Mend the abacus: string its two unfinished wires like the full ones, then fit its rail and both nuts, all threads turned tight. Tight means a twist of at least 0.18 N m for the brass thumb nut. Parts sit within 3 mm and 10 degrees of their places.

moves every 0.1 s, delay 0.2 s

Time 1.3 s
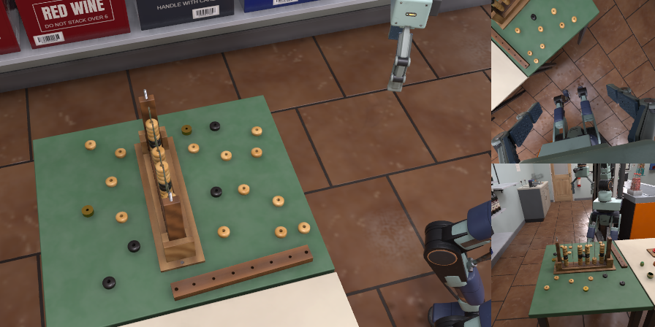C551 R575701471500600500516500599138e653609436

hold
B502499501
B506495504
B512490508
B518485512
B523481515
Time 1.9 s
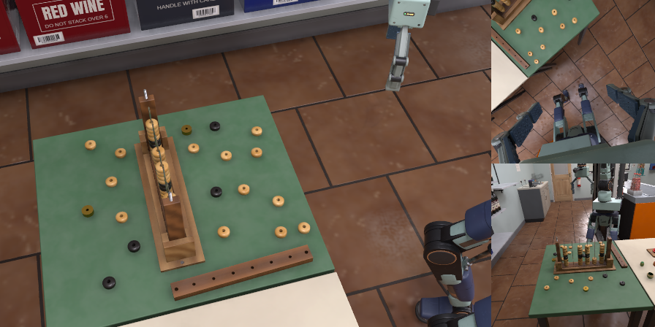C551 R572701472500600500515500599138e651609438

B528477519
B532474522
B537470524
B540468526
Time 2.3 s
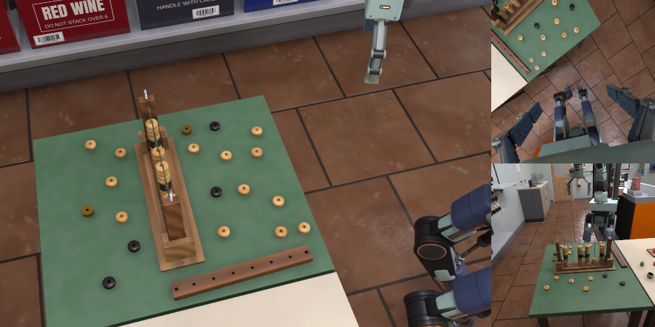C551 R558701479500600500509500600138e640609449

B542466528
B543465529
B544465529
B545465529
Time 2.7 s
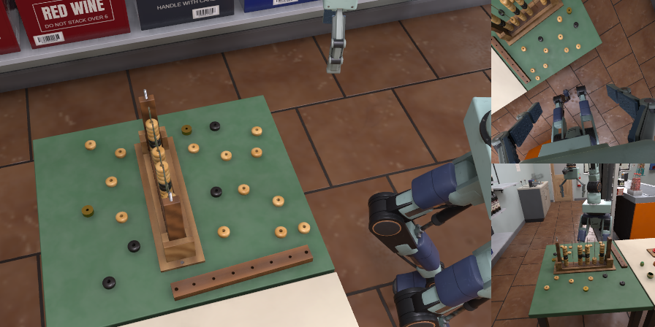C551 R540701486500600500501500600138e623609463

B544465529
B541467528
B539468526
B536471524
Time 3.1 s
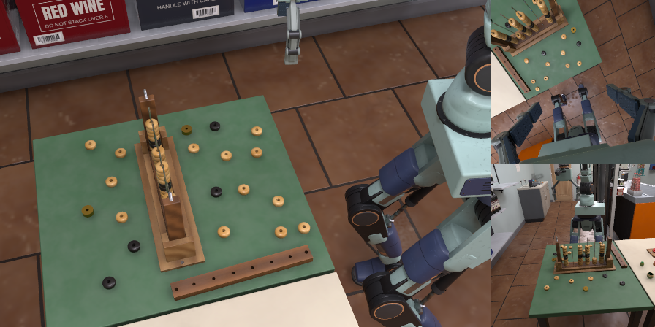C551 R519701491500600500492500600138e603609476

B532474521
B528478519
B522482515
B517486511
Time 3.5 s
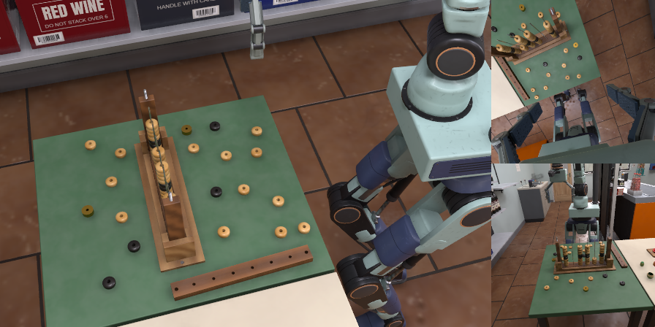C551 R501701495500600500485500599138e588609485

B511491507
B505496504
hold
hold
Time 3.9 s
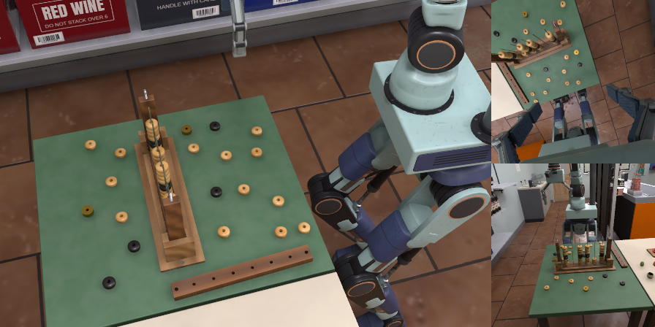C551 R496701495500600500483500599138e582609488

hold
hold
R495501495500501500460
R489502490500503500460
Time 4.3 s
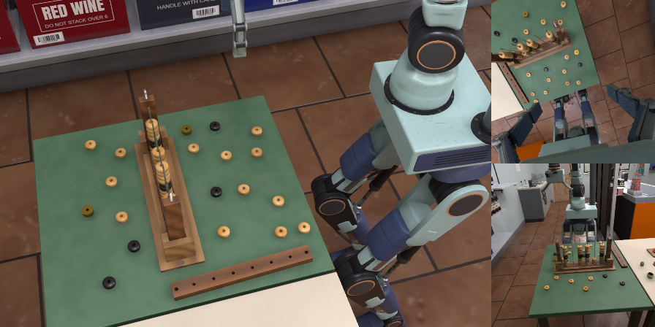C551 R496701495500600500484500599138e582609488

R480504482500504500460
R474506476500506500460
R468509471500507500460
R464512467500508500460
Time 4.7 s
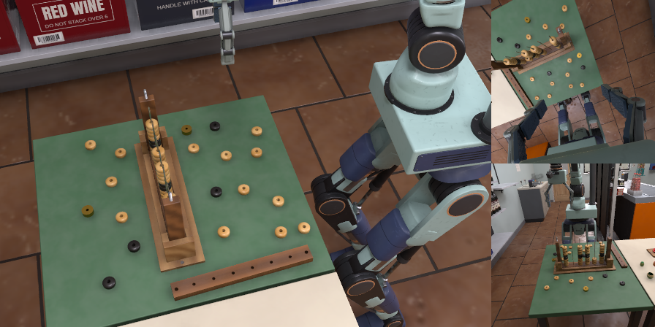C551 R489702488500600500490500599108e574611487

R464514466500508501460
R464516466500509501465
R465517468500509501500
R464520468499508501500
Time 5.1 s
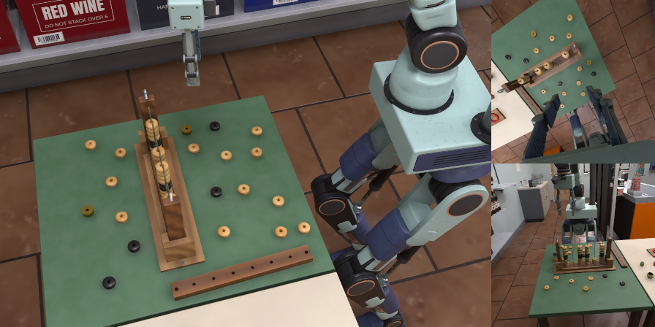C551 R473708474501600500502500600050e557617485

R465523468499508501500
R467525470500509501500
R468528471500509501500
R469531472500508501500
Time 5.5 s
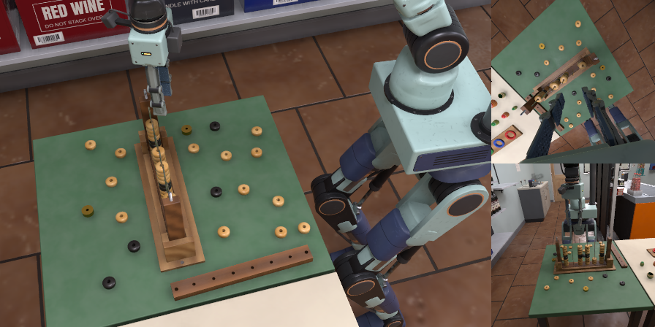C551 R458718460501600500515500599044e541628478

R471533474499508501500
R473536475499509501500
R475539478500509502500
R478542480500508502500
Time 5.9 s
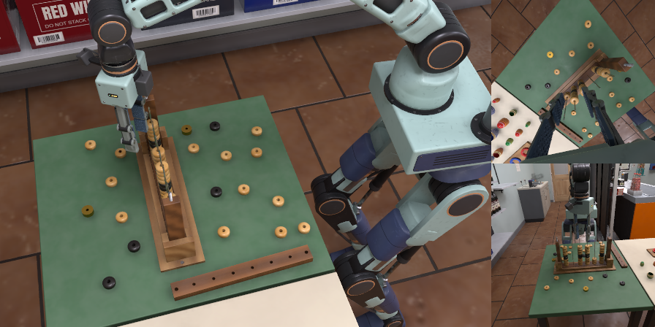C551 R445733449501600500528500596044e527643471

R481545483499508501500
R484546486499509501500
R486548490500509501500
R490548492500508501500
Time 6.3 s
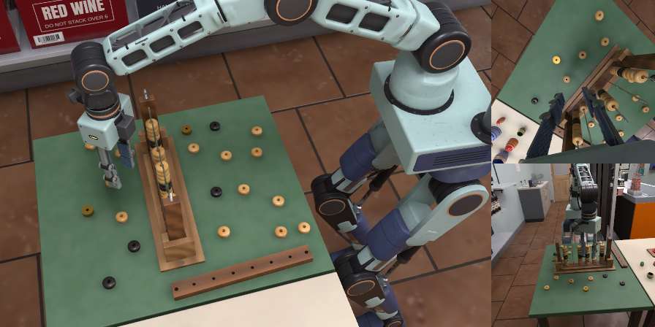C551 R436755440501600500542500591044e518660465

R494543495500507501500
R496536497500506501500
R498525499499504501500
R499516500499502501500
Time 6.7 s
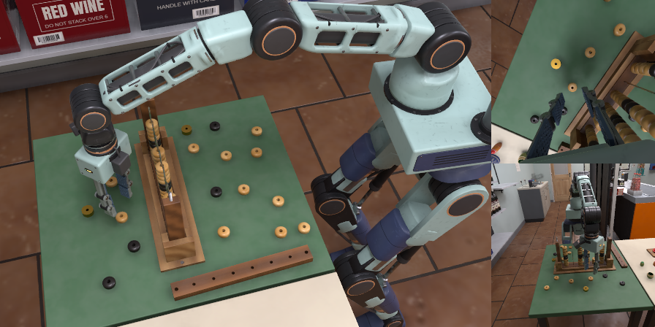C551 R433771438500600500551499586044e514674462

R500506501500501500500
hold
hold
hold
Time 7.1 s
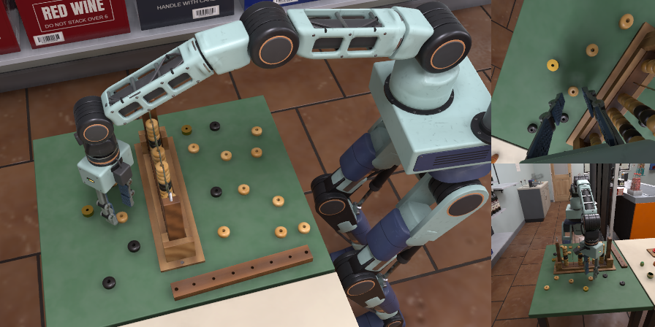C551 R433775438500600500552500585044e513676462

hold
R500504500
R500509501500501501500
R500512501
R501512500500500500500
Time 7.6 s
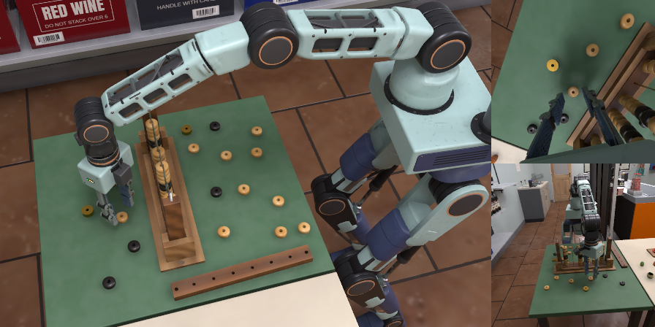C551 R433778439499600500553500585044e513676462

R501510500
R500506500500500500475
R500502500500503500500
R500501500500506500500
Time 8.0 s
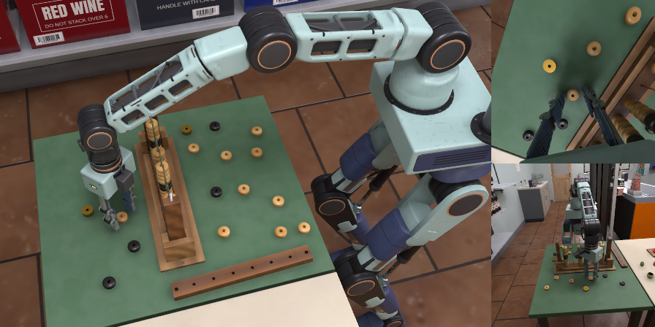C551 R433781439500600500553500585043e513679461

hold
R500500500
R500498500
R500495500
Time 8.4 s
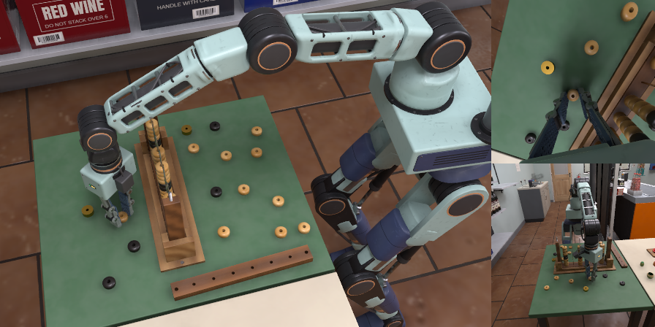C551 R433781439500600500557500582026e513679461

R500488500500501500490
R500480500500503500500
R501468500500507500500
R503459500500511500500
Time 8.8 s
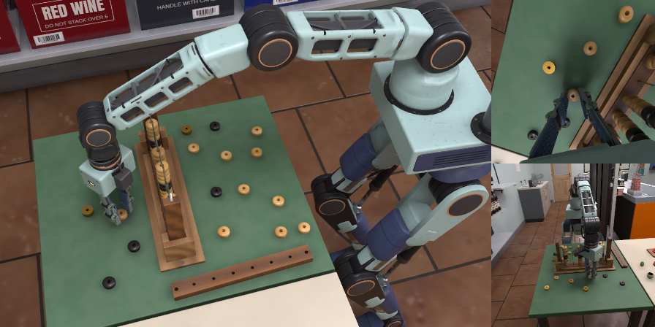C551 R433775439499600500560500580026e513675461

R505451500500514500500
R507449499500515499500
R510449499500516499500
R514450500500516499500
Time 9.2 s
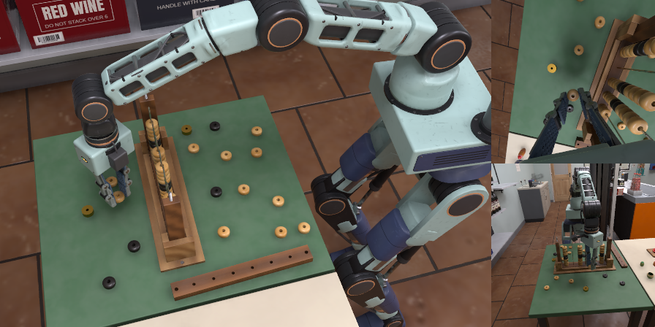C551 R436753438499600500576501565026e518663461

R520451500500515499500
R525454499500515500500
R532460498501515500500
R537467498501515499500
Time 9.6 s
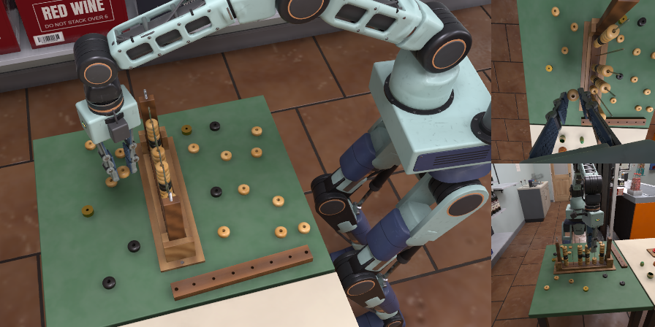C551 R443735438499600499588501548026e527646461

R537483498500513499500
R533496498500511499500
R522506499500508499500
R510509499500504499500
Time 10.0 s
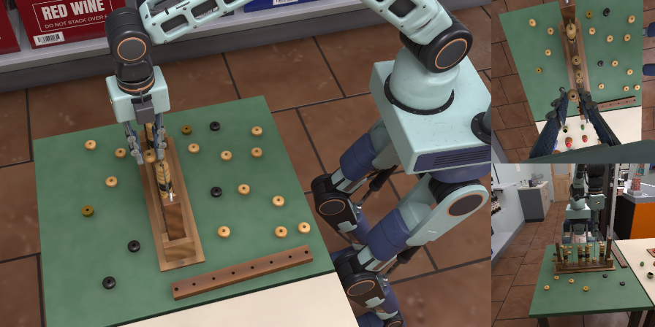C551 R459726437499600500596501530026e541631461

R502507500
hold
R500500500500500500500
hold
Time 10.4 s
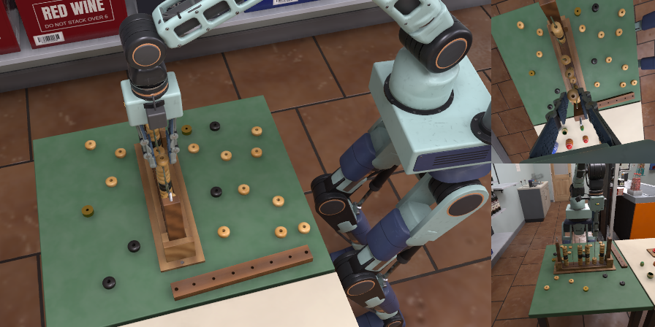C551 R462728437500600500597500526026e542631461

hold
R500503499
R499505499
R499507499
R499507500
R500512500
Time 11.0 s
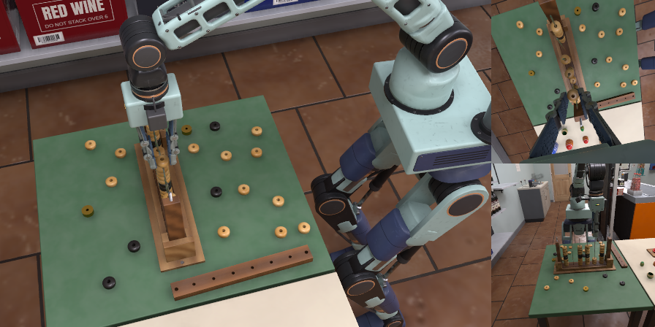C551 R461730437500600500597500526026e541631461

R500518500e493505502
R499528500
R499535501
R500542500
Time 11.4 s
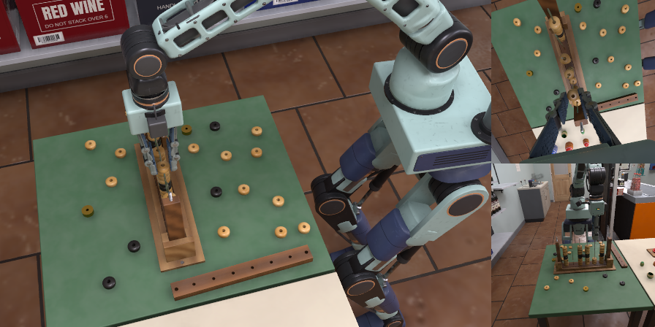C551 R461738436500600500597500526026e539634461

R500543500
R500540500
R500533500
R500524500
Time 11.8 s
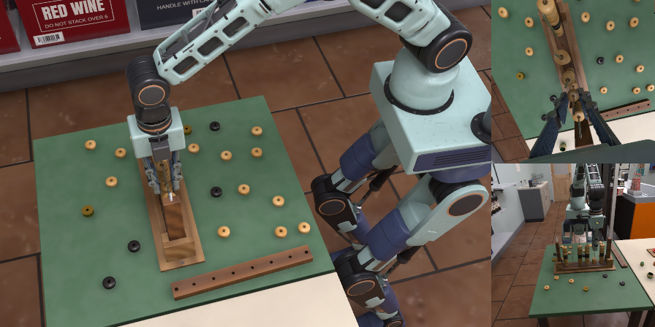C551 R461756436500600500597500526026e533640458

R500516500500501500518
R500507500
hold
hold
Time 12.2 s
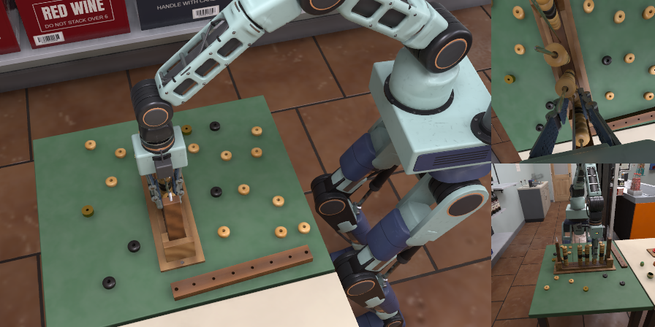C551 R461764436500600500597500525031e531644457

R500500500
hold
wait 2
R500492500
R500483500
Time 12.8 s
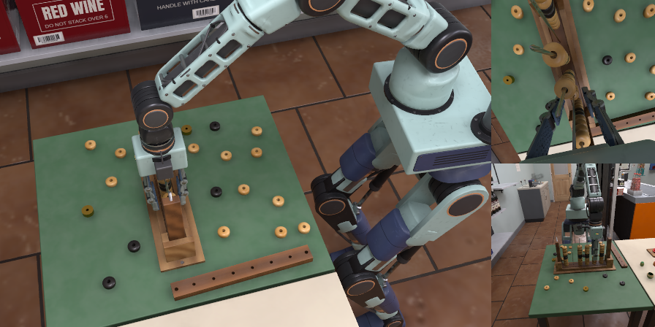C551 R461764436500600500597500525044e531644457

R500470500
R500459500
R500450500
R501448500
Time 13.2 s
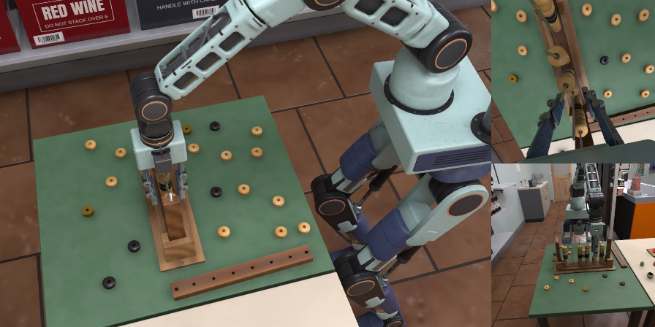C551 R461752436500600500597500525044e535638459

R503450502
R506454505
R514467512
R523483519500501499500
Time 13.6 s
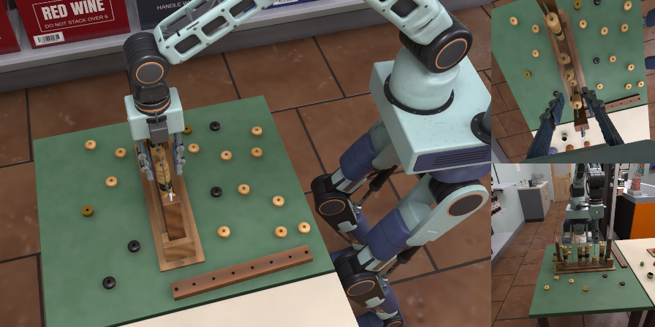C551 R463730437499600500597501525044e543630462

R529503524
R532520526500501500500
R529535523500501500500
R524543519500501499500
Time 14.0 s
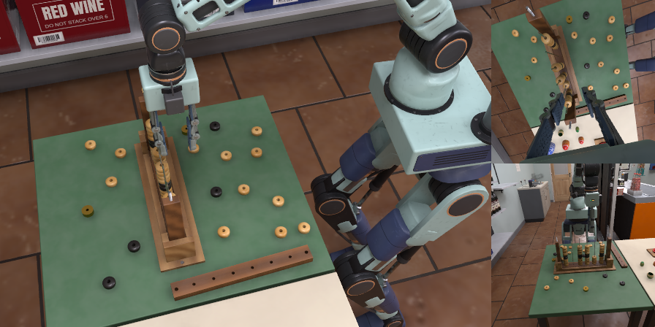C551 R474729447499600499597501524044e552622467

R518549515501502499500
R514552511
R511553508500501500500
R508552506
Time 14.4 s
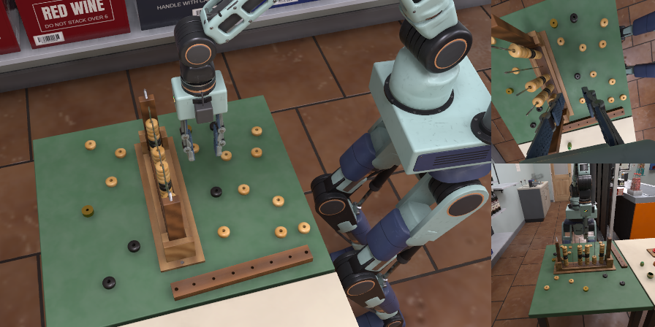C551 R482747453500600500598500522044e549624467

R504547504500501500500
R502540502
R501529501
R501517500
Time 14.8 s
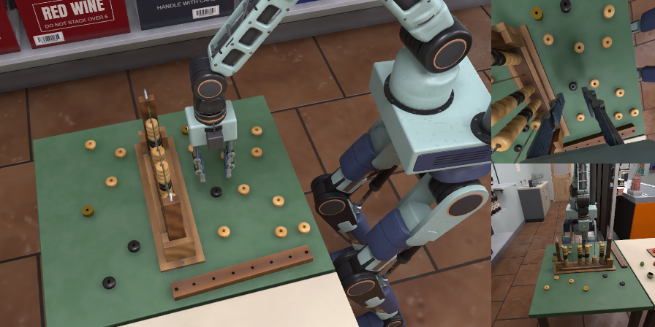C551 R485769455501600500598499521044e539632465

R500507500
R500502500
R500500500500501500500
hold
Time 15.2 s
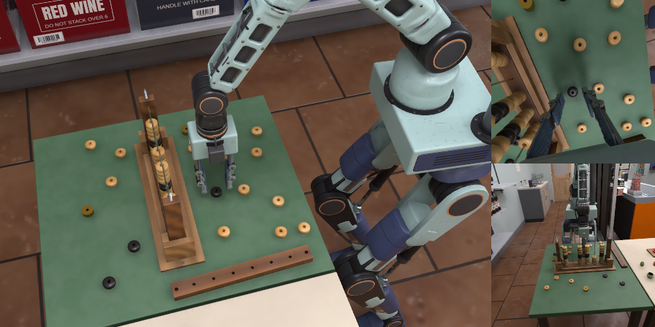C551 R486776456500600500598500521044e537635464

hold
R500504500
R500509500500500501500
R500511500
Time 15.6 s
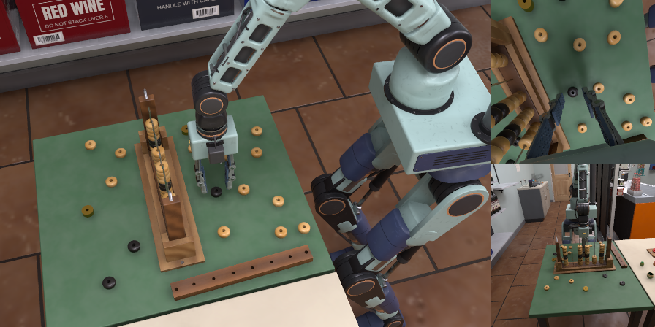C551 R486776456500600500598500520044e536635464

R500511499
R499508500
R500506500500499500475
R500503500500497500500
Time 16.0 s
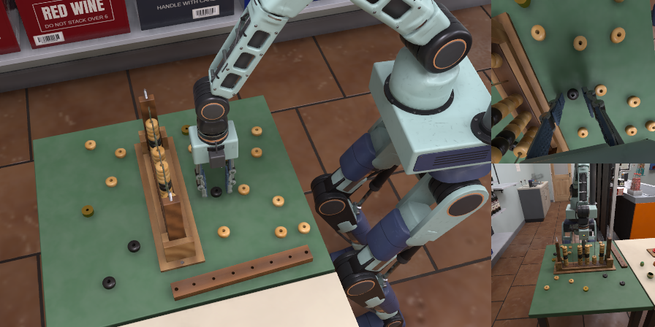C551 R486781455500600500598500520044e534637463

R500501500500495500500
R499499500500496500500
hold
R500498500
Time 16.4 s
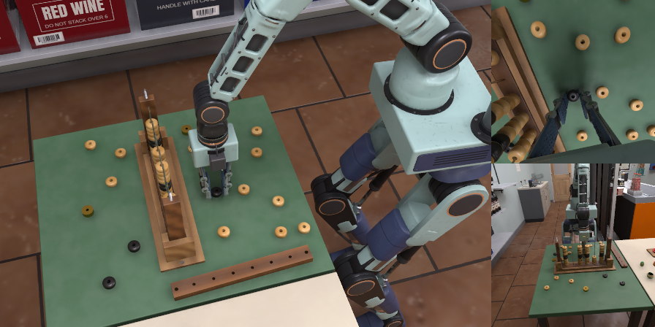C551 R486782455500600500597500525026e534638463

R500495500
R500488500500500500490e505492506
R500481500e509488507
R500470500
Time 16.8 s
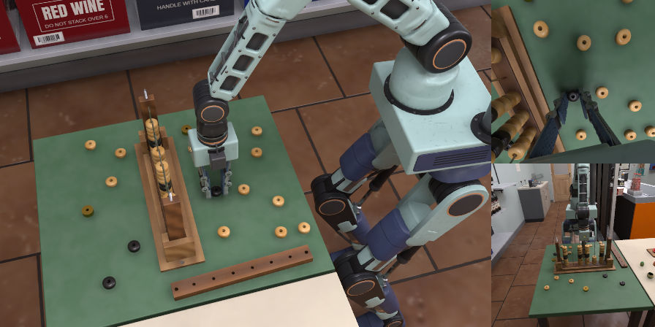C551 R485780455500600500597500525026e535636464

R499459499
R497452497
R494450495
R491450492
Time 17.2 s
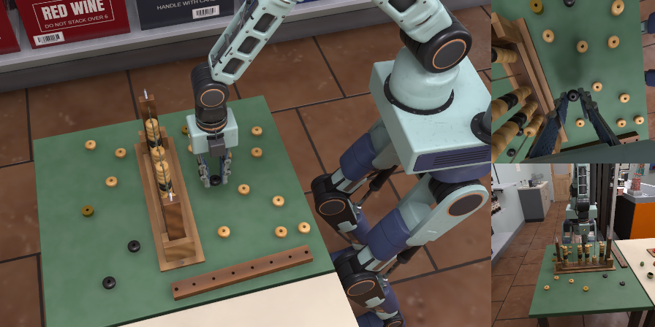C551 R485765455499600500597501525026e544627467

R488451490
R483453487
R479457483
R473463478
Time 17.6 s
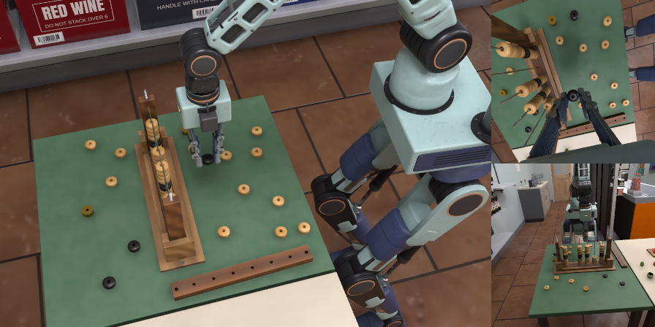C551 R481743452499600500597501525026e552622468

R469470475
R468483475
R471494477
R479502484
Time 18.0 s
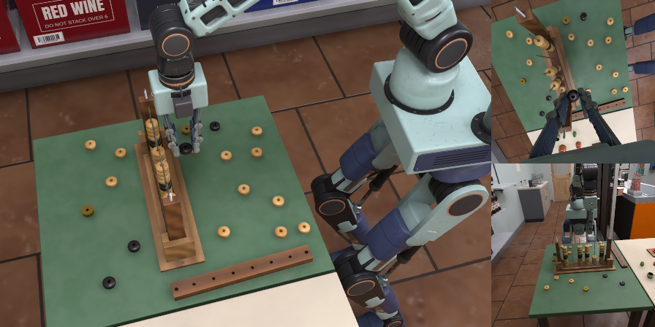C551 R469727442500600500597500525026e547626464

R489506492
R496505497
hold
hold
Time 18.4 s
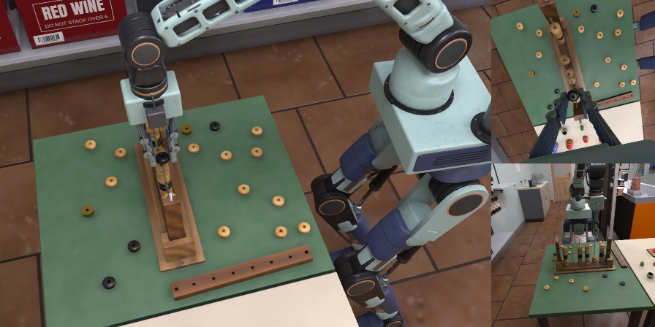C551 R461728437500600500597500525026e542631461

hold
R500500500
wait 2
R500502499
R499504499499499500500
R499505499
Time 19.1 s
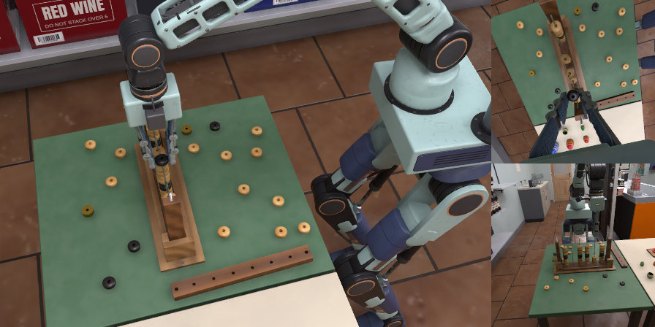C551 R461729436500600500597500526026e541631461

R500507500500500500500
R501512500
R500517500
R500525500
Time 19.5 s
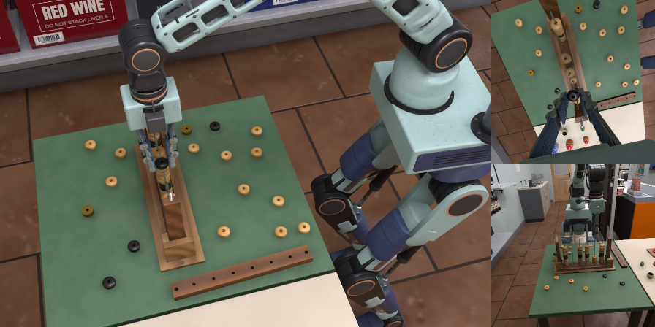C551 R461732436500600499597500526026e540632461

R500534500
R500540500
R499542500
R499538499
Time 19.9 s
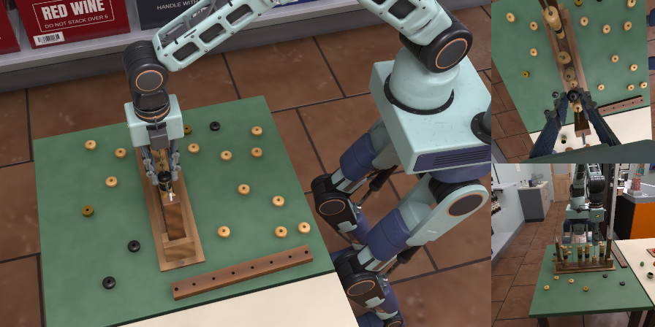C551 R461746436500600500597500526026e537636459

R500531500
R500522500
R500515500500500500518
R500507500
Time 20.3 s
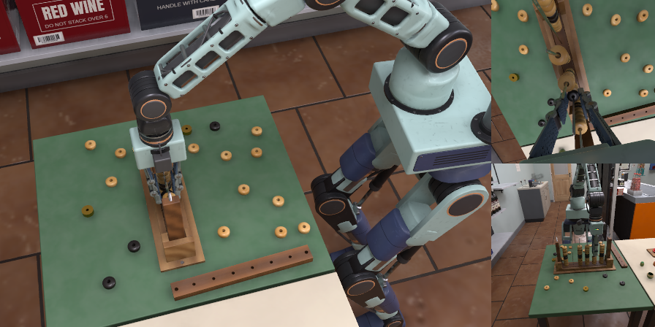C551 R461760436500600499597500526026e532642457

hold
R500500500
hold
hold
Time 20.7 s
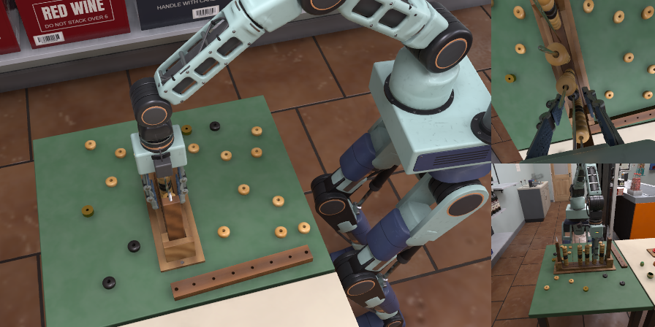C551 R461762436500600500597500526044e531643457

hold
R500492500
R500483500
R500471500
R500461500
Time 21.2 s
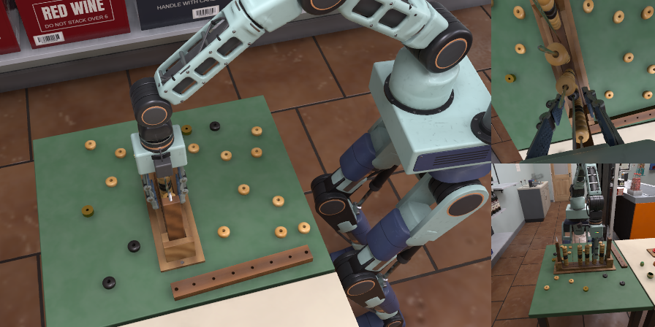C551 R461760436500600500597500526044e533641457

R500453500
R500450500
R498450498
R494455495500501500500
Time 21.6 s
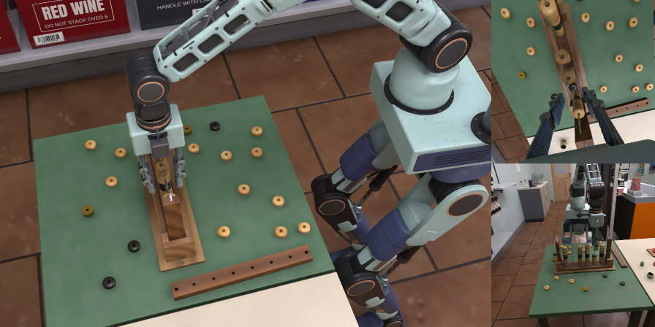C551 R461739436500600499597500526044e539634460

R487469489
R481485483
R477508478500501499500
R474525477
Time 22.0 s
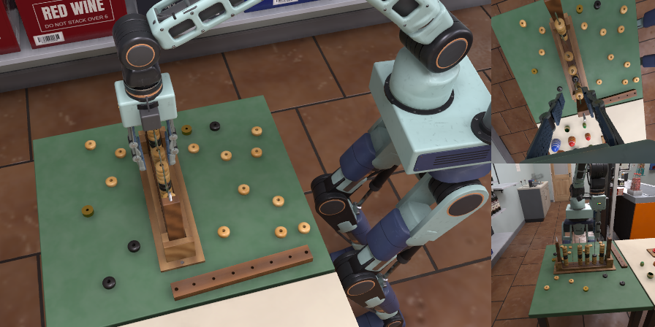C551 R456725432500600499597501525044e538635459

R477539479500501500500
R481546483
R485550487500501501500
R488552491
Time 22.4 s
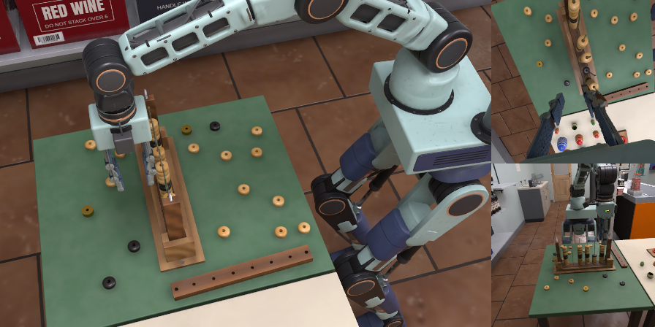C551 R447737424501600500597499523044e527652453

R492553493499502501500
R495552495
R496547497
R497539499500501501500
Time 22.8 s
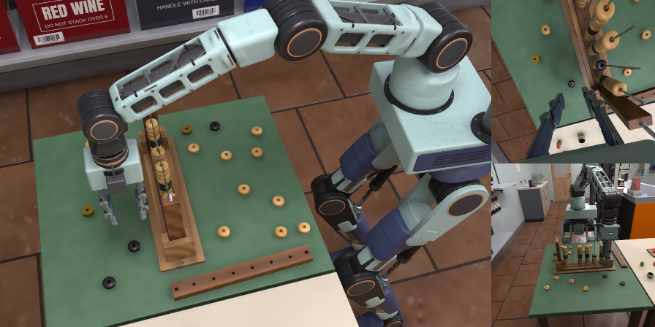C551 R443759420501600500598499521044e521666449

R499527500
R500516499
R500507500
R500502500
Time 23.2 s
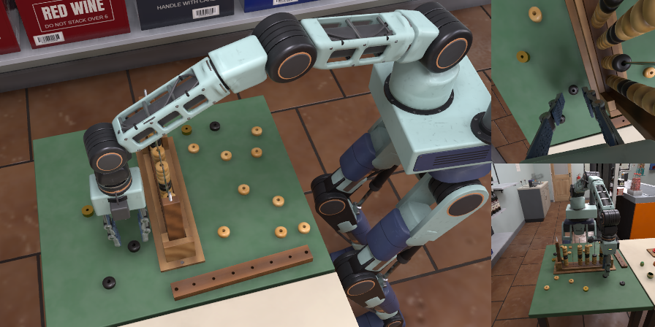C551 R442775420500600500598500520044e519673448

hold
hold
hold
R500504501
R501508501
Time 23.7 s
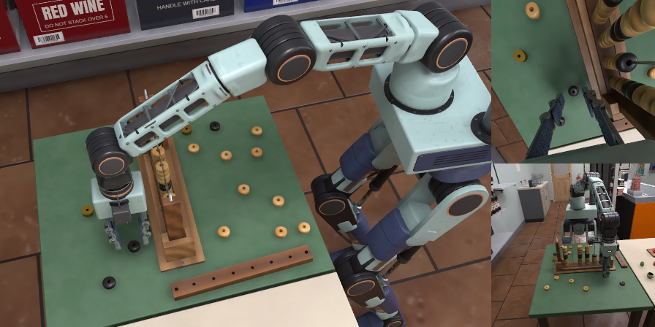C551 R442776419500600499598501520044e519673448

R501512501
R501512501
R500509500
R500505500500499500475
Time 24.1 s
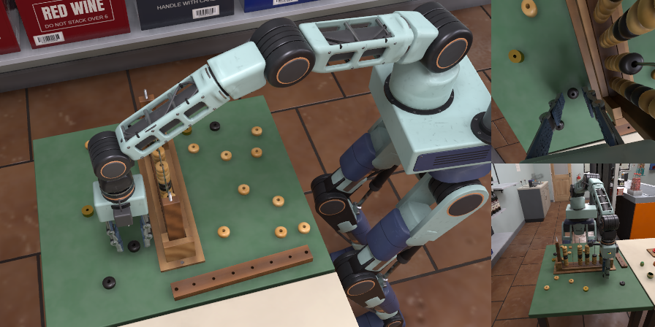C551 R442780420500600500598500520044e518675448

R500502500500497500500
R500501500500495500500
R500500500500496500500
hold
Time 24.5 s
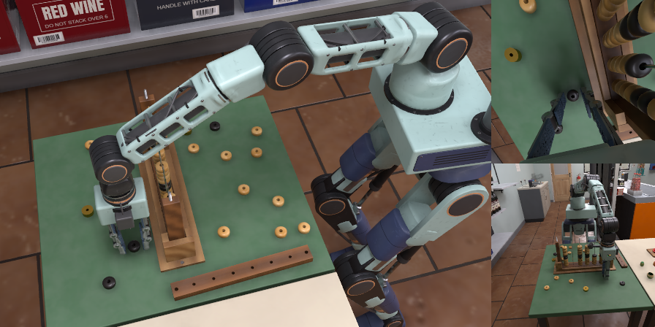C551 R442781420500600500597500524026e518676448

R500498500
R500495500500500500491
R500488500
R500481500
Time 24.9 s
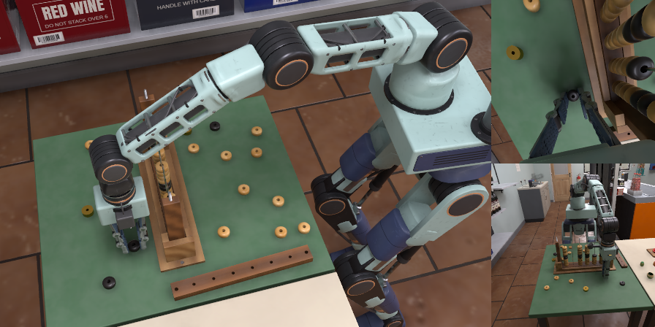C551 R442780420500600500597500526025e518676448

R501469500
R502460501
R503452502e507473508
R504449504
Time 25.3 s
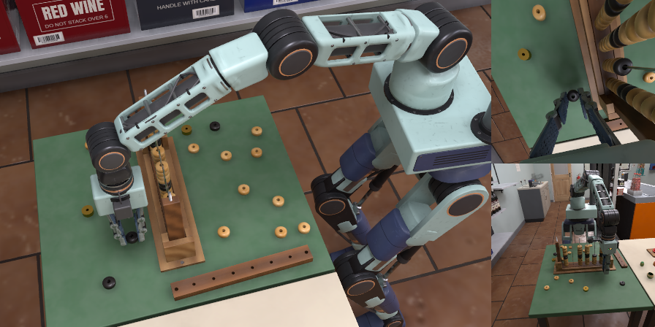C551 R442768420499600499597501526025e521668449

R506449507500500499500
R510450509
R513452512
R516454515
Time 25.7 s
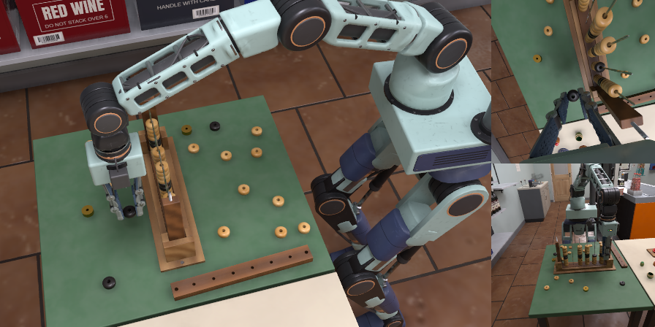C551 R445746423500600499597501526025e526654453

R521459519
R526466523
R526481523
R522496520
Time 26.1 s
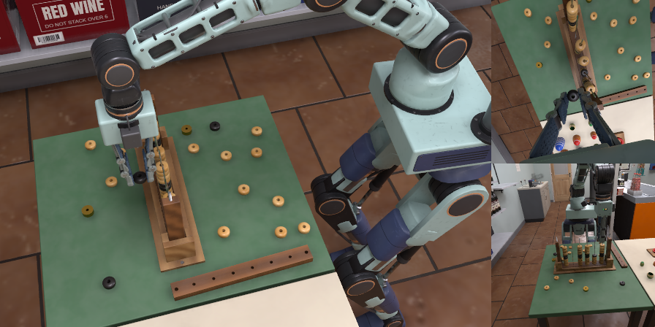C551 R454728430499600499597501526025e536637459

R514507513
R506509506
R502506501
hold
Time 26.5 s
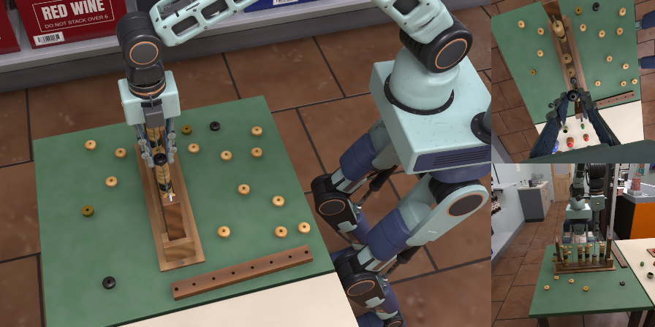C551 R461728436500600499597500526025e541631462

R500500500
hold
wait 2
R500502499
R501503499
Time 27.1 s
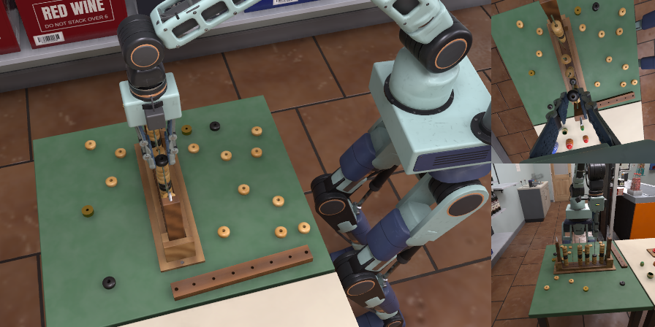C551 R461729437500600500597500526025e541631462

R501505500
R500507500
R500514500
R500522500
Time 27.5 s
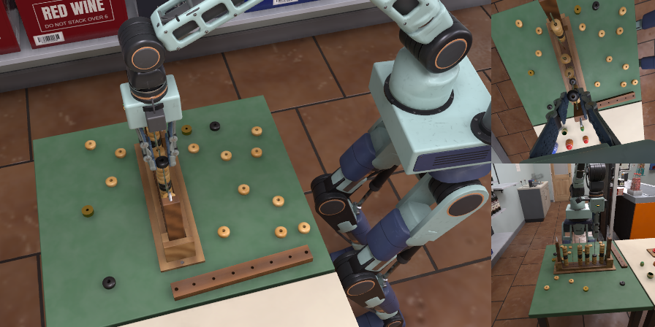C551 R461730436500600500597500526025e541632462

R500533500
R500541500
R500543500
R500540500
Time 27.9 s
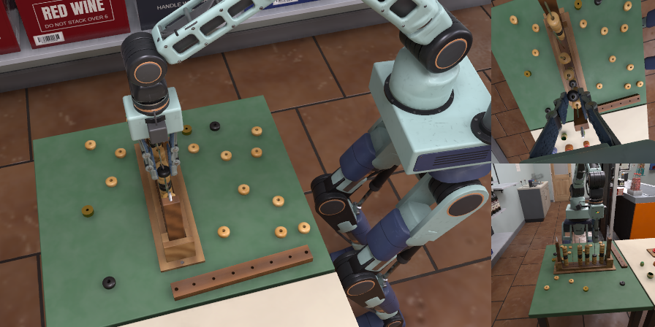C551 R461742436500600500597500526025e537636460

R500531500
R500520500500501501519
R500508500
R500502500500500500500
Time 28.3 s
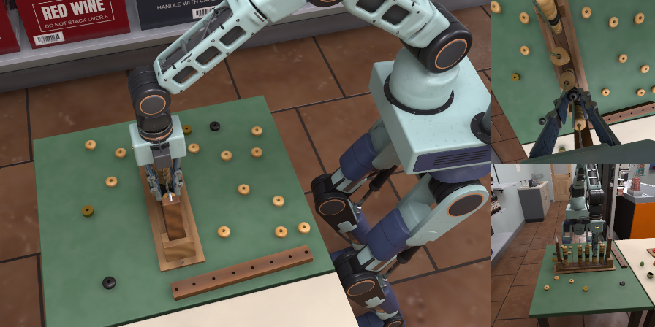C551 R461758436500600500597500526025e533641458

hold
hold
hold
hold
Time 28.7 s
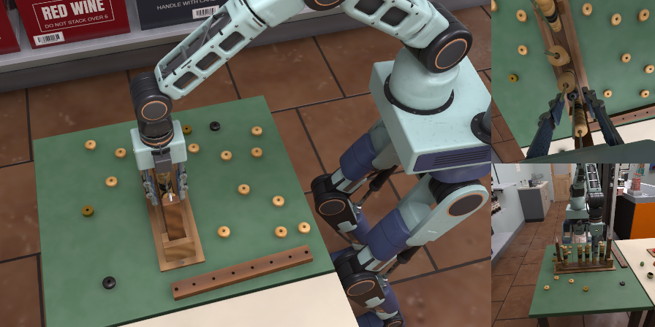C551 R461759436500600500597500525044e533642458

hold
R500493500
R500484500
R500472500
R500462500
R500454500
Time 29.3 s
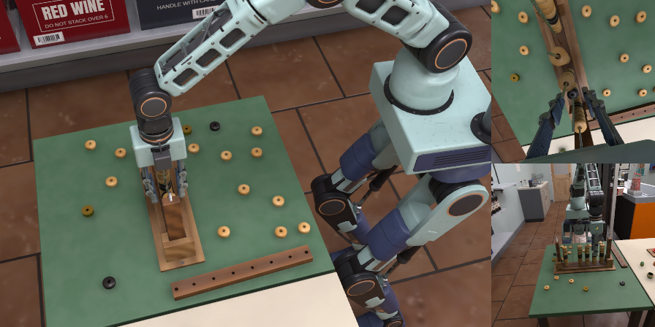C551 R461754436500600500597500525044e535639459

R501450499
R506454498
R513461497
R522476495500501500500
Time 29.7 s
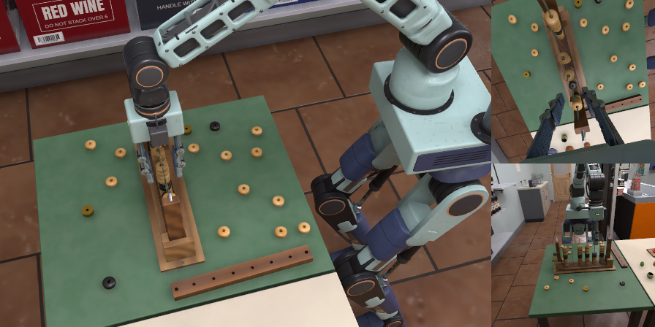C551 R462734436500600499597501525044e542631461

R530492492
R535511490500501499500
R536526491500501499500
R531538492500501500500
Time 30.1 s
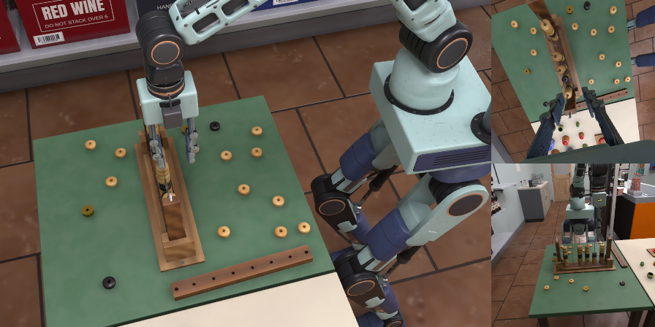C551 R475727432500600499597501524044e551624462

R526544493500501500500
R520548495
R515551496500501499500
R511551497500502500500
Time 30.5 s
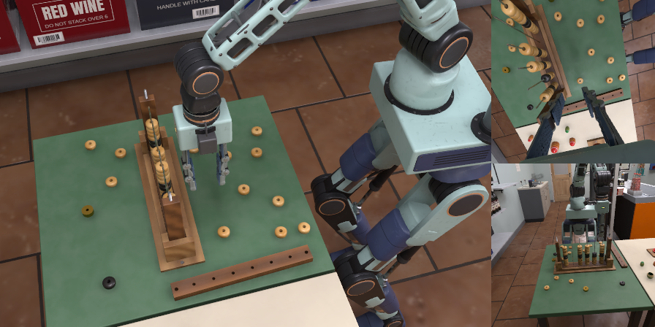C551 R486746429500600499597500523044e552625458

R507550497
R505545498500501500500e480519490
R502538500
R501526501
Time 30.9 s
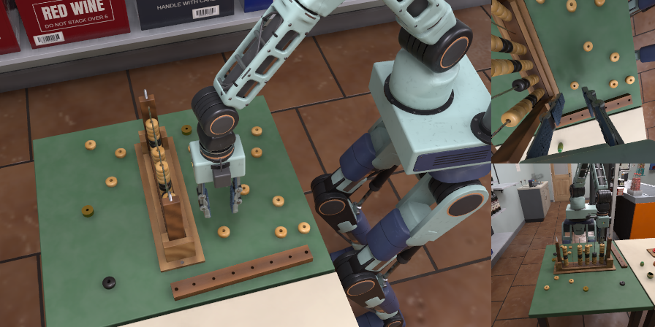C551 R490765428500600500598500521044e544633453

R501516500
R500507500
hold
hold
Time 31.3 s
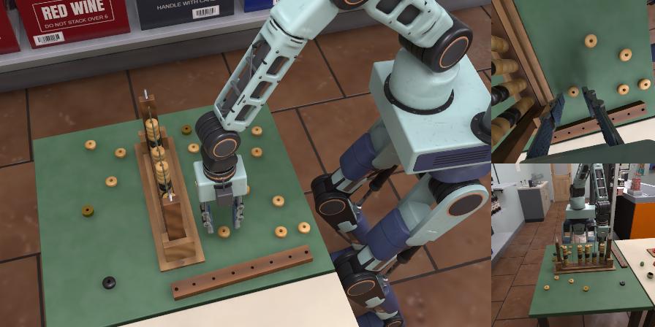C551 R490776428500600500598500521044e540637451

hold
hold
R500504500500501500500
R501508499
R501510499
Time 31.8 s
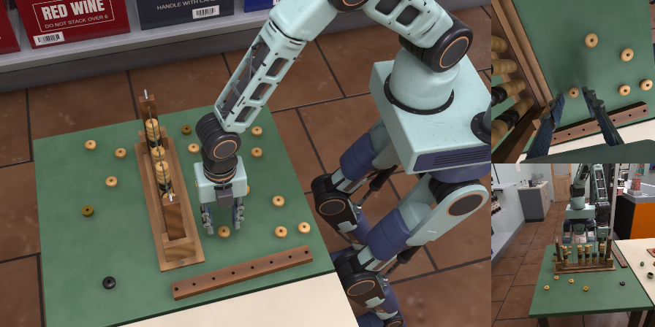C551 R490776428500600500598500520044e540637451

R500510499
R500508500
R500506500500499500475
R500502500500497501500
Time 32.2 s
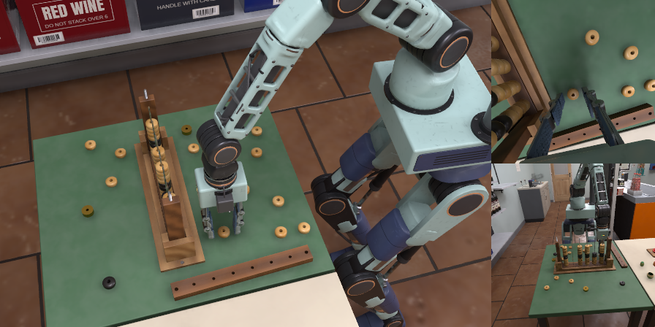C551 R490781428500600500598500520044e538640450

R500500500500495501500
R500500500500496500500
hold
R500498500
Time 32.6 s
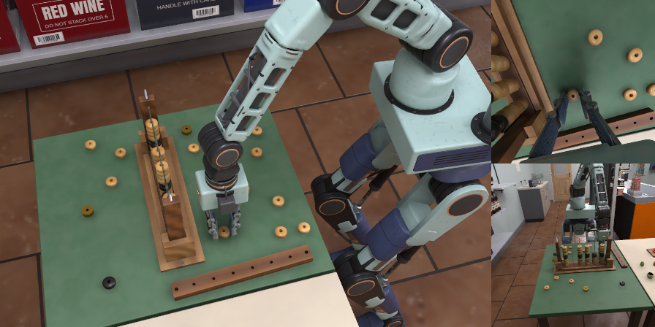C551 R490781428500600500597501525026e538640450

R500495500
R500488500500500500490
R500480501
R499468501
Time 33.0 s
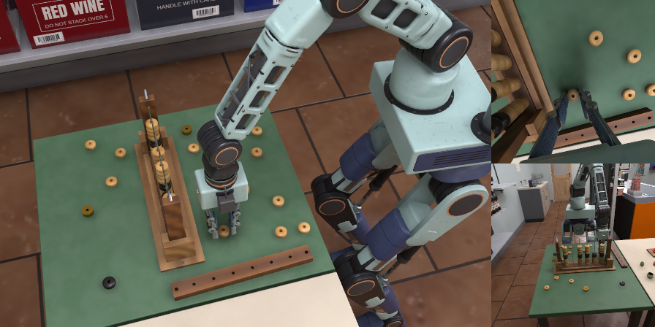C551 R490779428500600500597501525026e539638450

R498459500
R496452501
R493449502
R489449503
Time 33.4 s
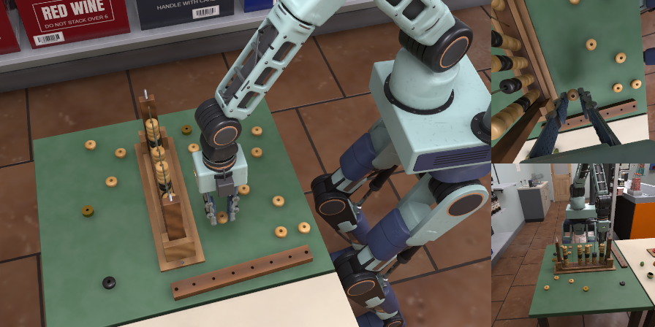C551 R489759428499600499597501525026e547629455

R485450504
R480452505
R474454506
R467461508
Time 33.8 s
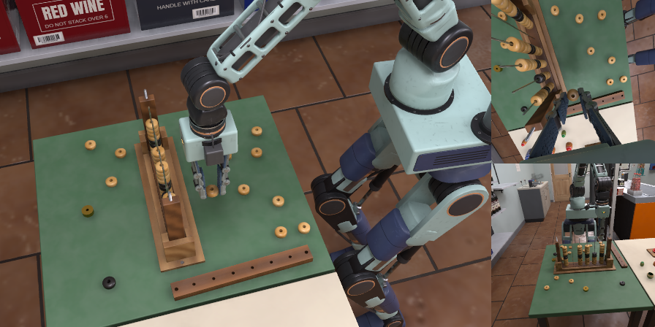C551 R483739430499600500597501525026e553623460

R462470510
R461484511
R465498509
R476507506
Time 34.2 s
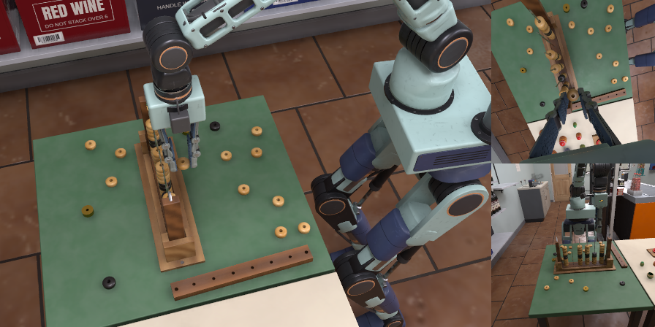C551 R468726434500600500597500525026e547627461

R489510503
R497506500
hold
R500501500
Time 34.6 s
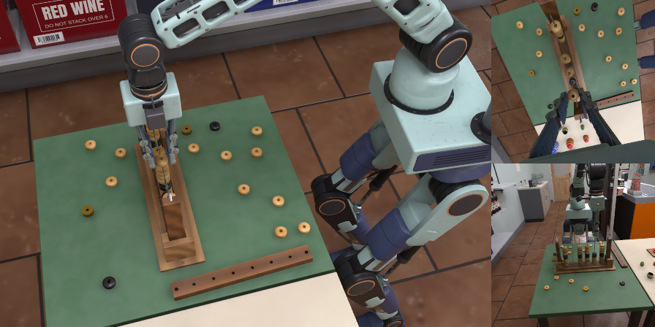C551 R461728436500600500597500525026e542631461

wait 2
R500502501
R500504501500499500500
R500506501
R500508500
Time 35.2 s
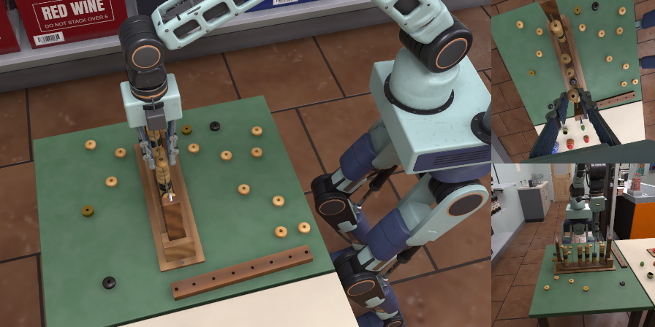C551 R461729436500600500597500526026e542631461

R500513500e495503503
R500519500e494505502
R500529501
R500537500
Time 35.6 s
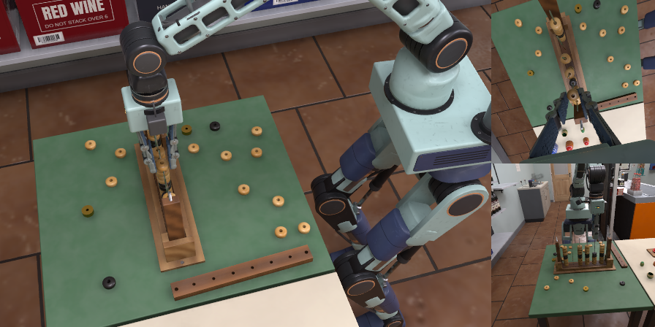C551 R461734436500600500597500526026e540633461

R500539500
R500535500
R500526500
R500517500500500500518
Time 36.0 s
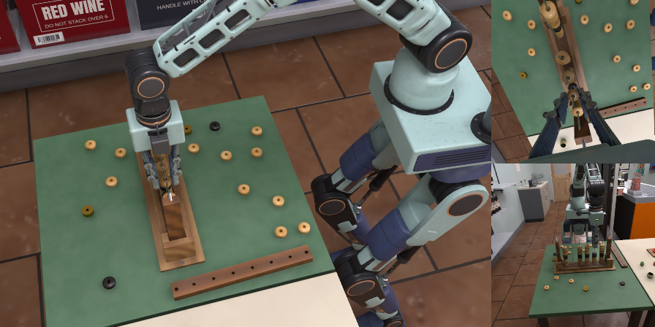C551 R461749436500600500597500526026e535638459

R500508500
hold
hold
hold
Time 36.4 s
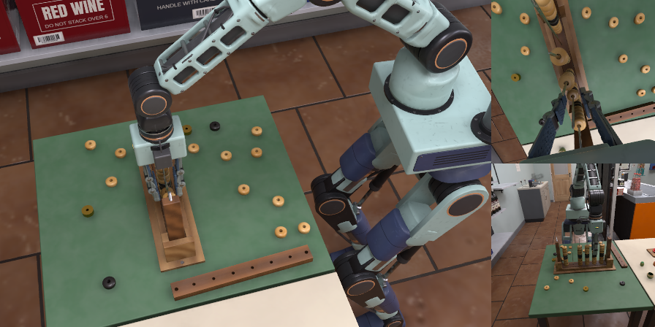C551 R461756437500600500597500526044e533640459

hold
R500492500
R500483500
R500471500
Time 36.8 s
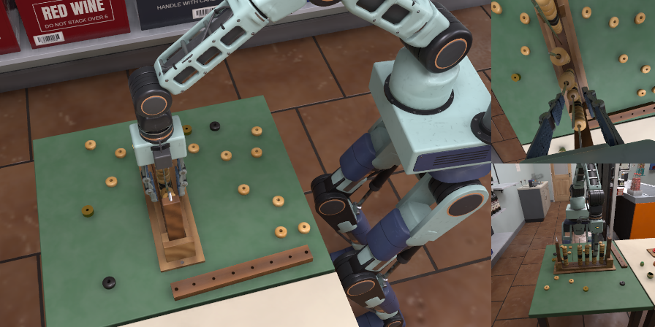C551 R461755436500600500597500526044e534639459

R500462500
R501453500
R503452502
R509461505500501500500
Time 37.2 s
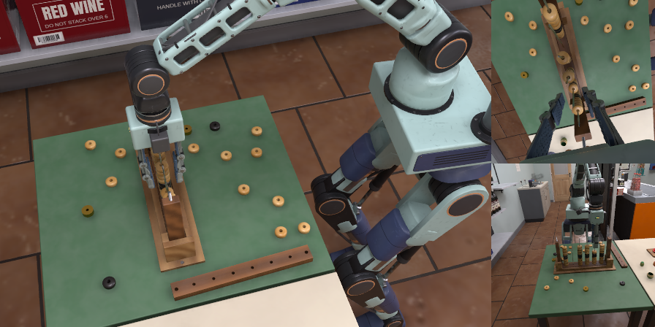C551 R461738436500600500597500526044e539633461

R517474509
R528491514500501499500
R536506519
R539519521500501500500
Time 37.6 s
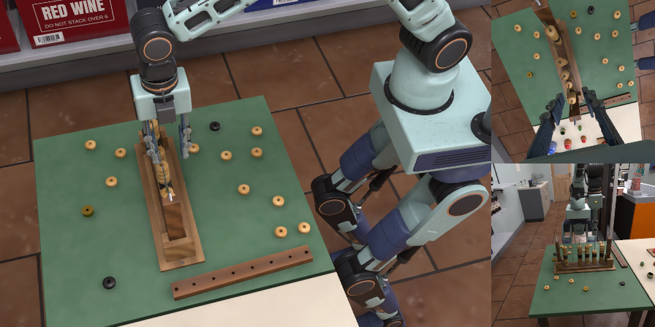C551 R469727440499600500597501525044e548625464

R539528520500501500500
R537535519500501499500
R532538518500501499500
R529542516
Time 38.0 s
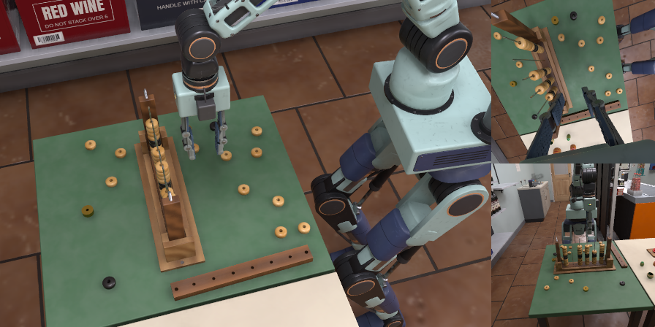C551 R488740450499600499597501523044e557619469

R526544514500502500500
R523547512
R518548509
R512544506501501500500
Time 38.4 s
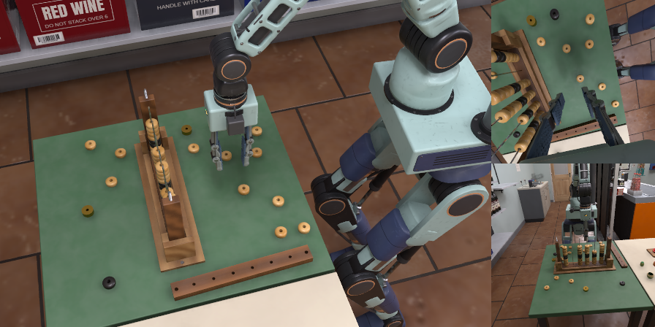C551 R498760455499600499598501521044e554621468

R508538504
R504527502
R502517501
R500507500
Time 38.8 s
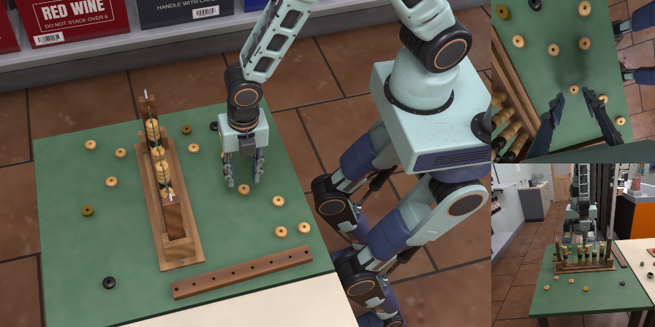C551 R501774457500600500598500520044e545627465

R500502500
hold
hold
hold
R500503500
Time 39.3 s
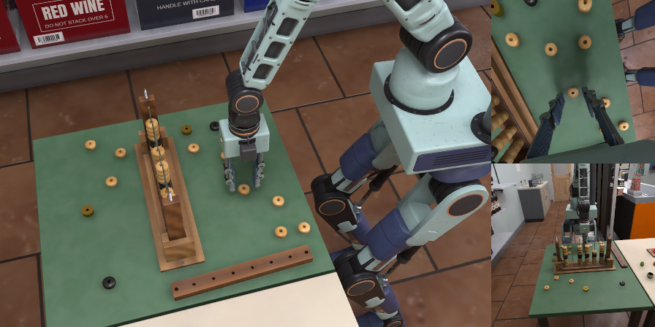C551 R501776457499600500598501520044e543629465

R499508500500501499500
R499511500
R500511500
R500507500
R500505500500499500475
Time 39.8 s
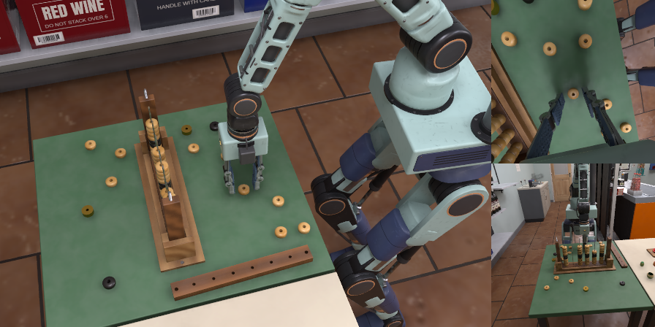C551 R501780457500600500598500520044e540631464

R499502500500497501500
R500500500500495501500
R500500500500496500500
R500500500
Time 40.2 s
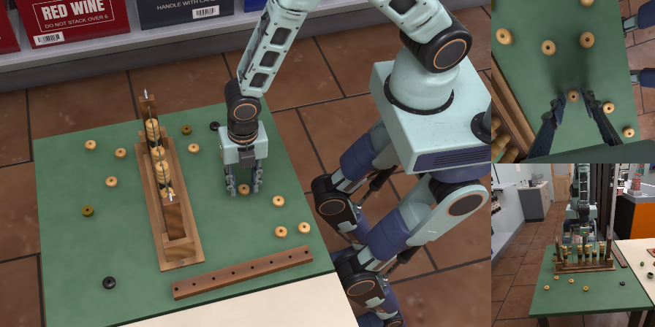C551 R501781457500600500597500523027e539632464

R500498500
R500495500
R500489500500500500490
R500481500
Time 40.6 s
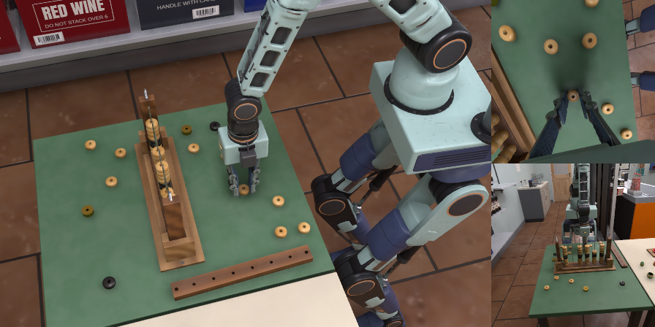C551 R501781457500600500597500525026e540631464

R499471499e518483510
R497462498e523480511
R492455496e526480508
R488452493e525483506
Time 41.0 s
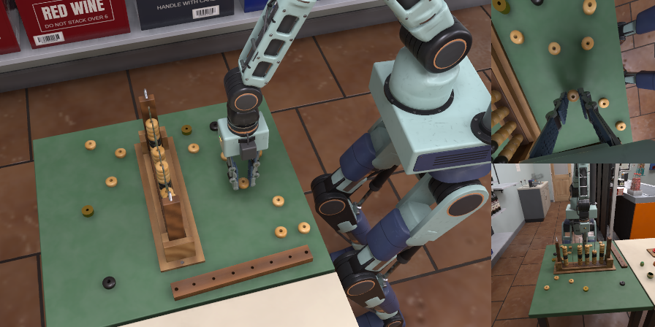C551 R500768457500600500597500525025e548624468

R483453491e520488505
R479456489e513493503
R474459486e505497500
R470462484e498501497
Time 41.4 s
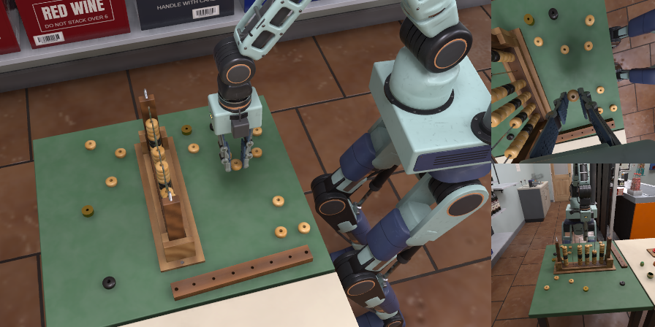C551 R495750454500600500597500525025e557619470

R466466482e492506495
R463470481e486510492
R461476479
R459481478
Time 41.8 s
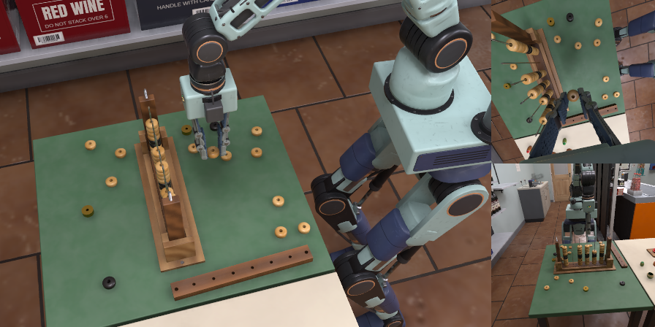C551 R480732446500600500597500525025e554621468

R463489480
R470496483
R481504489499499501500
R490507495
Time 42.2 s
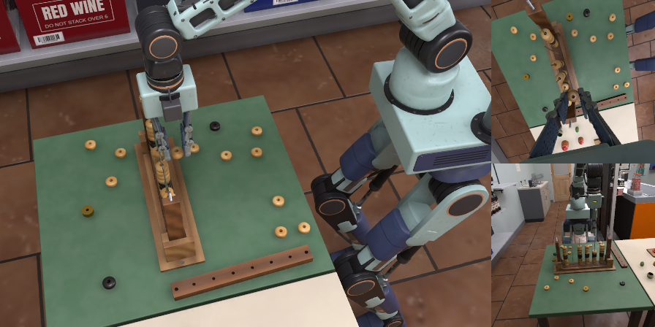C551 R464726438501600500597499525025e543629463

R496505499
hold
hold
hold
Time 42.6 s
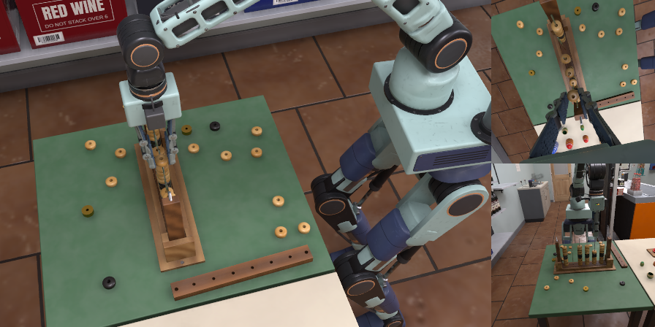C551 R461728436500600500597500526025e541631462

hold
R500502500
R500504501500501500500
R500506501
R500507500
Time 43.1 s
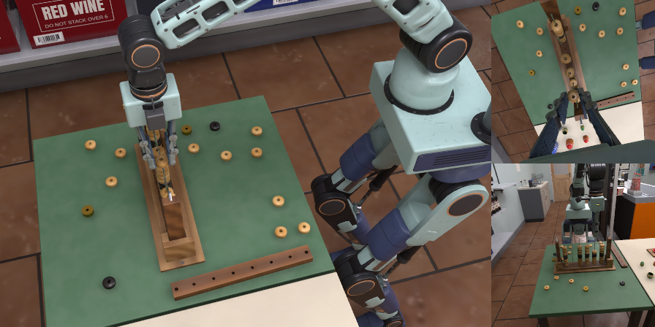C551 R461730437500600500597500525025e541631462

R500512500
R500518500
R500526500
R499531500
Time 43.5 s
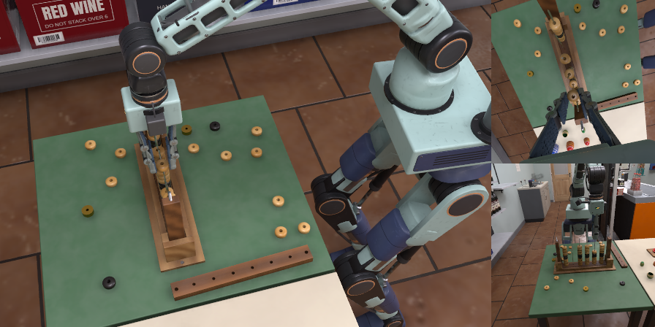C551 R461735437500600500597500525025e540633461

R500533500
R500530500
R500523500
R500515500500500500519
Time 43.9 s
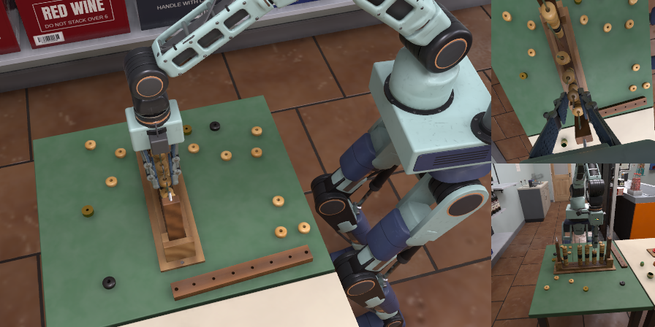C551 R461748436500600500597500525025e536637460

R500507500
hold
hold
hold
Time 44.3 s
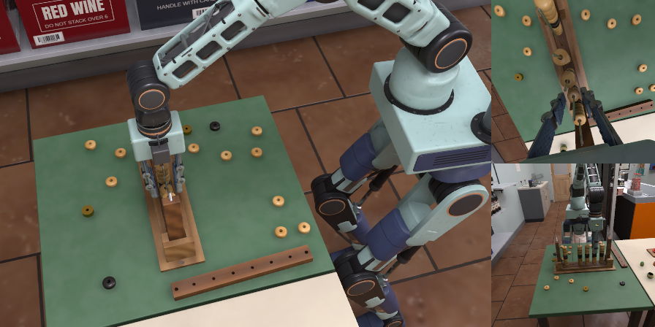C551 R461753436500600500597500525045e534639459

hold
R500493500
R500483500
R500470500
R500461500
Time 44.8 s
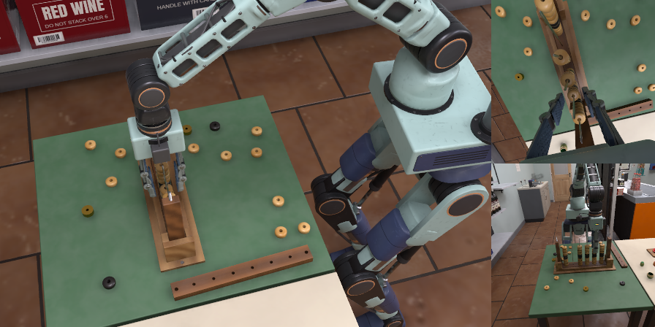C551 R461749436500600500597500525045e535637460

R498455502
R495454504
R487464509
R478478515500501500500
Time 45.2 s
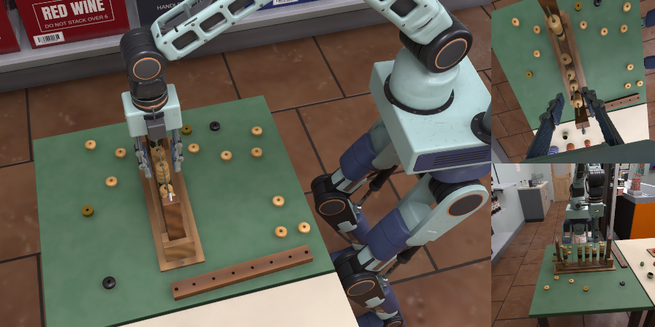C551 R460730437500600499597500525045e540632462

R468495523
R463509527
R461522528500501500500
R463531525
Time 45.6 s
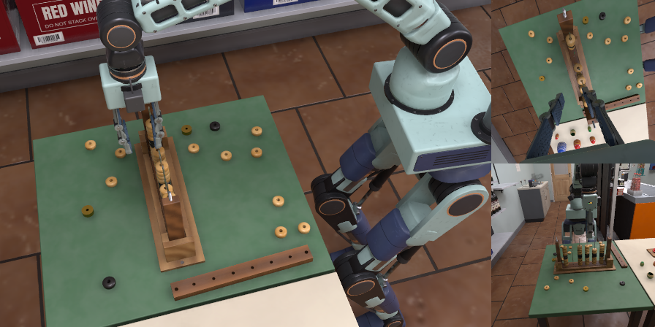C551 R448726447500600500597500524045e532639465

R468537522500501500500
R471541520
R474544518500501501500
R478547515
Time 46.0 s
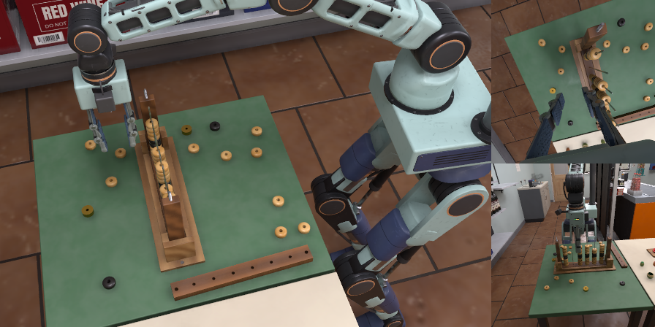C551 R432744458501600500597499523045e519656469

R482550512500501501500
R486550509500502501500
R491546506
R495538503
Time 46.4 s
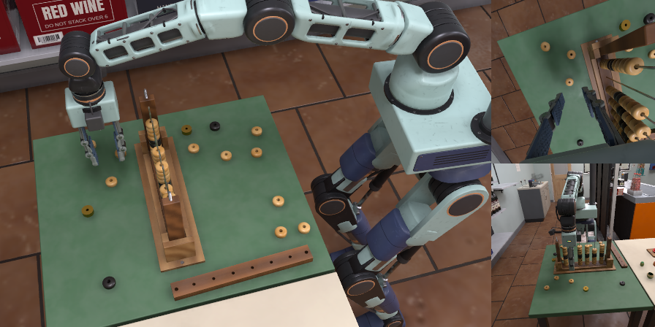C551 R426763463501600499598499521045e511675472

R497527501
R499516500
R500507500
hold
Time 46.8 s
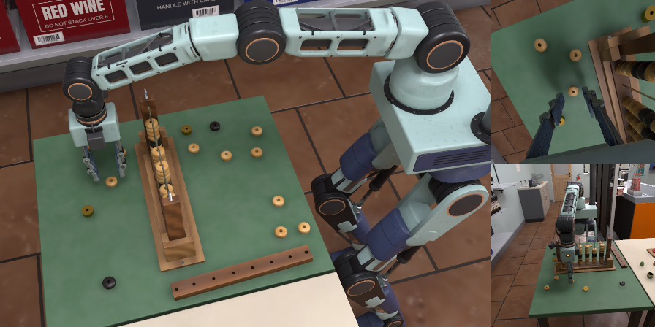C551 R424776464500600499598500520045e509684472

hold
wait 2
R500504499
R500509499
R500512499
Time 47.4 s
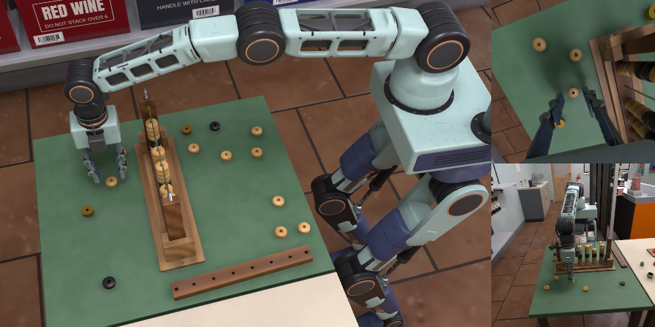C551 R424776464500600499598500520045e509684472

R500511500
R500508500
R500505500500500500475
R500502500500497500500
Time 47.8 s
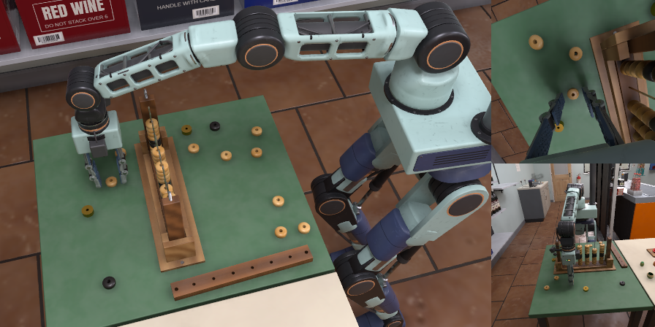C551 R424781463500600500598500520045e509687472

R500501500500495500500
R500500500500496500500
hold
R500498500
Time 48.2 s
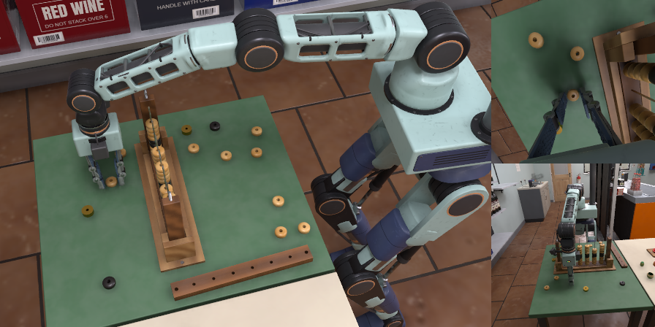C551 R424781463500600500597500525025e509688472

R500495500500500500491
R500488500
R500481500
R501469499
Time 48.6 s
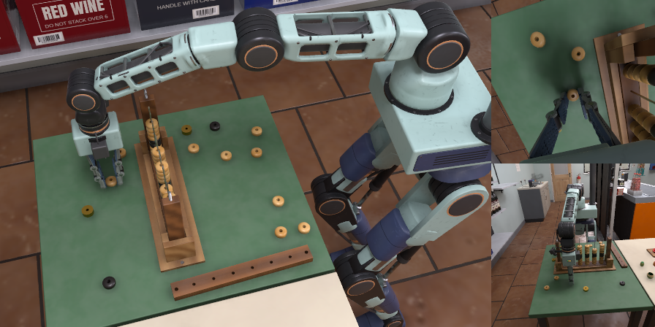C551 R424780463500600500597500525025e509686472

R504460498
R506452496
R509451494
R513451491
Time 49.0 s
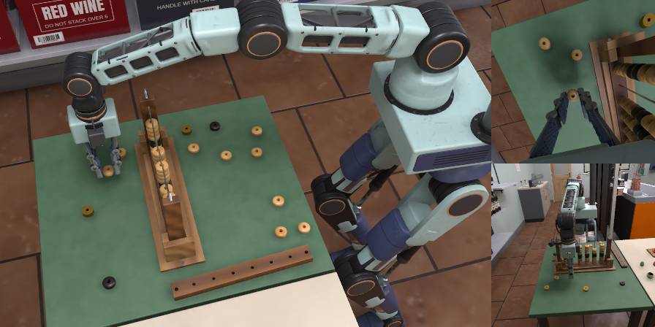C551 R425765463500600499597500526025e511674471

R518452489
R523456485
R526460482
R531466478
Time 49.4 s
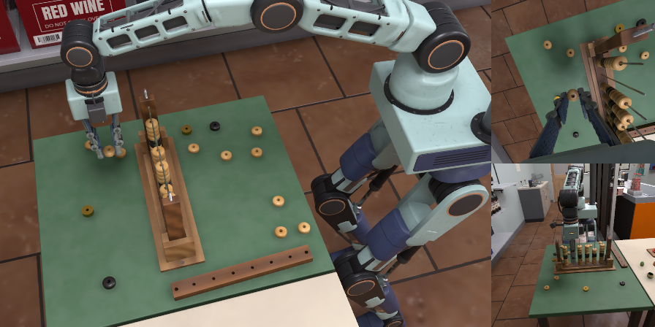C551 R431744458499600499597501526025e519656469

R535472476
R538479473
R538485472
R535493475
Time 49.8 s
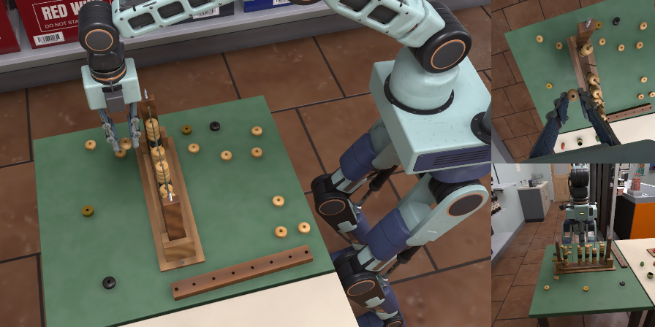C551 R445730448499600500597501526025e532639464

R530499479e519483497
R520504486e511490500
R511505492
R504504496
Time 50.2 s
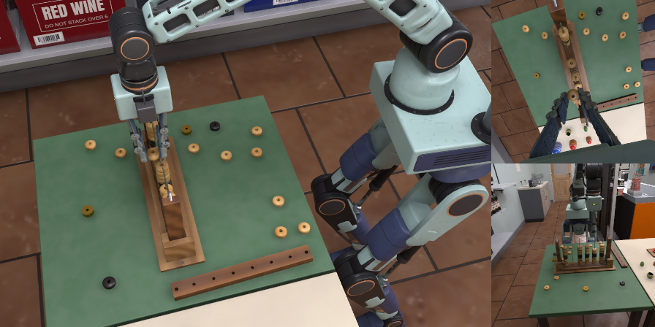C551 R460727438500600500597500525025e541631462

hold
hold
hold
hold
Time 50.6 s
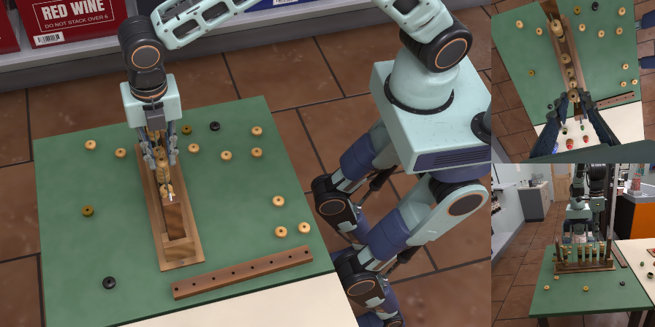C551 R461729436500600500597500525025e541631462

R500501501
R500503501
R500505501
R500508500
R500514500
R500522500
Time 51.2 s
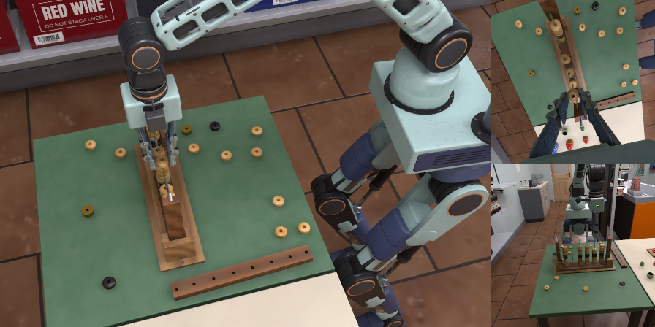C551 R461731437500600500597500525025e541632462

R500531500
R500536500
R500531500
R500521500500500501519
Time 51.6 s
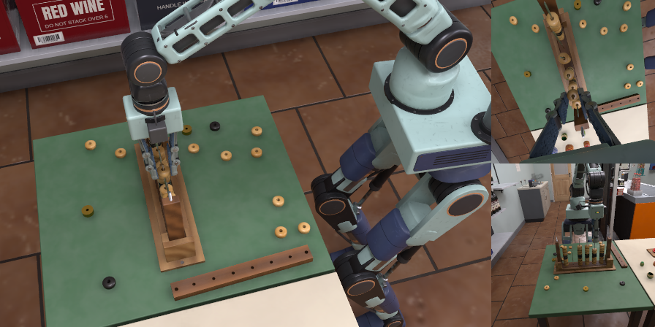C551 R461741436501600500597500525025e537635460

R500510500
R500503500
hold
hold
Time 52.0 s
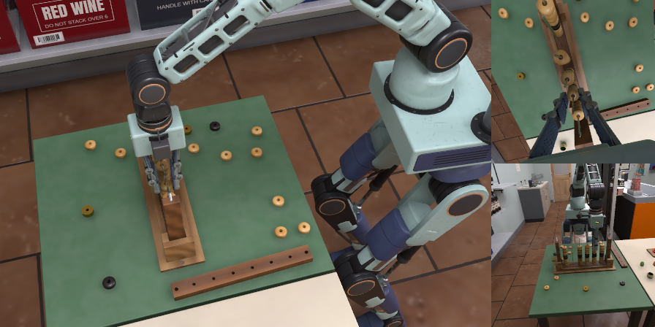C551 R461749436500600500597500525036e536637459

hold
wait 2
R500493500
R500483500
R500470500
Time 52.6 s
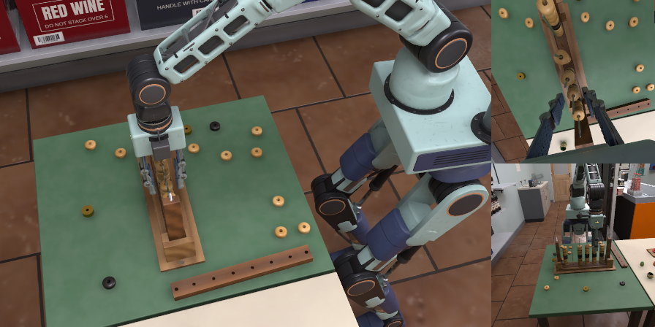C551 R461749436500600500597500525044e536637460

R501462501
R503459504
R506463510
R512475520500501499500
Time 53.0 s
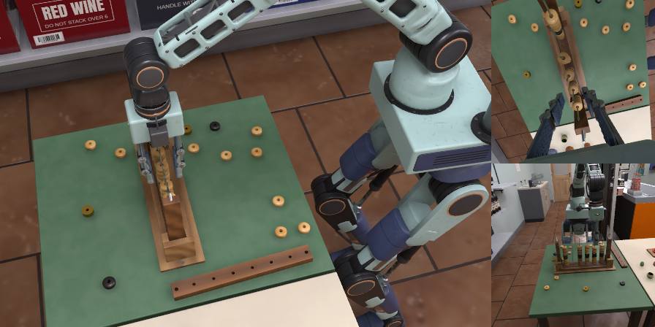C551 R462735437499600500597501525044e541631462

R519489530
R523504537500501500500
R526515541500501500500
R526523540500501499500
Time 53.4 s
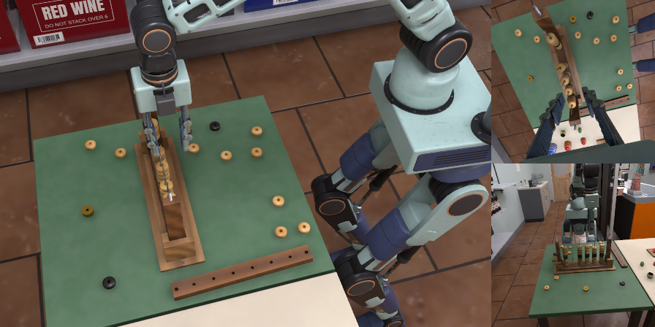C551 R468726447500600500597501525044e549623468

R524528539500501499500
R522533536500501500500
R521536533500502500500
R519539530
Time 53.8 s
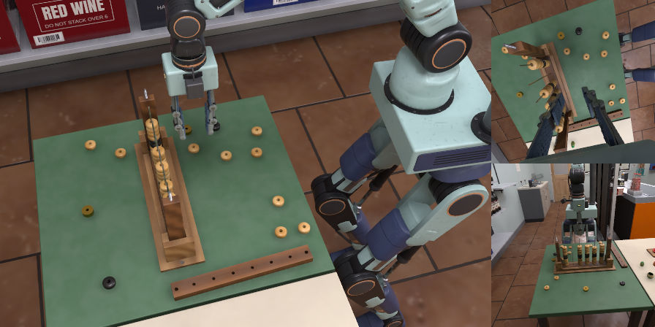C551 R479737464500600499597501523044e553620474

R518542529
R515545524501501500500
R513547520
R509543514
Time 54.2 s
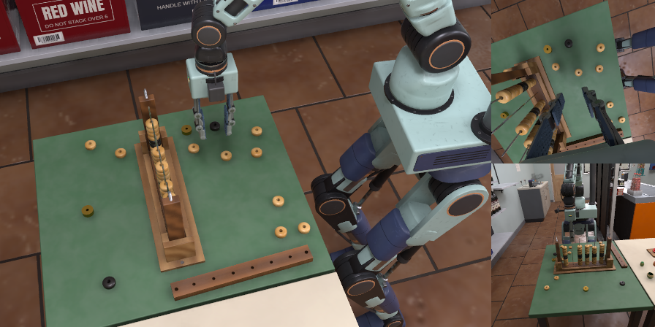C551 R488755477500600499598501521044e548623477

R506537509500501500500
R503526504
R501516502
R500507500
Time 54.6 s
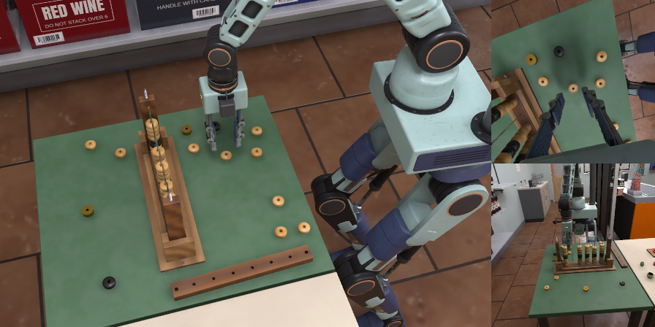C551 R491774483500600499598500520044e539629479

hold
hold
hold
hold
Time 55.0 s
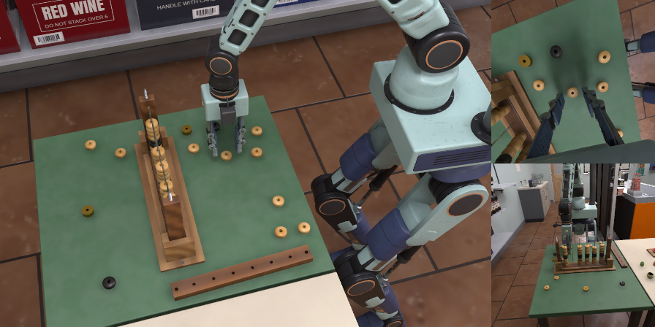C551 R491776483500600499598500520044e537631479

R499505500
R498509499
R499511499
R500511499
R500509500
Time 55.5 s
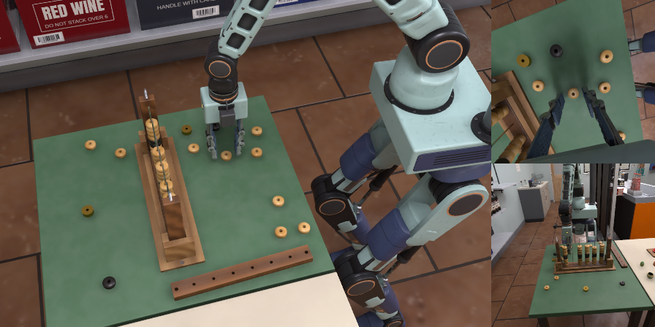C551 R491779482500600499598500520044e535633479

R500505500501499500475
R500502500501497500500
R500501500500495500500
R500500500500496500500
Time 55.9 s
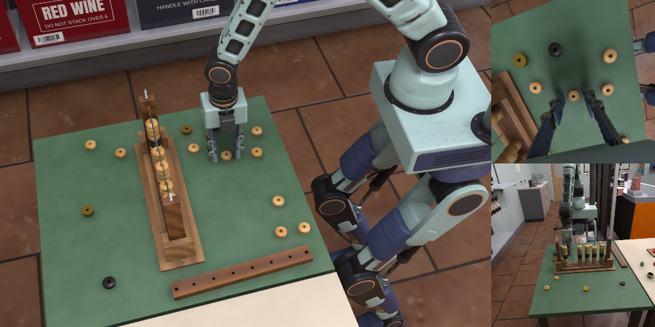C551 R491782482500600500598500522032e533634478

hold
R500498500
R500495500
R500488500500500500490
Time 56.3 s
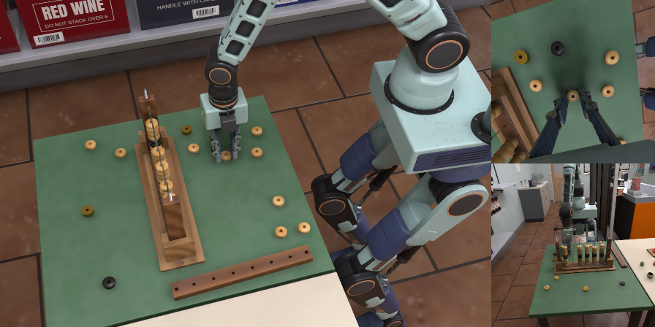C551 R491781482500600500597500525026e533634478

R500480499
R497469495e520483502
R493459489e524481500
R489455483e524482494
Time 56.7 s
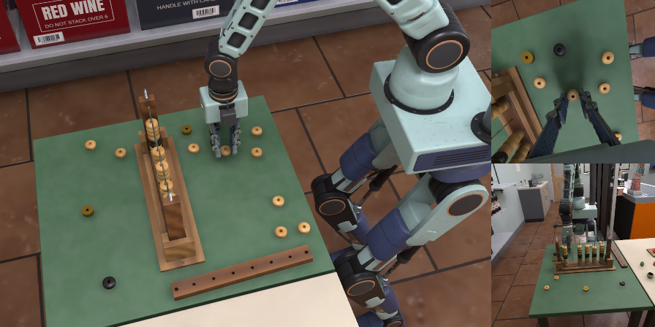C551 R490770481499600500597501525025e539629479

R485455477
R482458471
R481460469
R479462467
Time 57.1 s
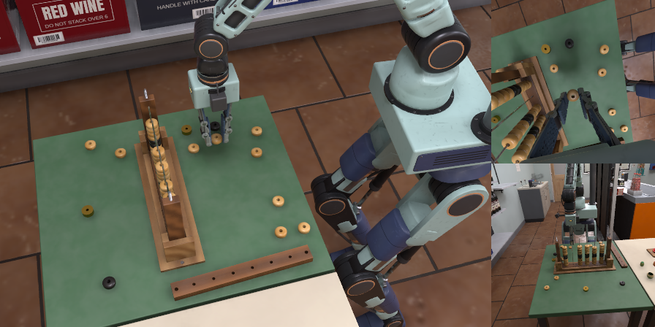C551 R483751470500600500597500525025e548623475

R478464466499500500500
R477468465
R477470463
R476473461
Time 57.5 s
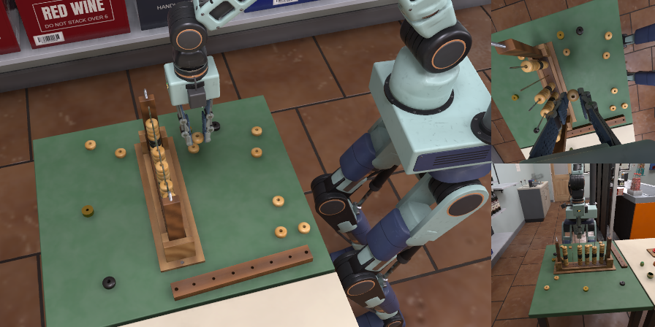C551 R475737457500600500597500525025e550623470

R475476461
R478485466
R483494472
R489504483
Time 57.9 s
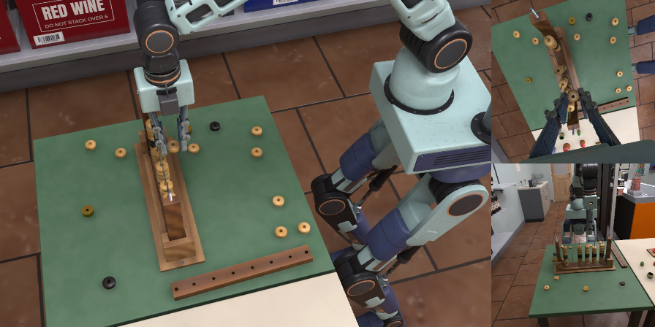C551 R464727441500600500597500525025e544628464

R495508492
R498506498
hold
hold
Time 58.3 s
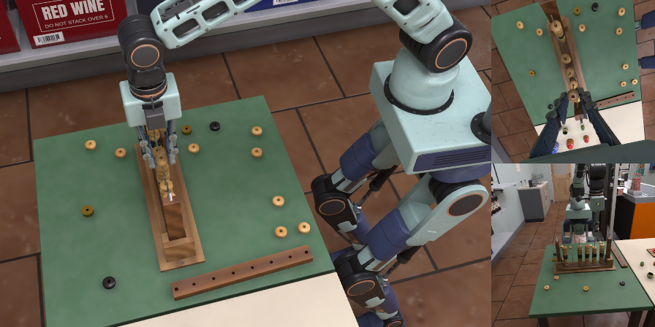C551 R461729436500600500597500525025e541631461

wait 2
R500502500
R501503500
R501505500
R500507500
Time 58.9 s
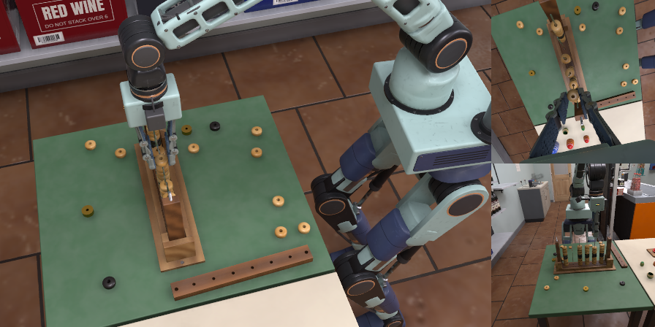C551 R461729436500600500597500525025e541631461

R500513500
R500519500
R500525500
R500529500
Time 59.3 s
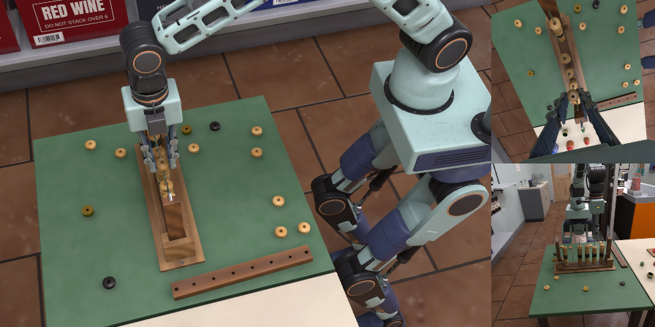C551 R461734436500600500597500525025e540633461

R500525500
R500517500500500500519
R500508500
hold
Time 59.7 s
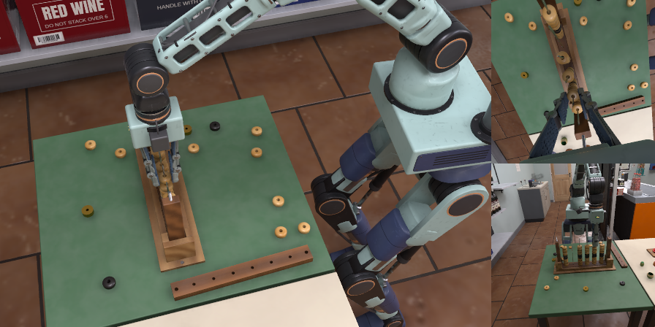C551 R461745436500600500597500525026e537636459

hold
hold
hold
R500493500
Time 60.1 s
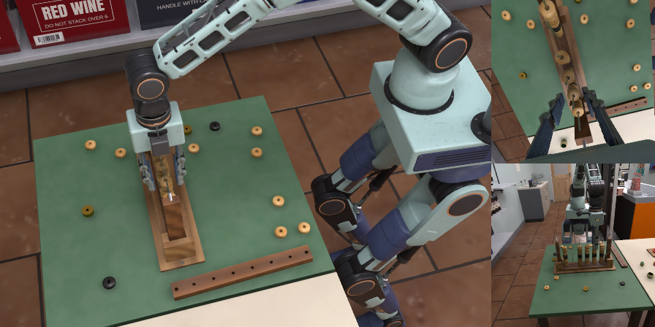C551 R461746436500600500597500525045e537636459

R500484500
R500472500
R501465502
R502464510
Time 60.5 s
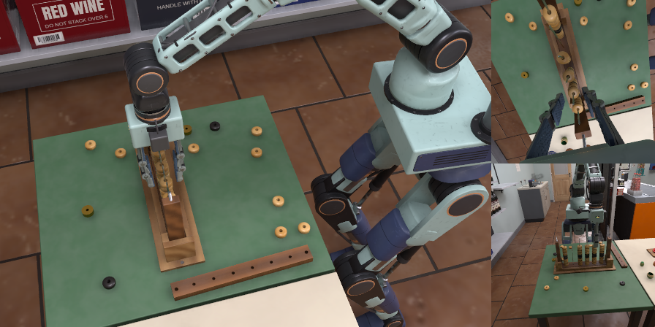C551 R461739436500600500597500525045e539634460

R503469520
R505479533
R508489544500501500500
R509501551
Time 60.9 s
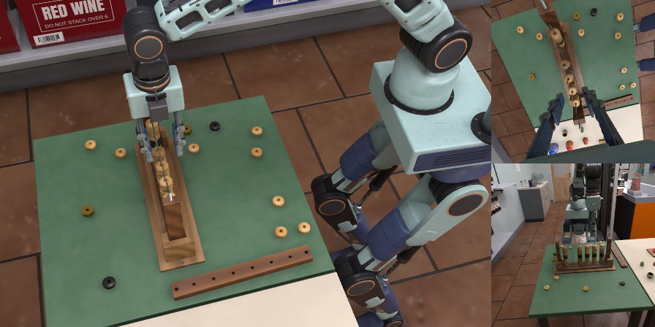C551 R463726445500600500597500525045e544628465

R508511550500501499500
R507521547500501499500
R507527544500501500500
R507533540501501500500
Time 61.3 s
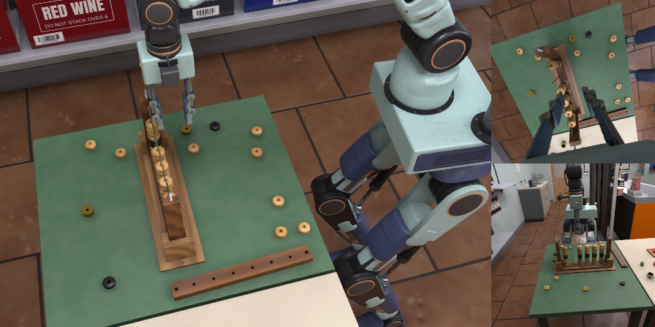C551 R467732469500600499597500524045e547624474

R507539536501501500500
R505544529500501500500
R504546524500501500500
R503548518501501500500
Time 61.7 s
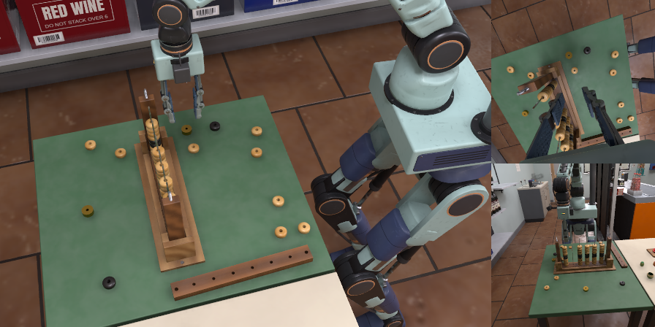C551 R470747482500600499597500522045e542627478

R502549513501501500500
R501545508
R501538505500501501500e483518506
R501526502
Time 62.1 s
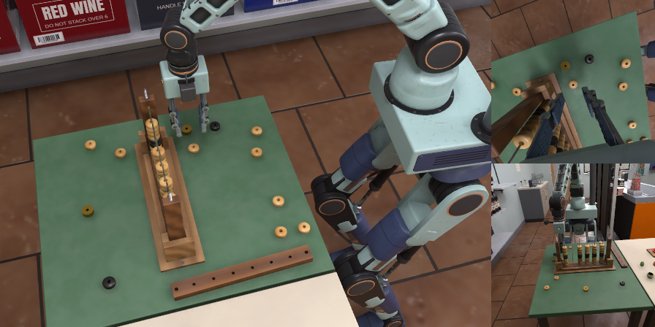C551 R471770489501600500598499521045e532635480

R500516500
R500507500
R500502500
hold
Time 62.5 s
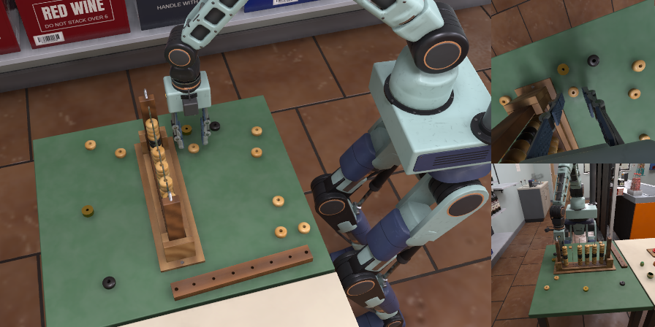C551 R471776489500600500598500520045e529639482

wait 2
R501504500
R501508500500501500500
R500511500
R499511500
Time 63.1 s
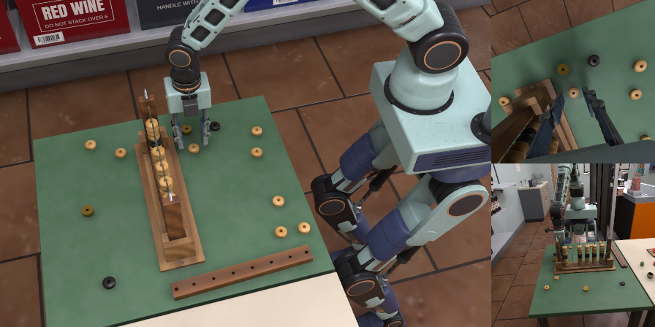C551 R471778489500600500598500520045e528640482

R500508500
R500505500500499500475
R500502499500497500500
R500501499500495500500
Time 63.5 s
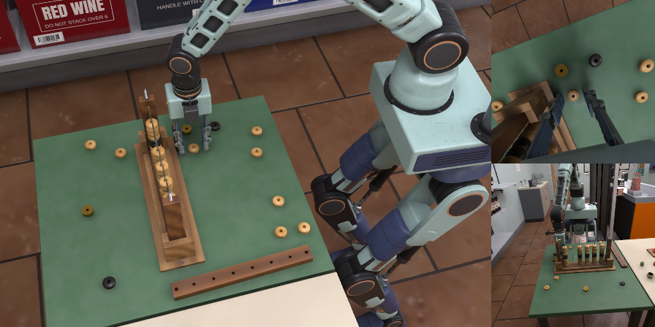C551 R471781489500600500598500520045e526643482

R500500500500496500500
hold
R500498500
R500495500
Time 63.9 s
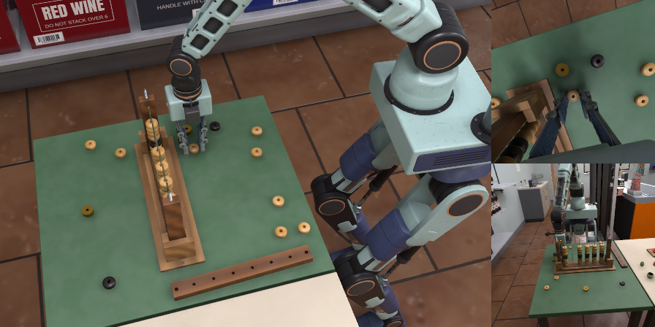C551 R471782489500600500597500525026e526643482

R500488500500500500490
R500480500
R500469499
R499459498
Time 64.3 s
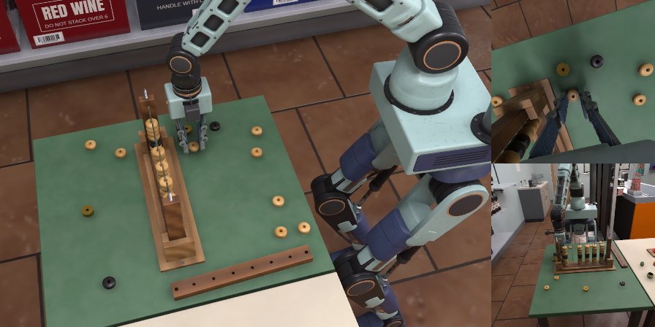C551 R471776489500600500597500525026e529640482

R497452497
R496449495
R494448492
R491449489
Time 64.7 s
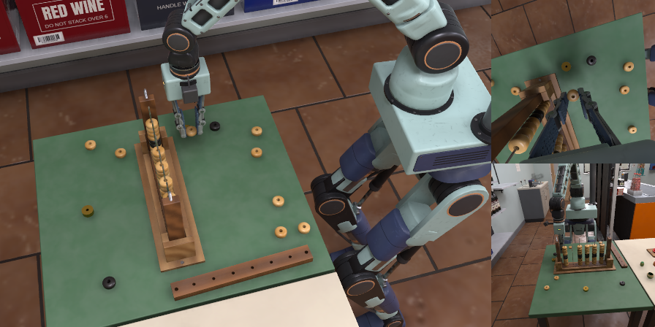C551 R470756487500600500597500525026e538630481

R488452485
R485455481
R480461476
R476469472
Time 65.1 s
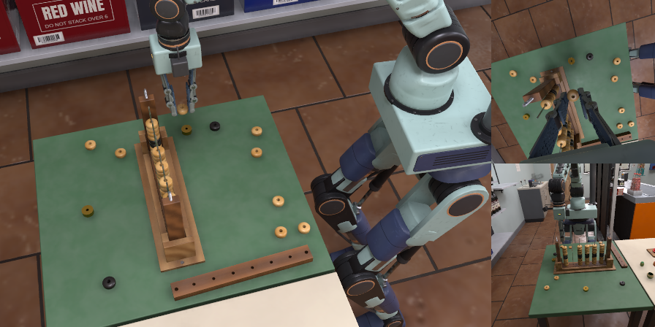C551 R466737482500600500597500525026e544625479

R476483470
R479497473
R486507483
R493510492
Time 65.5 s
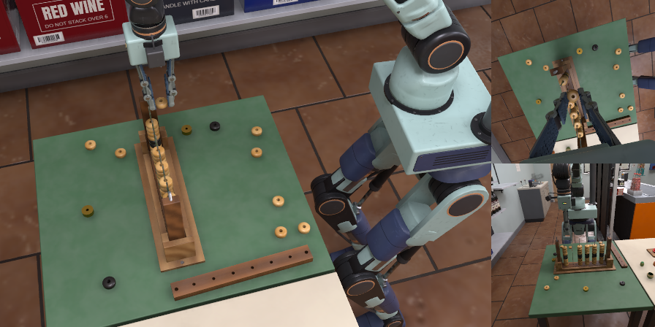C551 R456726470500600500597500525026e539630474

R498506497
R500502499
hold
hold
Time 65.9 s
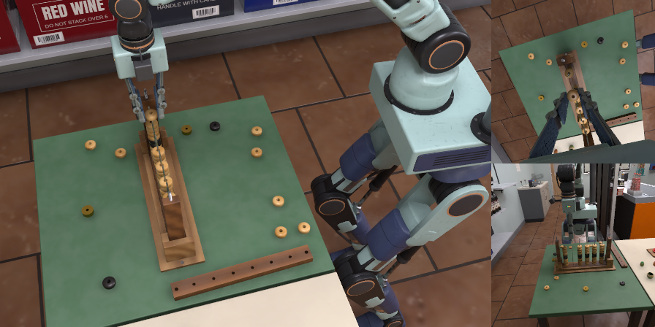C551 R453729467500600500597500525026e537632473

hold
R500502501
R499504501
R499506501500499500500
R500507500
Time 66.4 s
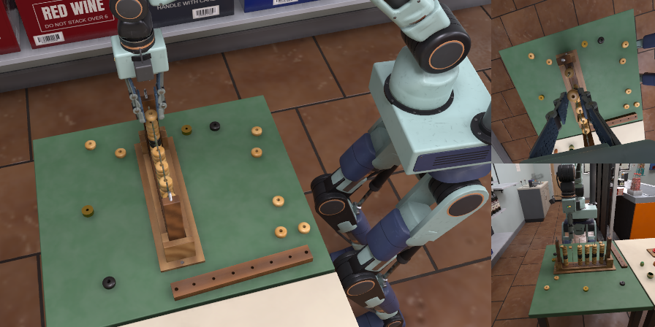C551 R453730467500600500597500525026e537632473

R500512500
R500518499
R500527500
R500535500
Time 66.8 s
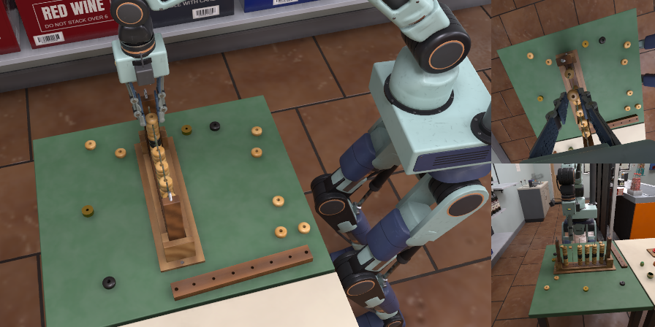C551 R453733467500600500597500526026e536634473

R500542500
R500544500
R500540500
R500534500
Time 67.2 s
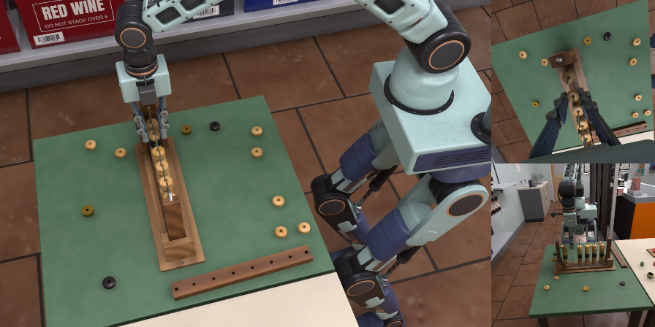C551 R453750467500600500597500526025e530639472

R500525500e492509503
R500516500500500501519
R500507501
R500502500
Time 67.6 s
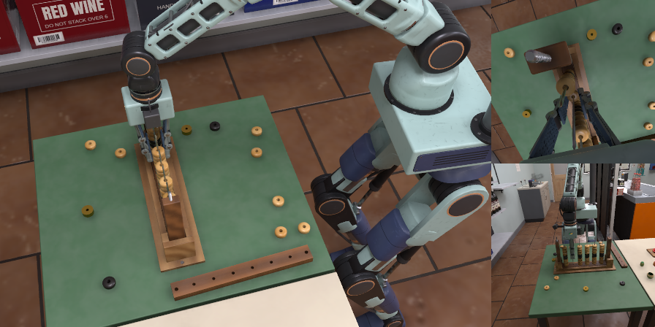C551 R453764467500600500597500526027e526644472

hold
hold
hold
R500493500
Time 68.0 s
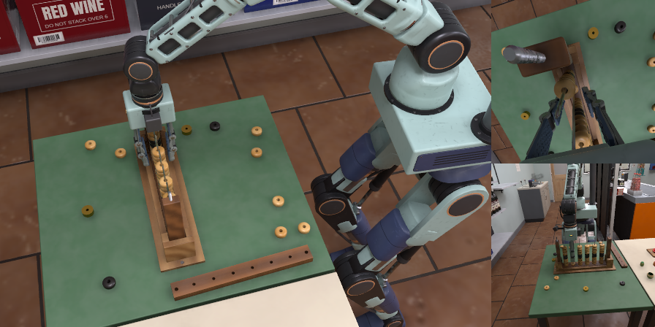C551 R453764467500600500597501526045e526644472

R500484500
R500473500
R500464500
R500456500
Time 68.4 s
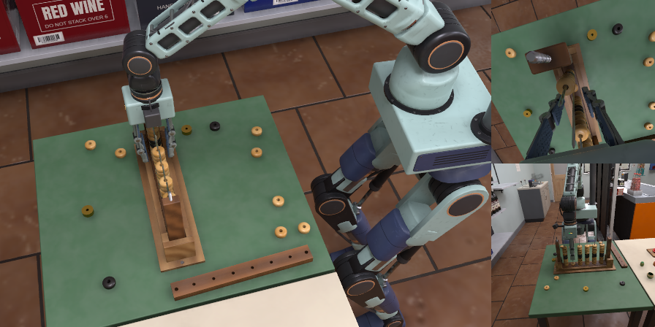C551 R453758467499600500597501526045e528641472

R500451500
R501450500
R503454501500501499500
R509465503
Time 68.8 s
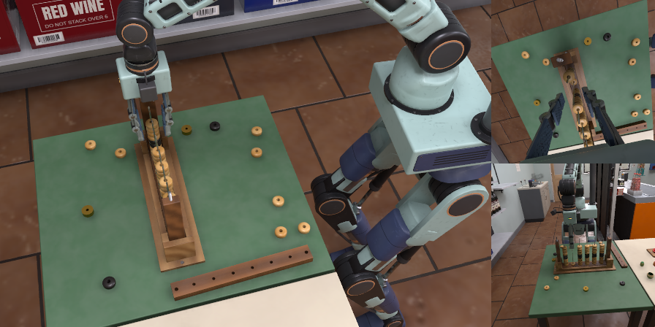C551 R453737467499600500597501526045e535633473

R515477505
R525494508
R533508511500501500500
R537520512
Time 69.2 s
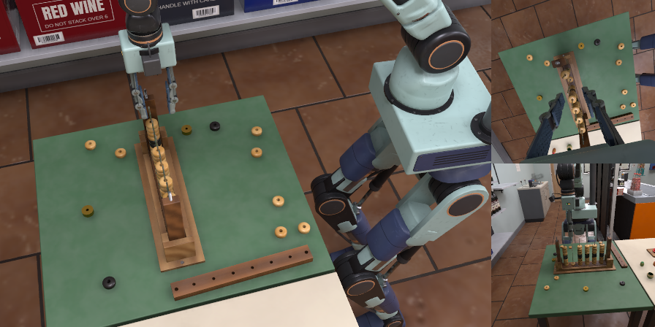C551 R460727469500600500597501525045e543626475

R538527512
R537533512500501499500
R536534512
R535536512500501499500
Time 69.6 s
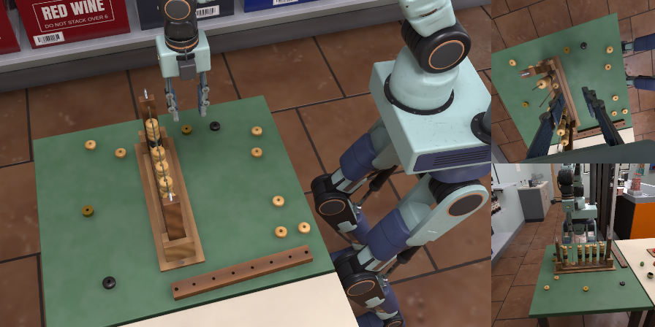C551 R476738474499600500597501524045e552621477

R534536512500501500500
R533537511500501500500
R533537511500501500500
R532539510
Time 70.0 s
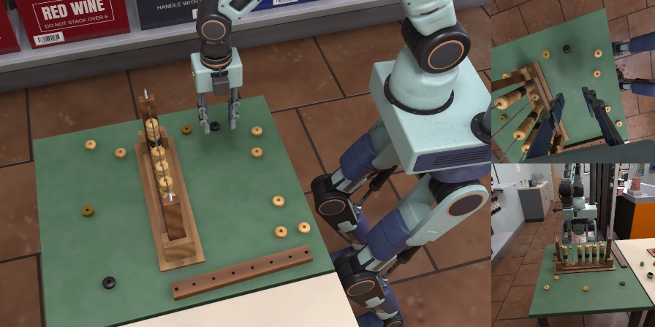C551 R491754479499600499598501522045e553620478

R530537510500501500500
R527533509
R523528507500501499500
R516520505
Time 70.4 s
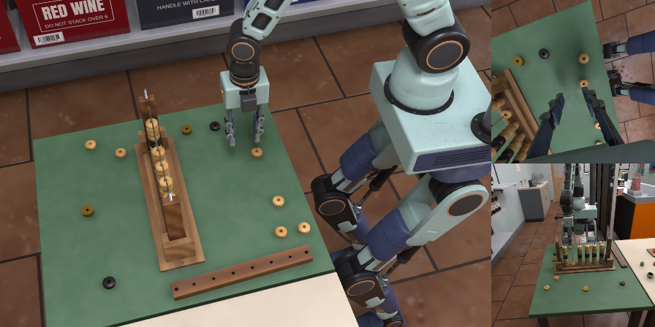C551 R505770483499600499598501521045e548623480

R509511503
R504505502
hold
hold
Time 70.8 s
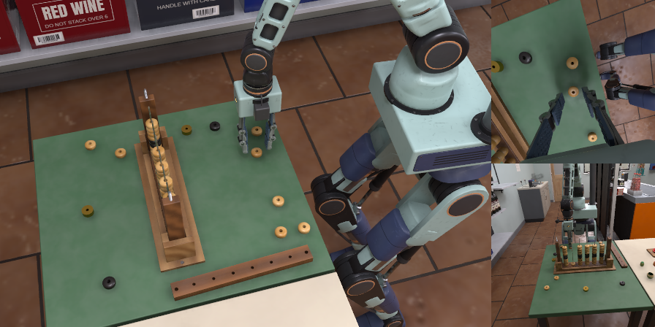C551 R509776485500600499598500520045e544625481

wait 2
R500504500
R500508500501501500500
R500511500
R500511499
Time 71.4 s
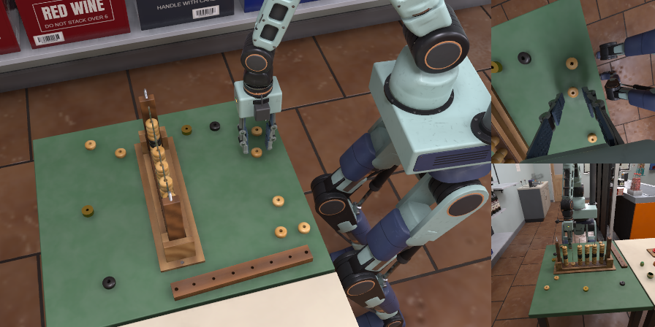C551 R510777485500600500598500520045e543626481

R500508500
R500505500500499501475
R500502500500497501500
R500501500500495500500
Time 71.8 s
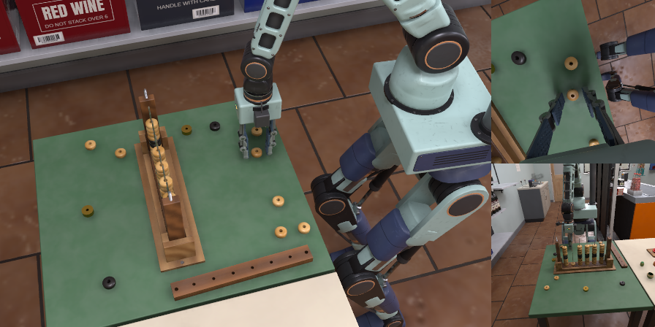C551 R509781485500600500598500519045e540629481

R500500500500496500500
hold
R500498500
R500495500
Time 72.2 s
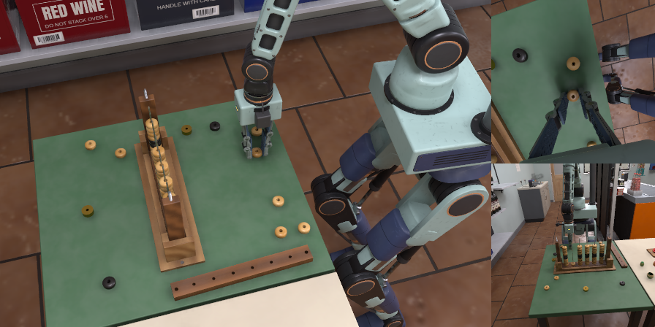C551 R509782485499600500597501525026e540629481

R500488500500500500490
R499479499
R495467498
R490458497e531479501
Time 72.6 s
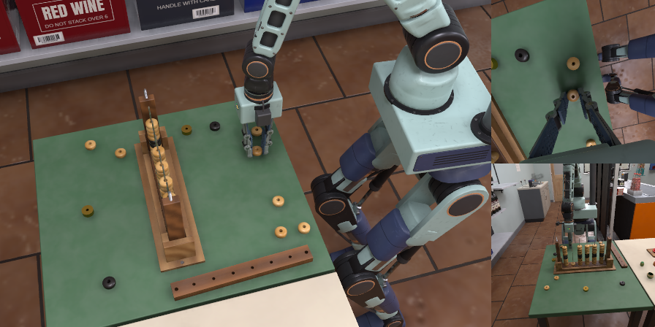C551 R509778485499600500597501525026e544625481

R482454494500500499500e529482501
R475454492
R469456489
R464460488
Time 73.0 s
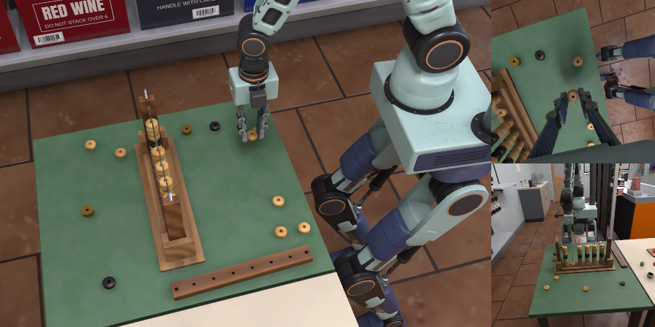C551 R502757482500600500597500525026e557617480

R460463487
R458467486
R455470485
R454473485
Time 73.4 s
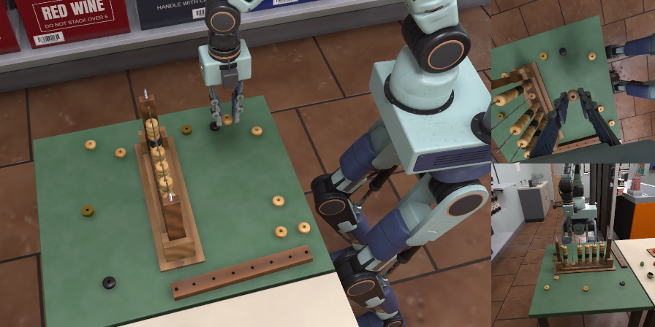C551 R486740477500600500597500525026e556618478

R453477484
R452480484
R456486485
R463493488
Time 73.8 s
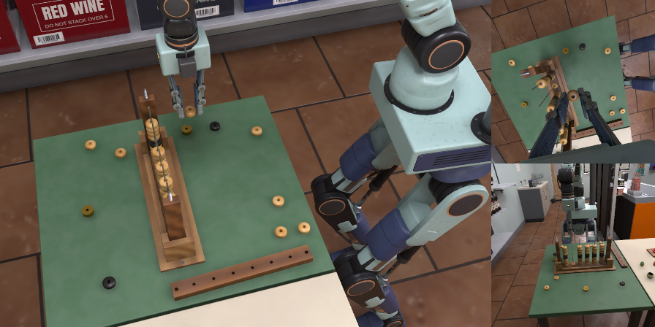C551 R468730472501600500597499525026e546624475

R476500492
R487505496
R495504498
hold
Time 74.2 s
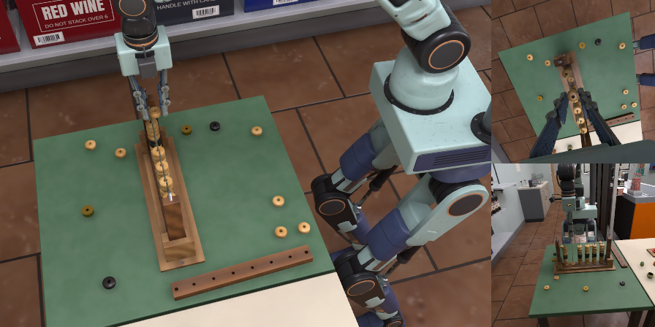C551 R454728467501600500597499525026e537631473

R500500500
hold
hold
R500502500499499500500
R499503501
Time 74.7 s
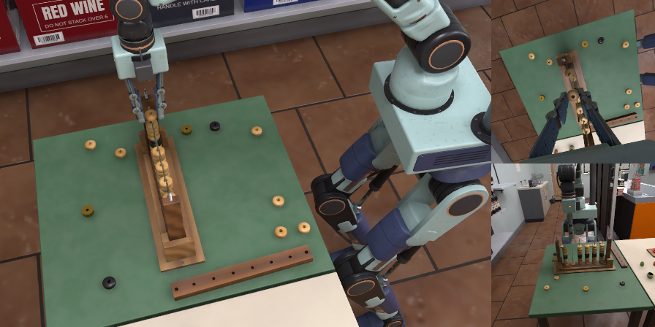C551 R453729467500600500597500525026e537632473

R499505501
R500507500
R500512500
R500518500
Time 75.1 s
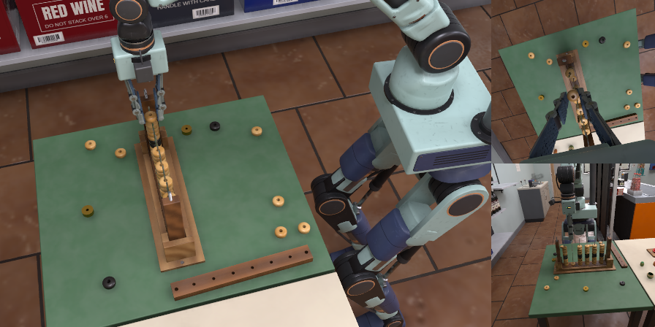C551 R453731467500600499597500526026e537632474

R500528500
R500536500
R499541500
R500544501
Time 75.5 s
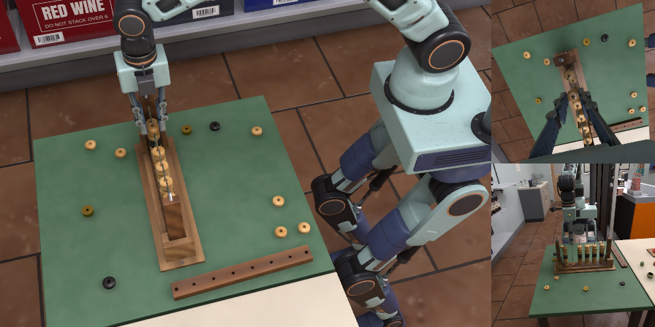C551 R453742467500600499597500526026e533636473

R499540501
R500533500
R500524500
R500516500500500500519
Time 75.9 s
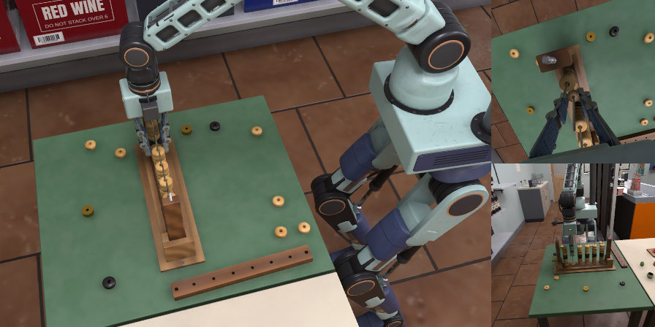C551 R453760467500600499597500526025e527642472

R500508500
hold
hold
hold
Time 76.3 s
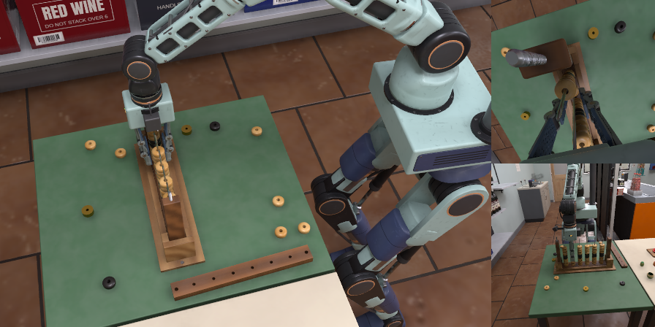C551 R453764467500600499597500526043e526644472

hold
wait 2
R500492500
R500483500
R500470500
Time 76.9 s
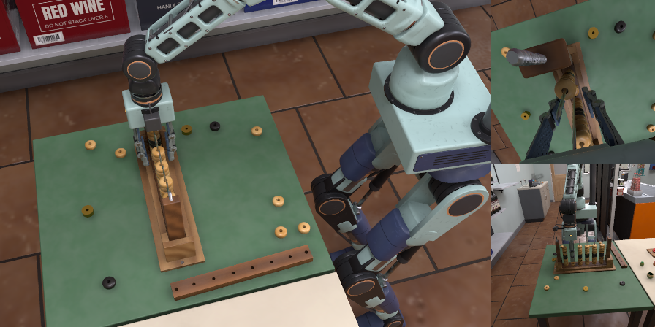C551 R453762467500600499597500526044e526644472

R500459500
R500451500
R500448500500501500500
R498449501500505500500
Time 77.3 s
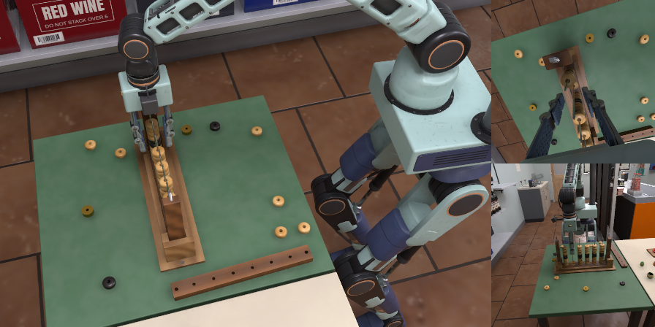C551 R453746467500600499597501526044e532637472

R496453502500511500500
R490458507500515499500
R482466512500518499500
R474481517500518499500
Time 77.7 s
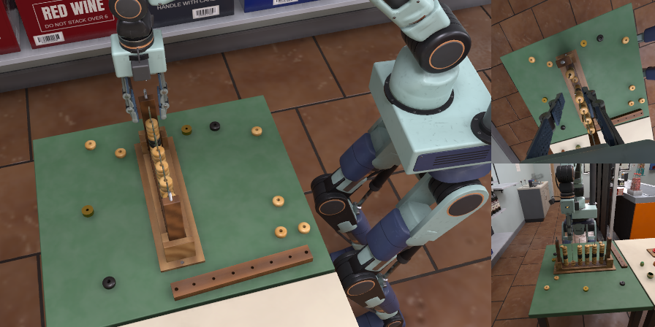C551 R450723469499600499600501508044e537632473

R470496520500518500500
R469514521500518500500
R472527520500519500500
R477536516500520500500
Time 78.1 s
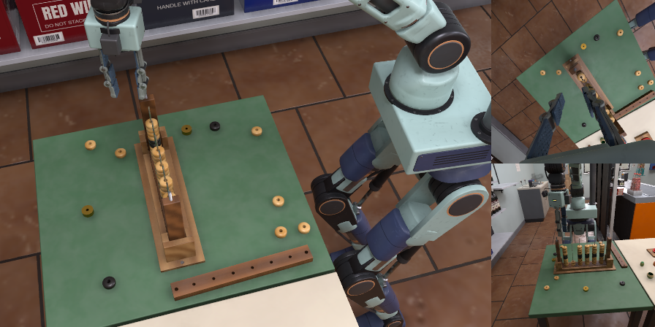C551 R438723478500600499598500481044e527642475

R481540512500519501500
R485541509500519501500
R488543508500519501500
R491544506500519501500
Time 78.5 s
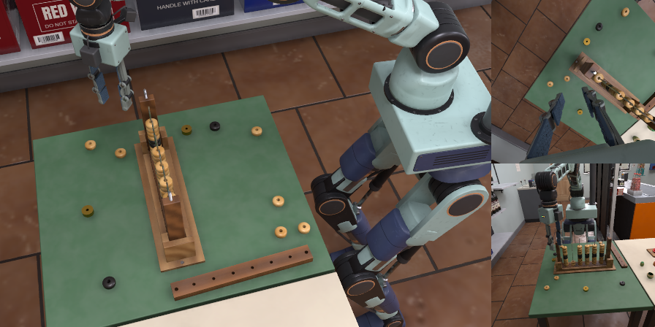C551 R431738483500600499590500456044e518656477

R493544505500519500500
R495544503500519500500
R496544503500519501500
R497541501500518501500
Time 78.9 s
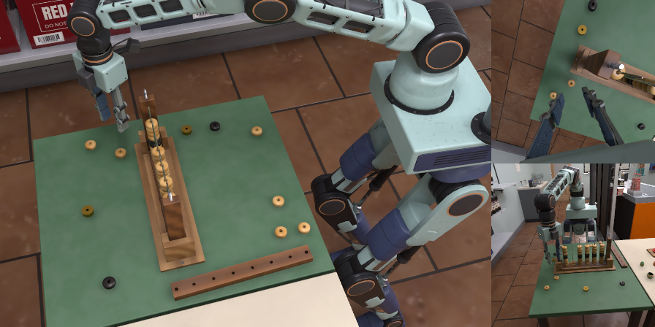C551 R428758485500600499573499432044e513667478

R498538501500516500500
R499529500500512500500
R500517501501507500500
R500507500500503501500
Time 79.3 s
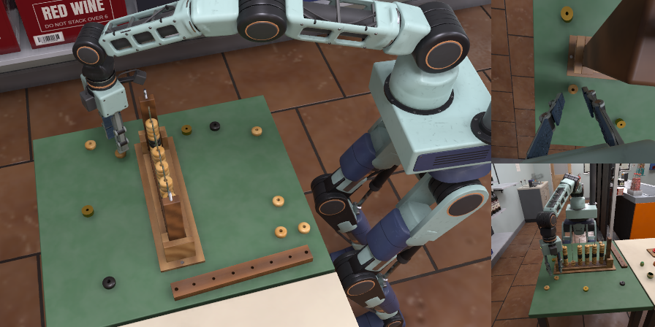C551 R427774486500600499555499416044e510676477

hold
R500499500500500500500
hold
hold
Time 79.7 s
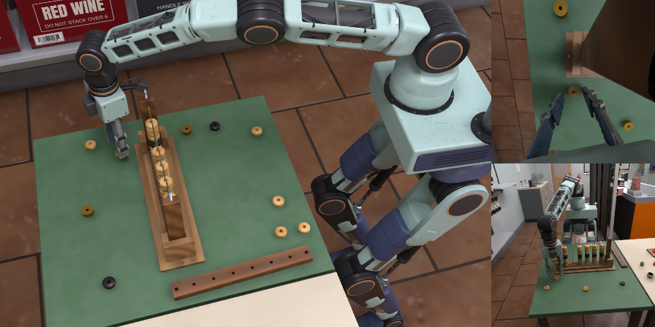C551 R427776486500600499552500415044e510677477

hold
R501504500
R501509499
R500512499
R500511499
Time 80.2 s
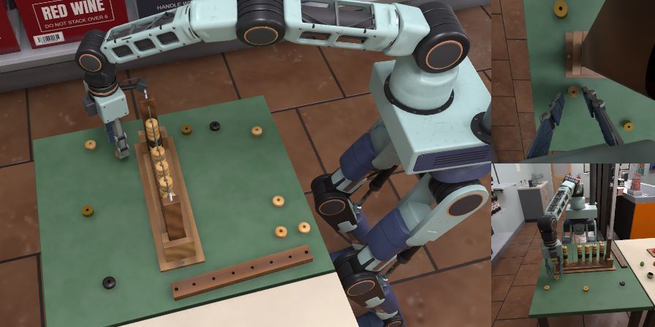C551 R427777486500600499552500415044e510678477

R500509500
R500506500500499500475
R500502500500497500500
R500500500500495500500
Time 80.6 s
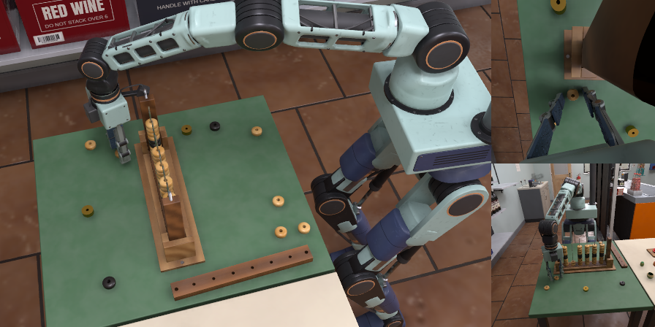C551 R427781485500600499553500415044e509680477

R500500500500496500500
R500500500
R500498500
R500495500
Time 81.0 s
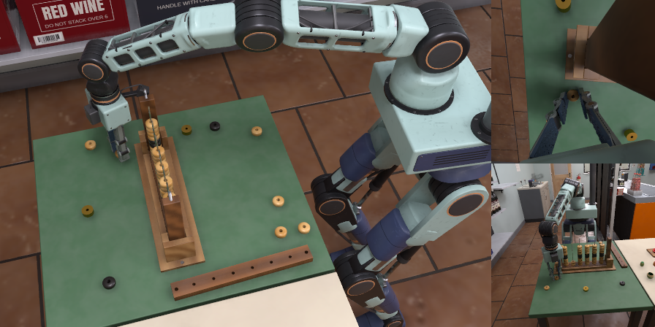C551 R427782485500600499557500418026e509680477

R500487500500498500490
R500480500500495500500
R501471500500489500500
R501464499500484500500
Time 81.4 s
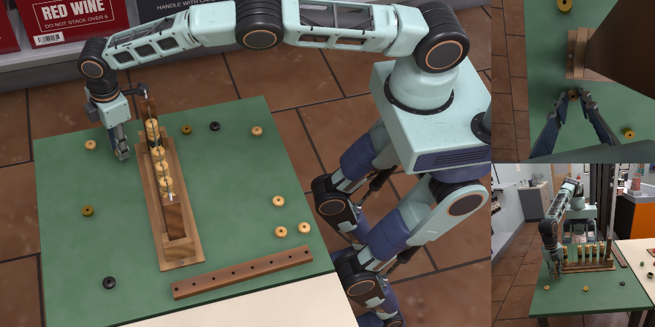C551 R427776485500600499560500420026e510677477

R502460499500482500500
R504461499500481499500
R505461498500481499500
R505461496500481500500
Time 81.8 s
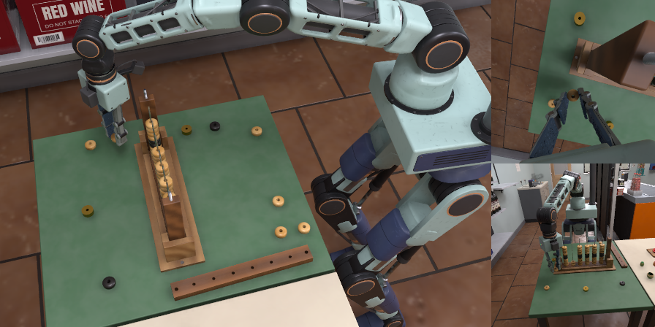C551 R428762485499600499576500435025e513667477

R507461495500481500500
R509462494500481500500
R511464493500482499500
R514465490500482499500
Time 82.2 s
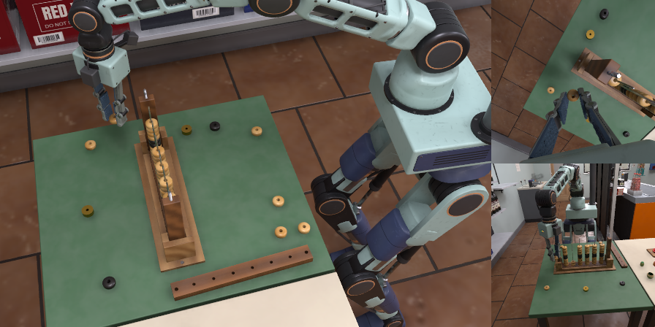C551 R430745483499600499592500460025e518656477

R517468488500481500500
R522471486500481500500e521470499
R526478483501481499500
R529486481501482499500
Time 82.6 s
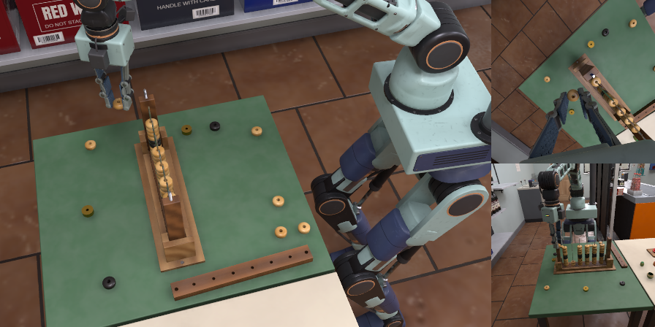C551 R437730479499600499599501488025e526644476

R530497479500482499500
R527505481499483500500
R519510487500488500500
R510510493500493499500
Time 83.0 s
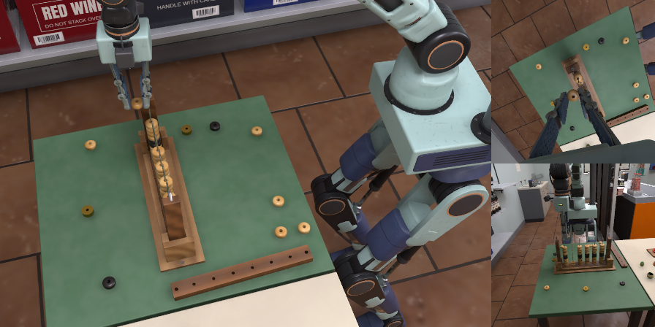C551 R449726470499600500599501516025e536633474

R503506497
R501502500500499500500
hold
hold
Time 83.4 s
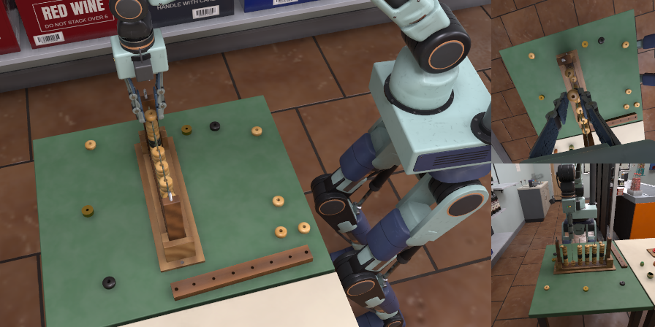C551 R453729467500600500597500525025e537632474

hold
R499501501
R499503501
R500505501
R500507500
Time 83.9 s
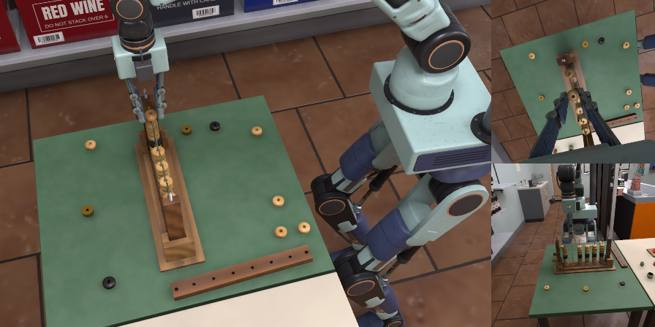C551 R453729467500600500597500526025e537632474

R500512500
R500518500
R500528500
R500536500
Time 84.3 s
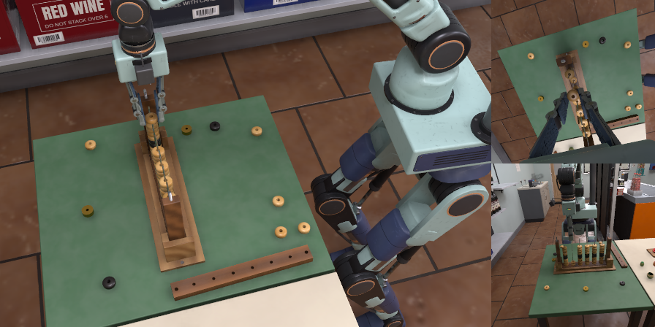C551 R453733467500600500597500526025e536633473

R499542500
R500543500
R500540500
R500533500
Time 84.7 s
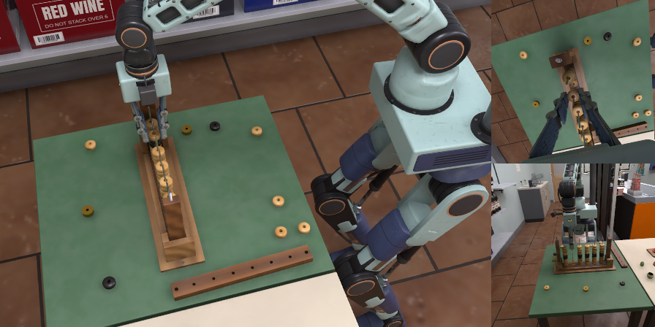C551 R453752467500600500597500526025e530639472

R500524501
R500516500500500500519
R500508500
hold
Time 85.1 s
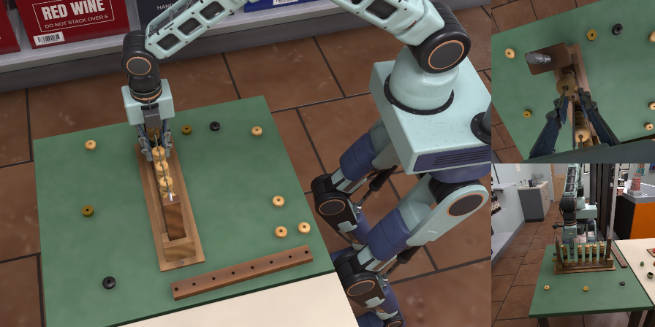C551 R453763467500600500597500526025e526644471

hold
hold
hold
hold
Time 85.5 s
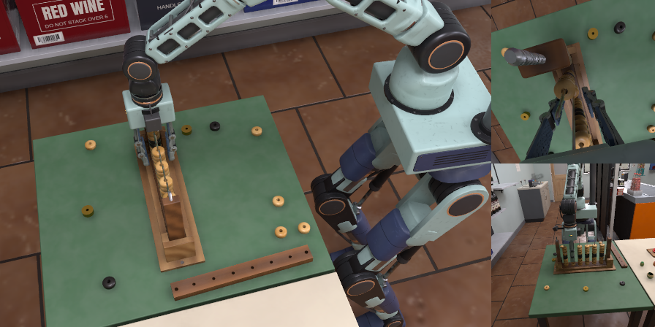C551 R453764467500600500597500526044e526644471

hold
R500492500
R500483500
R500472500
R500462500
R500453500
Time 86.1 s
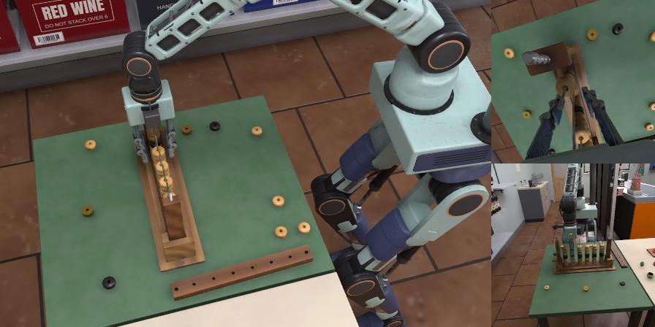C551 R453759467500600500597500526044e529641472

R500450500
R501451501
R504455502
R511466506
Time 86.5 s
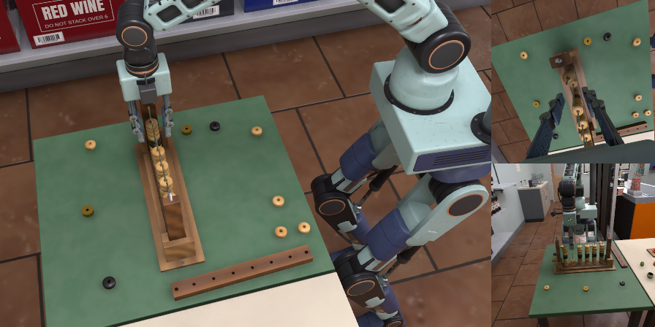C551 R453738467499600500597501526044e536633473

R518481512
R527498518500501500500
R534512522
R537522524500501499500
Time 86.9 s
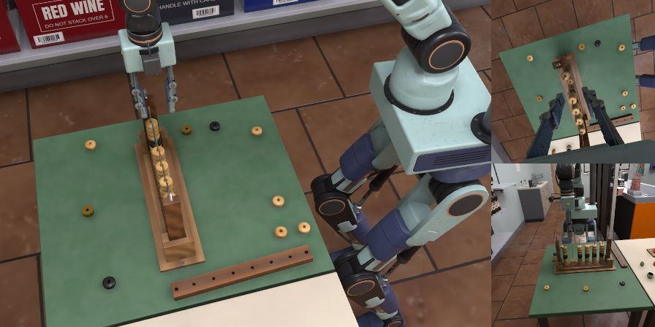C551 R459726471499600500597501525044e544626475

R537528524500501499500
R536532523500501499500
R534533521500501500500
R533534521500501500500
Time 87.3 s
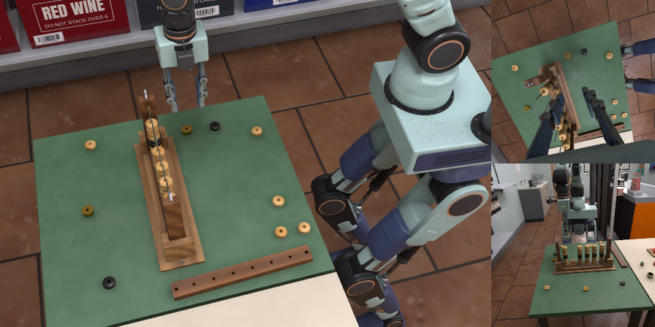C551 R477738482500600500597500524044e552620479

R533535521
R533536521500501499500
R533537521e493503512
R531537521501501500500e490505513
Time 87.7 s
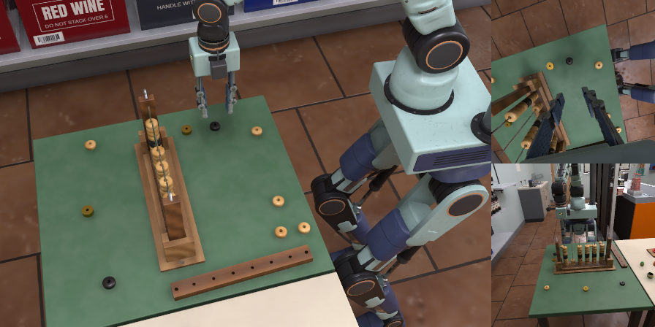C551 R490752490499600499597501523044e552620483

R530537519501501500500
R527534516500501500500
R522528514500501500500
R516519510
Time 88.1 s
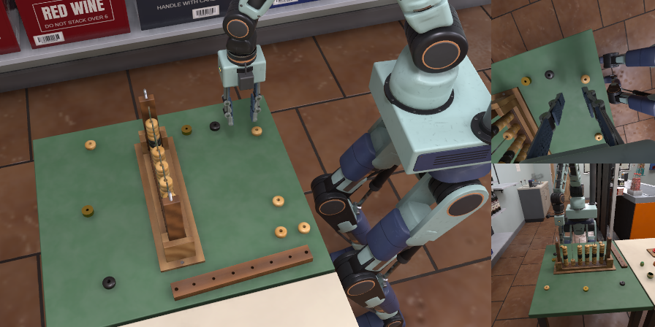C551 R504768499500600500598500521044e547623489

R510511506
R504505503
hold
hold
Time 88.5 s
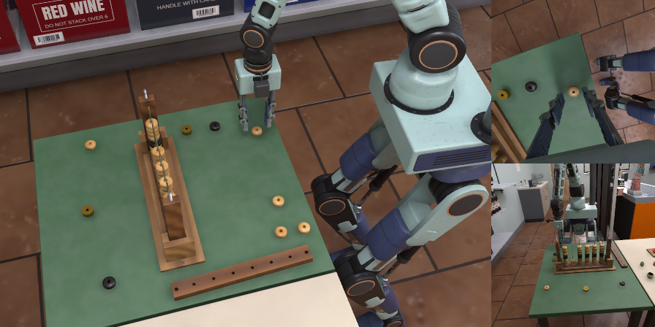C551 R510776503499600500598501520044e544625492

hold
hold
R500504499
R500508499
R500511499
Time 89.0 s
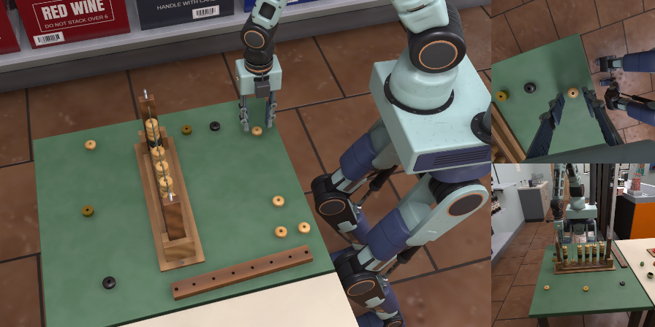C551 R510776503500600500598500520044e543626492

R499511500500501500500
R500509500
R500505500500500500475
R500502500500497500500
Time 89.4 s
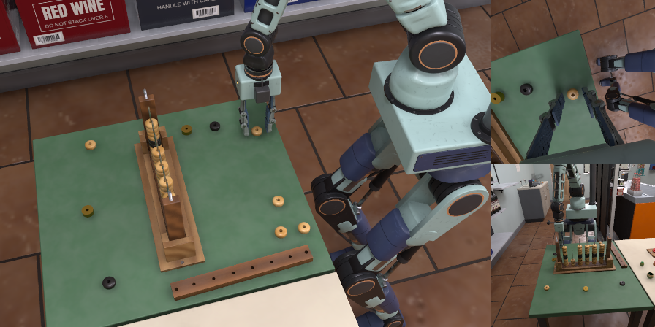C551 R510781502500600500598500520044e540629493

R499501500500494500500
hold
R500500500
R500498500
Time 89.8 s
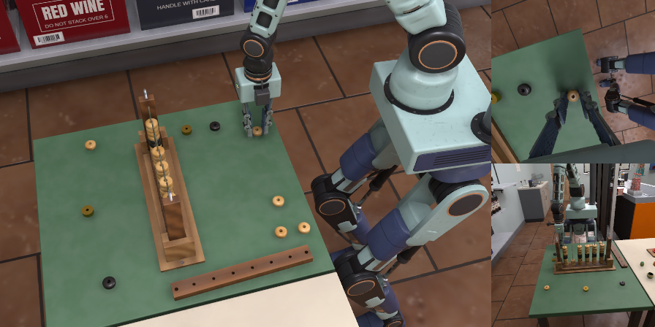C551 R510782502500600500597500525026e539629493

R500495500
R500488499500499500490
R499481498
R493471495500500500500
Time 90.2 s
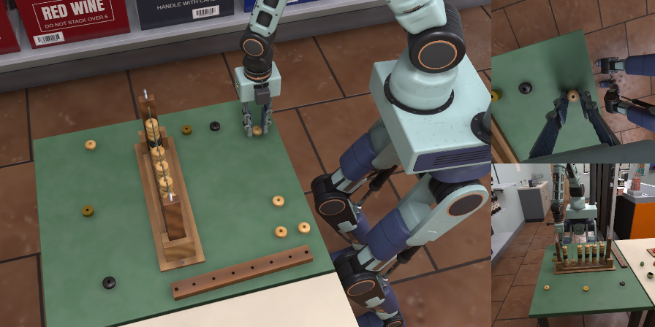C551 R510780502500600500597500525026e541627492

R486464491
R478461487
R473462483
R469463480
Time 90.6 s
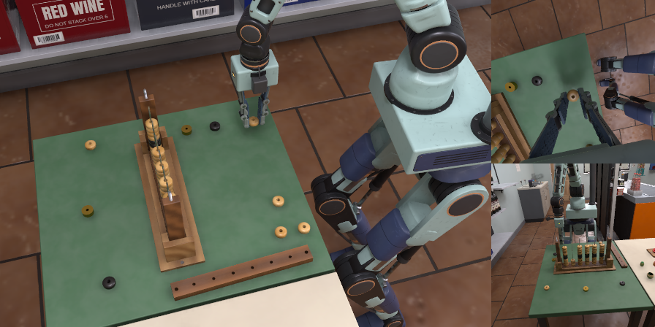C551 R506766499500600500597500526025e551620487

R468465479
R466466479
R465468478
R464470477
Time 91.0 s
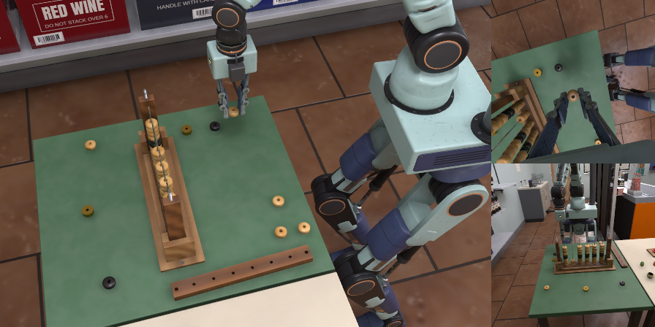C551 R490748490500600500597500526025e554618482

R464472477
R463473476
R462474476
R461477475
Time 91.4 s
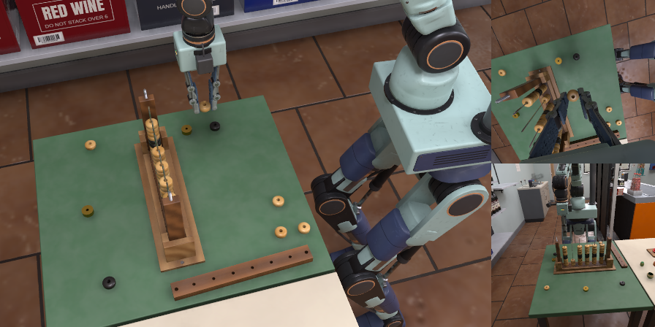C551 R476737481500600500597500526025e550621478

R462481476
R467488479
R474495483
R483503489
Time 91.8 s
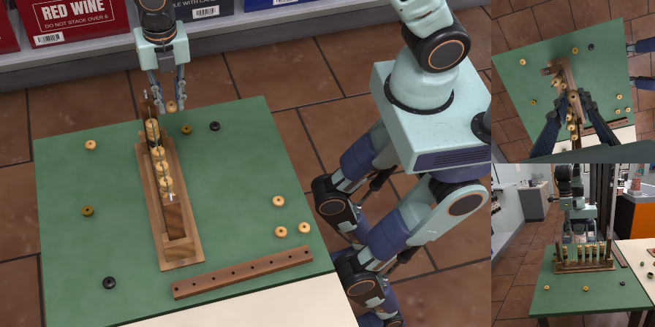C551 R459727471501600500597499526025e541628474

R492507495
R498506499
hold
hold
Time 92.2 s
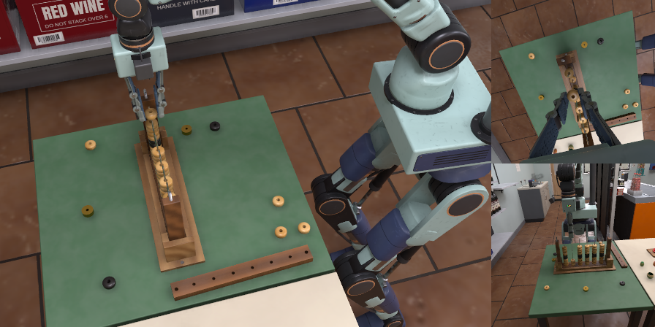C551 R453728467500600500597500526025e537632473

hold
hold
R500501500
R500503501
R500505501
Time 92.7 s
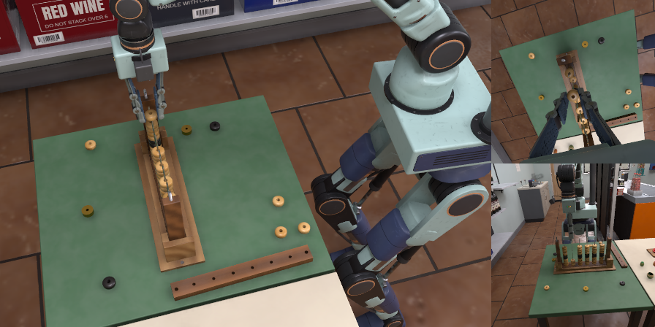C551 R453729467500600500597500526025e537632473

R500507500
R499512500
R499519500
R500528500
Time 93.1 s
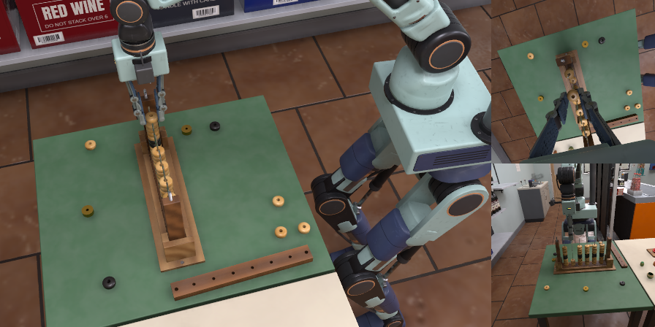C551 R453732467500600500597500526025e536633473

R500536500e490510502
R500541500
R500544500
R500540500
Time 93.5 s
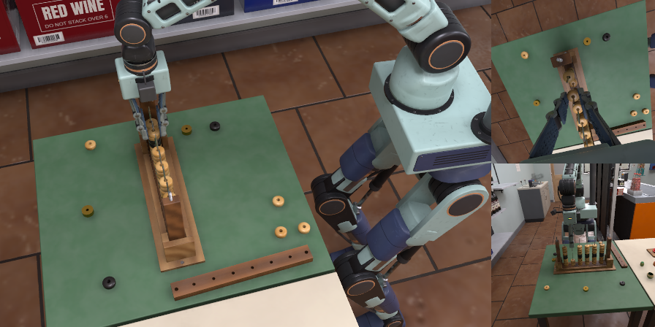C551 R453747467500600500597500526025e532637473

R500533500
R500523500
R500516500500500500519
R500508500
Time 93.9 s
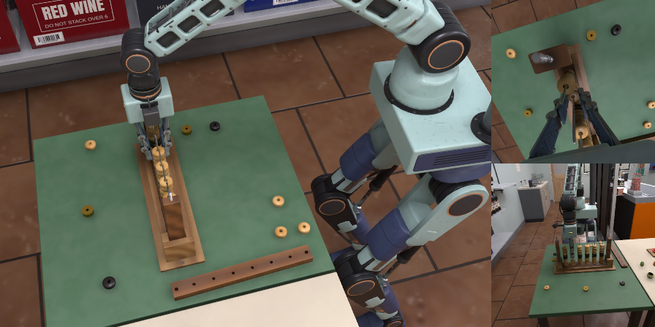C551 R453762467500600500597500526025e527643472

hold
hold
hold
hold
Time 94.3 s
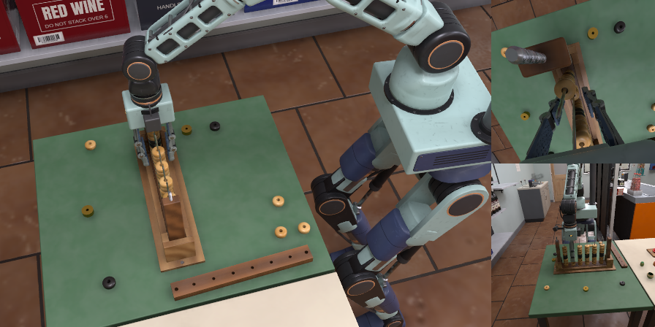C551 R453764467500600500597500526044e526644472

R500492500
R500483500
R500471500
R500461500
R500453500
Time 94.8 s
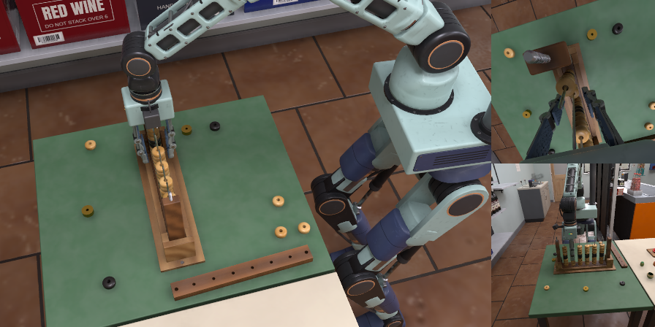C551 R453757467500600500597500526044e528641472

R501450500
R501449502
R504455505
R510468513
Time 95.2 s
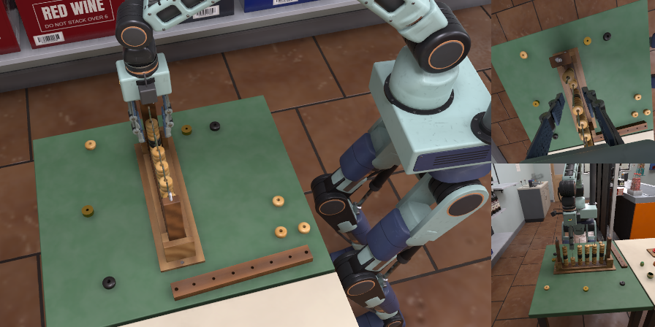C551 R454735467500600500597500526044e536633473

R516481522500501500500
R523498531
R527512536500501500500
R528523538
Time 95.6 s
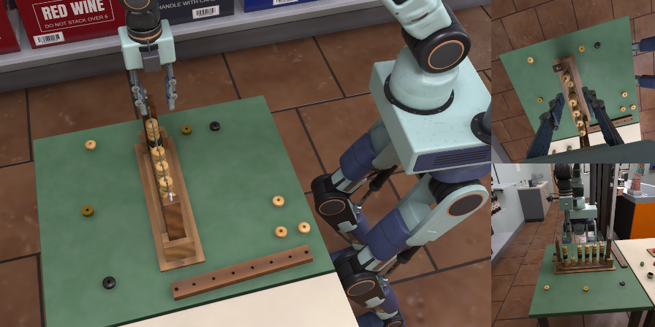C551 R459726474499600500597501525044e544626477

R527529536500501499500
R525534533500501499500
R523537531500501500500
R521540528500501500500
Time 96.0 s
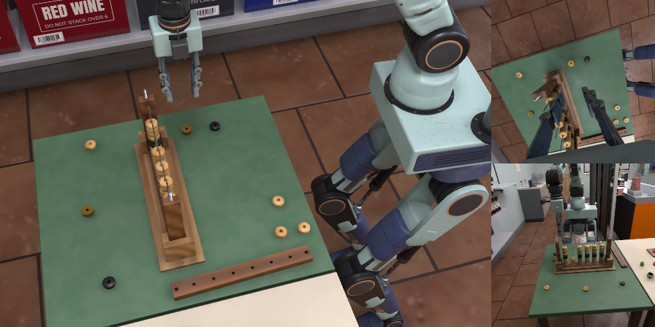C551 R472739492500600499597500523044e547623483

R519543525
R516546521501501500500
R513547517501502500500
R510544512
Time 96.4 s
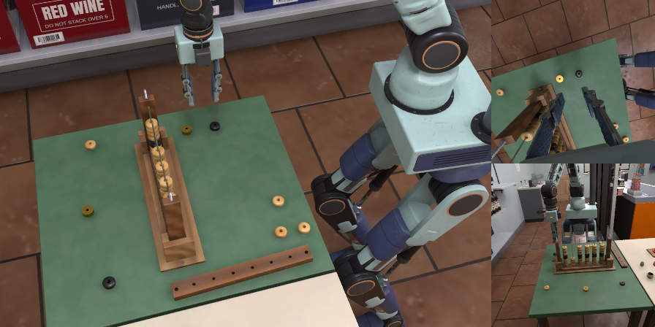C551 R480755502500600499597500522044e543626488

R506537508
R503526504
R501516501
R500508499500501500500
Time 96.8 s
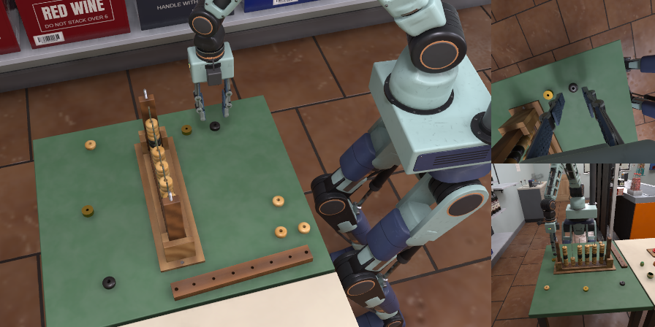C551 R484773507500600500598500521044e535633491

hold
R500499500500500500500
hold
R500500500
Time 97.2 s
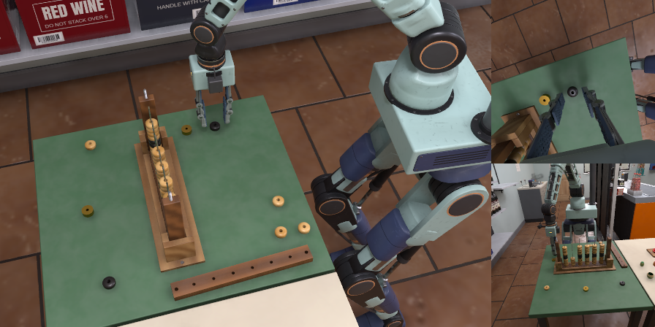C551 R484776507500600500598500520044e533634491

hold
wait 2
R500504501
R500509501
R500511501
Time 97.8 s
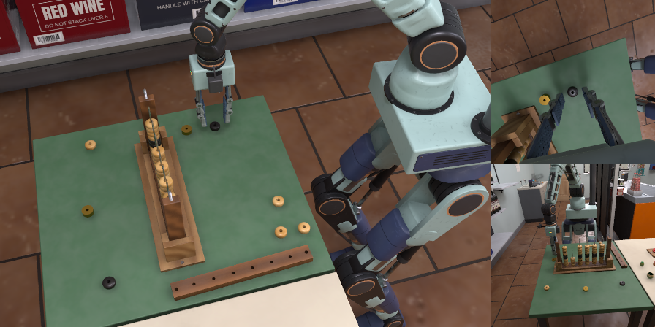C551 R484776507500600500598500520044e533635491

R500511501
R500508500
R500505500500500500475
R500503500500497500500
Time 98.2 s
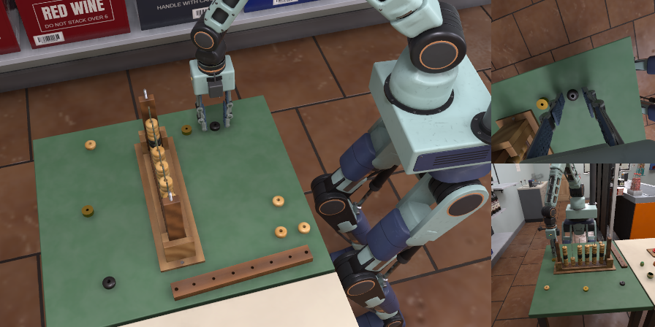C551 R484781507500600500598500520044e530637492

R500501500500494500500
hold
hold
R500498500
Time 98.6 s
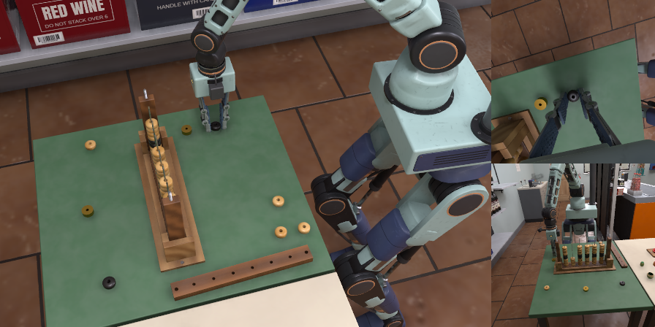C551 R484782507500600500597500525026e530638492

R500495500
R500488500500500500490
R500480500e512488501
R499469498
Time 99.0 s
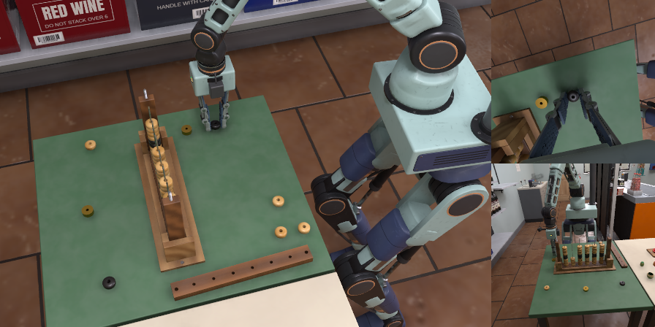C551 R484779507500600500597500525026e532636492

R497459496
R493453491
R490451487
R487453482
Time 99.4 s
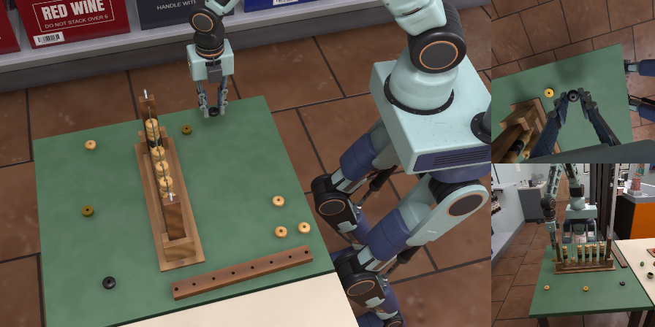C551 R482762505499600500597501525026e541628490

R483456477
R479460473
R477463470
R475467467
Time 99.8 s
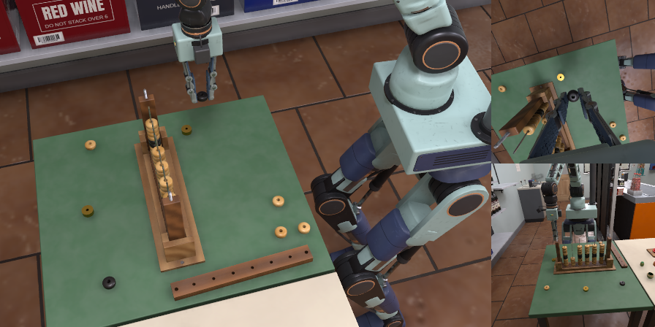C551 R475743496500600500597500525026e547623485

R473472464
R472478462
R471482462
R474490465
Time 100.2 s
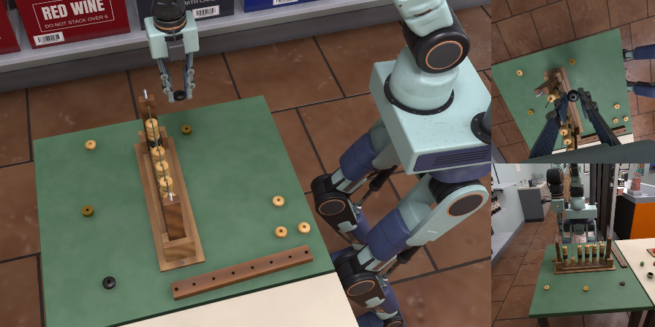C551 R464730480500600500597500525026e545625479

R477497470
R485503480
R493507490
R498505497
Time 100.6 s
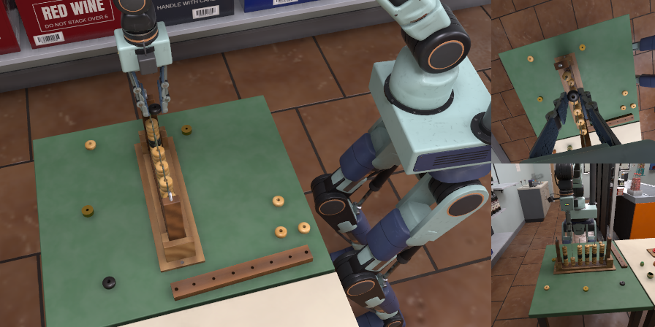C551 R454728467501600500597499525026e538631474

hold
hold
hold
hold
R499502500
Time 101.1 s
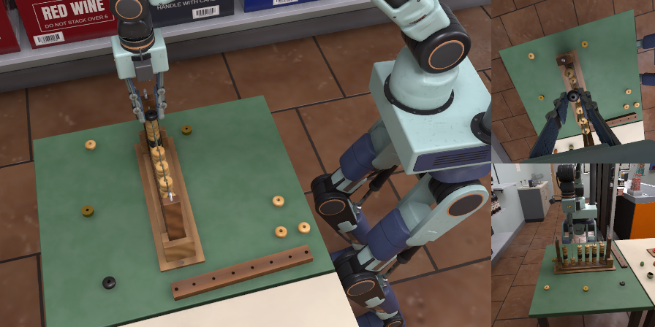C551 R453729467500600500597500525026e537632474

R498503500500499500500
R498505500
R499507500
R500512500
R500518500
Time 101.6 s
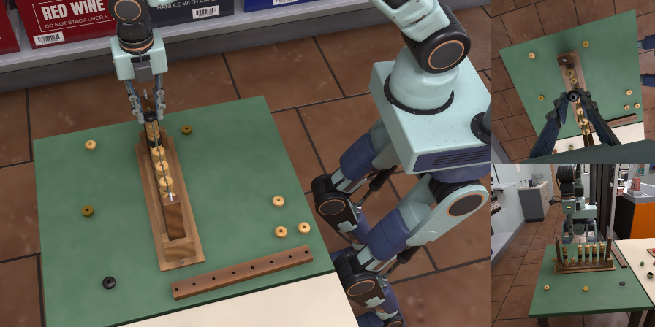C551 R453730467500600500597500526026e536633473

R500526500
R500533500
R500539500
R500542500
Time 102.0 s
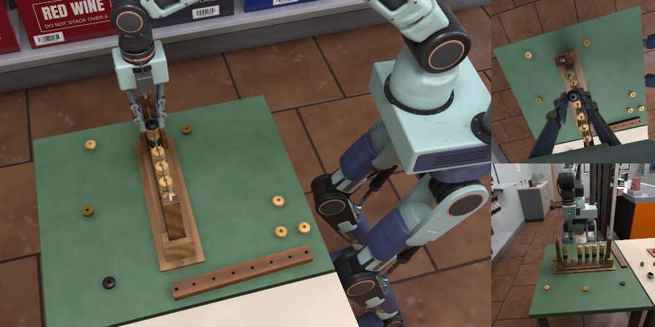C551 R453740467500600500597500526026e533636473

R500538500
R499531500
R500522500
R500516500500500501518
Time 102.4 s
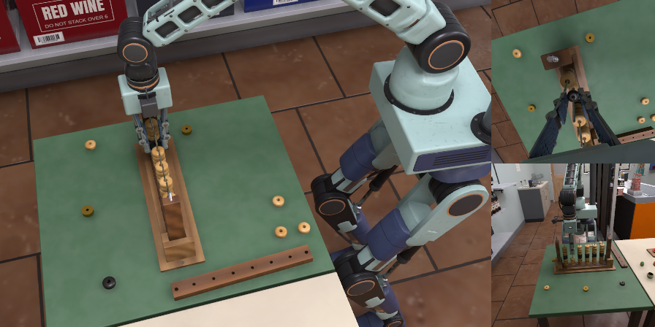C551 R453757467500600500597500526026e528642472

hold
R500502500
hold
R500500500
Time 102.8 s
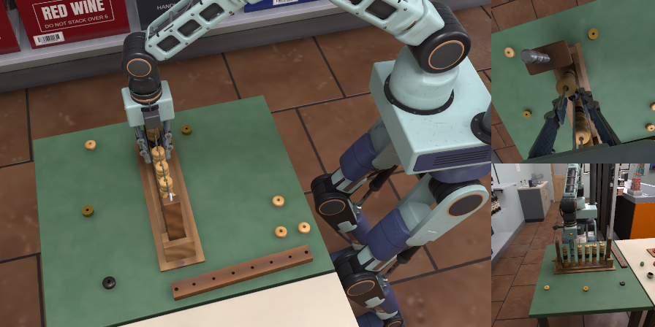C551 R453762467499600500597501526042e527643472

hold
hold
R500493500
R500483500
R500470500
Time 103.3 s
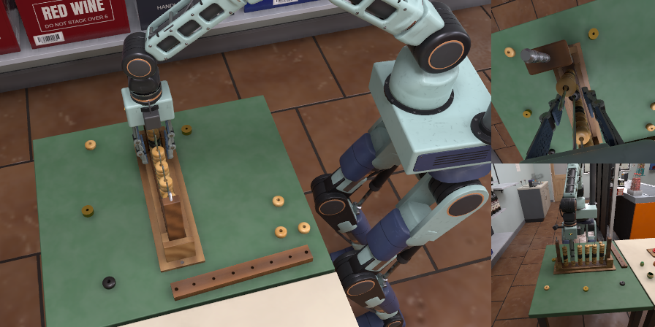C551 R453761467500600500597501526044e527643472

R500460500
R500453500e514483506
R500450499500501499500
R499454497499504499500
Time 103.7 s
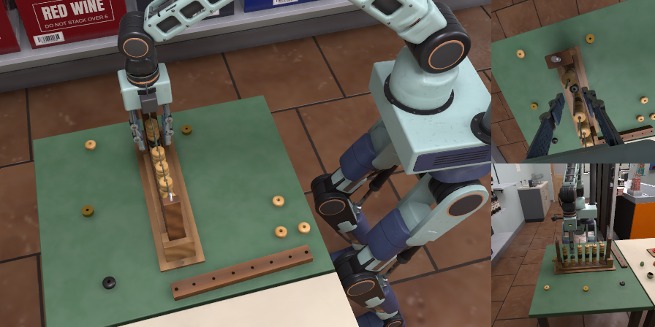C551 R453745467499600500596501526044e533636473

R498461491498506500500
R494474478498509500500
R490487466498511500500
R487502456497512500500
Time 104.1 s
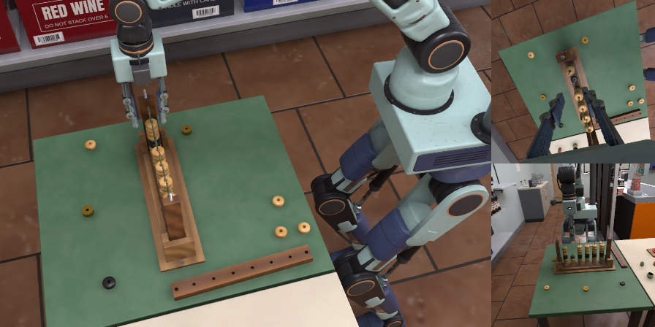C551 R451728462499600497598502517044e536633472

R485511452497514500500
R485517451497515500500
R486522452496515501500
R486525454496514501500
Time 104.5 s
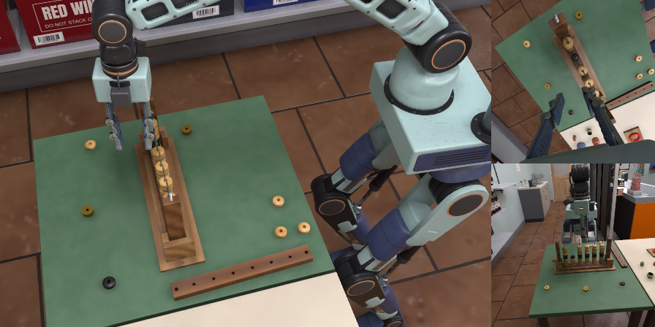C551 R445731442498600494600501496044e531641464

R486527455496514501500
R486530456496515501500
R487531458496515502500
R488534460496515502500
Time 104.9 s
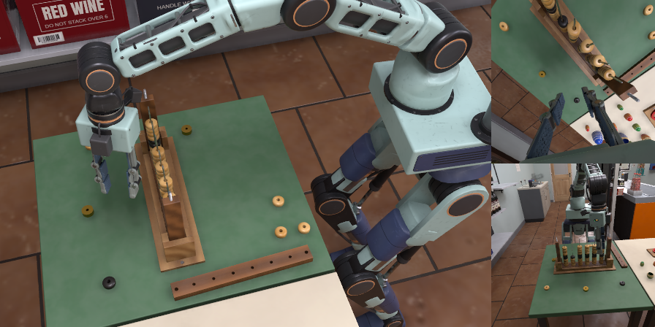C551 R439743422496599489597501475044e525654455

R488536461496514501500
R488539464496514501500
R490541469496514501500
R492540476496513501500
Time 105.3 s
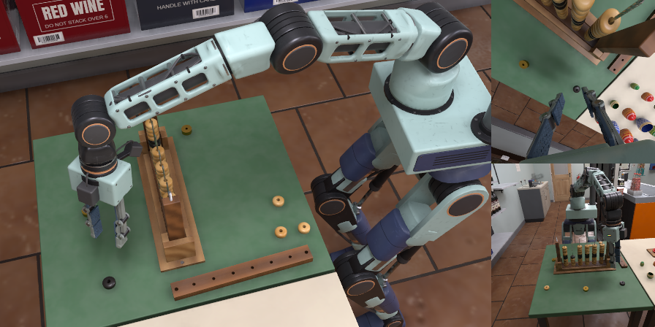C551 R433761404492599485587500451044e520672447

R493535484497511501500
R496526492498508501500
R498516496498505501500
R499507499
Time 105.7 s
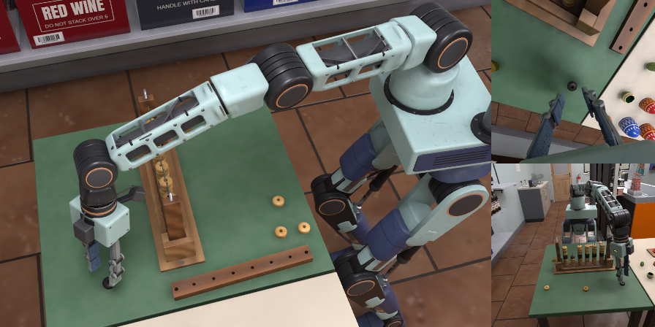C551 R431774398489598483580499440044e518686444

hold
hold
hold
hold
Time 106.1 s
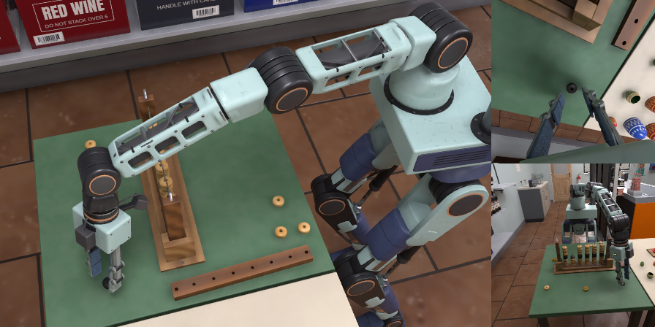C551 R431775398488598482579498438044e518686444

R500504500
R500508500
R500511500
R500511500
R500509500
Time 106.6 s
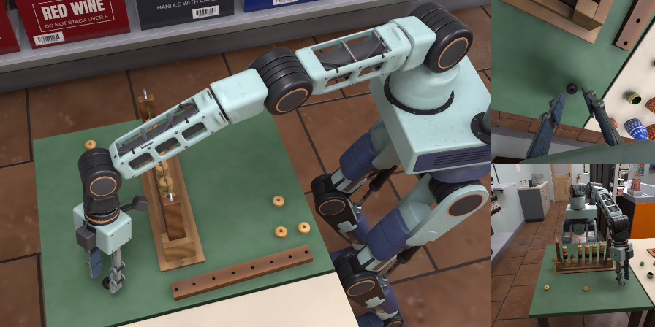C551 R431778398488598482579498438044e518688444

R500506500501500500475
R500502500501497501500
R500501500501495501500
R500500500500496501500
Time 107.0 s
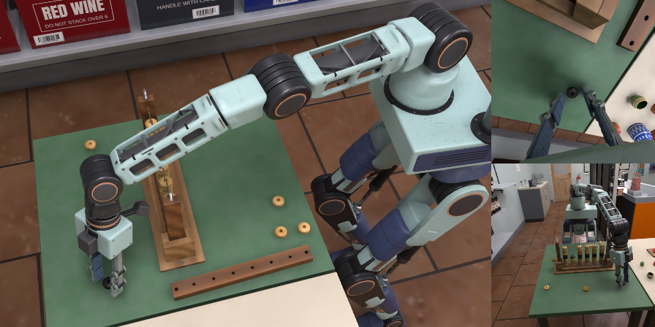C551 R431781398488598483579499439037e518690444

hold
R500498500
R500495500
R500488500500500500490
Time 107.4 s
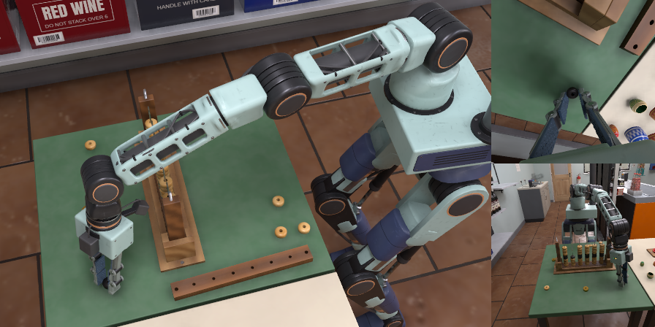C551 R431781398488598483582500443026e518690444

R501482502500498500500
R503475509500494500500
R505469518500491500500
R508464526500489499500
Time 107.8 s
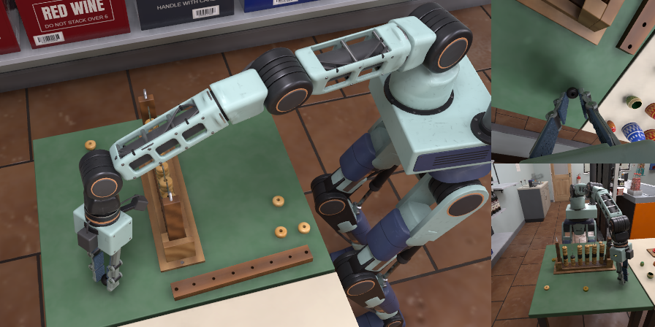C551 R432774399488598482584500446026e519682444

R510464532501487499500
R511465535501487499500
R511466536500487499500
R512467536500486499500
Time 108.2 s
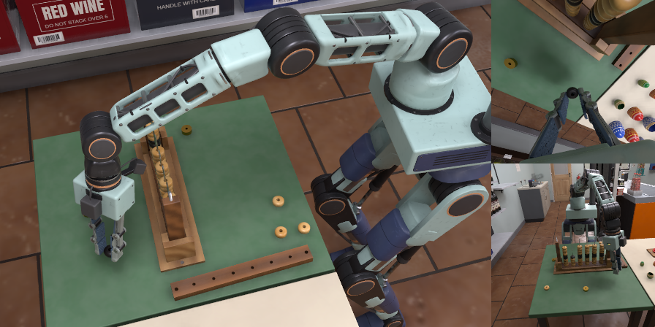C551 R435760410491598481592501460026e521662452

R512469538501486499500
R512469538500487500500
R512470539500487500500
R512471540501487499500
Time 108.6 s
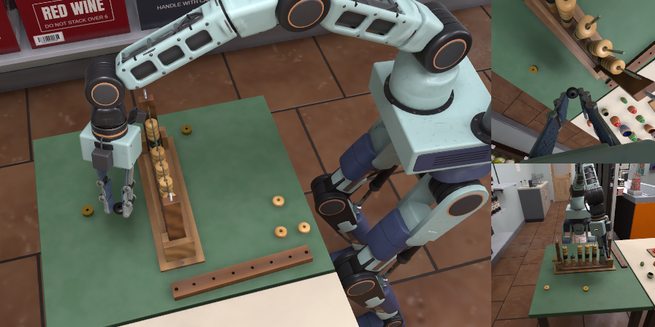C551 R440745426495598479598501480026e526648463

R512473540501487499500
R512474541500487499500
R512476542500487499500
R512480542500487499500
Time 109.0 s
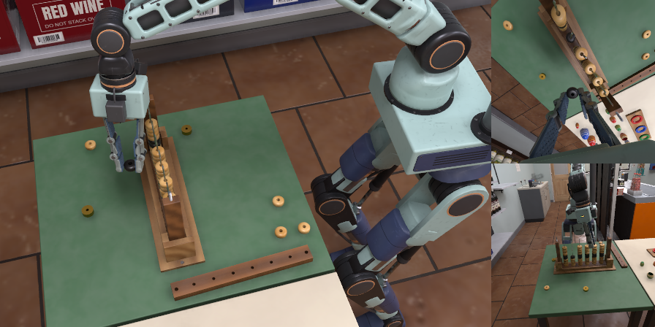C551 R446733444499598479600501500026e531638473

R512484540501487499500
R511494533501490500500
R508503525500493500500
R504509514500495499500
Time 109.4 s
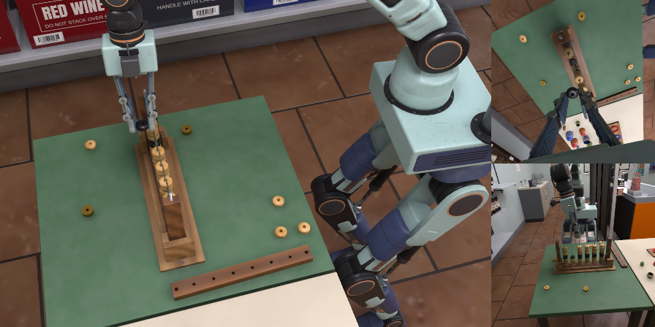C551 R451725462503598479598501519026e535633481

R501510506500496499500
R500507501501498500500
hold
hold
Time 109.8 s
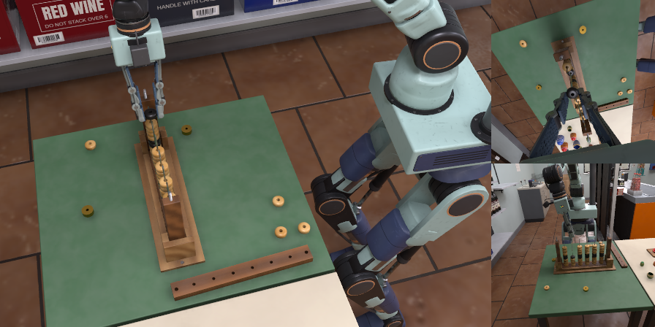C551 R453728467506598479597500526026e534634483

hold
hold
R500502500
R500504500
R500505500
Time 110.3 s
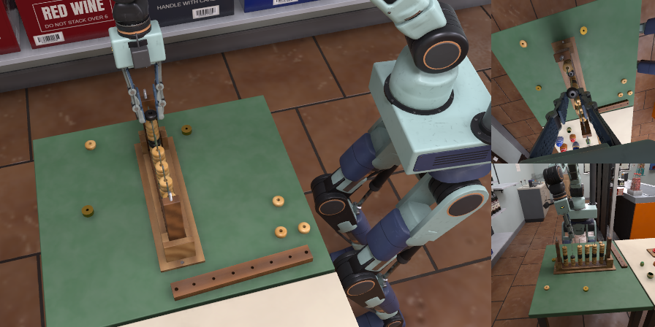C551 R453729467505598480597500526026e534634482

R500507500
R500514500
R500522500
R500533500
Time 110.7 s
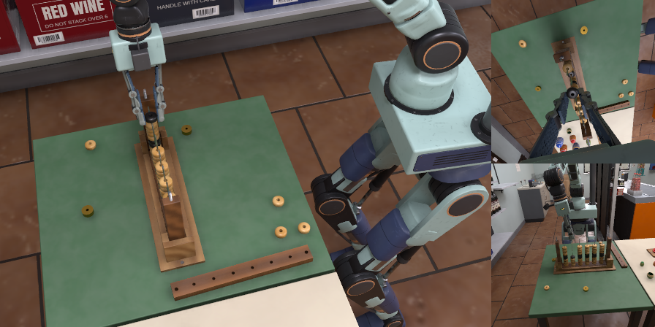C551 R453731467505598480597500526026e533635482

R500541500e488512504
R500544500
R499541500
R500531500
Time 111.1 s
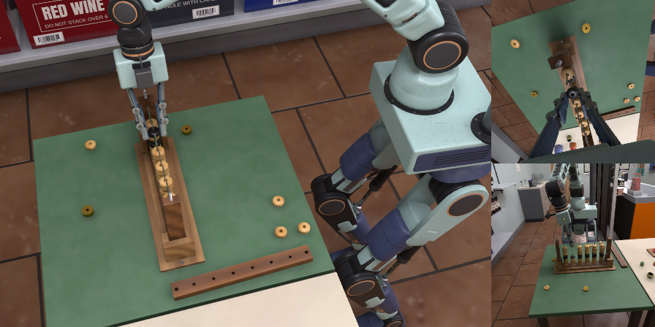C551 R453746467506598480597500526025e528640483

R500519500500500501519
R500509500
hold
hold
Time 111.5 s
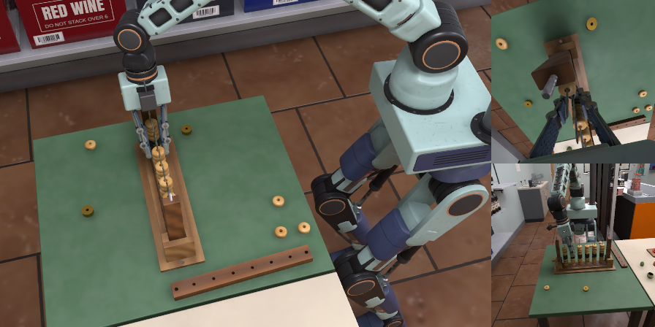C551 R453758467505598480597501526027e525644483

hold
hold
hold
hold
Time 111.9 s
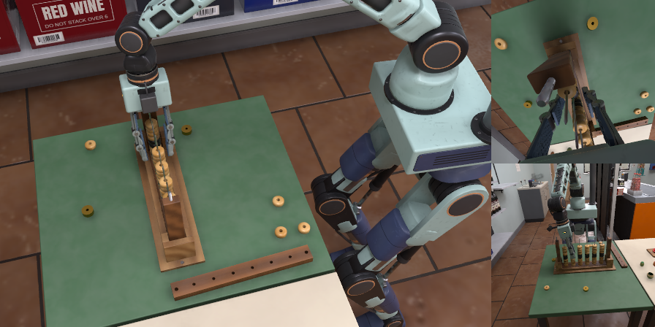C551 R453759467505598480597501526044e525644483

R500493500
R500484500
R500473500
R500463500
R500455500
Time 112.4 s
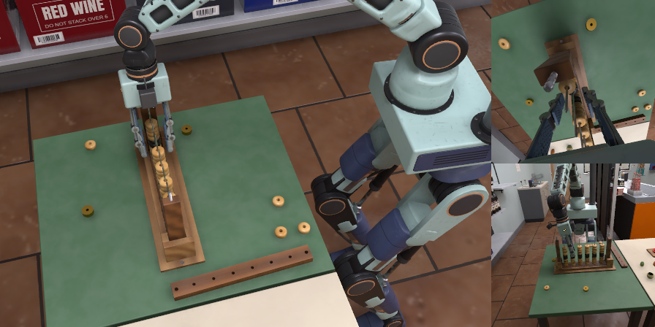C551 R453752467505598480597501526044e527641483

R501451500
R505455499
R510464497502501500500
R519478495
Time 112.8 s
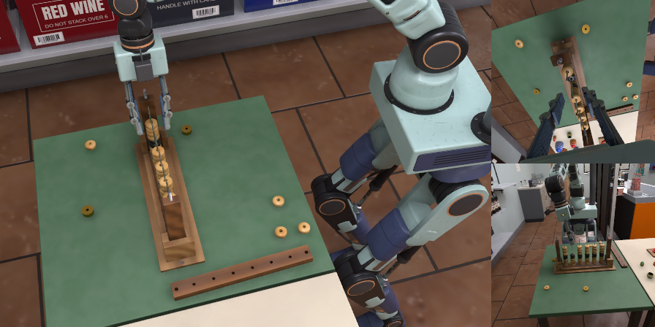C551 R454732467504598480597501526044e534633483

R529492492502501500500
R537507491503501500500
R542518489503500500500
R543526489503500500500
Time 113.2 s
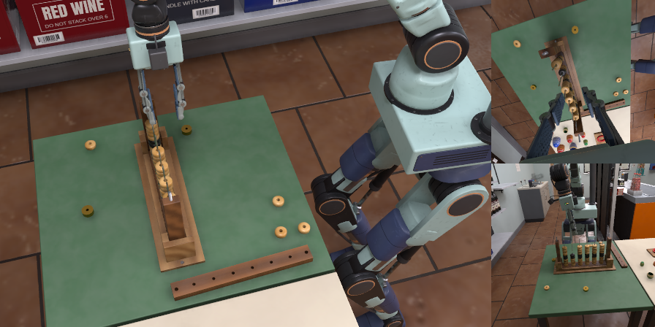C551 R466728463503599484597501524044e545625480

R542529490503501500500
R540531490504501500500
R539532490504501500500
R538533490503501500500
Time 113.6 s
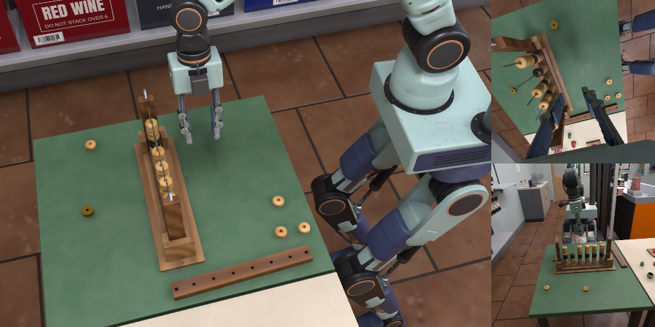C551 R484740458502599489597501523044e553619477

R538533491503501501500
R537534491503501501500
R537535491503501500500
R536536491503501500500
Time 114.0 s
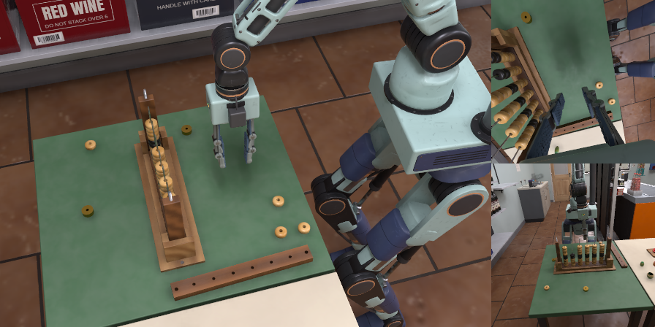C551 R501755454501600493598501522044e556618473

R534535491503501501500
R531531492503500500500
R525526494502500500500
R517518496501501500500
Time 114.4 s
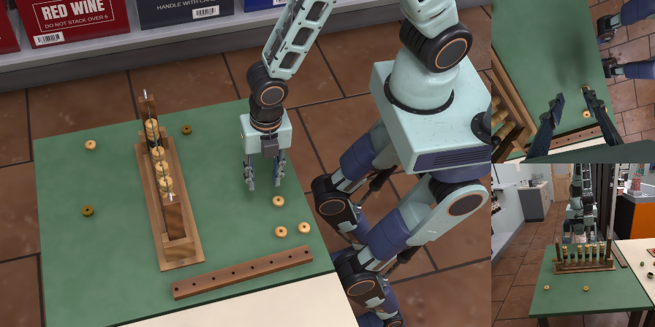C551 R516770450500600498598500521044e553622465

R511511497501501500500
R505505499
hold
hold
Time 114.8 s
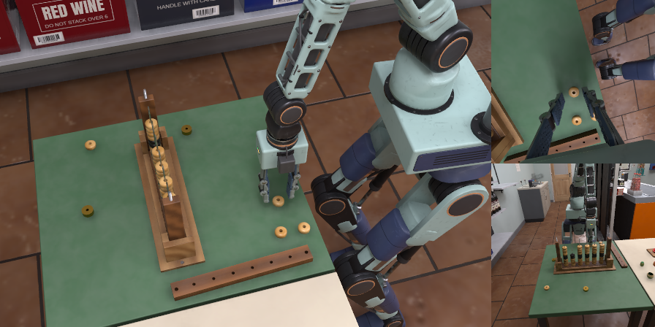C551 R521776448500600500598500520044e552624460

hold
hold
R500504500500499500500
R501508500
R501510500
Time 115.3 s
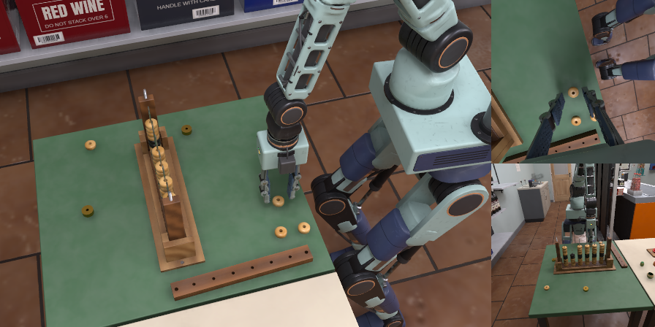C551 R521777449500600500598500520044e551625460

R500510500
R500508500
R500505499500500500475
R500502499500497500500
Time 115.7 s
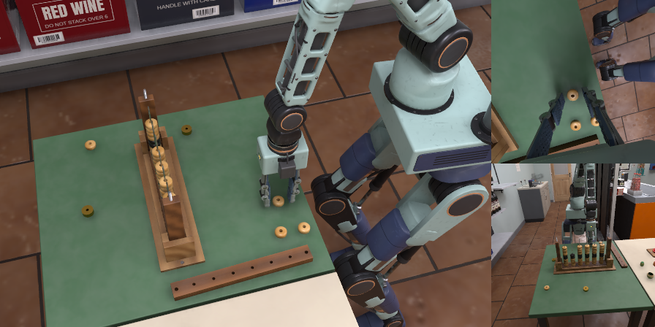C551 R521781449500600500598500520044e548627459

R500501500500494500500
hold
hold
R500498500
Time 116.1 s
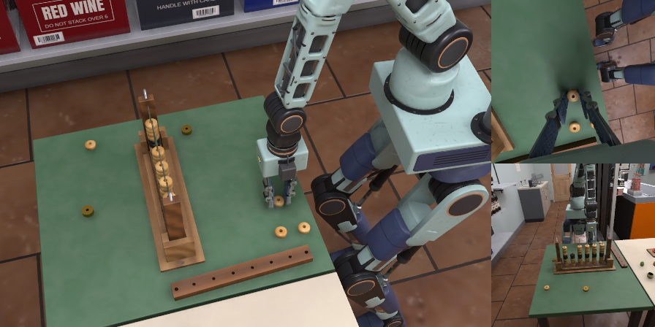C551 R521781448500600500597500526026e547628459

R500495500
R500488500500500500490
R498480500
R491470502
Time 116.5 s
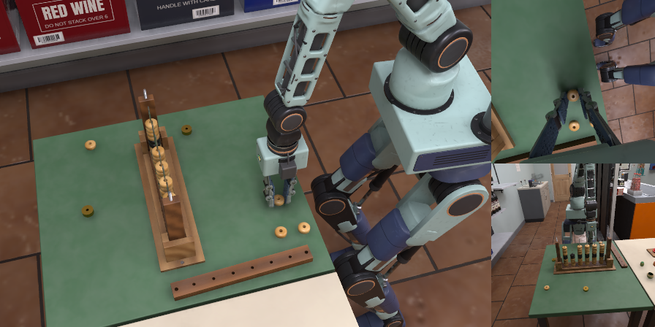C551 R521779448500600500597500525026e549626459

R482464505e520483520
R473461508
R466462509
R463464509
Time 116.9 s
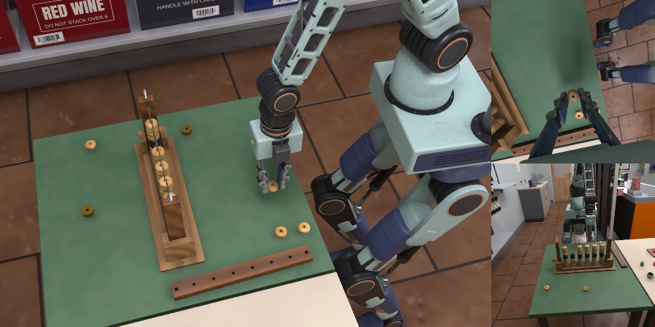C551 R514764451500600500597500526026e558619467

R460465510
R459467511
R458469511
R457470511
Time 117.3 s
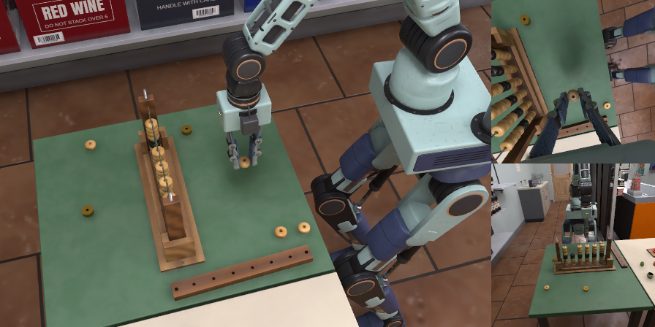C551 R497748455500600500597500526026e559617471

R456472511
R455473511
R455475512
R454477512
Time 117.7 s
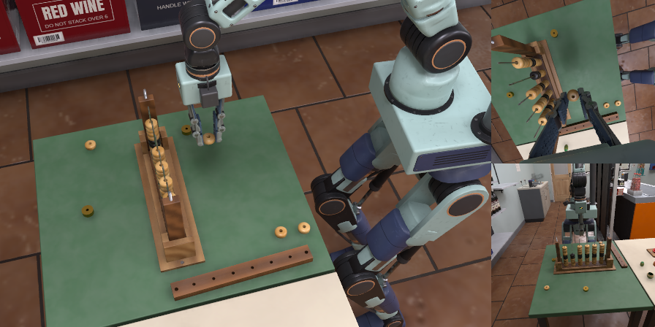C551 R478735460500600500597500526026e553620473

R454480511
R460488510
R468496508
R479503505
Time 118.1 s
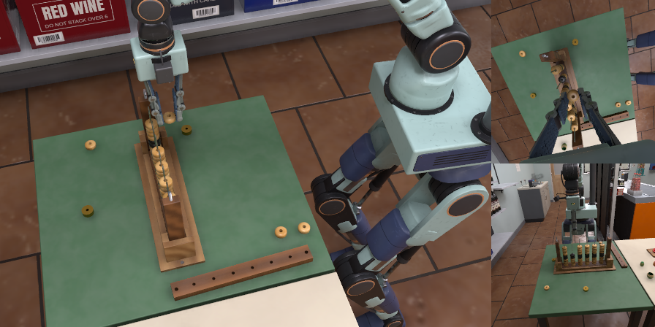C551 R459727466501600500597499526026e542628474

R490507502
R497505501
hold
hold
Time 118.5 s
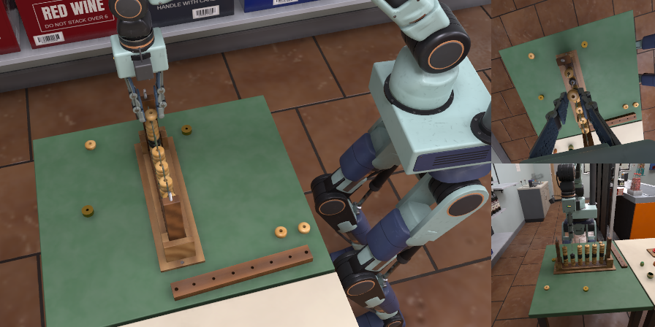C551 R453729467500600500597500526026e537632474

hold
hold
R500502500
R499504500
R499506501
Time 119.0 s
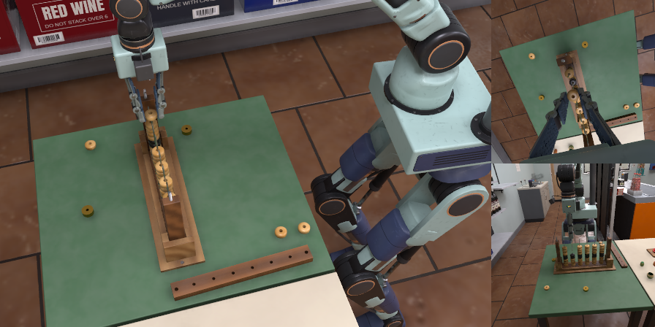C551 R453729467500600500597500526026e537632474

R499507501
R500512500
R500519499
R500530500
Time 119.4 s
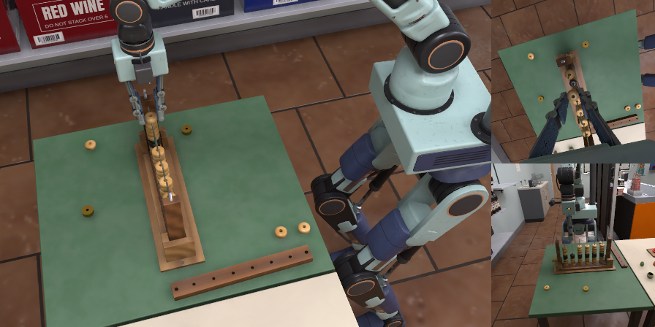C551 R453732467500600500597500526025e536633474

R500538500
R500539500
R500535500
R500526500
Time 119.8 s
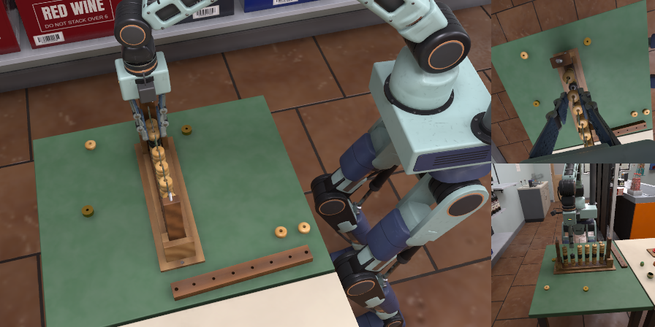C551 R453747467500600500597500526025e531638473

R499517500500500501519
R500509500
hold
hold
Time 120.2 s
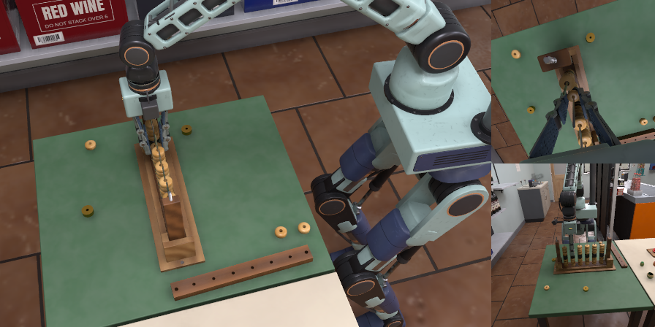C551 R453756467500600500597500526032e529641472

hold
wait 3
R500492500
R500483500
R500471500
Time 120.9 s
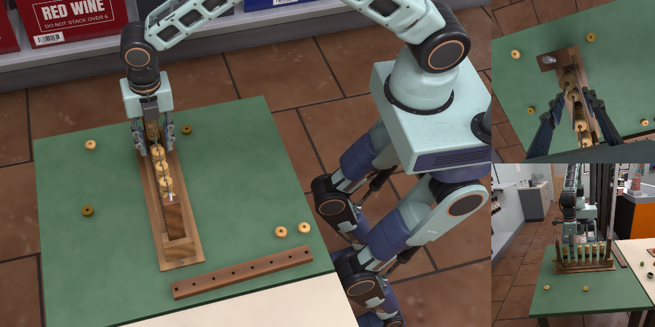C551 R453755467500600500597500526044e529640472

R500463500
R500454500500498500500
R502452499500496499500
R508461496500494499500
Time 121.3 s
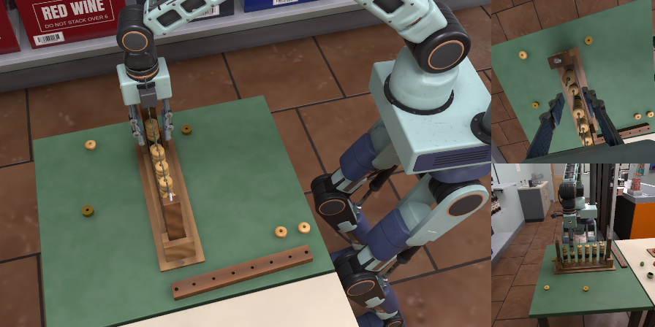C551 R453739467499600500596501527044e535634473

R516473491500492500500
R527489485500490500500
R535501480500488500500
R540514477500487499500
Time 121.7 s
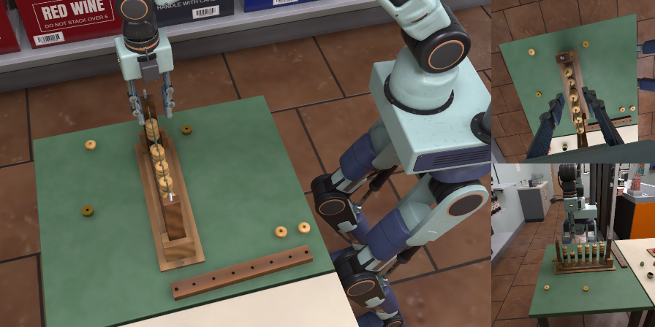C551 R458726465499600500593501536044e543627473

R541521477500487499500
R540526478500486499500e515490500
R540528478500486499500
R539530479500486500500
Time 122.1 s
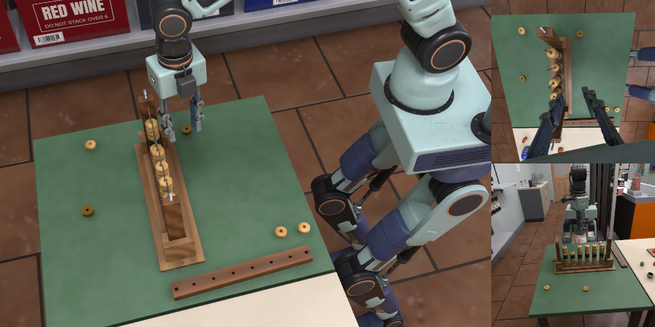C551 R475733454499600500585501553044e552621472

R538531479500486500500
R537532479500486499500
R536533480500486499500
R536534480500486500500
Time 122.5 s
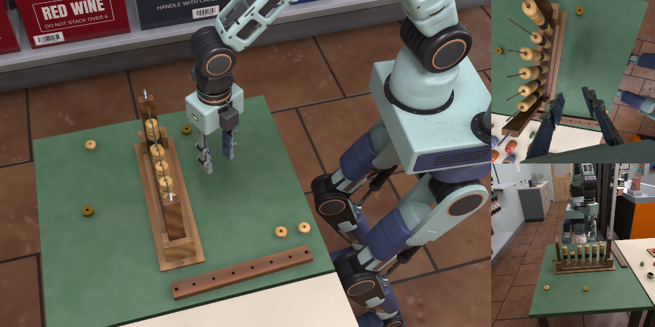C551 R492746445499600500571500570044e555620469

R536533480499486500500
R535534480499487500500
R534534481500487500500
R530531483500488500500
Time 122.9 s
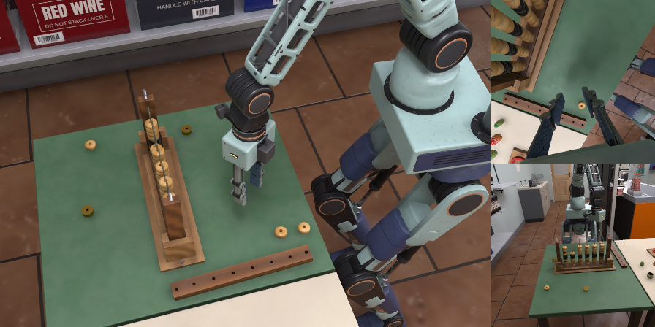C551 R507761436500600500555501584044e553622463

R525525486500490499500
R518518491500493499500
R510511494500496500500
R504505498499498500500
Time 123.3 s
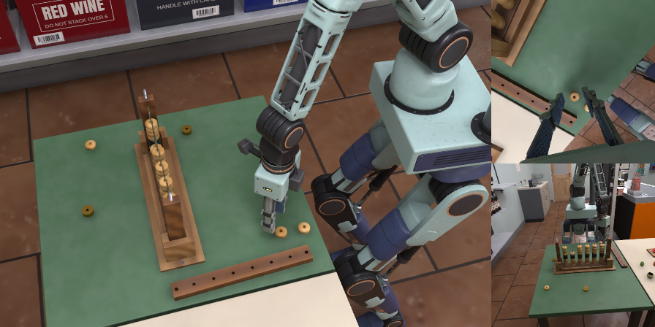C551 R520774429500600500540500592044e551626455

hold
R500500500
hold
hold
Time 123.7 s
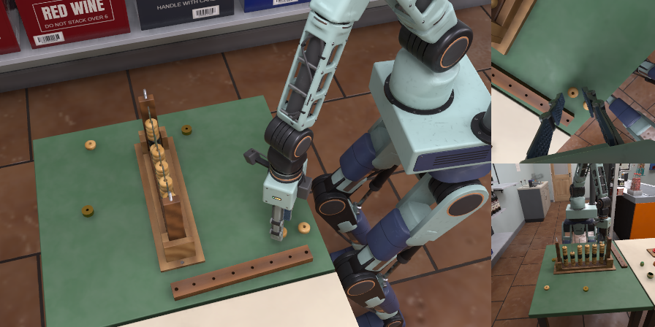C551 R521776428500600499537501593044e550627455

hold
R501504500
R501508499
R501510499
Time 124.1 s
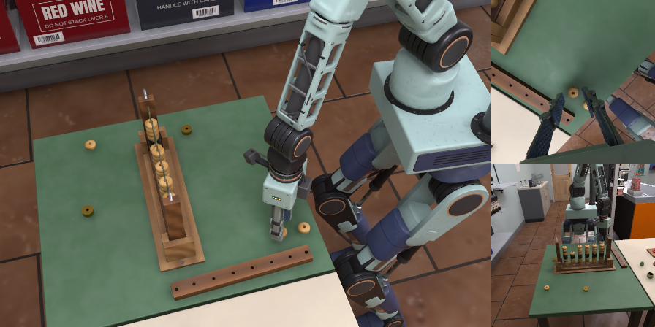C551 R522777428500600499537501593044e550627454

R501510500
R501508500
R500505500500500500475
R499502500500503500500
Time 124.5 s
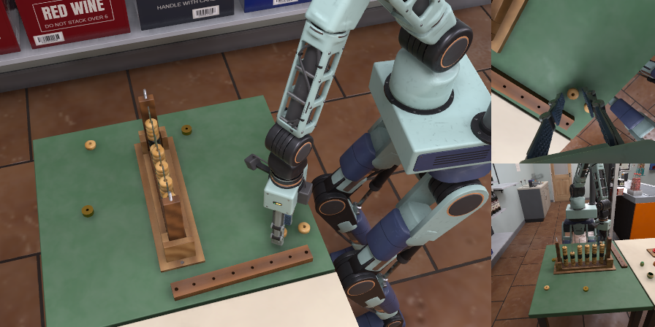C551 R522781427500600499537500593044e548630452

R500501500500506500500
hold
R500500500
R500498500
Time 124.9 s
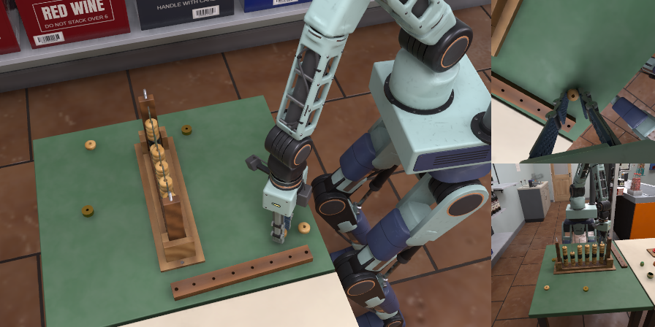C551 R522781427500600499542501591026e548630451

R500495500
R500489500500501500490
R498482501500502500500
R492473505500506500500
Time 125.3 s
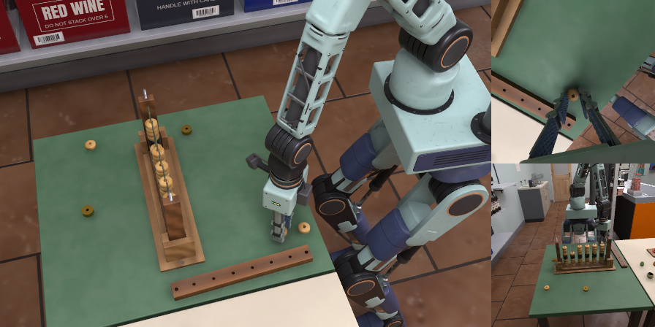C551 R522779427500600499543501590026e549629452

R484466509500509500500
R476463513500512500500
R470464516501513500500
R467466518501513500500
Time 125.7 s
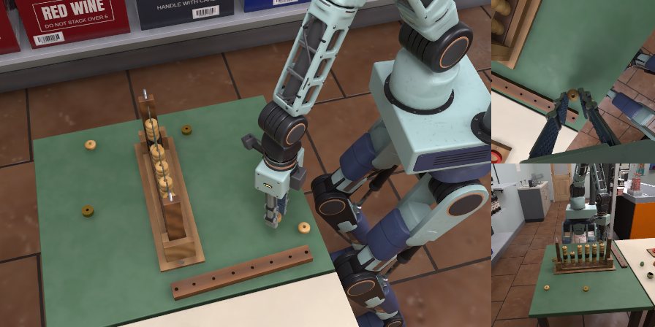C551 R514763432500600499556501583026e556622460

R464468520500513500500
R463469520500513500500
R463471521500513500500
R462473521500513500500
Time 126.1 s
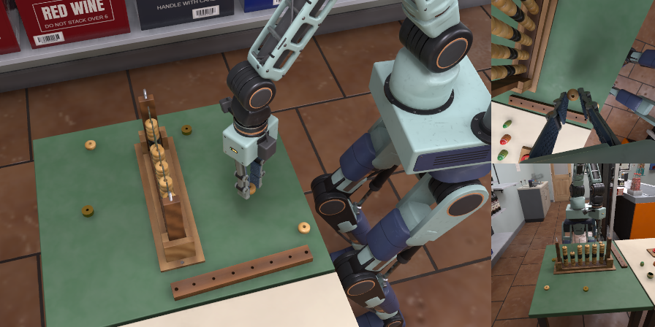C551 R500750440500600499569500572026e558619467

R461474521500513500500
R461475521501513500500
R461476521501513501500
R460478522500513501500
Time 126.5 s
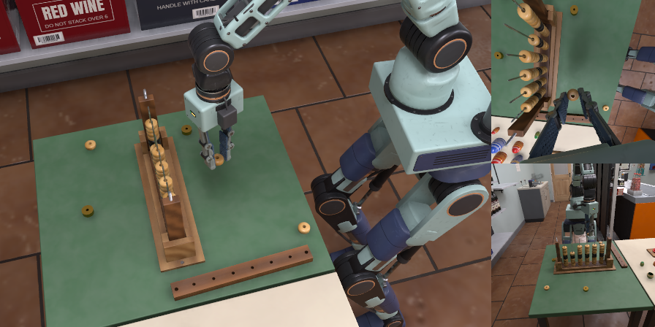C551 R484738449500600500582500557026e554620470

R459479523500513500500
R459481523500513500500e478513507
R460484522500512501500
R465491520500510501500
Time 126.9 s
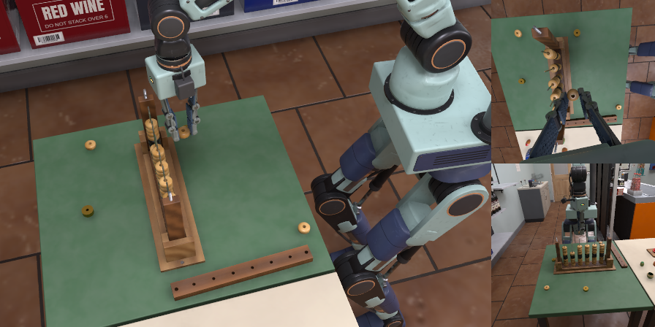C551 R466729459501600500592500539026e546625472

R471498515500508501500
R482504509500506501500
R492507504
R497505502501502501500
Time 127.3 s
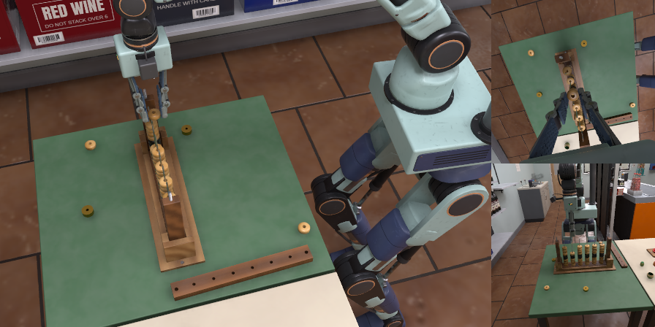C551 R454727466500600499596500527026e538631474

hold
R501500500500500500500
hold
hold
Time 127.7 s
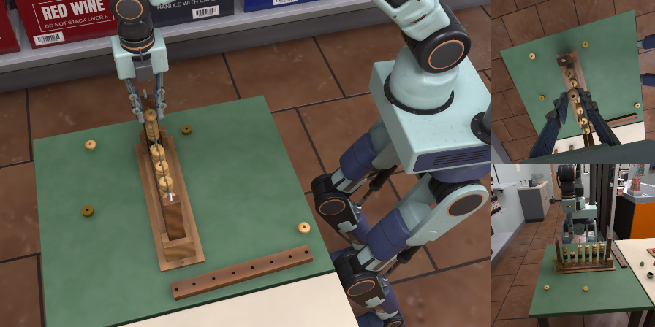C551 R453729467499600500597501526026e537631474

hold
R500502499
R500503499500500499500
R500505499
R499507500
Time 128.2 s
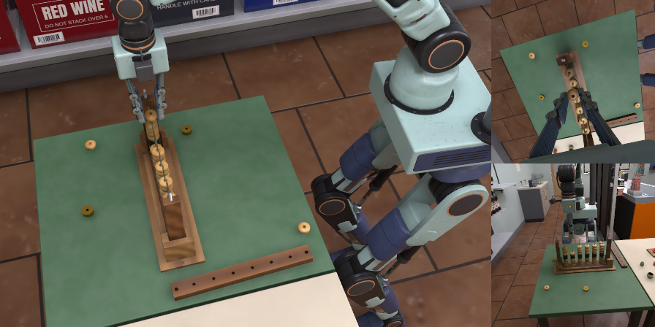C551 R453729467500600500597500526026e537632474

R500512500
R500517500
R500526500
R500532500
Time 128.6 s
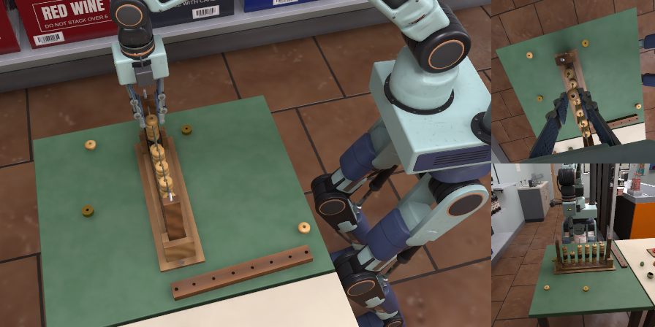C551 R453734467500600500597500526026e535633473

R500533500
R500530500
R500523500
R500515500500500501518
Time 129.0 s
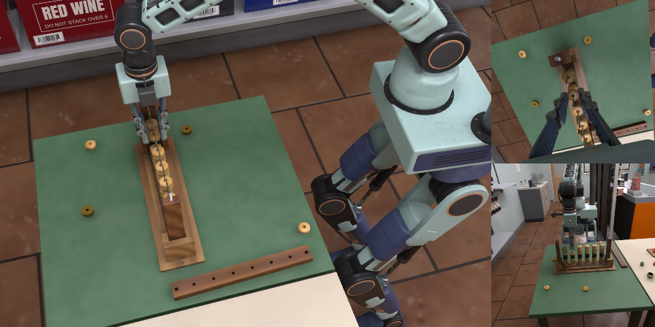C551 R453750467501600500597499526026e531638472

R500507500
hold
hold
hold
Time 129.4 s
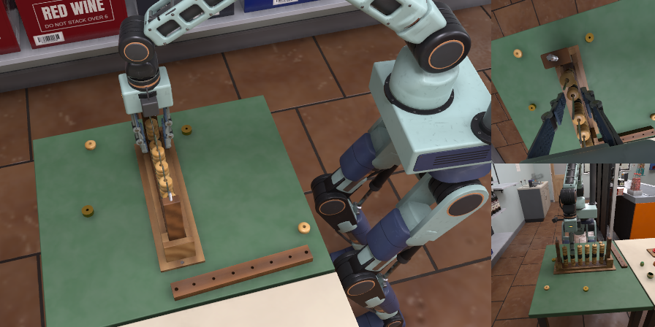C551 R453752467500600500597500526044e530639472

hold
R500492500
R500483500
R500470500
R500460500
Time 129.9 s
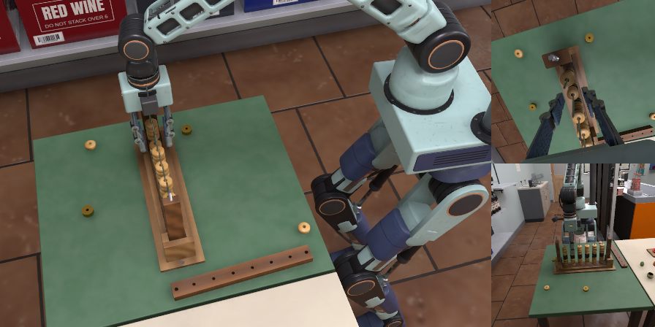C551 R453749467500600500597500526044e531638472

R503455499
R506456497
R516468493
R527482488500500499500
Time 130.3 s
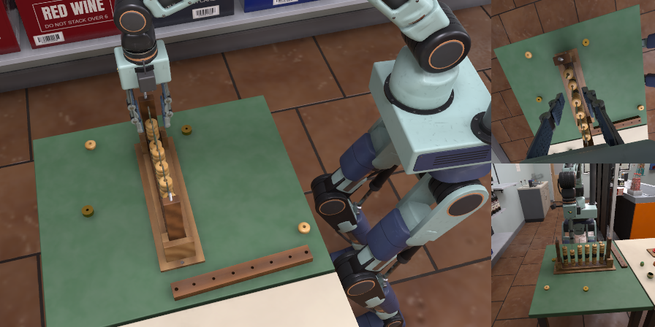C551 R455729466499600500597501526044e538631473

R538498484
R544510481500501499500
R546518480
R546523480500501500500
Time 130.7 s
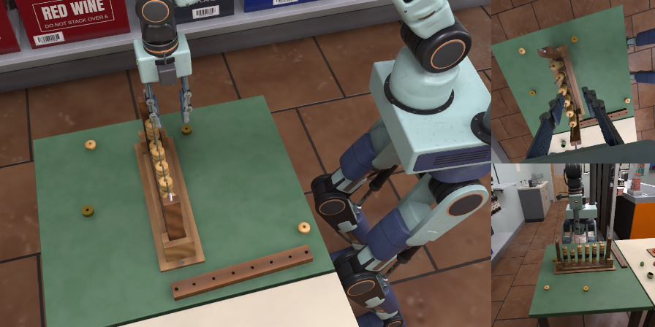C551 R470728459500600500597500525044e550622472

R545526481
R544527481500501499500
R542528481
R541530482
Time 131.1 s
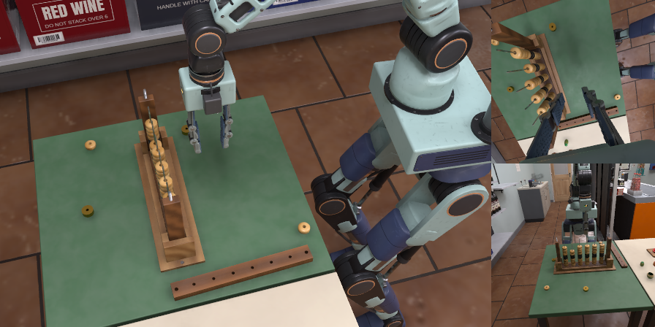C551 R489739450500600500597500524044e559618469

R541530482500501500500
R541531482
R541532482
R541533483499501499500
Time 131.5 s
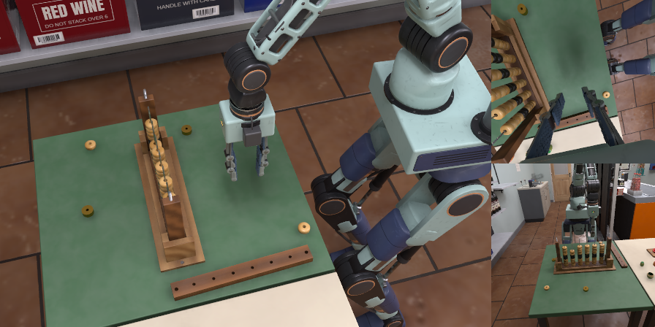C551 R507752442499600500597501523044e562617465

R540532483
R539532483
R535529485500501500500
R530525488
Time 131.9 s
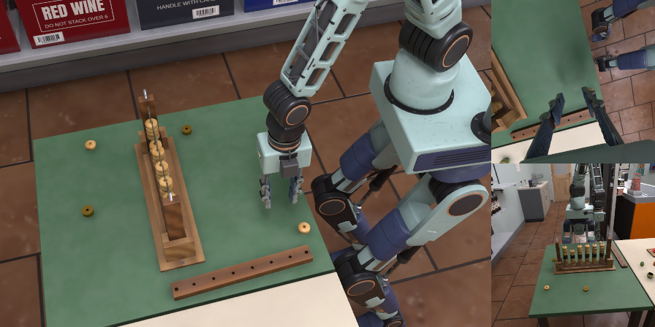C551 R525767434500600500598500522044e561620457

R520518491
R512511494
R505505497
R502501500
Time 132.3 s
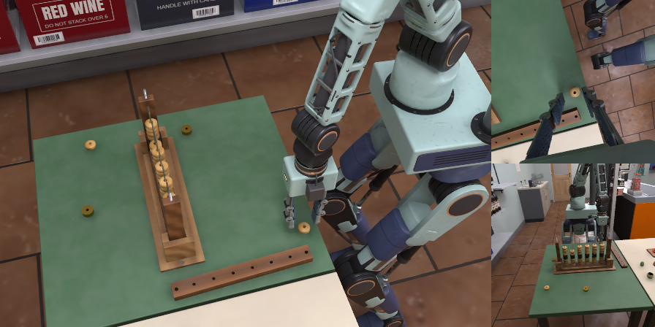C551 R534775430500600500598500521044e561623449

hold
hold
hold
R500504500
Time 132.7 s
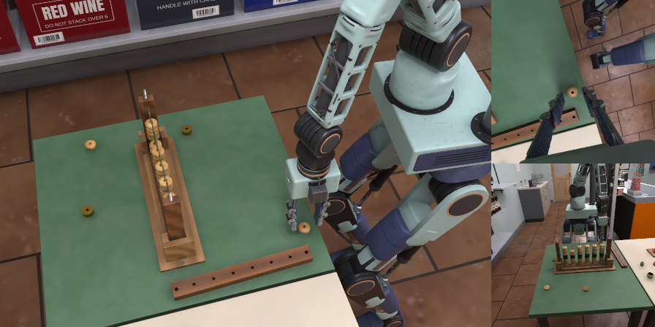C551 R535776430500600500598500521044e561624449

R500509500
R500511500
R500510500
R500508500
R500506500500500500475
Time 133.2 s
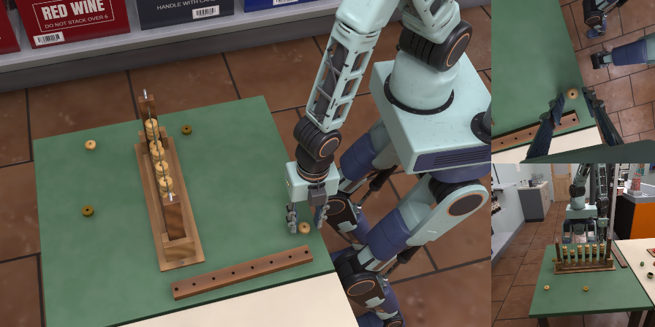C551 R535779430500600500598500521044e557626447

R500503500500497500500
R500501500500495500500
R500499500500496500500
hold
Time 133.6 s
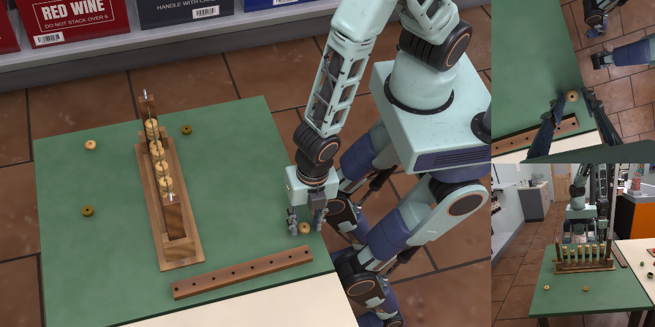C551 R535782430500600500597500524031e556628446

R500498500
R500495500500500500491
R499488501
R497480502
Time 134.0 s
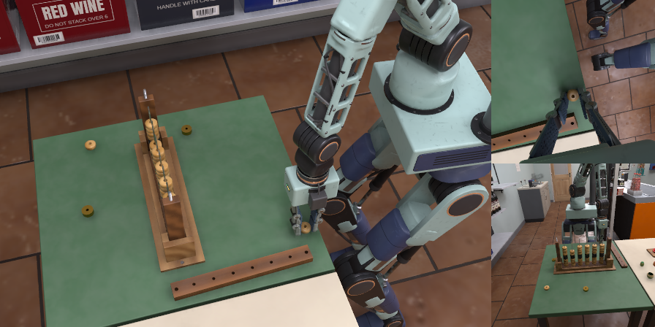C551 R535780430500600500597500526025e557627447

R489471505e513483523
R479464509e512482529
R470463513
R463464515
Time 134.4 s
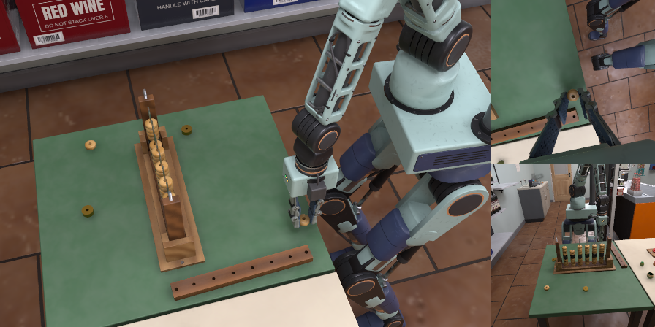C551 R530768432500600499597500526025e563620456

R460467517
R459469518
R458471518
R456472519
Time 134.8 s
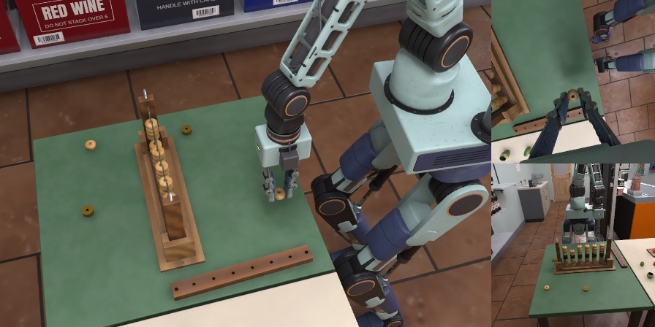C551 R516755439500600499597500526025e564616466

R455474519
R455475519
R456476519
R455476519
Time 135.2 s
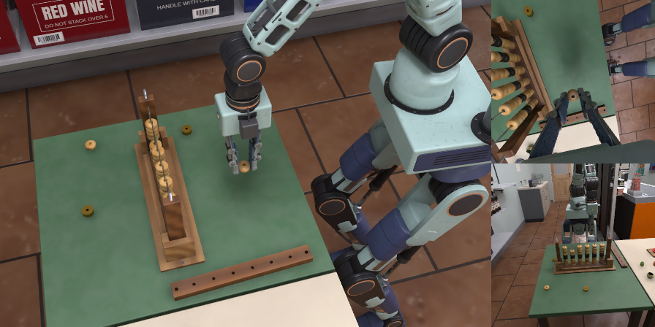C551 R496743447501600499597500526025e560617469

R455478519
R454480520
R453482521
R453485520
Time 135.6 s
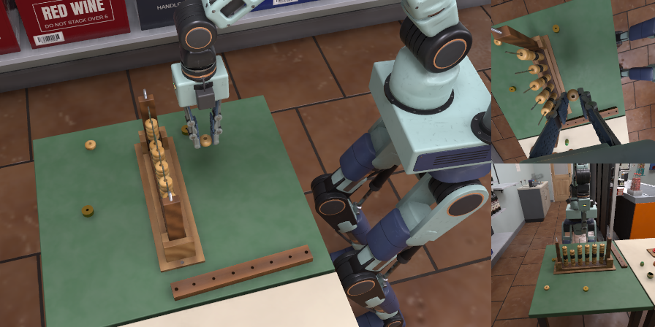C551 R474731458501600500597499526025e551621471

R458491518
R466497515
R477503509
R489507504
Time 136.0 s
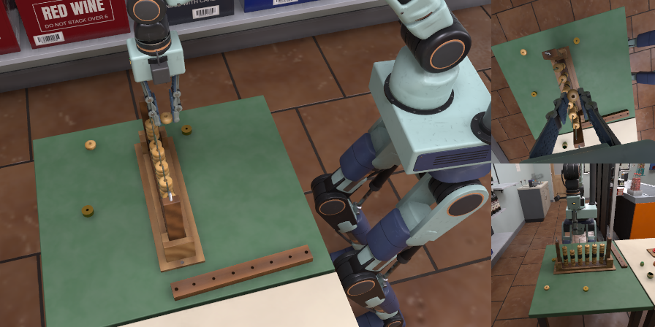C551 R458727465501600500597499526025e539630473

R497505501
hold
R500500500
hold
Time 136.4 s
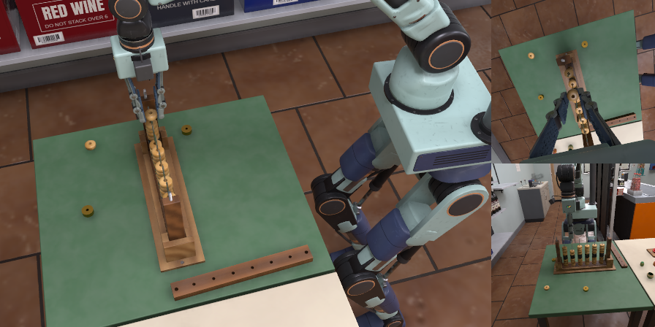C551 R453729467500600500597500526025e537632473

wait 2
R500501499
R499503499
R499505499
R500507500
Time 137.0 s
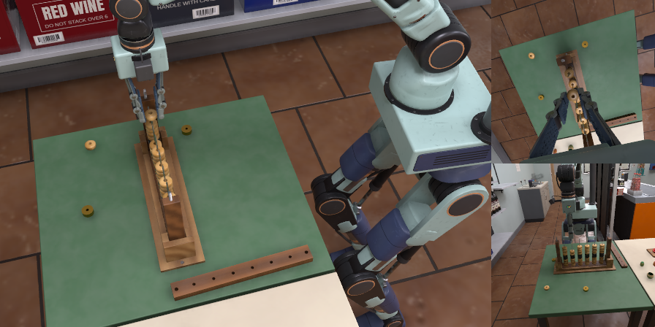C551 R453729467500600500597500526025e537632473

R501514500
R500522500
R499531500
R500536500
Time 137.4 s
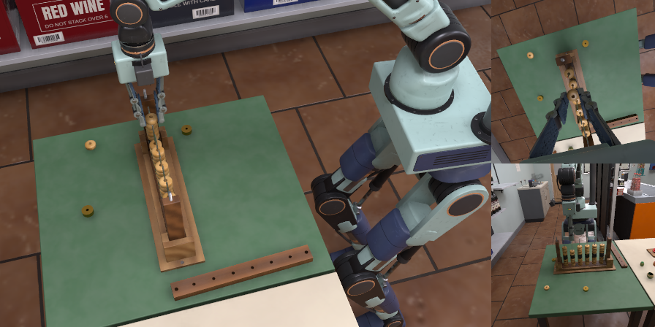C551 R453734467500600500597500526025e535634473

R500531500
R500521500500500501519
R500510500
hold
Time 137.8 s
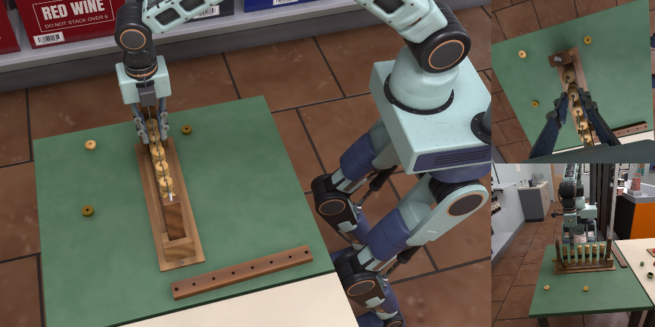C551 R453748467500600500597500526026e531638472

hold
hold
hold
R500493500
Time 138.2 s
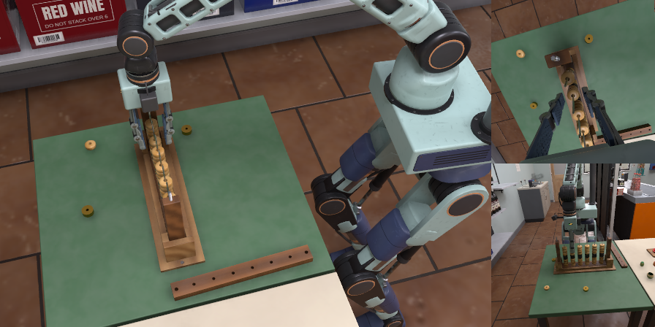C551 R453749467500600500597500526044e531638472

R500483500
R500470500
R499461501500501500500
R496456503499507500500
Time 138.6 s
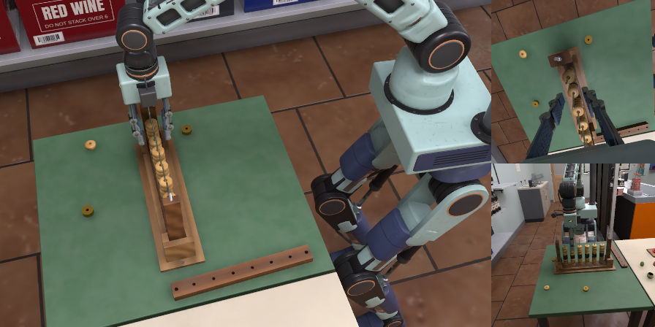C551 R453742467499600500597501526044e534635472

R490458506497513500500
R478468512496516501500
R467479517496518501500
R461493521496519501500
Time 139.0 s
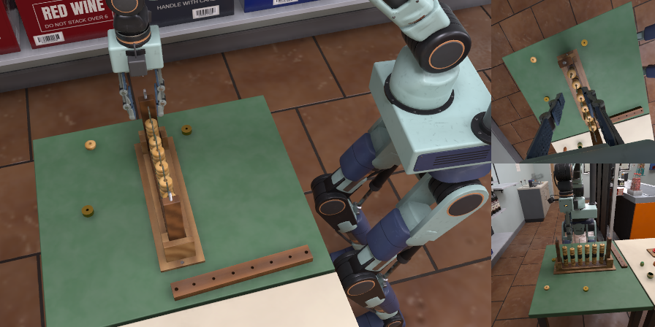C551 R446723471497600496600503506044e535633475

R460505522495519501500
R460516522495519502500
R462523520496518502500
R465528518496518502500
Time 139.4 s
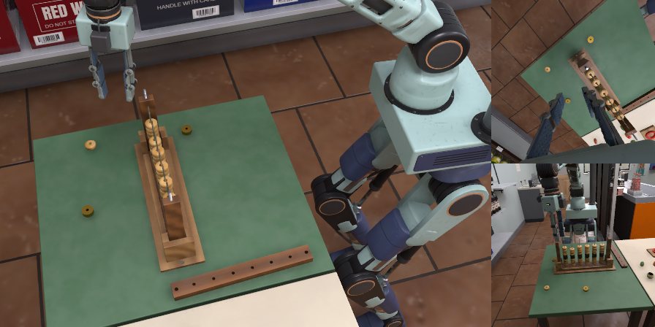C551 R429726480494599490597503478044e523647480

R468532517496519502500
R472536516496519502500
R475539513496519502500
R479542511496518503500
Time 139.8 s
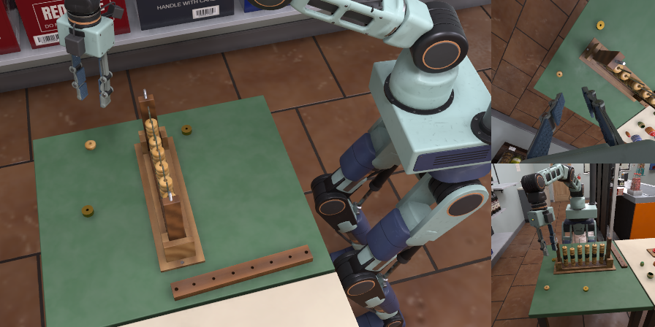C551 R418738487490599487589503454044e513667487

R482544509496518503500
R485545507496519502500
R488546505496519502500
R492543503496517502500
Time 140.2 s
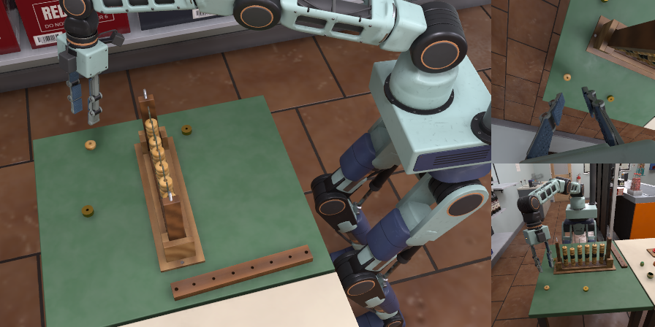C551 R410757491484597485573501431044e509681491

R496538503497515502500
R497528502498511502500
R499517500499507501500
R500508499
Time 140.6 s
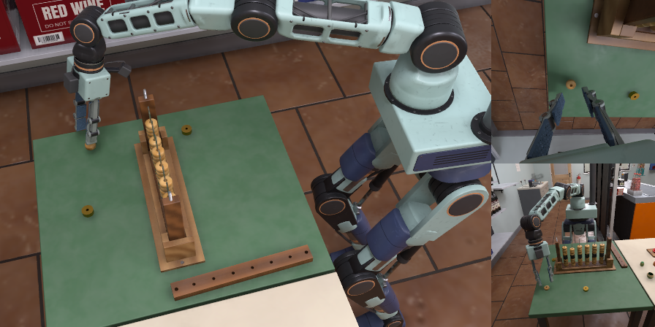C551 R408773492478596484555499417044e508685491

hold
R500500500500500500500
hold
hold
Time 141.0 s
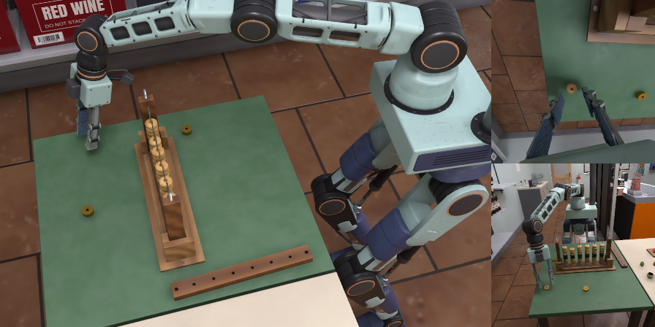C551 R408775492477596484553499415044e508686490

hold
R500504500
R500508500
R500511500
R499510500
R500508500
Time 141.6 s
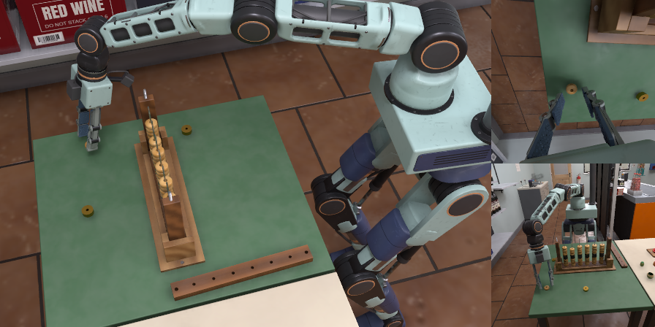C551 R408778492477596484553499415044e508687490

R500506500500500500475
R500502500500497501500
R500501500501495501500
R500500500501496501500
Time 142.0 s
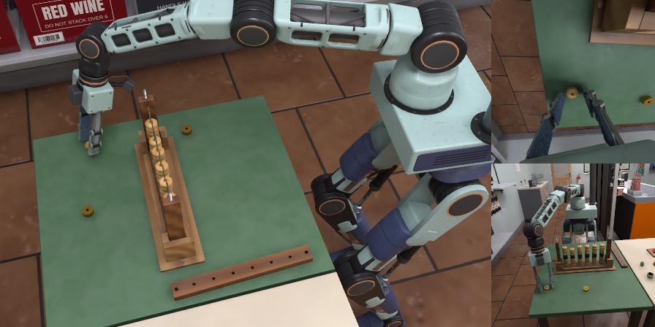C551 R408781492477596484554499416044e508689491

R500499500
R500497500
R500495500
R500490500500499500500
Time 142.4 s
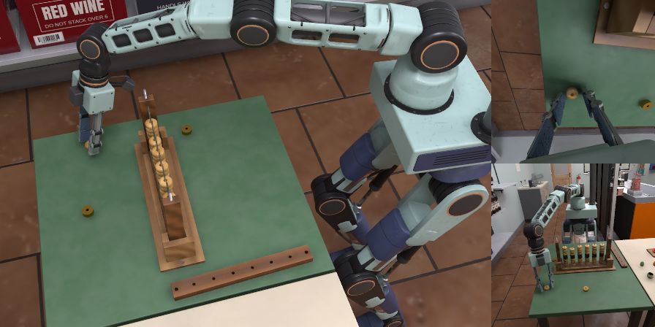C551 R408780492477596484557500418026e508688491

R500482500500497500500
R502472499500491500500
R504465498500486500490
R507462497500484499500
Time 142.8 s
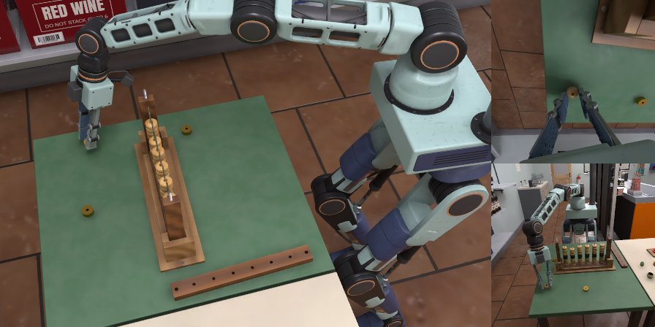C551 R408775492477596483560500420026e508684491

R509462496500483499500
R513463493500482500500
R516464491500482500500
R519465489500482499500
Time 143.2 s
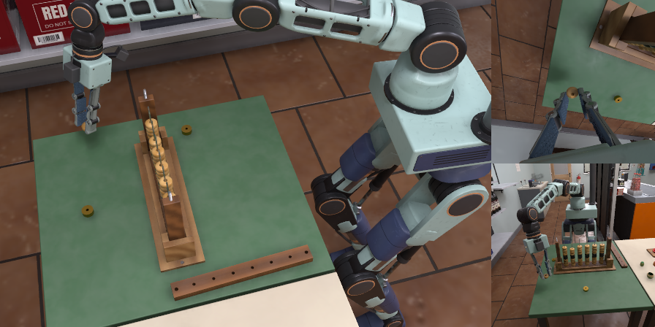C551 R411758490482596478578501438026e510675492

R522468489500482499500
R524470487499483500500
R526471486500483500500
R528475485500482499500
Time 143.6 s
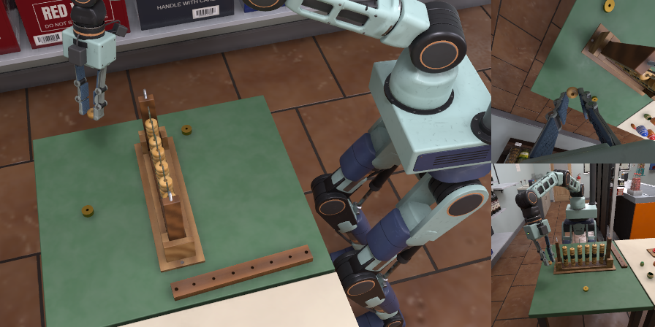C551 R420743486488596474592501461026e515661491

R529478484500482499500
R531480484500483499500
R532481484500483499500
R533485483500482499500
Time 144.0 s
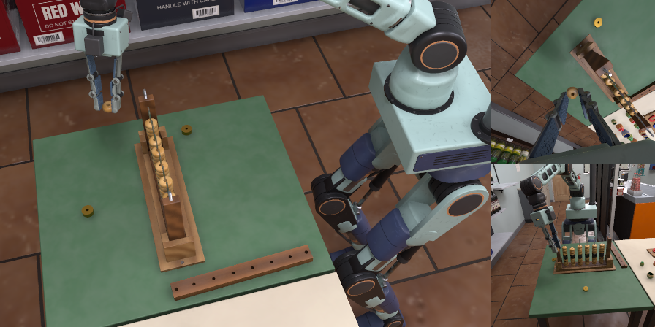C551 R433732478496596472599501490026e522647489

R533489482500483499500
R532493482500484499500
R529498485500486499500
R519504491500490499500
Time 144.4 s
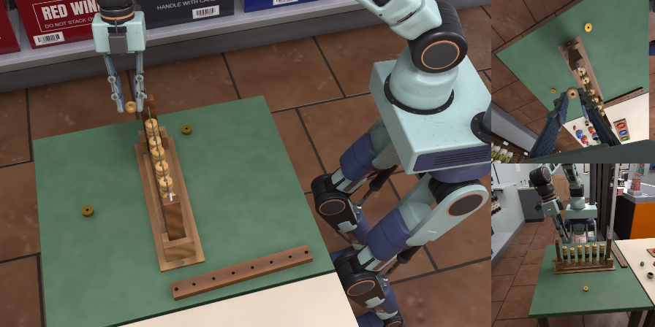C551 R446727471502596472599501513026e531637486

R509506495500494500500
R503505498500497500500
hold
hold
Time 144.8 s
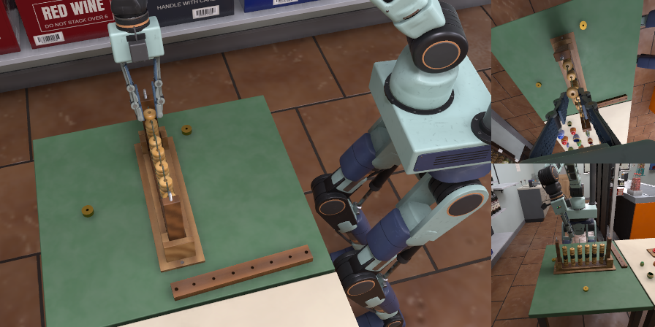C551 R453728467506596473597501526026e533634485

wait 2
R500502501
R500504502
R500506502500500499500
R500508501
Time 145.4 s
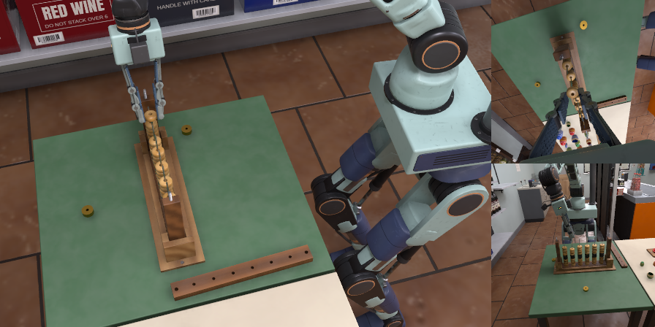C551 R453729467507596473597501526026e533635485

R499513500
R500519500e496505504
R500526500
R500529500
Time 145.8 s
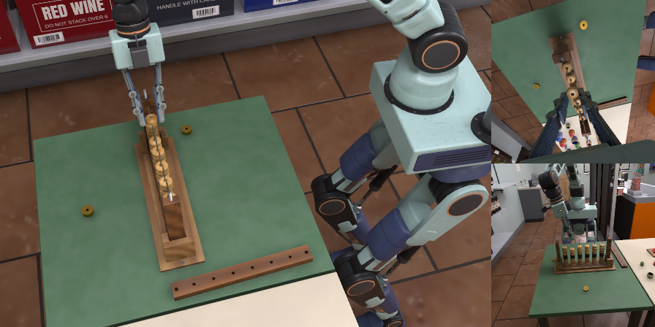C551 R453733467508596473597500526026e531637486

R500524500
R500516500500500501519
R500508500
hold
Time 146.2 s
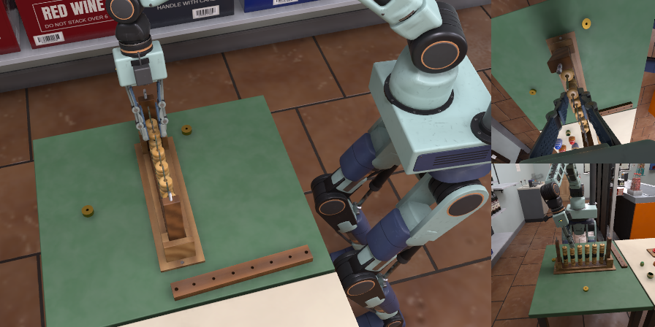C551 R453744467508596473597500526025e528640487

hold
hold
hold
R500494500500500500510
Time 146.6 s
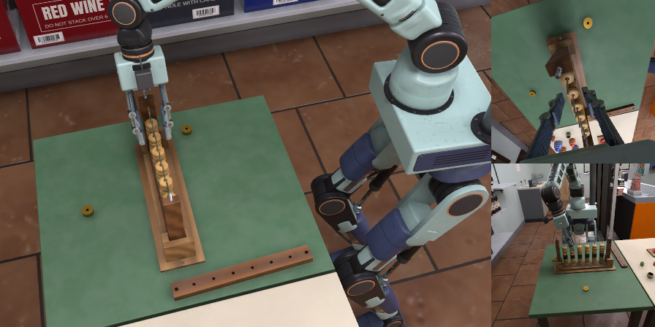C551 R453746467507596473597500526044e528640487

R500487500
R500475500
R501466499500498500500
R504460495501491501500
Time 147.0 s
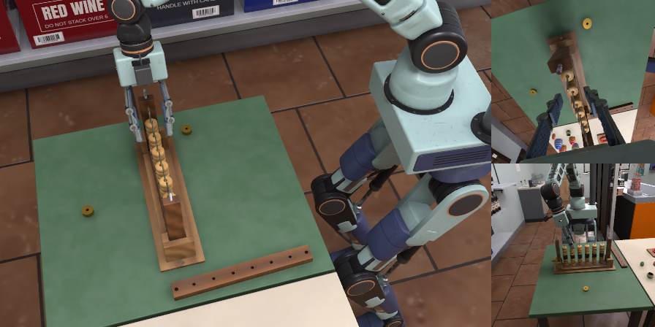C551 R453738467507596473596501526054e530638486

R509461488502485502500
R517471478502482503500
R523482470501481503500
R526494466501481503500
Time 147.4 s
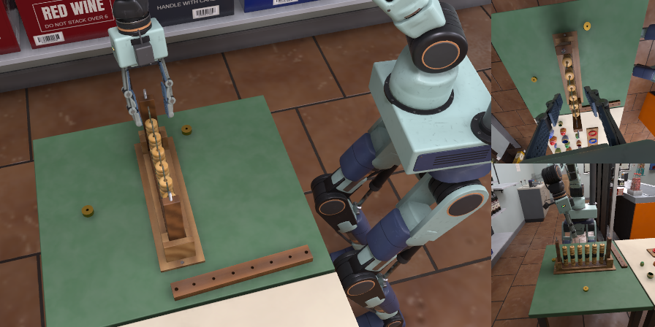C551 R457724462508597477590503544054e536632484

R527502465502481503500
R527509465502481502500
R527513465502481503500
R526516466501481503500
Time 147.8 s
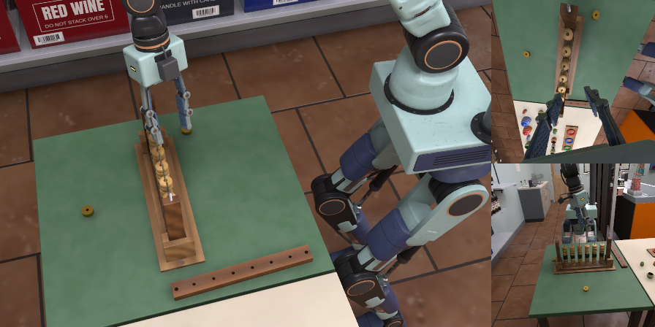C551 R470725445510598482571505571054e543626478

R525518468501482503500
R524521468502482503500
R523522469502482503500
R523524469501481503500
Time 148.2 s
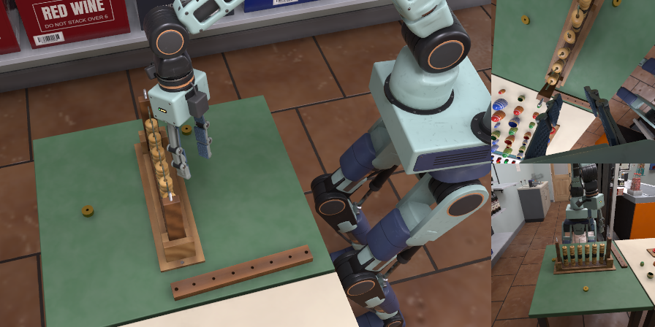C551 R479732432509599487551506586054e546625472

R523527471501481503500
R522528472502482503500
R521530473502481503500
R519532475501481503500
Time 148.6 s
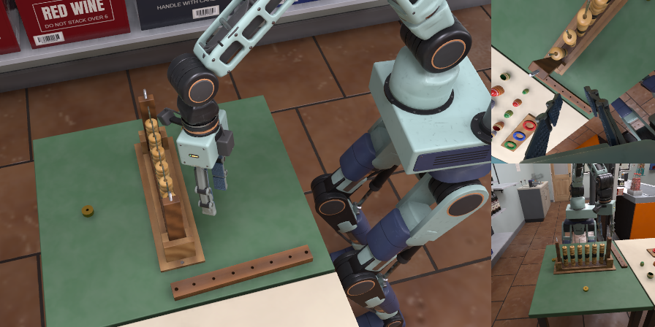C551 R489743419508599493524505597054e546627465

R518534476501482503500
R516536478501482504500
R514537481501481504500
R511537486501482503500
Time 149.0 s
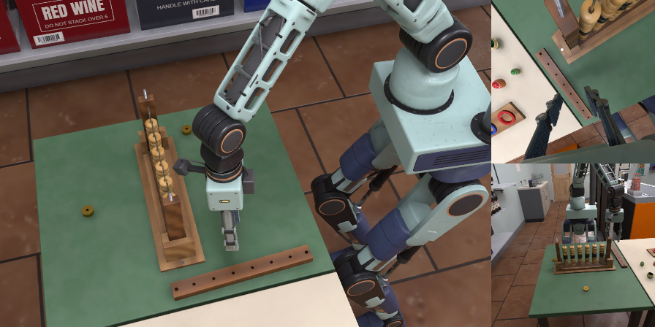C551 R497759408504600497496503600054e543632457

R508536490501485503500
R504527495501489502500
R502516498501493501500
R499507500500497501500
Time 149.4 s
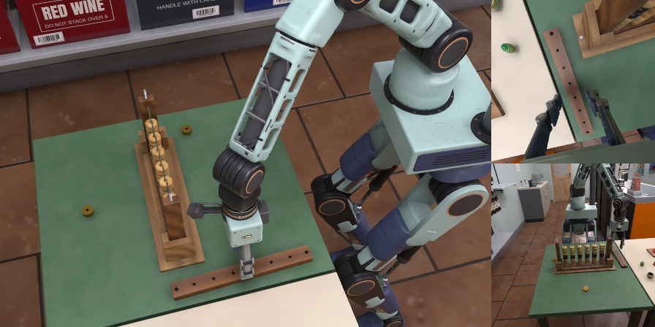C551 R501774403501600500473501596054e539639449

hold
hold
hold
hold
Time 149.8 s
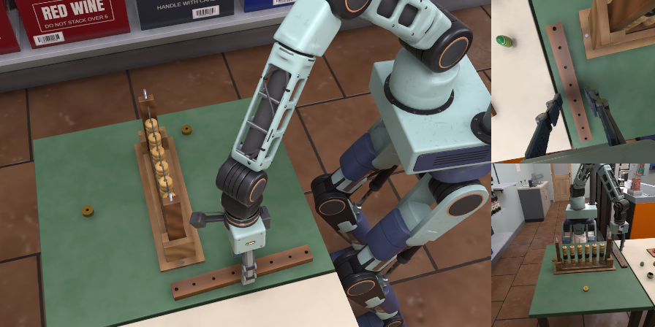C551 R501775403500600500470500595054e539640449

R500504500
R500509500
R500512500e494507499
R500512500
R500509500
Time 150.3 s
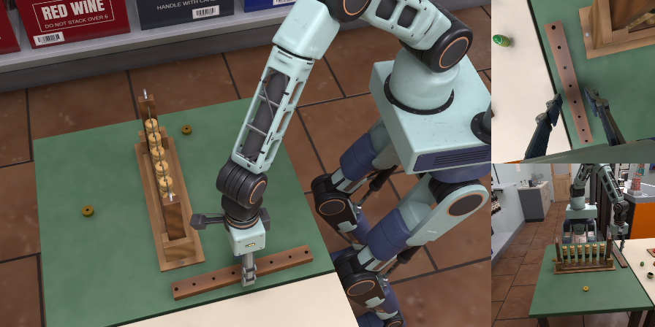C551 R501779403500600500470500595054e537642448

R499505500500500501472
hold
R501500500
R501499500
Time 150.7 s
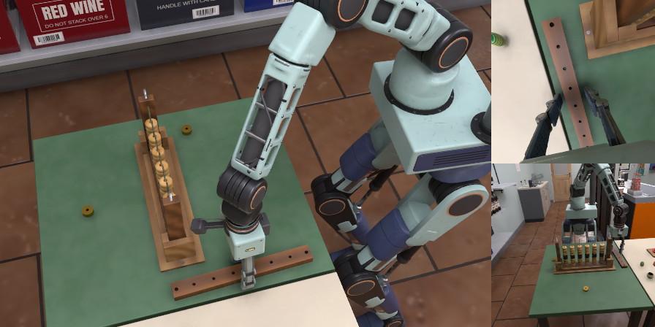C551 R500781403500600500470500595048e536643447

R500499500
R500497500
R500494500
R500488500
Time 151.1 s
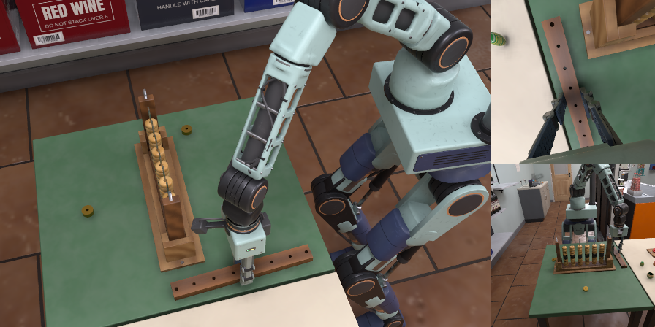C551 R501780403500600500470500595033e537643447

R500481500500500500490
R500471500
R500463500
R500455501
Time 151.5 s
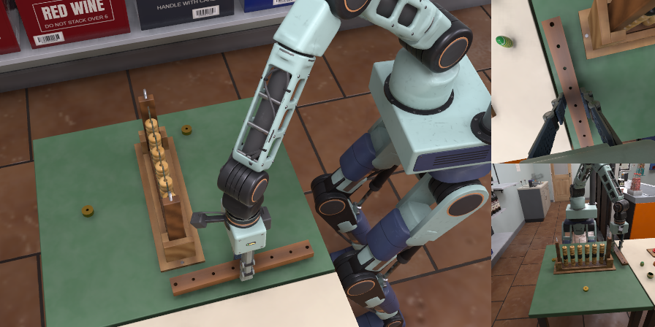C551 R501770403499600500470500595033e540638450

R500450501500502499500
R499448501500509499500
R498448501500515500500
R497447503500518500500
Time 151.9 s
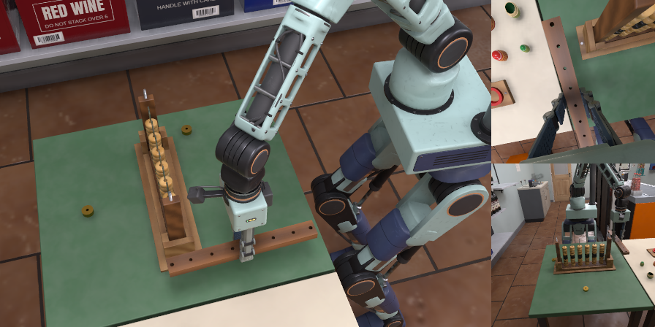C551 R500751404500600499476501597033e548628456

R496448505500518500500
R493449507500518499500
R491450509501518499500
R489450512500518500500
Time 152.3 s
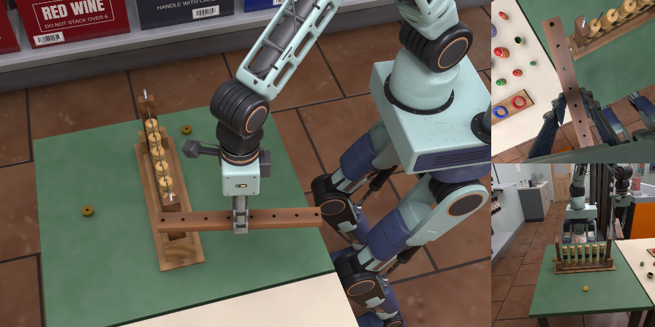C551 R499728406500600499503501600033e557621461

R487451514500518500500
R484454518500517500500
R480457521501517500500
R477461524501518500500
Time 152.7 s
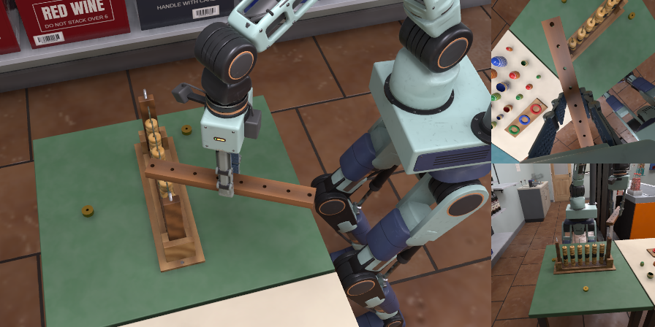C551 R493707412500600499530501595033e561617465

R475464527500518500500
R471472532500518500500
R468479535500518500500
R466492536500518500500
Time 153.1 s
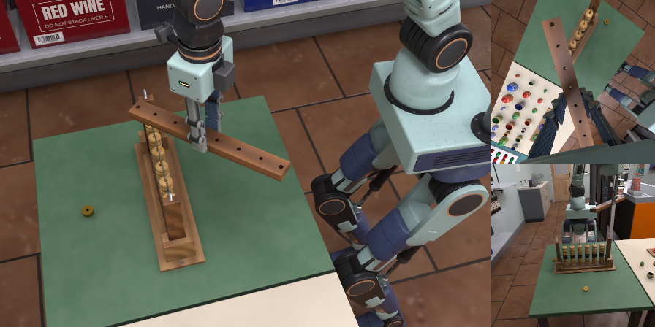C551 R482691424500600499555501584033e559618468

R465503537500518500500
R467516535500518500500
R470526531501517500500
R475536526501517501500
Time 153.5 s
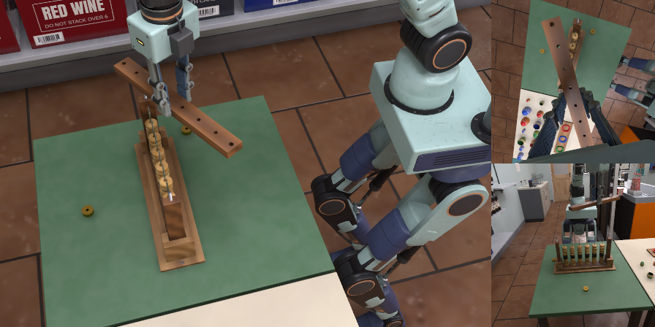C551 R466693442501600499578500563033e551622470

R481543520500518501500
R487546516500518501500e488508504
R491546510500516501500
R495540505500514501500
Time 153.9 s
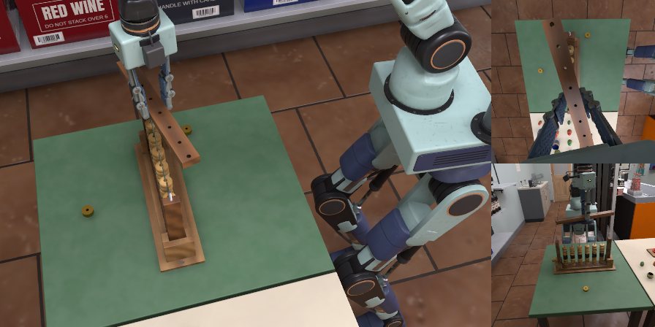C551 R459709450500600499590500543033e544627471

R498532502500511500500
R500521501500507500500
R500513501
R500506500500501500500
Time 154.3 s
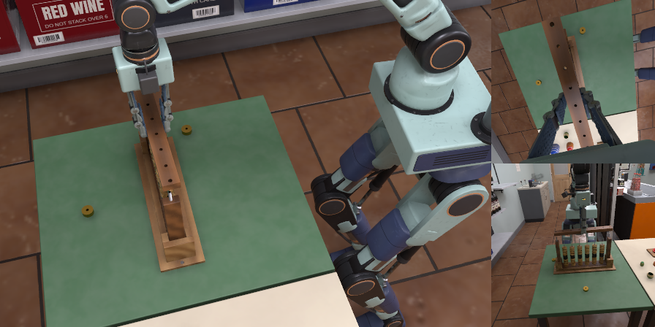C551 R457724452500600499596500527033e540630470

hold
hold
hold
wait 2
R500500500501500500500
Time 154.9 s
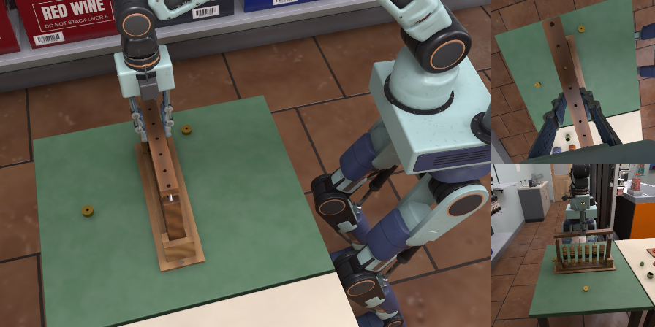C551 R457726452500600499597500526033e540630470

R500501500
R500504500
R500505500
R500505500
R500505500
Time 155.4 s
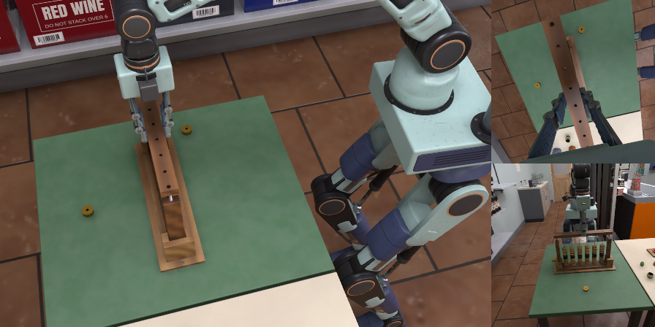C551 R457727452500600500597500526033e539630470

R501505500
R501505500
R500505500
R500505500
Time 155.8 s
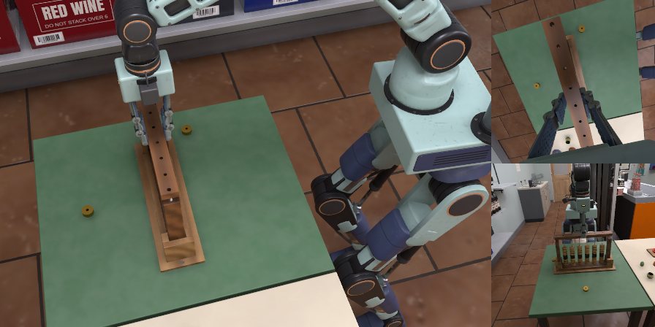C551 R457729452500600500597500526033e539631470

R500505500
R500505500
R500505500
R500505500
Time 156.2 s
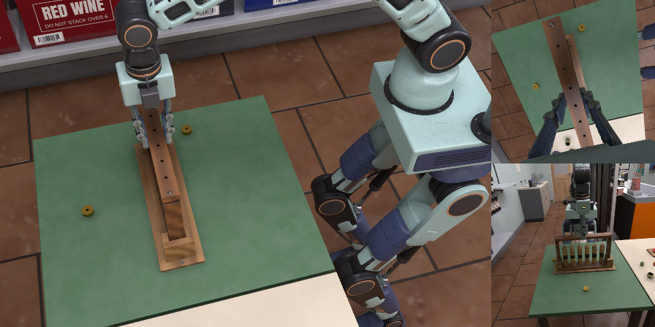C551 R457731452500600500597500526033e538632469

R500505500
R500505500
R500500500
hold
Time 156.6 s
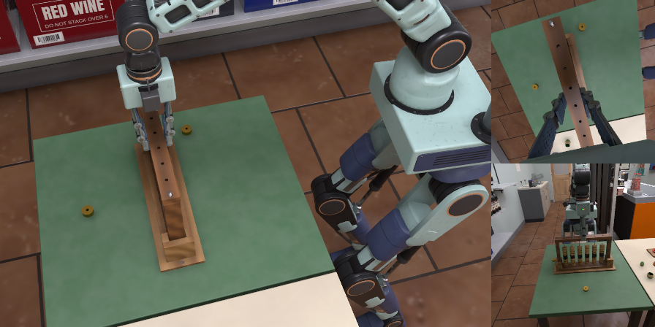C551 R457733452500600500597500526033e538632469

hold
hold
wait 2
R500499500500500500521
R500498500
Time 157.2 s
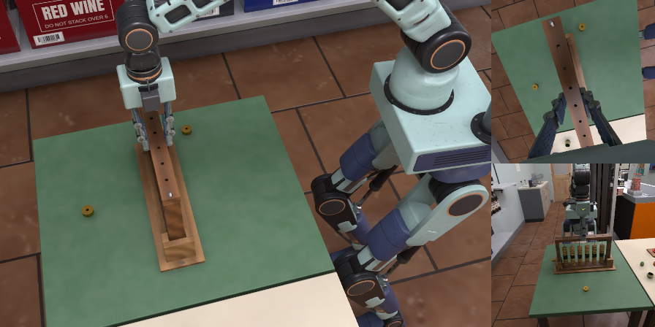C551 R457733452500600500597500526033e538632469

R500495500
R500493500
R500487500500499500490
R501481502
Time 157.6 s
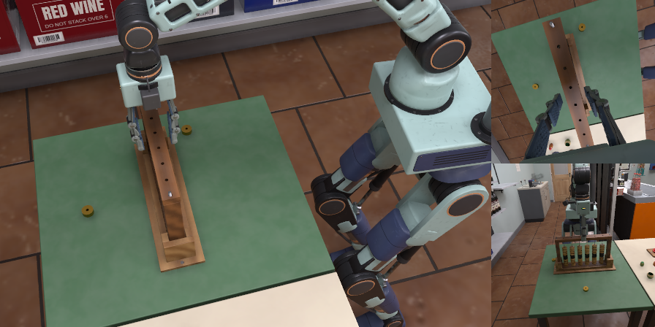C551 R457731452500600500597500526054e539631469

R502475510500494500500
R504471521500489500500
R505473534500486500500
R507480543500485500500
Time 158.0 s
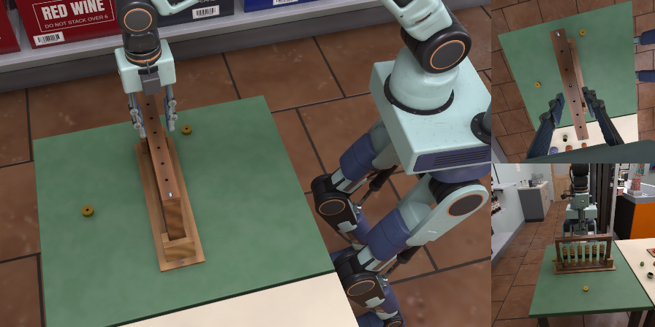C551 R458720456499600500594500535044e542627472

R508491550500484499500
R508501551501484499500
R508514548501484500500
R507524543500484500500
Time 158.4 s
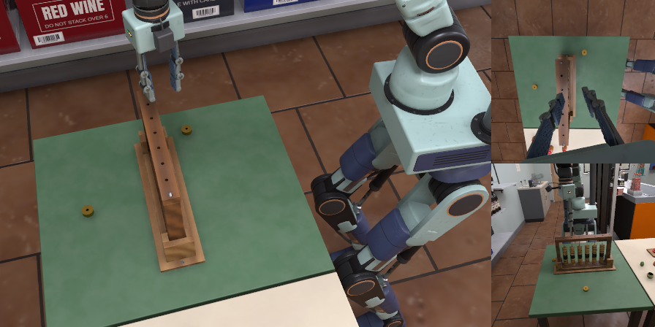C551 R462716477500600500583500556044e547623481

R506534538500484499500
R505541532500484500500
R504545526501484500500
R504547521501484500500
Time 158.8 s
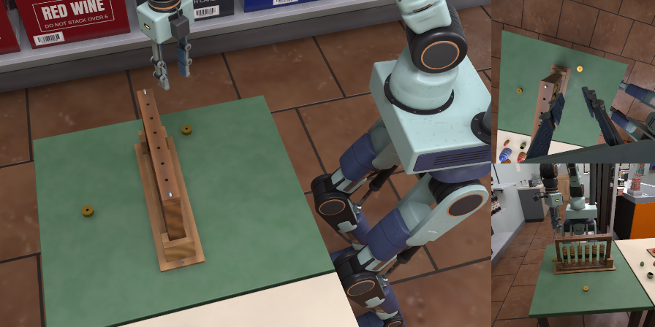C551 R465730494500600500567500574044e546624489

R502550516500484500500
R502551512500484500500
R501551509500484501500
R501550506500485501500
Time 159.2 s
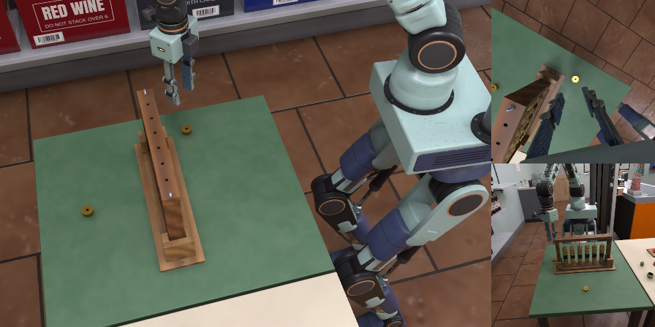C551 R466754502500600500544500590044e538631494

R500544503500486501500
R500537502501489500500
R500526501500492500500
R500516500500495501500
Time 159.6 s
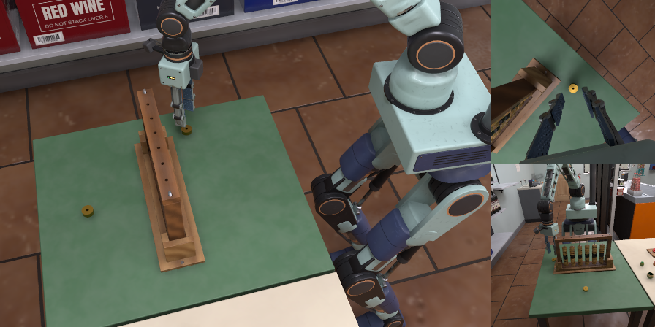C551 R466773503500600500526500597044e529640497

R500507500500498501500
hold
hold
hold
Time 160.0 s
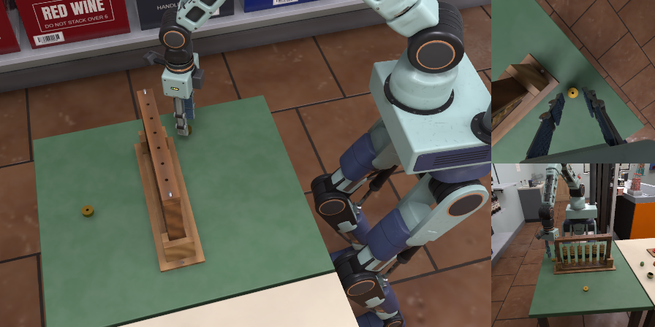C551 R466776503499600500523500597044e528642498

hold
R500504500
R500508500
R500511500
R500511500
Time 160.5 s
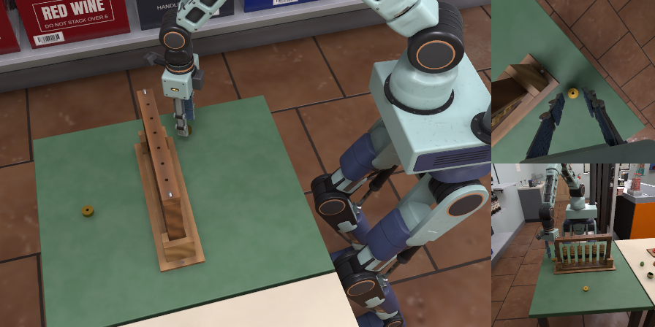C551 R466777503499600500523500597044e527643498

R500509500
R500506500500499500475
R500502500500497500500
R500500500500495500500
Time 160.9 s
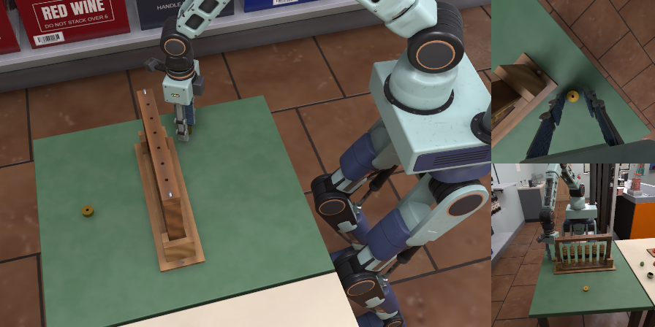C551 R466781503499600500522500597044e525645499

R500500500500496500500
hold
R500498500
R500495500
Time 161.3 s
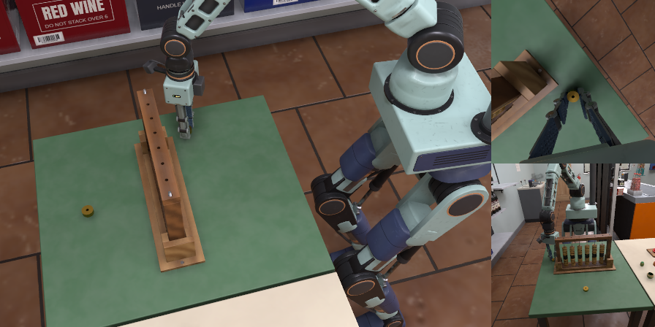C551 R466781503499600500518500598025e525645499

R500488500500498500491e505494504
R500480500500495500500
R500471500500490500500
R500465499500484499500
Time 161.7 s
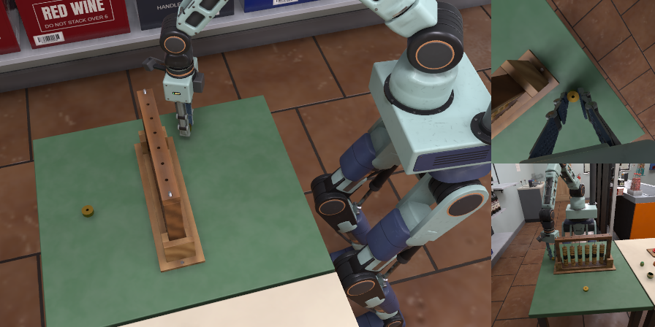C551 R466776503499600500514500599025e528642500

R499463499500482499500
R498463499500481500500
R497463498500481500500
R497463497500482499500
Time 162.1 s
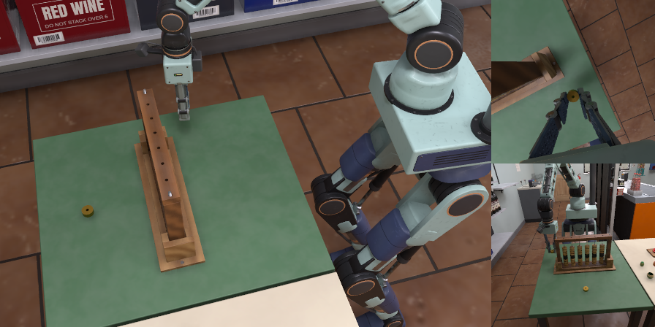C551 R466758503499600500484500599025e535635501

R496463496500481499500
R495464495500481500500
R494464494500481500500
R492464492500481500500
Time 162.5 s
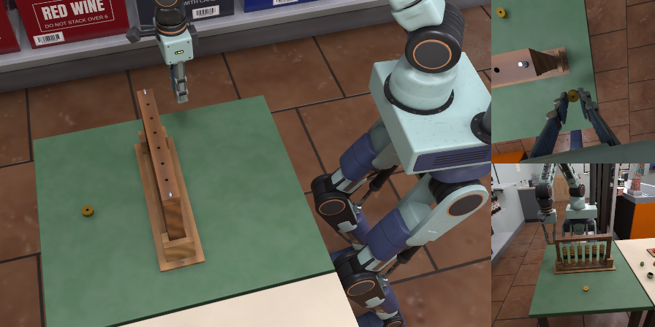C551 R464744501500600500460500592025e541630502

R490466490500482500500
R488468488500482500500
R484472484500481499500
R480478480500481499500
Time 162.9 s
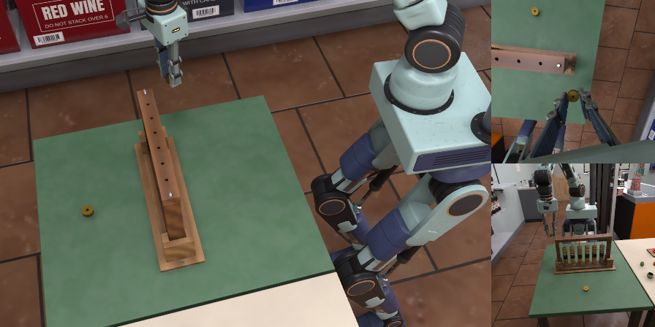C551 R459727496500600500433500574025e543628501

R477489478500482500500
R478500478500484501500
R484507484500488501500
R492509491499492500500
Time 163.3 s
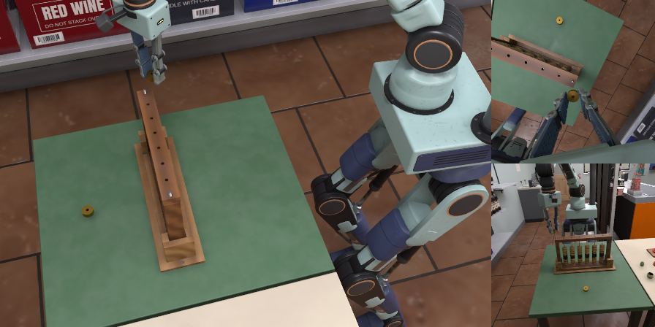C551 R451723488500600500417500556025e536633499

R497505497499496500500
R499502500
hold
hold
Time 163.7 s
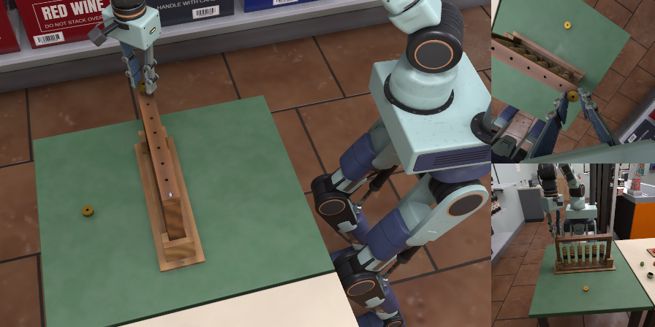C551 R448726486500600500413500550025e533636498

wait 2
R500500501
R500502502500500501500
R500503501
R500503500
R499503500
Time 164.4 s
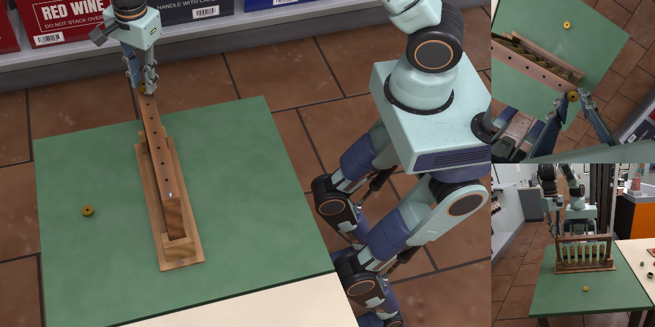C551 R448726486499600500413500550025e534635499

R500504500
R500505500
R500505500
R500500500
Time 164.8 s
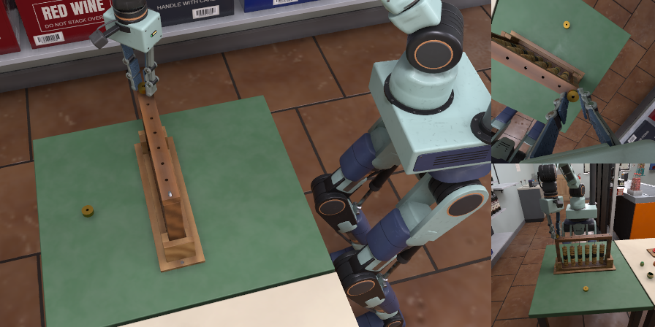C551 R448728486499600500413500550025e533636499

hold
hold
hold
hold
hold
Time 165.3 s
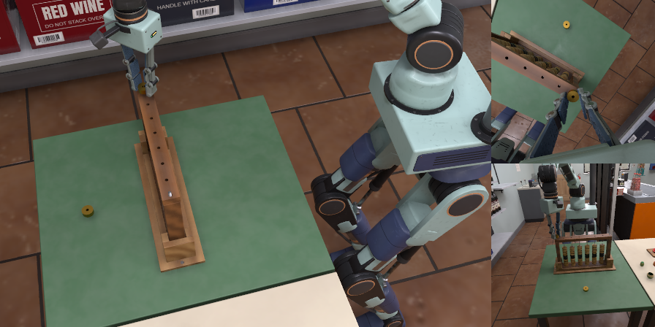C551 R448728486499600500413500550025e533636499

R500500500500511500500
R500500500500525500500
R500500500500539500500
R500500500500548500500
R500500500500552500500
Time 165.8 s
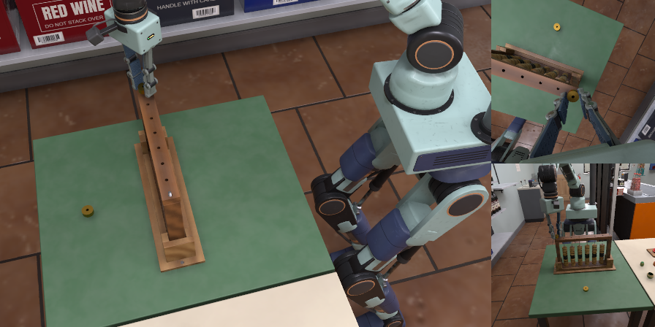C551 R448728486499600500436500576025e533635496

R500500500500554500500
R500500501500553500500
R500500501500554500500
R500500501500554500500
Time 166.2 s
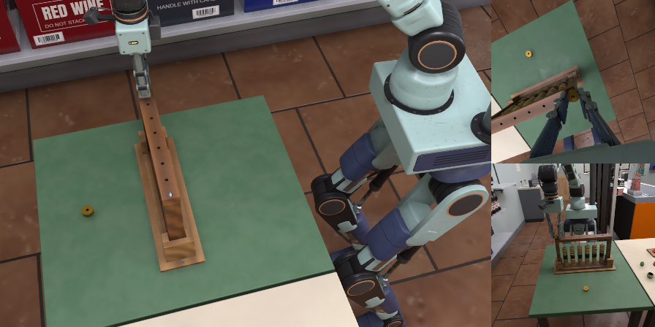C551 R448728486499600500510500600025e533634491

R500500501500553500500
R500500501500554500500
R500499501500554500500
R500499501500554500500
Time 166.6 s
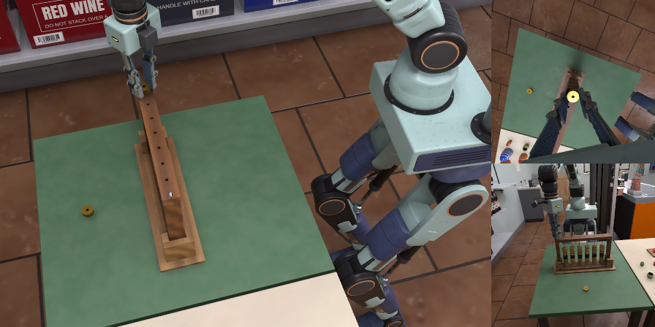C551 R448728486500600500585500553025e533634485

R500499501500554500500
R500499501500554500500
R500499501501554500500e501500491
R500499501501553500500
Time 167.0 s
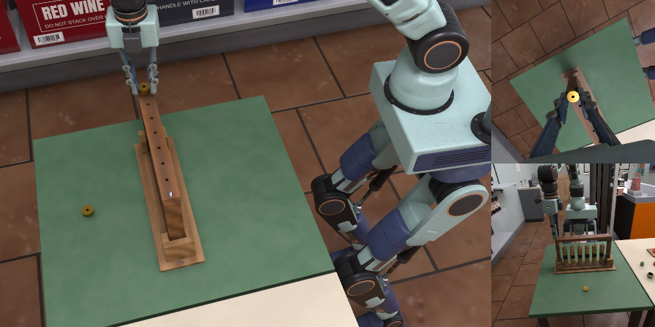C551 R448728486500600499599500484025e533634480

R500499501500552500500
R500499501500543500500
R500499501500529500510
R500499501500506500509
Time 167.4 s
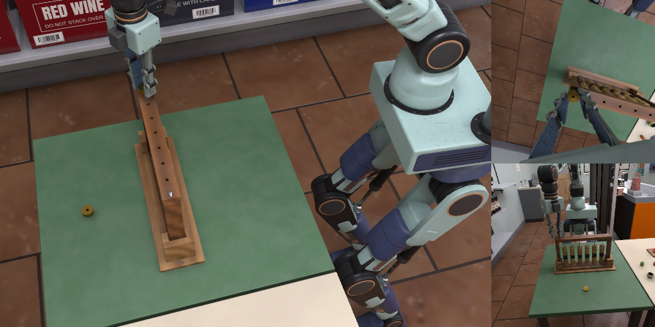C551 R448728486500600500563500422025e533635477

R500499501501483500500
R500501499501464500500
R500501499500452500500
R501500500500448500500
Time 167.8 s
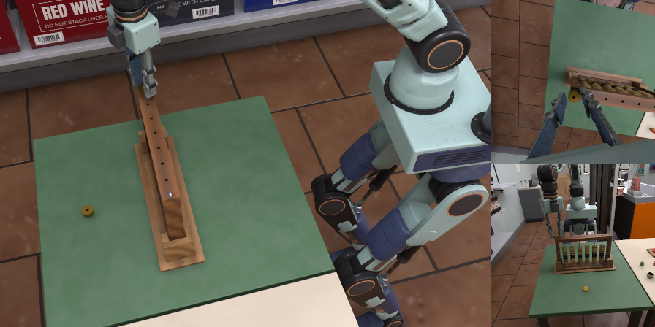C551 R448728486499600500575501434034e533635477

R500500500500447500500
R500500499500447500500
R500500500500448500500
R501500500500448500500
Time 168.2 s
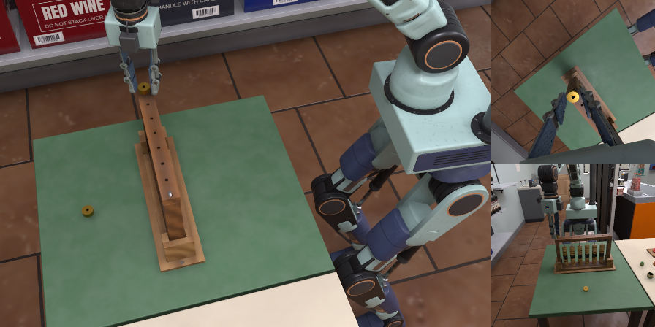C551 R448728486499600500600501508034e534634482

R500500500500447500500
R500500500500447500500
R500500500500447500500
R500500500501448500500
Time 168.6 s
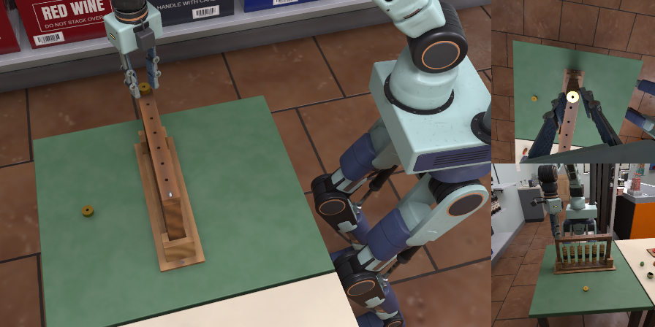C551 R448728486499600500564501577034e534634487

R500500500501447500500
R500500500500447499500
R500500500500447499500e498504515
R500501500500447500500
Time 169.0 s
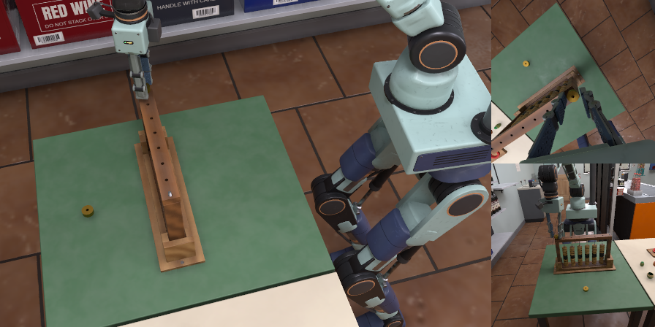C551 R448728486500600500490500600034e533634492

R500500500500448500500
R500500500500447500500
R500500500500447500500
R500500500500447500500
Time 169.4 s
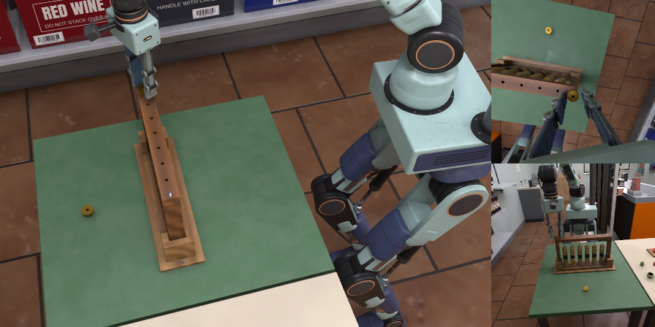C551 R448728486500600500422500562034e533635497

R500500500500447500500
R500501500500447500500
R500501500500448500500
R500500499500448500500
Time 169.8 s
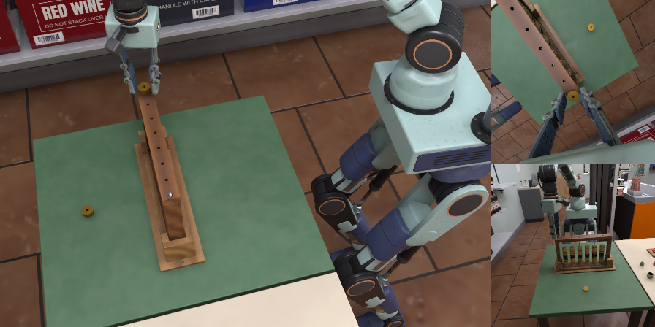C551 R448728486500600500401500487034e533637502

R500499500500448500500
R500500500500447500500e498507514
R500500500500449500500
R500500500500458500500
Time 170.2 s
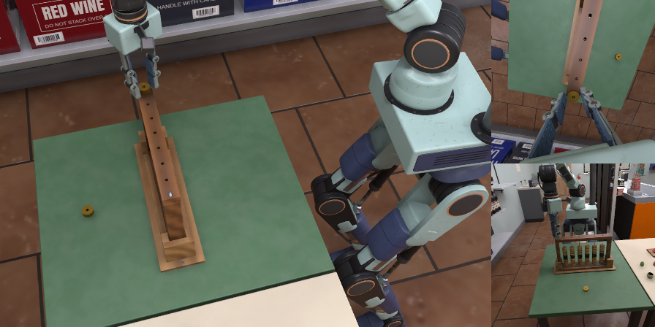C551 R448728486500600500448499415034e532639507

R500500500500470500500
R500500500500484500500
hold
hold
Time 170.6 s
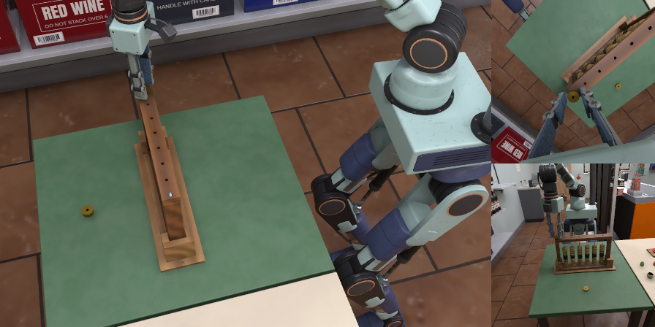C551 R448728486500600500483500401034e532641510

R500500500500511500485
R500500500500524500500
R500500499500537500500
R500500500500546500500
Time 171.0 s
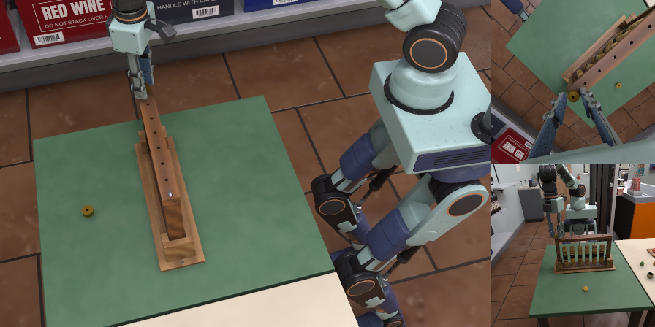C551 R448728486500600500466499406026e532641509

R500500500500550500500
R500500500500551500491
R500500500500551500500
R500500501500551500500
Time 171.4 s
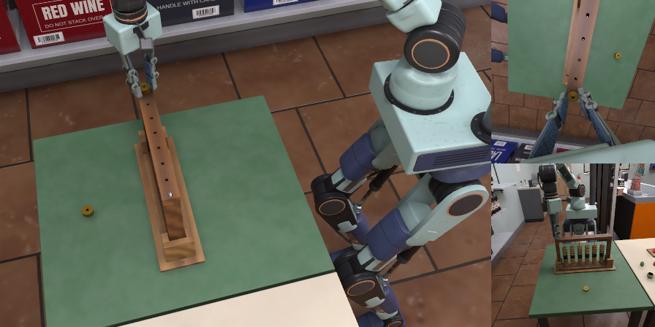C551 R448728486500600499412499452025e532638504

R500500501500551500500e501496491
R500500501501552500500
R500500501500551500500
R500500501500551500500
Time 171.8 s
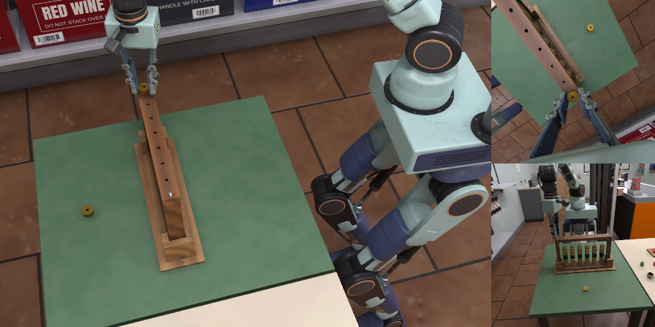C551 R448728486500600500404500527025e533636500

R501500501500552500500
R501500501500552500500
R500500500500551500500
R500500500500551499500
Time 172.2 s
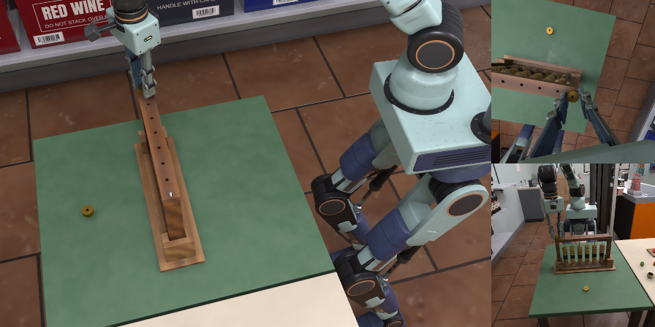C551 R448728486499600499450500587025e534634495

R500500500500551499500
R500499500500551500500
R500499500500551500500e501499492
R500499500500551500500
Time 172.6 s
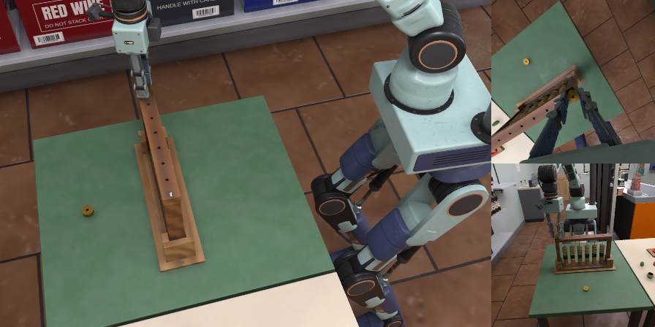C551 R448728486500600500525500597025e533634490

R500499500500551500500
R500499500500552500500
R500499500500551500500
R500499500500551500500
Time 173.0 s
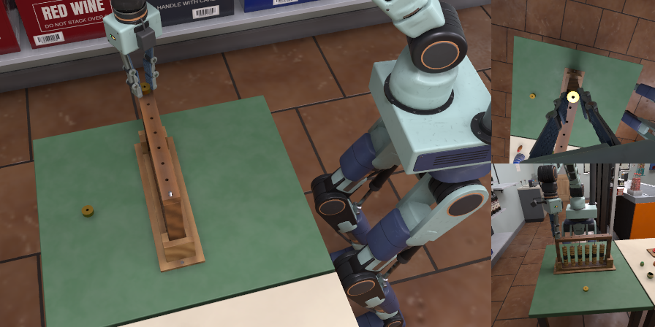C551 R448728486500600500586501551025e533634485

R501499500500552500500
R501499500500551500500
R500499500500551500500
R500499500500549500500
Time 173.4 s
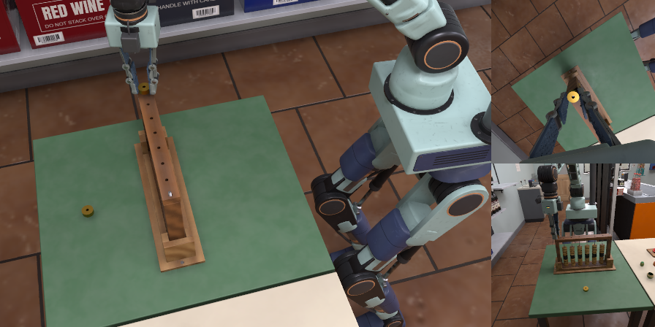C551 R448728486500600499595500468025e533634480

R500499500500541500500
R500499500500527500510
R500499500500504500509
R500499500500482500500
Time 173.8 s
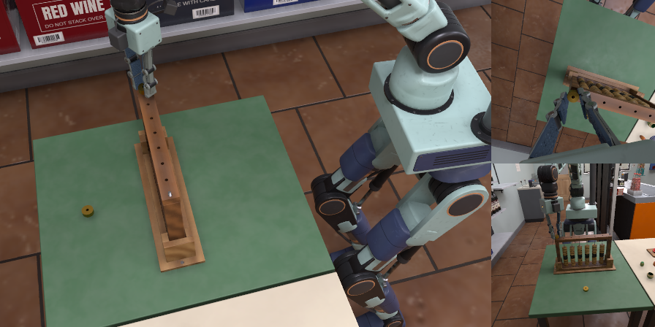C551 R448728486500600500567500426026e533635476

R500500501501464500500
R500501501501453500500
R500501499500448500500
R500500500500447500500
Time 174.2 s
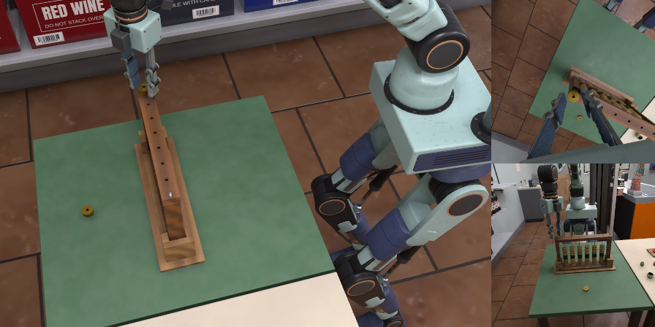C551 R448728486499600500594501465035e533634479

R501500500500447500500e500499515
R501500500500447500500
R500500500500447500500
R500500500500447500500
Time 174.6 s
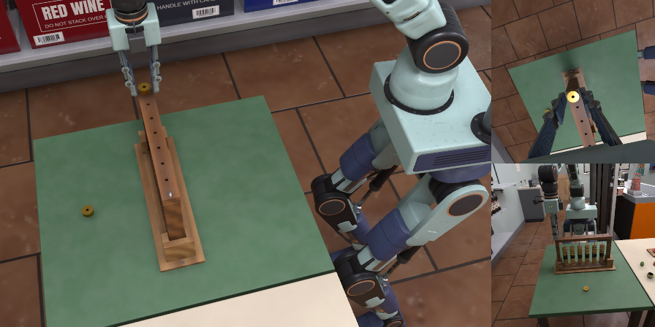C551 R448728486499600500591501542034e534634485

R500500500500448499500
R500500500500448499500
R500500500500448500500
R500500500500447500500
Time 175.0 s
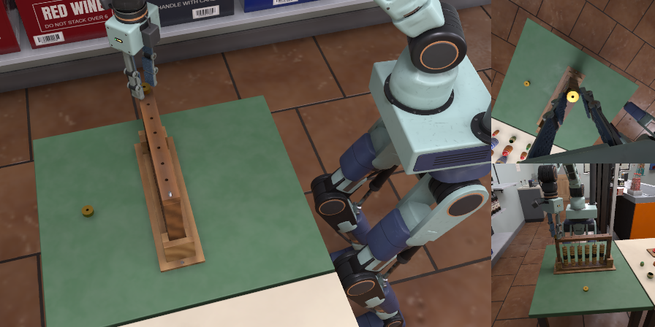C551 R448728486500600500533500594034e533634489

R500500500500448500500
R499500500500447500500
R500500500500447500500
R500500500500447500500
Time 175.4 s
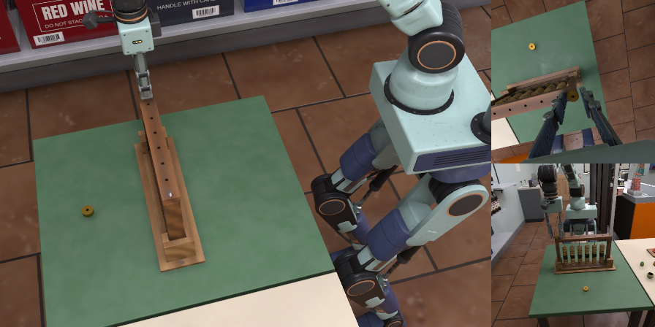C551 R448728486500600500455500589034e533635494

R500500499500447500500e499503514
R500500500500448500500
R500500500500447500500
R500501500500448500500
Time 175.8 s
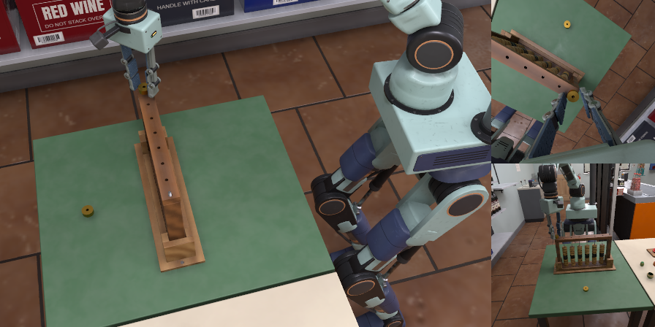C551 R448728486500600500405500530034e533636500

R500501500500448500500
R500500500500447500500
R500499500500448500500
R500500500500447500500
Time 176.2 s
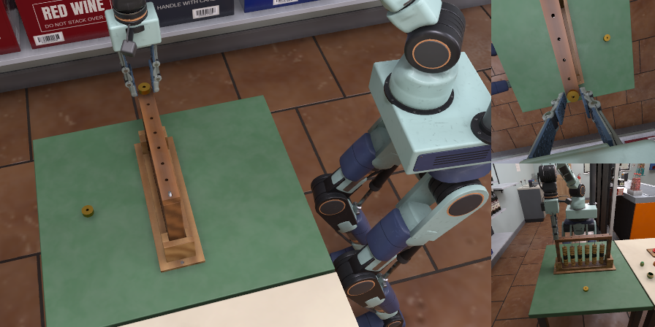C551 R448728486500600500412500453034e532638505

R500500500500447500500
R500500500501449500500e498507513
R500500499500459500500
R500501500500471500500
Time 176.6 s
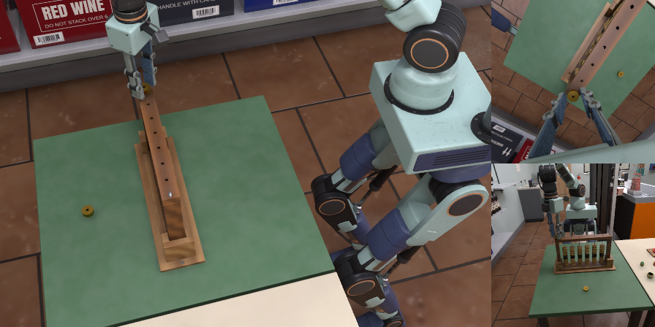C551 R448728486500600500471500404034e532641510

R500500500500484500500
R500500500
hold
hold
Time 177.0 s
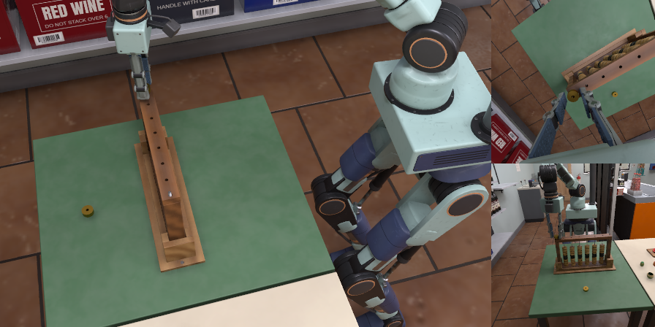C551 R448728486500600500499500400034e531642512

R500500500500511500485
R500500500500524500500
R500500500500537500500
R500500500500547500500
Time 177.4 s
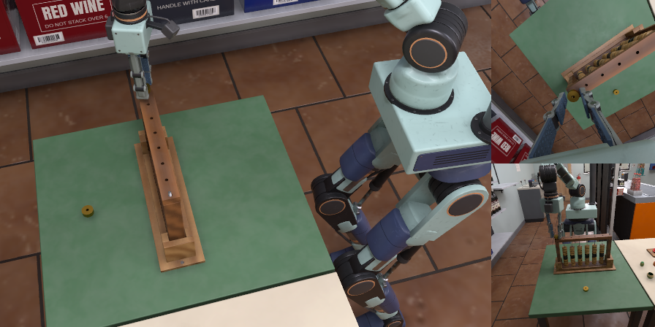C551 R448728486500600500481500402025e531641511

R500500500500552500500
R500500500500553501492
R500500500500553501500
R500500500500552500500
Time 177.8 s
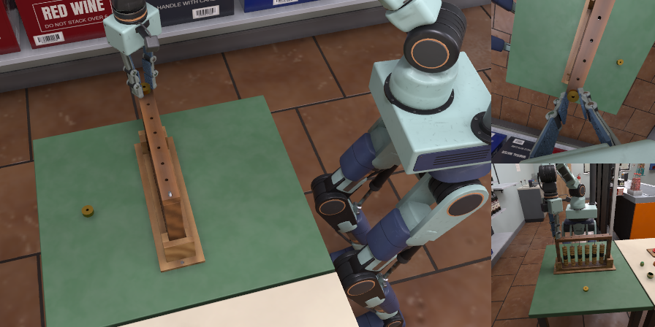C551 R448728486500600500420500441025e532638506

R500500500500552500500
R500500500500552500500
R500499500500552500500
R500499500500553500500
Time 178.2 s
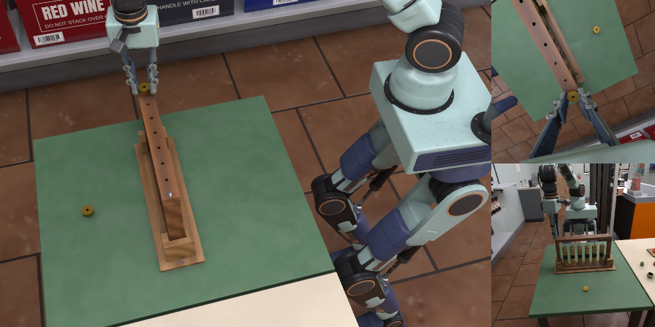C551 R448728486500600500401500515025e533636500

R500499500500553500500e501498492
R500499500500553500500
R500499500500553500500
R500499500500552500500
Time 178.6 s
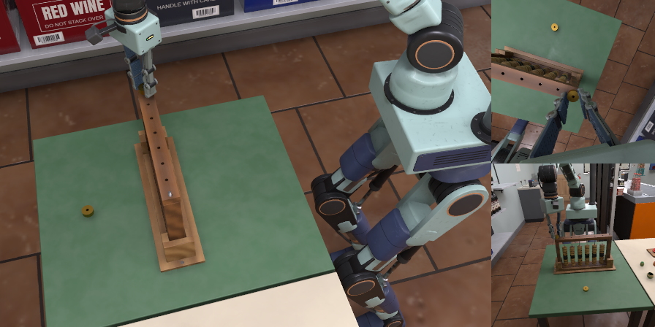C551 R448728486500600500442500581025e533635496

R500499500500552500500
R500499500500552500500
R500499500500552500500
R500499500500553501500
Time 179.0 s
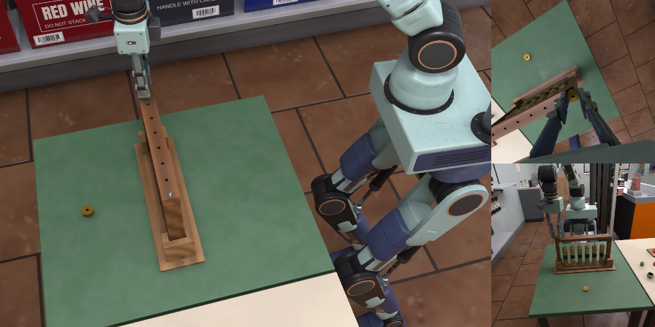C551 R448728486500600500517500599025e533634491

R500499501500553501500
R500499501500552500500
R500499501500552500500
R500499501500553500500
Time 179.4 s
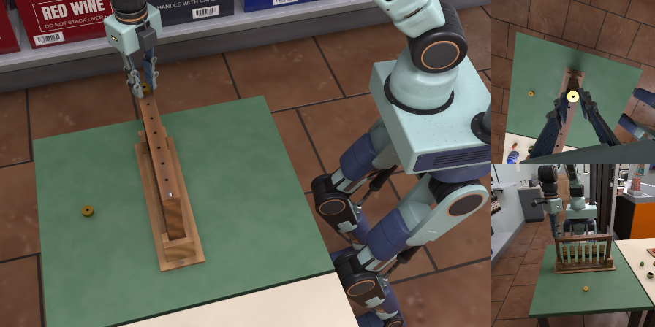C551 R448728486500600500582500557025e533634485

R500499501500553500500
R500499501500552500500
R500499501500553500500
R500499501501551500500
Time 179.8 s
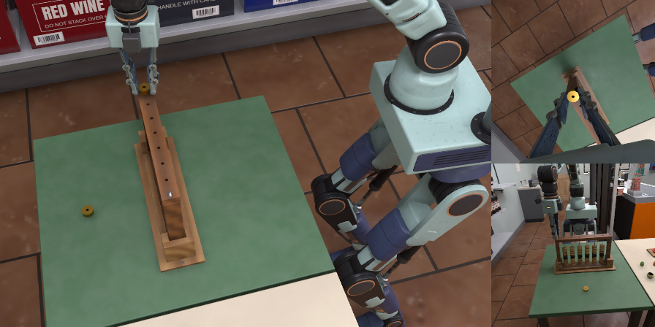C551 R448728486499600499598500481025e533634480

R500499501501541500500
R500499501500528500510e500501498
R500499501500505500500
R500499501500482500500
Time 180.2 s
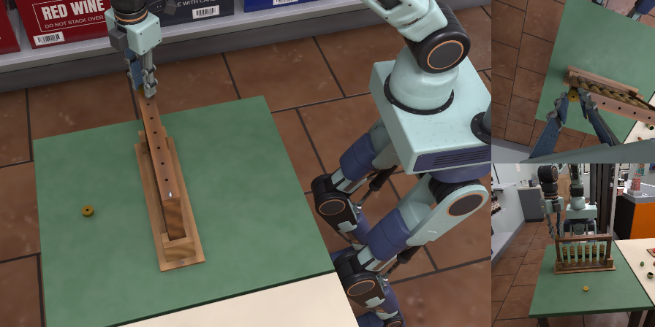C551 R448728486499600500569500428025e533635477

R501500499500464500500
R500500499500453500500
R500500500501448500500
R500501500501447500500
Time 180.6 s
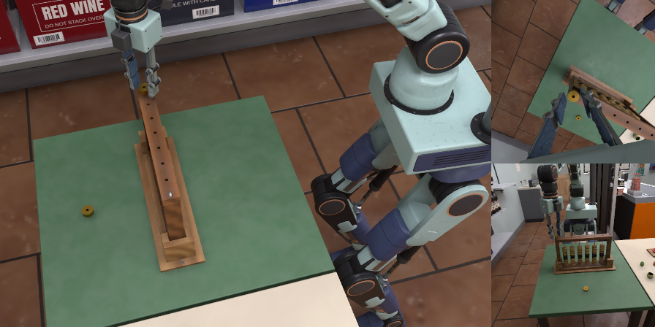C551 R448728486499600500594500467035e533634480

R500500499500447500500
R500500500500447500500
R500500500500447500500
R501500500500447500500
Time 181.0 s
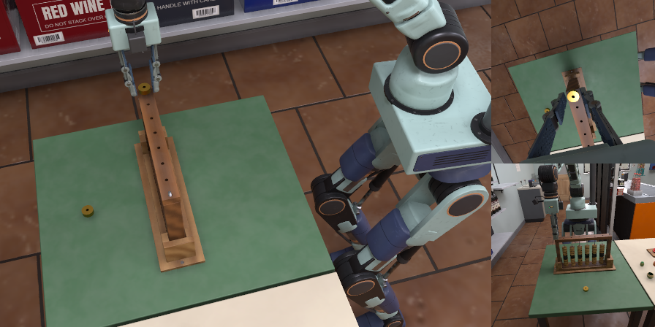C551 R448728486499600500590501545035e534634485

R501500500500448499500
R500500500500448499500
R499500500500447500500
R500500500500447500500
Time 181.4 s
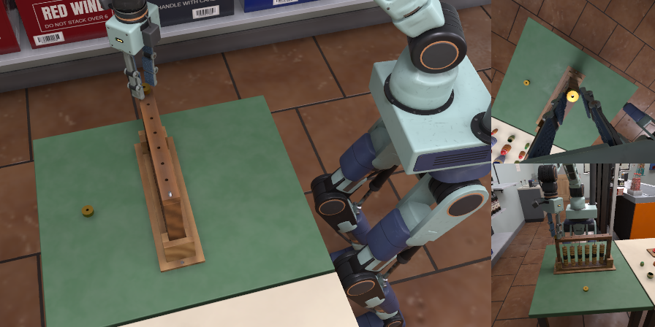C551 R448728486500600500531500595035e533634489

R500500500500448500500
R500501500500448500500
R500500500500447500500e499502515
R500500499500447500500
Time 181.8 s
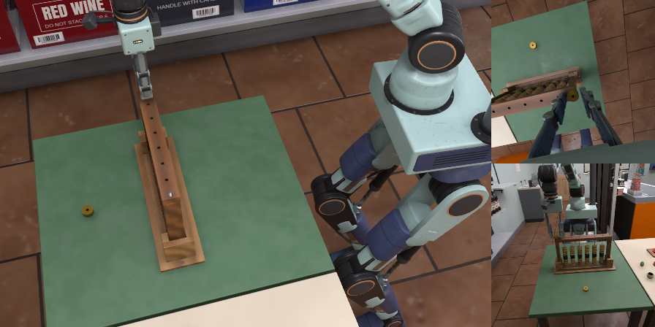C551 R448728486500600500454500589035e533635494

R500500500500447500500
R500500500500447500500
R500500500500447500500
R500501500500448500500
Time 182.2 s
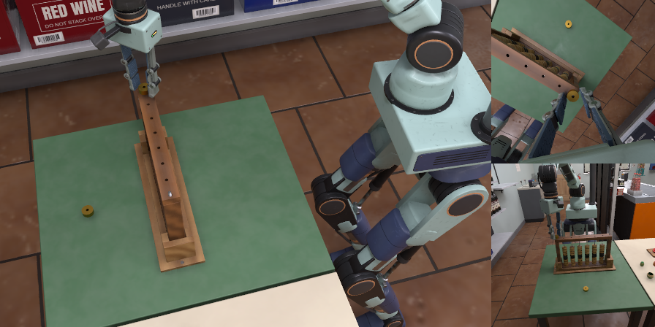C551 R448728486500600500404500528035e533636500

R500500500500448500500
R500500500500447500500
R500500500501447500500
R500500500501447500500
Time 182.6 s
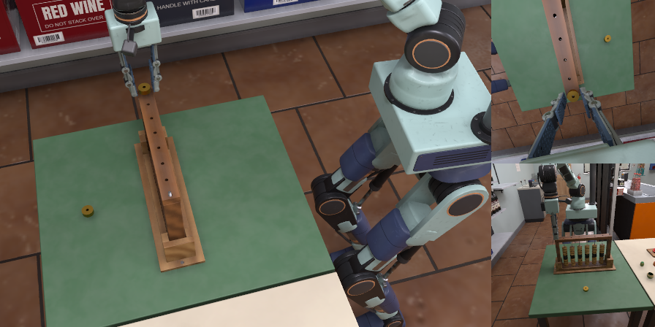C551 R448728486500600500413499451035e532638505

R500500499500447500500
R500500500500449500500e498508514
R500501500500459500500
R500500500500470500500
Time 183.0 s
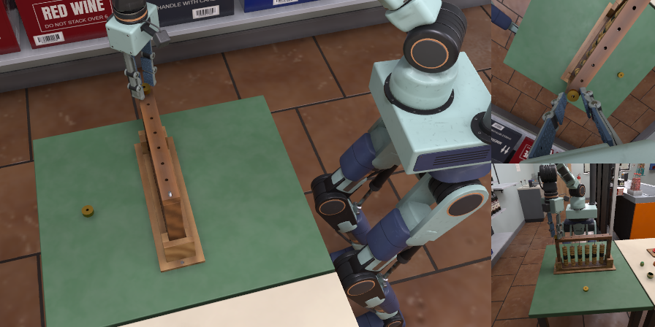C551 R448728486499600500473500404035e532641510

R500500500500484500500
hold
hold
hold
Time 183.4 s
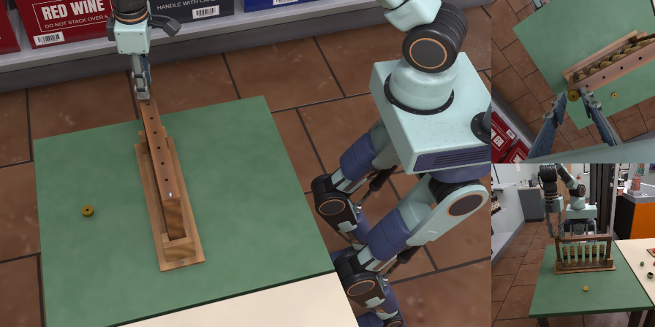C551 R448728486499600500501500400035e531642512

R500500499500511500484
R500500499500524500500
R500500500500537500500
R500500500499547500500
R500499500500552500500
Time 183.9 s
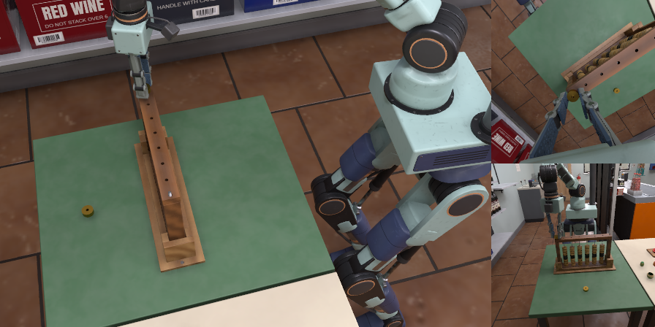C551 R448728486499600500477500403025e532641509

R500499500500553500492
R500499500500553500500
R500499500500552500500
R500499500500552500500
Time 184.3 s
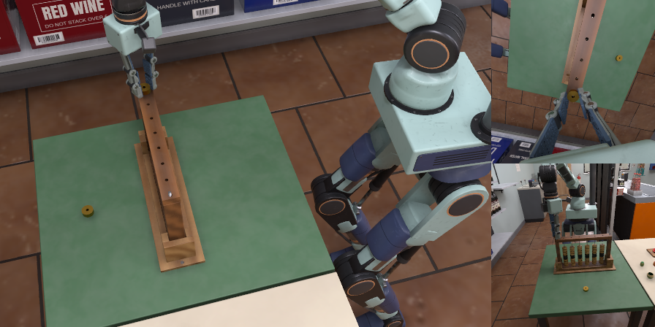C551 R448728486500600500415500447025e532638504

R500499500500553500500
R500499500500553500500e502496491
R500499500500553500500
R500499500500553500500
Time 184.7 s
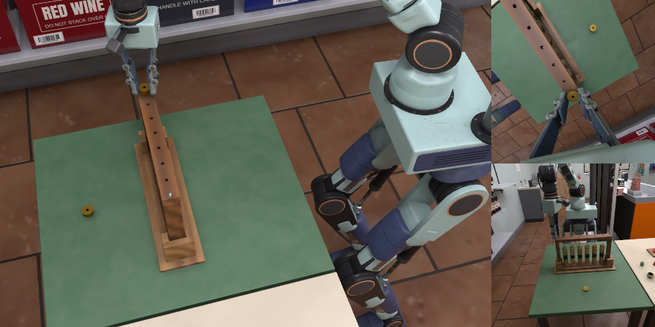C551 R448728486500600500406500533025e533636499

R500499500501553500500
R500499500501552500500
R500499500500552500500
R500499501500553501500
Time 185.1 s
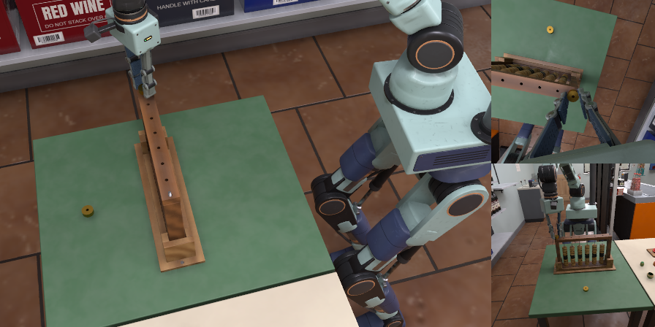C551 R448728486500600500449500586025e533635494

R500499501500553501500
R500499501500553500500
R500499500500552500500
R500499500500552500500
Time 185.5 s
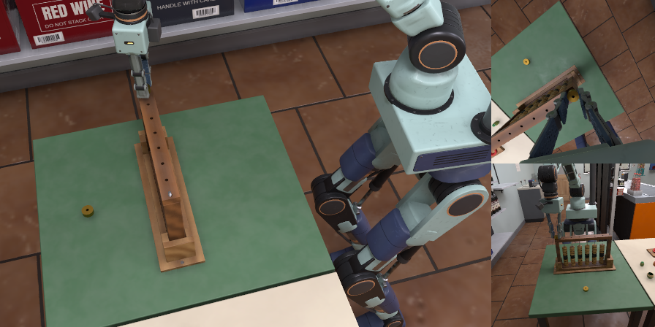C551 R448728486500600500536501593025e533634489

R500499501500553500500
R500499501500553500500e501500492
R500499501500553500500
R500499501500553500500
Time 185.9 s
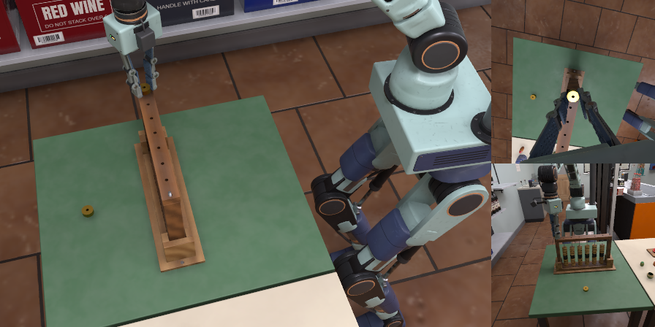C551 R448728486500600500592500540025e533634484

R500499500501552500500
R500499500501552500500
R500499501500551500500
R500499501500542500500
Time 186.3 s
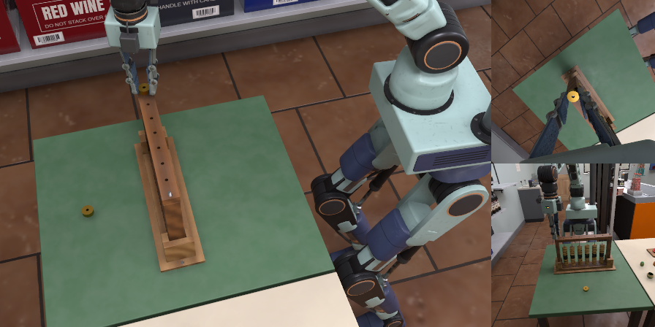C551 R448728486500600500596500472025e533635479

R500498501500528500510
R500498501500505500500
R501500500500482500500
R501501499501464500500
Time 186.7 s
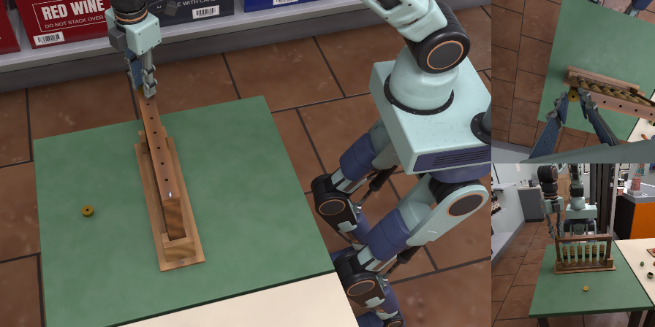C551 R448728487499600500569500427032e533635477

R500501499501453500500
R500500500500448500500
R500500501500447500500
R500500500500447500500
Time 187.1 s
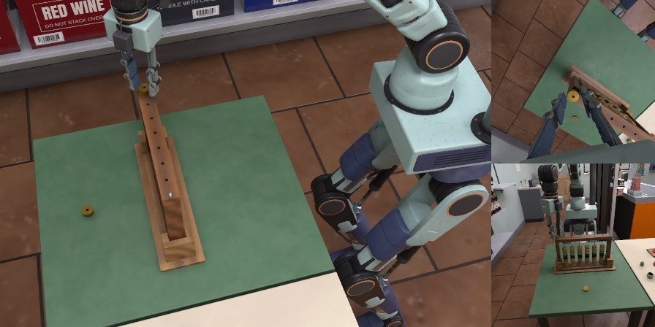C551 R448728486499600500597501477035e534634481

R500500499500448500500
R500500500500447500500
R501500500500447500500
R500500500501448500500e499501514
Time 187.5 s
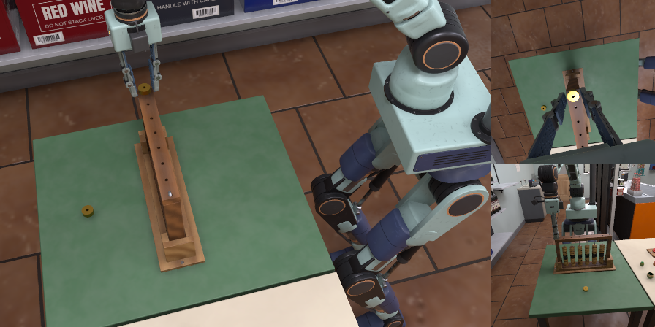C551 R448728486499600500585501553035e534634486

R500500500501448500500
R500500500500448499500
R500500500500447499500
R500500500500447500500
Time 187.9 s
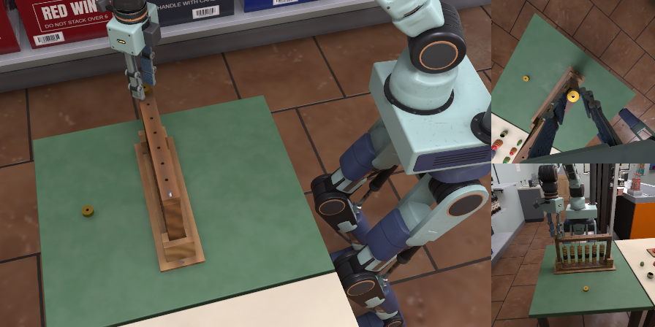C551 R448728486499600500521500598035e533634491

R500500500500448500500
R500500500500448500500
R500501500500447500500
R500501500500447500500
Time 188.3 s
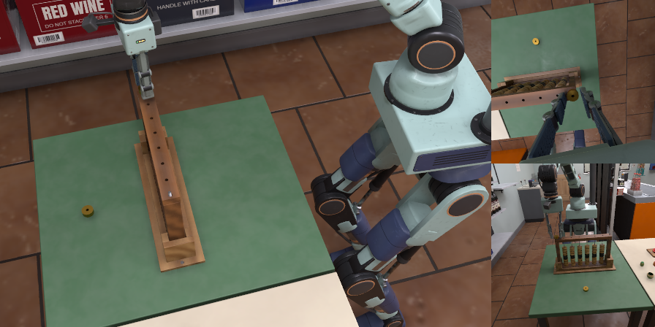C551 R448728486499600500445500584035e533635496

R500500500500447500500
R500500500500447500500
R500500500500447500500
R500500499501447500500
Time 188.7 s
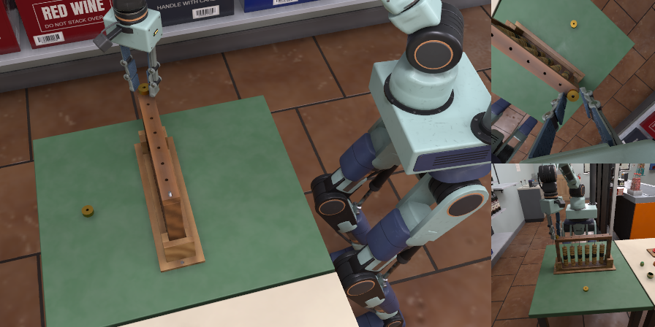C551 R448728486499600500402499519035e533636501

R500500500501447500500e498506514
R500500500500448500500
R500500501500448499500
R500500500500447500500
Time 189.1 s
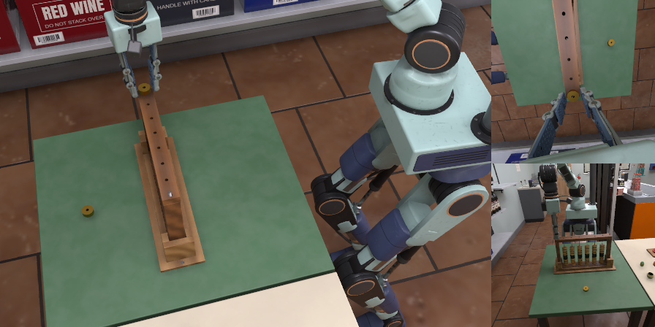C551 R448728486499600500418500442035e532639507

R500500499500449500500
R500500500500459500500
R500500500500470500500
R500500500500484500500
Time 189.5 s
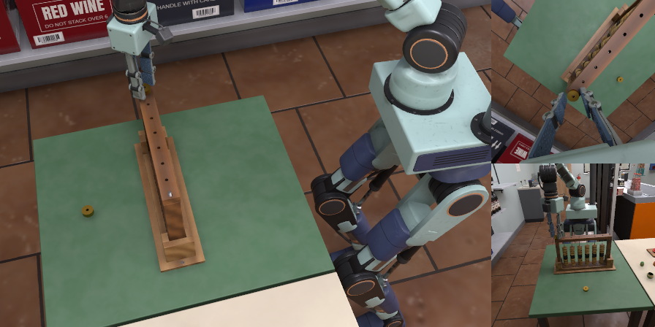C551 R448728486500600500481500402035e532641511

hold
hold
hold
R500500500500511500484
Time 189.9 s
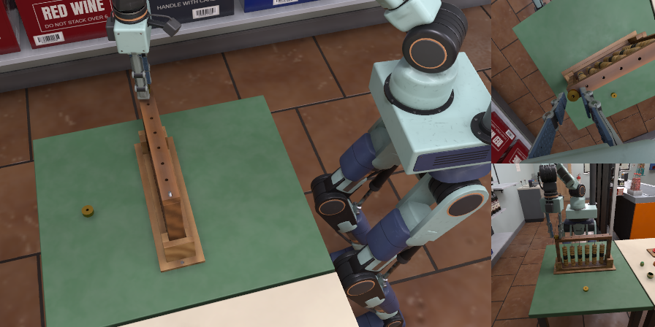C551 R448728486499600500501500400035e531642512

R500500500500524500500
R500500500500537500500
R500500500500547500500
R500500500500552500500
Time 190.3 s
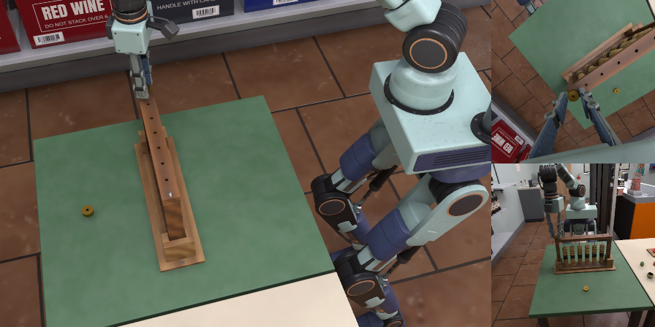C551 R448728486500600500477500403025e532641509

R500500500500554500492
R500500500500553500500
R500500500500552500500
R500500500500552500500e502496492
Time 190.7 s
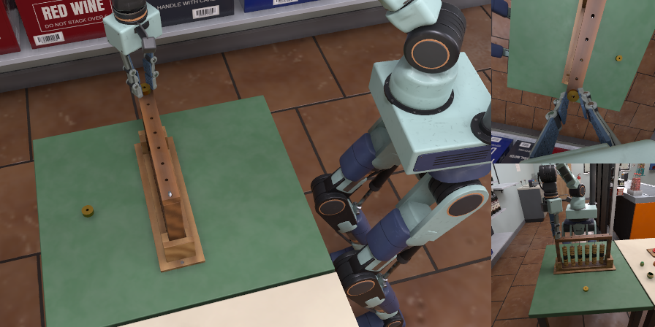C551 R448728486500600500415500447025e532638504

R500500500500553500500
R500500500500554500500
R500500500500553500500
R500500500500552500500
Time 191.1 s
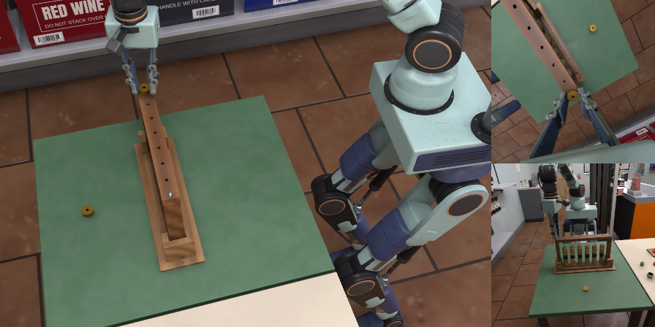C551 R448728486500600500403500524025e533636500

R500500500500553500500
R500500500500553500500
R500500500500553500500
R500500500500553500500
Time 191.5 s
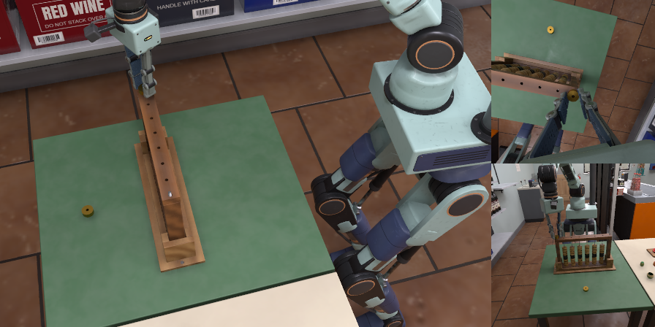C551 R448728486499600499449500586025e533635494

R500500500500552500500
R500500500500553500500
R500499500500553500500
R500499501500553500500
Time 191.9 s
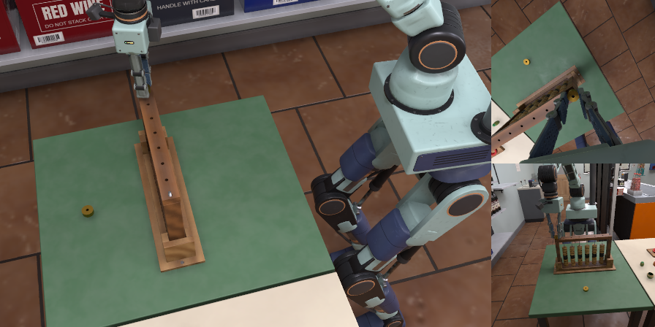C551 R448728486499600500535501593025e534634489

R500499501500553500500e500500492
R500499500500553500500
R500499500500552500500
R500499500500553500500
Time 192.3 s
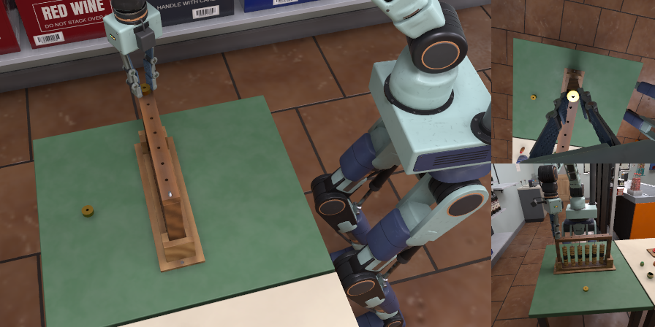C551 R448728486500600500588501548025e534634485

R500499501500553500500
R500499501500553500500
R500499501500551500500
R500499501501541500500
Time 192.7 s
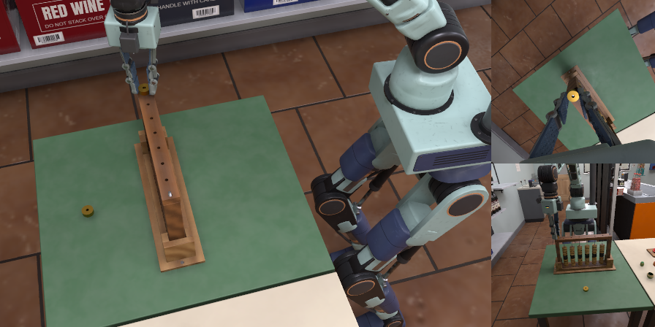C551 R448728486500600499592500462025e533634480

R500499500501528500510
R500499500500505500509
R501500500500482500500
R500501500500464500500
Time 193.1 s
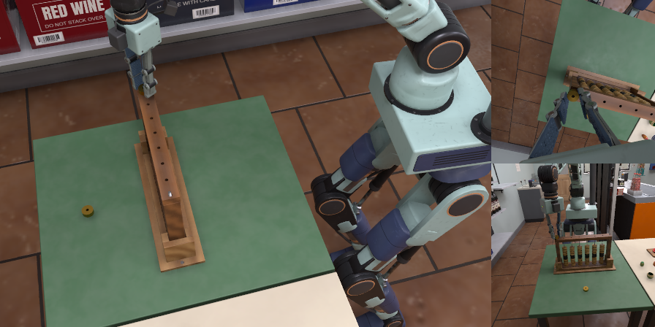C551 R448728486499600500568501427032e533635477

R500500500500453500500
R500500500500448500500
R500500500500447500500
R500500500501447500500
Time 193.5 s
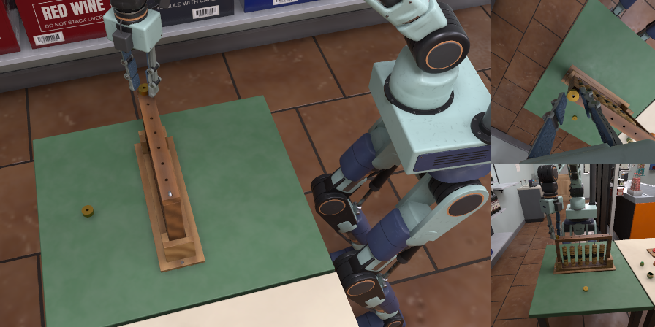C551 R448728486499600500599500486034e534634481

R500500500500447500500
R500500499500448500500
R500500500500447500500
R501500500500447500500e500500515
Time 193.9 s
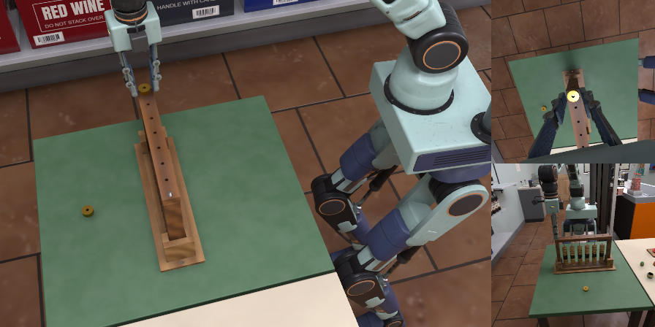C551 R448728486499600500585501553034e534634485

R500500501500447500500
R500500501500447500500
R500500499500447500500
R500500499501448500500
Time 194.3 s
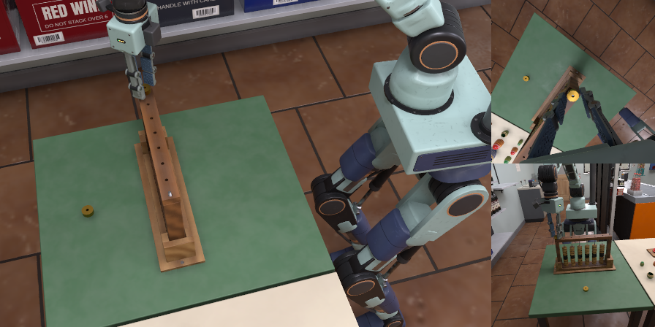C551 R448728487499600500521500598034e534634491

R500500500501448500500
R500501500500447499500
R500501501500447499500
R500500500500447500500
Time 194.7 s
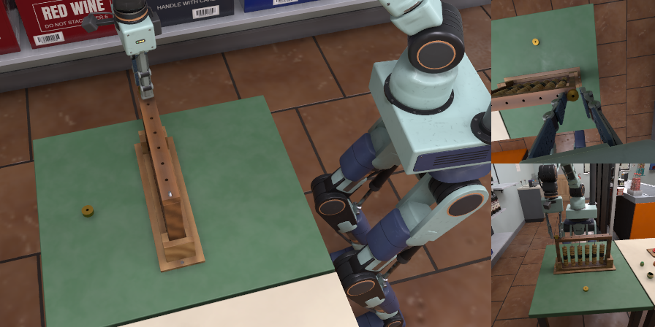C551 R448728486499600500445499584034e533635496

R500499499500448500500
R500500500500448500500
R500501500500447500500e499505515
R500500500500447500500
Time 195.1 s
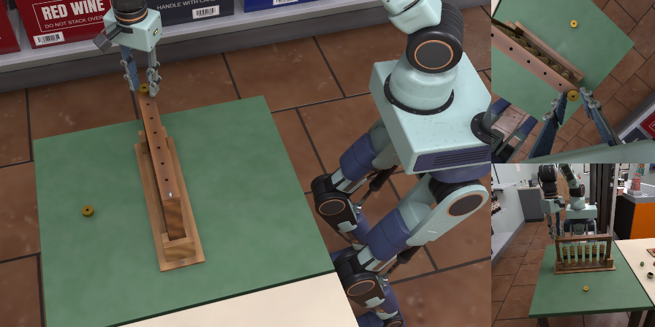C551 R448728486500600500402500519034e533637500

R500500500500448500500
R500500500500448500500
R500501500500447500500
R500500500500448500500
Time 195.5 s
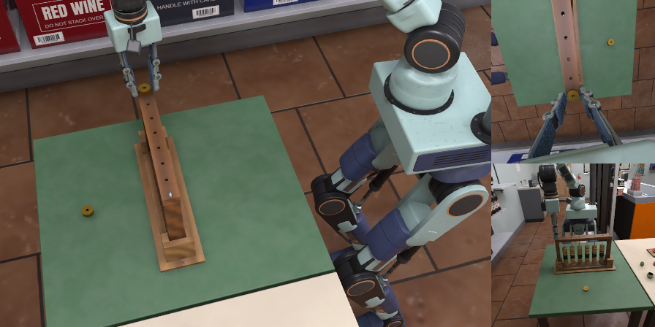C551 R448728486500600500424500435034e532639506

R500500500500449500500
R500500500500458500500
R500500500500470500500
R500500500500484500500
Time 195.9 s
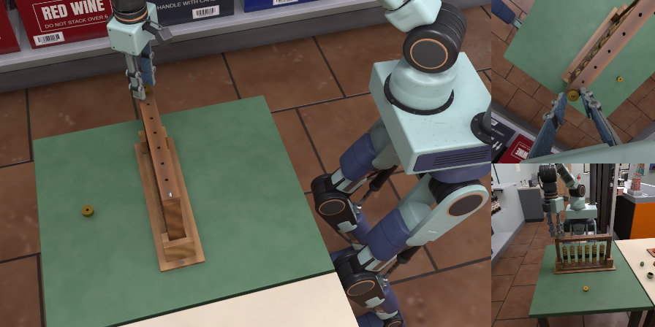C551 R448728486500600500480500402034e532641511

hold
hold
R500500500500510500485
R500500500500519500500
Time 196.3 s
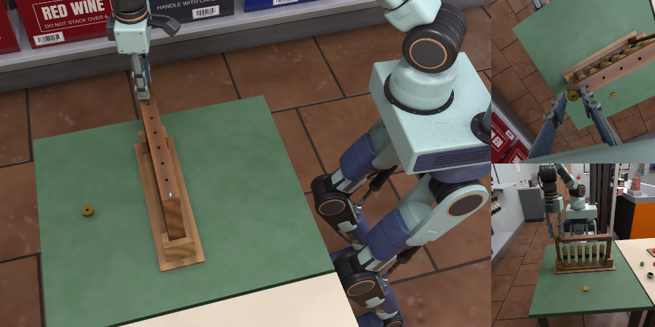C551 R448728486500600500501500400034e531642511

R500500499500523500500
R500500500500523500500
R500500500500523500500
R500500500500523500500
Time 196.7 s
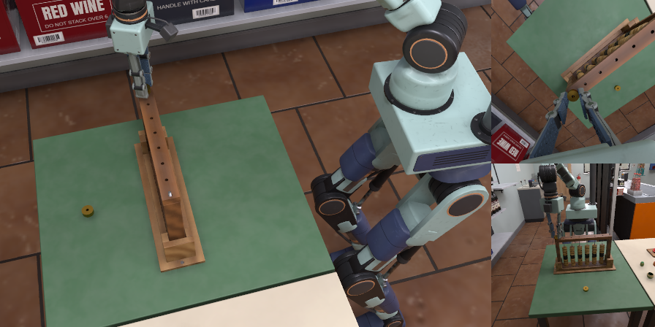C551 R448728486500600500474500403025e532641509

R500500500500522500492
R500500500500521500500e500499498
R500500500500516500500
R500500500500511500500
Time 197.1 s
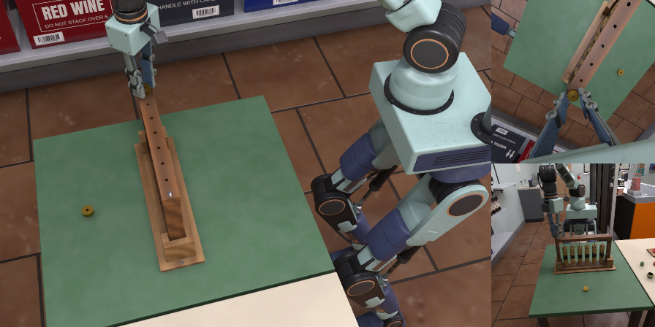C551 R448728486500600500444499417025e532640508

R500500500500508500500
R500500500500508500500
R500500500500508500500
R500500500500508500500
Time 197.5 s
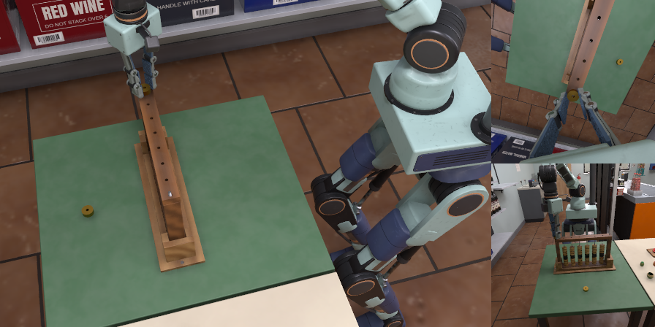C551 R448728486500600500430499429025e532639507

R500500500500499500500
hold
hold
hold
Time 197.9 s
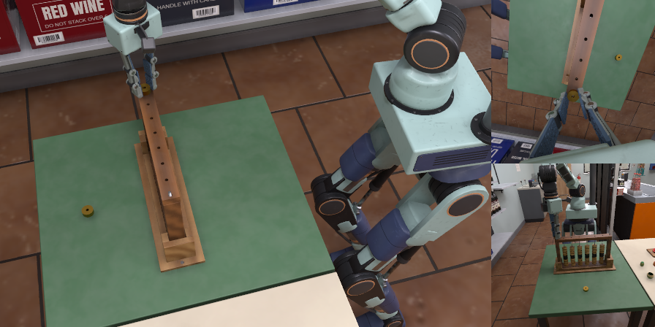C551 R448728486500600500428499431025e532639507

hold
R500500500500508500500
R500500500500517500500
R500500500500521500500
R500500500500522500500
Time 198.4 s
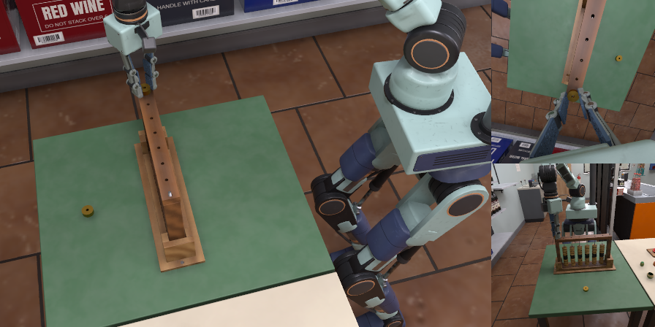C551 R448728486500600500423499436025e532639506

R500500500500521500500
R500500500500521500500
R500500500500521500500
R500500500500520500500
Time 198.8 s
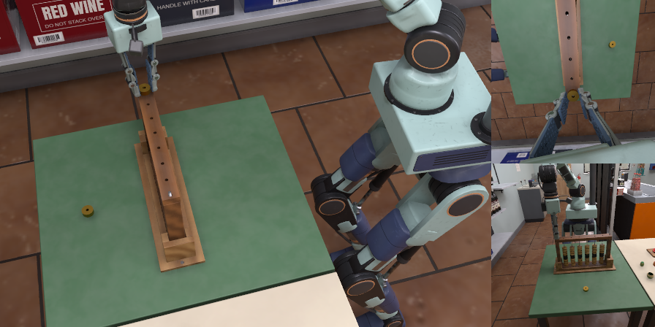C551 R448728486499600500407499463025e533638504

R500500500500512500500
hold
hold
hold
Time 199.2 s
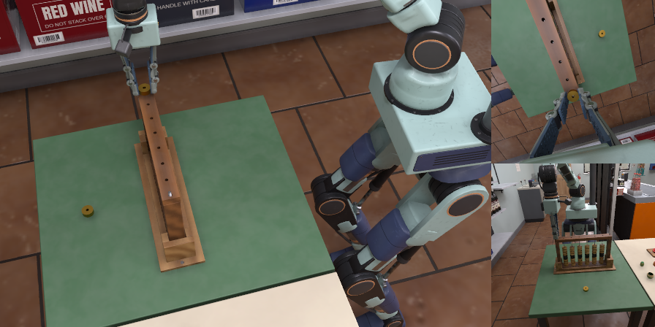C551 R448728486500600500401499485025e533637502

hold
R500499500500501500519
R500497500
R500496500
R500495500500499500500
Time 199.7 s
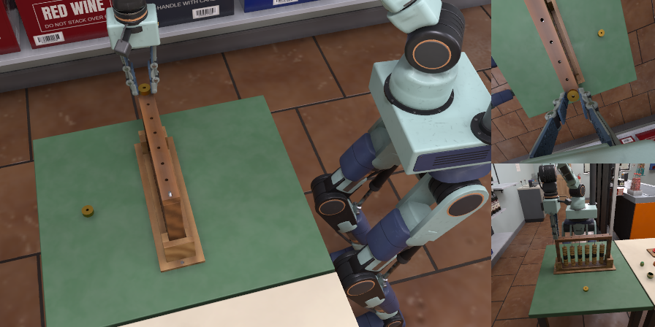C551 R448727486499600500401499485043e533637502

R498489498501496501500
R495484494501493501500
R488485483502490502500
R480491473503487502500
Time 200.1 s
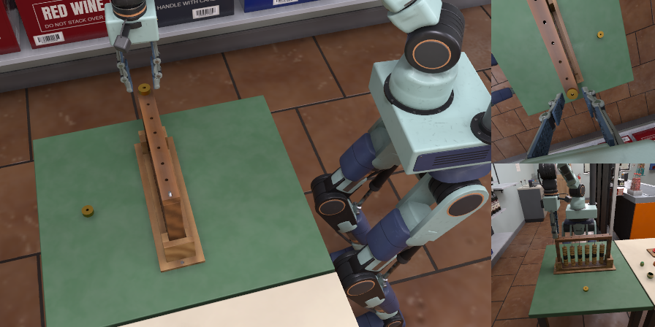C551 R447723485498600501402499480044e533636501

R475501466503484503500
R472511464503482503500
R472519464503482504500
R473525465503482504500
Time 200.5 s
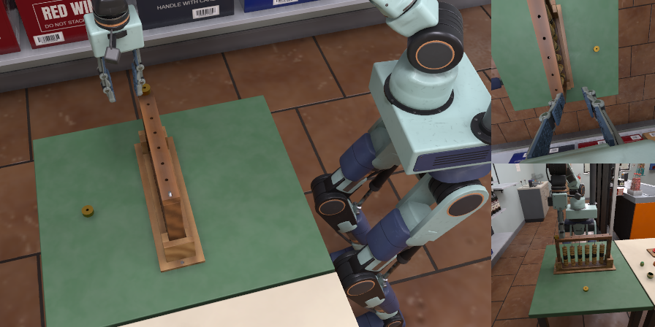C551 R435724470494600505411496455044e525644493

R475528468503482504500
R476531470503482504500
R478535472503482504500
R480537474503482504500
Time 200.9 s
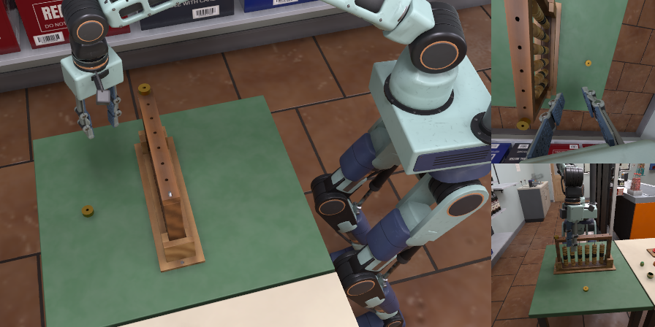C551 R426735458488599507425495435044e517658482

R481540477503481505500
R483542480503482505500
R486545484503482504500
R489546486503482504500
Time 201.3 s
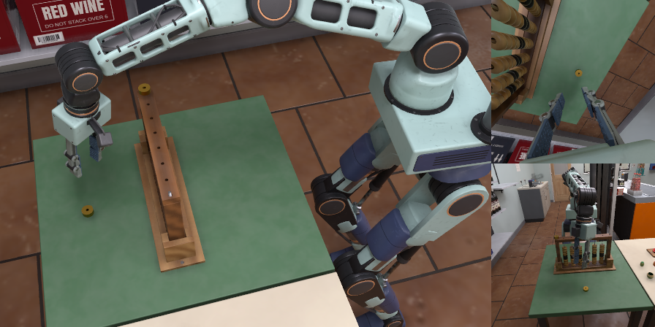C551 R417755447480598507449496414044e512671475

R492543491503484504500
R496538495502486504500
R498528498501489503500
R499516500501493502500
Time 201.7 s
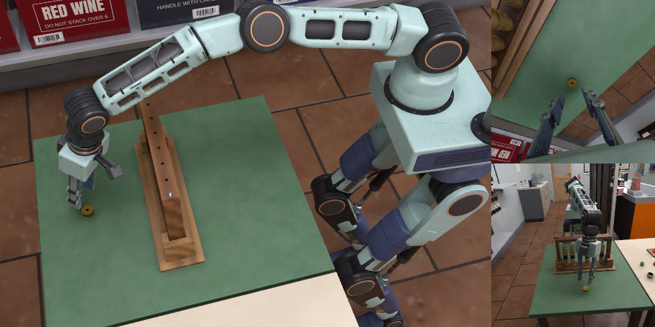C551 R414771443475596507468498405044e510680472

R500507500
hold
R500500500
hold
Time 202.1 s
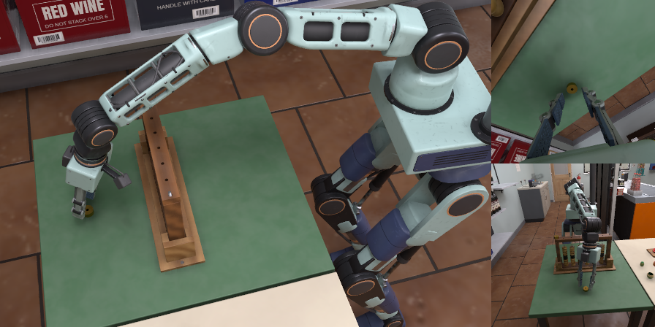C551 R414775443472596506474498403044e510681473

hold
R500505500
R500509500499500499500
R499511499
R499511500
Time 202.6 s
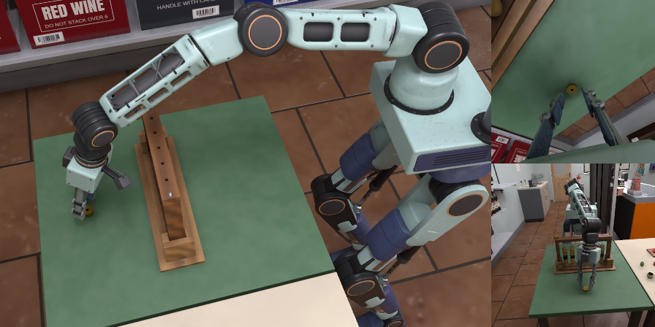C551 R414777443473596505474498404044e509683473

R500509500
R500506500501500500475
R500502500501497500500
R500500500501495500500
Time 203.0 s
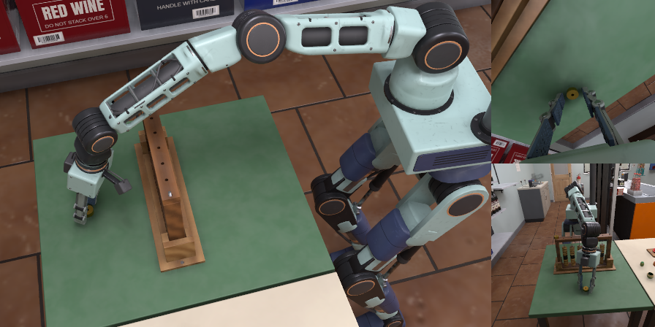C551 R414781443474596506474498404044e509686472

R500500500501496500500
R500500499
R500498499
R500495500
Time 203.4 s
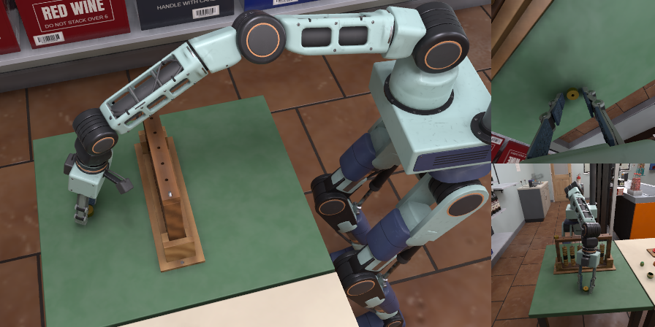C551 R414781443473596505479500402040e509686472

R500488500
R501480500
R504470499e503479507
R507461497500500500492e505472508
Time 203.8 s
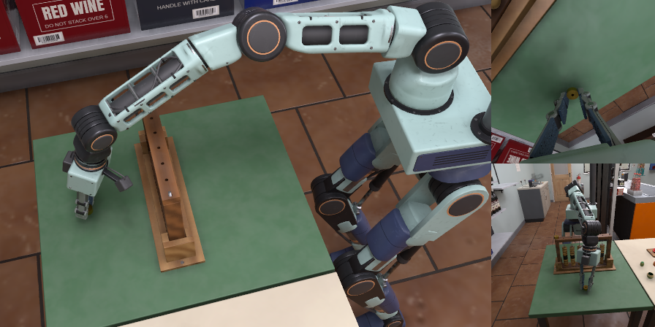C551 R414776443473596505479500402025e509682473

R513455495
R519454492
R524457489
R528459487
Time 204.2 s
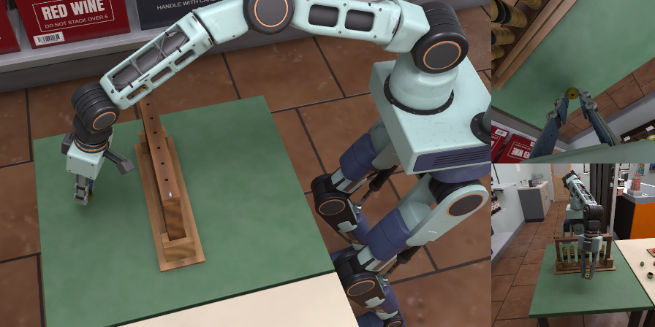C551 R419758440473596505479499402025e513667476

R531462486
R533464485
R535466484
R537468483
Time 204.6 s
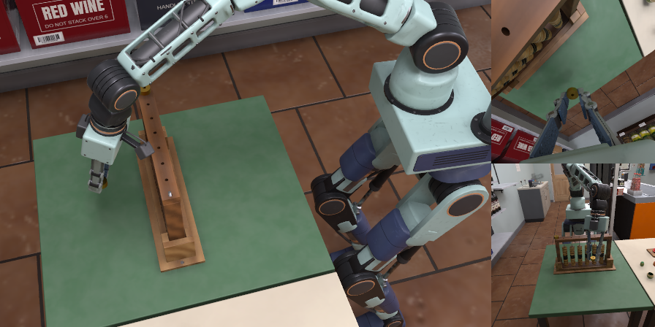C551 R432741434472596505479499402025e522649477

R539471483
R540474482
R541478481
R541482481
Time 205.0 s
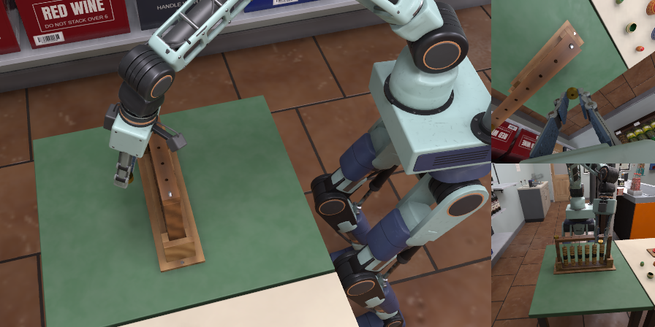C551 R449728426472596505479499402025e533635477

R536490483
R529498486
R517506492
R508509497
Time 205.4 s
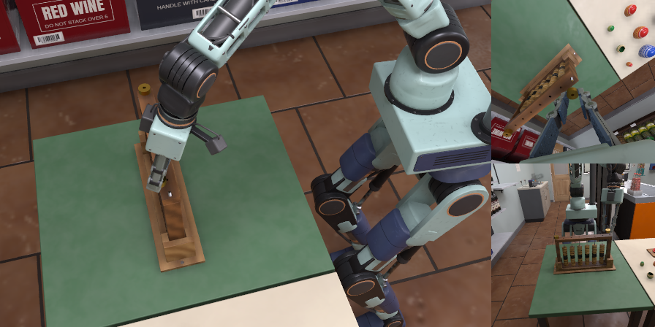C551 R465723418473596505479499402025e542628475

R502506499
hold
hold
hold
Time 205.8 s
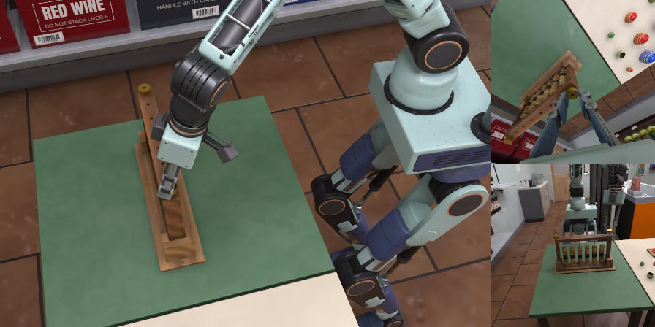C551 R467725418473596505479500402025e542628474

hold
R499501500
R499502500
R499503500e497502502
R500503500e497502502
R500504500
R500504500
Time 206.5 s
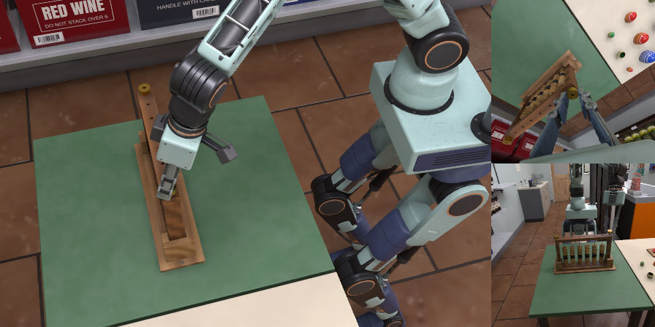C551 R466726417473596505479499402025e541628475

R500504500
R500504500
R500500500
hold
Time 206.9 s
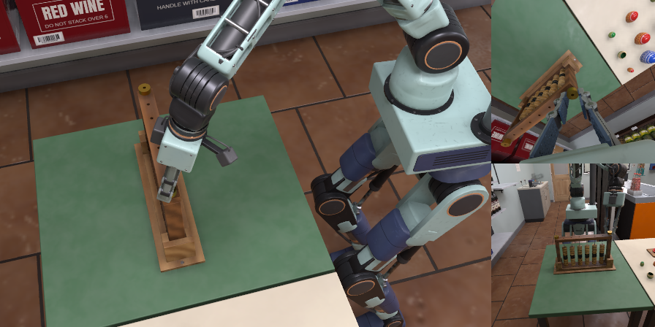C551 R466727417473596505479499402025e540629475

hold
hold
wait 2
R500500500500500500510
hold
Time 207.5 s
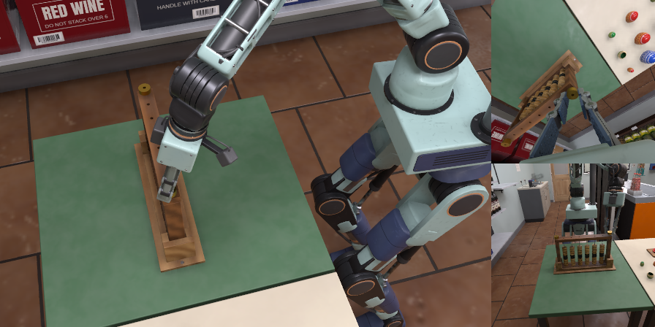C551 R466727417473596505479500402025e540629475

hold
hold
hold
R500500500499501495500
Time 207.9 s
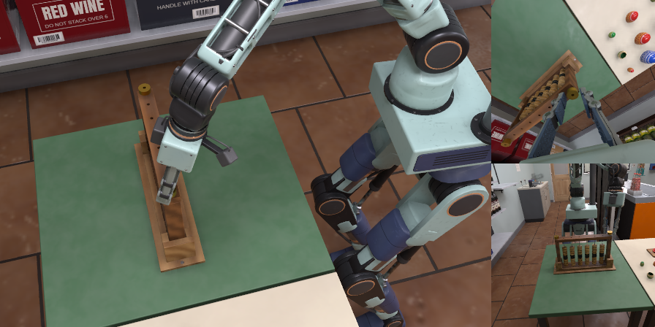C551 R466727417473596505479500402035e540629475

R500501500498501487500
R499502500497500483500
R499501500496500482484
R500500500496508488500
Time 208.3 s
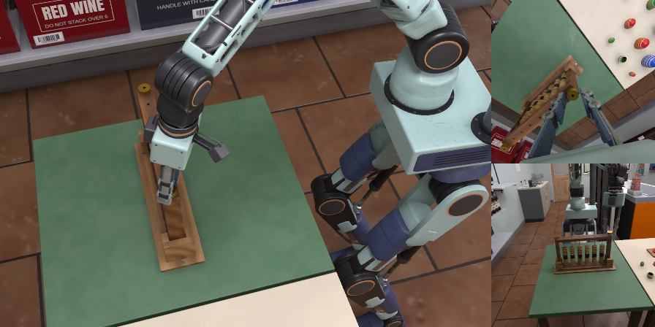C551 R466728417489599503478500402035e534634476

R500501500498519495500
R501500500500533499500
R500500499500546500500
R500500499500552500500
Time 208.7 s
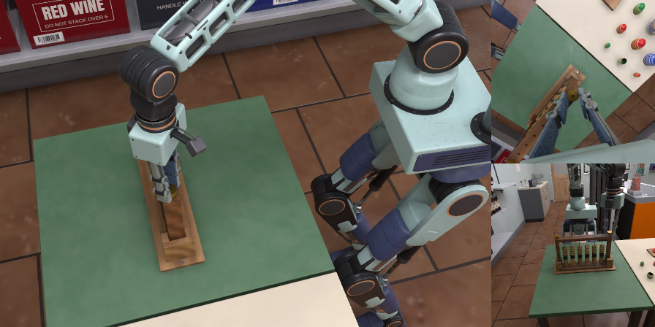C551 R466728418500600500452500412025e530638475

R501500499500554500492
R500500499500554500500
R500500499500554500500
R500500499500554500500
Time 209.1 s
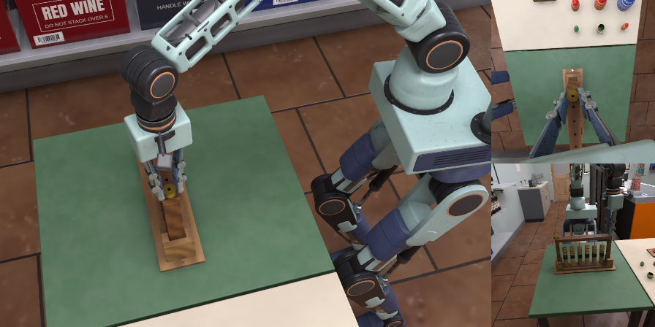C551 R466728418500600499401500484025e534636470

R500500499500554500500
R500500499500554500500
R500500499500554500500
R500500499500554501500
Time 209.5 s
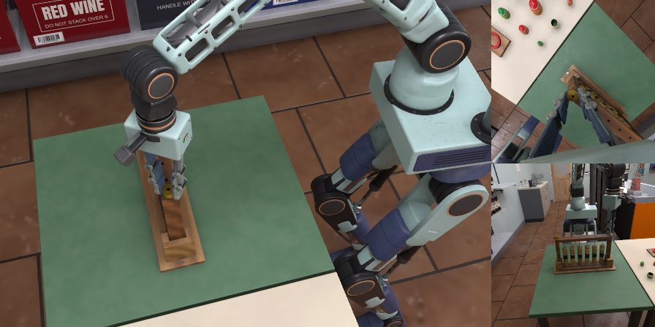C551 R466728418500600499415501553025e536634466

R499500500500554501500
R499499500500554500500
R499499500500555500500
R500499501500554500500
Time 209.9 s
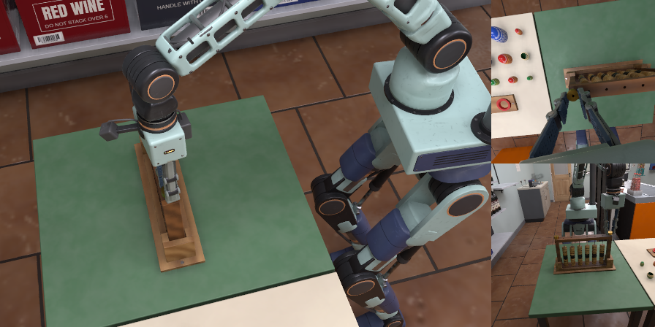C551 R466728417500600500490500600025e539633461

R500499501500555500500
R499499502500555500500e504499494
R499500502500554500500
R500500502500554500500
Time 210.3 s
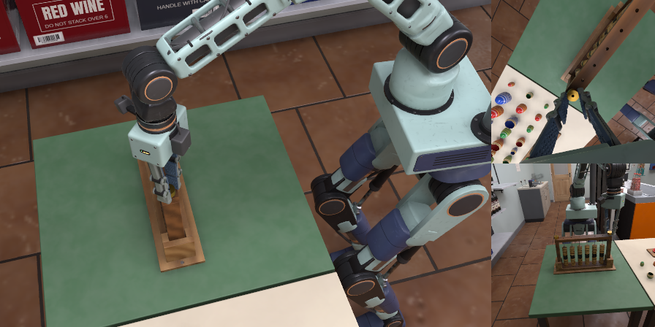C551 R466728417500600500559500581025e541633457

R500499502500554500500
R499499502501554500500
R499499502501553500500
R500500502501546500500
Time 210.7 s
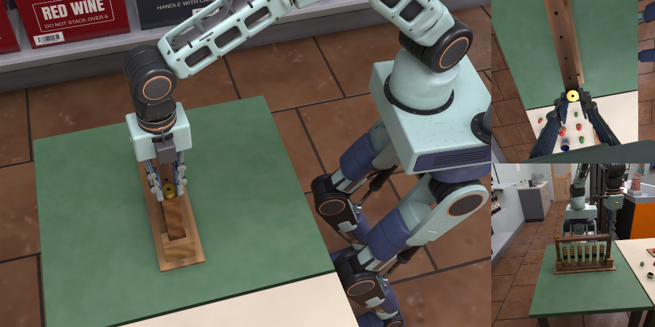C551 R466728417500600499599500512025e544633452

R500500502501535500510
R500500502501512500500
R500499502500489500500
R500500500500469500500
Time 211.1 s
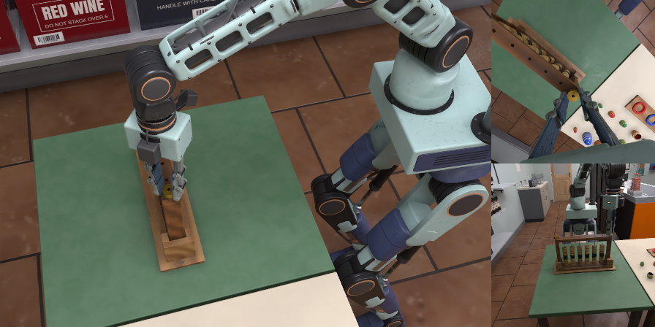C551 R466728417500600500594500465034e545634449

R500500500500455500500
R500501500500448500500
R501500500500447500500
R501500500500447500500
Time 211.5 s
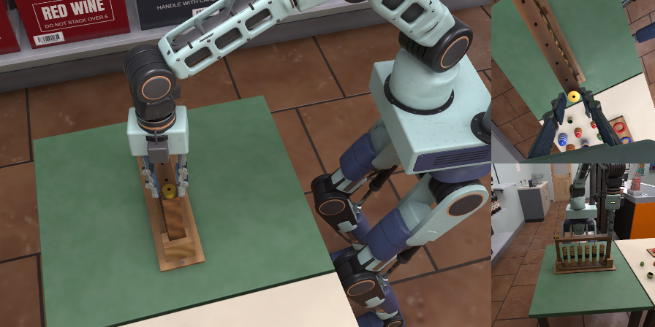C551 R466728418500600500594500534035e543633453

R500500500500448500500
R500500500500448500500
R500500500500447500500
R500500500500447500500
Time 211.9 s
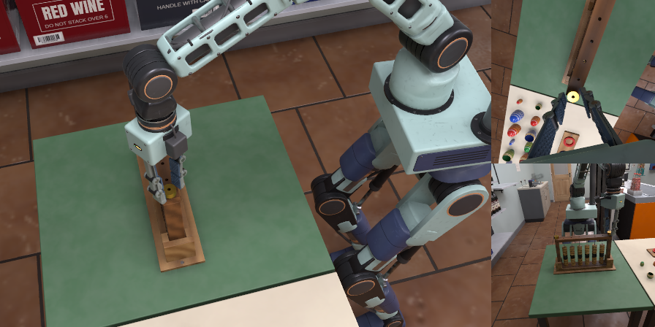C551 R466728417500600499550501586035e541633457

R500501500500447500500
R500501500500447500500
R500500500500447500500
R500500500500447500500
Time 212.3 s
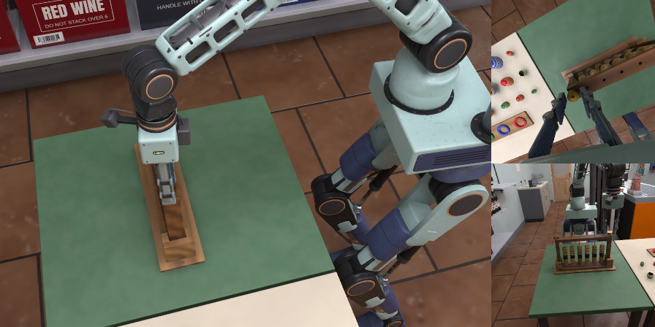C551 R466728418500600499473500596035e539633462

R500500500500448500500
R500500500500447500500
R500500500500448500500
R500500500500448500500
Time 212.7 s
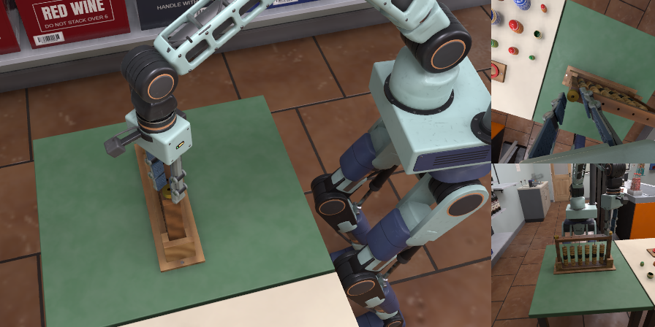C551 R466728418500600499408500539035e536634466

R500500499500447500500e492505512
R500500500500447500500
R500500500500447500500
R500500500500448500500
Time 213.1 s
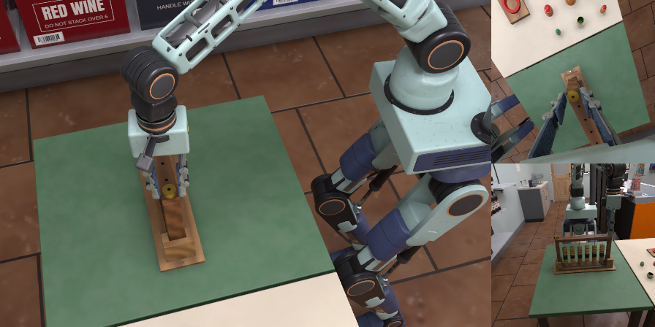C551 R466728417500600500404500471035e533636471

R500500500500448500500
R500500500500447500500
R500500500500447500500
R500501500500448500500
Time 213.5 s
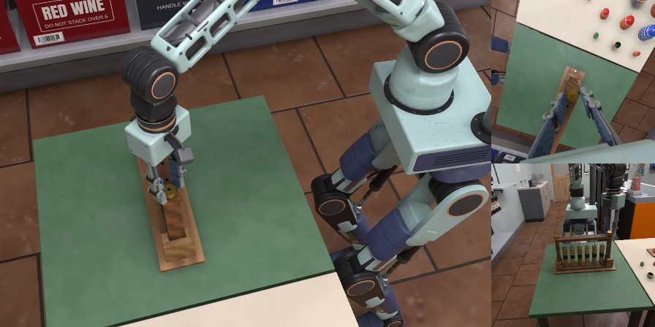C551 R466728417500600500455500411035e530638475

R500500500500448500500
R500500500500456500500
R500500500500467500500
R500500500500480500500
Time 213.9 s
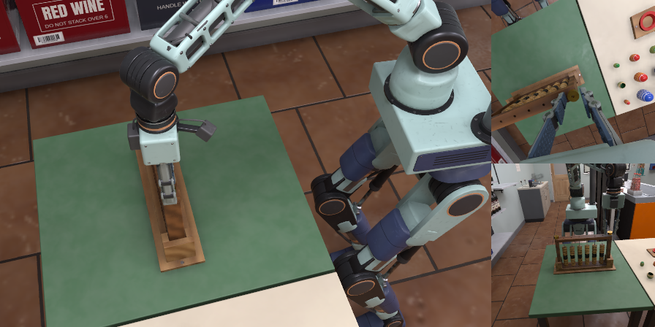C551 R466728417500600500527500404035e528641478

hold
hold
R500500500500511500484
R500500500500524500500
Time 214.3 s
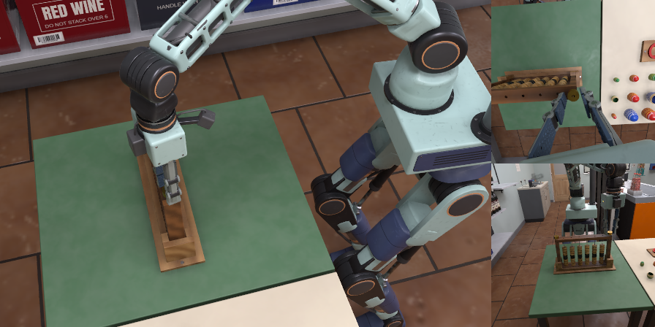C551 R466728418500600500544500410035e527642479

R500500499500537500500
R500500500500547500500e505495495
R500500500500551500500
R500500500500552500492
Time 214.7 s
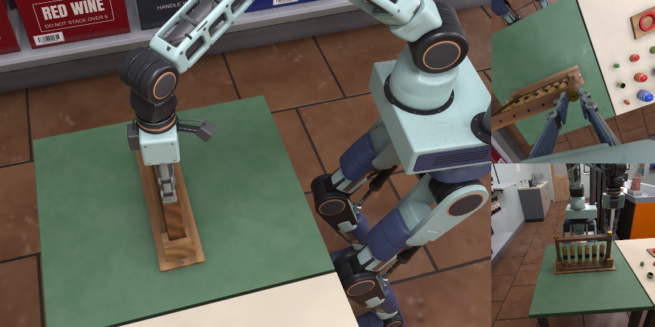C551 R466728417500600500493500400025e529640477

R500500500500553501500
R500500500500553501500
R500500500500553500500
R500500500500552500500
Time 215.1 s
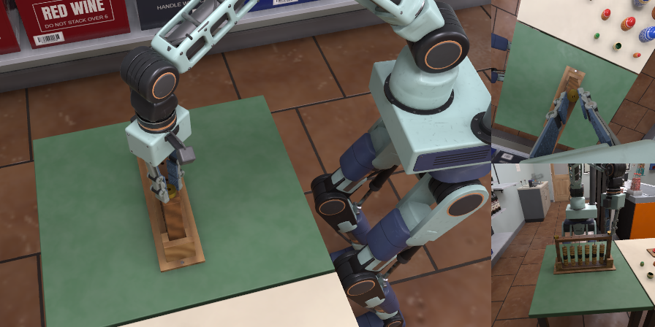C551 R466728417500600500424500435025e532637473

R500500500500552500500
R500500500500552500500
R499500500500552500500
R499500500500553500500
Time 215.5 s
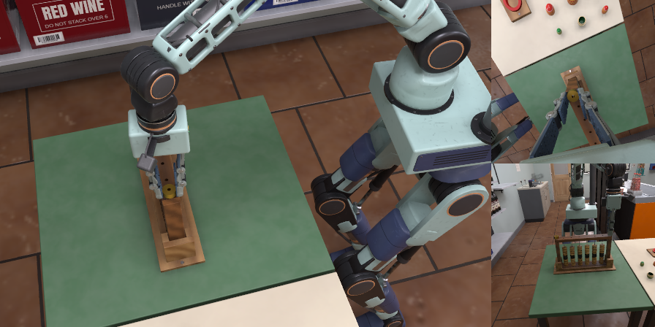C551 R466728417500600500402500517025e535635468

R500500500500552500500
R500500500500552500500
R500500500500552500500
R500499500500553500500
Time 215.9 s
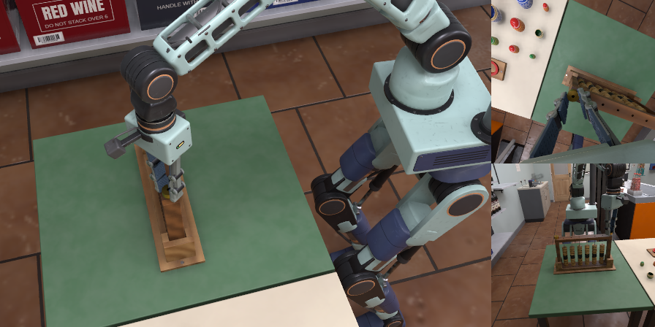C551 R466728417500600500435500576025e537634464

R500499501500552500500
R500499501500552500500
R499499501500552500500
R499499501500552500500
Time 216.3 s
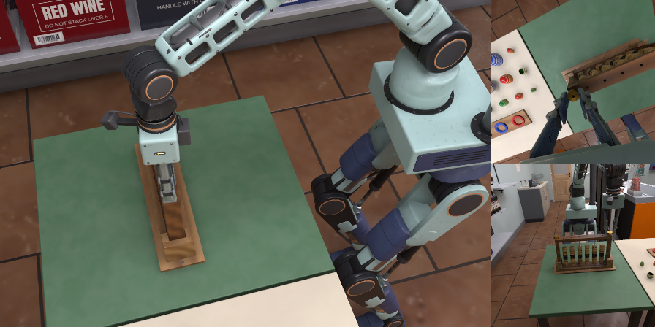C551 R466728417500600499509501600025e540633459

R500499501500552500500
R500499501500552500500
R500499501501553500500e504500493
R500499501501553500500
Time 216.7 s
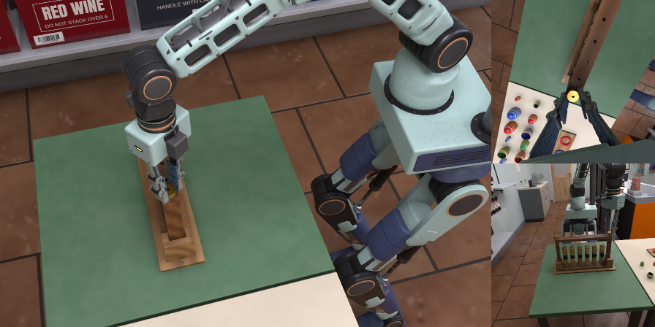C551 R466728417500600499577500564025e542633455

R500499501500552500500
R500499501500551500500
R500499501500541500500
R500499501501528500510
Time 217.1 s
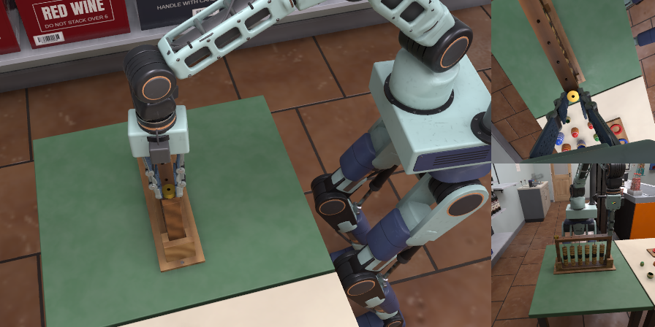C551 R466728417500600499599500483025e544633451

R500499501501505500500
R500500500500482500500
R500501499500464500500
R500500500500453500500
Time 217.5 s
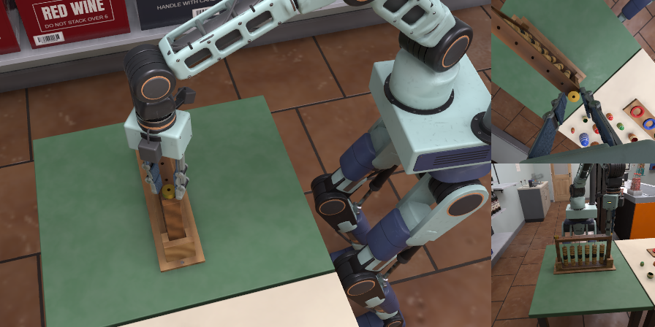C551 R466728418500600500598500480035e545633451

R500500500500448500500
R500500500500447500500
R500500500500447500500
R500500500500447500500
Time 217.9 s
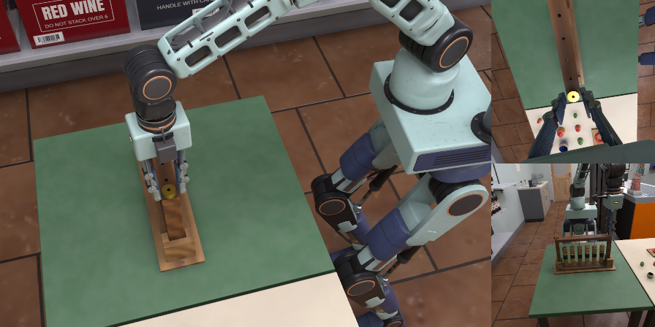C551 R466728417500600500585500553035e543633455

R500500500500448500500
R500500500500448500500
R500500500500448500500
R501501500500448500500
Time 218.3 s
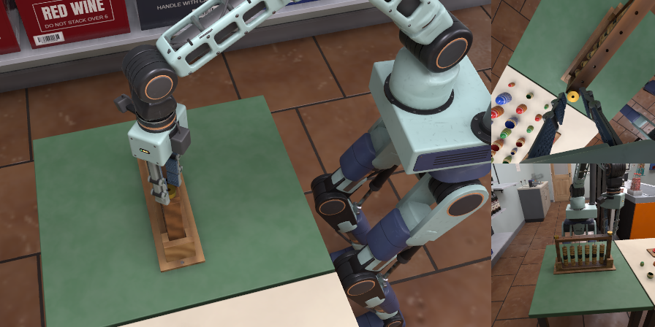C551 R466728417500600500521500598035e540633459

R501501500500447500500
R500500500500448500500
R500500500501447500500
R500500500501447500500
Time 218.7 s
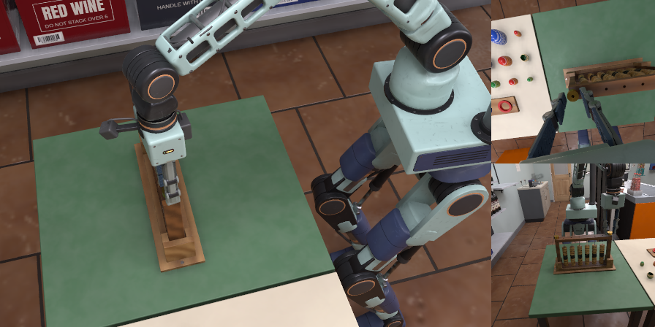C551 R466728418500600500437500578035e538633463

R500500500500447500500
R499500500500448500500
R500500500500448500500
R500500499500447500500
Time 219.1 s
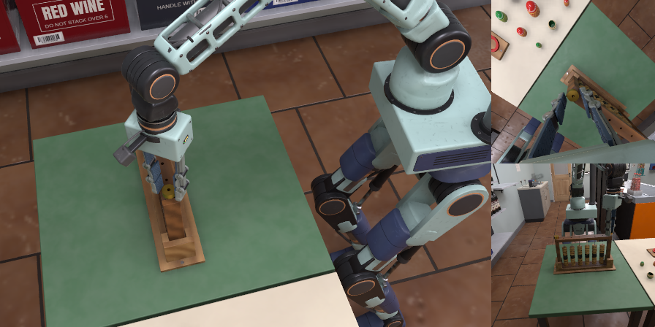C551 R466728418499600500400499510035e535635467

R500500500500447500500
R500500500500448500500e491507512
R500500500500447500500
R500500500500447500500
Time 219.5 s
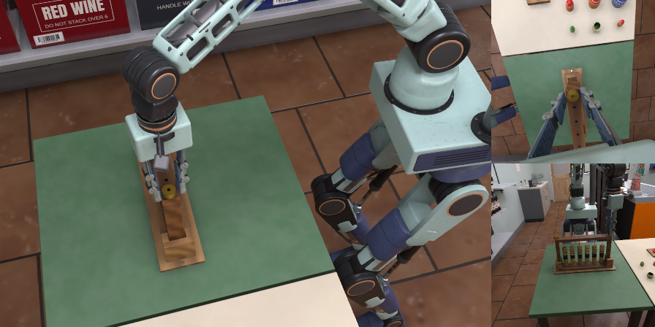C551 R466728417500600500418499443035e532637472

R500500500501448500500
R500500500501448500500
R500500500500447500500
R500500500500449500500
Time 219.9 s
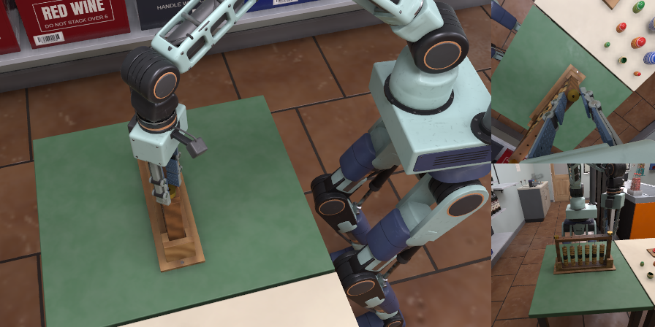C551 R466728417499600500493500400035e529639476

R500501500500458499500
R500500499500471499500
R500500500500485500500
R501500500500495500500
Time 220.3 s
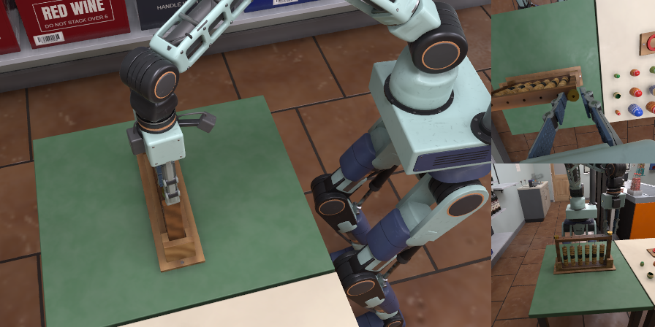C551 R466728417500600500547500412035e527642479

hold
hold
R500500500500511500484
R500500500500524500500
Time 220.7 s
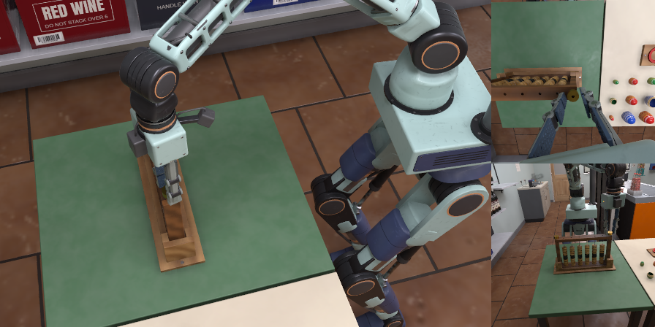C551 R466728417500600500547500411035e527642479

R500500500500537500500
R500500500500548500500
R500500500500552500500
R500500500500553501492
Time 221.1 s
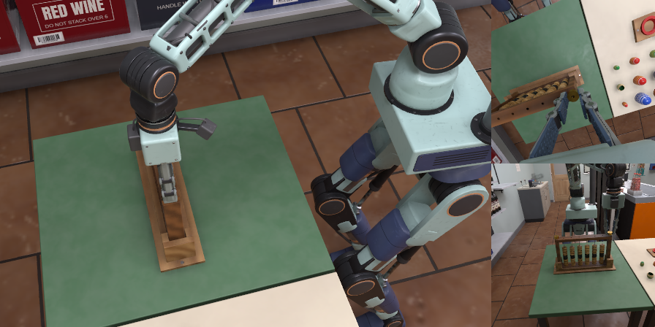C551 R466728417500600500498500400025e529640477

R500500500500553501500
R500500501500553500500e505496493
R499500501500552500500
R499500501500552500500
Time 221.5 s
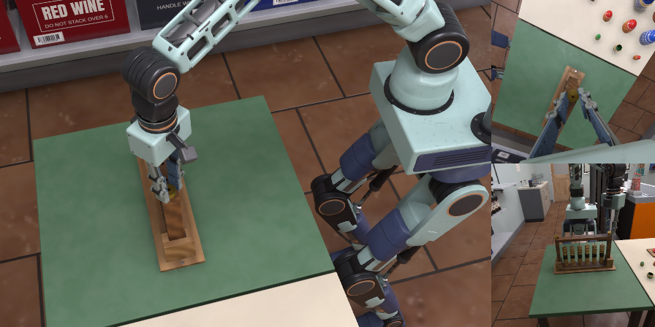C551 R466728417500600499421499439025e532637473

R500500501500553500500
R500500501500553500500
R500500501500553500500
R500500501501553500500
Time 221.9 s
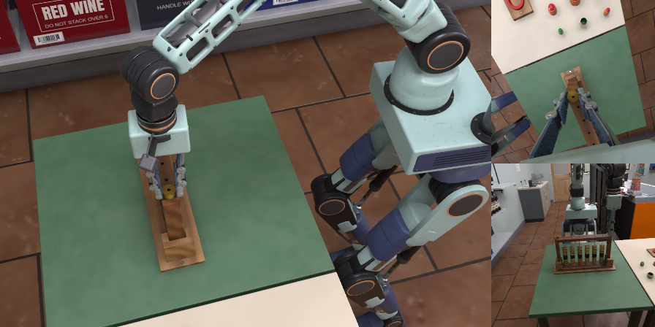C551 R466728417500600499400500504025e535635469

R500500501501552500500
R500500501500553500500
R500500501500553500500
R500500501500553500500
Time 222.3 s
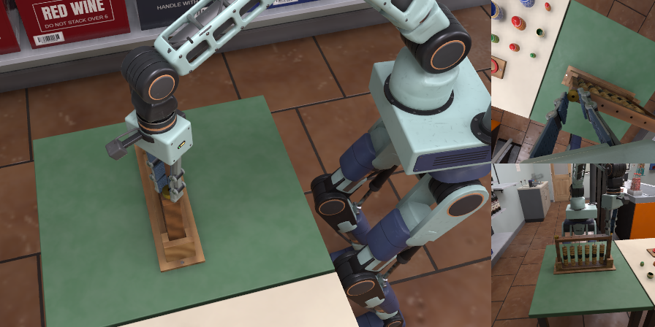C551 R466728417500600499441500581025e538634464

R500499501500553500500
R500499501500553500500
R500499501500552500500
R499499501500552500500
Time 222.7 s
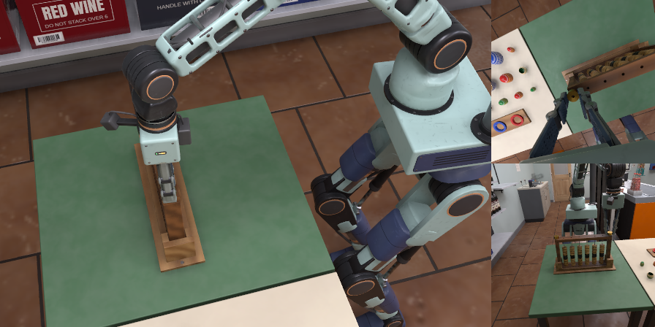C551 R466728417500600499517501599025e540633460

R499499501500552500500
R500499501500553500500
R500499501500553500500
R500499501500553500500
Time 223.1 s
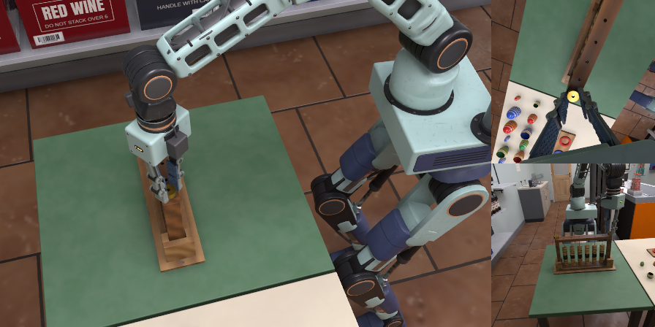C551 R466728417500600499576501565025e542633455

R500499500501552500500
R500499500501551500500
R500499500500542500500
R500499501500528500510
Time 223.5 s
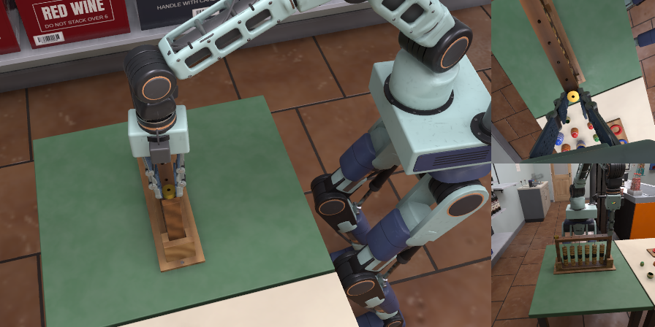C551 R466728417500600500600500492025e545634450

R500499501500505500509
R500499500500482500500
R500500499500464500500
R500500499500452500500e494498512
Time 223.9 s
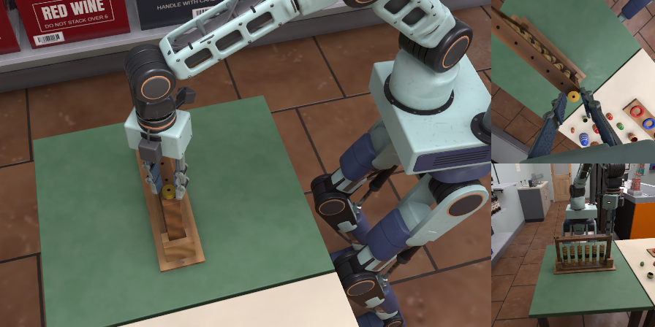C551 R466728418500600499598500481034e545634450

R500500500500448500500
R500500501500447500500
R500501500500447500500
R500501500500447500500
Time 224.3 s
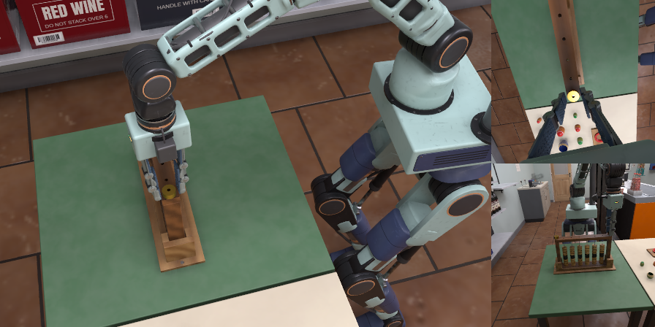C551 R466727418500600500585500553034e543633455

R500500500500448500500
R501500500500448500500
R501500500500447500500
R500500500500447500500
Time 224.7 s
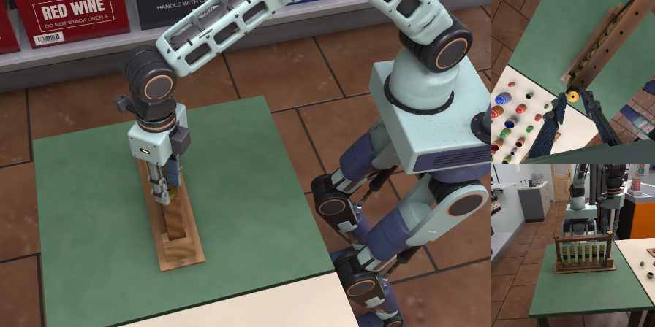C551 R466728418500600500522500598034e540633459

R500500500500448500500
R500500500500447500500
R500500500500447500500
R500500500500448500500
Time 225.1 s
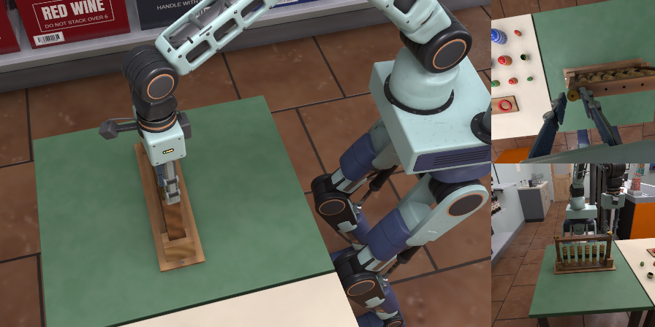C551 R466728418500600499445500583034e538633463

R500500500500448500500
R500500499500448500500
R499501499500448500500
R500501500500448500500
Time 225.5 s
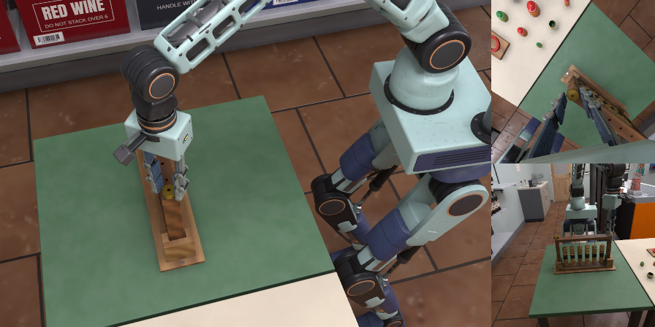C551 R466727417500600499402500519034e535635468

R500500500500447500500e492505512
R500499500500447500500
R500500500500448500500
R500500500500448500500
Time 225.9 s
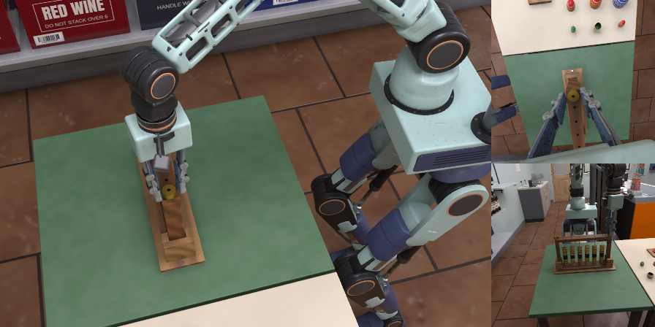C551 R466728417500600499418500442034e532637472

R501500500500447500500
R500501500500447500500
R500501500500447500500
R500500500500450500500
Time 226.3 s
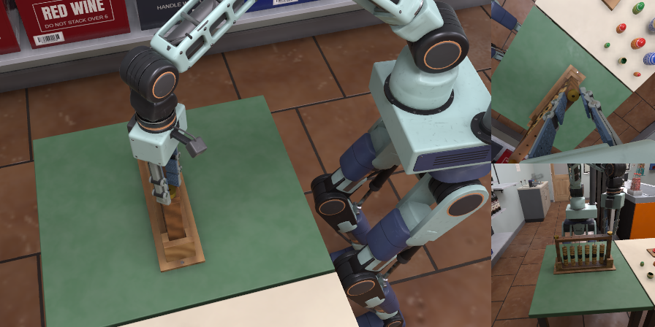C551 R466728418500600500484500401034e529639476

R500500500500459500500
R500500500500470500500
R500500500500484500500
hold
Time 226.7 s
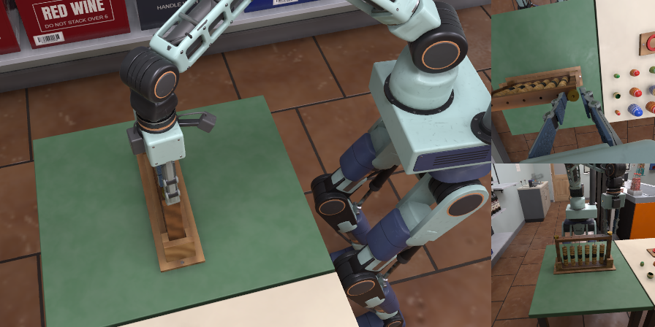C551 R466728418500600500544500410034e527642479

hold
R500500500500511500485
R500500500500524500500
R500500500500537500500
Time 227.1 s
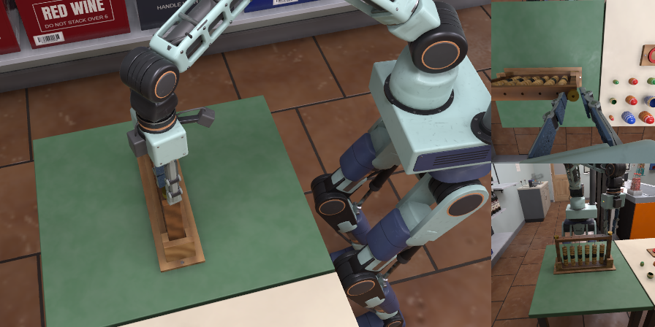C551 R466728418500600500543500410034e527641479

R500500500500548500500e505495494
R499500500500552500500
R500500500500553500491
R500500501500553501500
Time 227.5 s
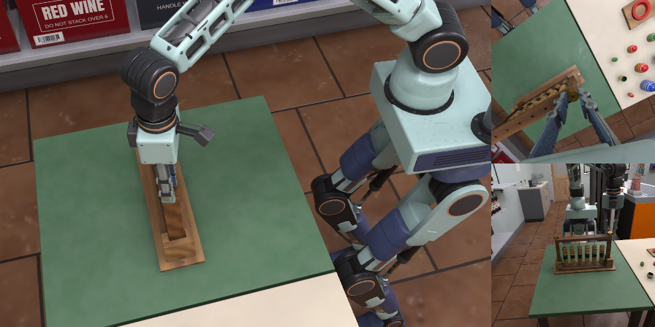C551 R466728417500600499479500402025e529639476

R500500501500553500500
R499500501500553500500
R499500501501553500500
R500500501501552500500
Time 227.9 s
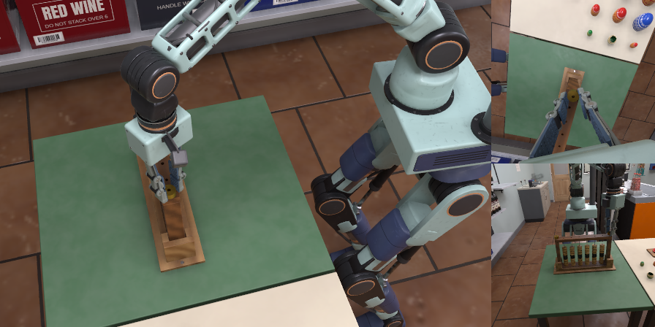C551 R466728417500600499415499448025e533636472

R500499501500553500500
R500499501500553500500
R500499501501553500500
R500499501501552500500
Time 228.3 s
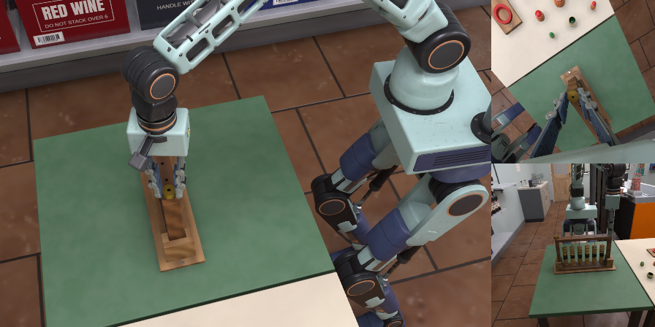C551 R466728417500600499403500524025e536634467

R500499501500553500500
R500499501500553500500
R500499501500552500500
R500499501500553500500
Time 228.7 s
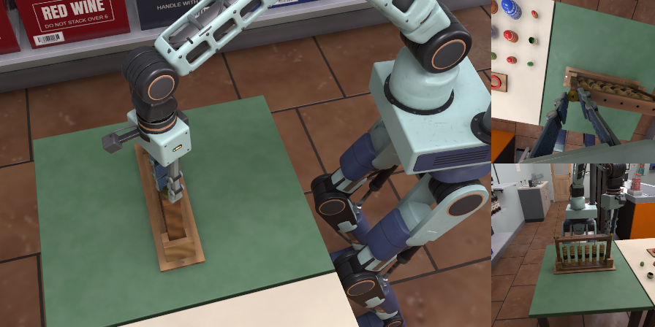C551 R466728417500600500449500586025e538633463

R500499501500553500500
R500499501500553500500
R500499501500553500500e504500493
R500499500500553500500
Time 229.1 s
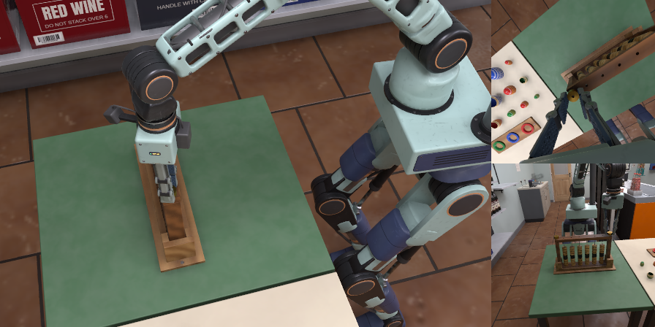C551 R466728417500600500536500593025e541633458

R500499500500553500500
R500499500500552500500
R500499500500553500500
R500499501500553500500
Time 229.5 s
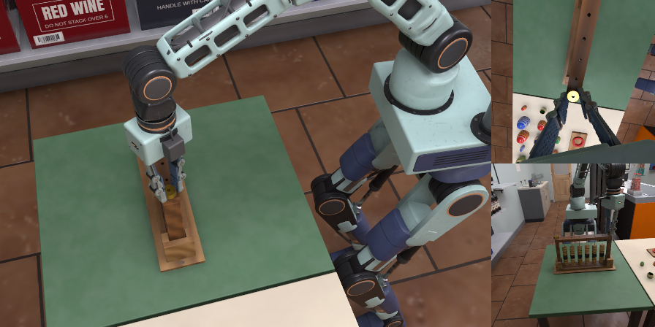C551 R466728417500600499587500549025e543633454

R500499500500551500500
R500499500501541500500
R500499500501528500510
R500499501500505500509
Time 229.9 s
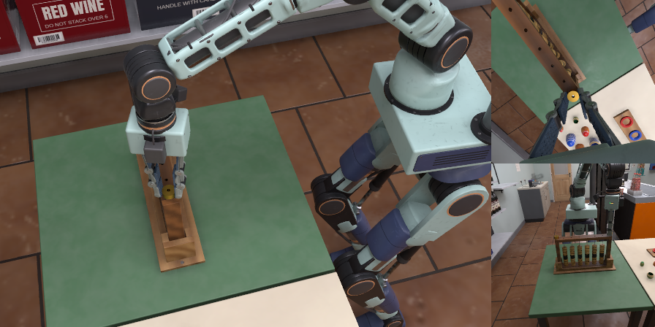C551 R466728417500600500596500473025e545634450

R500499501500482500500
R500500500500464500500
R500500499500452500500
R500500500500448500500
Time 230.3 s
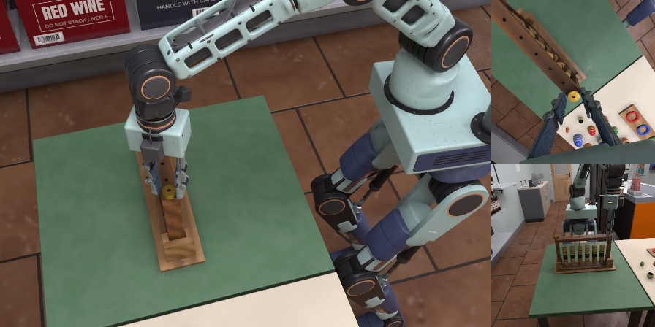C551 R466728417500600500600500506034e544634451

R500500500500448500500
R500501500500447500500
R501501500500447500500
R500500500500448500500
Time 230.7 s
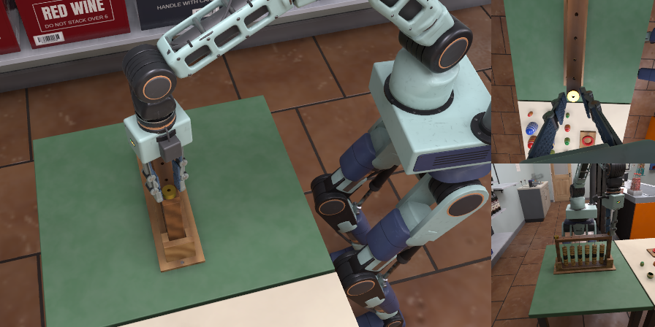C551 R466728417500600500573500569034e542633455

R500500500500448500500
R500500500500448500500
R500500500500447500500
R500500500500447500500
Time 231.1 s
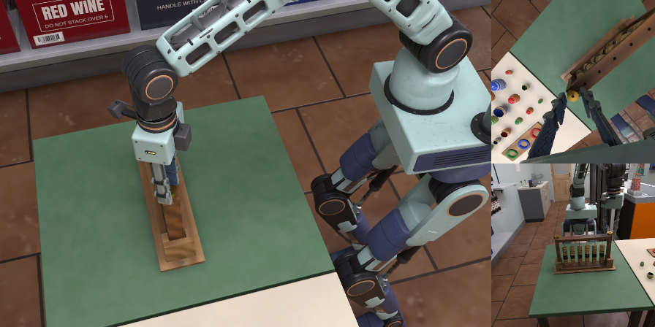C551 R466728417500600500502500600034e540633460

R500500500500447500500
R500500500500447500500
R500500500500448500500
R500500500500448500500e492504512
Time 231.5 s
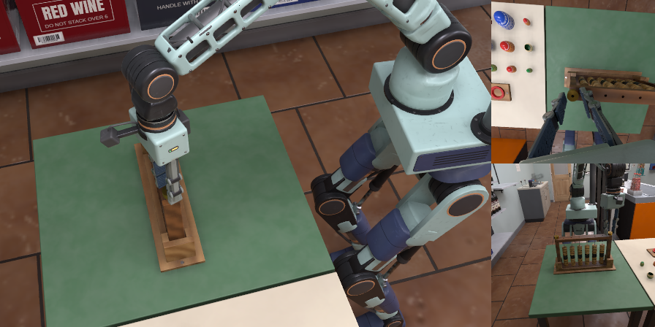C551 R466728418500600499429500571034e538634464

R500500500500447500500
R500500500500447500500
R500500499501447500500
R500500500501447500500
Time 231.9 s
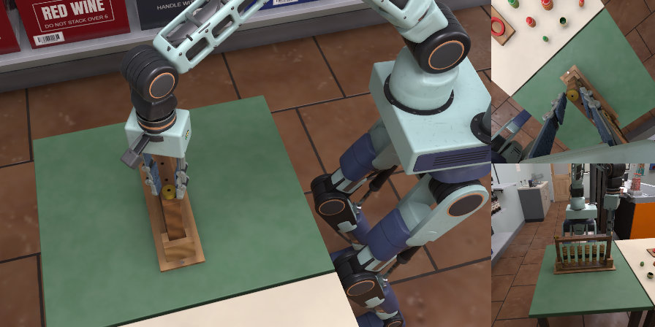C551 R466728418500600499400500499034e534635469

R500500500500447500500
R500501500500448500500
R500501500500448500500
R501500500500447500500
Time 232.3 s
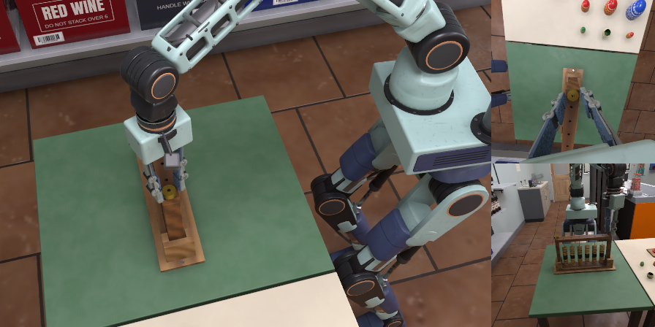C551 R466728418500600500431500428034e532637473

R501500500500447500500
R500500500500447500500
R499500499500449500500
R500500500500459500500e492508509
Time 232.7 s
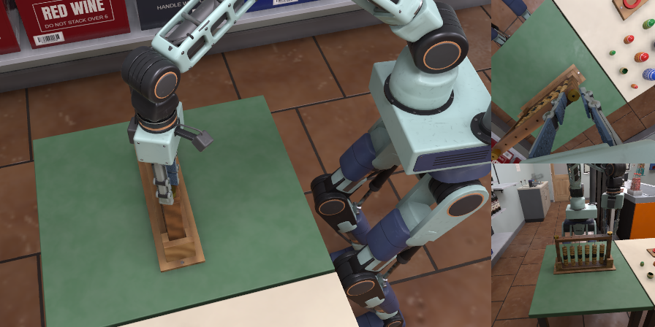C551 R466728417499600500504500400034e529640477

R500500500500470500500
R500500500500484500500
R500500500
hold
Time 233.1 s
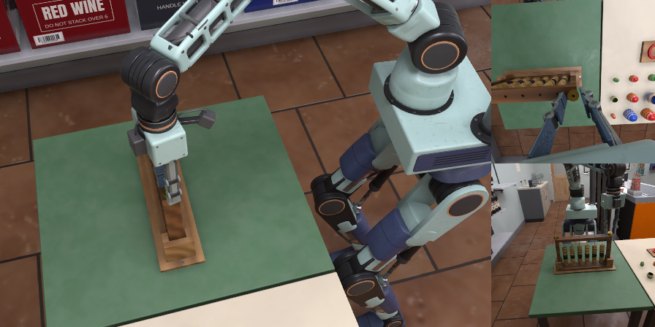C551 R466728417499600500548500413034e527642480

hold
R500500500500511500478
R500500500500523500500
R500500500500536500500
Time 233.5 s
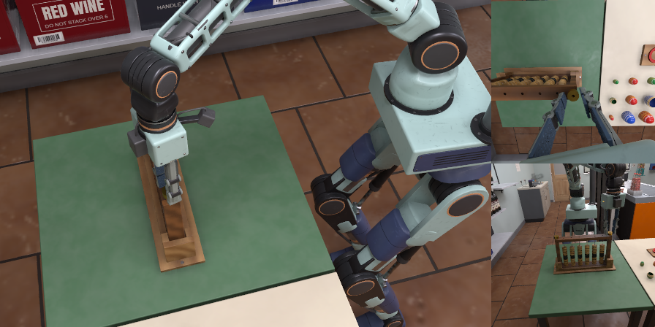C551 R466728418500600500543500410034e527642480

R500500500500546500500
R500500500500550500500
R500500500500551500500
R500500500500551500500
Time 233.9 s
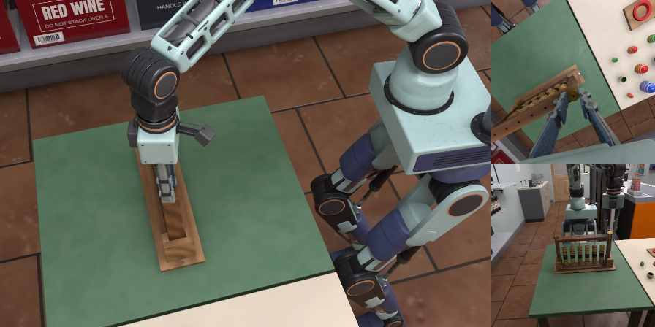C551 R466728417500600500481500402025e530639476

R500500500500551500500
R500500501500551500500
R500500501500551500500
R500500501500551500500
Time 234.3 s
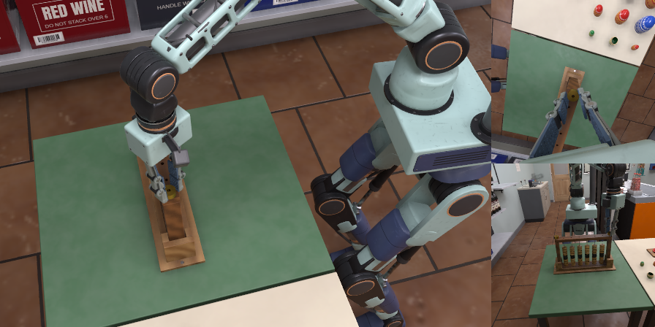C551 R466728417500600500418500443025e532637472

R500500501500551500500
R500500501500551500500
R500500501501551500500
R500500501501551500500
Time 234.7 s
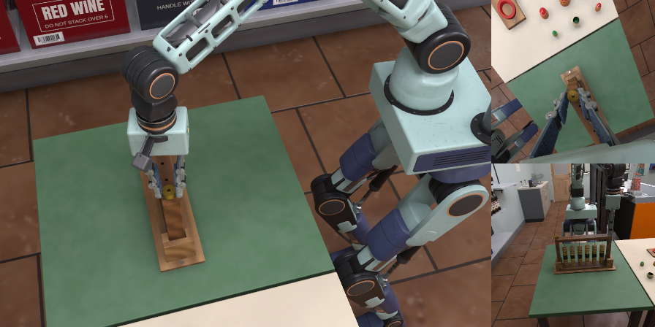C551 R466728417500600499401500516025e535635468

R500500501500551500500
R500500501500551500500
R500499501500551500500e503498493
R500499501500551500500
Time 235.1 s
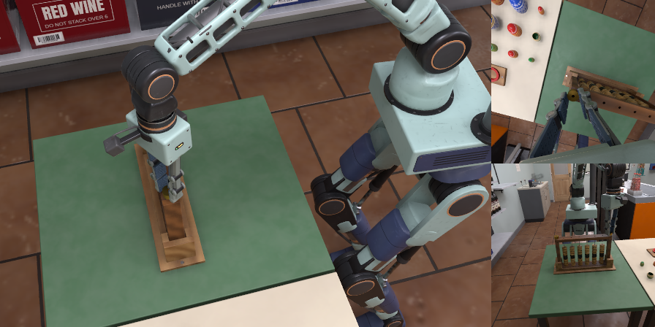C551 R466728417500600499441500581025e538634463

R500499501500551500500
R500499501500551500500
R499499501500549500500
R499499501500538500500
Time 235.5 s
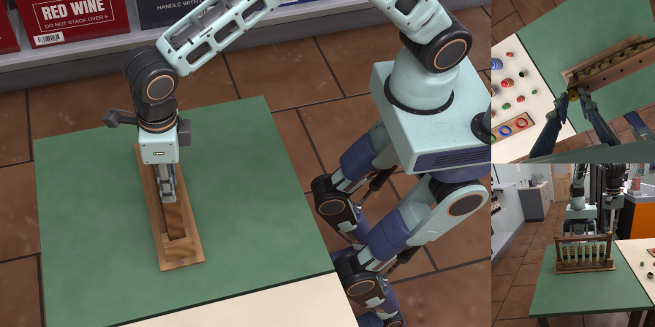C551 R466728417500600500523501597025e540633460

R500499501500527500500
R500499501500521500500
R500499501500520500500
R499499500500520500500
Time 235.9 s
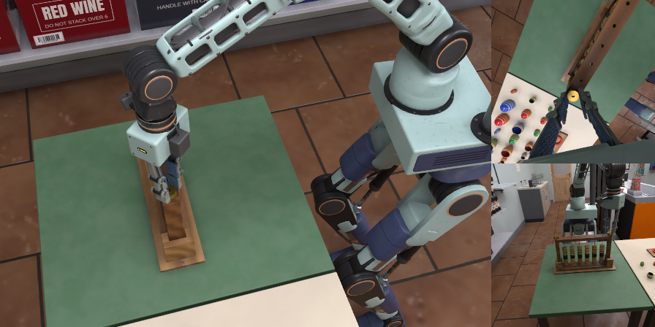C551 R466728417500600499557501582025e541633457

R500499500500521500500
R500499501500520500500
R500499501500520500500
R500499501500521500500
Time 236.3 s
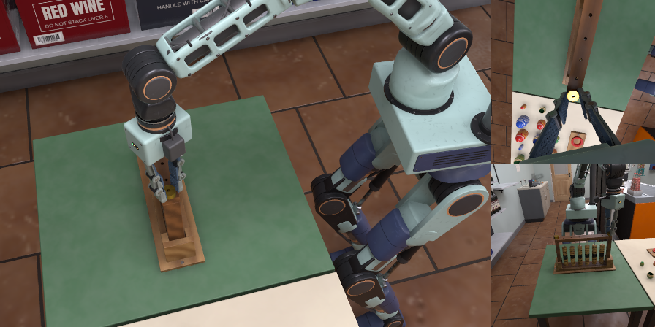C551 R466728417500600499582501557025e542633455

R500499501501520500500
R500499500501515500500
R500499499500509500500
R500499500500507500500
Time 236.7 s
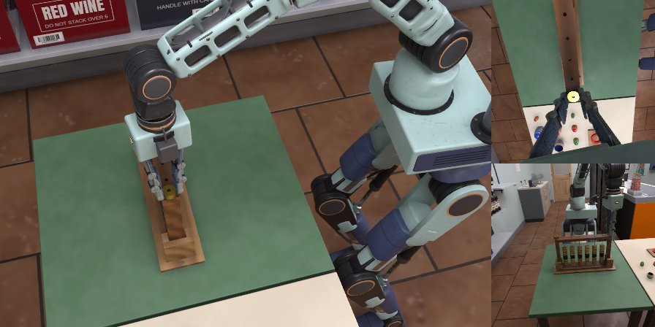C551 R466728418500600500593500536025e543633454

R500499500500507500500
R501499500500507500500
R500499500500507500500
R500499500500507500500
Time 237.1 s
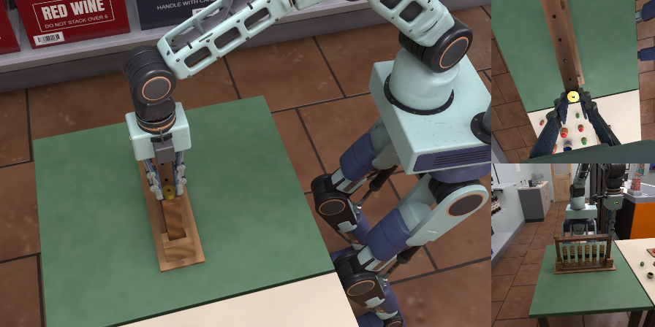C551 R466728418500600500596500527025e543633453

R500500500500498500500
hold
R500500500500498500500
hold
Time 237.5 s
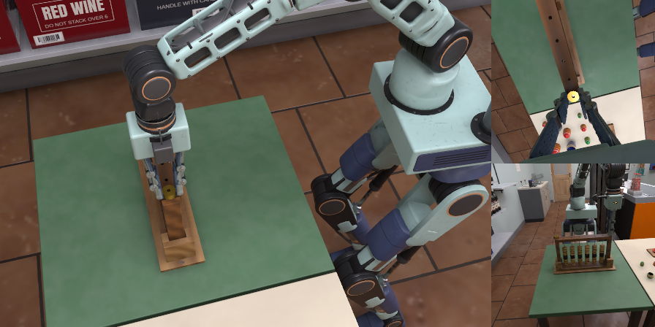C551 R466728418500600500597500525024e543633453

hold
R500500500500508500500
R500500500500517500500
R500500500500521500500
R500500500500522500500
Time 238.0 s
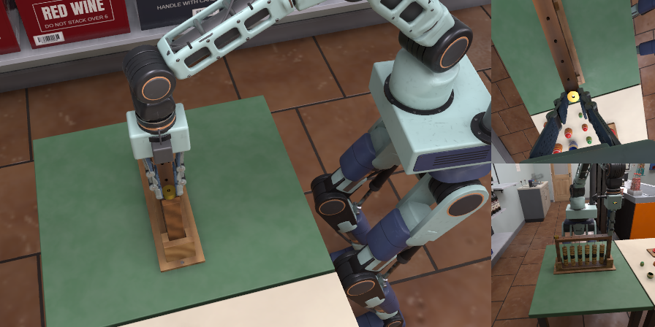C551 R466728418500600500599500514025e544634452

R500500500500522500500
R500500500500522500500
R500500500500521500500
R500500500500520500500
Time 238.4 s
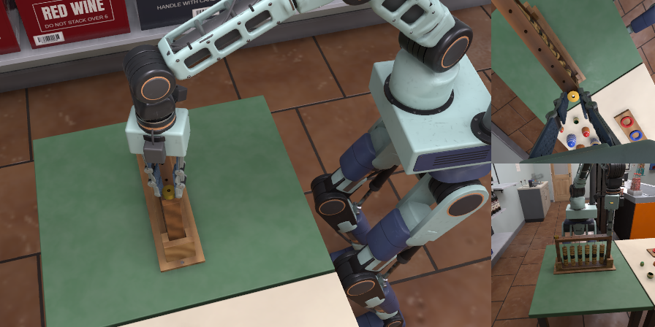C551 R466728417500600500598500479025e544634450

R500500500500513500500
hold
hold
hold
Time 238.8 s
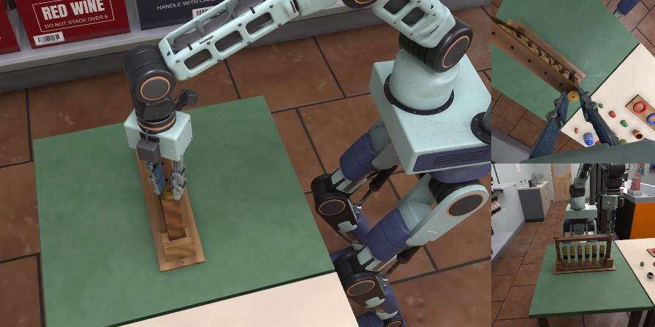C551 R466728418500600500593500464024e545634449

hold
R500500500500507500500
R500500500500512500500
R500500500500509500500
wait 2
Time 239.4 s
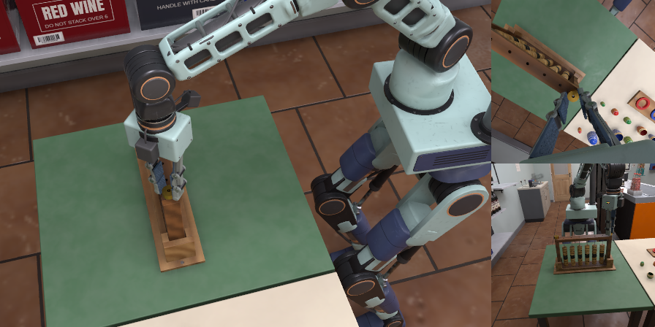C551 R466728417500600500589500455025e545634449

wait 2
R500498500500501500519
R500497500
R500496500
R500495500
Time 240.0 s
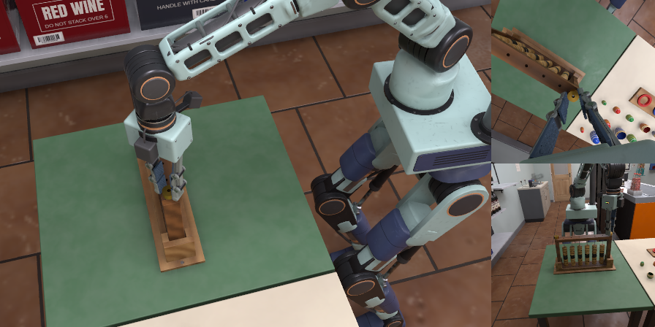C551 R466727417500600500589500454030e545634449

R500489501
R502481501500501500536
R507471504
R513463506
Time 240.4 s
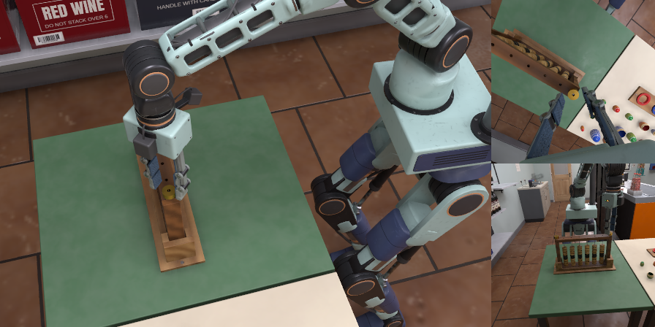C551 R466724418500600500588500453045e547632450

R516463508
R517469509
R513479507
R508487505
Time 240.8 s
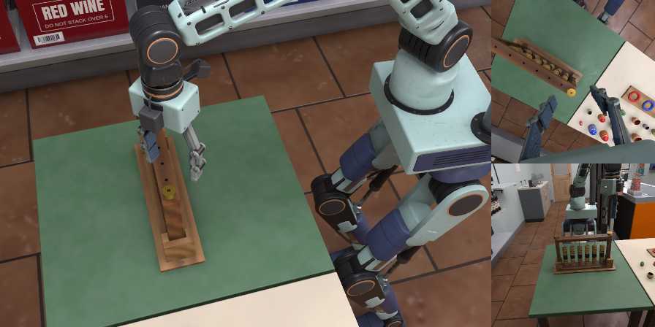C551 R473707421500600499588500453080e554625454

R504495502
hold
hold
hold
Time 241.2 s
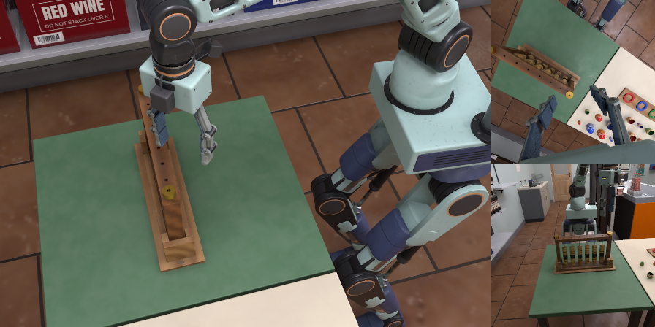C551 R475704422500600499588500453080e557623455

hold
hold
hold
hold
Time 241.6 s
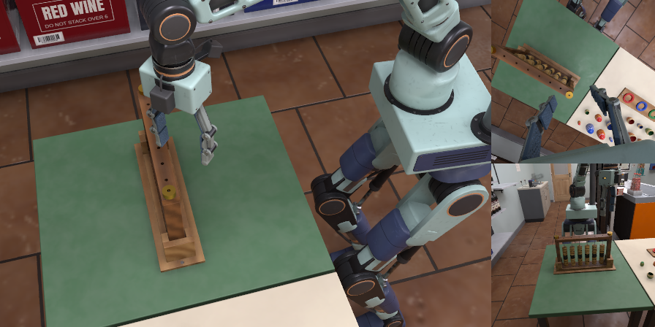C551 R475704422500600500588500453080e556623455

hold
hold
hold
hold
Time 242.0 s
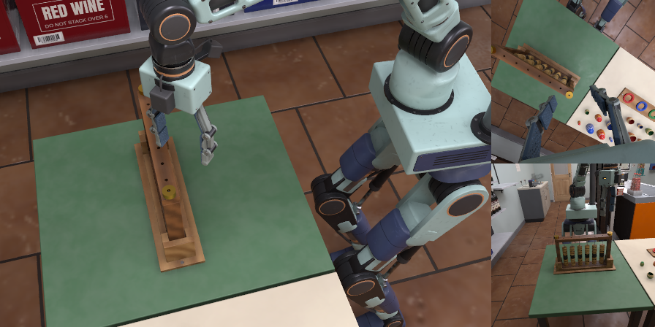C551 R475704422500600500588500453080e556623455

done
